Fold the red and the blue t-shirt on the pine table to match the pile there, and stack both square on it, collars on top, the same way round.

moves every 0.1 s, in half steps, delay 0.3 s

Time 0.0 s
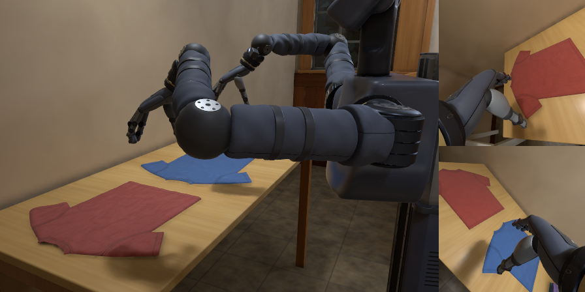C515 R510542554500600500402500517096t515488623i521606624m504606625r487607622l472604602e607495586 L462552468500600500598500483096t515512623i521394624m504394625r487393622l472396602e495529387

hold
B505500494
B518500481
R498502502 B534499464
L490506506 B545498451
B548498448
R498502504 L498502506 B544498454
B533499465
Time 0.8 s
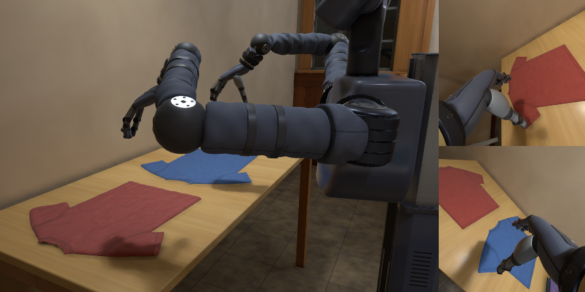C515 R509542562500600501403500525096t515488623i521606624m504606625r487607622l472604602e607495587 L454551480499600500597501475096t515512623i521394624m504394625r487393622l472396602e484529395

L508494494 B516499482
hold
R506494492
hold
L498502500
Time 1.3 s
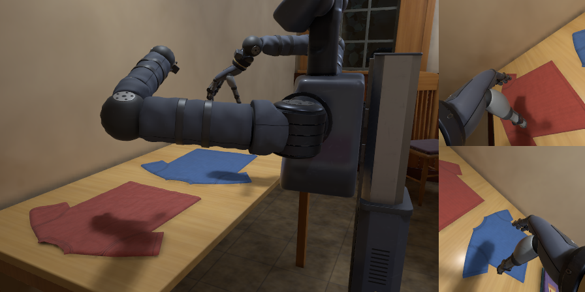C515 R505543579501600500407501537096t515488623i521606624m504606625r487607622l472604602e607495590 L440552505500600499593499463096t515512623i521394624m504394625r487393622l472396602e457529418

hold
hold
hold
hold
hold
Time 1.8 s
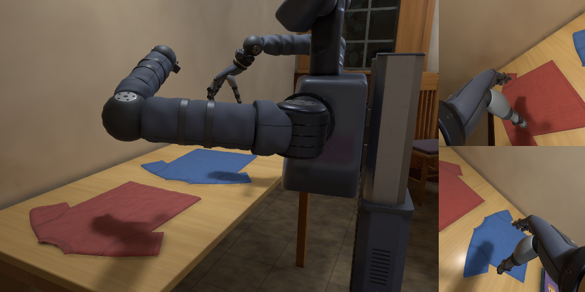C515 R505542578500600500407500537096t515488623i521606624m504606625r487607622l472604602e607495590 L441552504500600500593500463096t515512623i521394624m504394625r487393622l472396602e457529417

B500500500
R500500502
R504502504498502500500
R508506510496506502500
R511510518494510502500
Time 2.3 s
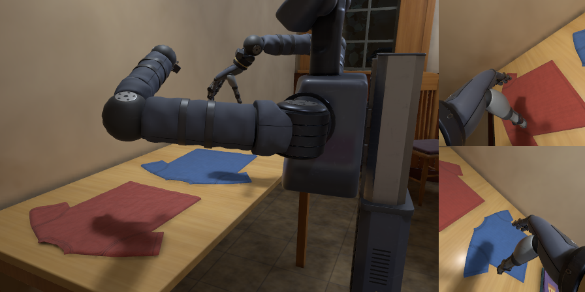C515 R506542578500600500407500537096t515488623i521606624m504606625r487607622l472604602e607495590 L441552504500600500593500463096t515512623i521394624m504394625r487393622l472396602e457529417

R513516523492514502500
R515522525488516503500
R515530525486516503500
R513536523484518503500
R511542520482520503500e511564518
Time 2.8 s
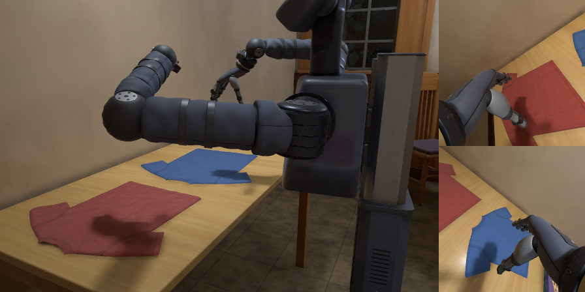C515 R508545582498600495411501545096t515488623i521606624m504606625r487607622l472604602e610500592 L441552504500600500593500463096t515512623i521394624m504394625r487393622l472396602e457529417

R507550512482518501500e503574522
R498556502480516501500e495580522
R488558491480512501500e481578521
R479560477480510499500e469578523
R470558463482506497500e455582522
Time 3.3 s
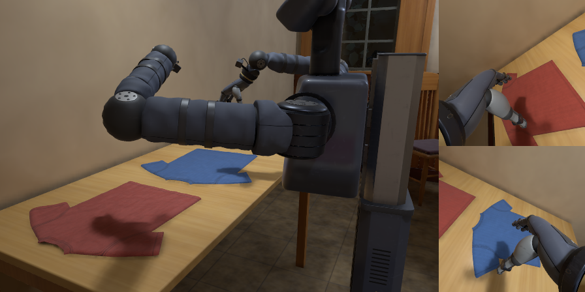C515 R511557586493597478420508559096t515488623i521606624m504606625r487607622l472604602e613517597 L441552504500600500593500463096t515512623i521394624m504394625r487393622l472396602e457529417

R462554450484502495500e439576521 Le502500500
R455550440488500495500e427566517
R449540430494496496500e417552514
R448536422498494494500e406538510
R450528420502492494500e400526505
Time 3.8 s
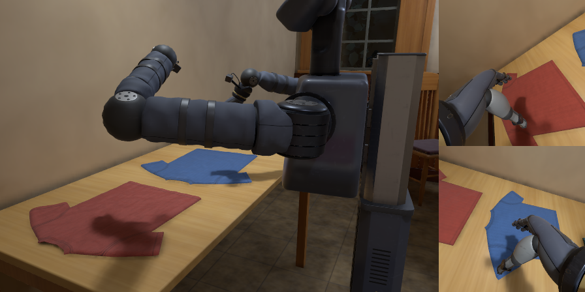C515 R503573576494592462424521561096t515488623i521606624m504606625r487607622l472604602e603539602 L441552504500600500593500463096t515512623i521394624m504394625r487393622l472396602e457529417

R454522420506490496500e404514500
R458516422512488495500e402498496
R465510428516488497500e403484490
R469506435520490499500e411478488
R473504443522492501500e417472484
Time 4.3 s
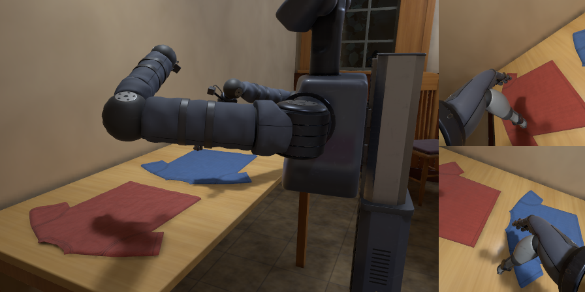C515 R490581555501593462421524556096t515488623i521606624m504606625r487607622l472604602e577549604 L441552504500600500593500463096t515512623i521394624m504394625r487393622l472396602e457529418

R478502453522492503500e425466479
R482500463522494503500e435460479
R485500471520494503500e445458480
R487498479518496503500e453462478
R491496484516496503500e463472480
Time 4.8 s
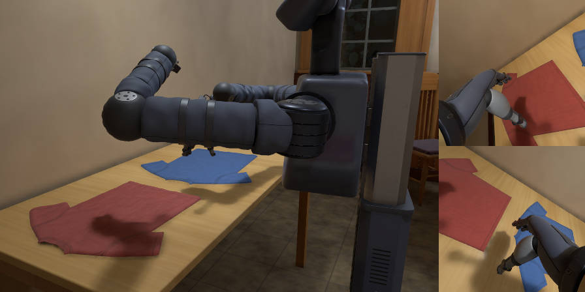C515 R482583540504598482416513552096t515488623i521606624m504606625r487607622l472604602e553542600 L441552503500600500593500463096t515512623i521394624m504394625r487393622l472396602e457529417

R493496488514496503500e473472485
R496498494510498504500e484482491
R496498496506500502500
hold
hold
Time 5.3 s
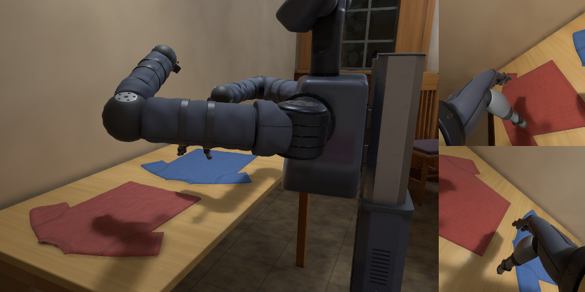C515 R479582536501600498414502550096t515488623i521606624m504606625r487607622l472604602e541532595 L441552503500600500593500463096t515512623i521394624m504394625r487393622l472396602e457529418

hold
R500502496t500506501i500494501m500493500r500493500l500495503 L503504486t500494501i500506501m500507500r500507500l500505503
R500506494t500512501i500488501m500488500r500488500l500491505 L507510474500502500500t500489501i500512501m500512500r500512500l500509505
R500510490t500512501i500486501m500488500r500488500l501491504 L508514464t500488501i500514501m500512500r500512500l500509504
R499512488t500512500i500489500m500488500r500488500l501490504 L508516458500502500500t500488500i500511500m500512500r500512500l501510504
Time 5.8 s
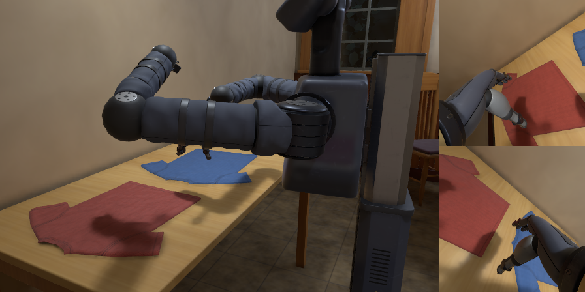C515 R479582535500600500414500551096t515488623i521605624m504606625r487606622l472604602e539531594 L441552503500600500593500463096t515512623i521395624m504394625r487393622l472396602e457529418

R499514488t500512500i500489500m500488500r500488500l500492503 L510520452500504500500t500488500i500511500m500512500r500512500l501508503
R499514488t500512500i500489500m500488500r500488500l500487502 L512526447t500488500i500511500m500512500r500512500l500510502
R499516488t500512500i500489500m500488500r500488500l500487501 L514530445500504500500t500493500i500506500r500507500l500506501
R499518486t500511500i500489500m500488500r500489500l500490499 L513532443500506500500t500491500i500503500m500502500r500505500l500506500
R497520486t500508500i500495500m500495500r500495500l500498499 L513536443t500499500i500503500m500503500r500503500l500501499
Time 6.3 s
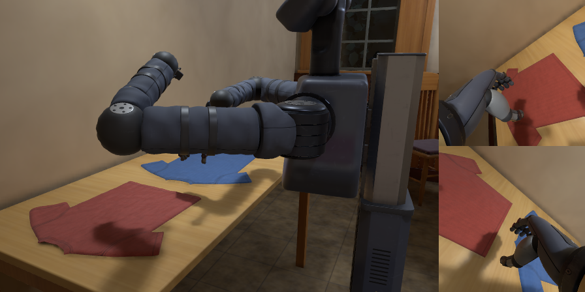C515 R478585533500600500414500551062t515508624i521585626m504586625r488586622l472589609e537533593 L443557492500600500592500461063t515492624i521415626m504414625r488414622l473411609e458533407

R497520486t500502500i500496500m500496500r500496500l500497500 L513540443500504498500t500497500i500504500m500504500r500503500l500503499
R497522488t500498500m500499500e490508490 L513544443500506498500t500492499i500506499r500502500l500503500e527518433
R497522488500500502500t500503499i500496499m500497499e486506493 L513546443500506500500t501478496i500511498m500506499e533514428
R497522488t500502500i500499500m500499500 L514548447500504500500t500498500i500502500m500502500
R499524488t500504500i500498500m500499500 L514550449500504500500t500508501i500496501m500499500
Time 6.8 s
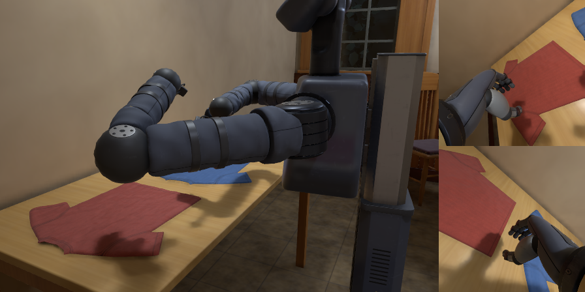C515 R478591529501600500414501550038t515520625i521573626m504573625r488574622l472576609e533536590 L447567476500600500590500457047t515484624i521423626m504422625r488422622l473419609e462539389

R498524490t500500501i500502500m500501500 L512554453498506500500t499512502
R496522492 L510554457498506500500
R496522492t500499500 L510552459500504500500
R498522492 L510552461500504500500
R498522494 L511552467
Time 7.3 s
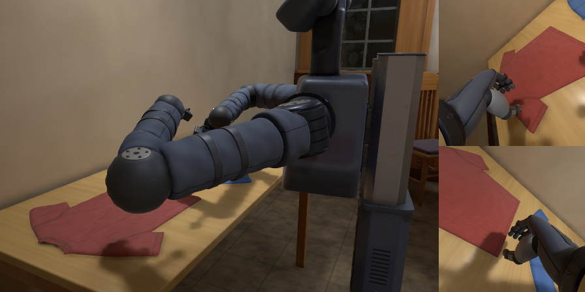C515 R477597526500600500414500550035t515522625i521571625m504572625r488572622l472575609e530539588 L451581462500600500588500452044t515482624i521424626m504423625r488422622l473421609e472544371

R498522496 L509550474500502498500
R498522496 L507550478
R498520496 L505550480
R498516496 L505546482
R500514498 L505540486
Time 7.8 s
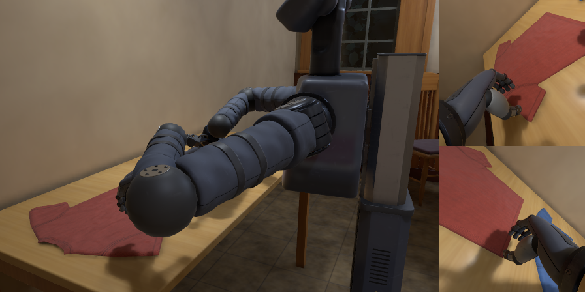C515 R476603524500600500414500550036t515521625i521573625m504573625r488572622l472575609e529543586 L453595453500600500586500450045t515483625i521423626m504423625r488422622l473421609e481547360

R500512498 L503534488
R500510498e496500496 L504528492
R500506500 L502516496
hold
hold
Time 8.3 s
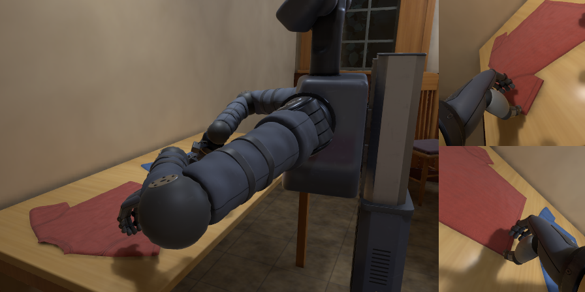C515 R476608523500600500414500550036t515521625i521573625m504573625r488572622l472575609e528546585 L455607449500600500586500450045t515483625i521423626m504423625r488422622l473421609e486549356

hold
R496512500 L500512500
R494522500 L500522498
R494524500 L500524498
R496518500 L498518498
R498512500 L500514500
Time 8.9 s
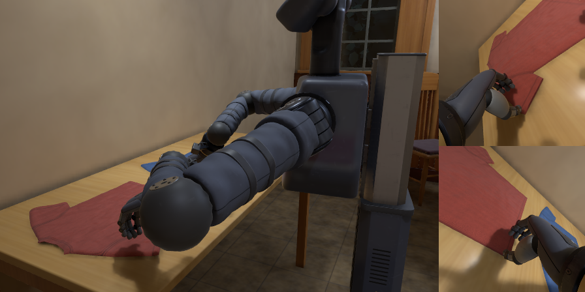C515 R475609523500600500414500550036t515521625i521573625m504573625r488572622l472575609e527546585 L455609448500600500586500450045t515483625i521423626m504423625r488422622l473421609e487550356

R500508500 L500508500
R500504500
L500500500
hold
hold
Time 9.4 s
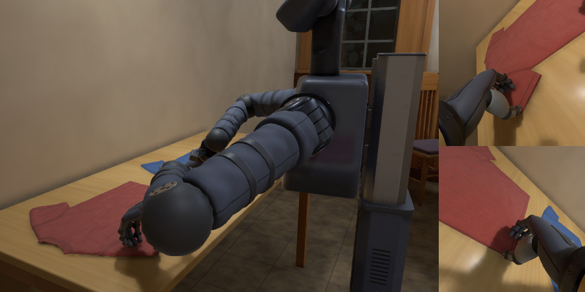C515 R474614523500600500414500550036t515521625i521573625m504573625r488572622l472575609e527549584 L455614448500600500586500450045t515483625i521423626m504423625r488422622l473421609e487552356

R500502500 L500500500
L500502500
R500502500
R500502500 L500502500
R500504500 L500502500
L500502500
R500502500 L500504500
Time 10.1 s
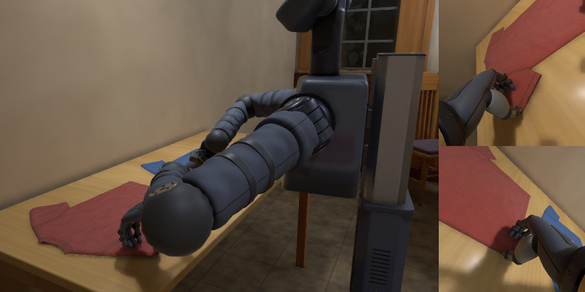C515 R474614523500600500414500550036t515521625i521573625m504573625r488572622l472575609e527549584 L455614448500600500586500450045t515483625i521423626m504423625r488422622l473421609e487552356

R500502500
R502502500 L502502500
R502502500
R500502500 L500502500
R500502500
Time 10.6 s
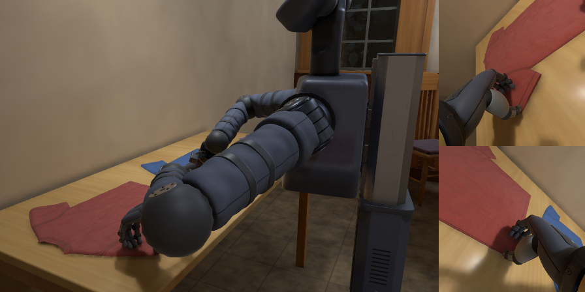C515 R474615523500600500414500550036t515521625i521573625m504573625r488572622l472575609e527550584 L454615448500600500586500450045t515483625i521423626m504423625r488422622l473421609e487552356

hold
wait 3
R500502500 L500504500
R500504500 L500506500
R500504500 L500506500
L500506500
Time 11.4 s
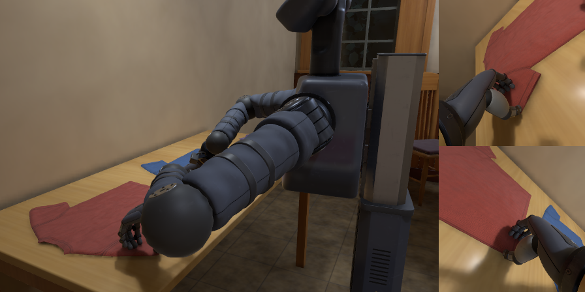C515 R474615523500600500414500550036t515521625i521573625m504573625r488572622l472575609e527550584 L455615448500600500586500450045t515483625i521423626m504423625r488422622l473421609e487552356

R500504500 L502506500500500500500
Ri500499500
R500504500 L500504500
Rm500499501
L500506500m500500501
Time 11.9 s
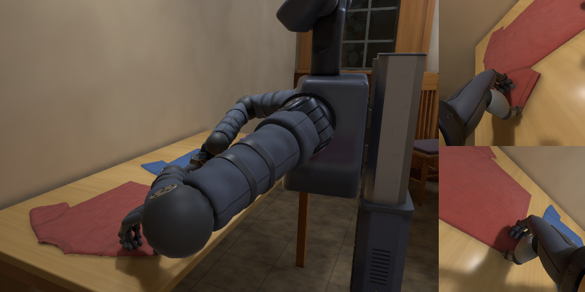C515 R474616523499600500414499550036t515521625i521573625m504573625r488572622l472575609e527551584 L455616448500600500586500450045t515483625i521424625m504423625r488422622l473421609e487553357

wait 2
Lt501500499
Lm500499500
Ri500500501
L500504500i501499500
R500506500m500501500
Lt500500501i501499500
L500504500
Rt500505500i500493499m500495500r500495500l500496500 Lt500496500i500505500m500505500r500505500l500504500
R498504502 L498506502t500495500
R496504502t500505500i500493500m500495500r500495500l500496500 L494506502m500505500r500505500l500504500
R496506502t500505500i500495500m500495500r500495500l500495500 Lt500496500i500505500m500505500r500505500l500504500
R496506502t500505500i500495500m500496500r500495500l500495500 L496506502t500496500i500505500m500504500r500505500l500504500
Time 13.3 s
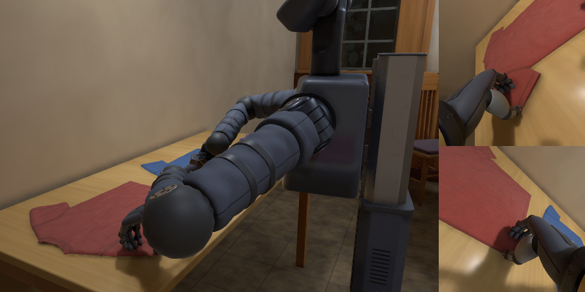C515 R474616523499600500414499550034t515522624i521571626m504571625r488571622l472574609e527551584 L455616448500600500586500450044t515483624i521424625m504424625r488423622l473422609e487553357

R498506502t500505500i500494500m500495500r500495500l500494500 L494506502t500496500i500505500m500505500r500505500l500504500
R498506502t500505500i500494500m500496500r500495500l500494500 L494506502t500496500i500505500m500504500r500505500l500505500
R496506502t500505500i500494500m500496501r500495500l500494500 L496506502t500496500i500505500m500504500r500505500l500505500
R496506502t500505499i500493499m500496500r500494500l500494500 L496506500t500495500i500505500m500504500r500505500l500505500
R498506502t500505500i500493500m500495500r500494500l500494500 L496506500t500495500i500505500m500504500r500505500l500505500
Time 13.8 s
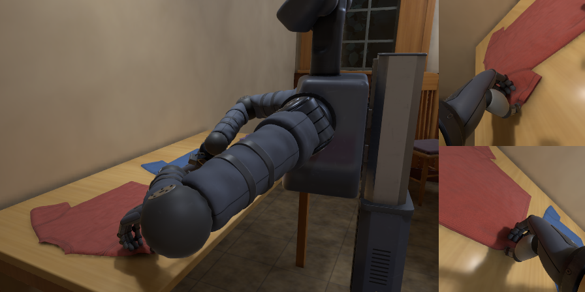C515 R473616524499600500414499550018t515530625i521562626m504563625r488563622l472565609e527551584 L453616449500600500586500450030t515477624i521432625m504432625r488432622l472429609e486553357

R498506502t500505500i500493500m500495500r500494500l500494500 L494506502t500495500i500505500m500504500r500505500l500506500
R498506502i500493499m500495500r500494500l501494500 L494506502t500495500i500505500m500504500r500505500l500506500
R498506500t500506500i500493498m500495500r500494500l501494500 L496508502t500495500i500505500m500504500r500505500l500506500
Rm500495500r500495500l500495499 L496508502t500495500i500505500m500504500r500505500l500506500
Rt500503499m500495500 L496508500t500495500i500505500m500504501r500506500l500506500
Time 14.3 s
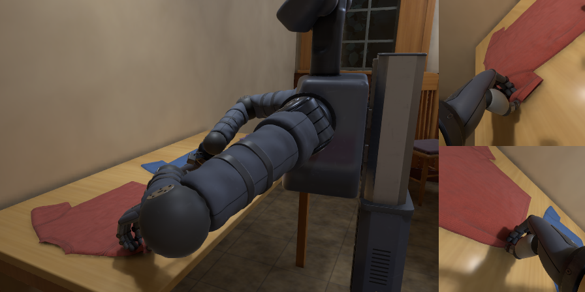C515 R472616525499600500414499550004t515536625i521554627m504556625r488554622l472556610e527551584 L452616450500600500586500449017t515471625i521439625m504438625r488440622l472437609e486554358

Rt500505498i500497499l500499500 Lt500494500i500506500m500504501r500506500l500506500
R500506502t501519494i499491497m500496498 L500506498t500494500i500506500m500505500r500506500l501506500
Rt503532487i498484493m501494496 Lt500493500i500507499m500506500
Rt505541479i497480490m501491494 L502508498t500492499m500506499
Ri497479490 Lt500495499i499506498m500506499
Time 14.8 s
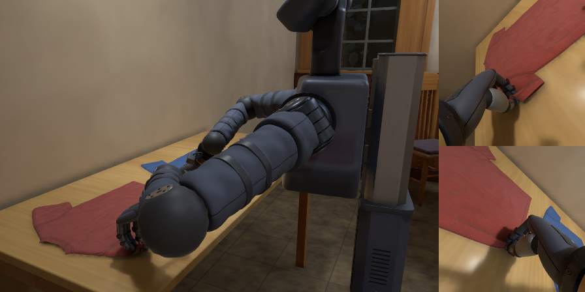C515 R472616525499600500414499550000t515535626i521550626m504550626r487547622l472549609e527550584 L451616450499600500586501450004t515464625i521446626m504445626r488449622l472447610e485554359

Rt505540480 Lt500487496i499507497m500503498
Lt502474489i498514494m500506496r500501500
Lt504462481i497520490m501509494
Lt505459479i496522489m501511494
Li496522490m501510495
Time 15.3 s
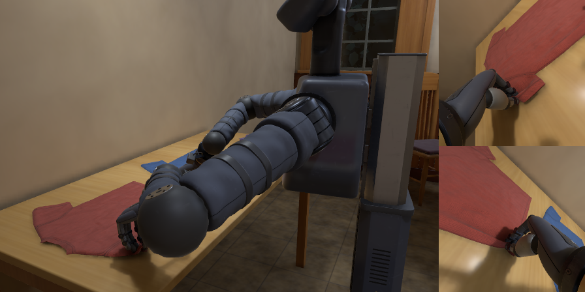C515 R472616525499600500414500550000t515538625i522550626m504551625r487547622l472549609e527550584 L451616450500600500586500449000t515463626i522449626m504449626r488452622l473451610e485554359

Lt505461480
hold
hold
R498502500500500498500 L500498500498500498500
R498500500498500496500 L498490500498500496500
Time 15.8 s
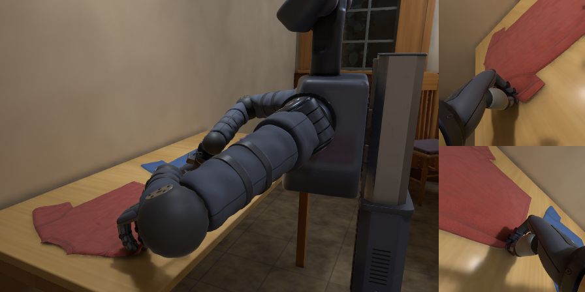C515 R472616525499600500414500550000t515538625i522550626m504551625r487547622l472549609e527550584 L451616450500600500586500449000t515461625i522449626m504449625r488453622l473451610e485554359

R498498502498500494500 L496482502498500494500
R498494502496500494500t505539480 L494476502496500494500
R498490502496500494500 L492472504496500494500
R496490502496500492500 L490468506496500492500
R494490502496500492500 L484466509496500492500
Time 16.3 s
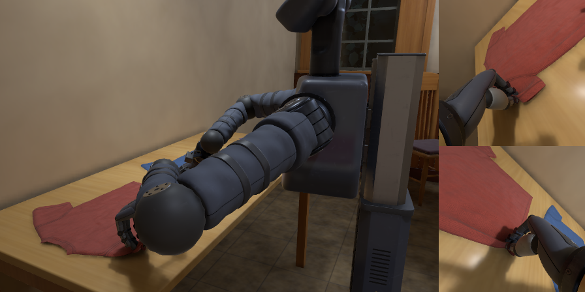C515 R472616525503600498414503550000t514538625i522550626m504552626r487547622l472549609e527550584 L450613450503600498586496450000t515461625i522449626m504449625r488453622l473451610e484553359

R494488504496500492500 L478466511496500492500
R492486506496500490500 L475464515496500490500
R490488506494500490500 L473464519494500490500
R488488507494500490500 L467466522494500490500
R488488509494500490500 L461468522494500490500
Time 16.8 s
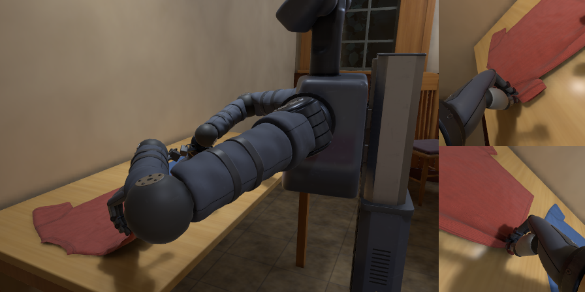C515 R471613525510599494414512550000t514539625i522550626m504552626r487547622l472549609e528548585 L446604452510599494586488450000t515461625i522449626m504449625r488453622l473451610e480551363

R488490509493500488500 L457472524494500490500
R486490509493500488500 L453476528494500490500e464488554
R484492509494500490500 L449482530494500490500
R484494509494500490500 L447488530494500490500
R486494509493500488500 L449494530493500488500
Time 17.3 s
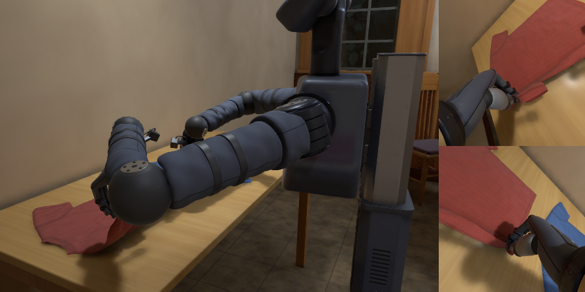C515 R468609527521597488416524549000t514539625i522550626m504552626r487547622l472549609e528546585 L436595458520597488584477451000t515461625i522449626m504449625r488453622l473451610e471550373

R484496509493500488500 L449498530493500488500
R484500509493500488500 L449506530494500490500
R486502507493500488500 L451512528494500490500
R488502507494500490500e490492492 L457518526494500490500
R488502507494500490500e494498494 L459524524494498492500
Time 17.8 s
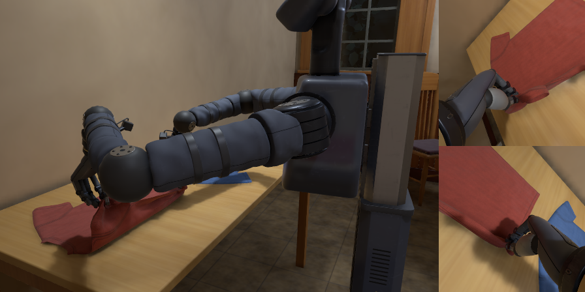C515 R464608529531593482419536547000t514539625i522550626m504552626r487547622l472549609e526545584 L422593467531593482580464452000t515461625i522448626m504449625r488453622l473451610e463548390

R490504506494500490500e494506492 L465526522494498492500
R492508506496500490500e494506492 L469528517494500492500
R492510504496500492500e492502492 L475532515494500492500
R492508504496500492500e490504490 L479532513496500492500
R494506504496500492500 L484530509496500492500
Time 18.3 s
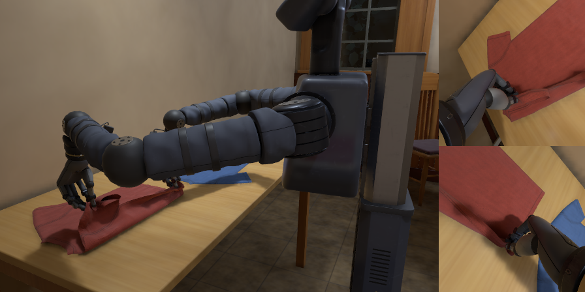C515 R461609531540588476423547544000t514539625i522550626m504552626r487547622l472549609e524545582 L411599473540589477577454455000t515461625i522448626m504449625r488453622l473451610e458548407

R498508502496500492500 L488528507496500494500
R498508502496500494500 L492528504496500494500
R498508500496500494500 L494526502496500494500
R498506502498500494500 L498522502
R500506500 L498518502498500498500
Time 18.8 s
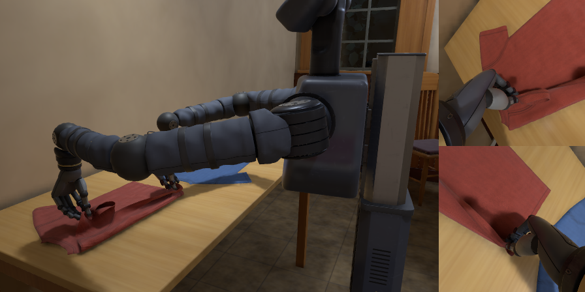C515 R460611532547584473427554542000t514539625i522550626m504552626r487547622l472549609e522546580 L407607476547584473573446458000t515461625i522448626m504449625r488453622l473451610e458550421

R500502500500500498500 L500510500
R502500500
hold
R500500500
hold
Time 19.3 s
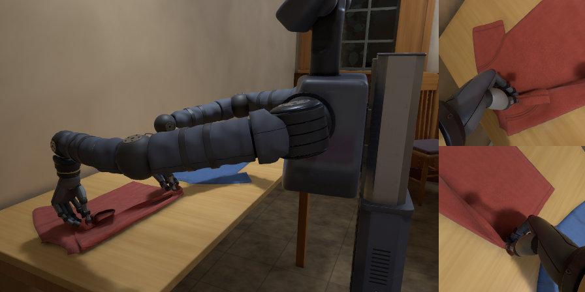C515 R459612532550582471429558541000t514539625i522550626m504552626r487547622l472549609e521548579 L406612476549582471571443459000t515461625i522448626m504449625r488453622l473451610e459552427

Lt505462481r500499500
Rt504526488i498488495m500496497r499506500l499505501 Lt503474488i498513494m500503497r499493501l499495500
Rt502503497i499506500m500509499r499515500l498513501 Lt501499497i499494499m500489500r499480502l498486501
Rt501486500i500517500m500514500r499519501l499520501 Lt500516499i499483500m500481501r499480500l499478501
Rt501481500i498518500m500513500r500518500l501517499 Lt501521500i499481499m501485500r501487499l500482500
Rt500482501i499515499m500512501r501509499 Lt500519501i500484499m501488500r501493498l501492499
Rt500493500i499506499m500506500r501504499l501505499 Lt500507500i500494499m500495499r501494499l501495499
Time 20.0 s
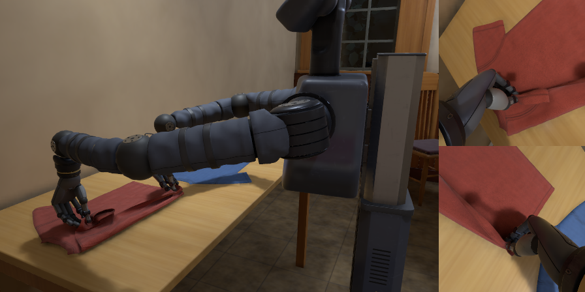C515 R459612532550582471429558541000t514541624i523553626m504554625r487553622l471555610e521548579 L406612476549582471571443459000t515459624i522446626m503445625r487445623l472445610e459552427

Li500499500m500498500
Rt500501500r500501500
hold
hold
hold
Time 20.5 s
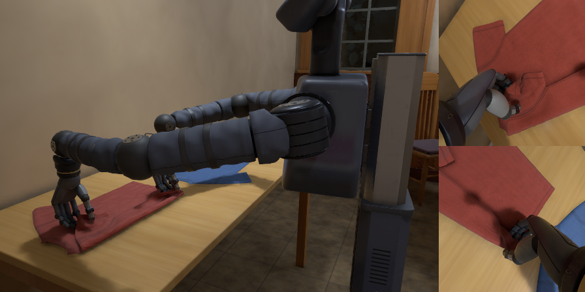C515 R459612532550582471429558541033t515523624i521571625m504570625r487570622l472573609e521548579 L406612476549582471571443459037t515479624i521427625m504428625r488428621l472426610e459552427

hold
L498498500
R498498502 L496498502
R496498502 L496498502
R494496502 L496498502
L496496502
R496498502 L496496502
hold
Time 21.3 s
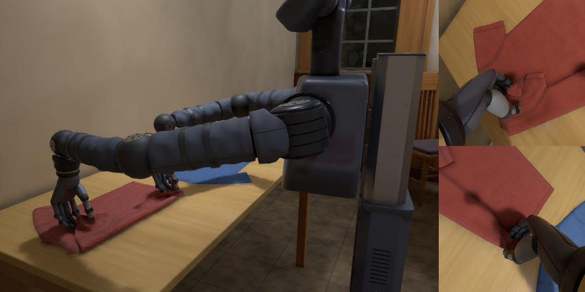C515 R459612532550582471429558541032t515523624i521571625m504570625r487571622l472573609e521547578 L406612476549582471571443459036t515479624i521427625m504428625r488427621l472426610e459552428

hold
hold
hold
R500498500502500504500 L502502500502500504500
R500500500504500508500 L502502502507500512500
R500500500507500512500 L504504502511500516500
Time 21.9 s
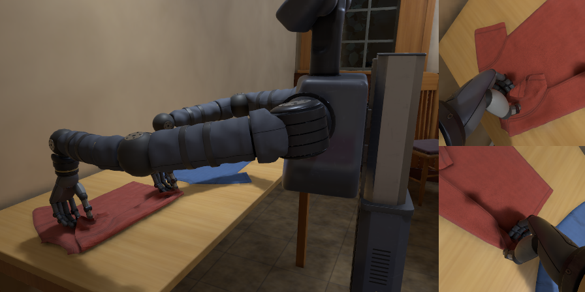C515 R458611533550582471429558541032t515523624i521571625m504570625r487571622l472573609e521547578 L405611477549582471571443459036t515479624i521427625m504428625r488427621l472426610e459551429

R498500500507500514500 L506504502513500519500e499506436
R496500502509500516500 L506504502513500521500
R496500502509500516500 L506504502515500523500
R496500502511500518500 L508506502517500527500
R494500502511500520500 L506504502517500529500
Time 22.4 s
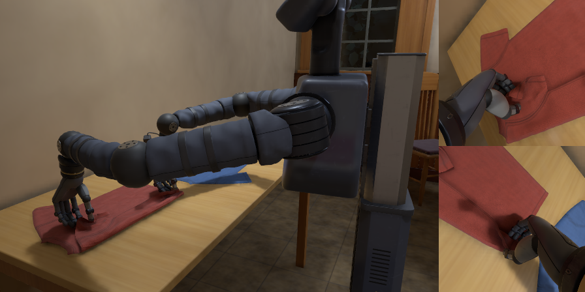C515 R457612533542588476424548544032t515523624i521571625m504570625r487571622l472573609e522547580 L405612478537590478578457455036t515479624i521427625m504428625r488427621l472426610e459553418

R494500502511500522500 L506502500517500529500
R492500504511500522500 L506500502517500525500
R488500509511500518500 L498500506511500518500
R482500509509500514500 L486500509504500508500
R478502511507500512500e496492498 L477502513502500504500
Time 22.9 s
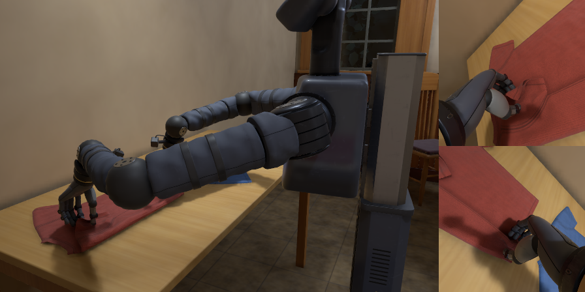C515 R455612534525596485417529548032t515523624i521571625m504570625r487571622l472573609e524546582 L406614479512599493585486450036t515479624i521427625m504428625r488427621l472426610e461557401

R477502513509500512500e498496498 L471502517502500504500
R477500515509500514500e498500498 L465500520502500504500
R477500513507500514500 L465498520502500506500
R479500513507500514500 L469500517504500506500
R480498511507500514500 L471498515
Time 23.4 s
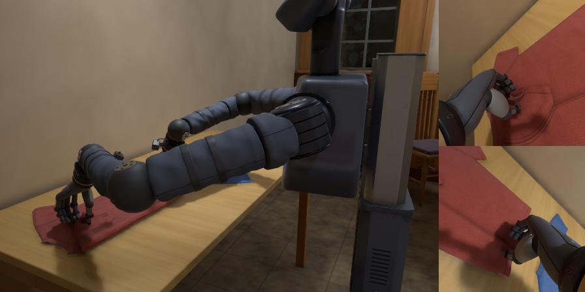C515 R449612537512599493414513549032t515523624i521571625m504570625r487571622l472573609e524546582 L400614482504600497586495449036t515479624i521427625m504428625r488427621l472426610e462558401

R486498511506500510500 L479496513502500502500
R491494512504502506500 L484492511
R495486514 L490484510500500502500
R497476516 L493474512
R499468518 L495466512
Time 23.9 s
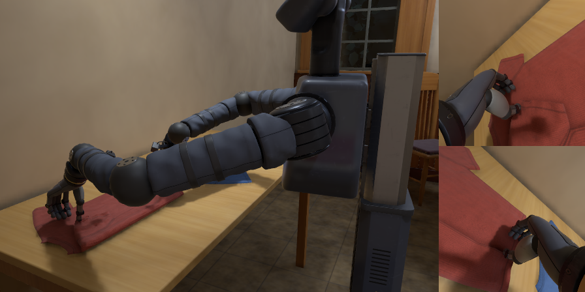C515 R443612541501600499413501550032t515523624i521571625m504570625r487571622l472573609e524546582 L392613487501600500586499449036t515479624i521427625m504428625r488427621l472426610e460559409

R501466518 L498464510e494478506
R503466516 L498464510e494476506
R503468514 L500466508
R503472512 L500470506
R502480510 L500476504
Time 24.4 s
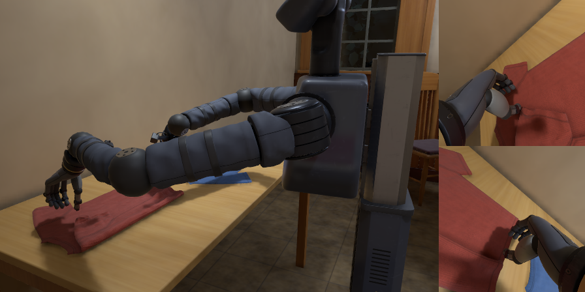C515 R443605546500600500414500551032t515523624i521571625m504570625r487571622l472573609e526543584 L391605490500600500586499449036t515479624i521427625m504428625r488427621l472426610e459555412

R502488506 L500488502
hold
L500500500
hold
B501500500
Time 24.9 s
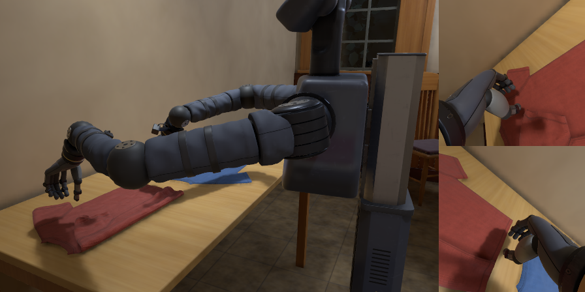C515 R443599548500600500414500550032t515523624i521571625m504570625r487571622l472573609e528540586 L391599491501600500586499449036t515479624i521427625m504428625r488427621l472426610e458552413

B509500503
B523500508
B538500513
B548501517
B550501518
B546501515
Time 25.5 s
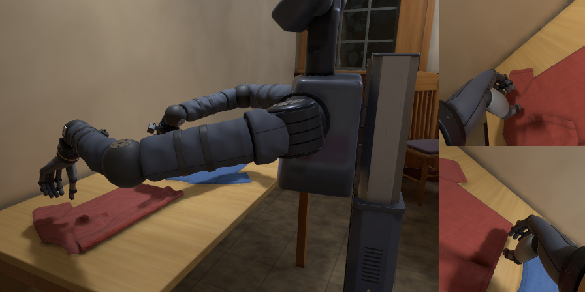C515 R437598548499600500413500549032t515523624i521571625m504570625r487571622l472573609e523540587 L385598491500600500587500451036t515479624i521427625m504428625r488427621l472426610e455552414

B537500511
B522500507
hold
hold
hold
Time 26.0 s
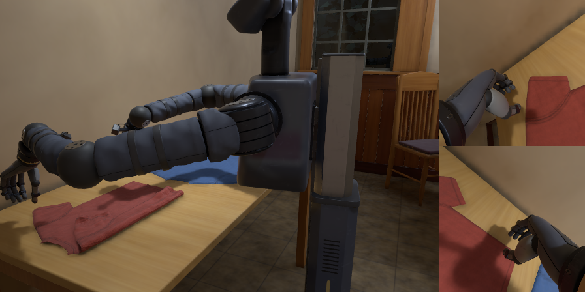C515 R408600549500600500410501544032t515523624i521571625m504570625r487571622l472573609e492540593 L360600489501600500589499455036t515479624i521427625m504428625r488427621l472426610e434552415

hold
hold
L496504502500500500500
L502498500
hold
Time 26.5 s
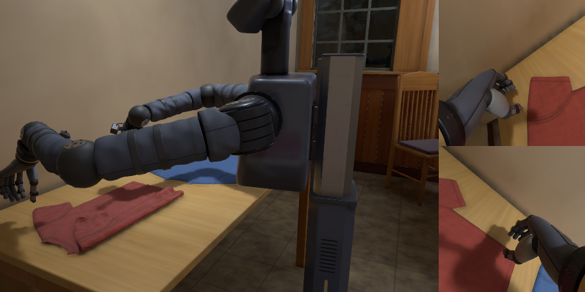C515 R408599549500600500410500544032t515523624i521571625m504570625r487571622l472573609e490540593 L360599488501600500590499456036t515479624i521427625m504428625r488427621l472426610e433552415

hold
hold
R504502506 L500502508
R512504509500502500500 L501502518500502500500
R519508513 L503504526
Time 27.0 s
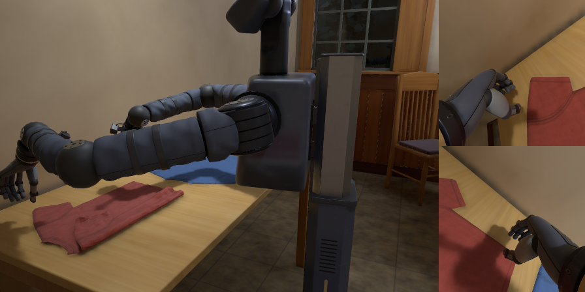C515 R408599549500600500410500544032t515523624i521571625m504570625r487571622l472573609e490540593 L360599488500600500590500456036t515479624i521427625m504428625r488427621l472426610e433552415

R521510517500504500500 L503508530500504500500
R521514519500504500500 L501514530
R521516517500504500500 L501516532500504500500
R521518517500504500500 L501518530500504502500
R519520515500504500500 L503518528500504502500
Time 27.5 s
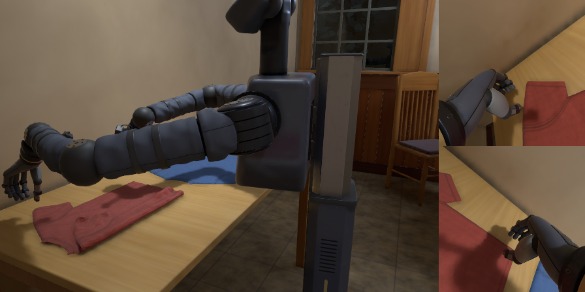C515 R412601552500600500411500546032t515523624i521571625m504570625r487571622l472573609e493541595 L360601494501600500589499454036t515479624i521427625m504428625r488427621l472426610e433552420

R515522513500504500500 L503522522500504500500
R510524510502504500500 L503524516500504500500
R506526510 L505524512
R504526508 L504526508
R502526506e502508500 L502526504
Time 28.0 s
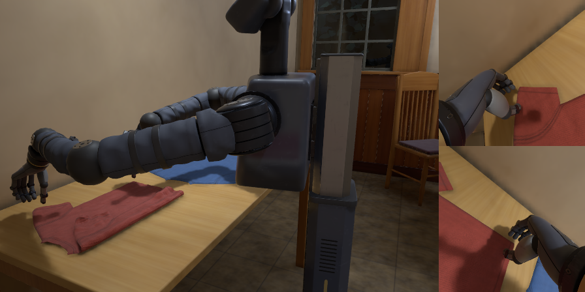C515 R417607556500600500413500550032t515523624i521571625m504570625r487571622l472573609e497544599 L361607501500600499587500450036t515479624i521427625m504428625r488427621l472426610e433555427

R502524504e498502498 L502526504
R500520500e498504498 L502522502
R500516500e500510498 L500518500
R500508500 L500508500
hold
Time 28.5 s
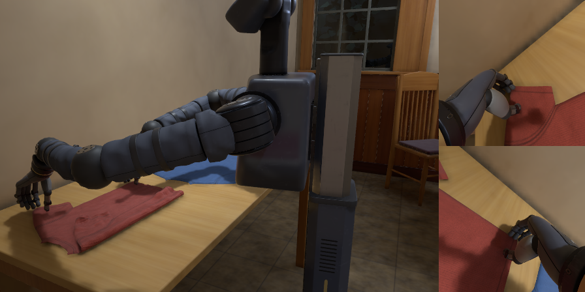C515 R418614558500600500413500550032t515523624i521571625m504570625r487571622l472573609e498546599 L362614503500600499587500450036t515479624i521427625m504428625r488427621l472426610e434558429

hold
hold
L500502500
R500502500
R500504500 L500502500
L500504500
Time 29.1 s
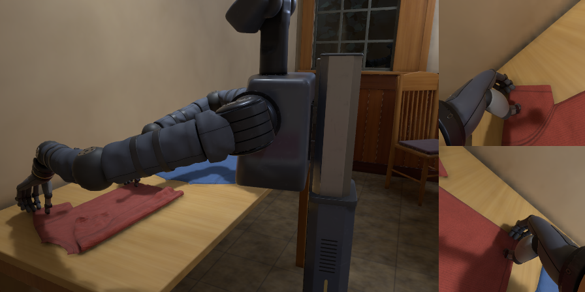C515 R418615558500600500413500550032t515523624i521571625m504570625r487571622l472573609e498547599 L362615503500600500587500450036t515479624i521427625m504428625r488427621l472426610e434559430

R500502500
R500504500 L500504500
hold
L500504500
R500504500 L500506500
hold
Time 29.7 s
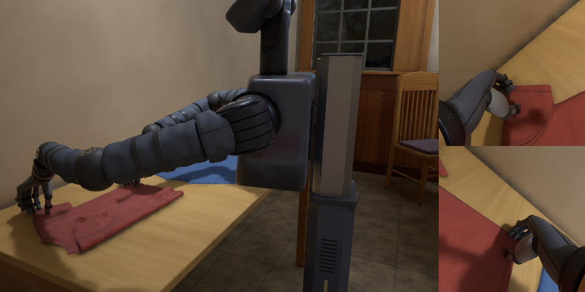C515 R418616558500600500413500550032t515523624i521571625m504570625r487571622l472573609e498548599 L362616503500600500587500450036t515479624i521428625m504428625r488427621l472426610e434559430

Lt500499500
R500506500
L500508498
Lt500499501
Rt499499500 Li501501501m499499500
hold
L500508500
hold
Rt500504500i500497500m500495500r500495500l501495500 Lt500492499i500508499m501505500r500505500l500504500
R504506500 L504508498
R506506498i500496500r500495500l500495500 L506508496m500505500r500505500l500504500
R506506498t500504500i500496500m500495500r500495500l500495500 L506508494t500495500i500505500m500505500r500505500l500505500
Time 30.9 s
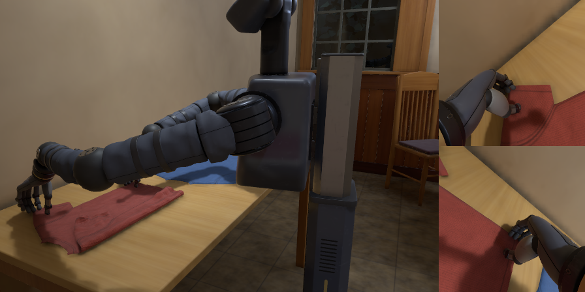C515 R418616558500600500413500550032t515524624i521571625m504570625r487571622l472573609e498548598 L362616503499600500587500450036t515478625i521428626m503427625r488427621l472426610e434560430

Rr500495500l500495500 L506508496t500496500m500505500r500505500l500505500
R506506500t500503500i500496500m500495500r500495500l500494500 L506508496t500496500i500504500m500505500r500505500l500506500
R506506498t500503500i500496500m500495500r500495500l500494500 L506508496t500496500i500505500m500505500r500505500l500506500
R506506498t500503500i500496500m500495500r500495500l500494500 L506508496t500496500i500505500m500505500r500505500l500506500
R506506498i500496500m500495500r500495500l500494500 L508510496t500496500i500505500m500505500r500505500l500506500
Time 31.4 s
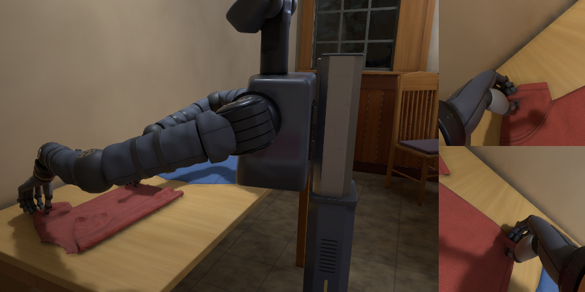C515 R419616557500600500413500550020t515529624i521565625m504563625r487562622l472565609e498548599 L363616503499600500587501450018t515470624i521437625m504435625r488435621l472433610e435560428

R506506498t500502500i500496500m500495500r500495500l500494500 L508510496t500495500i500505500m500505500r500505500l500506500
R508506498t500502501i500496500m500495500r500495500l500494500 L508508494t500496500i500505500m500505500r500505500l501506499
R508506498t500502501i500496500m500495500r500494500l500494500 L508510494t500496500i500506500m500505500r500505500l501507499
Rt499503501i500496500m500495500r500494500 Lt500495500i500506500m500505500r500505500l500506500
R504508500t499504500i500495500m500495500 Lt500494500m500506500r500505500
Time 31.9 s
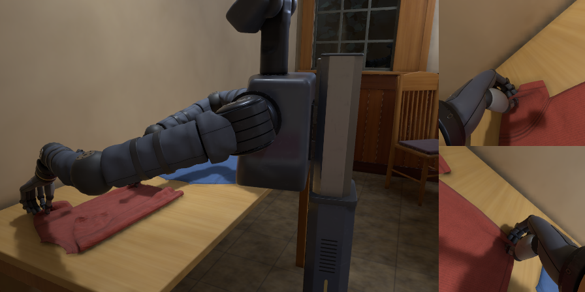C515 R421616557499600500413499550008t515534624i521559625m504556625r487555622l472555610e499548599 L365616502499600500587501450005t515463624i521444626m504443625r488443622l472443610e435560426

R502508500t499505500i500495500m500494500 L502510498t500493500i499502499m500506500r500505500l500502500
Rt499506499i500494499m500495499 Lt501491497i499508498m500503499
Rt499502499i500493499m500499499 L500508498t503476490i498515494m501507496
Ri500493498 Lt505462483i497522490m501512494
Rt501517495i499491497m501494497 Lt505458480i497524489m501513494
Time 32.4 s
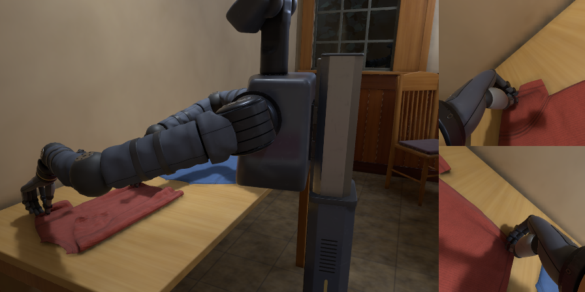C515 R421616556499600501413499550001t516537625i521555626m504550626r487547622l472549610e499548599 L366616501499600500586501450000t514461626i522448626m504449627r488451622l472450609e435560425

Rt502530488i498486494m501490496
Rt504539480i498481490m501487493
Lm499512493
hold
hold
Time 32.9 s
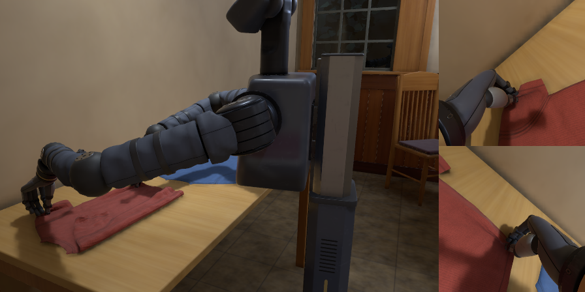C515 R421616556499600501413499550000t515537625i520552626m504551627r487547622l472549610e499548599 L366616501500600500587500450000t515459626i522447626m506450627r488453622l472451609e435560425

R502506500 L500500500500500500500
R502504500500500502500t504537481 L502492498502500502500
R502502500502500504500 L502482498502500504500
R504498500502500504500 L504474498504500504500
R504496498502500506500 L508468496504500506500
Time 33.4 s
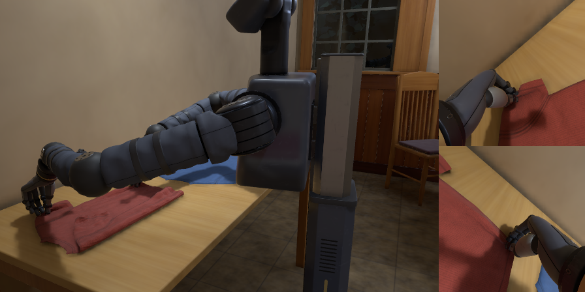C515 R422616556499600501413499550000t516538625i521554626m504551627r487547622l472549610e499548599 L366615501499600500586501450000t515459626i522447626m506450627r488453622l472451609e435560424

R504492498504500506500 L512466491504500506500
R506490498504500506500 L516464491504500506500
R508490496504500508500 L520464489504500508500
R508490496504500508500 L525462485504500508500
R510488496504500508500 L531462481504500508500
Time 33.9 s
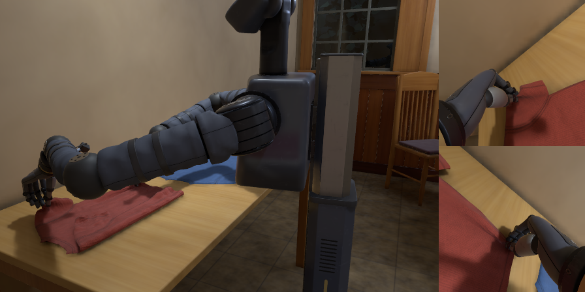C515 R422615556494600503414493550000t516540624i521554626m504550626r487547622l472549610e500548600 L368608500494600504586507450000t515459626i522447626m506450627r488453622l472451609e435559418

R512488493504500508500 L537464478504500508500
R514490491506500510500 L541468476504500508500
R514492491506500510500 L545472474506500508500e514492445
R516492491506500508500 L549476472506502508500
R516492491504500508500 L553480470504502510500
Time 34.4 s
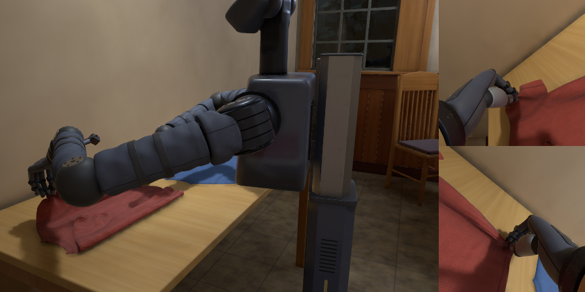C515 R424611555486599508415484550000t516540624i521554626m504550626r487547622l472549610e501549601 L376597495486599508585516451000t515459626i522448626m506450627r488453622l472451609e436558407

R516494489504500510500 L555486467504500510500
R518496489506502510500 L555494467506500508500
R518496489506500510500e496502496 L555500467506500508500
R516498491506500510500 L553506468504500508500
R516500491504500508500 L551512470504500508500
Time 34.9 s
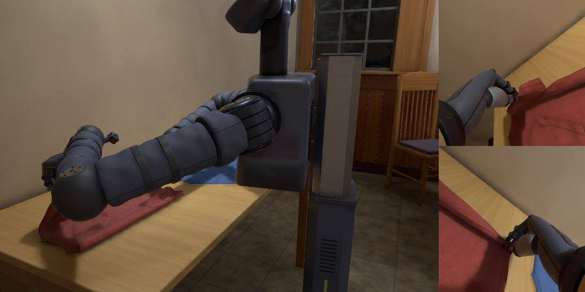C515 R428609552478597513416474549000t516540624i521554626m504550626r487547622l472549610e502550601 L390592487477596513583527451000t515459626i522448626m506450626r488453622l472451609e441557392

R514504491504500508500 L547520474506500510500
R514504493506500510500 L543524476506500510500
R512504493504500508500 L537528478504500508500e527508469
R510506494504500508500m501488494 L531530481504500508500
R508508496504500508500 L527530485504500508500
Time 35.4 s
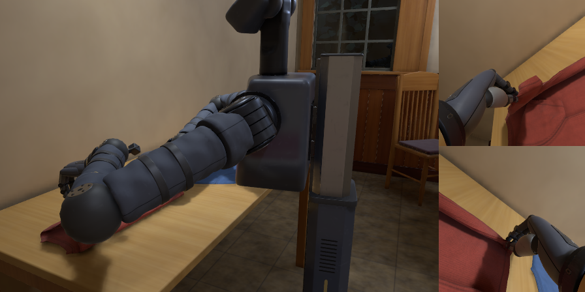C515 R432609550469593518419464547000t516540624i521554626m504549626r487547622l472549610e502552600 L403595479469593519580537453000t515459626i522448626m506450626r488453622l472451609e450561379

R508508496504500508500 L523532487504500506500
R506508498504500508500 L518532489504502506500
R504508498504500506500 L512532491502500506500
R504508498504500504500 L508530496502500506500
R502506500502500504500 L504526498502500506500
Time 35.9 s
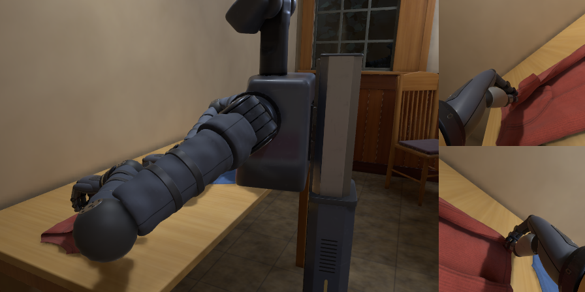C515 R435611549462590522422456545000t517540625i521554626m506550626r487547622l472549610e501555599 L411603475462590523577544455000t515459626i522448626m506450626r488453622l472451609e457564372

R500506500502500504500 L504522498502500504500
R500504500502500504500 L504518500502500504500
R502504500 L502512500502500502500
hold
hold
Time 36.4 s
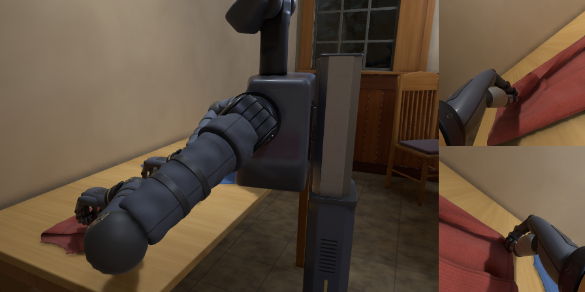C515 R435612548458587524424451544000t517540625i521554626m506550626r487547622l472549610e501558598 L413610474458587525575549456000t515459626i522448626m506451626r488453622l472451609e461569371

hold
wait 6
R496500502e496494498 L494500502
R494500502e496492500 L490500504
R492500502 L488500507
R492498504 L488498507
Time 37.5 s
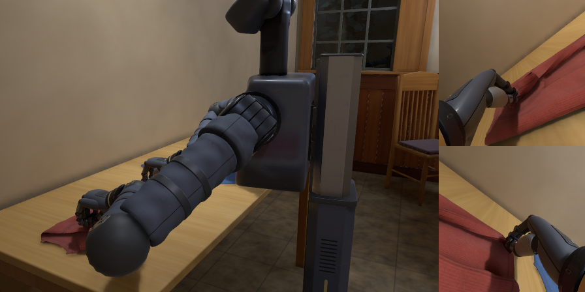C515 R435613549458587525425451544000t517540625i521554626m506550626r487547622l472549610e501558598 L413611474457587525575550456000t515459626i522448626m506451626r488453622l472451609e462570371

R494498504 L488498507
R494500504 L490500506
L494500504
hold
hold
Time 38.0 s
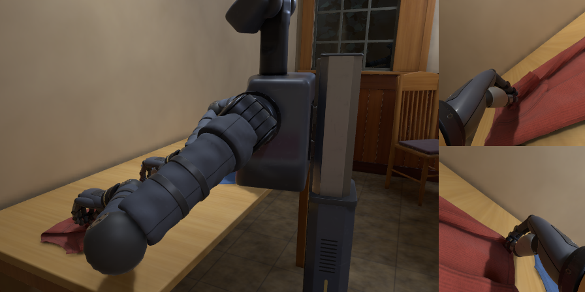C515 R433613549458587525425451544000t517540625i521554626m506550626r487547622l472549610e501557598 L409611475457587525575550456000t515459626i522448626m506451626r488453622l472451609e461570372

hold
Rt502531484i498482492m499490494r500502500l500502500 Lt504464483i497520491m499509495r499498500l499498501
Rt500512494i499496497m498503498r500507500l499509501 Lt502486493i499504497m498495498r500492500l498492501
Rt498489500i499511499m498515500r499518501l499521501 Lt500513499i499487500m498484500r498474502l499481501
Rt498480500i499516500m498518500r500519500l500518500 Lt500520499i499484499m499474501r499472502l500479500
Rt499477501i499518500m499515499r501513500l501515499 Lt500526499i499479499m500480500r501483499
Rt500488500i500510500m499511499r501509499l501508499 Lt500514500i500487500m500491499l501492499
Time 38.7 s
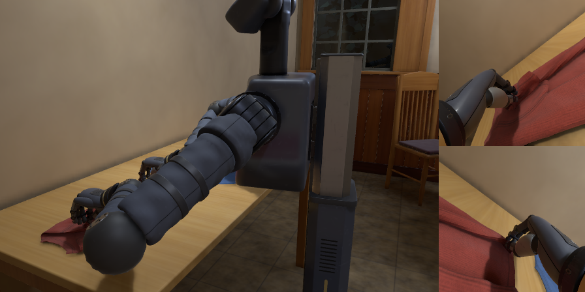C515 R433613550458587525425451544000t517541624i522556626m505552625r487552622l471555610e501557598 L409611476457587525575550456000t515458625i522446626m504447625r487447622l471446610e460570373

Rt500497500i500503500m500505500r500506500 Lt500505500i500495500l501494499
Rl501502499 Ll501496499
Ri500499500 Lt500499500
hold
hold
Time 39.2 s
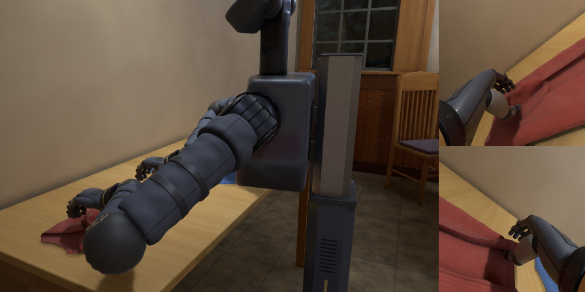C515 R433613550458587525425451544037t515521624i521573626m504572625r487572622l472575610e501557598 L409611476457587525575550456041t515482624i521425626m504425625r488425622l472424609e460570373

R500498500 L500498500
L500496500
R500496500
L500496500
R500498500 L500496500
L500496500
hold
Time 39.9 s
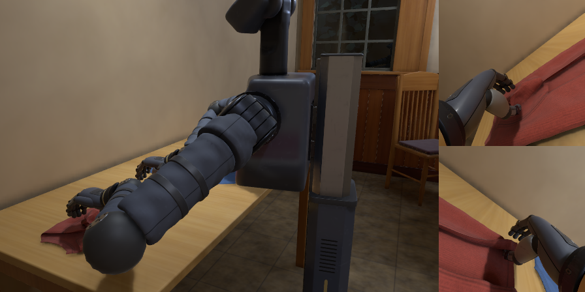C515 R433612550458587525425451544036t515521624i521572626m504572625r487573622l473575609e501557598 L409610476457587525575550456040t515481624i521426626m504425625r488425622l472423609e460570373

hold
hold
R500498500498500498500 L496498504498500496500
R500498500496500494500 L494498508496500492500
R500498502496500492500 L493496512493500488500
R500496502496500492500 L491496514491500486500
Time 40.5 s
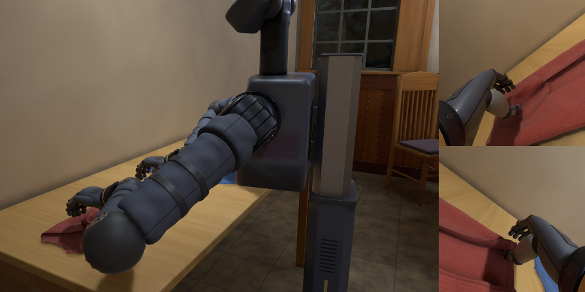C515 R433612550458587525425451544036t515521624i521572626m504572625r487573622l473575609e501557598 L409610476457587525575550456040t515481624i521426626m504425625r488425622l472423609e460570373

R500496502494500490500 L489496517491500486500
R500498502493500488500 L489496517489500484500e469482525
R500498502493500486500 L489496517489500482500
R498496502491500486500 L487496517489500482500
R498496502491500486500 L489496517487500481500
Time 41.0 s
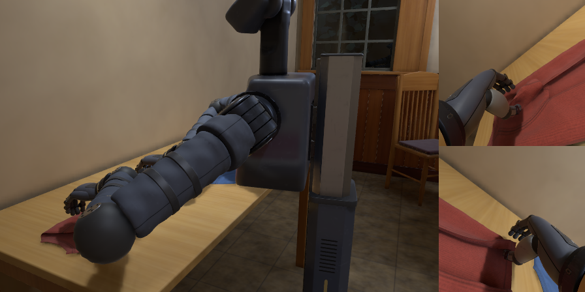C515 R433612550464591521421459546036t515521624i521572626m504572625r487573622l473575609e502555599 L407609479467592520580538453040t515481624i521426626m504425625r488425622l472423609e455568377

R500498502491500484500e498480502 L489496517487500479500
R500498500491500484500 L491498516487500477500
R500498500491500484500 L493498514487500477500
R502498500489500482500 L496500510485500477500
R502498500489500482500 L498500508485500477500
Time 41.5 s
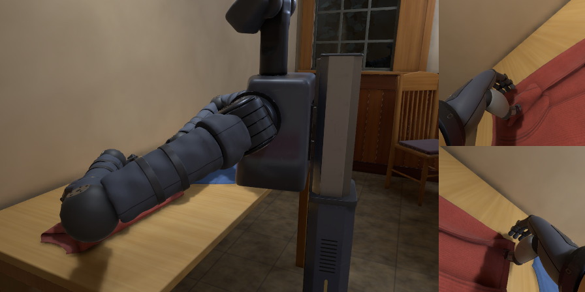C515 R433611550477596513417473549036t515521624i521572626m504572625r487573622l473575609e502551601 L404609483485598509585518450040t515481624i521426626m504425625r488425622l472423609e446563386

R504500498491502484500 L498504508485500477500
R506502498491500484500 L498508508487500477500
R508502496491500484500 L498510506487500477500
R510500496489500484500 L498510504485500477500
R512500495491500484500 L500508504487500479500
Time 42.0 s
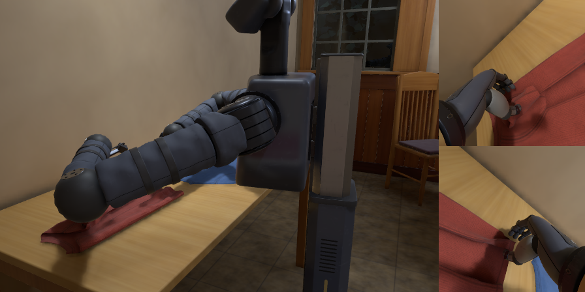C515 R434611550493600505414491551036t515521624i521572626m504572625r487573622l473575609e502548602 L404609485508600495586491450040t515481624i521426626m504425625r488425622l472423609e440559396

R512500495491500486500 L504504500489500482500
R510500494493500488500 L516500491e496490502
R510500494494500490500 L527498485
R512498491494500490500 L537498478
R514498493496500490500 L545496474
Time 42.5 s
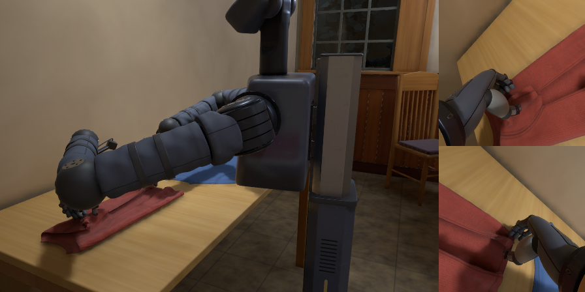C515 R438612548507600496414509551036t515521624i521572626m504572625r487573622l473575609e503547602 L405611486529594483581467452040t515481624i521426626m504425625r488425622l472423609e437558405

R514500493496500492500 L547496472
R514500493496500494500 L545498474
R514500491498500494500e500494502 L545498474
R516500491498500496500e498494498 L547496472500500498500
R516498491 L545494472
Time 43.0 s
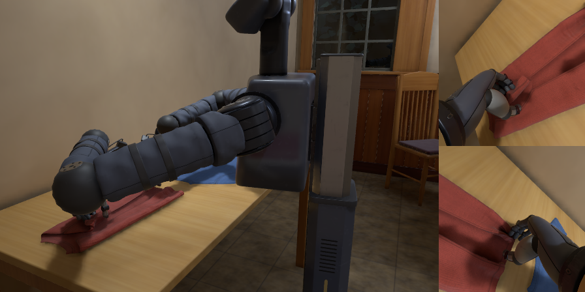C515 R441611546516598491415519550036t515521624i521572626m504572625r487573622l473575609e503547602 L415610480529594483581467452040t515481624i521426626m504425625r488425622l472423609e439558397

R518498491498500498500 L537494476
R516498491500496498500 L523494485500504502500
R514496489500492502500 L510492490504508504500
R513490487502488504500 L500488490506512508500
R513484487502486506500 L495484488506514510500
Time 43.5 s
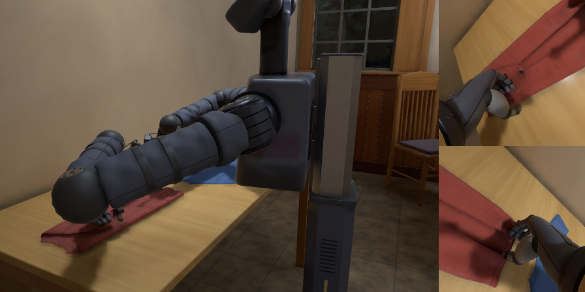C515 R446611544519597488416523549036t515521624i521572626m504572625r487573622l473575609e504546603 L427609473529594483581466452040t515481624i521426626m504425625r488425622l472423609e443557389

R511480487502484508500 L493480488508514510500
R509476488502484508500 L493478488508514510500
R507474488504486508500 L491478486508514510500
R507472488502488506500 L487478485508514510500
R507472488502488504500 L487478485506512508500
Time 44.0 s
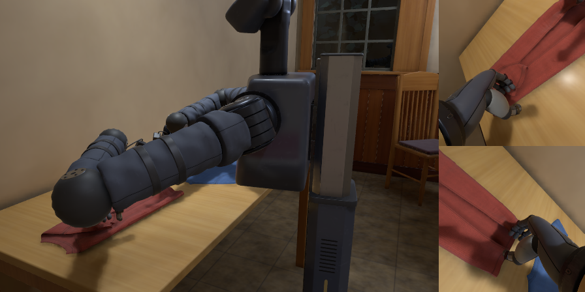C515 R449608540516598492410518540036t515521624i521572626m504572625r487573622l473575609e505545604 L427606470520597486578475442040t515481624i521426626m504425625r488425622l472423609e446555382

R508474490502488504500 L487478489506510506500
R506476490502490506500 L486478491506510506500
R506476490502490506500e500482502 L485480489504510506500
R506478490500492504500 L488484491504508506500
R504482494500494502500 L490486492504506506500
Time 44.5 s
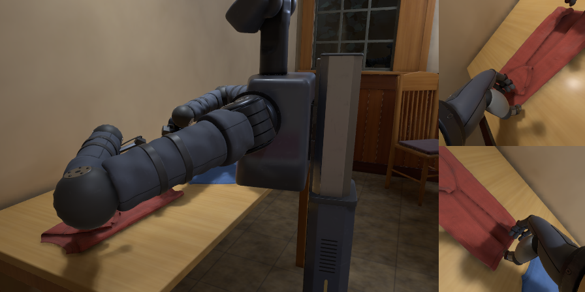C515 R451601537511599497405512529036t515521624i521572626m504572625r487573622l473575609e506542604 L424600466511599491571486431040t515481624i521426626m504425625r488425622l472423609e451552375

R502490498 L494492496
hold
L500500500
hold
R500500496500498500500t500496500i500504500m500504500r500504500l500504500 L500500500t500502500i500498500m500498500r500498500l500498500
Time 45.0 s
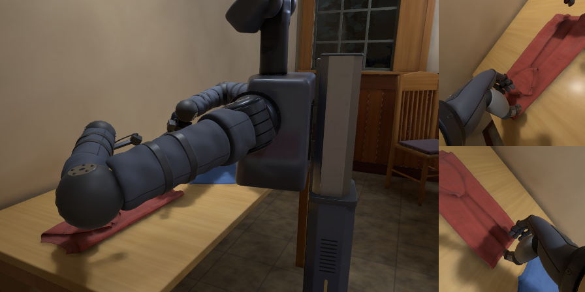C515 R452595535508600498403508522036t515521624i521572626m504572625r487573622l473575609e506539605 L420596464505600494567492426040t515481624i521426626m504425625r488425622l472423609e453550371

R495500484500494500500 L492500500500506500500
R491500472500488502500t500497500 L482500503500512500500
R486500463500484502500 L474500505502514500500
R484500457500482502500 L472500505502518500500
R482500449498478502500 L470500505502520500500
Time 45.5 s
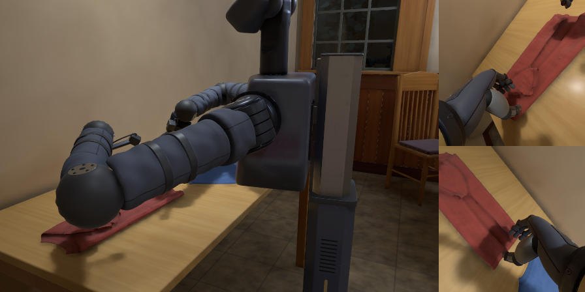C515 R451595533508600498402508519043t515518624i521576626m504576625r487576622l473579609e505539604 L419596464505600493565492424043t515482624i521424626m504424625r488423622l472421609e453550371

R481500445498476502500e465500474 L466500506502522502500
R479500441500474502500e461498470 L462500506502526502500
R477500437500470502500e460498468 L462500506502528500500
R475500433498468502500e462498468 L460498506504528500500
R473498433498468502500 L460498506504530502500e483500523
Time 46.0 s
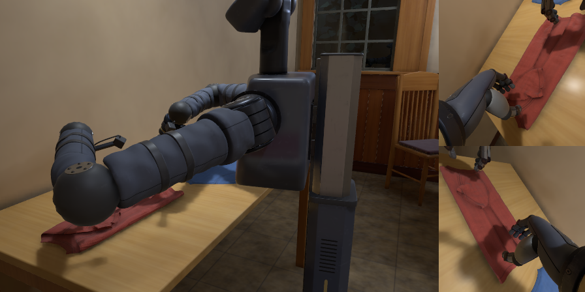C515 R446595520507600500400507499044t515517624i521576626m504576625r487577622l473579609e496540598 L411596466504600494549493413044t515483624i521424626m504424625r488423622l472421609e451550374

R473498431498468504500 L462500506504532502500e483496523
R473500431498466504500 L464500506502534502500e481502529
R473502431498464502500 L466500504502534502500
R471500431498464502500 L468500503502534502500
R471498433498464504500 L472500503502536502500
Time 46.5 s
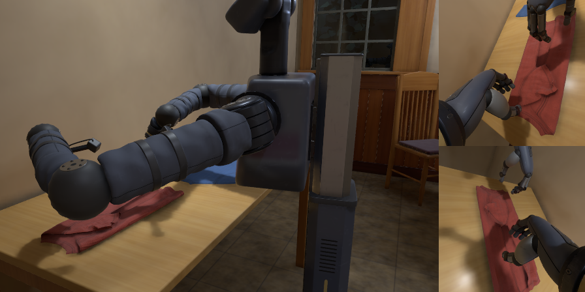C515 R439595501504600501405504469044t515517624i521576626m504576625r487577622l473579609e485539587 L400596468502600497522496403044t515483624i521424626m504424625r488423622l472421609e447551380

R471498435498464504500 L476500503504536500500
R471500437498464504500 L482500501504534500500
R471500439498464504500 L486500501502532502500
R471500441498468502500 L486504501500526502500
R471502445498474502500e478504449 L488508499500520500500
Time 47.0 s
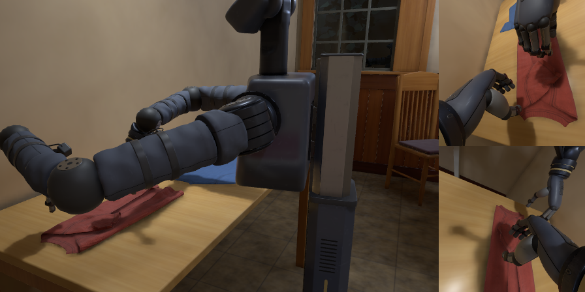C515 R431596482502600501422502438044t515517624i521576626m504576625r487577622l473579609e476540575 L392596469501600499489499401044t515483624i521424626m504424625r488423622l472421609e441553389

R472510449498480502500e480502449 L490514498500516500500
R474516453500486502500e484508453 L492520500500514500500
R476522457500490500500 L494524498500514500500
R476526461500490500500 L496524500500514500500
R476526465498492502500e494532460 L496524500500514500500
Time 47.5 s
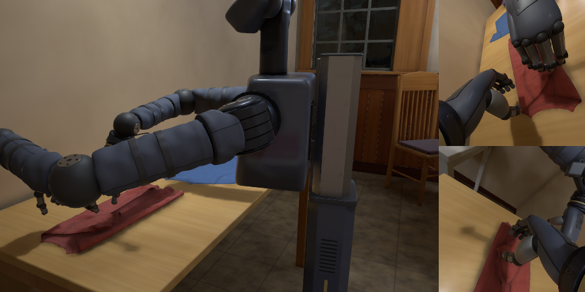C515 R423597467500600500440500420044t515517624i521576626m504576625r487577622l473579609e470541561 L388598469500600500468500405044t515483624i521424626m504424625r488423622l472421609e438554397

R480526467498492502500e498544462 L496522500500512502500
R483524473500492500500e498534462 L498520500498510502500
R485522477500494500500e498522466 L500520500498510500500
R487518481500496502500 L498516500500508500500
R489516484500496502500 L498512500500506500500
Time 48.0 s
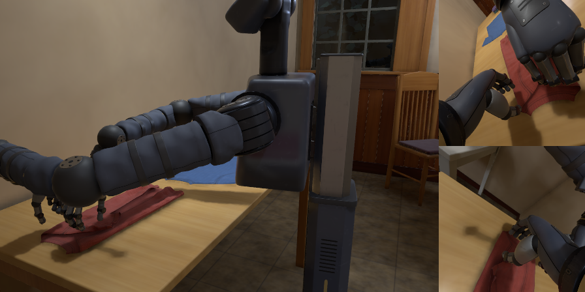C515 R417604456500600500448500415044t515517624i521576626m504576625r487577622l473579609e467549548 L387605468500600500456500410044t515483624i521424626m504424625r488423622l472421609e437556403

R494508492 L500506500500504500500
L502502500
hold
hold
R500512502 L500512500
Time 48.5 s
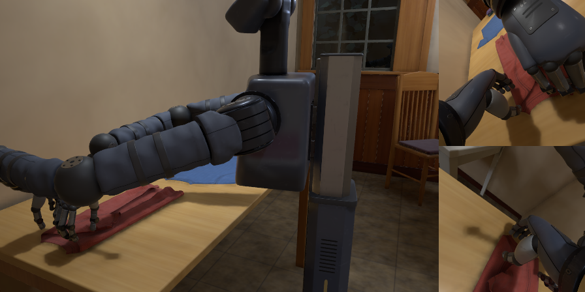C515 R414608452500600500451500413044t515517624i521576626m504576625r487577622l473579609e467553541 L387608468500600500451500413044t515483624i521424626m504424625r488423622l472421609e436557406

R500522506 L502524498
R500526508 L502526498
R500522506 L502522500
R500516502 L502516502
R500510502 L500510500
R502506500
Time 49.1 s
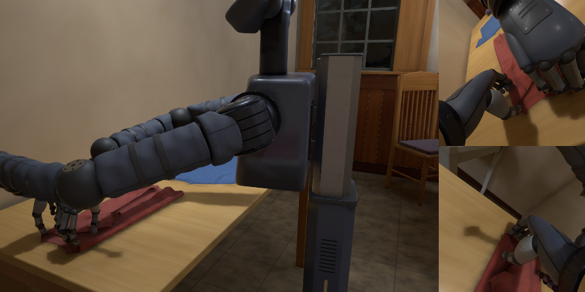C515 R414612453500600500451500413044t515517624i521576626m504576625r487577622l473579609e467555542 L387612468500600500451500413044t515483624i521424626m504424625r488423622l472421609e437559406

hold
hold
R500498500
hold
hold
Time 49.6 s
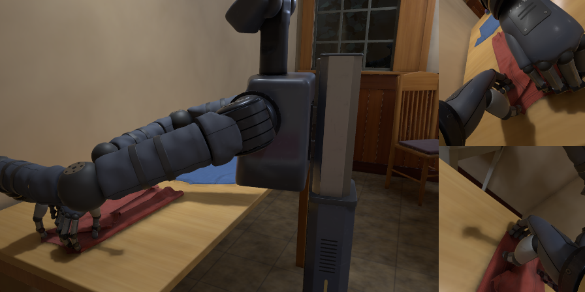C515 R414615454500600500451500413044t515517624i521576626m504576625r487577622l473579609e468557542 L387615468500600500451500413044t515483624i521424626m504424625r488423622l472421609e437560407

R500500500 L500502500
R500502500
R500504500 L502504500
R500504500
L500504500
R500502500
R500504500
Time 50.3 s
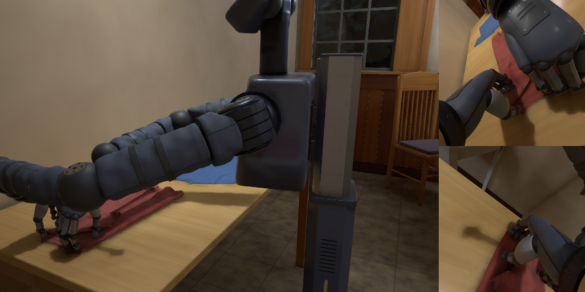C515 R414615454500600500451500413044t515517624i521576626m504576625r487577622l473579609e468557541 L387615468500600500451500413044t515483624i521424626m504424625r488423622l472421609e437560407

L500504500
R500502500
R500504500 L500504500
L500506500
hold
R500504502 Li500499500
hold
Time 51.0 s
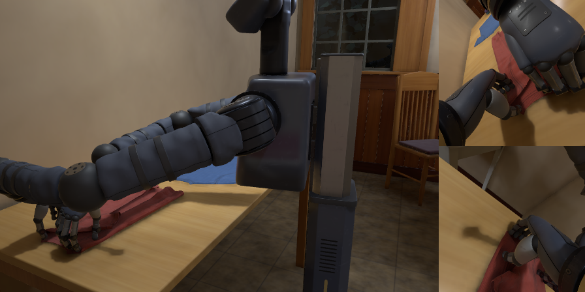C515 R414616454499600500451500413044t515517624i521576626m504576625r487577622l473579609e468558541 L387616468500600500451500413044t515483624i521424625m504424625r488423622l472421609e437561407

hold
R500506500
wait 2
Rt500505500i500495500m500496500r500495500l500495500 Lt500496500i500504500m500503501r500504500l500505500
R500504504m500495500l500494500 L500504502t500495500i500505500m500504500r500505500l500506500
R502504506t500505500i500494500m500495500r500494500l500494500 L502506504t500495500m500505500r500505500l500506500
R502506506t500505500i500494500m500495500r500494500l500495500 L502506504t500496500i500505500m500505500r500505500l500506500
R502506506t500504500i500494500m500495500r500494500l500495500 L502506504t500496500i500505500m500505500r500505500l500505500
R502506508t500504500i500494500m500495500r500494500l500495500 L502506504t500496500i500505500m500505500r500505500l500505500
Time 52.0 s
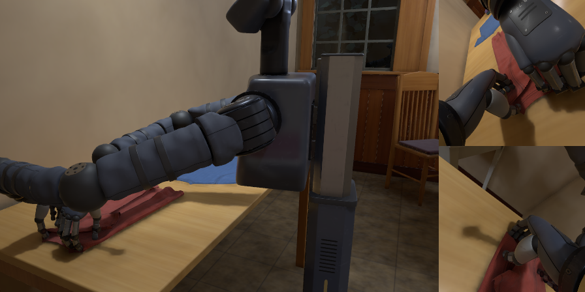C515 R414616454500600500451500413037t515520624i521572626m504572625r487572622l472574609e468558541 L387616469500600500451500413037t515479624i521427625m504427625r488427622l472426609e437561407

R502506508t500504500i500494500m500495500r500494500l500495500 L502506504t500496500i500505500m500505500r500505500l501505500
R502508508t500504500i500494500m500495500r500494500l500495500 L502506506t500495500i500505500m500504500r500505500l501505500
R502508508t500504501i500494500m500495500r500494500l500495500 L502508506t500495500i500505500m500504500r500505500l500505500
R502508508i500493500m500495500r500494500l500495500 L502508506t500495500i500505500m500504500r500505500l500504500
R500508508t500504500i500493499m500494499r500494500l500495500 L502508506t500495500i500505500m500504501r500505500l500504500
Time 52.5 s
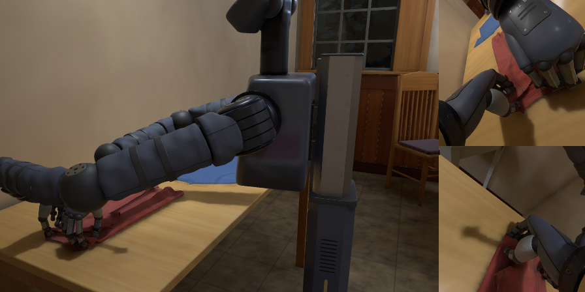C515 R415616456499600500451500413023t515526624i521563626m504565625r487563622l472566609e468558543 L388616470500600500451500413025t515474625i521434625m504434625r488435622l472435609e437561407

R500510508t500505500i500492499m500494500r500494500l500495500 L502508506t500494500i500505500m500504501r500505500l500505500
R502508508t500505500i500493499m500495500r500494499l500495500 L502508506t499494500i500505500m500504501r500505500l500505500
R502508508t500505500i500494499m500495500r500494499l500495500 L502508506t499494500i500505500m500505500r500505500l500505500
R500510508t500506500i500493499m500494500r500495500l501495500 Lt499494499i500505500m500505500r500505500l500505500
R500508506t500506500i500497499m500494499l501495500 L500508502t500493499i500505500m500505500r500505500l500505500
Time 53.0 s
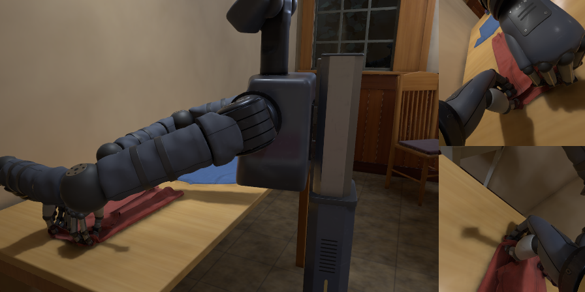C515 R416616457499600500451500413008t515533624i521554626m504557626r487553622l472558609e469558545 L389616472500600500451500413010t516466625i521442625m504441625r488443622l472442609e437561407

Rt500501500m500493499l500495500 Lt500492499i500506499m500505500r500505500l500505500
R500510504t501510497i499492497m500496498 Lt500495500i500507499m500505500r500505500
Rt503524491i498485494m501492496l500498500 L498508500t500498499i500502500m500506500
Rt505536484i497479491m501490494 Lt500489497i499505499m500503499
Rt506539481i498478490m501489494 Lt502474490i499512495m501506496
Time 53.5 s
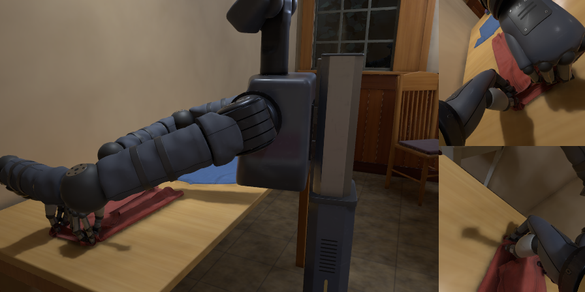C515 R416616458499600500451500413002t514534625i521552626m504552627r487547622l472550609e469558547 L390615473500600500451500413001t515463626i521447626m504447626r488451622l472450609e437561408

L498508498t504463483i498518492m501508495
R498508502 Lt505460480i498521490m501510495
hold
hold
hold
R498500502 L500498502498500500500t505462480
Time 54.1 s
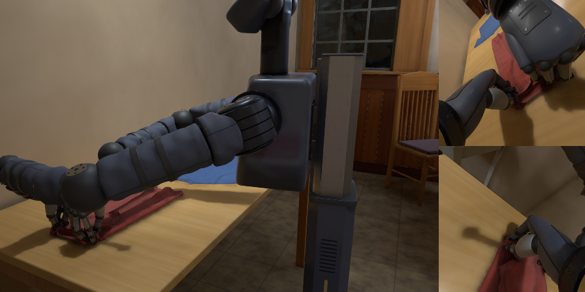C515 R417616458499600500451500413000t514536625i521551626m504551626r487547622l472549609e469558547 L390615473500600500451500413000t515460625i521448626m504449625r488453622l472451609e437561408

R500490504498500500500 L500490502
R500480504496500500500 L500480504498500502500
R502472504496500502500 L502472506496500502500m501510494
R506468506496500502500 L504468506496500502500
R506466508496500502500 L504466508496500502500
R507464512494498502500 L507462512496500502500
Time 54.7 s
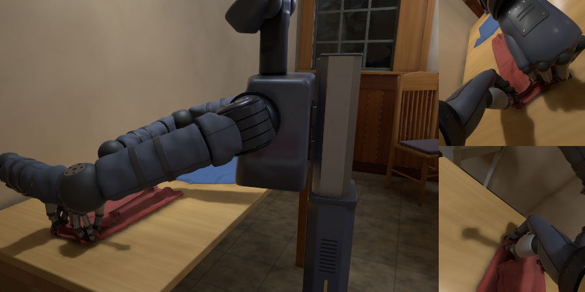C515 R416614459499600499451499413000t514537625i521551626m504551626r487547622l472549609e469557548 L390613473499600499451498413000t514460625i520447626m504450626r488453622l472451609e437560407

R509462516494500502500 L509460516494500502500
R511458520494500502500 L511460520494500504500
R513458523494500502500 L515458525494500504500
R517458527494500502500e510480542 L517458529494500502500
R519458531494500504500 L520458533494500502500
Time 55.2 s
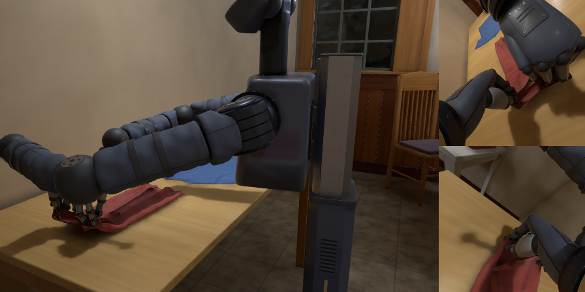C515 R418604461497600494451493413000t513537625i521551626m504551626r487547622l472549609e470554555 L391604475497600494451493413000t514459625i520447626m502450625r488453622l472451609e436556407

R522458537494500504500 L524460539494500502500
R526462543494500502500 L524460543494500504500e491474522
R528464547494498502500 L528464547494500504500e491472524
R530466551492498502500 L530466551494500504500
R533470555492500504500 L533470555492500504500
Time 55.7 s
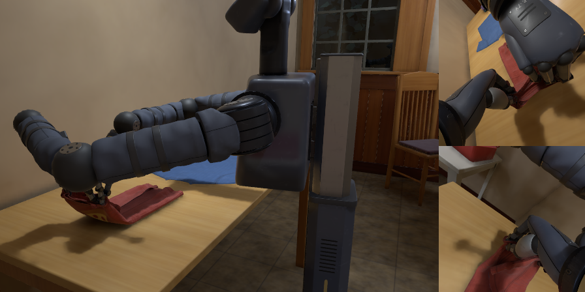C515 R422592469493599489451487414000t513537625i521551626m504551626r487547622l472549609e473550567 L396592484494599489451487414000t514459625i520447626m502450625r488453622l472451609e434551411

R533476557494500504500 L535474558492500504500
R535482558494500502500 L535482560492500504500
R535486558492500502500e555496564 L535486560494500502500
R537492560492500502500e559500559 L535492560494500504500
R537498560492498504500 L537498560492500504500
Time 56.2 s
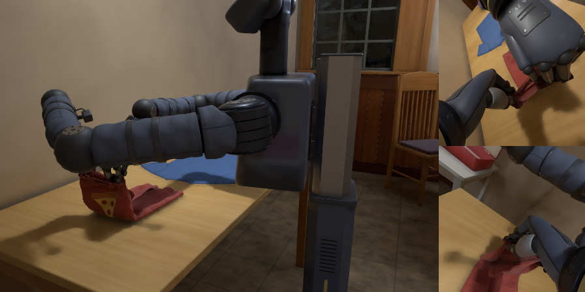C515 R431583483490598482452479415000t513537625i521552626m504551626r487547622l472549609e483549583 L404583498490598482452479415000t514459625i520447626m502450625r488453622l472451609e432545420

R535504558492498504500 L537504560492500504500
R533508557494500502500 L535510558494500504500
R533516555494500502500 L533516555494500504500e508494550
R530522551492500502500 L530520551494500504500e510496548
R528526547492500502500 L528524547494500504500e510500552
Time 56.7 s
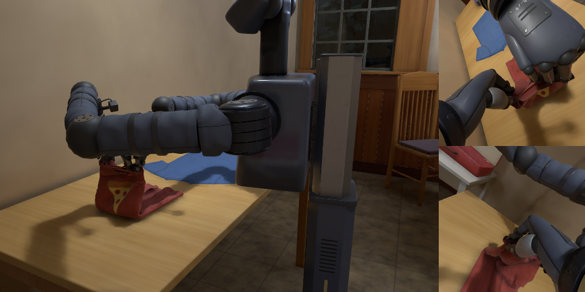C515 R440582500486596475453471416000t513537625i521552626m504551626r487547622l472549609e500550599 L414582515486596475453471417000t514459625i520447626m502450625r488453622l472451609e432542435

R526528543494500504500 L526530543494500504500
R522532539494500504500 L522532539494500504500
R520534533494500502500 L522534533494500502500
R517536529494500502500i497477489 L517536529494500502500
R515536525494500502500 L515536525496502504500e511502532
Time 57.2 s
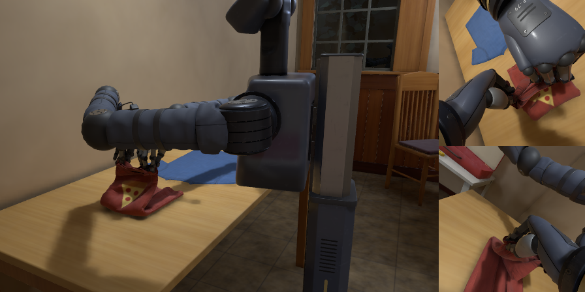C515 R448588514483593469454464419000t513537625i521552626m504552626r487547622l472549609e518554609 L422588528482593469454464419000t514459625i520447626m502450625r488453622l472451609e434542449

R511536520496500502500 L513536519496502504500e509498526
R509536516496500502500 L509534516496500504500e511510522
R507536512496500502500 L507534512496500502500e511514522
R504534510496500502500 L504532508496500502500
R504530506496500502500 L504532506496500502500
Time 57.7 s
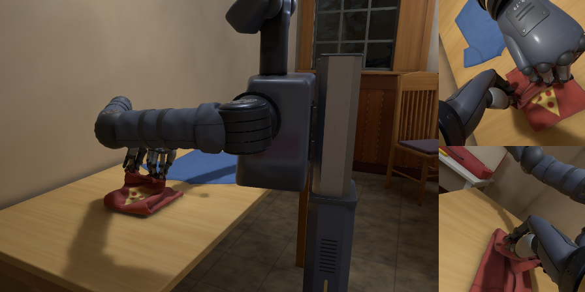C515 R453597521480591464455459421000t513538625i522551626m504552626r487547622l472549609e530558611 L426597536479591464455458421000t514458625i520447626m502450625r488453622l472451609e438544459

R504526504496500502500 L504528504496500502500
R502524502496500502500 L502522502
R502520500 L500518500498500502500
R500512498 L500512500
hold
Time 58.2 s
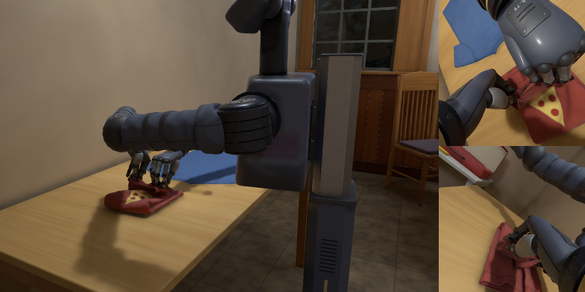C515 R454606523478589460456455423000t513538625i522551626m504552626r487547622l472549609e534562611 L428606538478589460456454423000t514458625i520447626m502450625r488453622l472451609e441547464

hold
hold
Rt506532485i497482492m500492495r500503500l499503501 Lt504469484i499519492m502506497r499497500l499497501
Rt503510495i499502500m500507499r500511501l497513502 Lt502491495i500501498m501491500r499486502l497487502
Rt502485500i499521500m500520500r498529502l498525501 Lt501518500i501481500m500480501r498471501l499475501
Rt502474500i500526500m501522500r499528500l501528499 Lt500527501i500476499m501476501r499472500l501474500
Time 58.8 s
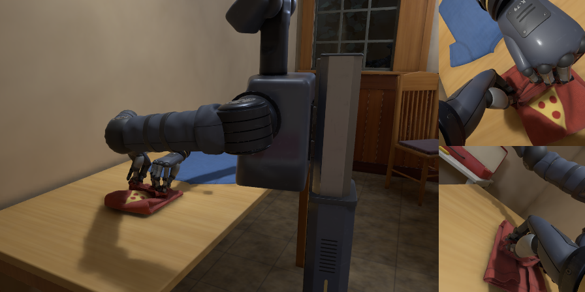C515 R454609523478589459456454423000t513538625i522551626m504552626r487547622l472549609e535564610 L428609538477588459456453423000t515458625i520447626m502450625r488453622l472451609e441549464

Rt501471500i499522498m500516499r501519499 Lt500531501i500481499m501483500r501482499l502483499
Rt500485500i500512498m500512499r502508498l502510499 Lt500516499i500488499m501488499r502492498l502491498
Rt500496500i500504499m500507500l501504499 Lr501497499l501495499
Ri500501500m500504500 Li500497500m500496500
Rt500502500
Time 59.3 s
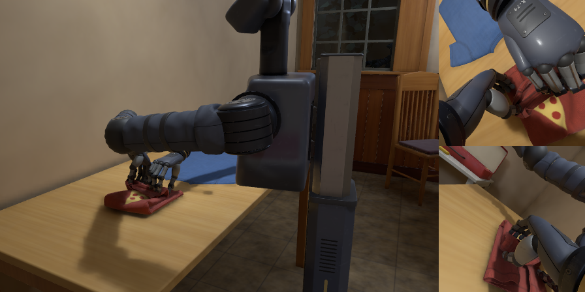C515 R454609523478589459456454423048t515514624i521578626m504575625r487579622l471580610e535564610 L428609538477588459456453423045t515485625i521424625m504425625r487422623l471421610e441549464

Rt500501500
Lt500500501
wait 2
R500498500 L500498500
R500496500 L500496500
R500494500 L500496500
L500496500
R500496500 L500496498
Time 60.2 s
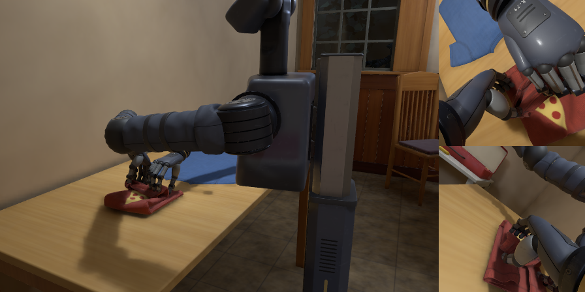C515 R454609523478589459456454423052t515513624i521580625m504581625r488580622l472583609e535564610 L428609538477588459456453423052t515487625i521420625m504420625r487420622l472417609e441549464

L500496498
R500496500 L500496500
hold
hold
hold
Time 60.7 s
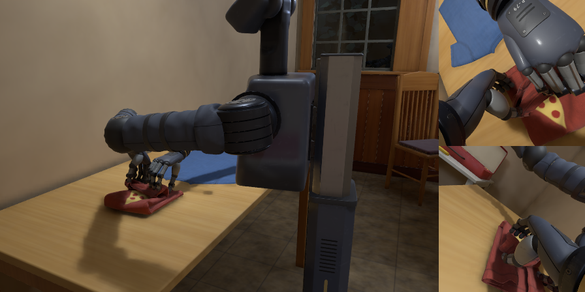C515 R454608523478589459456454423052t515513624i521580625m504581625r488580622l472583609e535564610 L428608538477588459456453423052t515487625i521420625m504420625r487420622l472417609e441548464

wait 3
R500496494502500500500e492490502 L498496494502500498500
R496494490506500498500e480484503 L495494488506500496500
R493492488510498496500 L493492484510500494500
R493492486512498493500 L493492484512498493500
R493490486512500493500 L493492484512498493500
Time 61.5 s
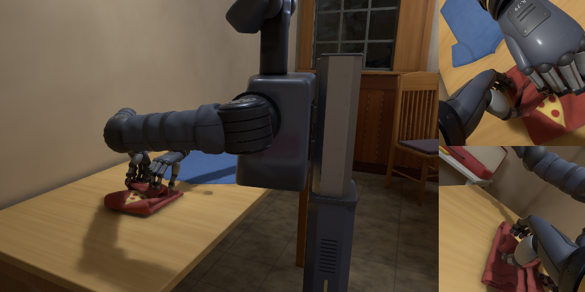C515 R454607523478589460456455422052t515513624i521580625m504581625r488580622l472583609e534563610 L427607538478589460456454423052t515487625i521420625m504420625r487420622l472417609e441548464

R493492486512500493500 L493492484514500493500
R493492486514500491500 L491492482514500491500
R491492484516500491500 L491494480514500491500
R489494484518500491500 L491494480516500491500
R491494484518502491500e455482488 L491494480518500489500
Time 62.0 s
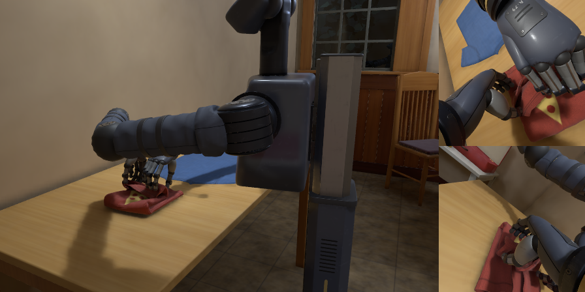C515 R452605520484594470454466418052t515513624i521580625m504581625r488580622l472583609e526559610 L426605534484594471454467418052t515487625i521420625m504420625r487420622l472417609e437550454

R491494484518502491500 L491496480520500489500
R493496486520500489500 L493498482520500489500
R493498488520500489500 L493498484520500489500
R493500488520500489500 L495500486521500487500e500520462
R493504488521500487500 L495506486523500485500
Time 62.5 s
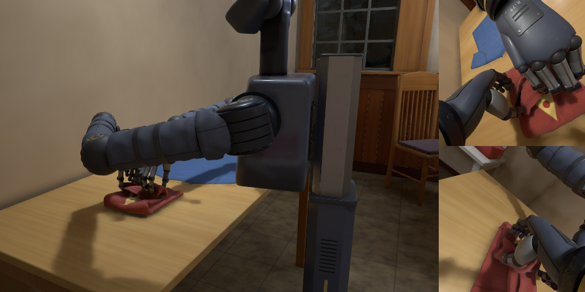C515 R450604516492599487451485414052t515513624i521580625m504581625r488580622l472583609e514555607 L424604529493599487451485414052t515487625i521420625m504420625r487420622l472417609e435555442

R494510490523500487500 L495512486523500485500
R494514490523500487500 L495516486525500485500
R496516490523498487500 L495518488525500485500
R496514492523498487500 L498518490525500485500
R498512494523500487500 L498514494525500487500
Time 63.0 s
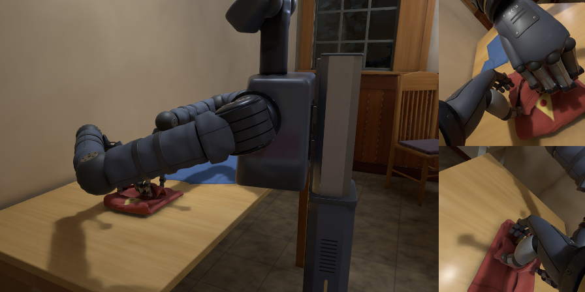C515 R449605514504600507451509413052t515513624i521580625m504581625r488580622l472583609e501551600 L423605526506599509451510413052t515487625i521420625m504420625r487420622l472417609e435562431

R500508502516500491500 L502510500518500491500
R506504510508500496500 L508506510508500496500
R515502525 L515502525502500498500
R520502535 L522500537
R524502543 L526500545
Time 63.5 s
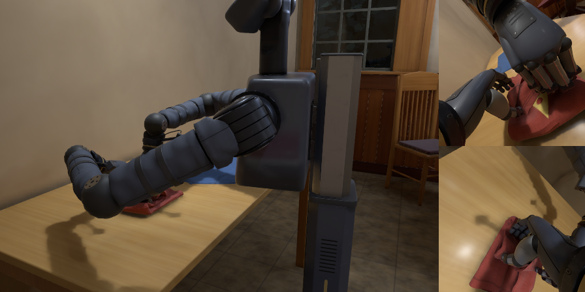C515 R448608514514595526453530417052t515513624i521580625m504581625r488580622l472583609e490548592 L423609525517594529454533418052t515487625i521420625m504420625r487420622l472417609e440573426

R526500547 L526502547e499496532
R526500545e542492532 L526500547
R524500543e539490528 L526500545t499499499
R524500543e541490528 L526500545
R524502543 L526502545
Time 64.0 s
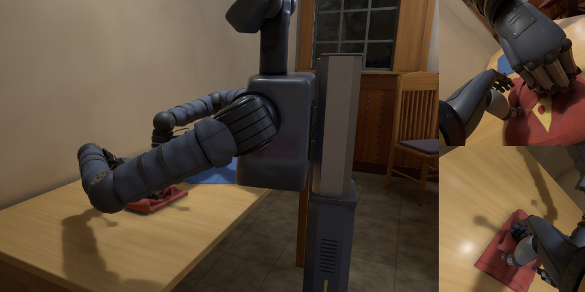C515 R454609525515595526453530417052t515513624i521580625m504581625r488580622l472583609e498548599 L429609537517594529454534418052t515487625i521420625m504420625r487420622l472417609e440573432

R522502543 L526502547
R522502541 L526500547
R520502537 L522500541
R518500533 L518502533
R515500525500502500500 L511500522t501500500
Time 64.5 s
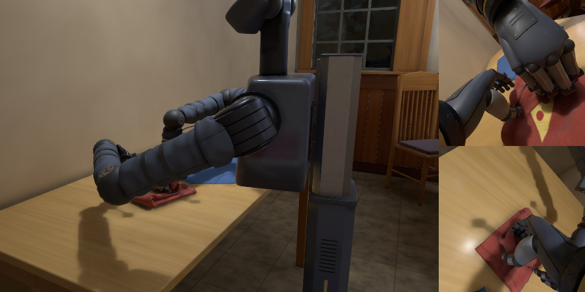C515 R461609537515595526453530417052t515513624i521580625m504581625r488580622l472583609e510546607 L436609549517594529454534418052t515486624i521420625m504420625r487420622l472417609e442573443

R511498520498504500500 L507498512498500502500t501500501
R509494514496506502500 L502494504496500504500
R508488510494510504500 L500488502494500504500
R508482508492512506500 L498482502492500504500
R508478508492512506500 L498476504492500504500
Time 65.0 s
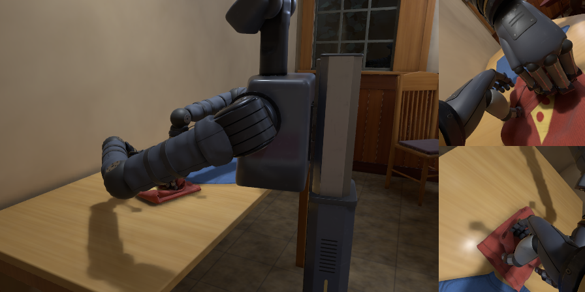C515 R465609544515596525451529418052t515513624i521580625m504581625r488580622l472583609e520545611 L440609556516595528453532418052t515487624i521420625m504420625r487420622l472417609e443573450

R508474506494512504500 L496472504492500504500
R508472504494510504500 L494472502492500504500
R508472502494510504500 L492472502494500502500e490466510
R506472502494510504500 L494472502494500502500e492468508
R504474502494508504500 L496472502494500504500
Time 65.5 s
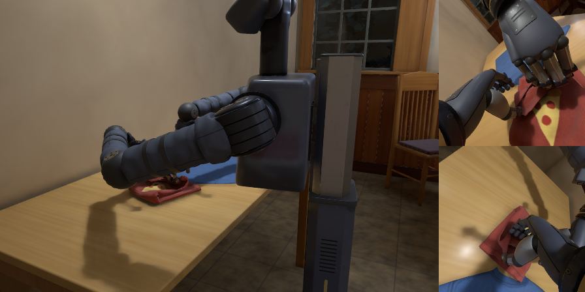C515 R467603546512598517441521422052t515513624i521580625m504581625r488580622l472583609e529544613 L439603557512597521452524416052t515486625i521420625m504420625r487420622l472417609e442567452

R506476500496506502500 L498474502496500502500
R506478498496506502500 L496478502496500502500
R502482500496506502500 L496482500496500502500
R500490500 L498490500
L498496500
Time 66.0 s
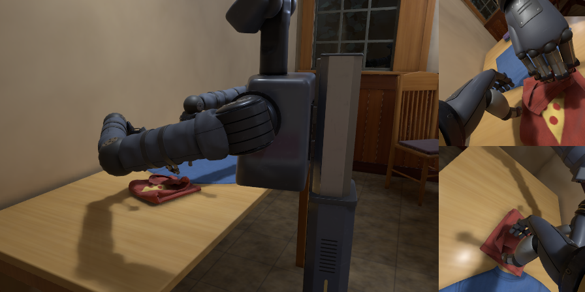C515 R469596546510599511435515426052t515513624i521580625m504581625r488580622l472583609e535541615 L437596557510598516452519415052t515486625i521420625m504420625r487420622l472417609e440560455

hold
hold
R500500498500504500500t500503500i500497500m500497500r500497500l500497500 L498500496t500496500i500504500m500504500r500504500l500503500
R498500494500510502500t500506500m500499500 L496500494500502500500t500495499i500503500m500501500l500505500
R494500490500514502500t500503500m500497500r500498500 L494500492498504502500t500484497i500508499m500504499
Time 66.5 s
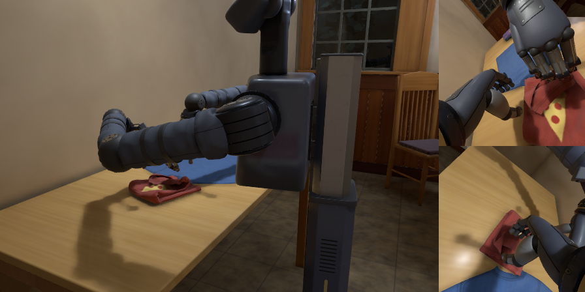C515 R469594546509599510433513427052t515513624i521580625m504581625r488580622l472583609e536540615 L437594557509598515451517414052t515486625i521420625m504420625r487420622l472417609e440558456

R494500490500518502500t501506500i500497500 L492500490t500497500i500502500m500501500
R494500490500520502500t500499500i500499500 L489500488500504500500t500490498i500506499m500505499r500501500
R493500488500520502500 L489500488500504500500t500506501i500499500m500501500
R491500488500522502500i500501500 L489500486498504500500
R489500488500526502500 L489500486498506502500i500497501m500499501
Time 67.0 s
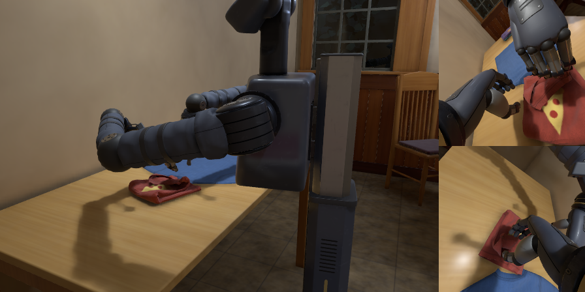C515 R467594544509599509424512436043t515519624i521576625m504577625r488578622l472580609e535541615 L435594555508599514450516415037t515477624i521426625m504424625r487423622l472422609e439557455

R491500486500528502500 L489500486498506502500
R491500484498528504500e476498493 L489500486498506502500
R489500484500528504500 L487500487498506502500
R489500484500530504500 L487502487498506502500
R487500485500532504500 L487502487498506500500
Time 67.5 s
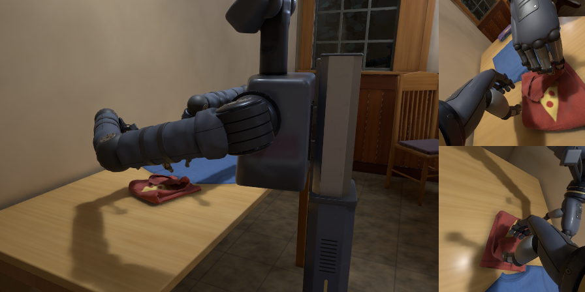C515 R465594541509599506411511455046t515516624i521577625m504577625r488578622l472580609e530542614 L432595552508599512445515418042t515481624i521425626m504425625r487424622l472422609e439557454

R487500485500534504500 L487502487498506500500
R489500484498534502500 L489500486498506502500
R489500484498534504500 L491500486498508502500
R487502485500534504500 L491502488498508502500
R487502485500536504500 L492502490498506502500
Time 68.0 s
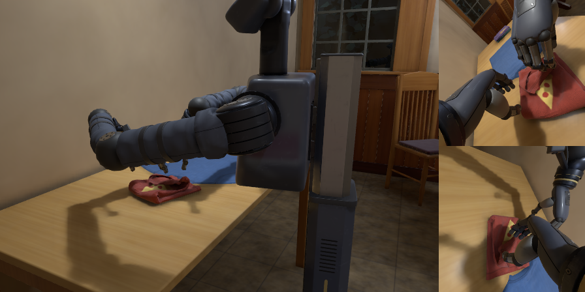C515 R462595536506600504401507484046t515516624i521577625m504577625r488578622l472580609e521544611 L428595548508599510440513421042t515481624i521425626m504425625r487424622l472422609e439556454

R487502485500536504500 L492502490498506502500
R489502484500536502500e444506466 L492502492498508502500
R489502484500536502500 L494502494498508502500
R489500484500536504500 L496504494498506502500
R489502486500534504500 L498504494498506502500e498490508
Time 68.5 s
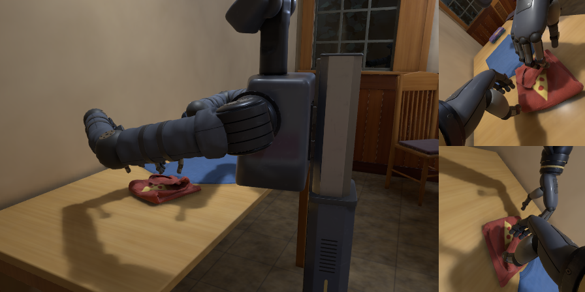C515 R458595532504600501402503518046t515516624i521577625m504577625r488578622l472580609e508548605 L426596545506599508435510425042t515481624i521425626m504425625r487424622l472422609e438555455

R487502487500534504500e454498464 L498504496498508502500e498484510
R489502486500530504500e456484466 L498504500498506500500
R489504486502524502500e461482470 L500504500498504500500
R489506488504518502500e465484470 L500506500500504500500e500488502
R491508488504516504500e471490473 L500508500
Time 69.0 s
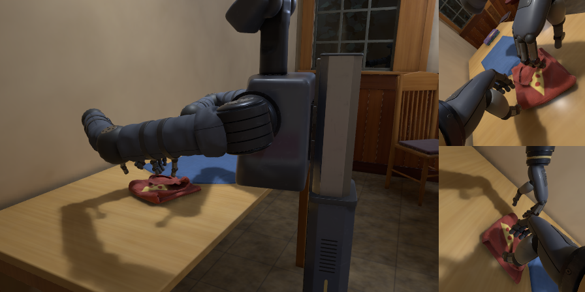C515 R455596528500600500413500550046t515516624i521577625m504577625r488578622l472580609e495549596 L425597543505600506429508430042t515481624i521425626m504425625r487424622l472422609e439553457

R491510488502514504500e475490473 L500508498500502500500
R491512488502512504500e477492475 L502510500
R492512490502512502500e479496477 L500512500500502500500e502496500
R492514492502512502500e481496479 L500512500502502500500e498492502
R492512492502510502500e483494479 L498508500e498492502
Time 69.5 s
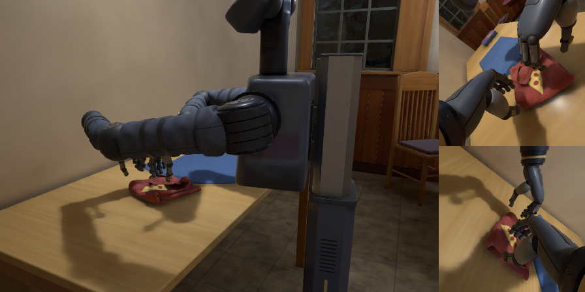C515 R452598525497600503423496563046t515516624i521577625m504577625r488578622l472580609e486545588 L425599543505600505427508432042t515481624i521425626m504425625r487424622l472422609e439551458

R494512492502510502500e485494481 L498508498500502500500e500498504
R496512494502508502500e485492481 L500508500e502500506
R496510494502508502500e487492485 L502508500
R496508496502506502500e489490486 L502506500
R496506496502506502500e489490486 L500506500502502498500
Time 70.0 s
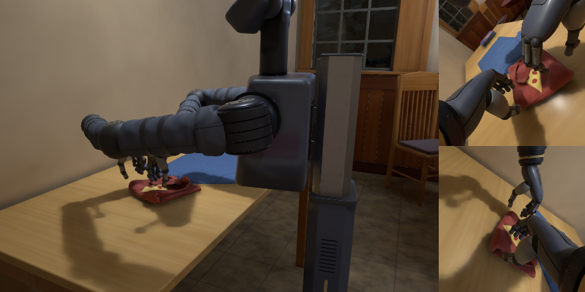C515 R450601523496600505430493571046t515516624i521577625m504577625r488578622l472580609e481544581 L424602543506600506426508433042t515481624i521425626m504425625r487424622l472422609e439550459

Re494492492 L500504500
L500500500500500500500
hold
hold
R504512500t500504500i500496500m500496500r500496500l500496500e498492500 L502512500t500499500i500501500r500502500l500502500
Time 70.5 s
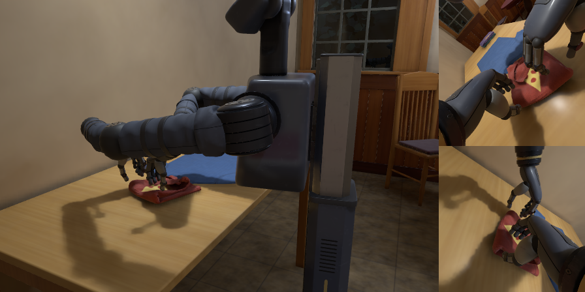C515 R449603522494600507433491574046t515516624i521577625m504577625r488578622l472580609e478542578 L425603543507600506426509434042t515481624i521425626m504425625r487424622l472422609e440551460

R506524500t501507500i500497500m500499500e494484492 L504524500t500494499i500503499m500502499
R508530500t500503500m500498500e492480490 L504532500t500499500i500501500m500501500
R508532502t500507499i500496500m500498500e494488490 L504532500t500496500i500502500m500501500
R504530502t501515497i500492499m500495499e496500494 L502530500t500493499i500504500m500502500
R502526500t500498500i501500500m500499500e496506494 L500526500t500501500i500501500m500501500
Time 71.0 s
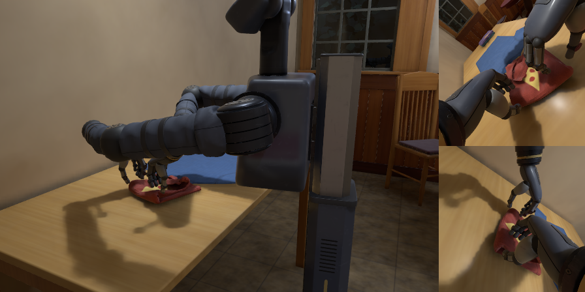C515 R450607522494600507433491574039t515521624i521574625m504575625r488575622l472577609e477540577 L425607543506600506426509433037t515478624i521427625m504426625r487426622l472424609e440552459

R500520500i500503500 L500520500i500499500
R500512500 L498512500
L500506500
hold
hold
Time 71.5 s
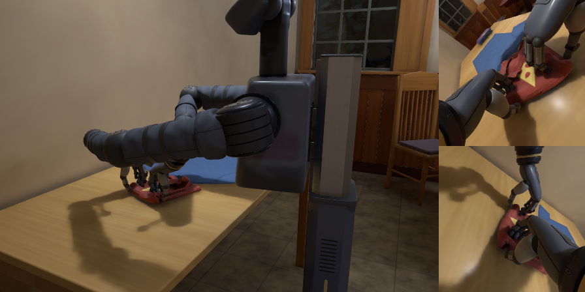C515 R450614522495600507433491574035t515522624i521572625m504573625r488574622l472576609e476540575 L425613544506600506426509434036t515478624i521428625m504427625r487426622l472424609e441556461

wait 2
R500500500
R500502500i500501501 L500502498
L500504498
R500502500 L500504500
R500502500
R500504500 L500504500
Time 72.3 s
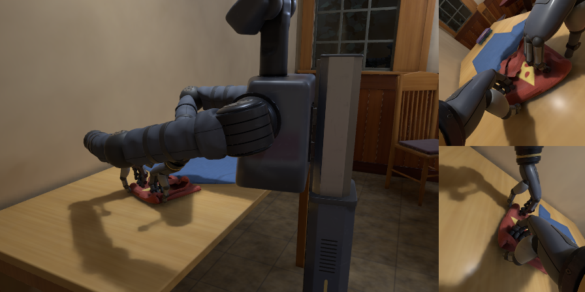C515 R451614522495600507433491574038t515520624i521574626m504573625r488574622l472576609e476540575 L425614543506600506426509434037t515479624i521427625m504427625r487426622l472424609e441557461

hold
hold
R500502500 L500504500m500499501
R500504500i501500499
hold
Li500499500
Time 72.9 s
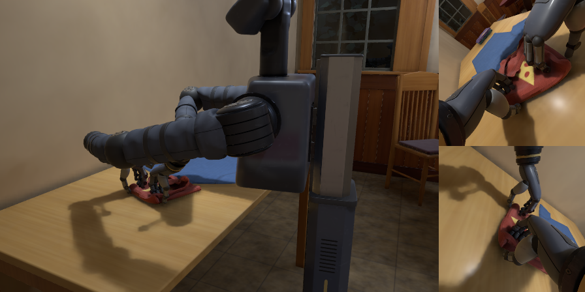C515 R451615522494600507433491574038t515520624i521574626m504573625r488574622l472576609e476541574 L425615543506600506426509433037t515479624i521427625m504427625r487426622l472424609e442557461

hold
R500504500m500501501 L502504500
hold
L500504500
Ri500499501
Ri499499501
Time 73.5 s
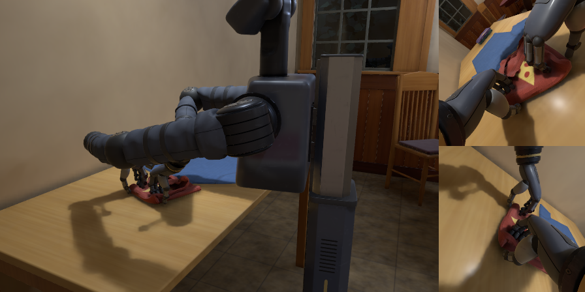C515 R451615522494600507433491574038t515520624i522574625m504573625r488574622l472576609e476541574 L425615543506600506426509433037t515479624i521427625m504427625r487426622l472424609e442558461

hold
R498504502t500501500i500497500m500499500r500498500l501497500 Lt500499500i500501500m500501500r500502500l501501500
Rt500504500i500493500m500495500r500495500l501494500 L502504502t500496500i500504500m500505500r500505500l501504500
R496504504m500495500 L504504504r500505500
R496504506t500504500i500493499m500495500r500495500l500495500 L504504504t500496500i500504500m500505500r500505500l500504500
R496504506t500503500i500492499m500495500r500495500l500495500 L504506504t500497500i500504500m500505500r500505500l500504500
R496504504t500503500m500495500r500495500 L506506506t500497500i500504500m500505500r500505500l500505500
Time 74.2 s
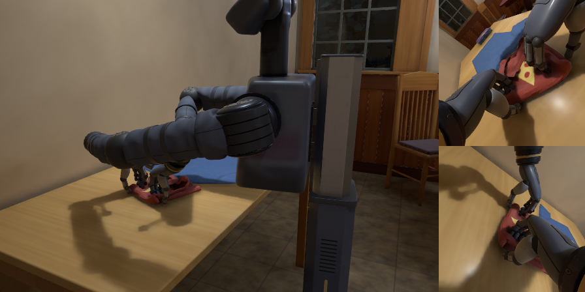C515 R450615522494600507433491574035t515521624i521571626m504571625r488572622l473573609e476541574 L426615544506600507426509433035t515478624i521428625m504428625r487428622l473425609e442558461

R496506504t500504500i500494500m500495500r500495500l500496500 L506506506t499496500i500504500m500505500r500505500l500505500
R496506506t500504500i500494500m500495500r500495500l500496500 L506506504i500504500m500505500r500505500l500505500
R496506506t500504500i500494500m500495500r500495500l500496500 L504506504t500495500i500504500m500504500r500505500l500506500
R494506506t500505500i500493499m500495500r500495500l500496500 L504506504t500495500i500504500m500504500r500505500l500506500
R494506506t500505500i500493499m500495500r500495500l500496500 L506506504t500495500i500504500m500504500r500505500l500506500
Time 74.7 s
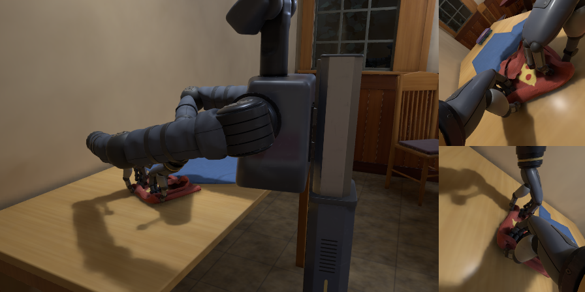C515 R449615524494600507434491574022t515526624i521564626m504563625r488564622l473566609e476541576 L427615545506600507426509434024t515474624i521435625m504436625r487436622l473433610e442558462

R496506504t500506500i500494500m500495500r500495500l500496500 L506506506t500495500i500504501m500504501r500505500l500506500
R496504504t500507500i500494500m500496501r500495500l500496500 L504506506t500494500i500504501m500504501r500506500l500506500
R496506504t500508499i500493499m500495500r500495500l500496500 L504506504t500493499i500505500m500504500r500506500l500506500
Rt500504499i500492498m500494500r500495500l500496500 Lt500497499i500506500m500505500r500506500l500506500
Rm500494499r500495500l500495500 Lt500497499i500506499m500505500r500505500l500505499
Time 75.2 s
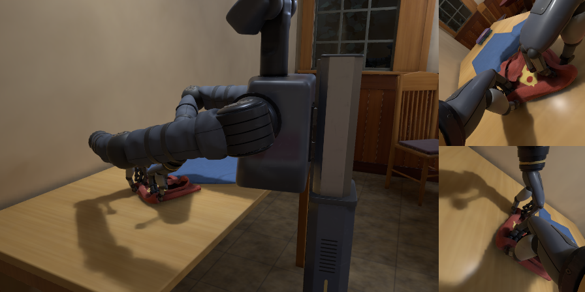C515 R448615525494600507434491574012t515529625i521556626m504556625r488556622l472559609e477540577 L428615546506600506426509433013t515470625i521442625m504442625r487444622l472442610e442558462

Ri500498500m500496500r500495500l500495500 Li500507499m500505500
R500506500t501517496i499495498m500498498l500495500 Lt500493499m500501500
Rt503530490i498488495m501495497 Lt502479494i499510497m500504498
Rt505541482i498482491m501491495 Lt503466487i498516493m501508496
Rt505540481i498482491 L498506500t505459481i498520490m501510495
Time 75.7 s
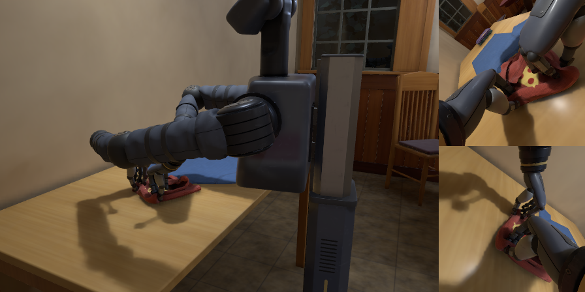C515 R448615526494600507434491574006t515529625i521550626m504550626r488548622l472552609e477540577 L429615547506600506426509434009t515472625i521448626m504447626r487452622l472451609e442558463

Ri499481491m500490495 Lm501510495
L500506500i494518491
Li497520490
Rt505539481i498479490m502489495
hold
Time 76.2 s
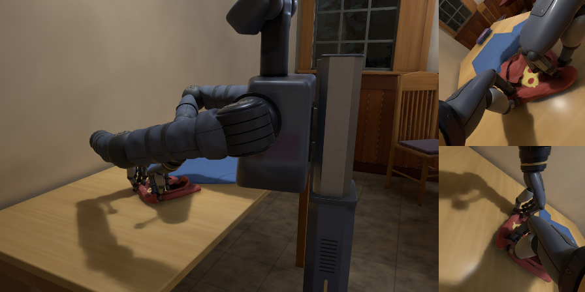C515 R448615526494600507433491574001t515534625i521550626m504551625r488547622l472549609e477540577 L429615547506600506426509433003t515468625i522450625m504448625r487452622l472451609e442558463

Li498521490
hold
hold
Lt505461482
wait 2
Lm500511495
hold
R500498502 L500500502
R500490504 L500492502
R500482504i497478489 L502482504
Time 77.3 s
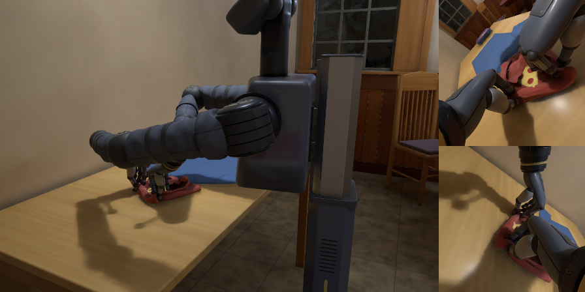C515 R448615526494600507433491574001t515534625i521550626m502550625r488547622l472549609e477540577 L429615546506600506426509434003t515467625i521449626m504448625r487452622l472451609e442558462

R502474502 L502472504
R502468500 L502466502t505461481i497522489
R502464500e504472506 L504464500e496492500
R502460502e504468506 L504462500e492476496
R502458502e504460506 L504460500
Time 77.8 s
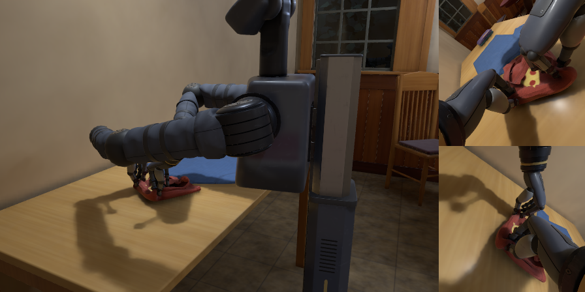C515 R448610526495600507433491574000t516535625i522551626m502550626r488547622l472549609e478538578 L429610547506600506426509433003t515467625i521449626m503449625r487453622l472451609e442556462

R504456500e504448502 L502456500500498500500
R504454500500498500500e506448500 L502452500
R504452500e508460502 L502450500
R504450500e510454502 L504450500
R504450500500498500500e512444495 L504452498500498500500
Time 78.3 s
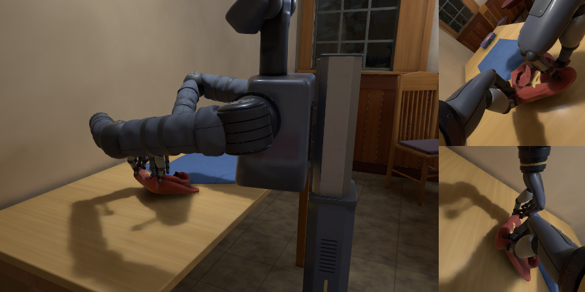C515 R449599527494600507433491574000t516535625i522551626m502550626r488547622l472549609e479528579 L430599547506600506426509433003t515467625i522450626m503448625r487453622l472451609e439550460

R504448500500496500500e516446501 L500448498500496500500e492466490
R504448500500494498500e518460509 L498448496500494500500e489466488
R504450502500490498500e523468513 L500450496500492500500e491472484
R506450504500488500500 L498450494500488500500
R506450504500486500500 L494450492500484500500
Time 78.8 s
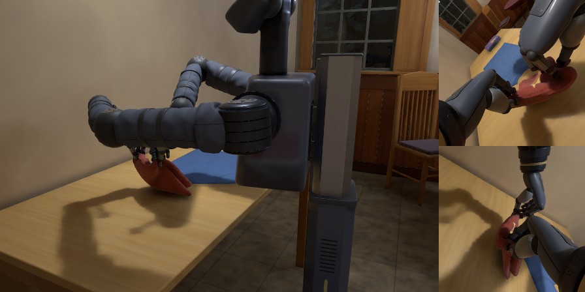C515 R450585526494600507431491572000t516535625i522551626m502550626r488547622l472549609e482514580 L430585547506600506428509431003t515467625i522450626m503448625r487453622l472451609e438543458

R504452504500484500500 L494450492500482500500
R504454504500482500500 L494454490500482498500
R504456504500480500500 L494456490500482500500
R504458506500480500500 L492460490500480500500
R502462506500480500500 L494460490500480500500e495470472
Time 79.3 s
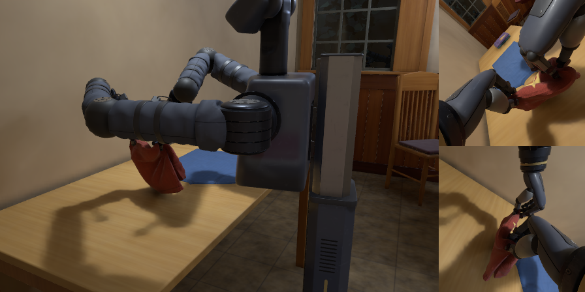C515 R451571527494600506422491562000t516535625i522551626m502550626r488547622l472549609e490506585 L429571545505600507438509422003t515467625i522450626m503448625r487453622l472451609e435535452

R502464506500482500500 L493464488500482500500e495472476
R502468504500484500500 L493468488500484500500e497476476
R500470502500484500500 L494472490500484500500
R500476502500486500500 L496476492500486500500
R502480504500490500500 L496480492500490500500
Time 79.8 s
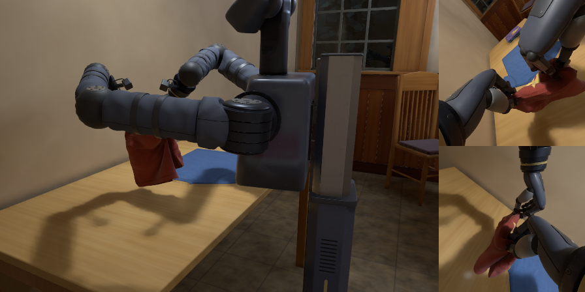C515 R452560529493600505412491547000t516536625i522551626m502549626r488547622l472549609e499503591 L427560542504600508453509412003t514467625i522450626m503448626r487452622l472451609e433528445

R502488502500492500500e514494507 L498488494500494500500
R500496500
L500500500
hold
hold
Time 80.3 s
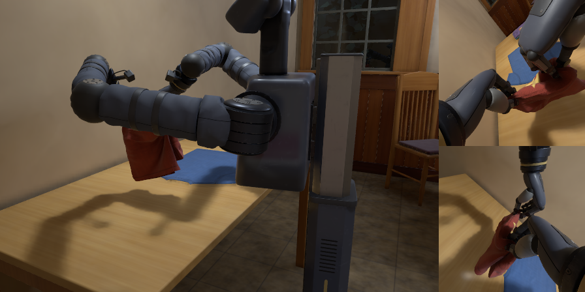C515 R452555530492600504408491538000t516536625i522551626m502549626r488547622l472549609e504501595 L426555540503600508462509408003t514467625i522450626m503448626r487452622l472451609e433524441

hold
hold
hold
hold
hold
hold
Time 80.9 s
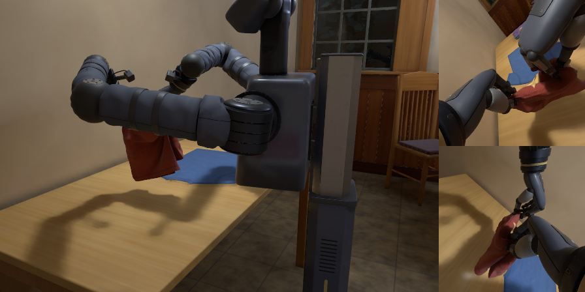C515 R452555530492600504408491538000t516536625i522551626m502549626r488547622l472549609e504501595 L426555540503600508462509408003t514467625i522450626m503448626r487452622l472451609e433524441

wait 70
R500498502500496500500 L498498498500494500500
R500498506500490500500 L496496496500488500500
R500498508500484500500 L496496494500484502500
R500498510500482500500 L494498492500480502500
R501498512500480500500 L494496490500478500500
R499498512498478500500 L494496490500478500500
R497496514498474500500 L493498488500476500500
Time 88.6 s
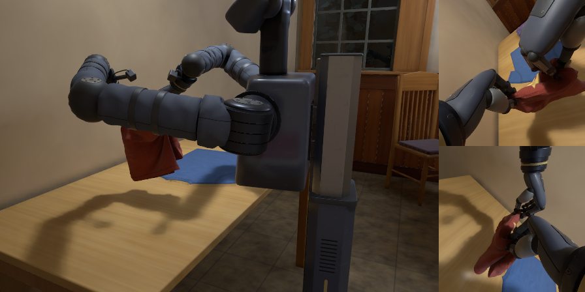C515 R452555531492600503405491531000t516536625i522551626m502549625r488547622l472549609e507503597 L425555540502600508469509405003t514467625i522450626m503448626r487452622l472451609e433523438

R497496514500472502500 L493498488500474500500e503476474
R497496516500472502500 L493496486500470500500e505470472
R495496516500470500500 L493496484500470500500e505472474
R493498514500468500500 L493496484500468500500e507472474
R491498514500466500500 L495496484500466500500e509468478
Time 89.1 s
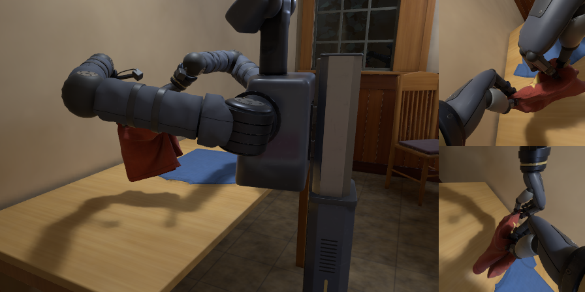C515 R451554534491600501401491509000t516536625i522551626m502549626r488547622l472549609e516509605 L423554537500600509491509401003t514467625i522450626m503448626r487452622l472451609e433519432

R489498517500466500500 L495496482500466500500e511466477
R489498515500466500500 L497498480500466500500e511464481
R487496515500464500500 L497498480500464500500e513464485
R485496515500462500500 L497498480500464500500e514466489
R485500513500462500500 L499498480500464500500i496521490e514466493
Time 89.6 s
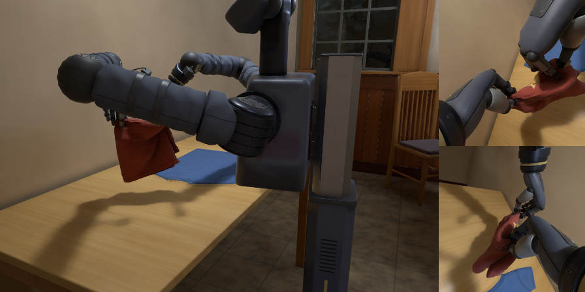C515 R449554538491600498403491479000t516536625i522551626m502549625r488547622l472549609e524515610 L421553532498600509522509403003t513467625i522450626m503448626r487452622l472451609e435510425

R482500511500464502500 L501500480500462500500
R482500511500464502500 L503500480500462500500i496522489m502513494
R482500509500462500500 L505500482498464500500t507460481
R482500507500464500500 L505498482498464500500
R482500505500464500500 L505500482500464500500
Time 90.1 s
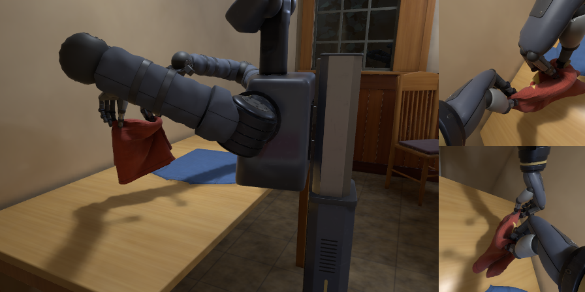C515 R444553542492600495416491447000t516536625i522551626m502549625r488547622l472549609e526520611 L421553527494600507554509416003t513467625i522450626m503448626r487452622l472451609e439501422

R482500505500464500500 L507498484500464500500e515474511
R482500503500466502500e469504489 L509500484500466500500e515474515
R482500503502468502500e469500487 L511500485500468500500e513478515
R484500501502470500500 L509500486500470500500e513482517
R484500499500470500500 L509500486498470498500
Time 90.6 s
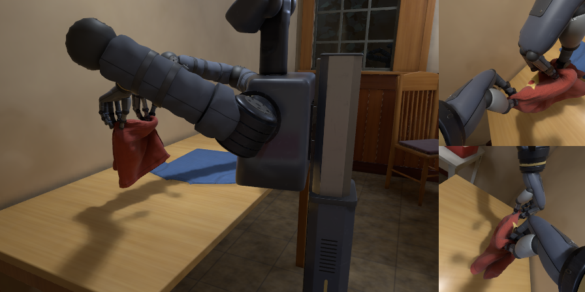C515 R439553544495600493439491421000t516536625i522551626m502549625r488547622l472549609e519524610 L422553522492600505579509440003t512467625i522451625m507447627r487452622l472451609e442494424

R484498499500472500500 L511500487498472498500
R486500499500474500500 L510498490500474500500
R488500499500476500500 L510500492500476500500
R490500498502480500500 L510500492500480500500
R490500496502482500500 L510500494498482500500
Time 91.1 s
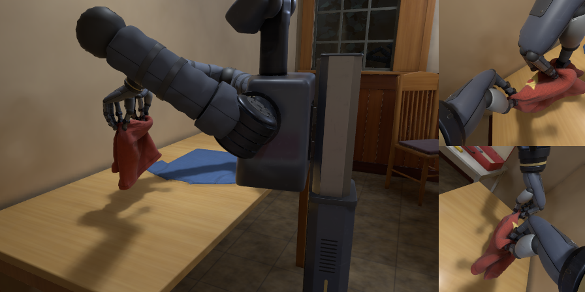C515 R435553544497600492464491407000t516536625i522551626m502549625r488547622l472549609e510525606 L425553518492600503593509465003t512466625i522451625m507447627r487452622l472451609e445489428

R492498496500484500500 L508500496498484500500
R494500498500486500500 L506498496500488500500
L504500496500492500500
L502500498
hold
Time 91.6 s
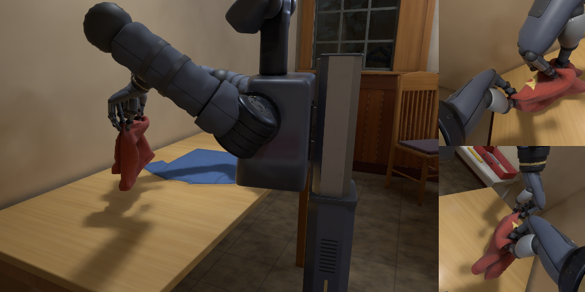C515 R432553543498600491483491402000t516536625i522551626m502549625r488547622l472549609e503526602 L427553516491600501598509484003t511466625i522451625m507447627r487452623l472451609e447487433

hold
hold
hold
B500500498
B500500493
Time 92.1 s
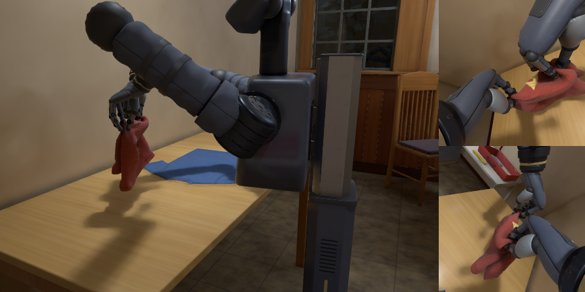C515 R431553543499600491486491401000t516536625i522551626m502548625r488547622l472549609e502526602 L428553515491600500599509487003t511466625i522451625m507447627r487452623l472451609e448487434

B500500486
B500500479
R502498502 L502500502 B500500473
B500500468
B500500463
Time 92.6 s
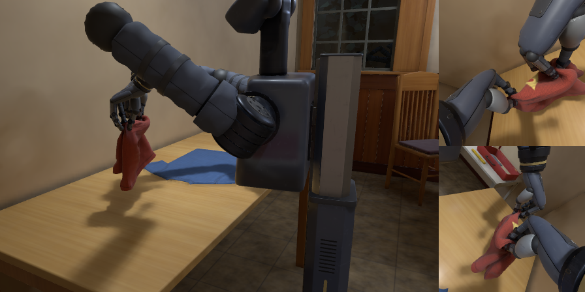C515 R433553545499600492484491402000t516536625i522551626m502548625r488547622l472549609e504526602 L428553517491600500598509485003t511466625i522451625m507447627r487452623l472451609e447487436

B500500457
R502500502 L502498502 B500500452
B500500447
B500500442
B500500438
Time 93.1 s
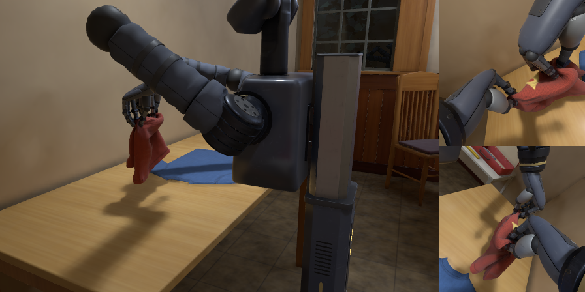C515 R443553560497600492471491405000t516536625i522551626m502548625r488547622l472549609e522526607 L435553533491600502596509472003t511466625i522451625m507447627r487452623l472451609e443487449

L500500500500502500500 B500500434
B500500430
B499500427
B499500425
B500500422
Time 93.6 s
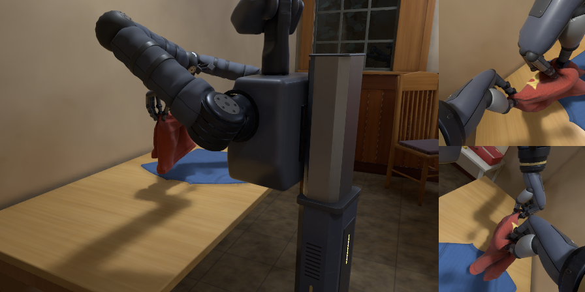C515 R465553581496600493451491413000t516536625i522551626m502549625r488547622l472549609e552526609 L452553557492600504587509451003t512466625i522451625m507447627r487452623l472451609e440487474

B500500419
B500500418
R502500500 B500500417
L502498498 B500500416
B500500416
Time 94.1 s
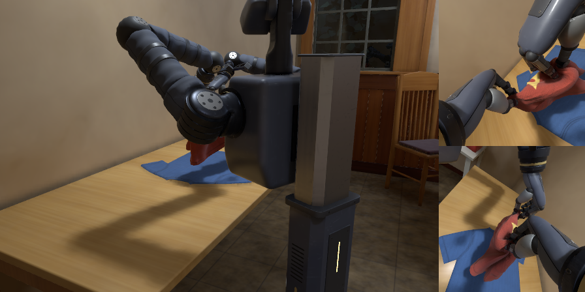C515 R500553600494600494427491432000t516536625i522551626m502549625r488547622l472549609e592526602 L480553581493600506568509428003t512466625i522451625m507447627r487452622l472451609e444487505

B500500417
B500500417
B500500418
B499500420
B499500422
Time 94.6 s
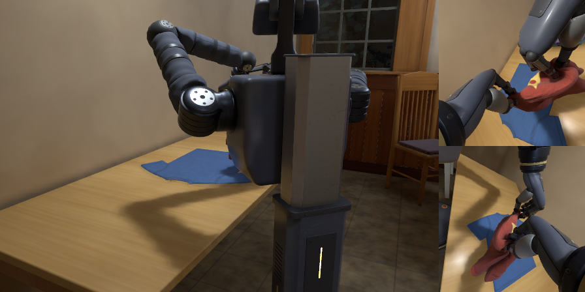C515 R543553609492600496410491458000t516537625i522551626m502549625r488547622l472549609e630526581 L517553597495600508542509410003t512466625i522451625m507447627r487452622l472451609e459487536

B500500424
B500500427
B500500431
R498498500 B500500435
B500500439
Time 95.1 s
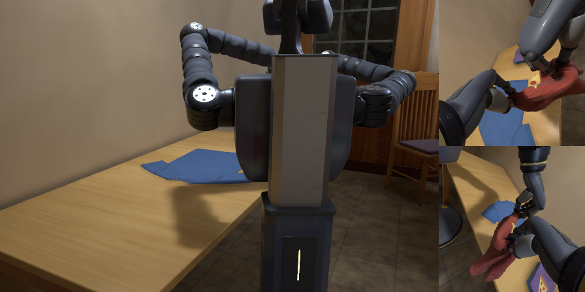C515 R584553604491600499401491488000t516537625i522551626m502549625r488547622l472549609e658526551 L556553600498600509513509401003t513466625i522450625m507447627r487452622l472451609e482487560

B500500443
L498500500 B500500448
B500500453
R498500500 B500500458
B500500464
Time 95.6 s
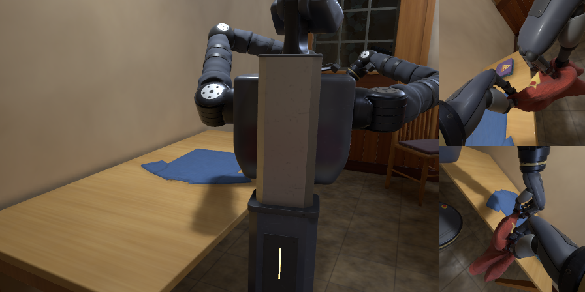C515 R614553591491600501401491512000t515537625i522551626m502549625r488547622l472549609e674526522 L587553594500600509488509401003t513466625i522450626m507447627r487453622l472451609e505487573

B500500469
B500500475
R498500502 B500500481
L496498502 B500500488
B500500493
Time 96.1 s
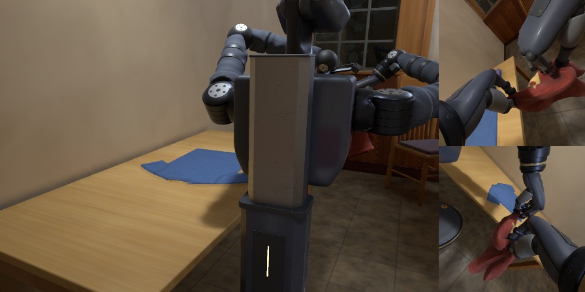C515 R631553579492600503404491527000t515537625i522551626m502549625r488547622l472549609e679526501 L605553587501600509473509404003t513466625i522450626m507447627r487453622l472451609e521487579

B501500498
B506500500
B514500501
B522500501
B529500501
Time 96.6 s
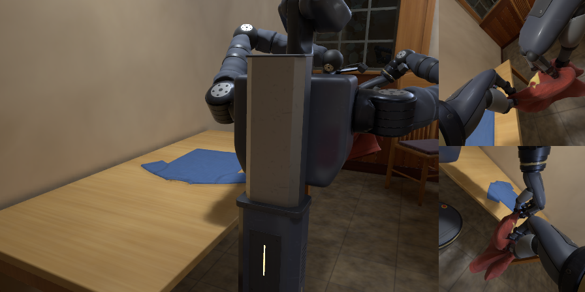C515 R636553576492600503406491532000t515537625i522551626m502549625r488547622l472549609e681526496 L609553584502600509469509405003t513466625i522450626m507447627r487453622l472451609e525487580

B536500501
R500500502 B542500501
B547500501
B552500500
B557500500
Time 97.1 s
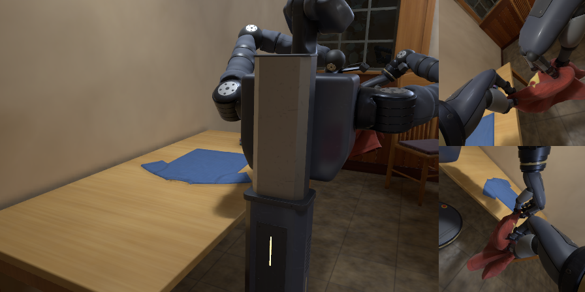C515 R642553587492600503406491532000t515537625i522551626m502549625r488547622l472549609e687526508 L615553596502600509469509405003t513466625i522450626m507447627r487453622l472451609e531487592

B562500500
B565500500
B567500500
B569500500
B570500500
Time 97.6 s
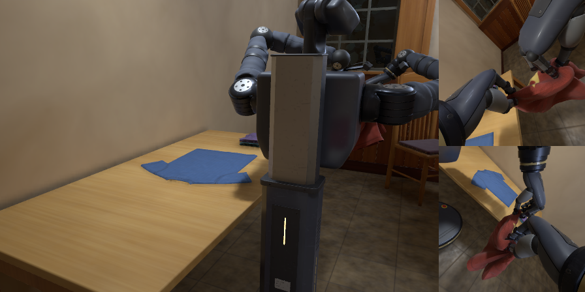C515 R656553614492600503405491531000t515537625i522551626m502549625r488547622l472549609e701526534 L629553622502600509469509405003t513466625i522450626m507447627r487453622l472451609e545487618

B571500500
B570500500
B569500500
B567500500
B564500500
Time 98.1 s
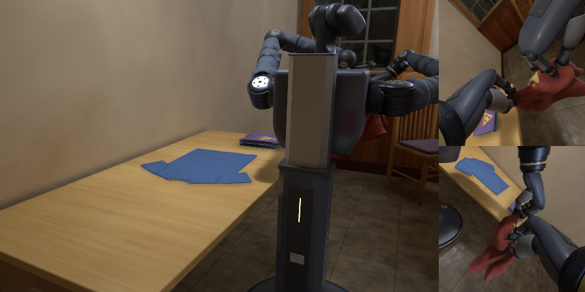C515 R674553648492600503405491531000t515537625i522551626m502549625r488547622l472549609e719526568 L647553657502600509469509405003t513466625i522450626m507447627r487453622l472451609e563487652

B560500500
B556500500
B551500500
B546500500
B540500500
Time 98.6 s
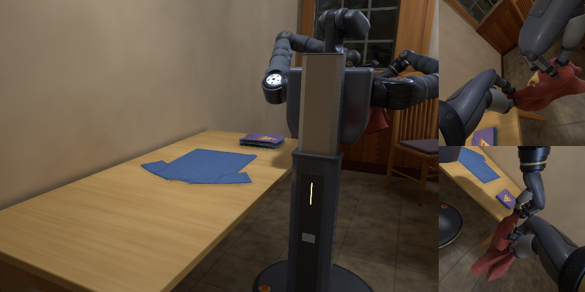C515 R691553680492600503405491531000t515537625i522551626m502549625r488547622l472549609e736526600 L665553689502600509469509405003t513466625i522450626m507447627r487453622l472451609e580487684

B534500500
B527500500
B520500500
L498498496 B512500499
B505500500
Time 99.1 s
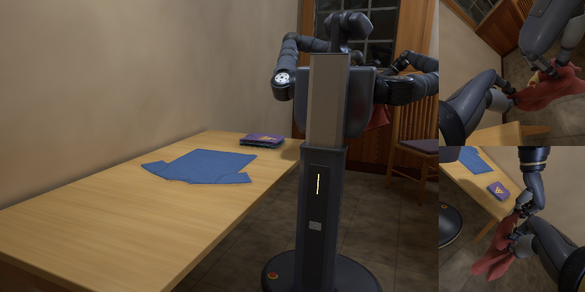C515 R703553702492600503405491531000t515537625i522551626m502549625r488547622l472549609e747526622 L676553711502600509469509405003t513466625i522450626m507447627r487453622l472451609e592487706

B501500503
B499500509
B499500518
B500500526
R496500502 L496500502500498498500 B501500533
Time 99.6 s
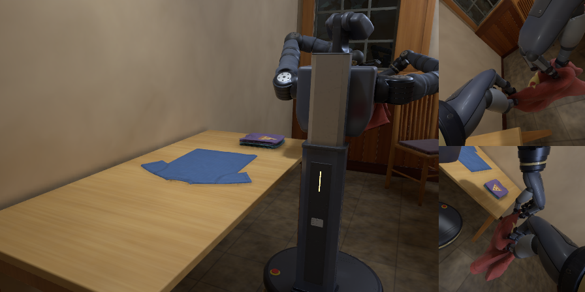C515 R705553707492600503405491531000t515537625i522551626m502549625r488547622l472549609e750526628 L678553716502600509469509405003t513466625i522450626m507447627r487453622l472451609e594487711

R496500502 B500500540
L498500502500500500500 B500500547
B500500553
B500500558
R498500502 L498500500 B500500563
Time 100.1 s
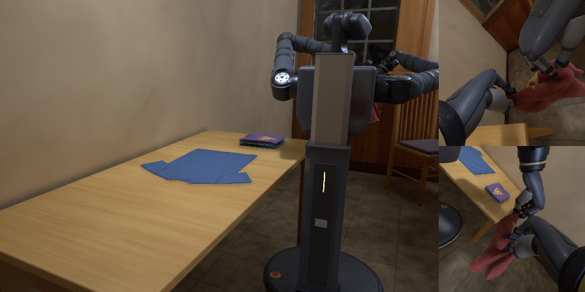C515 R694553716491600502403491521000t515537625i522551626m502549625r488547622l472549609e747526642 L666553722501600509480509402003t513466625i522450626m507447627r487453622l472451609e583487708

R498500500500498500500 B500500568
B500500572
B500500575
R498498500 B500500578
B500500580
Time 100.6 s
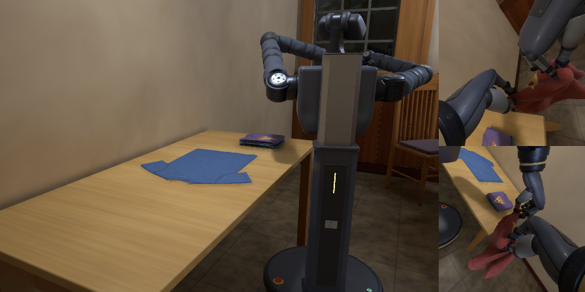C515 R666553731491600500400491497000t515537625i522551626m502549625r488547622l472549609e735526671 L638553730499600509503509400003t513466625i522450626m507447627r487453622l472451609e560487698

B500500582
B500500582
B500500582
B500500581
B500500579
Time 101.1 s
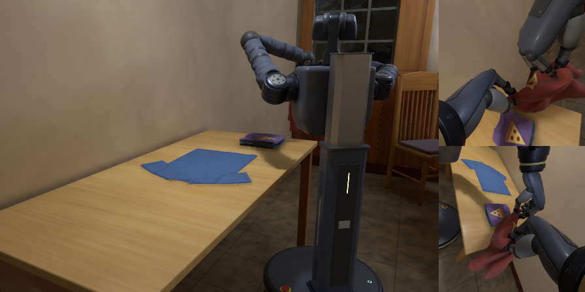C515 R626553740492600497406491468000t516537625i522551626m502549625r488547622l472549609e710526703 L600553731496600508532509406003t512466625i522450626m507446627r487452622l472451609e535487676

B500500576
B500500573
B500500570
B500500565
B500500560
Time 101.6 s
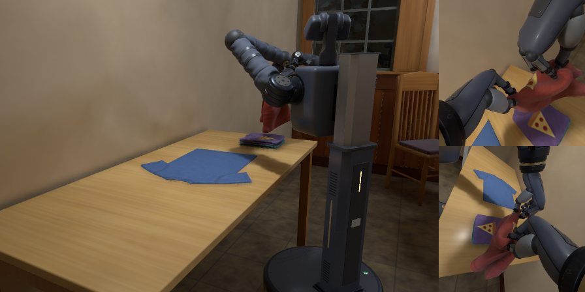C515 R585553736493600495420491440000t516537625i522551626m502549625r488547622l472549609e676526727 L562553720494600507559509420002t512466625i522450625m508446627r487452622l472451609e518487648

R502500500 B500500555
B500500549
B500500542
B500500535
R504500502 B500500528
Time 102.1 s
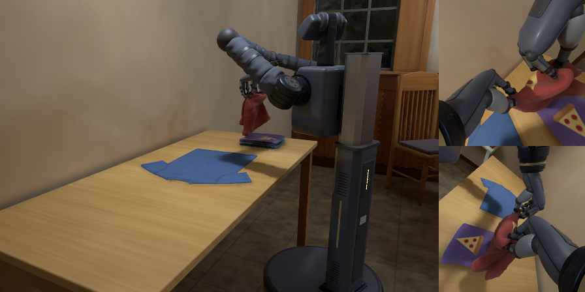C515 R554553724494600493437491423000t516537625i522551626m502548625r488547622l472549609e644526738 L536553703493600505577509437002t511466625i522451625m508446627r487452622l472451609e510487623

Re506492500 B500500520
L502500502 B500500512
L504500502 B500500505
R502498502500502500500
hold
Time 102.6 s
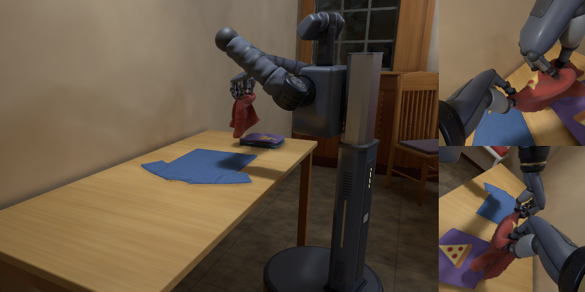C515 R540553716495600493447491415000t516537625i522551626m502548625r488547622l472549609e628526740 L525553692492600504585509447002t511466624i522451625m508446627r487452623l472451609e509487609

hold
R500500498
hold
hold
hold
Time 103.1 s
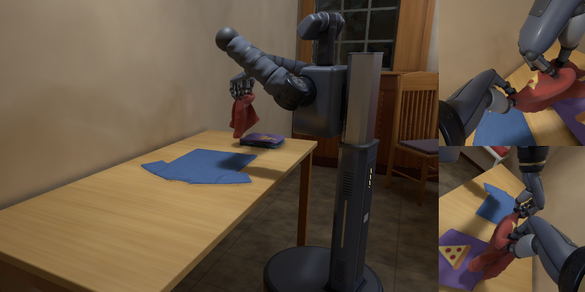C515 R539553715495600493447491415000t516537625i522551626m502548625r488547622l472549609e627525740 L524553691492600504585509448002t511466624i522451625m508446627r487452623l472451609e509487609

hold
hold
hold
hold
hold
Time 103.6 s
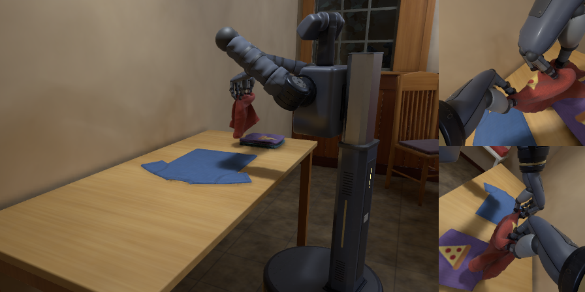C515 R539553715495600493447491415000t516537625i522551626m502548625r488547622l472549609e627525740 L524553691492600504585509448002t511466624i522451625m508446627r487452623l472451609e509487609

R500500502 L500500502
R494500510500498500500 L494500508500498500500
R487500521500494502500 L489500517500496498500
R483500527500494502500 L485502525500496498500
R481502531500494500500 L485502529500496500500
R479502533502494500500 L485502531500494500500
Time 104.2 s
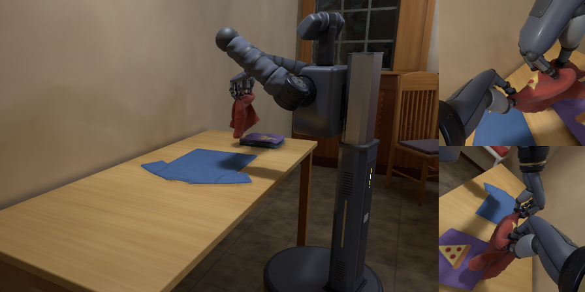C515 R539553716495600493448491415000t516537625i522551626m502548625r488547622l472549609e626526740 L524553692492600504585509449002t511466624i522451625m508446627r487452623l472451609e509487609

R479504533502494500500 L485504531500494500500
R481506533500494500500 L487506531500494500500
R484508535500494500500 L489506531500492500500
R486510535502494500500 L491510530500492502500
R487510531502492500500 L493512528502494502500
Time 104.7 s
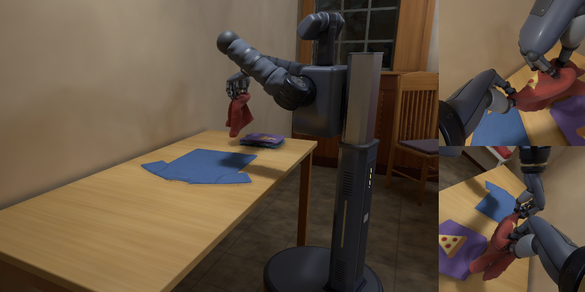C515 R533554725495600493453491412000t516537625i522551626m502548625r488547622l472549609e618526738 L520554700493600503588508453002t511466624i522451625m508446627r487452623l472451609e510490615

R489512527500492500500 L497514524502494500500e515508523
R493516524500494500500 L499514522500494500500
R499520520502494500500e482500495 L505516518500494500500
R505524516502492500500e492502496 L511524514500492500500
R511534512500494500500e504512502 L516536507500492500500
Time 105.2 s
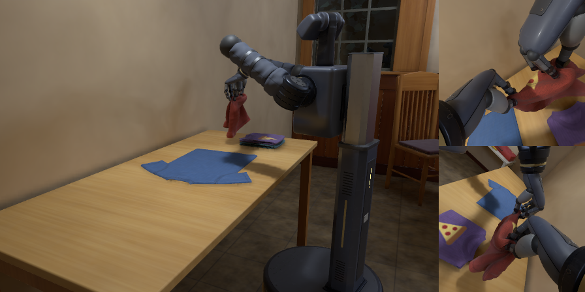C515 R529557734496600492459491409000t516537625i522551626m502548625r488547622l472549609e609527735 L518557708492600503591509459002t511466624i522451625m508446627r487452623l472451609e514493623

R516542503500494500500 L522542501500494500500e501528520
R524534497 L526532495e491532514
R530520491 L532520489e488530511
R539510484 L539512482e490526506
R545506480 L545508478e492526508
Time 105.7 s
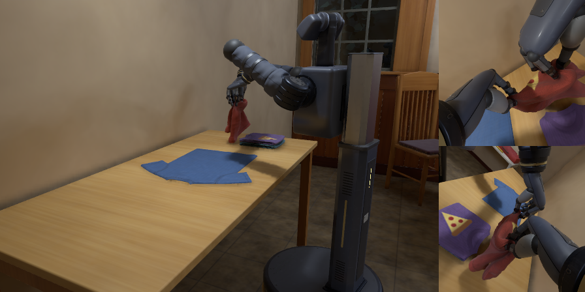C515 R531565737496600492464491407000t516537625i522551626m502548625r488547622l472549609e609530735 L521565711492600502593508465002t510466624i522451625m508446627r487452623l472451609e517498629

R547506480 L547508478e494526510
R545510480 L545510480e497530512
R541514480 L541514482e497534512
R539516482 L537518482e497538514
R535518484 L535520484e499538514
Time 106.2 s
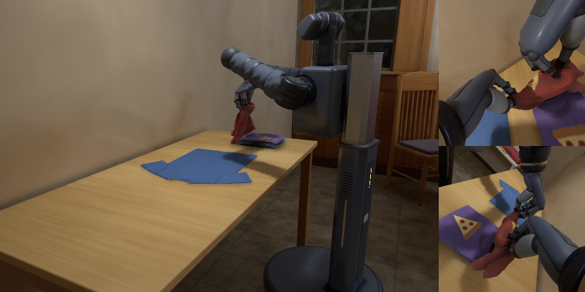C515 R542569733496600492465492407000t516537625i522551626m502548625r488547622l472549609e623533740 L532569707492600503593509465002t510466624i522451625m508446627r487452623l472451609e514506632

R535520484 L535520484e505526514
R533522486 L533520484e509516514
R529522487 L529520487
R525522487 L527522487
R524520489 L524522489e507526512
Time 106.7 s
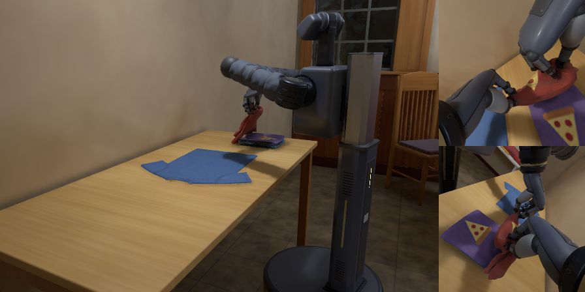C515 R552574729496600492465491407000t516537625i522551626m502548625r488547622l472549609e636535742 L542574702492600503593509465002t510466624i522451625m508446627r487452623l472451609e514515635

R522520491 L522522489e500540510
R520520491 L520520489
R518518491 L518518491
R516518491 L516518493
R514516495 L514516493
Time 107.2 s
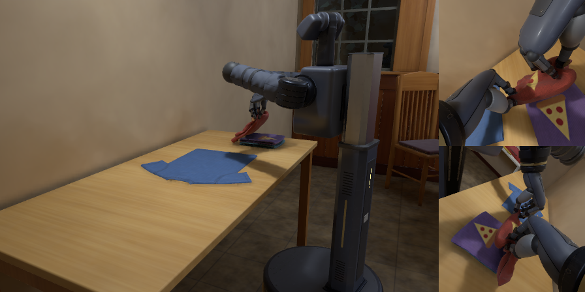C515 R560580725496600492465491407000t516537625i522551626m502548625r488547622l472549609e644538742 L550580699492600503593509465002t510466624i522451625m508446627r487452623l472451609e516521639

R510512496 L510512496
R506506498 L504506498
R502502498 L500502498
hold
hold
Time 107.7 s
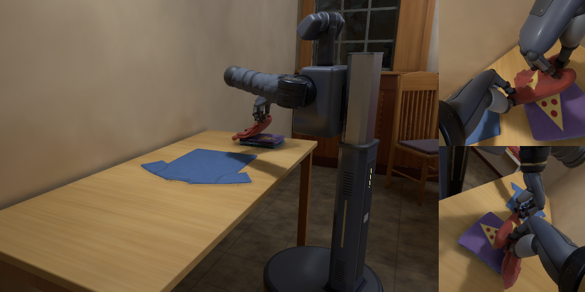C515 R564584724496600492465491407000t516537625i522551626m502548625r488547622l472549609e648540742 L554585697492600503593509465002t510466624i522451625m508446627r487452623l472451609e517525641

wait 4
R504504498 L504504498
R508510496500500498500 L508510496
R510514494 L512514493
R512516493 L514516491500502500500
R516520491 L514518491e504524506
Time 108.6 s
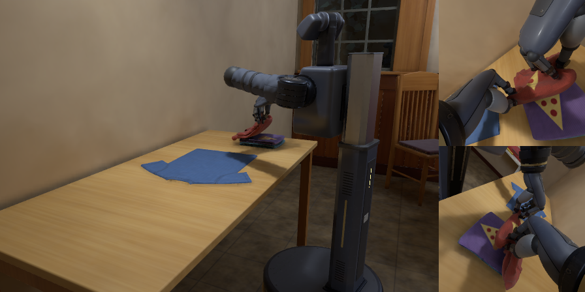C515 R564585723496600492465491407000t516537625i522551626m502548625r488547622l472549609e649540741 L554585697492600503593509465002t510466624i522451625m508446627r487452623l472451609e517525641

R518522491 L516522491e502542506
R518522491500502500500 L518524489
R520524489 L520524489
R522524489 L520524489500502500500
R520524489e512504497 L520524489e508532506
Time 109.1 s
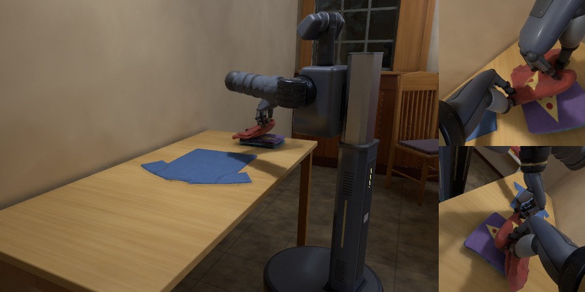C515 R568590721497600492465491407000t516537625i522551626m502548625r488547622l472549609e652541741 L558590695492600503593509464002t510466624i522451625m508446627r487452623l472451609e519531642

R520524489e522506495 L520524489e508544506
R520524489500502500500e524508495 L518524489e510542504
R520522491e522504495 L518524491500502500500e508538502
R520522491 L518522491e508544500
R518520491500502500500 L516520491
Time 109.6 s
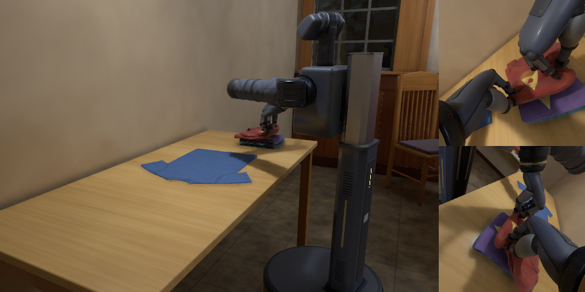C515 R573597718497600492464491407000t516537625i522551626m502548625r488547622l472549609e658543740 L563597692492600503593509464002t510466624i522451625m508446627r487452623l472451609e521539644

R516518491 L514518491500502500500
R512514493 L512514493
R510510496 L510512496
R506508498
L504506498
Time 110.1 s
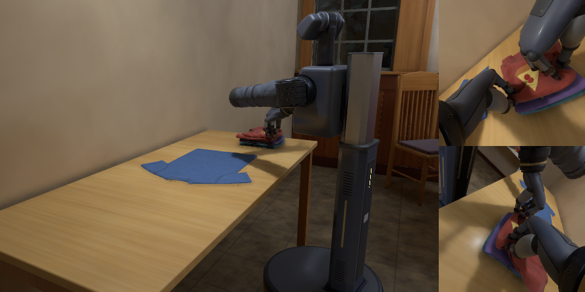C515 R578603716497600492462491408000t516537625i522551626m502548625r488546622l472549609e663544739 L567603690491600503592509462002t510466624i522451625m508446627r487452623l472451609e523548644

hold
hold
hold
hold
hold
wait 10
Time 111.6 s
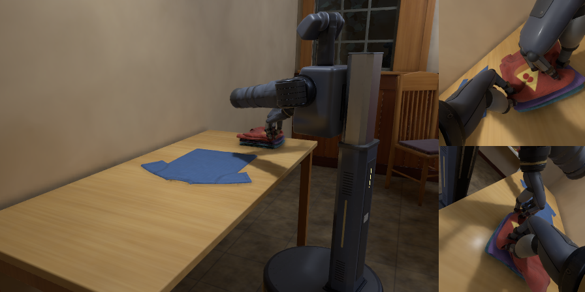C515 R579604715496600492462491408000t516537625i522551626m502548625r488546622l472549609e664544738 L568604690491600503592509462002t510466624i522451625m508446627r487452623l472451609e524549645

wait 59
R504500500 L504502498
R508498500 L506500498e500492502
R510498500 L510500496e502488504
R510498500 L510498494e504492504
R508498500 L508498496e502496502
R506500500 L506500498e502498502
hold
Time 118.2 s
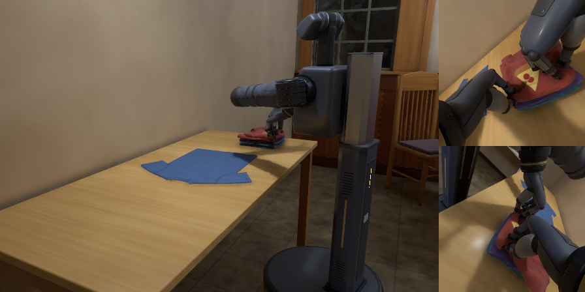C515 R581603715497600492462491408000t516537625i522551626m502548625r488546622l472549609e665544738 L570603689491600503592509462002t510465624i522451625m508446627r487452623l472451609e525548645

hold
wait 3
Rt504535483i496479490m503492495r500501500l500501500 Lt508464484i497519491m497514493r500500499l500499501
Rt502520491i498491496m502501498r499507500l498507501 Lt506478492i498507496m497504496r500492500l498492502
Rt500497499i499511500m501512500r499519502l498517502 Lt505502499i500486501m498489498r499478502l499481501
Rt499483500i499519500m500523500r499528502l500523500 Lt505516501i500477500m500483499r500480500l501475500
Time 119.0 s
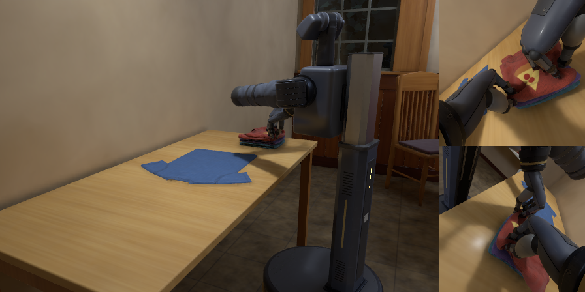C515 R582603715497600492462491408000t516537625i522551626m502548625r488546622l472549609e666544738 L571603689492600503592509462002t510465624i522451625m508446627r487452623l472451609e525547646

Rt499479500i499519499m500521500r500520500 Lt505519501m500485499r501482499l502482499
Ri499516499m500515500r501509498 Lt502515500i500486499m500485499r501492498l502491499
Rt500494500i499507499m500505500r501503498l501505499 Lt500504499i500495499m500491499r501495499
Rt500500501i500502500 Li500498500m500498500
R500500500t500501500
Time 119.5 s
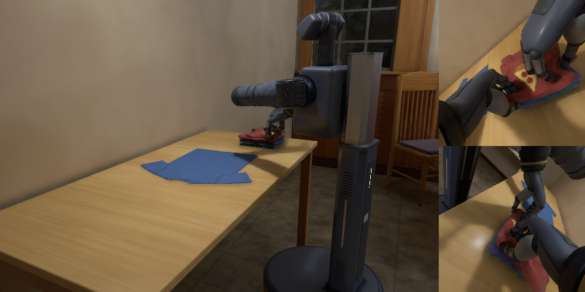C515 R582603715497600492462491408030t515524624i521568626m504570625r487572623l471571610e666544738 L571603688492600503592509462031t515477625i521430626m504431625r487430622l472426610e525547646

R502500502t500501500 L502500498
R504498504 L506500496
R504498506 L508498496e504492504
R502498506 L506498496e504490504
R502498506 L506500498m500501500e506494504
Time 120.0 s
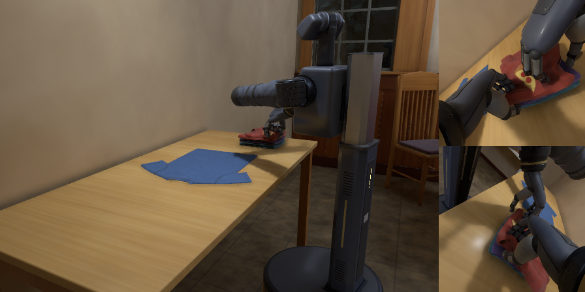C515 R582603716497600492462491408041t515519624i521575625m504575625r488575621l472576609e666544738 L571603688492600503592509462041t515481624i521425625m504425625r488425621l473424610e526547646

R502500506 L506500498e502496502
R502500506 L506498496e502496502
R502498506 L508498496e506496504
R502498506 L508498498e506496504
R504500506 L506500498e506496504
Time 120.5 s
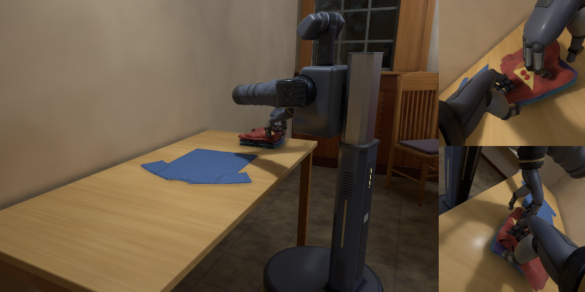C515 R583603717497600492462491408041t515519624i521575625m504575625r488575621l472576609e667543737 L573603688492600503592509462041t515481624i521425625m504425625r488425621l473424610e527546647

R504500506 L504500496e502496502
R502498506 L504498496e502496502
L504498498
hold
L500500500
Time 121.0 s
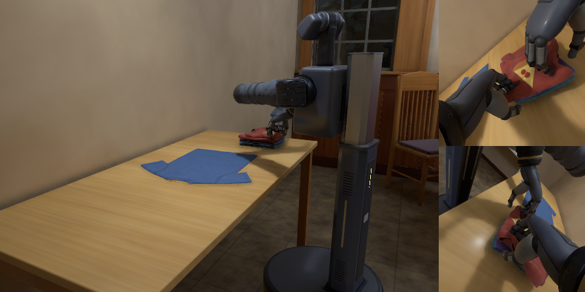C515 R584603719497600492462491408041t515519624i521575625m504575625r488575621l472576609e668543737 L574603687492600503592509462041t515481624i521425625m504426625r488425621l473424610e528545648

hold
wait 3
R500490500 L500492500
R500478498 L500484500e502486502
R500468498 L500480498e500476502
R500464500 L500476498e500472502
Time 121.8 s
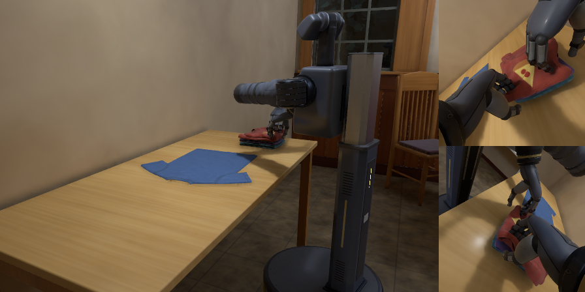C515 R584603719497600492462491408041t515519624i521575625m504575625r488575621l472576609e668543737 L575602686492600503592509462041t515481624i521425625m504426625r488425621l473424610e528544648

R500466500500504500500 L500472500e502474502
R500466500500508500500 L500470500e498476500
R500466502502512498500 L500470498500502498500e494476498
R500466502502516498500e504496498 L496470496e490478494
R498466506502518498500e514492495 L492468494498504496500e488478493
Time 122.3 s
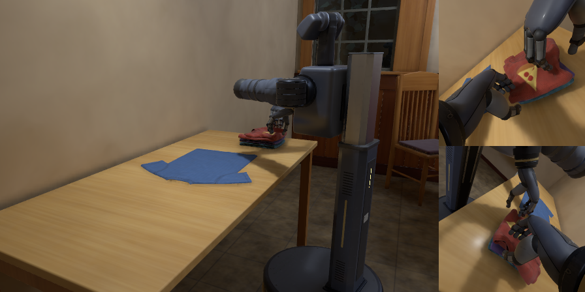C515 R584595719496600492461491408041t515519624i521575625m504575625r488575621l472576609e669541737 L575596686492600503592509462041t515481624i521425625m504426625r488425621l473424610e528538648

R498466508502518498500 L488468493498504496500e477478487
R496468510504518498500 L485470489498504496500e477464485
R497472512504518498500 L481472485498504496500e479458483
R495474516502518498500 L479472483498504496500e475460479
R495478518502518498500 L475474481498504496500e473462475
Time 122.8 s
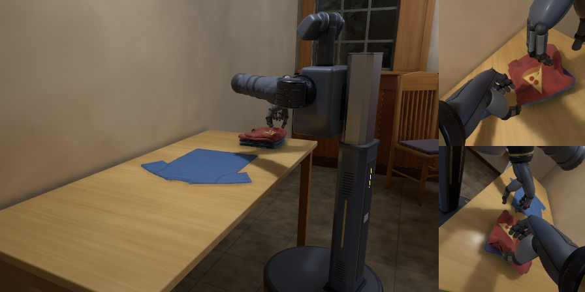C515 R584585721497600494448494415041t515519624i521575625m504575625r488575621l472576609e672538736 L573588685494600502591506459041t515481624i521425625m504426625r488425621l473424610e525532646

R495482518504516498500 L473478479e473460473
R497486516504514498500 L475480479500504498500e471466471
R497490516502514498500 L477484479498504496500e473480473
R495494516502512500500 L477486481e475476473
R495496514502510500500 L479488485500502498500e485474477
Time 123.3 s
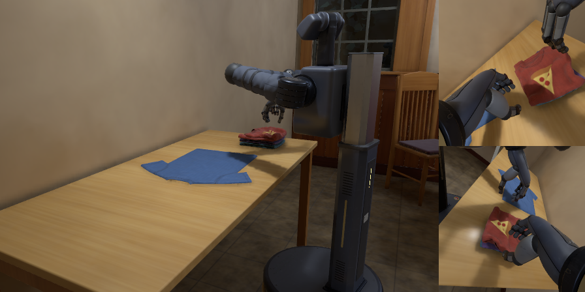C515 R583579725499600498434497425041t515519624i521575625m504575625r488575621l472576609e674536735 L567581680498600501590503456041t515481624i521425625m504426625r488425621l473424610e518521640

R498498510502508498500 L485492489e487476481
L492494494e493484488
R500500502 L498498496
hold
hold
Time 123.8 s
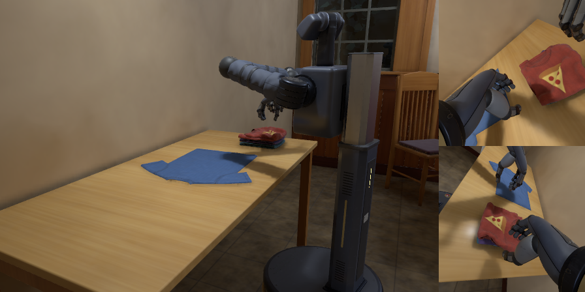C515 R582577730500600500426500432041t515519624i521575625m504575625r488575621l472576609e674536735 L562577676500600500589500454041t515481624i521425625m504426625r488425621l473424610e512514633

R496500504498506500500t500496500i500504500m500504500r500505500l501505500 L492502502t500504500i500496500m500495500r500495500l500494500e496492494
R494500510498512500500t500495500i500505500m500505500 L482502505502500498500i500495500e489484484
R495502516496516500500i500504500l500504500 L476502505504500498500t500504500e485484479
R493502520496520500500 L474502505504500498500e483486477
R491504522496522498500 L470504507504500498500e481494477
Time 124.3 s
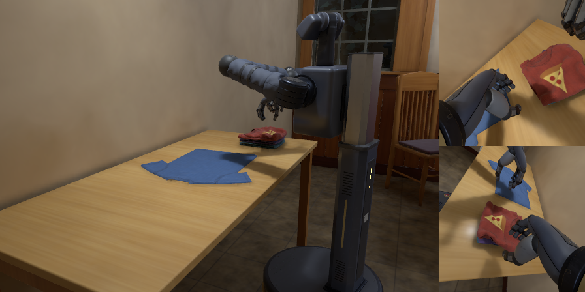C515 R581577730500600499425500434042t515518624i521576625m504576625r488576621l472578609e674536735 L561577676500600500589500454042t515482624i521424625m504425625r488424621l473422610e512513632

R491506522496524498500 L468506509506500498500e475502475
R489508525494528500500 L466510510506500496500
R489510525494530500500 L466512510506500496500
R489512525494530498500 L466512510508500496500
R489514525494532498500 L466514510508500496500e471526473
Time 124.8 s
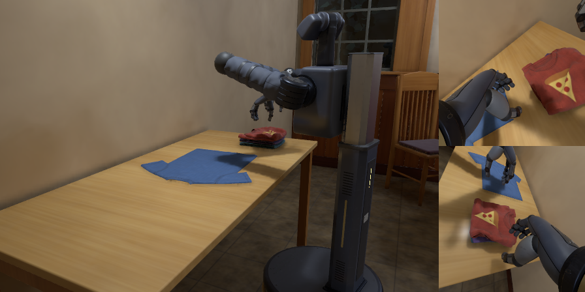C515 R579578736500600495414498450050t515514624i521579625m504580625r488580621l472581609e675536735 L554578678502600504589500454050t515486624i521420625m504421625r488420621l473418610e507510626

R487516523494534498500 L468518509508500498500e471530475
R487518521494534498500 L470520509508500498500
R489522519494536498500 L472520509508500496500
R489524519494536498500 L474522509508500496500
R489524517492536500500 L478524507508500496500
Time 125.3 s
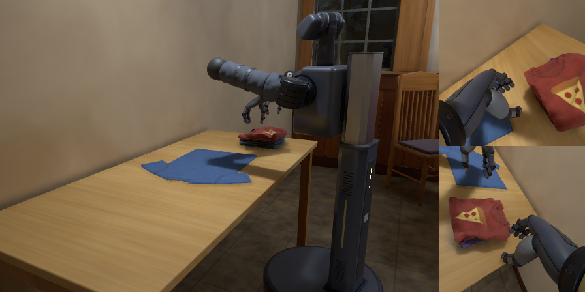C515 R576581742499599489402497478050t515514624i521579625m504580625r488580621l472581609e675537735 L544582681506599511589500454050t515486624i521420625m504421625r488420621l473418610e499516619

R491524512492536500500 L482524507510500496500
R492526510494536498500 L486524507510500496500
R490526508494534498500 L490524504508500496500
R490528504494526500500 L492526502
R492532502496520500500 L496528504502500500500
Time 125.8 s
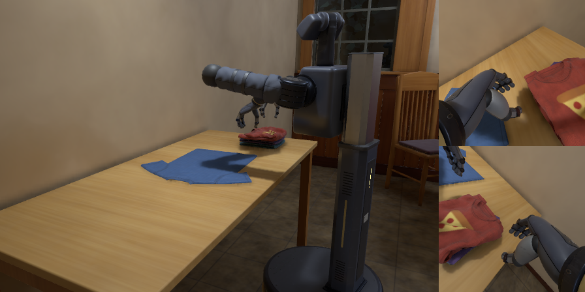C515 R573588747496598482401498513050t515514624i521579625m504580625r488580621l472581609e676538734 L538588684510598519589499454050t515486624i521420625m504421625r488420621l473418610e494522613

R494534502498514500500 L498528506e502512508
R494536500498512502500 L500528508
R494536498496512502500 L502528508
R494536496496510500500 L502530508
R494534496498508500500 L502528508
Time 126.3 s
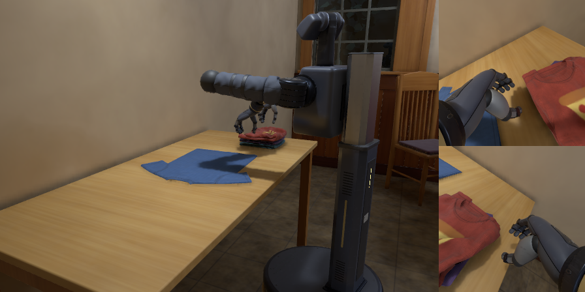C515 R570596748492598479407500536050t515514624i521579625m504580625r488580621l472581609e675539735 L536596685512597522588500453050t515486624i521420625m504421625r488420621l473418610e493528613

R494532496498508502500 L502524508
R496526496498506502500 L502520506
R498520496500506500500 L502516506
R498510498
R500504498
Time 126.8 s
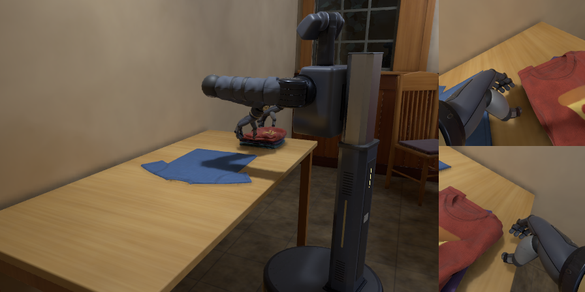C515 R568606747488597477410499544050t515514624i521579625m504580625r488580621l472581609e673542735 L537604687512597522588500453050t515486624i521420625m504421625r488420621l473418610e494533616

Re496492502
hold
hold
R500498496 L502500500
R500498494 L504498502
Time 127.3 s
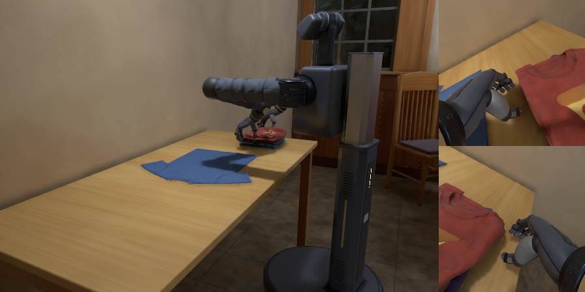C515 R568609747488597478412500547050t515514624i521579625m504580625r488580621l472581609e672542736 L537606688512597522588500453050t515486624i521420625m504421625r488420621l473418610e495535616

R500496490 L504498504
R499496488 L504498506e504490508
R499496486 L506498506e504494508
R499496486 L506498506e504496508
R495494484 L504498506e502502504
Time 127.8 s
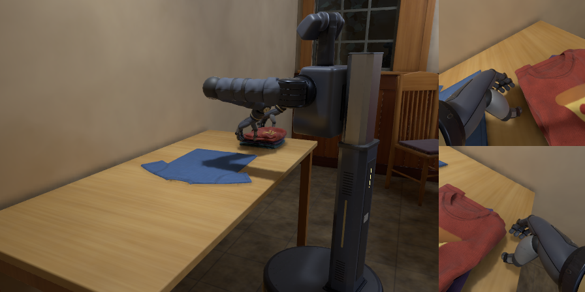C515 R568609746488597478412499547050t515514624i521579625m504580625r488580621l472581609e672542735 L538605689512597522588500453050t515486624i521420625m504421625r488420621l473418610e495535617

R493492482 L504498506e504500506
R491492482 L506498504
R491488482 L506496506
R491492480 L504498504
R489492480 L502500502
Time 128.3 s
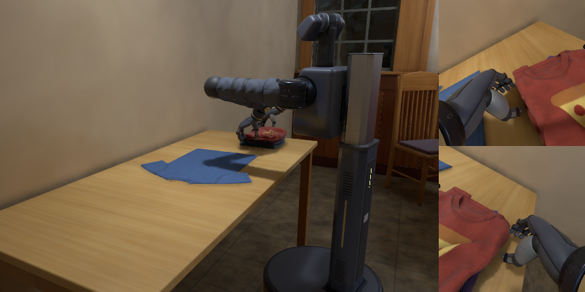C515 R567607741488597478412500547050t515514624i521579625m504580625r488580621l472581609e673542735 L539605690512597522588500453050t515486624i521420625m504421625r488420621l473418610e497534619

R489494480 L502500502
R489494482
R491496482e492496502
R491498484e494496502
R493500484e494498502 L500500500
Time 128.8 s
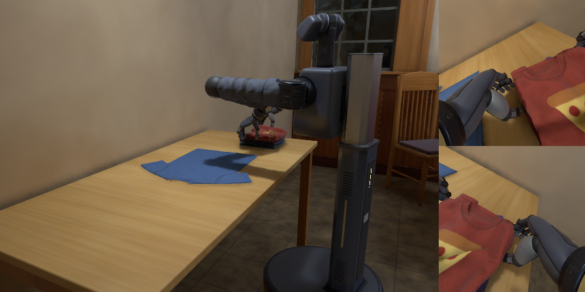C515 R564605737488597478412499547050t515514624i521579625m504580625r488580621l472581609e671542736 L540605691512597522589500453050t515486624i521420625m504421625r488420621l473418610e497534620

R493500486e494502502
R494498490e494502502
R496500490e496502502
Re498496502
hold
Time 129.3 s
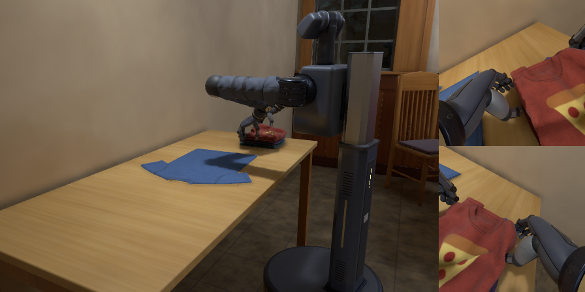C515 R562604732488597478412499547050t515514624i521579625m504580625r488580621l472581609e669542737 L540605692512597522589500453050t515486624i521420625m504421625r488420621l473418610e498533621

hold
R500500500
hold
hold
R504500508t500506500i500495500m500495500r500495500l500494500 L498500498t500494500i500505500m500504500r500505500l500503500
R509500518 L498500494
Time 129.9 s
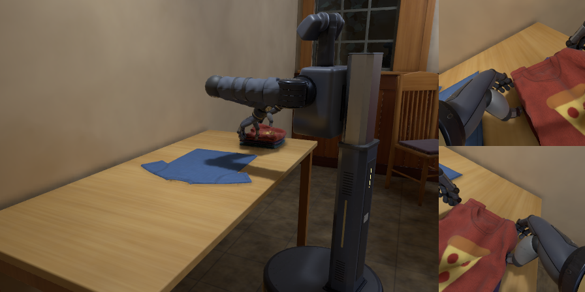C515 R562604731488597478412499547050t515514624i521579625m504580625r488580621l472581609e668542737 L540605692512597522588500453050t515486624i521420625m504421625r488420621l473418610e498534621

R513500525t500506500i500495500m500495500r500495500l500494500 L498500492i500505500m500504500r500505500l500503500
R515500527t500504500i500495500m500495500r500496500 L496500490t500499500i500501500m500500501r500505500l500506500
R517500531t501512498i500494499m500497500r500495500l500496500 L494498490t501493499i500504499m500501500r500505500l500507500
R518500533t502524493i500487497m500494498r500494500l500496500 L493498488t500499500i500502500m500503500r500501500l500501500
R515500531t502525492i499486497m500493498r500494500l500495500 L493498488t500495499i500504499m500503499l500499500
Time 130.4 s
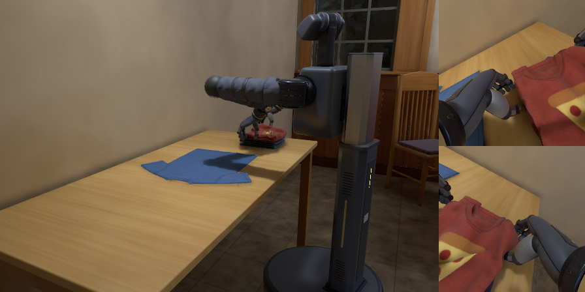C515 R564604735488597478412500547039t515520624i521574625m504574625r488574621l472575609e670541737 L540605690512597522588500453040t515480624i521426625m504425625r488426621l473421610e497534620

R513500525t499490502i500504501m500501501r500502500l500502500 L493498488t500502501i500500501m500502500l500499500
R509500514 L496498492i500499500
hold
Rm500501500r500501500
R500500500 L500500500
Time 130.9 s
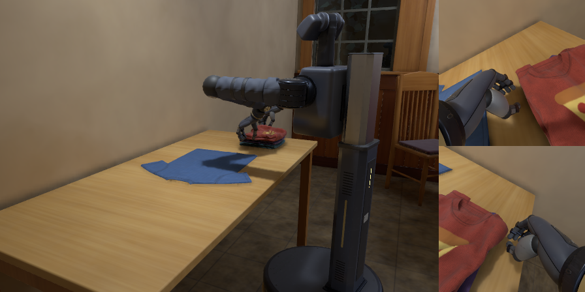C515 R568604743488597478412499547018t516534622i521565624m504569625r488570622l472572609e673541735 L538604687512597522589500453034t515477624i521428625m504428625r488428621l473425610e495533617

hold
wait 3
R500486498502502500500 L500490498498502502500
R500472498504502498500 L498482496496502502500
R500462498506502496500 L498474494494502502500
R498456498508504496500 L496470492494504504500
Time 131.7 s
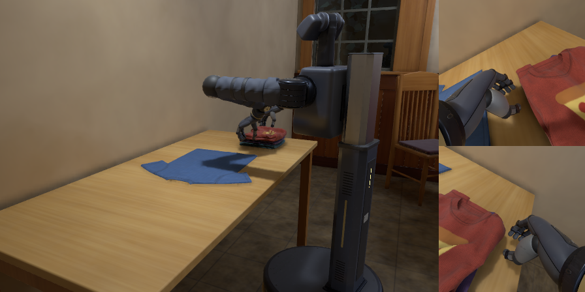C515 R568604743488597478412499547034t515522624i521571625m504571625r488572622l472574609e674541735 L538604687512597522588500453036t515479625i521428625m504428625r488427621l473425610e495533616

R498452496508504496500 L492466490492504504500
R498450496508506494500 L489466484490504504500
R498452494510506494500 L487464481490506506500e497460484
R496456492510506494500 L483468477490506506500
R493468488510506494500 L481474475490508504500
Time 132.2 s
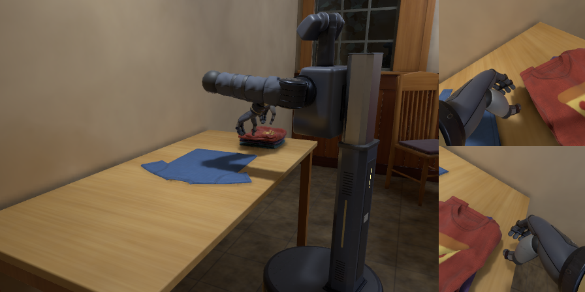C515 R568594743490598484413499549034t515522624i521571625m504571625r488572622l472574609e674539735 L537597685509598517587500451036t515479625i521428625m504428625r488427621l473425610e495528615

R493484488508506494500 L479478471492508504500
R489492482506508496500 L474482463494508504500
R485494473504510498500 L468484455496510504500
R478496461504512498500 L462486448496512502500
R472498451502512496500e451490516 L457488442496510502500e478484415
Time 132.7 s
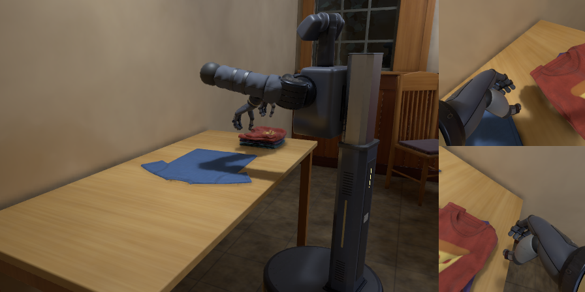C515 R567584741495600493416500555034t515522624i521571625m504571625r488572622l472574609e671536736 L532589678505600508584500445036t515479625i521428625m504428625r488427621l473425610e493519608

R465498444502510496500 L453490438496510502500
R463498438504510498500 L451488434496510502500
R461498432504510498500 L449490430498510502500
R459498430502508498500 L449492428498510502500
R459500430502508498500 L449496430496508502500e507508384
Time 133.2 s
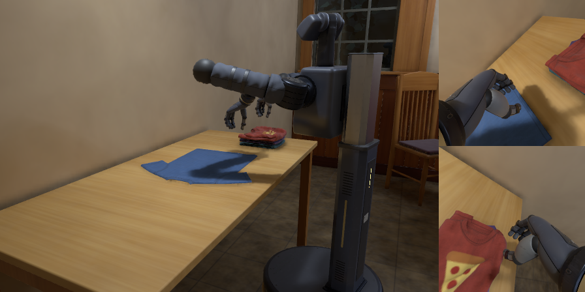C515 R561583730497600496422500563034t515522624i521571625m504571625r488572622l472574609e659535740 L521585664503600504578500437036t515479625i521428625m504428625r488427621l473425610e487516587

R461500432502508498500 L451496432496508502500
R465500436502506498500e410488492 L455496438498508502500
R467500441502506498500 L457498442498506502500
R472498451502506498500 L464500450498504502500
R476500461 L472500461498504500500
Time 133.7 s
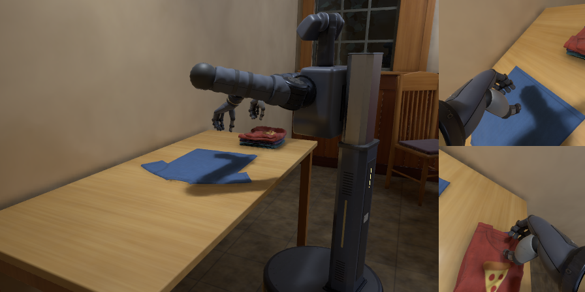C515 R550583711499600499428500570034t515522624i521571625m504571625r488572622l472574609e635534742 L507583644501600501572500431036t515479625i521428625m504428625r488427621l473425610e488520555

R487500479500502500500 L485500481
L496498496
hold
hold
L500500500 B499500501
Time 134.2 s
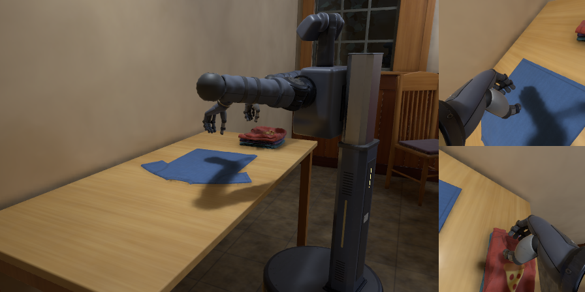C515 R543583699500600500431500573034t515522624i521571625m504571625r488572622l472574609e618533738 L498583632500600500569500427036t515479625i521428625m504428625r488427621l473425610e494526536

B495500509
B488500524
R502498496 L502498496 B480499541
B473499554
R500498492 L502498492 B468498562
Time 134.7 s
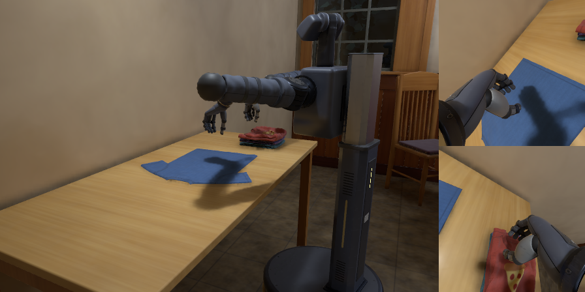C515 R542583698500600500431500572034t515522624i521571625m504571625r488572622l472574609e617533738 L499583631500600500570499428036t515479625i521428625m504428625r488427621l473425610e496526534

B466498566
B467498565
B470498558
B475499548
R500500504 B482499534
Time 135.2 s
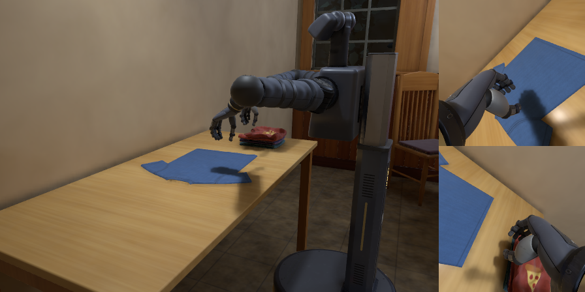C515 R537583671500600500417500556034t515522624i521571625m504571625r488572622l472574609e601533726 L508583596500600500583500444036t515479625i521428625m504428625r488427621l473425610e525526502

B490500518
L498502506
R498502506 L496502506
hold
hold
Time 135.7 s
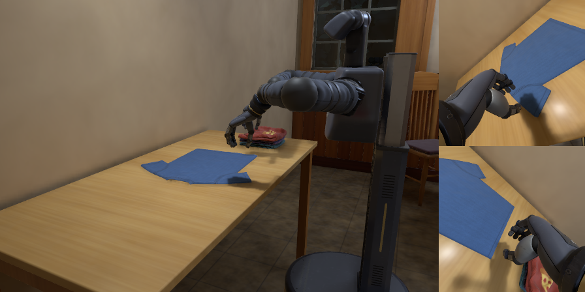C515 R538583650500600501409499542034t515522624i521571625m504571625r488572622l472574609e592533715 L521583571500600500591500458036t515479625i521428625m504428625r488427621l473425610e553526481

hold
R500500498
hold
L500500502
hold
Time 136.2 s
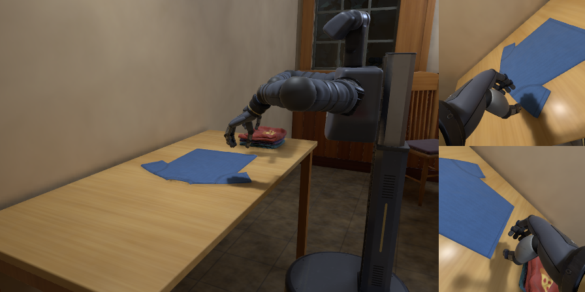C515 R537583651500600500409500542034t515522624i521571625m504571625r488572622l472574609e592533715 L521583572500600500591500458036t515479625i521428625m504428625r488427621l473425610e552526482

hold
R500508498 L502508498
R498518494 L504518496
R498526492 L506526494
R498532492 L508532492
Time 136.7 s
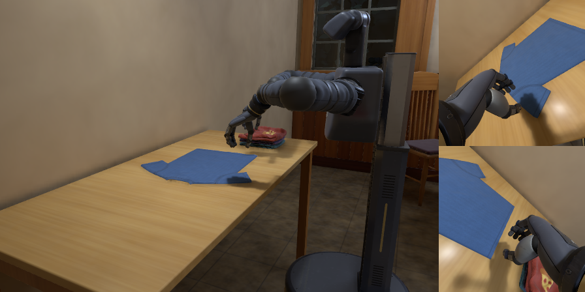C515 R537583651500600500409500542034t515522624i521571625m504571625r488572622l472574609e592533715 L521583573500600500591500458036t515479625i521428625m504428625r488427621l473425610e552526482

R498538492 L508538492
R500542490 L508540494
R500544492 L506544494500502500500
R498546494 L506546494
R498546494500502500500e492520490 L506546496
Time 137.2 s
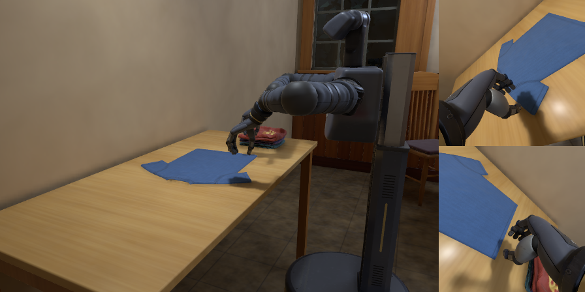C515 R537591649500600500409500542034t515522624i521571625m504571625r488572622l472574609e590538714 L522591571500600500591500458036t515479625i521428625m504428625r488427621l473425610e553529481

R500546494e494522492 L504546496
R500544496e498522496 L502546498
R500544500e500520498 L502542500
R500540500 L500538500
R500534500 L500534500500500502500
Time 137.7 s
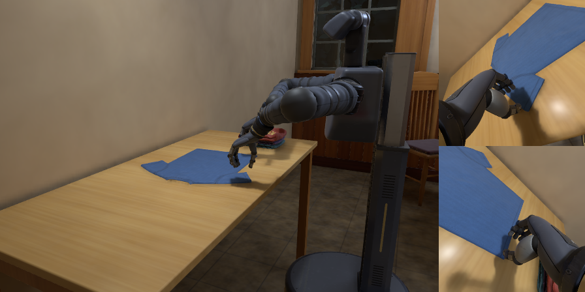C515 R536603647500600500410500543034t515522624i521571625m504571625r488572622l472574609e588544712 L524603569500600500590500457036t515479625i521428625m504428625r488427621l473425610e553534481

R500526500 L500528500e492506504
R500522500 L502522500e492500504
R500512500 L500510500
L500502500
hold
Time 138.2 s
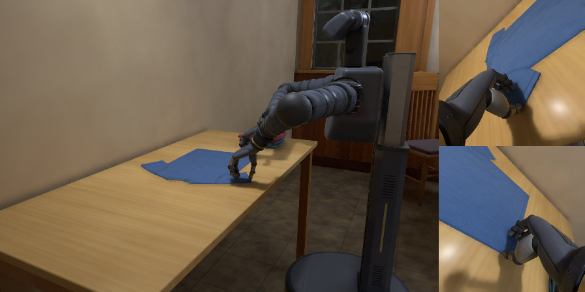C515 R536614647500600500410500543034t515522624i521571625m504571625r488572622l472574609e588550711 L524614569500600500590500457036t515479625i521428625m504428625r488427621l473425610e550537483

hold
L500502500
R500504500
L500502500
L500502500
R502502500 L500502500
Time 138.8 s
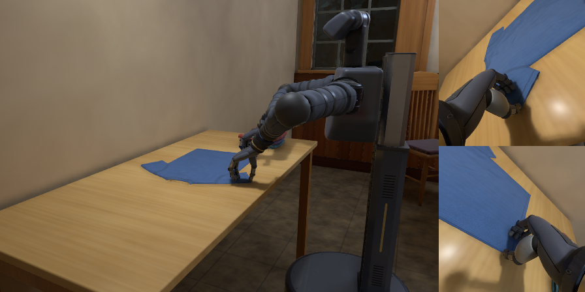C515 R536615647500600500410500543034t515522624i521571625m504571625r488572622l472574609e588551710 L524615569500600500590500457036t515479625i521428625m504428625r488427621l473425610e549537483

R502504500 L500502500
R500504500 L500502500
R500504500 L500504500
hold
R500504500 L500504500
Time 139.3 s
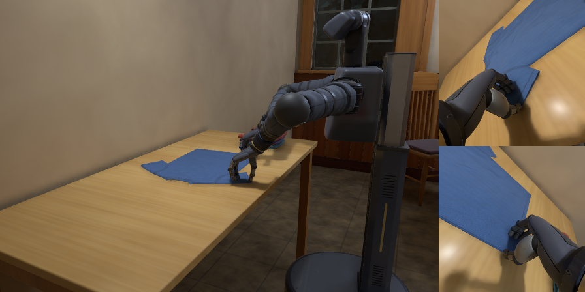C515 R536616647500600500410500543034t515522624i521571625m504571625r488572622l472574609e588551710 L524616569500600500590500457036t515479625i521428625m504428625r488427621l473425610e549537483

R500506500
Li500500501
Rm500500501
Ri500501501
Lt500499500
Rm500501501 Lm500499501
hold
R498506502t500504500i500494500m500495500r500495500l500494500 Lt500494500i500506500m500505500r500505500l500504500
R496506502 L496504502
R494506504t500504501i500493500m500495500r500495500l501494500 L492504504t500495500i500507500m500505500r500505500l500504500
R494506504t500504500i500493499m500495500r500495500l501495500 L492506504t500495500i500507500m500505500r500505500l500505500
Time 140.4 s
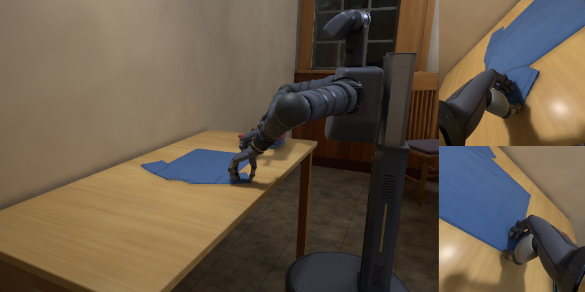C515 R536616647499600501410499543033t515522624i521570626m504571625r488572622l472573609e588551710 L524616569499600500590501457035t515478625i521428626m504428625r488428621l473425610e549537483

R492506504t500504500i500493499m500495500r500495500l500495500 L492504502t500495500i500507500m500505500r500505500l500505500
R492506504t500506500i500494500m500495500r500495500l500496500 L492504502t500495500i500507500m500505500r500505500l500505500
R494506504i500495500m500496500r500495500l500495500 L492506504t500495500i500507499m500505500r500505500l500506500
R494506504t500505500i500495500m500496500r500495500l500495500 L492506504t500495499i500507499m500505500r500505500l500506500
R492506504t500506500i500495500m500496501r500495500l500495500 L494506504t500495500i500506500m500505501r500505500l500506500
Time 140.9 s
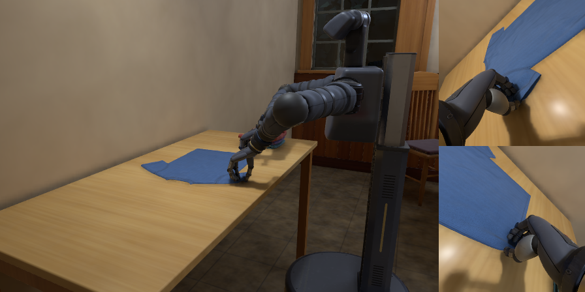C515 R534616648499600501410499543017t515528624i521560625m504561625r488563622l472564609e588551710 L522616570499600500590501457017t515470625i521439626m504437625r488436622l472433610e548537484

R492506504t500506500i500495500m500496501r500495500l500495500 L492506504t500495500i500505500m500504500r500505500l500506500
R494506504t500506500i500495500m500496501r500495500l500495500 L494506502t500496500i500505499m500505500r500505500l500506500
Rt500507499i500495499m500495500r500495500l500495500 Lt500494500i500505499m500505500r500505500l500506499
R498508502t500505499i500495499m500495500r500495500l500495500 L498506500t500493499m500505500r500505500l500506499
Rt500503499m500494500r500495500l501495500 Lt500498499m500505500r500505500l501506500
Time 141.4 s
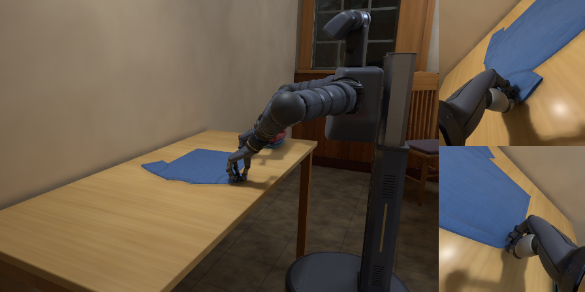C515 R532616649500600500410499543003t515535625i521552625m504554625r488555622l472556609e588551710 L520616572499600500590501457002t515465625i521449626m504445625r488444622l472443610e547537486

Rt500512497m500498499r500496500 Lt501489497i499505498m500502499r500505500
R500506502t502526490i499488495m500496497 Lt502475491i498512495m500504497
Rt504538482i498482491m501493495 Lt504463483i498518491m501507495
Rt505540480i497480490m501491495 Lt505461480i498521490m501508495
R500506500t505539480 Li499522490
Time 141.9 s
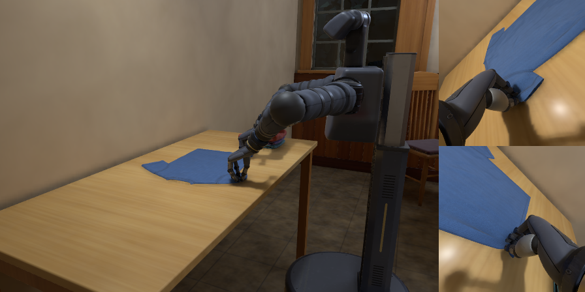C515 R532616649500600500410499543000t515535626i521550626m504550625r487548622l473549609e588551710 L520616572499600500590500457000t515464625i521449626m504451625r488452622l473451610e546537486

hold
hold
R500504502498500498500 L498496500500500498500
R498500502498500496500 L498488500498500496500t505461480
R498498502498500494500 L496480502498500494500
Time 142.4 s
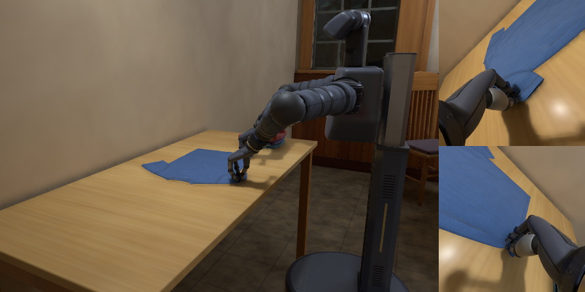C515 R532616649500600500410499543000t514537625i521551626m504550625r488547622l473549609e588551710 L520616572499600500590501457000t515462625i521449626m505451625r488453622l473452609e546537486

R498494502496500494500 L494472504498500494500
R496490502496500492500 L490466504496500494500m500509495
R496488502496500492500 L486464507496500492500
R494488502498500492500 L480464509496500490500
R492488504498502490500 L476462511496500490500
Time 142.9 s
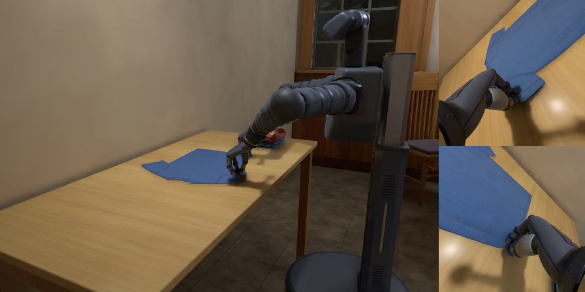C515 R532615649504600497410505543000t514538625i521551626m504550625r488547622l473549609e589550711 L519611572504600498590496457000t515462625i521449626m505450625r488453622l473452609e547535486

R490486506496500490500 L473460513496500490500
R490486506494500490500 L467460516496500490500e483468525
R488486507494500490500 L461462520496502490500
R486488507496500490500 L455466524494502490500
R484488507495500488500 L449470524493500488500
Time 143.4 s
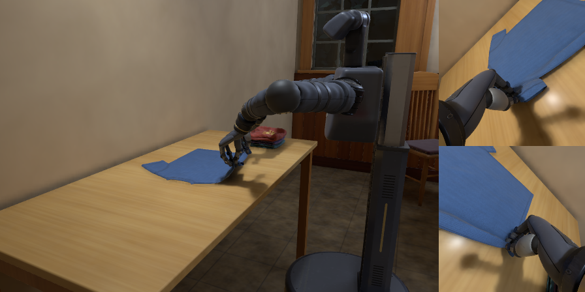C515 R530612650513599494411514542000t514538625i521551626m504550625r488547622l473549609e588548711 L513600575513599494589486458000t514462625i521449626m504451625r488453622l473452609e544529489

R484490507493500488500 L443474527495500488500
R484492507493500488500 L441480529496500490500
R482492509495500488500 L439486529494500490500e469486559
R482494509495500488500 L439494529493500488500e469490563
R482496509493500488500 L439500529495500488500
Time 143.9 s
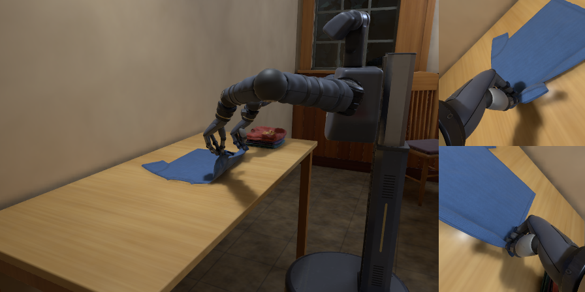C515 R526608652523597488413526542000t514538625i521551626m504550625r488547622l473549609e588546711 L499592581523597489587474458000t514462625i521449626m504451625r488453622l473452609e537522500

R482500509493500488500 L441508529496500490500
R484502507496500490500 L443514529494498490500
R486504507496500490500 L447520524494498490500
R488504507493500488500 L451526522496500490500
R488506507494500490500e490496490 L457530518496500490500
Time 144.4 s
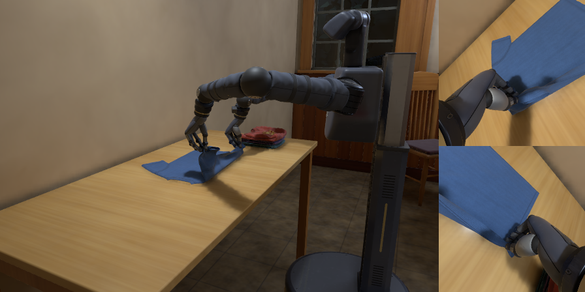C515 R522607654534592483417538540000t514538625i521551626m504550625r488547622l473549609e585545708 L483592589534593484583462460000t514462625i521449626m504451625r488453622l473452609e528521517

R488508505496500490500e489500488 L463532518496500490500
R492508504496500490500e489504488 L471534513496500492500
R494510504496500492500 L476536511496500492500
R494510502496500492500m501490495 L482536509496500492500
R496508502498500492500 L486532507496500494500
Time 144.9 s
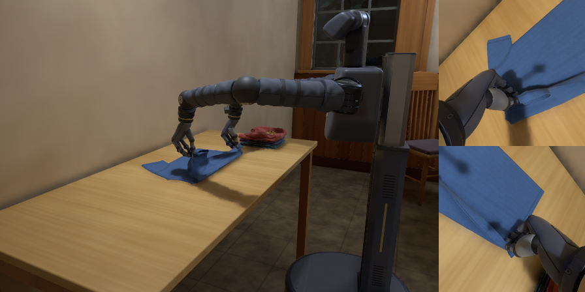C515 R519609655544587479421548538000t514538625i521551626m504550625r488547622l473549609e582545706 L471599595544588480579452462000t514462625i521449626m504451625r488453622l473452609e523529536

R498510502498500492500 L490530504496500494500
R498508502498500494500 L492528502498500494500
R498506500498500496500 L496524502498500496500
R500506500498500496500 L498520500498500498500
L498512500498500498500
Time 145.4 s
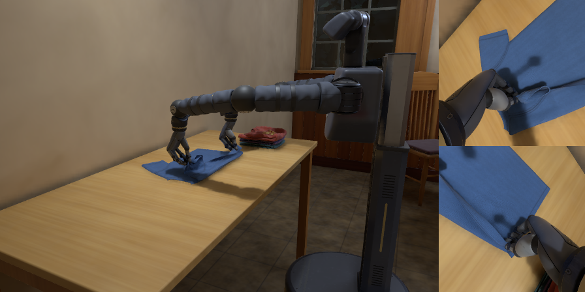C515 R518611656550583476425556536000t515538625i521551626m505550626r488547622l473549609e580547703 L467608597550583476575445464000t514462625i521449626m504451625r488453622l473452609e522538549

hold
hold
hold
hold
Rt505538481l500501500 L506498498t505462481l499499500
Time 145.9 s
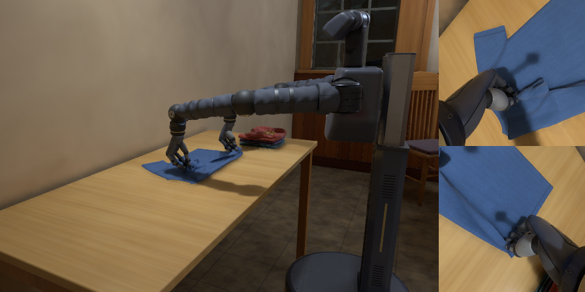C515 R518612656552582475426558535000t515538625i521551626m505550626r488547622l473549609e580548702 L467612597552582475574442465000t514462625i521449626m504451625r488453622l473452609e523542555

Rt503527488i499488495m499497497r499506501l498506501 L510498496t504474488i499512495m500501498r499494501l499495500
Rt501504497i500507501m499510500r500513501l498516501 L512496493t502498497i500492500m500489500r499485501l498486501e495486480
Rt500487499i499517499m499517500r499520500l500521500 L512496493t501515500i500482500m500484501r499474502l499480501e497486480
Rt500482500i499517500m500513499r501514499 L512498495t501520500i500481499m500480501r500484499l501481500e499490480
Rt500483501i499514499m500511500 L508500496t500519501i500485499r501493498
R498500500t500493500i500505499r501505500l501504500 L504498498t500507500i500494499m500493500r501496498l501494499
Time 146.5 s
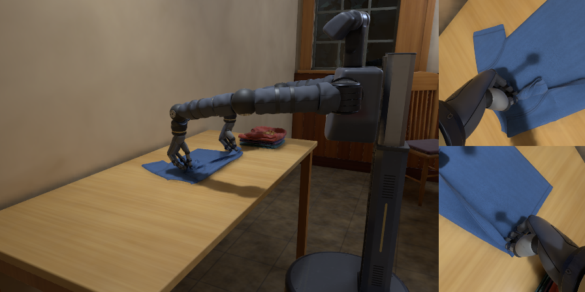C515 R518612656552582475426558535000t515540624i522554626m504554625r487553623l471556610e580548702 L468611596552582475574442465000t514460624i521446626m504447624r487447622l472446610e523540551

R498496500t500499500r500504500l500502500 Li500499500
R498496500i500499500 Lr500497500
hold
R498498502
R498498502m500499500
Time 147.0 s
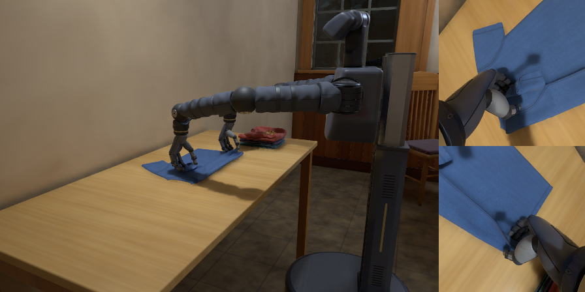C515 R518612656552582475426558536033t515523624i521571625m504571625r488570622l473572610e580548702 L470611595552582475574442465037t515479624i521427625m504427625r488428621l472426609e522538548

hold
hold
hold
hold
hold
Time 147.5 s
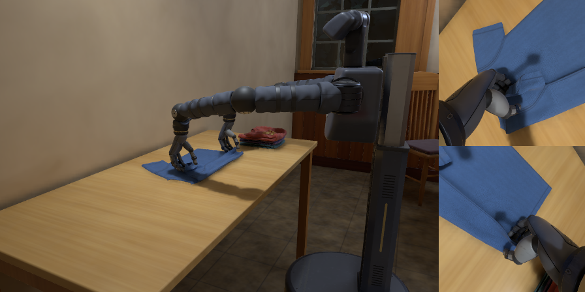C515 R517612657552582475426558535032t515523624i521570625m504570625r488571622l472573609e579548702 L470611595552582475574442465036t515479624i521428625m504427625r487427621l472426609e522539548

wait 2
R500498500502500504500 L500500498502500506500
R500498500504500508500 L500500498505500512500
R500500502507500512500 L502500498507500516500
R498500502507500514500 L502500500509500518500
R496500502507500518500 L500500500511500520500
R496500502509500520500 L498500500513500523500
R496498502509500520500 L498502500513500525500
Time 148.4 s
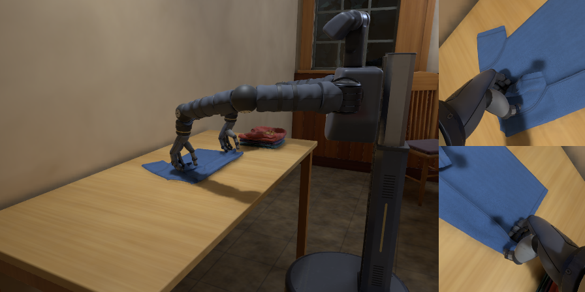C515 R517612657546586478423551537032t515523624i521570625m504570625r488571622l472573609e580547703 L470611595544587478579451462036t515479624i521428625m504427625r487427621l472426609e522537542

R494498502511498522500 L498500502513498527500e506484460
R492500504511498522500 L496500504513498525500
R490502506509500520500 L492502504511500522500
R484500509509500518500 L484502507507500516500
R478500511509500516500 L478502511505500512500
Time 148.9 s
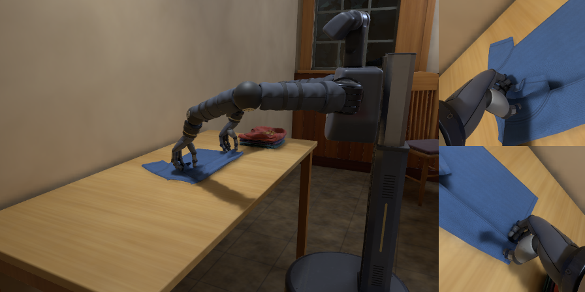C515 R514612658529595487414532540032t515523624i521570625m504570625r488571622l472573609e583546706 L469612596522597490588476459036t515479624i521428625m504427625r487427621l472426609e524533530

R475500513507500514500e498496498 L473502515504500510500
R473502513507500514500e498496498 L467500518506500510500
R473500513507500516500 L467500520504500510500
R477500513507500514500 L467502518504500510500
R482500511507502514500 L469500517504500510500
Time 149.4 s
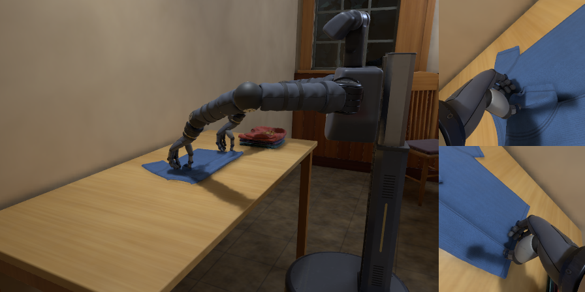C515 R508612661514599494410515542032t515523624i521570625m504570625r488571622l472573609e584546707 L462612599509600496590490457036t515479624i521428625m504427625r487427621l472426609e524533528

R490500506507502514500 L473498515504500508500e497502522
R496496508 L479494517502502506500
R501488512500504502500 L485486521500504504500
R505478518 L491480526500506500500
R511474524500504500500 L495474530500506500500
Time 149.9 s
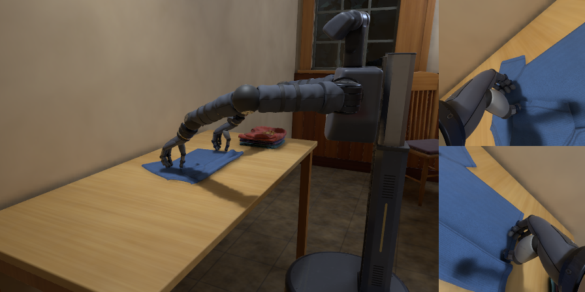C515 R503612664501600500410501543032t515523624i521570625m504570625r488571622l472573609e584547707 L453612604501600500590499457036t515479624i521428625m504427625r487427621l472426609e523536534

R513472525500504500500 L499470530500504500500
R513470525500504500500 L501468532
R513468525500504500500 L501470530500502500500
R511472524500504500500e515476515 L503472528500504500500
R509478520e515480513 L503476522
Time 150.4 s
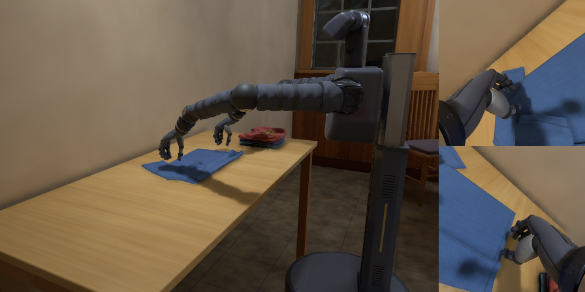C515 R505606670500600500412500547032t515523624i521570625m504570625r488571622l472573609e587545711 L452606612500600500588500453036t515479624i521428625m504427625r487427621l472426609e522535540

R507480516500502500500 L503480518500502500500
R506490508 L502488510
hold
R500500500
hold
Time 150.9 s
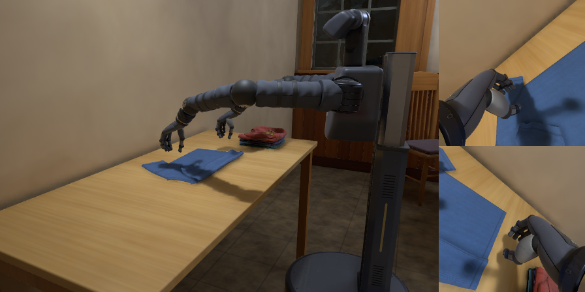C515 R507599675500600499413500549032t515523624i521570625m504570625r488571622l472573609e591540715 L452599618500600500587499451036t515479624i521428625m504427625r487427621l472426609e522532545

B501500500
B509500503
B523500508
B538500512
B547500514
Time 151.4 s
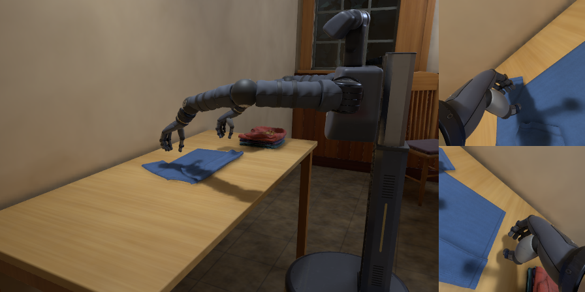C515 R507599675500600500413500549032t515523624i521570625m504570625r488571622l472573609e592540715 L452599618500600500587500451036t515479624i521428625m504427625r487427621l472426609e522532545

L494508502 B550501516
B547500516
B537500511
B522500508
hold
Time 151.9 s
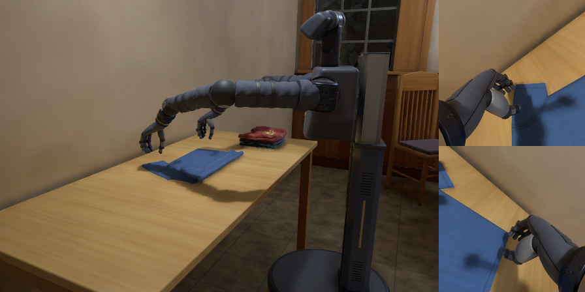C515 R480600675500600499410501544032t515523624i521570625m504570625r488571622l472573609e566540718 L428600614501600500590499456036t515479624i521428625m504427625r487427621l472426609e506532545

hold
hold
hold
hold
hold
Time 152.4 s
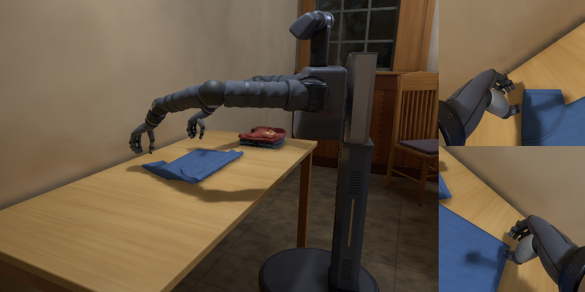C515 R472599674500600500409500542032t515523624i521570625m504570625r488571622l472573609e553540720 L421599613500600500591499458036t515479624i521428625m504427625r487427621l472426609e496532546

hold
hold
hold
hold
R500508502 L500508504
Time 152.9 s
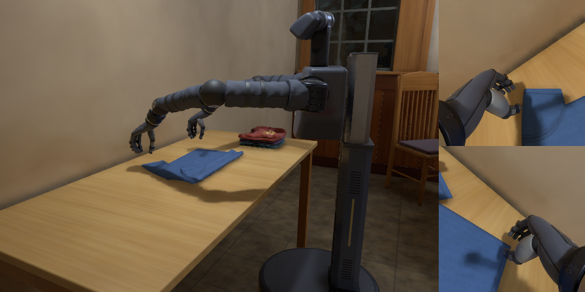C515 R472599674500600500409500542032t515523624i521570625m504570625r488571622l472573609e553540720 L421599613500600500591499458036t515479624i521428625m504427625r487427621l472426609e497532545

R504512504 L504512508
R506518508 L506518510
R506524508 L505522512
R506528508500502500500 L505526512
R504530506 L504530510500502502500
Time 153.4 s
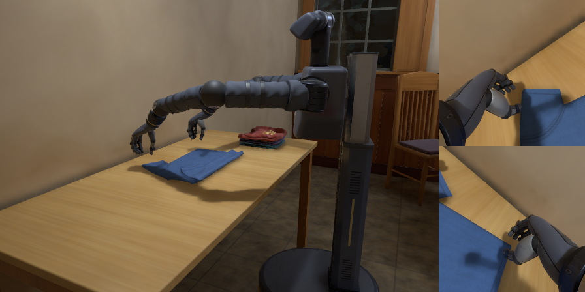C515 R472601675500600500409500542032t515523624i521570625m504570625r488571622l472573609e553541720 L422601614500600500591500458036t515479624i521428625m504427625r487427621l472426609e497533546

R504530504 L502532504
R502530502 L500530502
R500530500 L500528500
R500528498 L502526500
R500520500 L500522500
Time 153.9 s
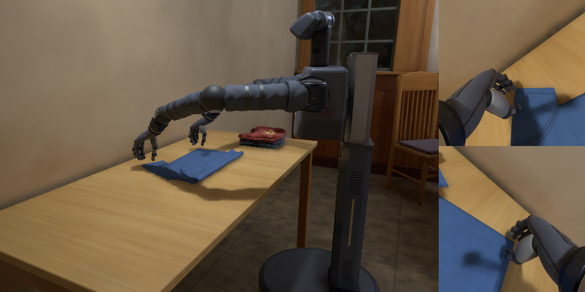C515 R474609677500600500410500543032t515523624i521570625m504570625r488571622l472573609e554545721 L422609616500600500590500457036t515479624i521428625m504427625r487427621l472426609e496537548

R502516500 L500516500
Re498500498 L500508500
R500502500
hold
hold
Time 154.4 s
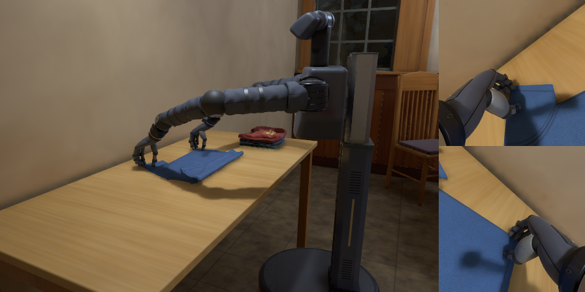C515 R474615676500600500410501543032t515523624i521570625m504570625r488571622l472573609e554548720 L422615616500600500590500457036t515479624i521428625m504427625r487427621l472426609e497541550

hold
R500502500 L500502500
L500504500
R500502500 L502506500
R500502500 L500506500
R500504500 L500506500
R500504500
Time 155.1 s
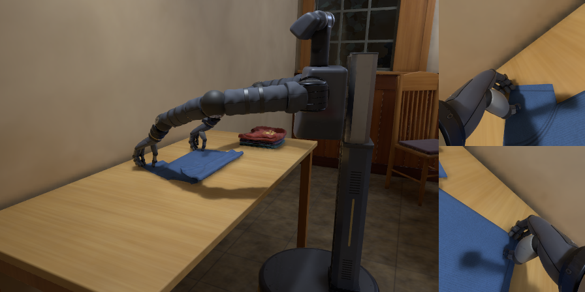C515 R474616677500600500410500543032t515523624i521570625m504570625r488571622l472573609e554548720 L422616616500600500590500457036t515479624i521428625m504427625r487427621l472426609e497542550

Lt500499500
R500504500m500501500
hold
L500508500
R500506500
Lt500499500
Rm499500500
Rt500500501
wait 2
Rt500504500i500496500m500496500r500496500l500496500 Lt500495500i500504500m500504500r500504500l500504500
R502506500t500506500i500495500r500495500l500495500 L502508498i500505500m500505500l500505500
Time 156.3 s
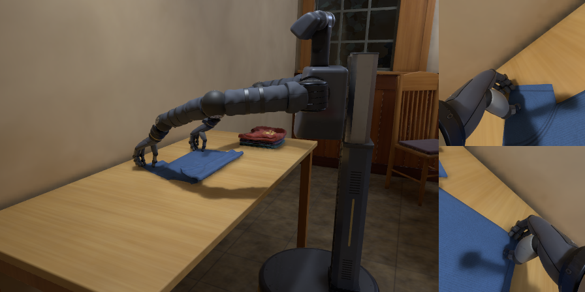C515 R474616676500600500410500543031t515524624i521570625m503570625r488571622l472573609e554549720 L423616616499600500590500457036t515479624i521428625m504427625r487427621l472426609e497542550

R504506500i500495500m501495500r500495500l500495500 L506508496t500495500i500505500m500505500r500504500l500505500
R504506500t500506499i500495500m501495500r500495500l500495500 L506508496t501495500i500505500m500505500r500504500l500505500
R504506498t500506499i500495500m500495500r500495500l500494500 L506508496t500495500i500505500m500505500r500504500l500505500
R504506498i500495500m500495500r500495500l500494500 L506508496t500495500i500505500m500505500r500504500l500506500
R504506500t500504500i500495500m500495500r500495500l501494500 L506508496t500495500i500505500m500505500r500504500l500506500
R506506500t500504500i500494500m500495500r500495500l501494500 L506508496t500495500i500505500m500505500r500504500l500506500
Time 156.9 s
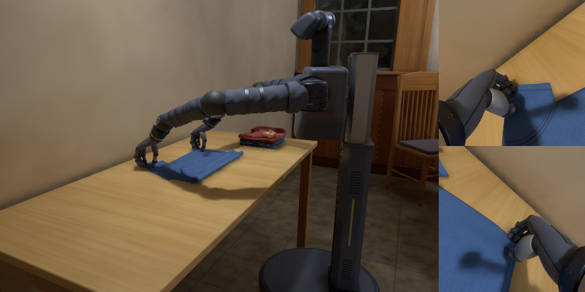C515 R475616676500600499410500543020t515529625i521564625m504565625r488565622l472567609e554549720 L424616616499600500590501457026t515474624i521433625m504433625r487432621l472432609e497542549

R506506498t500504500i500494500m500495500r500495500l500494500 L506508496t500495500i500506500m500505500r500504500l501506500
R506506498t500504500i500494500m500495500r500494500l500494500 L506508496t500495500i500506500m500505500r500504500l501506500
R506508498t500504500i500493499m500495500r500494500l500494500 L506508496t500495500i500506500m500505500r500504500l500506500
R506508498t500504500i500493499m500495500r500494500l500494500 L506508494t500495500i500506500m500505500r500505500l500506500
R506508498t500505500i500493498m500495500r500494500 L506508496t500495500i500506500m500506500r500505500l500506500
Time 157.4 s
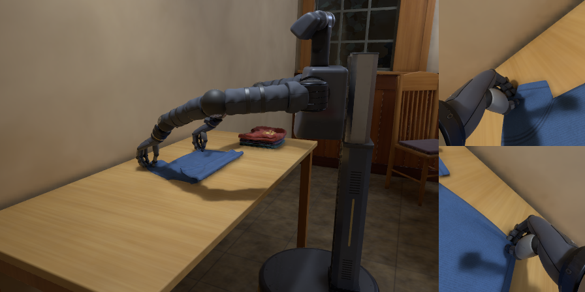C515 R476616675500600499410500543006t515535624i521556626m504557625r488557622l472557610e555549721 L425616615499600500590501457011t515467625i521441626m504441625r487439621l472441610e497541547

Rt500506500i500497499m500494500 L504508496t500494500i500507499m500506500r500505500
Rt500508498i499494498m500497499 Lt500493499i500507498m500506499r500505500
Rt502522491i498486494m501493496 L502510498i499505499m500502499r500506500
Rt504534483i498478490m501489494 Lt501483494i498512496m500506497r500506500
R502510500t505538480i498476489m501488493 Lt503470486i497518492m501509495
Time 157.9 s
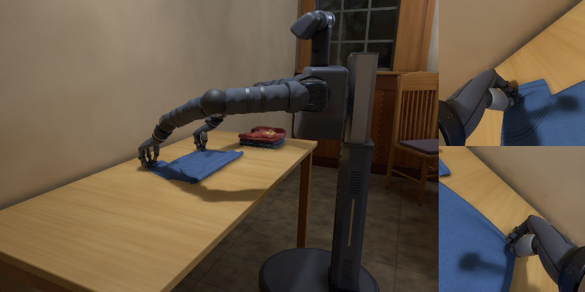C515 R477616675499600500410500543000t515537626i521552626m504552627r488548622l472549610e555549721 L426616614499600500590501457000t515462625i522447626m504448626r487446621l472450610e497540545

Lt505461479i497523489m501512493
hold
Lt505462480
Li495522489
hold
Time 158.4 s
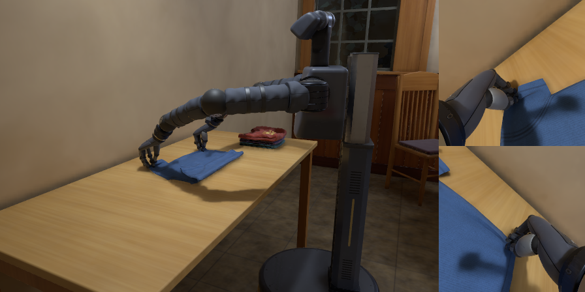C515 R477616675500600500410500543000t515538625i521551626m503552626r488547622l472549610e555549721 L427616614499600500590501457000t515461625i524450625m503450626r487453622l472451610e497540545

Lm503511495
hold
R502508500 L498506498
R502506500502500500500 L498498496500500500500
R502504500502500502500 L500490496502500502500
R504500498502500504500 L502480498502500504500
R504496498502500506500 L506472498502500506500
R506494500504500506500 L510468496502500506500
R506490498504500506500 L514466493502500506500
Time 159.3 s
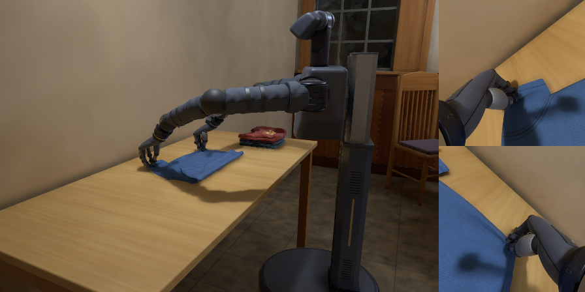C515 R477616675498600501410498543000t515538625i521551626m503552626r488547622l472549610e555549721 L427615614498600501590502457000t514459625i523449626m502451626r487453622l472451610e497540544

R506488496504500508500 L518464491504500508500
R508488496504500508500 L522462489504500508500
R512488495504500508500 L527464487504500508500e508472464
R514486493504500508500 L531464485504500508500e512472457
R516486493504500510500 L539466480504500508500
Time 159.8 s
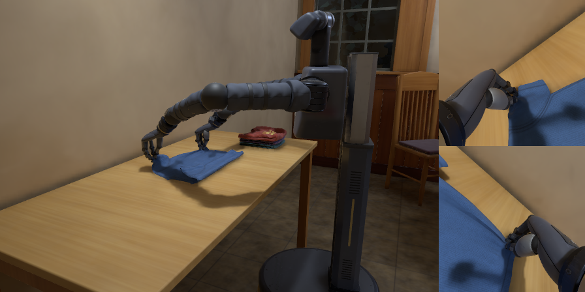C515 R478613674492600504410491543000t515538625i521551626m503551626r488547622l472549610e556549722 L430605612492600504590509457000t514459625i523449626m502450626r487453622l472451610e498534537

R516488491504500510500 L543468478504500508500
R518492491504500508500 L547472476504500510500
R520492491504500508500 L551476476504500510500
R522492491504500510500 L553482474504500508500
R522494491504500510500 L555488471504500508500
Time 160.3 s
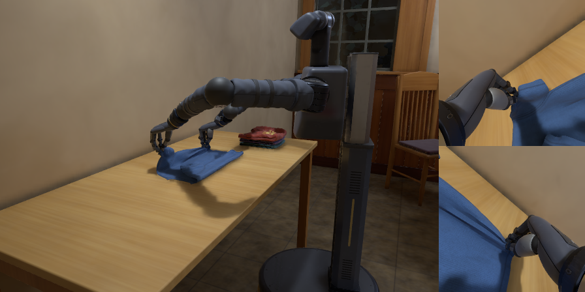C515 R482610672483598508411482542000t515538625i521551626m503551626r488547622l472549610e557549723 L440596608483598508589519458000t514459625i523449626m502450626r487453622l472451610e501529524

R522496489506500510500e500502500 L557496471504500510500e526508453
R520498489506500510500e498502498 L555502473504500510500e524510457
R520500489504500510500e500506498 L551508476504500510500e526518461
R520502491504500510500 L549516476504500508500e522522465
R518504493504500510500 L547522478504500508500
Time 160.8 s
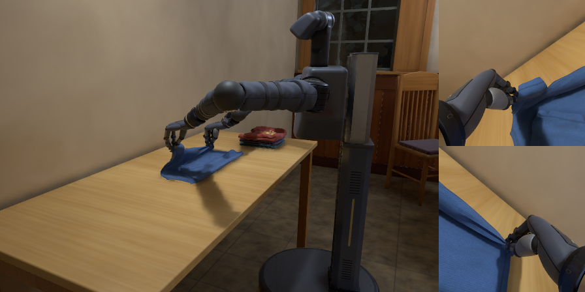C515 R488608670474596513413471541000t515539625i521551626m503551626r488547622l472549610e558550724 L455592600474596512586529459000t514459625i523449626m502450626r487453622l472451610e508531510

R516506493504500508500 L541524478504500508500
R514508493504500508500 L535528480502500508500
R512508493504500508500 L531530485502500508500
R510508494504500508500 L526532489504500508500
R508508496504500508500 L520532491504500508500
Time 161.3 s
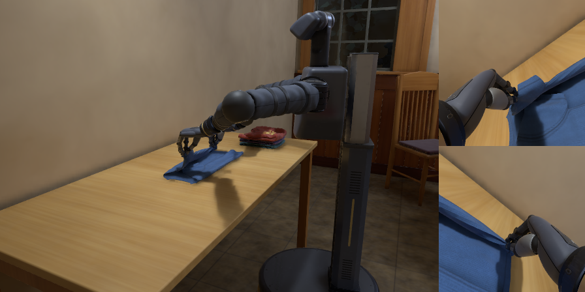C515 R492609668466593517416462539000t514539625i521551626m503551626r488547622l472549610e558553723 L467597594466592517584538461000t514459625i523449626m502450626r487453622l472451610e514537500

R506510498502500508500 L516532491502500506500
R506510498502500506500 L512530493502500506500
R504508500504500506500 L508528496502500506500e502516500
R502508500 L506526498502500506500e498512504
R502508500502500504500 L504522500502502504500
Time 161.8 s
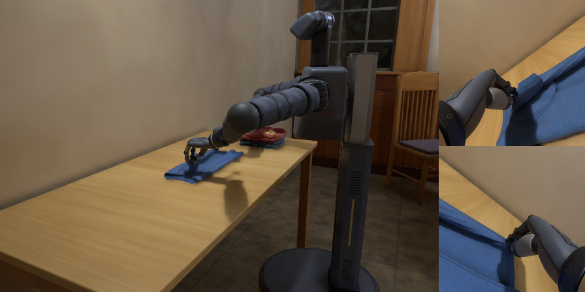C515 R494611666459589520420454538000t514539625i521549625m503551626r488547622l472549610e558557722 L473605591459589519581545462000t514459625i523449626m501450626r487453622l472451610e518545497

L502516500502500502500
R500502500500500502500 L500508500
hold
L500500500
hold
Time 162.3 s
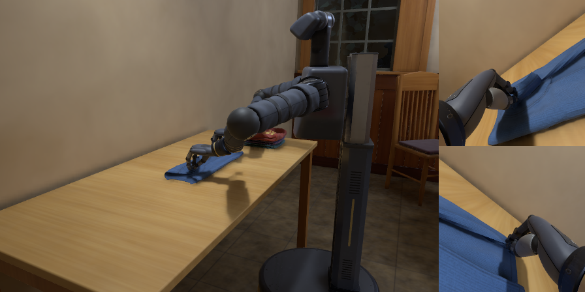C515 R494612666456587522421451537000t514539625i521549625m503551626r488547622l472549610e558559721 L474611591456587521579549463000t514459625i523449626m501450626r487453622l472451610e518549497

hold
Rt506534483i498482491m501490495r500501500l500501500 Lt505466482i496521490m503510494r500498500l500499500
Rt504518492i499495497m501500498r499507500l499505500 Lt503482492i498506497m502500497r500492501l499494500
Rt502495499i500512500m501514500r499517501l499516501 Lt502507499i499489500m501485500r499482501l498481501
Rt501482501i500518501m501518500r499521501l500519500 Lt502520500i499481499m502480500r499479501l499479500
Rt502479501i500520500m500517500r501513500l501515500 Lt502524501i498481499m502485500r500483500l501486500
Rt500486501i500513500m500509500r501508499l501507499 Lt500516500i499488499m502490499r501491499l501493499
Rt500496500i500505500m500503500r501505499l501506499 Lt500505500i500496500m501496500r501496499l501495499
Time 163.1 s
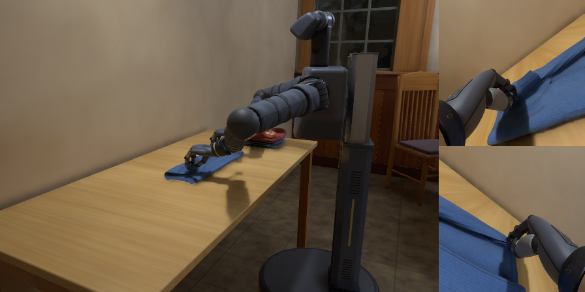C515 R494613666455587521421451537004t515539623i521556625m504560625r487558623l471560610e558559721 L474611591456587521579549463003t514460623i522442626m502441625r487441622l471439610e518549497

hold
Ri500499500m500499500 Li500501500
hold
hold
hold
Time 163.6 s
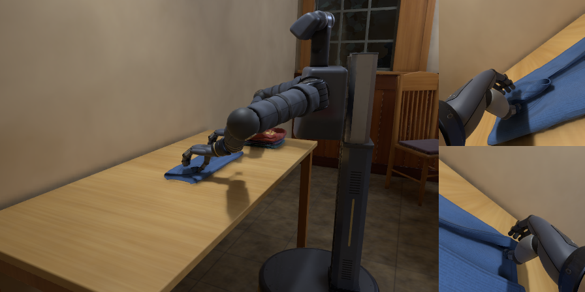C515 R494613666455587521421451537034t515522625i521571626m504571625r488572622l473574609e558559721 L474611591456587521579549463037t515479624i521428625m504428625r488427622l472425609e518549497

hold
R500498500 L500498500
L500496500
R500498500 L500496500
R500498500 L500496500
R500496500 L500496500
L500496500
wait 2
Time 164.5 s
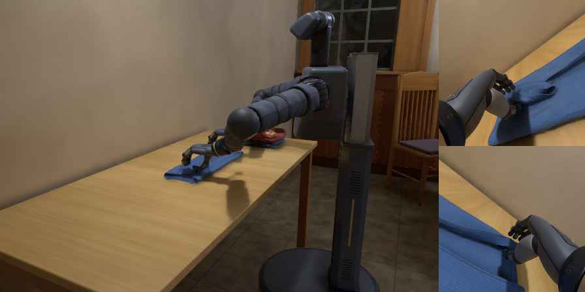C515 R494612666455587521421451537034t515522625i521571626m504571625r488572622l473574609e558559721 L474610591456587521579549463037t515479624i521428625m504428625r488427622l472425609e518549497

hold
R498498502498500496500 L498500502498500498500
R496498504496500492500 L498498502496500492500
R494498504496502490500e498484504 L496498504495500488500
R494498504493500488500 L496498504493500488500
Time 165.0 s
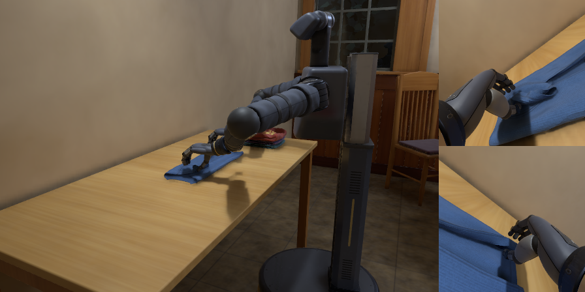C515 R494612666456587521421451537034t515522625i521571626m504571625r488572622l473574609e558559721 L474610591456587521579549463037t515479624i521428625m504428625r488427622l472425609e518548497

R494496504493500484500 L496498504493500486500
R494496504493500482500 L496498504493502484500
R494496504491500482500 L496496506491502482500
R494496504489500482500 L496498504489500480500
R496498504489500480500 L496498504489500478500
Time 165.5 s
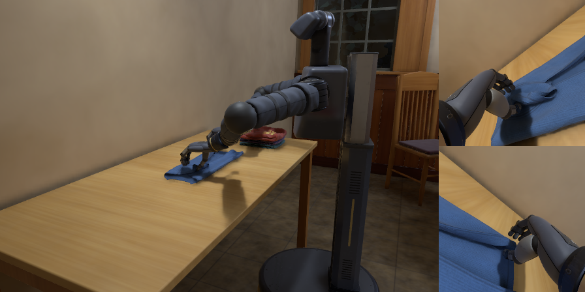C515 R493611667467593517416463540034t515522625i521571626m504571625r488572622l473574609e558555722 L473610592466593516584537460036t515479624i521428625m504428625r488427622l472425609e516545499

R496498502489500478500 L498498504489500478500
R498498502491500478500 L498498504489500476500e483468521
R500498500491500478500 L498500504489500474500
R502500498489500478500 L498500502487500475500
R506500496489500480500 L502500500487500473500
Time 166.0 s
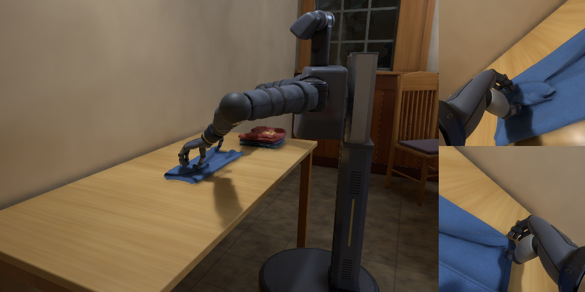C515 R492611668485599507411483543034t515522625i521571626m504571625r488572622l473574609e559551724 L473610593485599507589516457036t515479624i521428625m504428625r488427622l472425609e512538503

R510498496491500480500e496488500 L504498500487500473500
R512500493491500480500e496486500 L506498500487500473500e487472529
R514500493491500484500 L510498496491500478500
R514500493493500486500 L514498493493500486500
R516500491495500488500 L520498491494500490500
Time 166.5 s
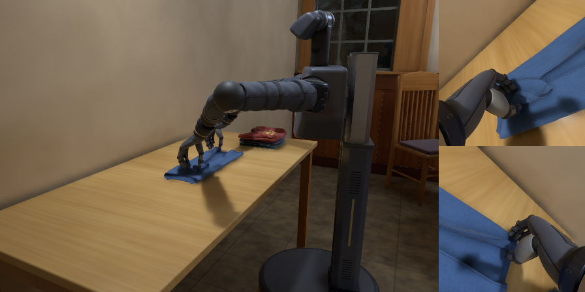C515 R495611667505600498410505543034t515522625i521571626m504571625r488572622l473574609e559548724 L474610593511599495589488457036t515479624i521428625m504428625r488427622l472425609e508531509

R516500491495500488500 L522498489496500492500
R518500491496500490500 L525498487498500492500
R520500489496500492500 L529498485
R522498489 L533496482498500498500
R522498489498500496500 L533496480
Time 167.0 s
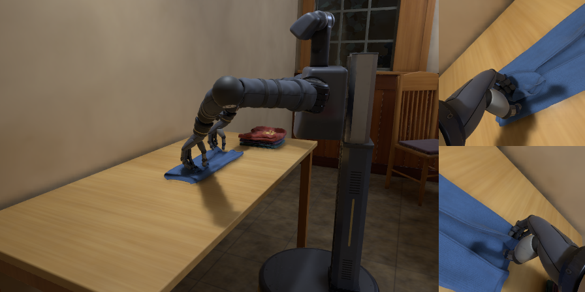C515 R499611664517598492412519543034t515522625i521571626m504571625r488572622l473574609e558547724 L479609590523597489587475458036t515479624i521428625m504428625r488427622l472425609e507527511

R522498489500498498500 L525496485500502502500
R520496489500494500500 L516494491502506504500e511494483
R517488487500486504500 L506488492504514506500e515492479
R515482485502482508500 L498482492506520508500
R513476481502482510500 L494478490508522510500
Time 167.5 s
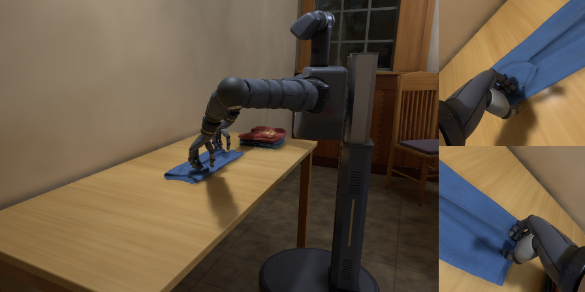C515 R505611661521597491412523541034t515522625i521571626m504571625r488572622l473574609e559547725 L487608586523597488586474457036t515479624i521428625m504428625r488427622l472425609e511528506

R509470480502482510500 L489474486506520510500
R507468480502482508500 L485472487506518508500
R507468482502484508500e496480498 L483472489506518506500
R505468482502486506500e494478498 L481472489504516506500
R505470484502488506500 L481474489504514508500
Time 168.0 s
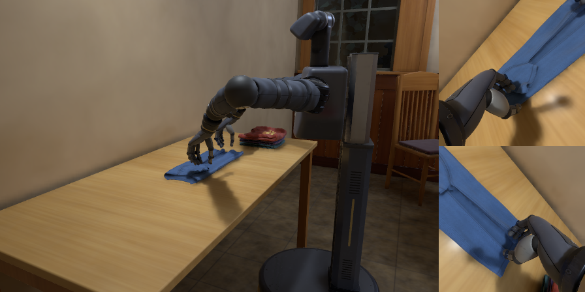C515 R509605657514599496405515526034t515522625i521571626m504571625r488572622l473574609e560545726 L485602583513599491579484441036t515479624i521428625m504428625r488427622l472425609e516526499

R503474486502490504500 L482478491504512506500
R501476488500492504500 L484480493502510504500
R502486494500494502500 L490488496
L498496500
hold
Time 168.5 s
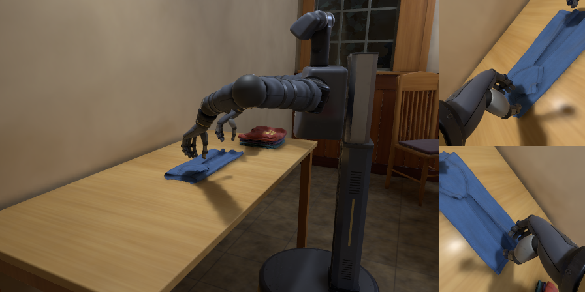C515 R510596652509600499402509515034t515522625i521571626m504571625r488572622l473574609e559541725 L480595580506600494570491430036t515479624i521428625m504428625r488427622l472425609e521526493

hold
R495500486500496500500i500501500m500501500r500501500l500501500 L492500502502506500500
R493500470500490502500 L484500503502512500500
R490500460498484502500 L478502503502514500500
R488500455498480500500 L476502503502518502500
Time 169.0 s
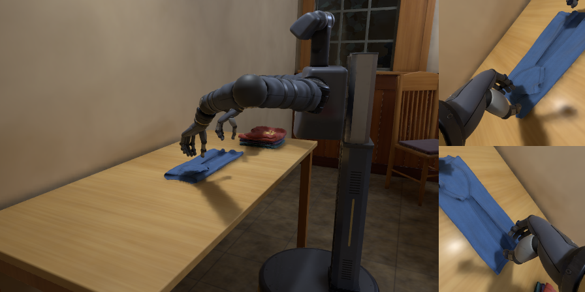C515 R510595652509600499401509513034t515522625i521571626m504571625r488572622l473574609e559540725 L479594580506600494569492428036t515479624i521428625m504428625r488427622l472425609e522525493

R488500449500478502500e469496473 L474500505502522502500
R485500445500478502500e467498469 L472498505502522500500
R483500439498474502500e466502463 L470500505502524500500
R481500435498472502500e466500463 L468502505502528502500
R481500433498470502500 L466502506502530502500
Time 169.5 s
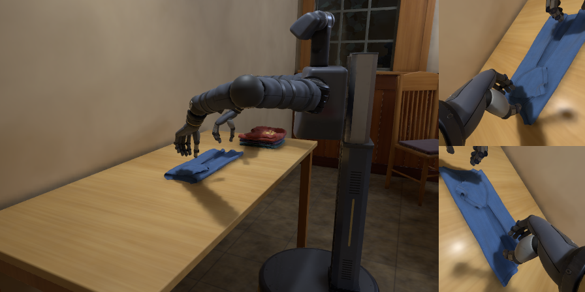C515 R507595639507600501400507495035t515522625i521572626m504572625r488573622l473575609e552540719 L473594581504600495556493417036t515479624i521428625m504428625r488427622l472425609e520526494

R481500431498468504500 L468502505502532500500
R481500429498468504500 L468500503504532502500
R479502429498466502500 L468500503504534502500e481514523
R477502429498464502500 L470502503502536502500e477514529
R475500429496464504500 L474502505502536502500e477514531
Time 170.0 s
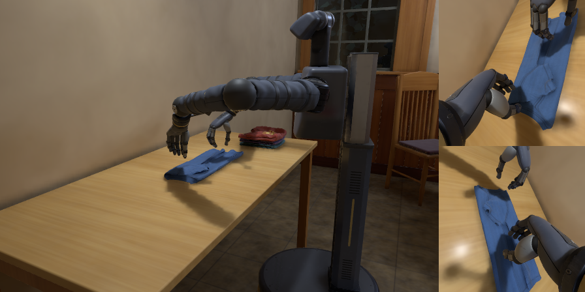C515 R501596621505600501406505467035t515522625i521572626m504572625r488573622l473575609e542541709 L464595583503600496531495405036t515479624i521428625m504428625r488427622l472425609e515528499

R473500431496464504500 L478504505504536502500
R473500431498464504500 L480502503504536502500
R473502433498464504500e478498449 L484504501502534502500
R471502435498464504500 L486506501502530500500
R467506437498470502500 L488512503502526500500
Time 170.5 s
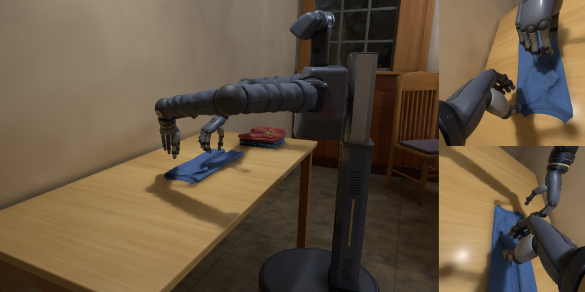C515 R494596601502600501422502437035t515522625i521572626m504572625r488573622l473575609e535542695 L456595584501600499498499400036t515479624i521428625m504428625r488427622l472425609e509533507

R467512437498478502500 L488518503500520500500
R465520436498482502500 L490526500498518500500
R467528435498484500500 L492530500500518500500
R471532443500486500500 L494532500500516500500
R476534455500488502500 L496530500500516502500
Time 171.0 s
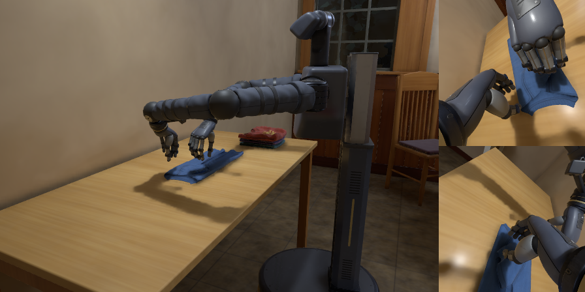C515 R485598583500600500443500418035t515522625i521572626m504572625r488573622l473575609e529543679 L452599585501600500473501404036t515479624i521428625m504428625r488427622l472425609e505537515

R485530471498490502500 L498528500500514502500
R491528484498492502500 L498526500498512500500
R496524492500494500500 L500524502
R498522496e502506490 L500520502500502500500e498504508
R500520498 L500518500
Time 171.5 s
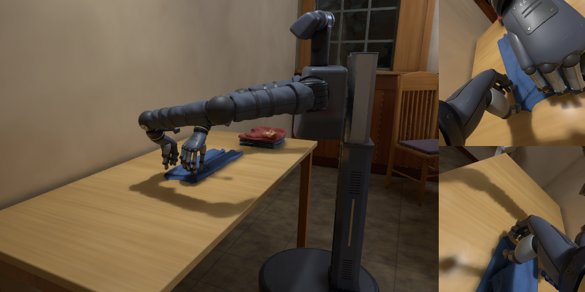C515 R479607570500600500453500412035t515522625i521572626m504572625r488573622l473575609e528551662 L451607584500600501459501409036t515479624i521428625m504428625r488427622l472425609e502543522

R500516500 L500516500
R500514500 L502516500
R500512500 L500512500
hold
L500500500
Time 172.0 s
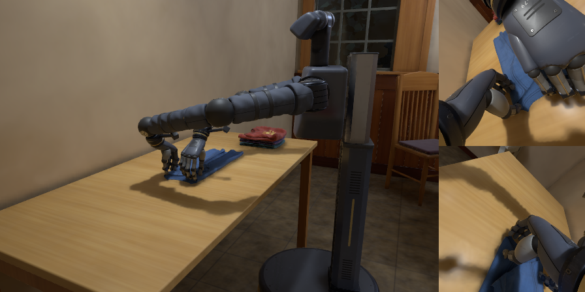C515 R479613569501600500455500411035t515522625i521572626m504572625r488573622l473575609e528554659 L451613585500600500457500410036t515479624i521428625m504428625r488427622l472425609e501545525

hold
R500500502
L500500500
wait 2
R502502500 L500504500
R502508502 L500508500
R502508504 L500508500
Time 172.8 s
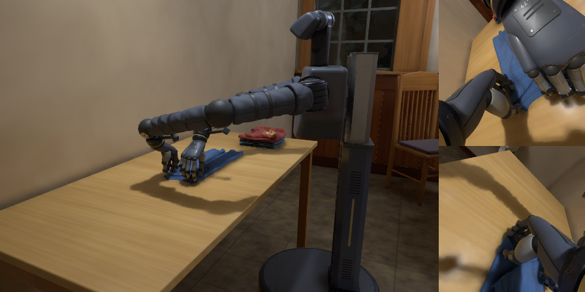C515 R478614569501600500455500411035t515522625i521572626m504572625r488573622l473575609e528555659 L451614585500600500457500410036t515479624i521428625m504428625r488427622l472425609e501546525

hold
Rt500499500
R500502500 L502502500
L502504500
R500502500 L500504500
R500502500 L500504500m499500500
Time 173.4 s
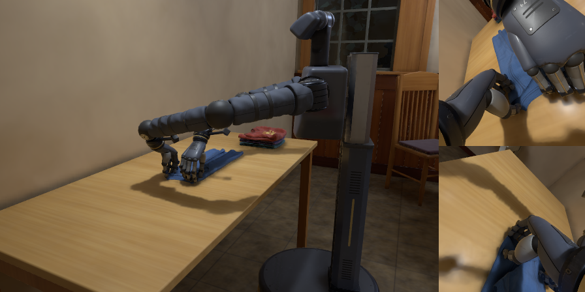C515 R479615570501600500455500411035t515522625i521572626m504572625r488573622l473575609e529555659 L451615585500600500457500410036t515479624i521428625m504428625r488427622l472425609e501547525

R500504500t500499499
hold
R500504500 L500504500
L500506500
Li501499501
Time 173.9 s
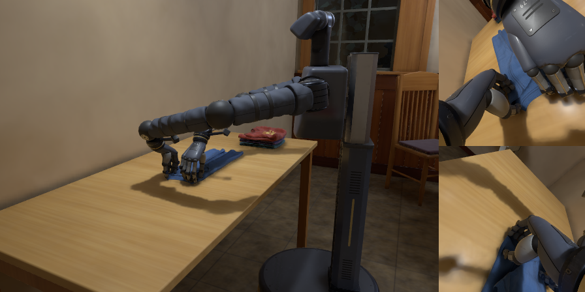C515 R479616570501600500455500411035t515521624i521572626m504572625r488573622l473575609e529556659 L451616585500600501457501410036t515479624i521428625m504428625r488427622l472425609e501547525

Lm500499500
Rt501500501
hold
Lm500499501
R500504500
R500504502t500505500i500494500m500495500r500495500l500495500 Lt500495500i500506500m500504501r500505500l500506500
R502504504 L502506504
R502504506i500493500m500495500r500495500l500495500 L504506508t499495500i500507500m500505500r500505500l500505500
R502504506t501505500i500493500m500495500r500495500l500495500 L504508506t499496500i500507499m500505500r500505500l500505500
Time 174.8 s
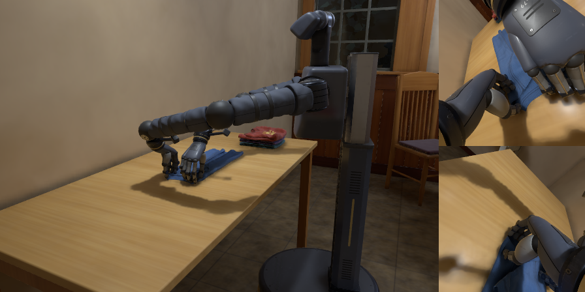C515 R479616570500600500455500411035t515522624i521572626m504572625r488573622l473575609e529556659 L451616585500600501457501410036t516479624i521429626m504428625r488428622l472426609e501547525

R502504506t501504500i500493500m500495500r500495500l500495500 L504508506t500496500i500507500m500505500r500505500l500505500
R502506508t501504500i500493500m500494500r500495500l500495500 L504506506t500496500i500506500m500504500r500505500l501505500
R502506508t501505500i500493499m500494500r500495500l500495500 L504506506t500495500i500506500m500504501r500505500l501505500
R502506506i500492499m500494500r500495500l500495500 L504508506t500495500i500506500m500504501r500505500l500505500
R502506506t501504500i500493499m500494499r500495500l500495500 L504508508t500495500i500506500m500504501r500505500l500505500
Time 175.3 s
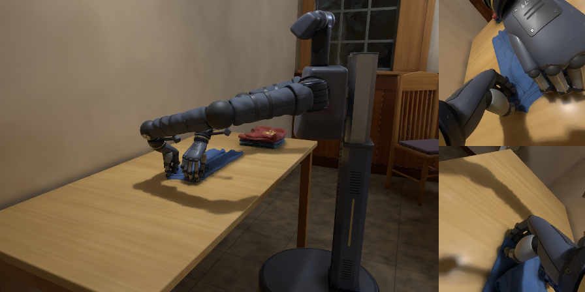C515 R480616571500600500455500411019t514528624i521561626m504563626r488564622l472566609e529556661 L452616587500600501457501410019t515472624i521439626m504437625r488436622l472435609e501547526

R502506508t501505500i500494499m500494499r500494500l500495500 L504508508t500495500i500506500m500504500r500505500l500505500
R502506508t501505500i500494499m500494500r500494500l500495500 Lt500495500i500506499m500504500r500505500l500505500
Rt501505500i500494499m500495500r500494500l500495500 Lt500494500i500506499m500504501r500505500l500505500
Rt501505500i499494499m500495500r500494500l500495500 L500506500t500493500m500504501r500505500l500505500
R500508500t501506499i499498499m500494499r500494500l501495500 Lm500505500r500505500l500505500
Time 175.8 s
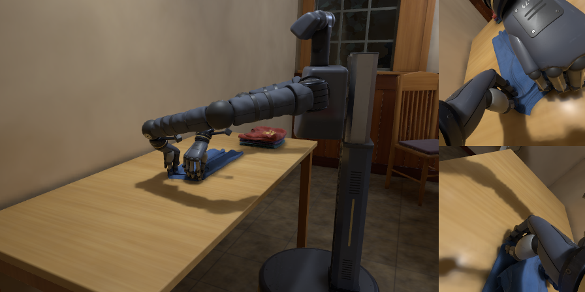C515 R481616573500600500455500411005t514534624i521553626m504554625r488555622l472558609e529556663 L453616589500600501457501410003t515466625i521449626m504446625r488444622l472443609e501547526

Rt501504499i499496499m500498499l501495500 L500508500i500501500m500503500r500505500l500504500
R500508502t502517494i499489496m501495497 Lt502480493i499509497m500504498
R500508502500500500500t504530487i498483492m501492495 Lt503468486i498516493m501507496
Rt506538481i497478489m501489494 Lt505460479i497521489m501509494
L500506498m501509495
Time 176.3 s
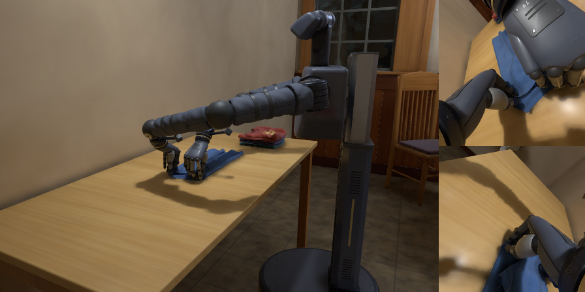C515 R481616573500600500455500411001t514535625i521551626m504551626r488547622l472550609e529556664 L453616589500600501457501410000t515464626i521450626m504450626r487452622l472450609e501547526

hold
Rt505536482
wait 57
R498498500 L500498500498500500500
R500488502498500502500 L500488500496500500500
R500478504496500502500 L502478502496500502500
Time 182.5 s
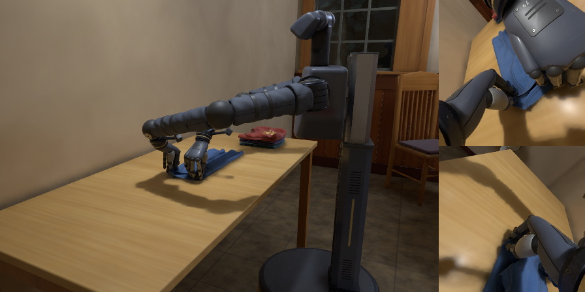C515 R481616573500600500455500411000t514537624i522551626m503551626r488547622l473549609e529556664 L453616589500600501457500410000t515461625i522450626m505450625r487453622l472451609e501547526

R502472504494500502500 L502472504496500502500
R504466506494500502500 L504466508494500502500
R504464510496500502500 L507464512494500502500
R507462514496500502500 L507462514494500502500
R509460518494500502500 L509460516494500502500
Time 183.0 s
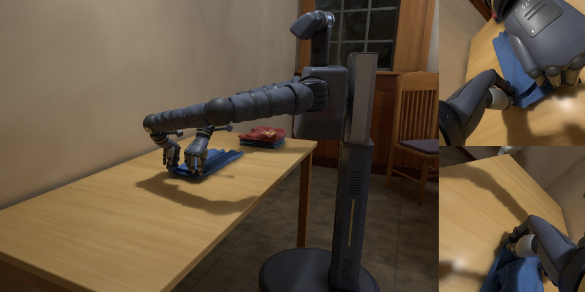C515 R481611574499600497455496411000t513540624i523551626m503550625r488547622l473549609e529555667 L454611590499600497457497410000t515460625i522450626m505450625r487453622l472451609e501545525

R511458524494500502500 L511458524494500504500e496466504
R515456527492500502500e506482546 L513456527492500504500
R518456533492500504500e508478550 L516456533492500502500
R518456537492500504500 L520456539492500502500
R522458543492500502500 L524458543492500504500
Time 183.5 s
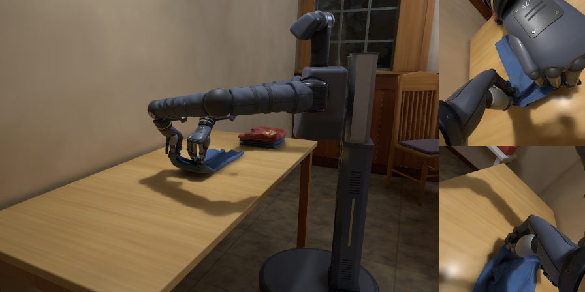C515 R483600578496600492455491411000t513540624i523551626m503550625r488547622l473549609e529551675 L456600594496599491457490410000t515460625i522450626m505450625r487453622l472451609e501537525

R524458549492500502500 L524458547492500504500
R528462553494498504500 L527462555490500504500
R529466557492498504500 L529466559490500504500
R531470563492500502500 L531470563492500504500
R533476567492500502500e545494572 L533474565492500504500e496470552
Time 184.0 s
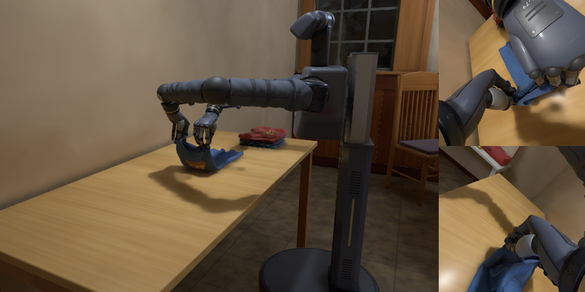C515 R489588590492598484455482412000t513540624i523551626m503550625r488547622l473549609e533547691 L461588605492598483458481411000t515460625i522450626m505450625r487453622l472451609e499529531

R535480568492500504500e551498572 L535480568490500504500
R535486570492500504500e557504569 L535486570490500504500
R535494570492500502500e563504569 L535492570490500504500
R535498568490500502500 L533498569492500506500
R535504566492500502500 L533506567492500504500
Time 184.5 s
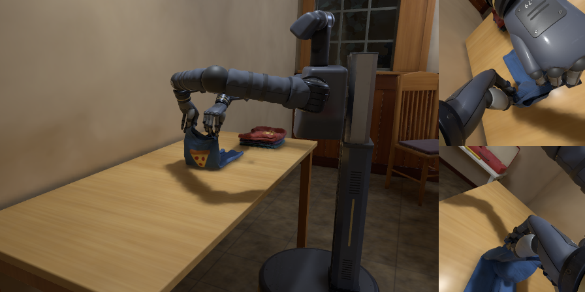C515 R498581608488596477457474414000t513540624i523551626m503550625r488547622l473549609e545546711 L470581623488596474459471414000t515460625i522450626m505450625r487453622l472451609e498521545

R533510565492498504500 L535510564490500504500
R531516563492498504500 L533516563490500504500e513496571
R529522561492500504500 L531522559492500504500e513502569
R527526555492500502500 L527526555492500504500e515508565
R524530549492500502500 L524530549492500504500
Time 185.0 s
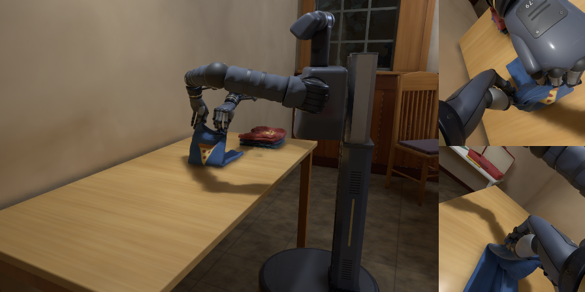C515 R507581626484594469458465416000t513540624i523551626m503550625r488547622l473549609e564548728 L479582642484592465460462417000t515460625i522449626m505450625r487453622l472451609e499519564

R522534543492500504500 L522534543492500504500
R520538539494500504500 L520536539492500504500e514538547
R516538533494500502500 L518538533494500504500e510548542
R513538527494500502500 L513538527494500504500e512544538
R511538524494500502500 L511538522492500504500e516536533
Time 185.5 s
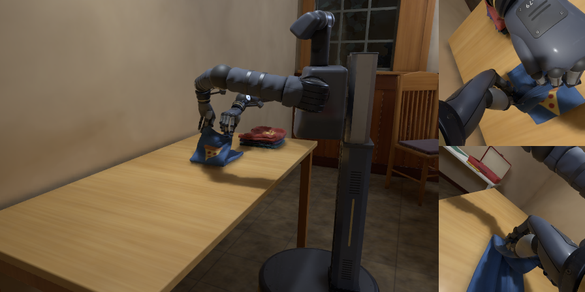C515 R514589640480590462459457419000t513540624i523551626m503550625r488547622l473549609e583553736 L486590655481588458462453420000t515460625i522449626m505449625r487453622l472451609e504521582

R509538520494500502500 L511536518494500504500e511542530
R507536514494500504500e514512497 L509534514494500504500e513540523
R506534510e518520497 L504534510494500502500e513536521
R504532506496500502500e516526495 L502532506496502502500e513536517
R502530504494500502500 L504530506496502502500e511534514
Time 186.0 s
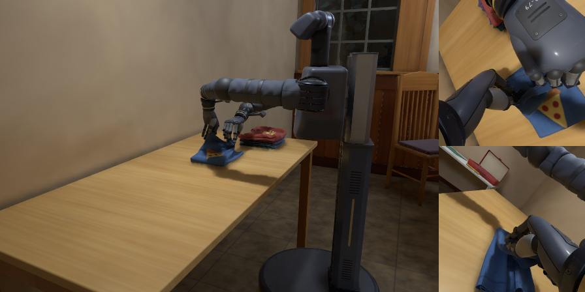C515 R517600647478587456460451422000t513540624i523551626m503550625r488547622l473549609e594558738 L489600662478585452464447423000t515460625i522449626m505449625r487453622l472451609e507533592

R500524504 L502526502496500502500e509526514
R502520502498500502500 L500520502496500502500t505464481e510520508
R502512500 L500510500
hold
R500500498
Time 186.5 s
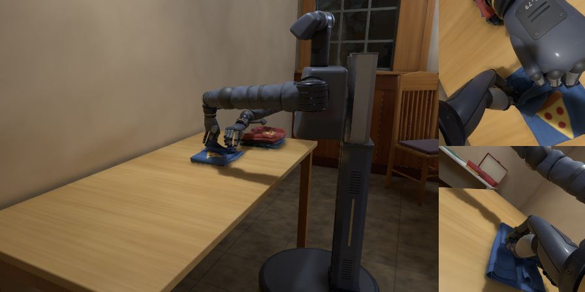C515 R518607649476585453462448424000t513540624i523551626m503550625r488547622l473549609e598564737 L490608663476582448465443426000t515460625i522449626m505449625r487453622l472451609e510543597

hold
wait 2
Rt506529486i496482492m501492496r500502500l499502500 Lt504468484i497518492m500508496r500498500l500498500
Rt504512494i498496497m501503498r500507500l498509501 Lt502486493i498504497m499497498r499489501l499491501
Rt502491500i499514501m501514500r499517500l498517501 Lt501508499i499488501m499489500r499478502l499481501
Rt502484501i499517500m500519501r500519501l500517500 Lt501517500i500483500m499484500r500485500l500480500
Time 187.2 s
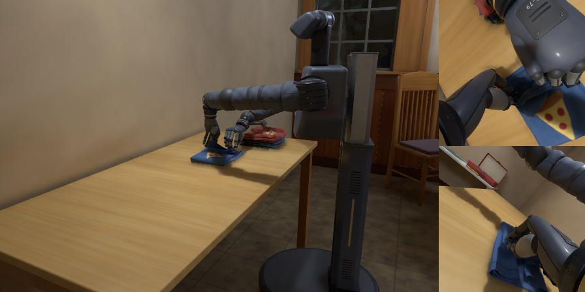C515 R518609648476585453462447424000t513540624i523551626m503550625r488547622l473549609e598564736 L490609663475582448465442426000t515460625i522449626m505449625r487453622l472451609e511544597

Rt502481502i498518500m500515501r500512500 L500500500t501520501i500482500m500485501r501493499l501487499
Rt500489501i499509499m500507500r500508499l501507499 Lt500511501i500490499r501495498
Rt500497500i499502499r500504499l501505500 Lt500503500i500497499m500497500
Rl501503500 Li500501500r500496500
Ri500499500
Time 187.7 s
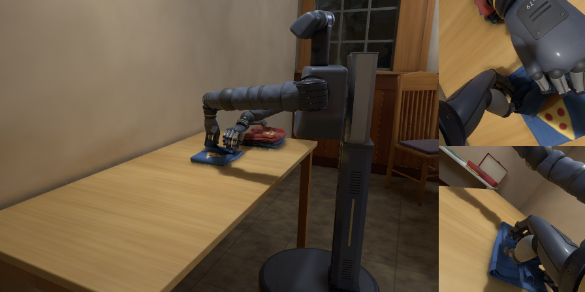C515 R518609648476585453462447424030t515525624i521570626m504569626r487566622l472568610e598564736 L490609663475582448465442426029t515476624i521431626m504432625r487435622l472429609e511544597

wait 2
R500498502 L502498502
R502496504 L502498504e502506504
R502498504 L502496504e502512506
R502498504 L502498504e504510502
R502496504 L502498504
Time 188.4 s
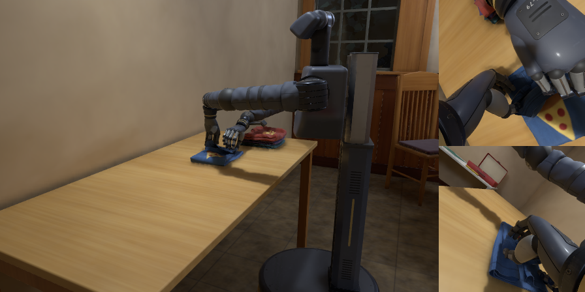C515 R518608648476585453462447424031t515524624i521570625m504570625r487570621l473572609e598564736 L490609664475582448465442426031t515476624i521431626m504431625r488430622l472428609e511544597

R504498504 L502498504
R502498504 L504496504
R502498504 L502496504
R502498504 L502498504
R502498502
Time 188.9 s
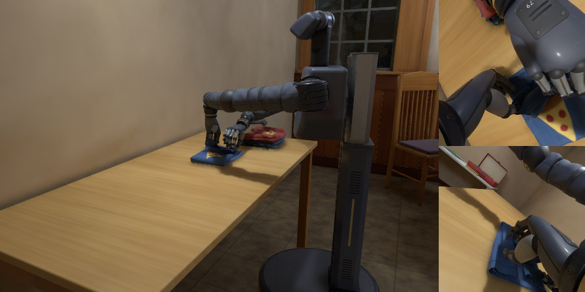C515 R518608650476585453462447424031t515524624i521570625m504570625r487570621l473572609e599564737 L491608665475582448465442426031t515476624i521431626m504431625r488430622l472428609e512546599

hold
hold
hold
hold
hold
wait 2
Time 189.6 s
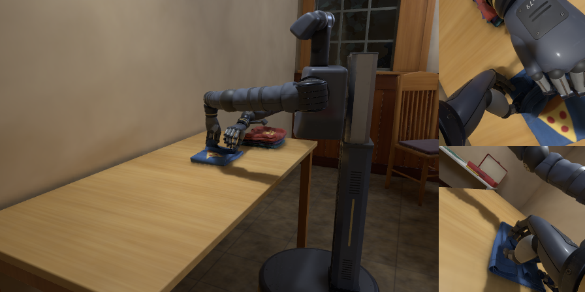C515 R519607651476585453462447424031t515524624i521570625m504570625r487570621l473572609e600563737 L491608666475582448465442426031t515476624i521431626m504431625r488430622l472428609e512545599

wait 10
R504482504502500498500t500495500i500505500m500504500r500505500l500505500 L502484504504500498500t500504500i500495500m500495500r500495500l501495500
R506464508506500496500 L502468510508500498500
R508454508510502496500 L502458510510500496500t500504500
R508454504512506493500i500501500 L502456508512500493500
R506458500512512491500 L498458504516502493500
R504464496512516489500 L494462498518504491500
R504470490514518489500 L492466494518506491500
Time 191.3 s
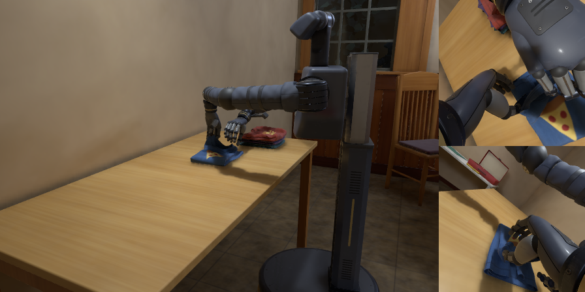C515 R520600652478588458459452422040t515519624i521574625m504574625r487575622l472577609e601558739 L492601668478585453463448423039t515480624i521426626m504426625r488425622l473424609e511543598

R503474488514520489500 L492472494518506491500
R501480488512518491500 L492478492518504491500e481496469
R501486488512516491500e476490499 L489484488516504491500e482494465
R499492488510514492500 L489490486512504493500e486496467
R498494490506510494500 L491496486510502494500e487498479
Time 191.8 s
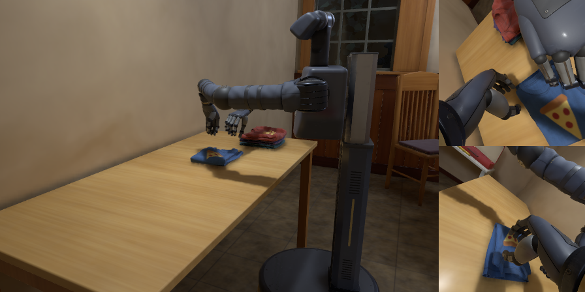C515 R521591651481594473443466425040t515519624i521574625m504574626r487575622l472577609e598549741 L490592668483593469456464417040t515481624i521426626m504426625r488425622l473424609e506542590

R500498494504506498500
L498500498
hold
hold
hold
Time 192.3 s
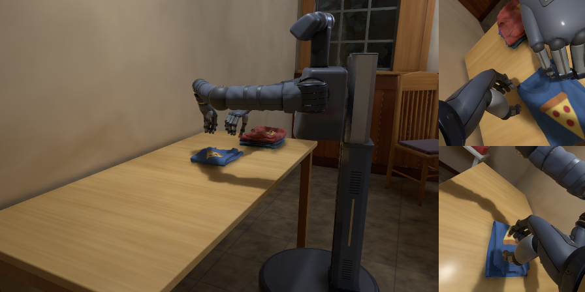C515 R521590649483597481435474429040t515519624i521574625m504574626r487575622l472577609e593549740 L488590665487597478453474416040t515481624i521426626m504426625r488425622l473424609e503541582

R498500498 L498500496 B500500499
R498500496 B500500497
R500500496500498500500 L498500496 B500500494
R500500496 L498500494 B500500491
R498500494500498500500 L496500492500498500500 B500500489
R494500490500496500500 L493500488500496500500 B500500488
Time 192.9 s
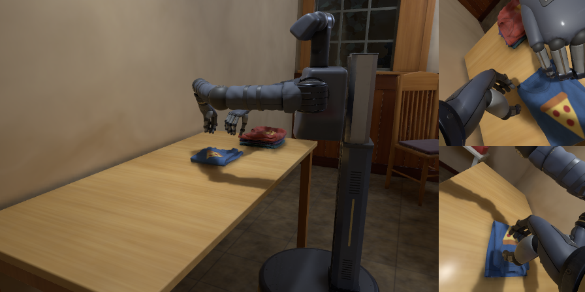C515 R521590649483597481435474429040t515519624i521574625m504574626r487575622l472577609e593549740 L488590665487597477453474416040t515481624i521426626m504426625r488425622l473424609e502541582

R491500486500496500500 L491500482500496500500 B500500486
R491500484500496500500 L489500478500496500500 B500500484
R491498482500494500500 L487498477500494500500 B500500483
R491498482500494500500 L485498475500494500500 B500500482
R489500480500494500500 L485500471500494500500 B500500480
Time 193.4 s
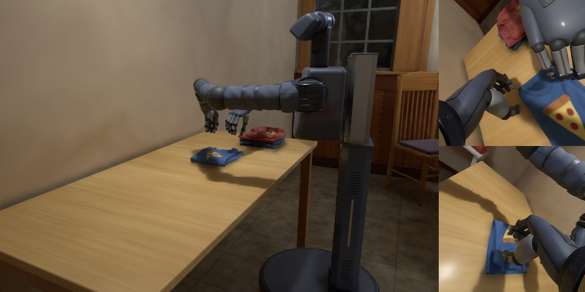C515 R522590650483597481434474430040t515519624i521574625m504574626r487575622l472577609e595549740 L489590668487597478451474417040t515481624i521426626m504426625r488425622l473424609e500541584

R487500479500492500500 L485502469500492500500 B500500478
R487500475500492500500 L483500469500492500500 B500500478
R487500475500492500500 L480498465500492500500e486494467 B500500478
R485500473500492500500 L478500463500492500500 B500500477
R485500473500492500500 L478500463500490500500 B500500476
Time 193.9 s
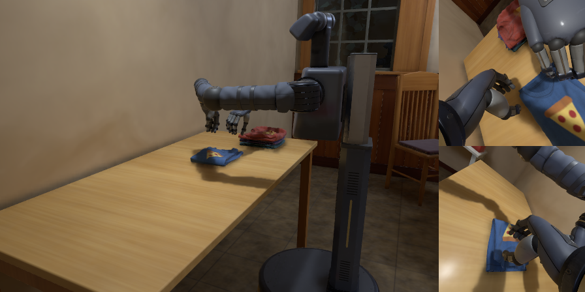C515 R523590652482597481433474430040t515519624i521574625m504574626r487575622l472577609e598551739 L490590669486597478450474417040t515481624i521426626m504426625r488425622l473424609e496542584

R485500473500492500500e468496493 L480500463500490500500 B500500477
R485500473500490500500e463496490 L478498461500492500500 B500500477
R485500471500490500500 L478500461500492500500 B500500477
R485500473500492500500 L478500463500490500500 B500500478
R485500475500492500500 L480500463500490500500 B500500480
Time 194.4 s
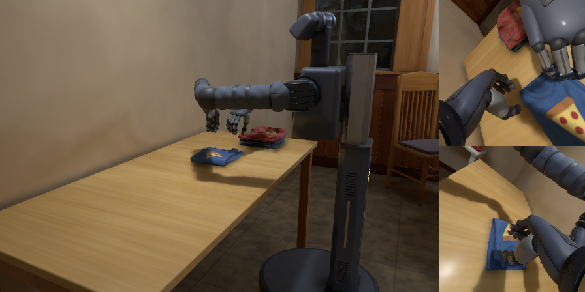C515 R523590652482597482432475431040t515519624i521574625m504574626r487575622l472577609e601552738 L491590670486597478450474418040t515481624i521426626m504426625r488425622l473424609e491541584

R485500473500492502500 L480500463498492500500 B500500481
R485500475500492502500 L480500465498492500500 B500500481
R487500477498492500500 L481500469500492500500 B500500483
R487498479498492500500 L483500471500494500500 B500500485
R489498478500494500500 L485500471500494498500 B500500487
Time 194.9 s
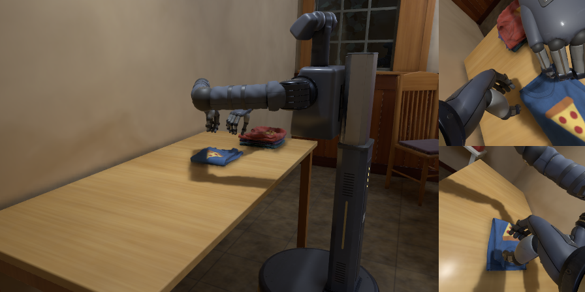C515 R523590652482597482432474431040t515519624i521574625m504574626r487575622l472577609e602553735 L490590670486597478450474418040t515481624i521426626m504426625r488425622l473424609e486542583

R489500480502494500500 L487500473500494498500 B500500488
R491500482500494500500 L487500477500494500500e495494474 B500500490
R493500486500496500500 L489500480500494500500 B500500493
R493500488500496500500 L491500484 B500500495
R494500490 L493500486500498500500
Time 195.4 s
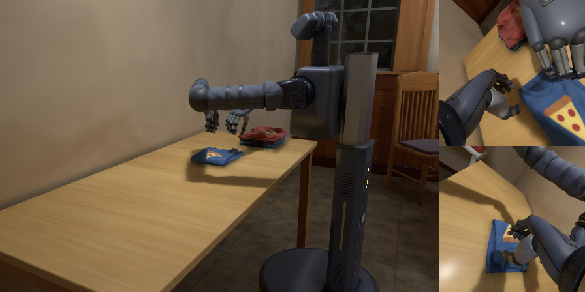C515 R522590651483597481433474430040t515519624i521574625m504574626r487575622l472577609e603553733 L490590668487597478450474417040t515481624i521426626m504426625r488425622l473424609e483542582

R496500492500498500500 L496498490500498500500
R498500494 L496500492
R498500496500498500500 L496500494500498500500
hold
hold
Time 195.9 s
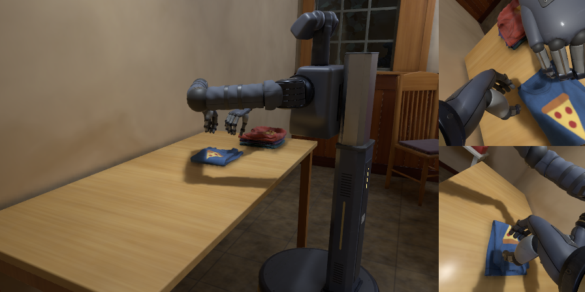C515 R521590649483597481434474429040t515519624i521574625m504574626r487575622l472577609e601554732 L489590666487597478452475416040t515481624i521426626m504426625r488425622l473424609e482541579

L502500500
hold
hold
hold
R502500500500506500500t500497500i500503500m500504500r500503500l500503500 Lt500503500i500497500m500497500r500497500l500496500
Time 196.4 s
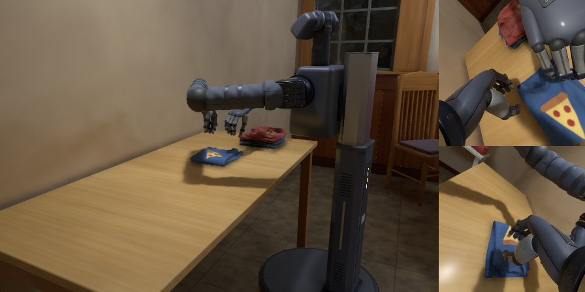C515 R521590649483597481435474428040t515519624i521574625m504574626r487575622l472577609e601554732 L488590665488597478453475416040t515481624i521426626m504426625r488425622l473424609e482541579

R504498502500510498500 L500500500502502500500
R506500502500514498500 L500500502502504498500
R506500502502516498500 L500498502502504498500
R506500502502518496500 L500498502502504500500
R504498502500520496500 L500500502502504500500
R506498502502522496500 L500500502502506498500
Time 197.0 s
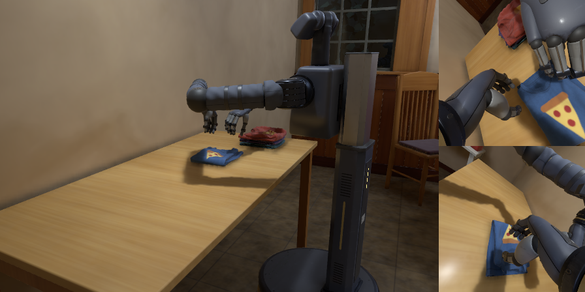C515 R522590649483597482430475433046t515517624i521577625m504578626r487578621l472579609e602554732 L488590665488597479451476416045t515483624i521423626m504423625r487422622l473420609e482542578

R506498504502524496500 L500500502502506498500
R506498504502526498500 L500500500502506498500
R506500504502526496500 L500500500502506498500
R506500504502528496500 L500500502502506498500
R506500504502530496500 L500500502502508498500
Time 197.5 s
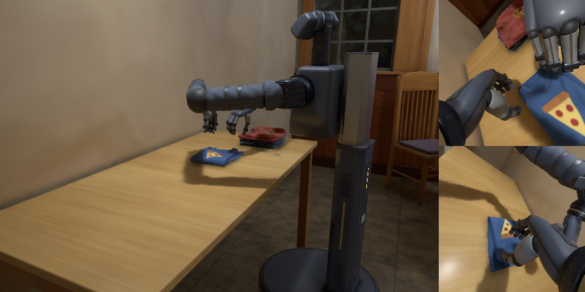C515 R523589650483598486417478448046t515516624i521577625m504578626r487578621l472579609e602555732 L488590666488597481447478418046t515483624i521423626m504423625r487422622l473420609e482543579

R506500504502530494500 L500502502502508498500
R504500502502532494500 L500502502504506498500
R504500502502534496500e471502487 L500500502504506498500
R504498502502534496500 L498500500504508498500
R502498504502534494500 L500500502502508496500
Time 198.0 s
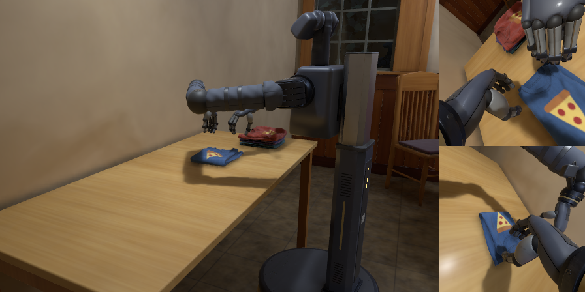C515 R525589652484598492405483473046t515516624i521577625m504578626r487578621l472579609e599559730 L488590667489598484441480421046t515483624i521423626m504423625r487422622l473420609e482544579

R502500504502534494500 L500502502502508496500
R502500502504536494500 L500502502504508498500
R500500500504536494500 L500502500504508498500
R498500498502536494500 L500502500504508498500
R498500500500538494500 L500502502504510498500
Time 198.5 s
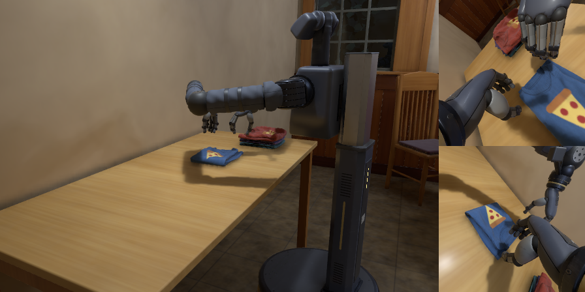C515 R526589653487599498401487505046t515516624i521577625m504578626r487578621l472579609e590560725 L488591667491599487435485425046t515483624i521423626m504423625r487422622l473420609e482545580

R498502500500538496500e461496472 L502502502502510496500
R498504500500536498500e461474476 L502502502502508496500
R494504502498536498500e463460480 L500502502504508498500
R492504502498536496500e465456482 L500502502504508498500
R490506502498536496500e467458481 L502504502504508498500
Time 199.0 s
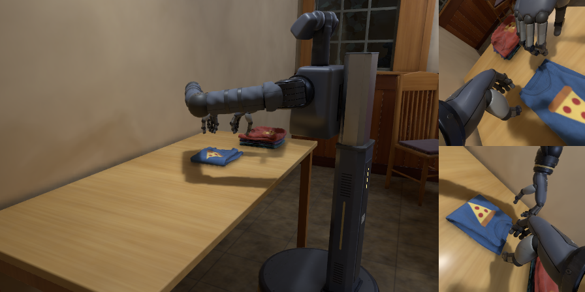C515 R526590653493600502409492540046t515516624i521577625m504578626r487578621l472579609e579561716 L488591668493599491429489431046t515483624i521423626m504423625r487422622l473420609e483547580

R490508502498536498500e469460479 L502504502504508498500
R490508502498536498500e473468481 L502504502502508498500
R490508504498536498500e475474477 L500502502502508496500
R490510504498534498500e479478481 L500504500502506496500
R490512504498534496500e479480477 L502506500502506498500
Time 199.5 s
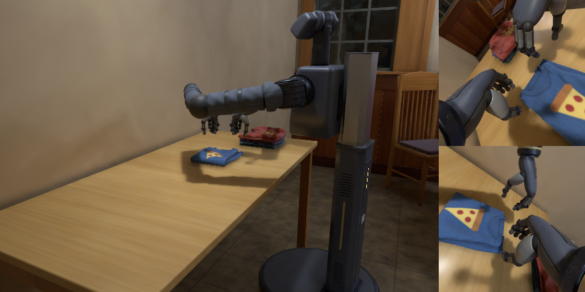C515 R524591654496600503428495569046t515516624i521577625m504578626r487578621l472579609e570550711 L488592669494600495423493436046t515483624i521423626m504423625r487422622l473420609e483548581

R490510504498534496500e481480479 L504508500
R490510502498532498500e483482481 L504512500502504498500
R492510502498530498500e485482483 L504514500502504498500
R494512502498528498500e487484485 L504516500
R494512502498520500500e491490488 L504516500502502500500
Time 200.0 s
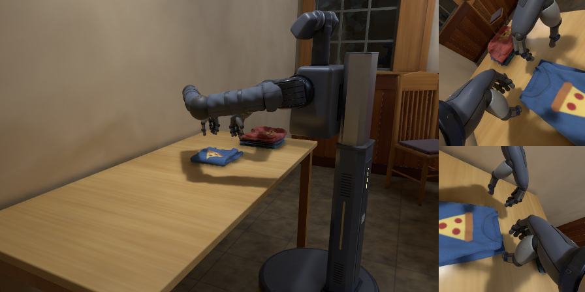C515 R521594655499600501455498589046t515516624i521577625m504578626r487578621l472579609e564544705 L489594669497600497420496441046t515483624i521423626m504423625r487422622l473420609e484550582

R496512502500514500500e494494490 L506516498502504498500
R496514502500510500500e494494490 L506516498500504498500
R496516502500510500500e494494490 L506516500500504498500
R496516502500508500500e494492490 L504514500
R496514502500508500500e496494494 L504512500502502500500
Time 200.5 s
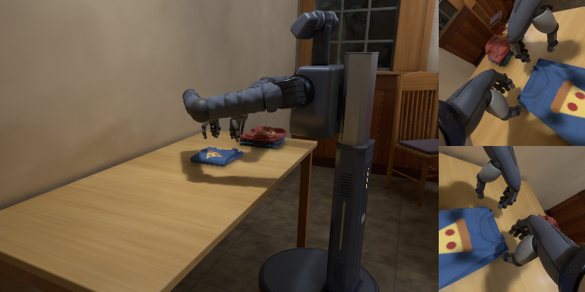C515 R519597656500600500476500597046t515516624i521577625m504578626r487578621l472579609e561540701 L490598669498600499418498443046t515483624i521423626m504423625r487422622l473420609e484552582

R498514502500506500500e498502496 L504512498
R498512502500506500500e498506496 L504512498500502498500
R498512502500506500500 L504510500500502498500
R498510500500504500500 L502508500
hold
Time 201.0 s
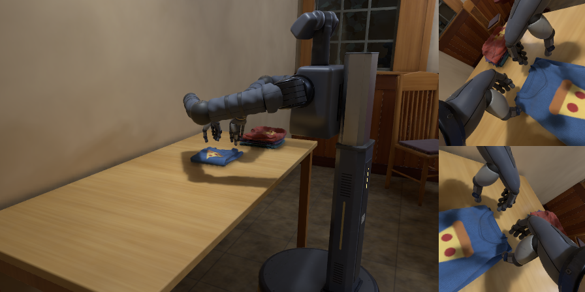C515 R518602656500600500484500599046t515516624i521577625m504578626r487578621l472579609e559539700 L491602669499600500416499445046t515483624i521423626m504423625r487422622l473420609e485555582

hold
R500500500
hold
R500502500 L500502500
R496512502e502520500 L500512498
R494522502e504538500 L500522494
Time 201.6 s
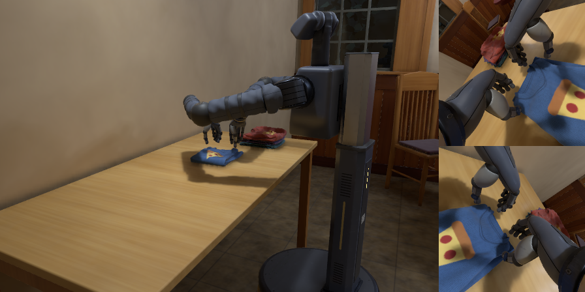C515 R518604656500600500487500599046t515516624i521577625m504578626r487578621l472579609e559541699 L492604668500600500416500446046t515483624i521423626m504423625r487422622l473420609e485556582

R492530502e504538498 L498530494
R492534500e504536496 L498534494
R496530500e504534496 L500530496
R500524500e504530496 L500524498
R502516500 L500518500
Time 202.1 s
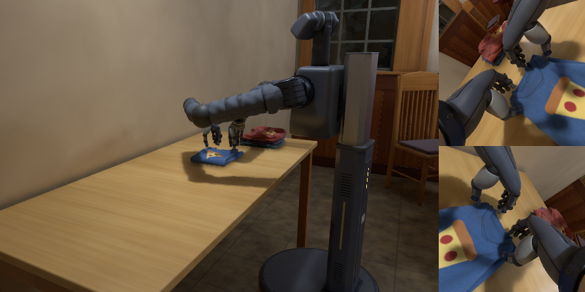C515 R516608657500600500487500599046t515516624i521577625m504578626r487578621l472579609e560547699 L492608668500600500416500446046t515483624i521423626m504423625r487422622l473420609e485558581

R502510500 L500510500
R500504500 L500504500
hold
hold
R500502500 L502502500
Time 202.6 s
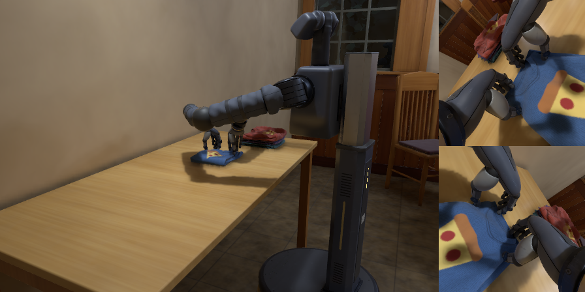C515 R516614657500600500487500599046t515516624i521577625m504578626r487578621l472579609e561553698 L491614667500600500416500446046t515483624i521423626m504423625r487422622l473420609e486560581

R500504500
L500504500
R500504500
L500504500t500501501
R500504500 L500504500
L500506500
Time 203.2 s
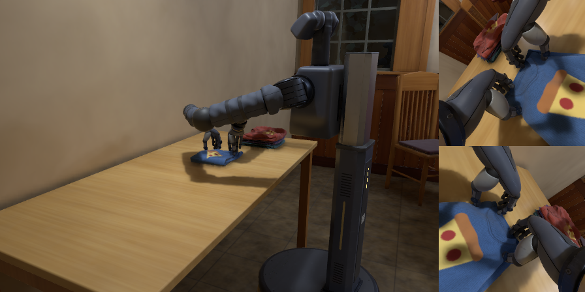C515 R516615657500600500487500599046t515516624i521577625m504578626r487578621l472579609e561553698 L491615667500600500416500446046t515483624i521423626m504423625r487422622l473420609e486561581

R500504500
R500506500m500499500 Lm500499501
Rt500500501 L500506500
L500508500t500500499
hold
Rt500499500
Li500499500
Rm500500499
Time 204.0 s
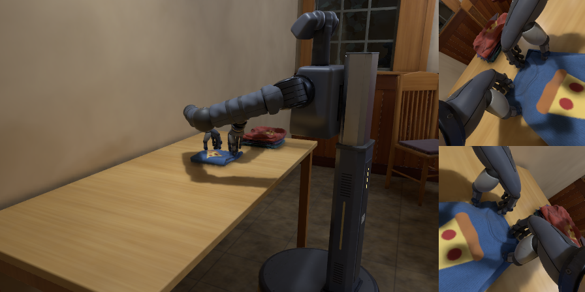C515 R516615656500600500487500599045t515517625i521577625m504577626r487578621l472579609e561554698 L492615667500600500416500446046t515484625i521423626m504423625r487422622l473420609e486561581

hold
Lm500498500
Rt500505500i500495500m500496501r500495500l500496500 L498508498t500495500i500505500m500505500r500505500l500504500
R498506498 L498508496
R498506496i500495500m500496500r500495500l500496500 L498506494i500505500r500505500l500504500
R496506496t500505500i500495500m500494500r500495500l500496500 L496508492t500496500i500506500m500504500r500505500l500504500
R496506496t501505500i500495500r500495500l500496500 L496508492t500496500m500505500r500505500l500505500
R496506496t501505500i500494500m500495500r500495500l500496500 L496508492t500496500i500506499r500505500l500505500
R496506496t502506500i500494500m500494500r500495500l500495500 Lt501496500i500506499m500504500r500505500l500505500
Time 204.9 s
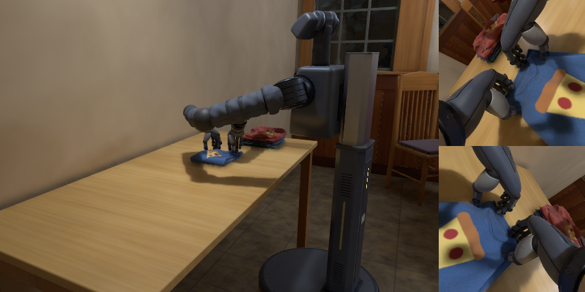C515 R516615656500600500487500599039t514519625i521573625m504574626r487573621l472575609e560554697 L491615667500600500416500446039t515481624i521427626m504428625r488427622l473424609e486561581

R496506496t502506500i500494500r500495500l500495500 L496508492t501496500i500506500m500504500r500505500l500505500
R496506496t502506500i500494500m500494500r500495500l500495500 L496508492t501496500m500504500r500506500l500505500
R496506496t502506500i500493500m500494500r500495500l500494500 L496508492t501496500i500505500m500504500r500506500l500505500
R496506496t502506500i500493500m500494500r500495500l500494500 L496510492t500496500i500506499m500504500r500506500l500505500
R496508496t502506499i500492499m500494499r500495500l500494500 L494510492t500495500i500507499m500504500r500506500l500505500
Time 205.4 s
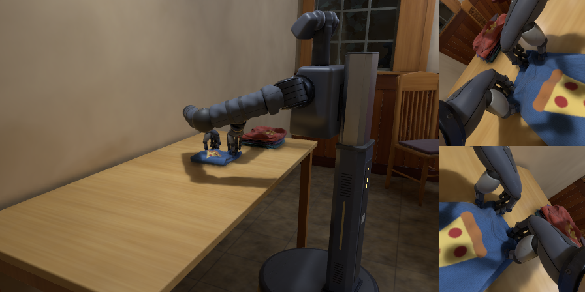C515 R515615655500600500487500599026t513524625i521565626m504565626r487565622l472568609e560554696 L491615665500600500416500446028t514476624i521433625m504433625r488435622l473432609e486561579

R496508496t502507500i500491499m500494499r500495500l500494500 L494508492t500495500i500506500m500504501r500506500l500505500
R496506496i500492499m500494500r500495500l501494500 L496508492t501495500i500505500m500504500r500506500l500505500
R496506496t502506500i500492499m500494500r500495500l501494500 L496510494t501494500i500506500m500505500r500506499l500505500
Rt502507499i500492498m500494499r500495500l500494500 Lt500494500i500508499m500506500r500506499l500505500
Rt502508500i499492498m500493499r500495500l500494500 L496510496t500493500i499508499r500505500l500506500
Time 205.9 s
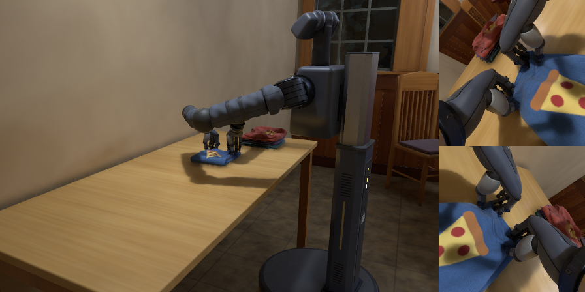C515 R514615654500600500487500599011t513531624i521557626m504557626r487557622l472559610e559554695 L491615664500600500416500446018t514472624i521439626m504438625r487444622l472440609e486561578

Rt502503500i499496499m500492499r500495500 Lt500492500i499509499m500506500l500506500
Rt503516495i498489496m501494497 L496510496t500497499i500508499m500506500l500505500
Rt505531487i498482492m501489494 Li500504498m500504499
Rt506540480i497476488m501487492 Lt502479494i499511496m501505497
L494508498t503466488i498517493m501508496
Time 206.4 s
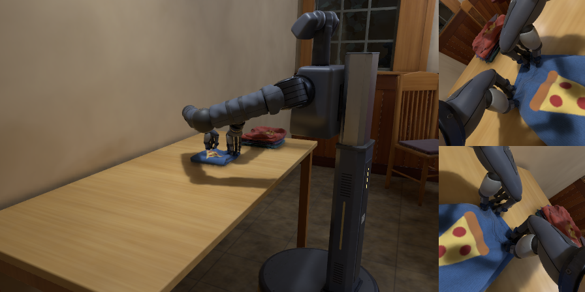C515 R514615653500600500487500599004t513533626i521552626m503553628r487549622l472550610e559554694 L491615663500600500416500446009t515468626i521444627m504443626r487452622l472448610e486561577

Rt507538481 Lt505458481i497522490m501510495
Ri497477489 L498508498
hold
L498508498500500500500
hold
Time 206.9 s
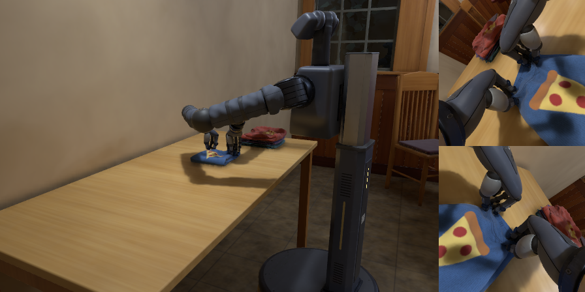C515 R513615653500600500487500599000t513536625i522551626m501552627r487548622l472549610e559554694 L490615663500600500416500446002t516463625i524446627m504446625r487453622l472451609e486561577

Li496524489m501511495
hold
hold
L498508500t504462481i497525489
hold
hold
Lm499512494
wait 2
Lt505461480i497525488
Lm503511495
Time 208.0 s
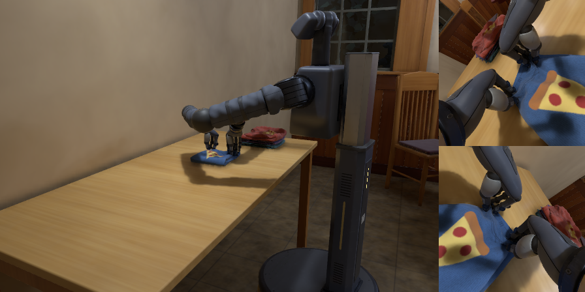C515 R514615653500600500487500599000t513536625i522551626m501552627r487548622l472549610e559554694 L490615663500600500416500446002t515463625i522446627m504446626r487453622l472451609e486561577

hold
hold
hold
hold
hold
hold
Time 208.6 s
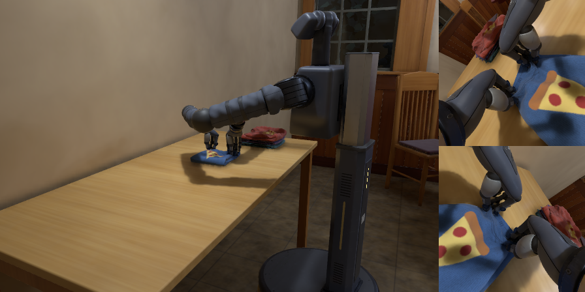C515 R514615653500600500487500599000t513536625i522551626m501552627r487548622l472549610e559554694 L490615663500600500416500446002t515463625i522446627m503447626r487453622l472451609e486561577

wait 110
R500502500 L498502500
R500496500 L496494500
R500488498 L496486498
R500480496 L498480496
R500474496 L498474496
R500472496 L496472496
R498470496 L496470496
R498472494e494474498 L496470496
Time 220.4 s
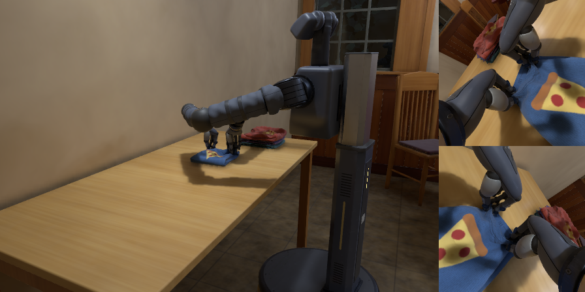C515 R513612653500600500487500599000t513536625i522551626m501552627r487547622l472549610e558553694 L490612663500600500416500446002t515463625i522445627m503446626r487453622l472451609e485560576

R496472492e492470494 L496472494
R496472492e494472496 L494472492
R496474494500498500500e494478494 L494474494500498500500
R496478494e496482496 L494478494
R496482496e496482496 L496482494500498500500
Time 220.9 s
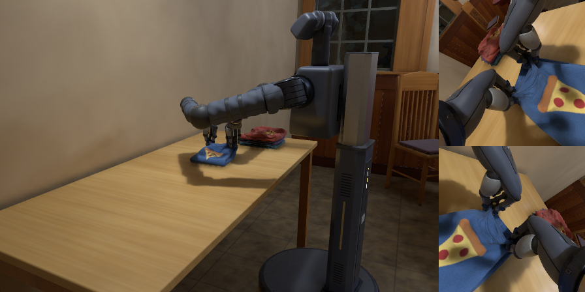C515 R512604652500600500487500599000t513536625i522551626m501552627r487547622l472549610e557547694 L489604661500600500416500446002t515462625i522445627m503446626r487453622l472451609e484557575

R498486496 L496486496
hold
R500498500500498500500 L498498500
hold
R500500500
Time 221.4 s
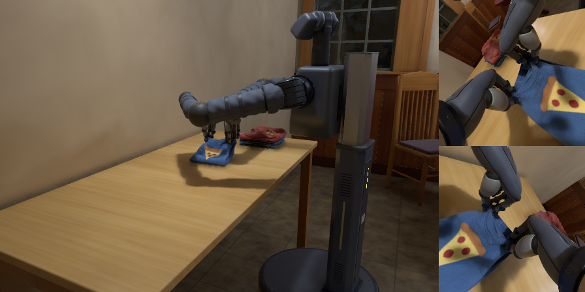C515 R511599650500600500486500599000t513536625i522551626m501552627r487547622l472549610e556542692 L488599660500600500416500445002t515462625i522445627m503446626r487453622l472451609e483555573

hold
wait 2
R500492496 L498492496500498500500
R498486492500498500500 L498484492
R495482488e496484492 L495480488500498502500
R495480486e493478488 L495480488
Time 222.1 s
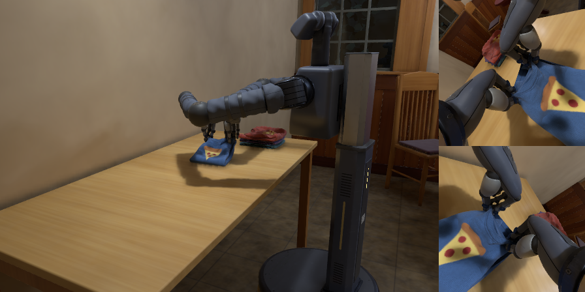C515 R511598650500600500485500599000t513536625i522551626m501552627r487547622l472549610e556542692 L487599659500600500416500445002t515462625i522445627m503446626r487453622l472451609e483554573

R495476486e493474488 L495476488
R495474488e493474488 L495474486
R495472486e495474488 L493472486e498496494
R497470486500498500500e495474488 L495470486e496480490
R497468488e498472490 L495468486500498500500e495476486
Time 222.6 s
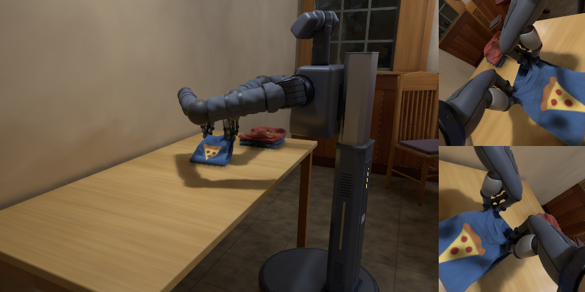C515 R510593647500600500484500599000t513536625i522551626m501552627r487547622l472549610e554537690 L486593656499600500417500444002t515462625i522445627m503446626r487453622l472451609e483552570

R497466488e497466488 L495464488
R500464490e500466492 L498464490
R502460494500498500500e502468496 L500462492500498500500
R504458496e504464498 L502458496
R504454500500496500500e508452500 L502454498500496500500
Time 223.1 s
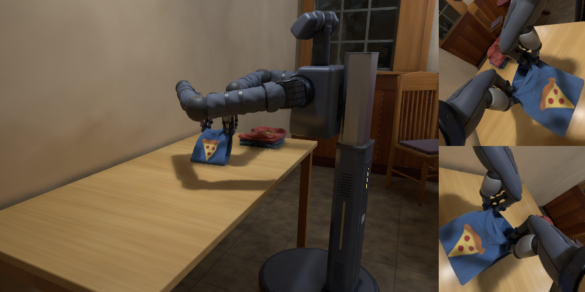C515 R509585644500600500483500599000t513536625i522551626m501552627r487547622l472549610e553529687 L485585653499600500418500443002t515462625i522445627m503446626r487453622l472451609e482548567

R504448500498494500500e512440499 L502448496498494500500
R506446502500492500500e516438501 L502446496498492500500
R506446502500492500500e520434499 L504446494500492500500
R506448502500490500500e522438499 L504448494500490500500
R508456502500488500500e522446501 L504454494500488500500
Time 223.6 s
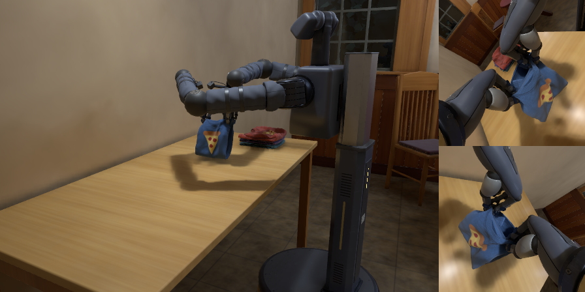C515 R509573643500600500480500598000t513536625i522551626m501552627r487547622l472549610e555517686 L485573651500600500419500441002t515462625i522445627m503446626r487453622l472451609e481542566

R510464502500488500500e520462507 L506464492500488500500
R512470505500488500500e519474513 L508472494500488500500
R516476509500486498500e523470517 L512478497500486500500
R521480515500484498500e531462521 L518480501500484500500
R527480519500482500500e535466528 L524480505500482500500
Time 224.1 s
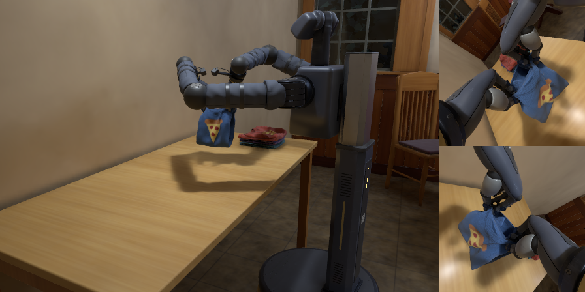C515 R511560643499600500471499596000t513536625i522551626m501552627r487547622l472549610e560502686 L486560649500600500426500433002t514462625i522445627m503446626r487453622l472451609e481537563

R533480525500480500500e542468534 L530482507500480500500
R535482528500480500500e548466538 L535482510500480500500
R540486532500480500500e548474544 L537484514500480500500
R542486534500478500500e548488552 L541486514500478500500
R542488534500478500500e550496554 L543490516500478500500
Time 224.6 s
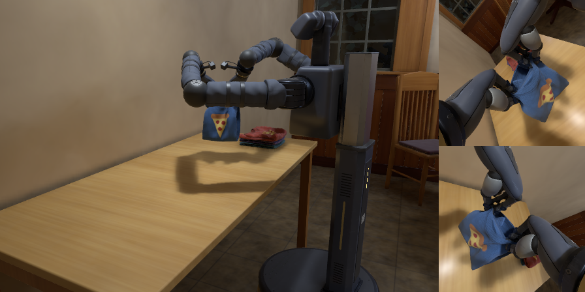C515 R517554648500600500456500590000t513536625i522551626m501552627r487547622l472549610e569493693 L492554650500600500437500422001t514462625i522446627m503446626r487453622l472451609e481534560

R544490536500478498500 L543490516500478500500
R544492536500478498500 L545492516500478500500
R542494534500478500500 L545492516500478500500
R540494532500478500500 L543496514500478500500
R539496530500478500500 L543496512500478500500
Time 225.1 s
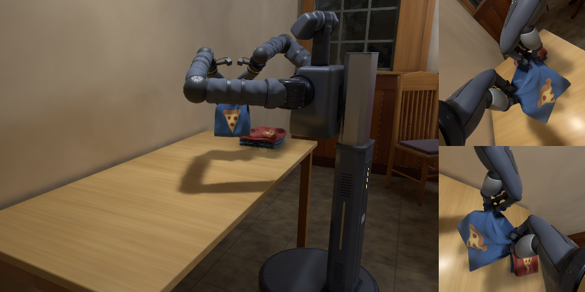C515 R528550657500600500438500579000t514536625i522551626m501552626r487547622l472549610e583490707 L503550654500600500455500411001t513462625i522446627m503446626r487453622l472451609e481530561

R539498530500480500500 L545496512500478500500
R539498530500480498500 L545498514500478500500
R542496532500480498500 L547498514500480500500
R542496532500480500500 L549498514500480500500e505470528
R542498532500480500500 L549498514500480500500
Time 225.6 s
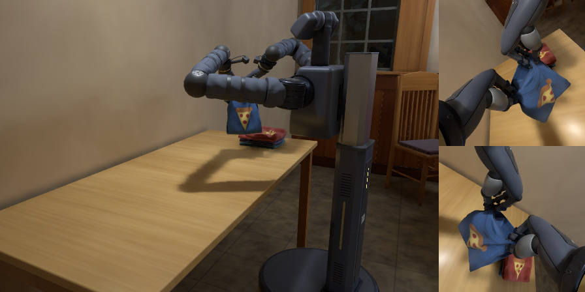C515 R539549666499600500423499564000t514536625i522551626m501552626r487547622l472549610e598494720 L515549658500600500474500403001t513462625i522446627m503446627r487453622l472451609e481525564

R541498530500478500500 L549498516500480500500
R541500530500480500500 L551498516500480500500
R542498532500480500500 L551498516500480500500
R542498532500480498500 L551498516500480500500
R539498530500482498500 L549498516500480500500
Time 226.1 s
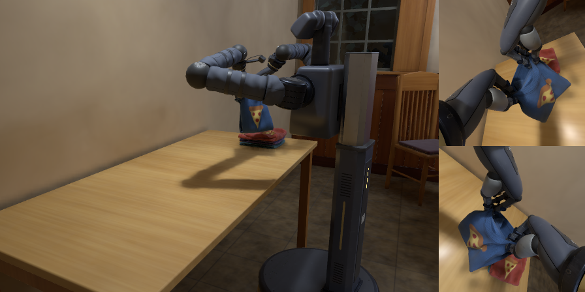C515 R551548675499600500412499547000t514536625i522551626m501551626r487547622l472549610e618501731 L529549662500600500494500400001t512462625i522446627m503445627r487453622l472451609e483518573

R537498530500482500500 L547500518500482500500
R537498530500482500500 L547500518500482500500t508462481
R535498530500482500500 L547498518500482500500
R535500530500484498500 L547498518498484500500e532466551
R535500528500484500500 L545500518498484500500
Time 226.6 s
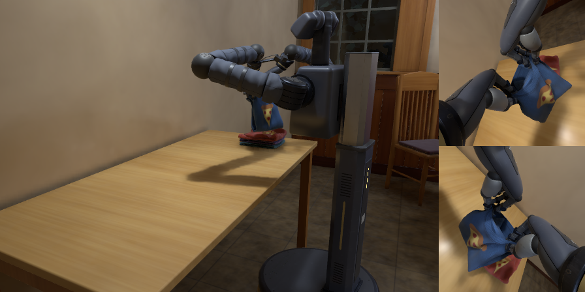C515 R561548684500600500405500531000t514536625i522551626m501551626r487547622l472549610e639512735 L542548667500600500512500401001t511462625i522446627m503445627r487453622l472451609e487511587

R535500526500484500500 L543500518500486500500
R533500527500486500500 L541500518500486500500
R529502527500488500500 L539502518500486500500
R529502527500488500500 L537502518500488500500i497524489
R529502527500488500500 L537502518500488500500
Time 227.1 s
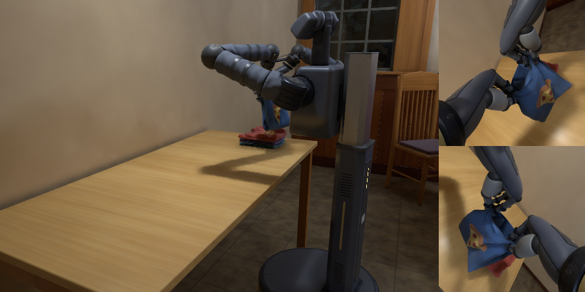C515 R571548692500600500401500515000t514536625i522551626m501551626r487547622l472549610e659523733 L555548672500600500528500404000t510461624i522447626m503444627r487453622l472451609e496503601

R527502525500488500500 L537504518500488500500
R527504523500488500500 L535504518500490500500e538484532
R525504523500490500500 L531504517500490500500m502515492e541472522
R523502521500490498500 L529502515500490500500e545462514
R521502519500492498500 L529502515500492500500e544460510
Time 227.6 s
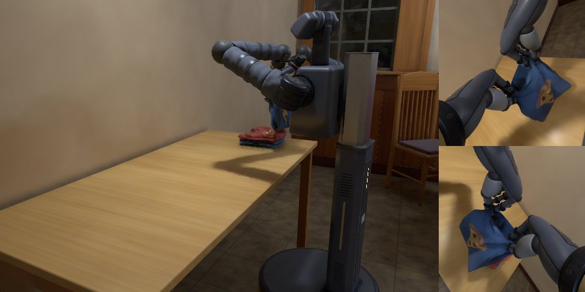C515 R579549699499600500400499504000t515536625i522551626m501551626r487547622l472549610e673531727 L566549678500600499540499408000t510461624i522448626m503444627r487453622l472451609e506498613

R521504519500492500500 L527504515500492500500e544462508
R519504519502492500500 L525502513500494500500e540468508
R517502517502494500500 L523502511500494500500e534476508
R515502513500494500500 L519502511500494500500e532482509
R513502511 L516504509500496500500e528486507
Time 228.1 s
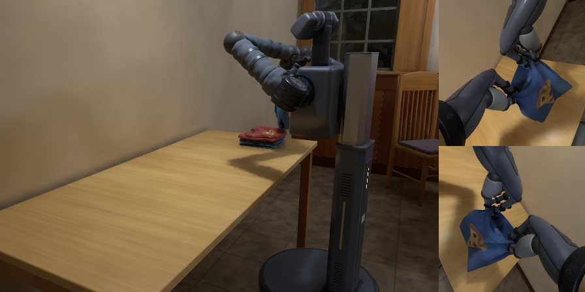C515 R586550705500600499400500494000t515536625i522551626m501551626r487547622l472549610e681535722 L574550683500600499548499412000t510460624i522448626m505443628r487453622l472451609e518489617

R506500508500498500500 Le516490501
R502500502500498500500 L502500500m500516492
hold
hold
hold
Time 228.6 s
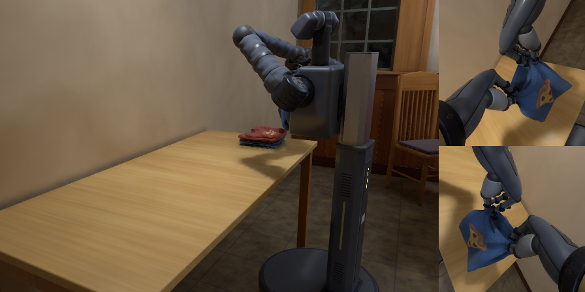C515 R590551708500600500400500490000t515536625i522551626m501551626r487547622l472549610e684537719 L579551686500600499551500414000t510460624i522448626m505443628r487453622l472451609e526484619

hold
hold
hold
hold
hold
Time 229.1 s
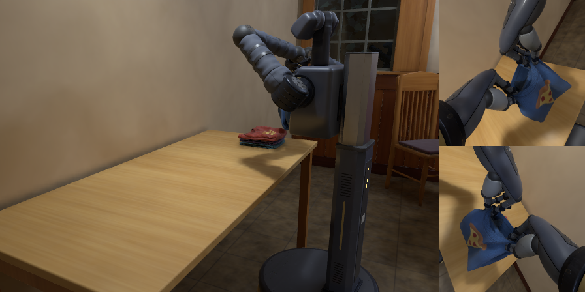C515 R590551708500600500401500490000t515536625i522551626m501551626r487547622l472549610e684537719 L579551686500600499551500414000t510460624i522448626m505443628r487453622l472451609e526484619

hold
hold
hold
hold
hold
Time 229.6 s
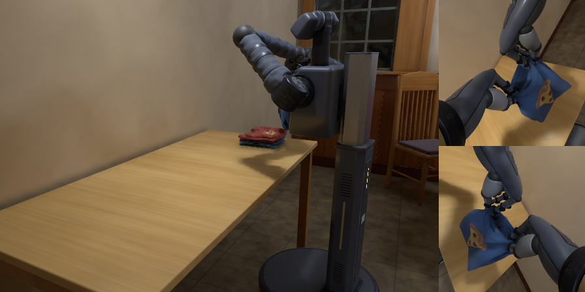C515 R589551708500600500401500490000t515536625i522551626m501551626r487547622l472549610e684537719 L579551686500600499551500414000t510460624i522448626m505443628r487453622l472451609e526484619

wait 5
R496500504 L496498502500498500500
R490500510500498498500 L490498506502498500500
R485502513 L486502511502498500500
R483502513500498500500 L484504511500498500500
R483502515502496500500 L485504513500498500500
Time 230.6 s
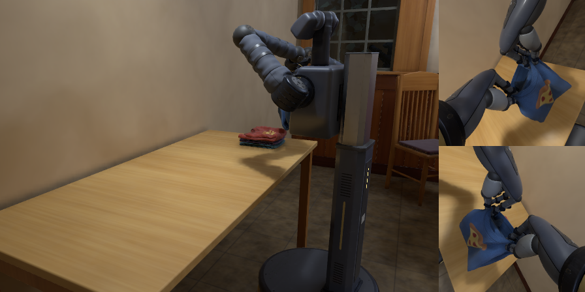C515 R589551709500600500401500490000t515536625i522551626m501551626r487547622l472549610e684537719 L579551686500600499552500414000t510460624i522448626m505443628r487453622l472451609e526484619

R483504517 L485504513500498500500
R481506517500498500500 L483504513500496500500
R479508517500498500500 L479506515
R477510517500496500500 L479512515500498500500
R477514517 L479516515500498500500
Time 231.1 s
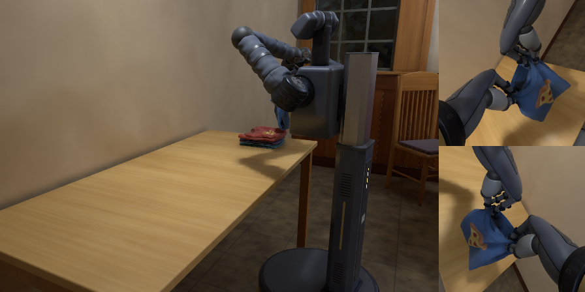C515 R585552713501600500401501487000t515536625i522551626m501551626r487547622l472549610e680535722 L575552689500600500553500415000t510460624i522448626m505443628r487453622l472451609e525486620

R479520517 L479520515500498500500e484526511
R477522515500498502500 L479524515500498500500e477538513
R477524515 L477524513e478534511
R477524513502500500500 L474524511e476536507
R476526511502502500500 L474526511500502500500e472544507
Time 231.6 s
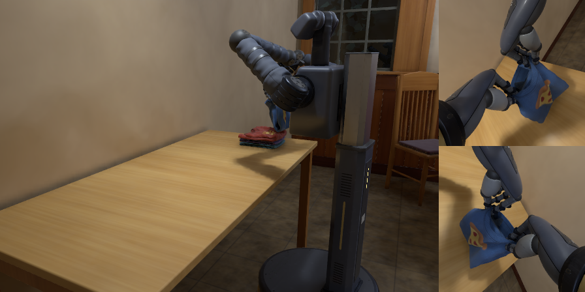C515 R578555717501600500401501485000t515536625i522551626m501551626r487547622l472549610e676534725 L569555694500600500556500417000t510460624i522448626m505443628r487453622l472451609e522490621

R476526511500502500500 L472528511e468552507
R474526511500502500500 L470526511500502500500e470552505
R474528511500502500500 L472526511e476540501
R474526511 L472526511500502500500e478540501
R474524511500502500500 L470526511e476546499
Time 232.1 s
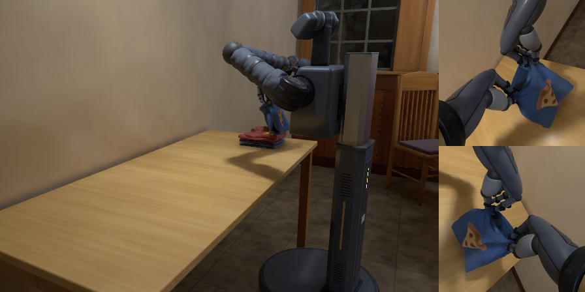C515 R572562721500600500401500485000t515536625i522551626m501551626r487547622l472549610e672533728 L562562697500600500555500417000t509460624i522448626m505443628r487453622l472451609e515501624

R472524511 L470526509500502500500e480538497
R472524511502502502500 L470526509e484530497
R476526509 L472528509500502500500e484534497
R480528509500502500500 L476528509e482544497
R480528509500504500500 L478528509500502502500e486538497
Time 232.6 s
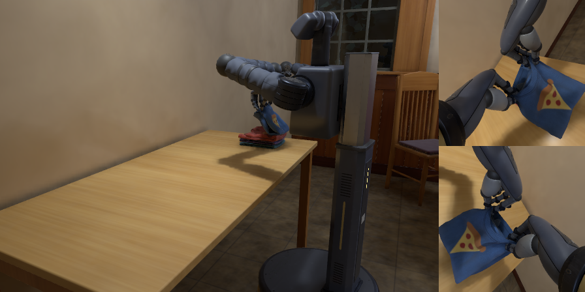C515 R564570724501600499401501487000t515536625i522551626m501551626r487547622l472549610e666533731 L554570701500600500554500416000t510460624i522448626m505443628r487453622l472451609e509513624

R480528507 L478528507500504502500e486538495
R482526507 L480528507e486546495
R482526507 L480526507e490538496
R484526507 L482526505
R486524507 L484524503
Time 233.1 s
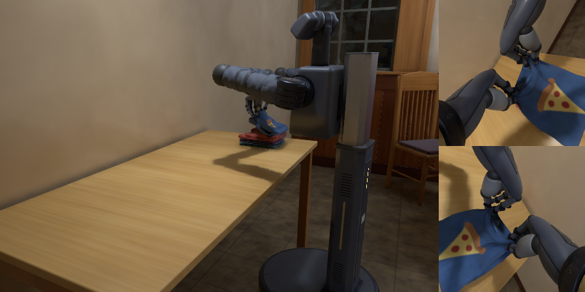C515 R558578726500600500401500489000t515536625i522551626m501551626r487547622l472549610e661533733 L548577703500600500552500414000t510460624i522448626m505443628r487453622l472451609e505523623

R488522505 L488522503
R488520505 L488522503e496528498
R490518504 L488520503e494536496
R492516502 L490518502e496528494
R494514502 L492516502
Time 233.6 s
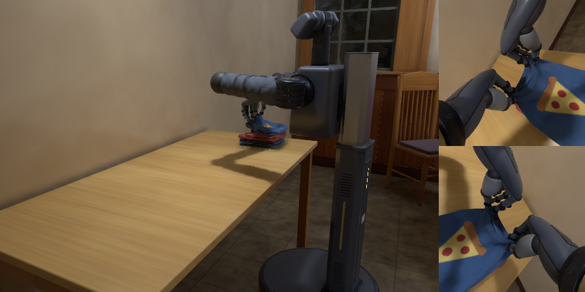C515 R554585728500600500401500489000t515536625i522551626m501551626r487547622l472549610e657534735 L543584705500600500552500414000t510460624i522448626m505443628r487453622l472451609e503530622

R494512502e492498500 L494512502
Re496492500
hold
hold
hold
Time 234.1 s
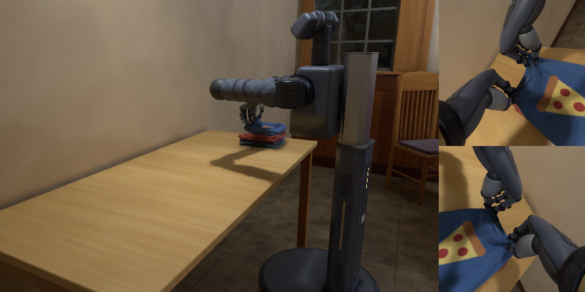C515 R552589729500600500401500489000t515536625i522551626m501551626r487547622l472549610e654534736 L541589706500600500552500414000t510460624i522448626m505443628r487453622l472451609e502536622

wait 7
R500500500
R500504500 L498504498
R498512502 L496510500
R496516502 L496516500
R496518502 L496520500e498524496
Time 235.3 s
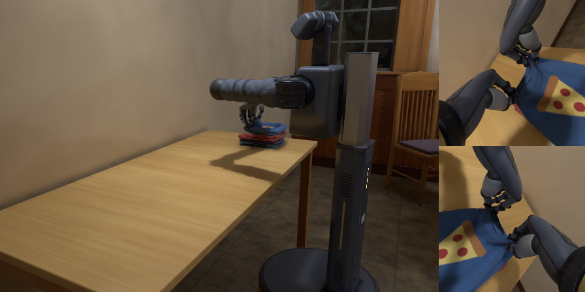C515 R551589729500600500401500489000t515536625i522551626m501551626r487547622l472549610e654534736 L541589706500600500552500414000t510460624i522448626m505443628r487453622l472451609e502537621

R496518502 L496520500e500528498
R496516500 L496516502e500530496
R498510500 L498510500
hold
hold
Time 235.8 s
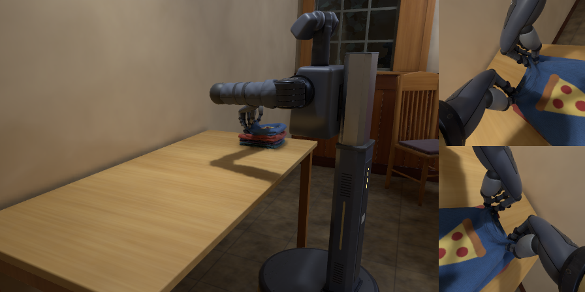C515 R551594729500600500401500489000t515536625i522551626m501551626r487547622l472549610e653535736 L540594706500600500552500414000t510460624i522448626m505443628r487453622l472451609e502541621

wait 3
Rt504531485i498483492m503492495r500504501l499503501 Lt509471486i497518492m500511494r500496500l499496501
Rt502508496i499503500m502509500r499518502l497516502 Lt506495497i499496500m499495498r499482502l497483502
Rt501483500i501525501m501523501r499527502l499529501 Lt505521501i499477500m499483499r499474501l499470501
Rt500473501i501527500m501527500r500525499l501529499 Lt505530501i498475499m499480498r500475500l502471499
Rt500472501i500524498m502520499r501514498 L500500500t503530500i498478498m500484498r501486498
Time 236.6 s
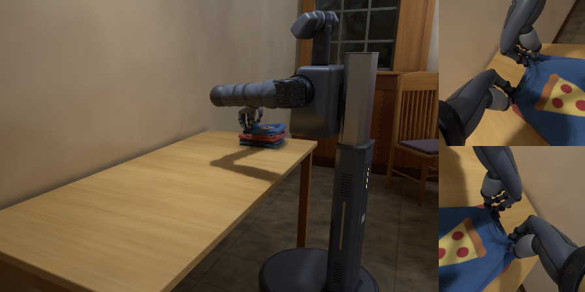C515 R550595729500600500401500489000t514537624i520553626m502552626r487550622l472551610e653535736 L540595706500600500552500414000t510459624i524448626m505442628r487450622l471449610e502543621

Rt500486500i500511498m501511499r501509498l502508498 Lt501514500i499488499m500490499r501491498l502492498
Rt500496499r501506499l501503499 Lt500504500r501494499
hold
Rt500501500r500502500
Lr500499500
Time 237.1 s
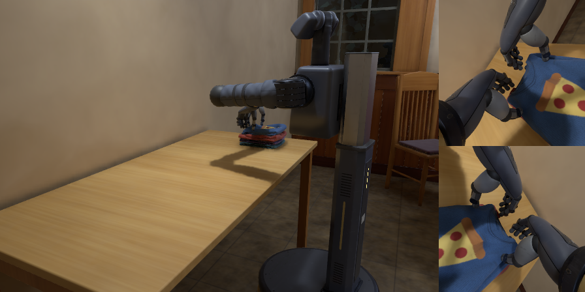C515 R550595730500600500401500489056t515511625i521582625m504582626r487580622l472584610e653535736 L540595706500600500552500414056t516490624i521419625m504419625r487421622l472416610e502543621

R498500500 L498500500
R496498502 L496498502
R494498502 L494498502
R494498502 L494498502
R494498502 L494498502
R494498502 L494498502
R494500502 L494500502
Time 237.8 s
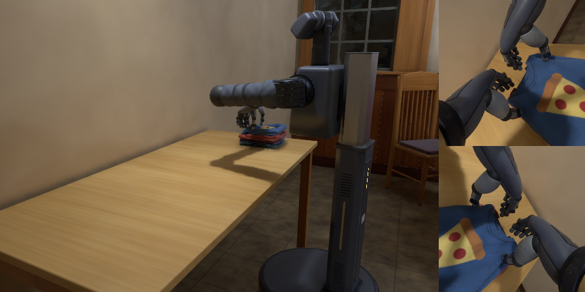C515 R550595730500600500401500489056t515512625i521583625m504582626r488583622l472584609e652535736 L539594707500600500552500414056t515489625i521418625m504418625r488417621l472415609e502543621

R494500502 L494500502
R494498502 L496498502
R494498502 L496498502
R494498502 L494498502
R496498502 L494498502
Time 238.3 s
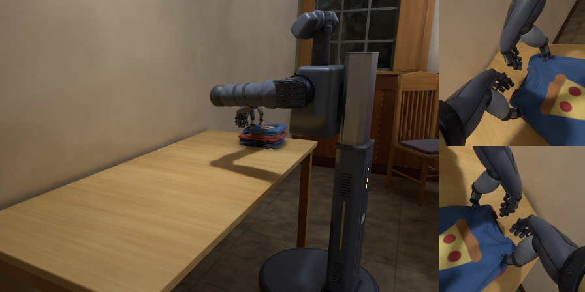C515 R548594731500600500401500489056t515512625i521583625m504582626r488583622l472584609e650535737 L537594707500600500552500414056t515489625i521418625m504418625r488417621l472415609e502543620

R496498502 L494498502
R494498502 L494498502
R494498502 L494498502
R494498502 L494498502
R496500502 L496500502
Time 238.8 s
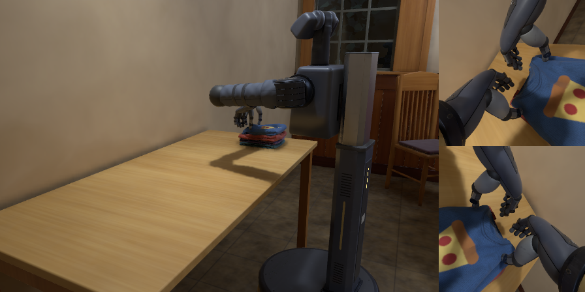C515 R547594731500600500401500489056t515512625i521583625m504582626r488583622l472584609e649535737 L536594708500600500552500414056t515489625i521418625m504418625r488417621l472415609e502543620

hold
R500500500
hold
hold
hold
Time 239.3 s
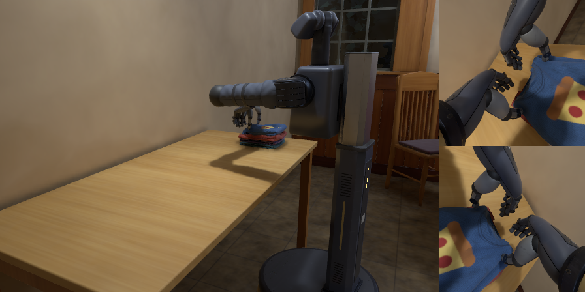C515 R545594732500600500401500489056t515512625i521583625m504582626r488583622l472584609e648535737 L535594709500600500552500414056t515489625i521418625m504418625r488417621l472415609e502543620

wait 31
R500488500 L500488500
R500476500 L500476498
R502468502 L500468496
R502464504 L498464494
R504462506500502500500 L496462492500498500500
R504460510500506500500 L494462490500494500500
R509460514500512500500 L493462486500488498500
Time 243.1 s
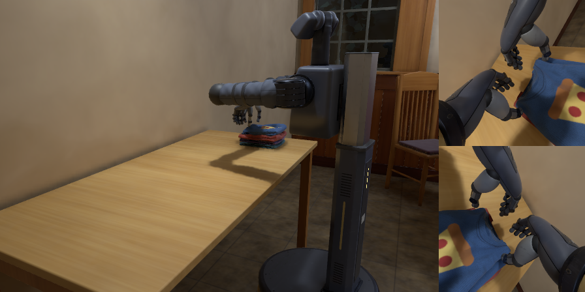C515 R546590732500600500401500489056t515512625i521583625m504582626r488583622l472584609e648534737 L535589708500600500552500414056t515489625i521418625m504418625r488417621l472415609e501541620

R511462518500516500500 L491462482500484498500e494474494
R515464521500518500500 L489464474500482500500
R519466525500520500500 L487464469500482500500
R521466531500520500500 L484466465500482500500
R524468535500518500500 L482470461500482500500
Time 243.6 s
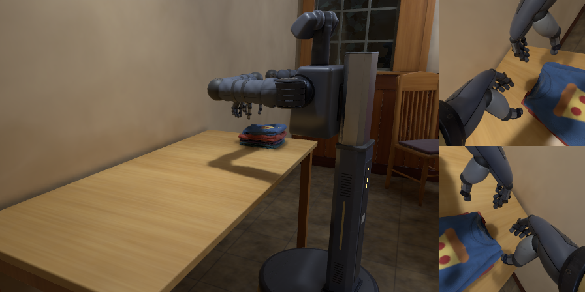C515 R547579736500600500400500497056t515512625i521583625m504582626r488583622l472584609e651531736 L533579705501600500558500419056t515489625i521418625m504418625r488417621l472415609e500535619

R526474537500516500500 L484474459500482500500
R528478537500516500500 L482478459500484500500
R528484535500516498500 L482484459498486500500
R524488535500514498500 L482488461498488500500e485486475
R519490529500510500500 L487490469500490500500
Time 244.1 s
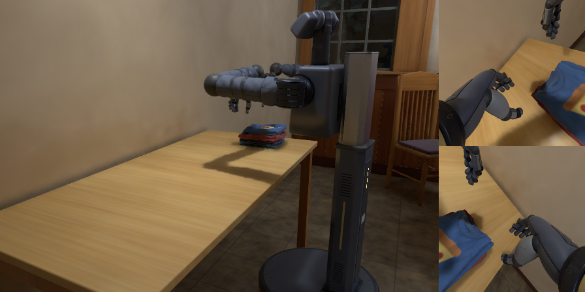C515 R554570745500600500401500515056t515512625i521583625m504582626r488583622l472584609e657530735 L529570695500600501572500430056t515489625i521418625m504418625r488417621l472415609e496531614

R517492523500508500500e510498496 L489492474500492500500
R511496514e510492496 L493496484
hold
hold
hold
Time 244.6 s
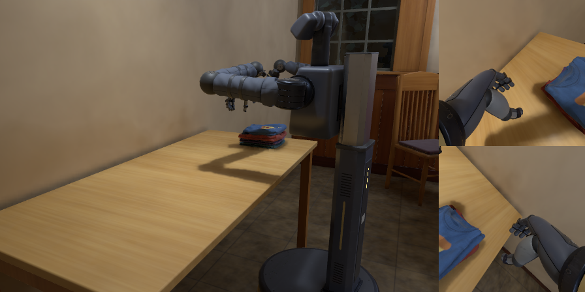C515 R560567753500600500404500527056t515512625i521583625m504582626r488583622l472584609e661531733 L524567686500600501579500439056t515489625i521418625m504418625r488417621l472415609e492528608

R508498496t500492500i500508500m500508500r500508500l501505500 L502498494t500508500i500491500m500491500r500491500l501495500
R518494493t500483500i500516500m500516500r500517500l500511497 L503494484t500517500i500483500m500483500r500485500l500488497e498484492
R526492491t500479499i500521499m500522500r500521500l501513495 L505492476t500521499i500481500m500479500r500482500l500485494e495468484
R532490489t500484498m500516499l500511495 L505490472t500515498m500485500l499487494e493472480
R535490486r500508499 L506490466i500494499r500493500
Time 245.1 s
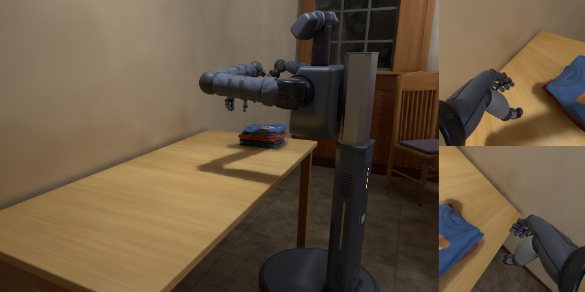C515 R561567753500600500404500527060t515510625i521585625m504584626r487585622l472586610e662530733 L524567685500600501579500439060t515491625i521415626m504416625r488415622l472413609e492528607

R539490486l499507497 L506488464498498500500i500497499r500495500
R541488486r500501500l499505497 L506488462r500496500l500498499e493478478
R545486486 L506488460i500499500e495462472
R547486484 L506488458e493470470
R547486482 L508486458e493482474
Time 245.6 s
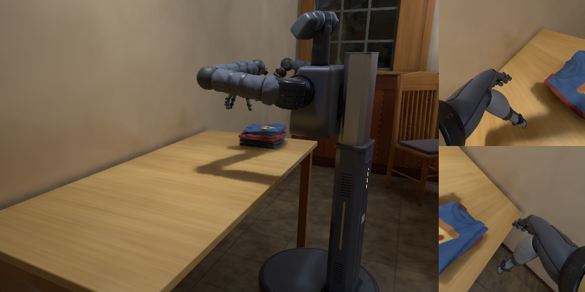C515 R570564750500600500404500527096t515488623i521606624m504607625r487607621l473601604e670532729 L526564676500600501579500439096t515512623i521395624m504394626r488395622l472396603e490523602

R545488484500500500500l500499501 L508486458e495476472
R543488486l500500501 L506488460e499464468
R543488486 L506488462e499472472
R541488486 L506488462
R535488486 L506490466
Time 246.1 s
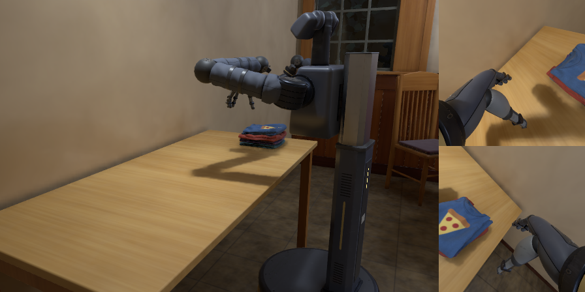C515 R583561746500600500404500527096t515488623i521606624m504607625r487607622l472605602e680536722 L528561665500600500580500440096t515512623i521394624m504394626r488393622l472396602e488515594

R532492489 L505490472
R526494491 L503492478e501484484
R522494493 L503494482e503480484
L502498490e502488490
L500500496
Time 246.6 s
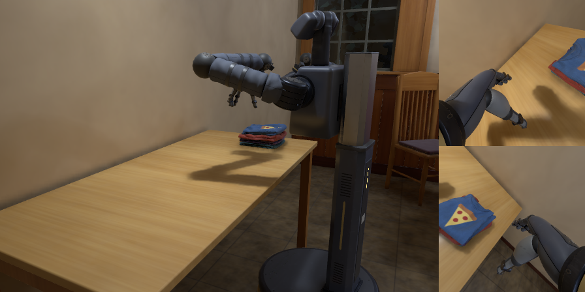C515 R593558743500600500404500527096t515488623i521606624m504607625r487607622l472603603e687540716 L530558655500600500580500439096t515512623i521394624m504394626r488393622l472396602e488511588

hold
R500500500
hold
hold
R500500500
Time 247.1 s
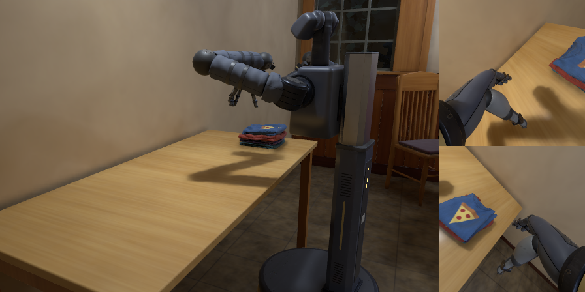C515 R596557742500600500404500527096t515488623i521606624m504607625r487607622l472602603e689540714 L530557653500600500580500440096t515512623i521394624m504394626r488393622l472396602e488508585

hold
hold
hold
hold
hold
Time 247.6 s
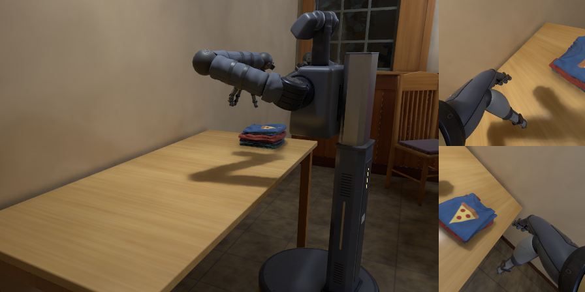C515 R596557742500600500404500527096t515488623i521606624m504607625r487607622l472602603e689540714 L530557653500600500580500439096t515512623i521394624m504394626r488393622l472396602e488508585

hold
hold
hold
hold
hold
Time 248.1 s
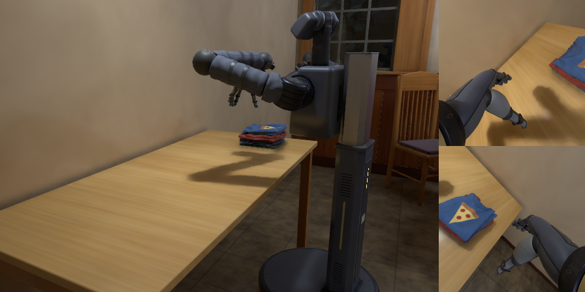C515 R596557742500600500404500527096t515488623i521606624m504607625r487607622l472602603e689540714 L530557653500600500580500439096t515512623i521394624m504394626r488393622l472396602e488508585

done
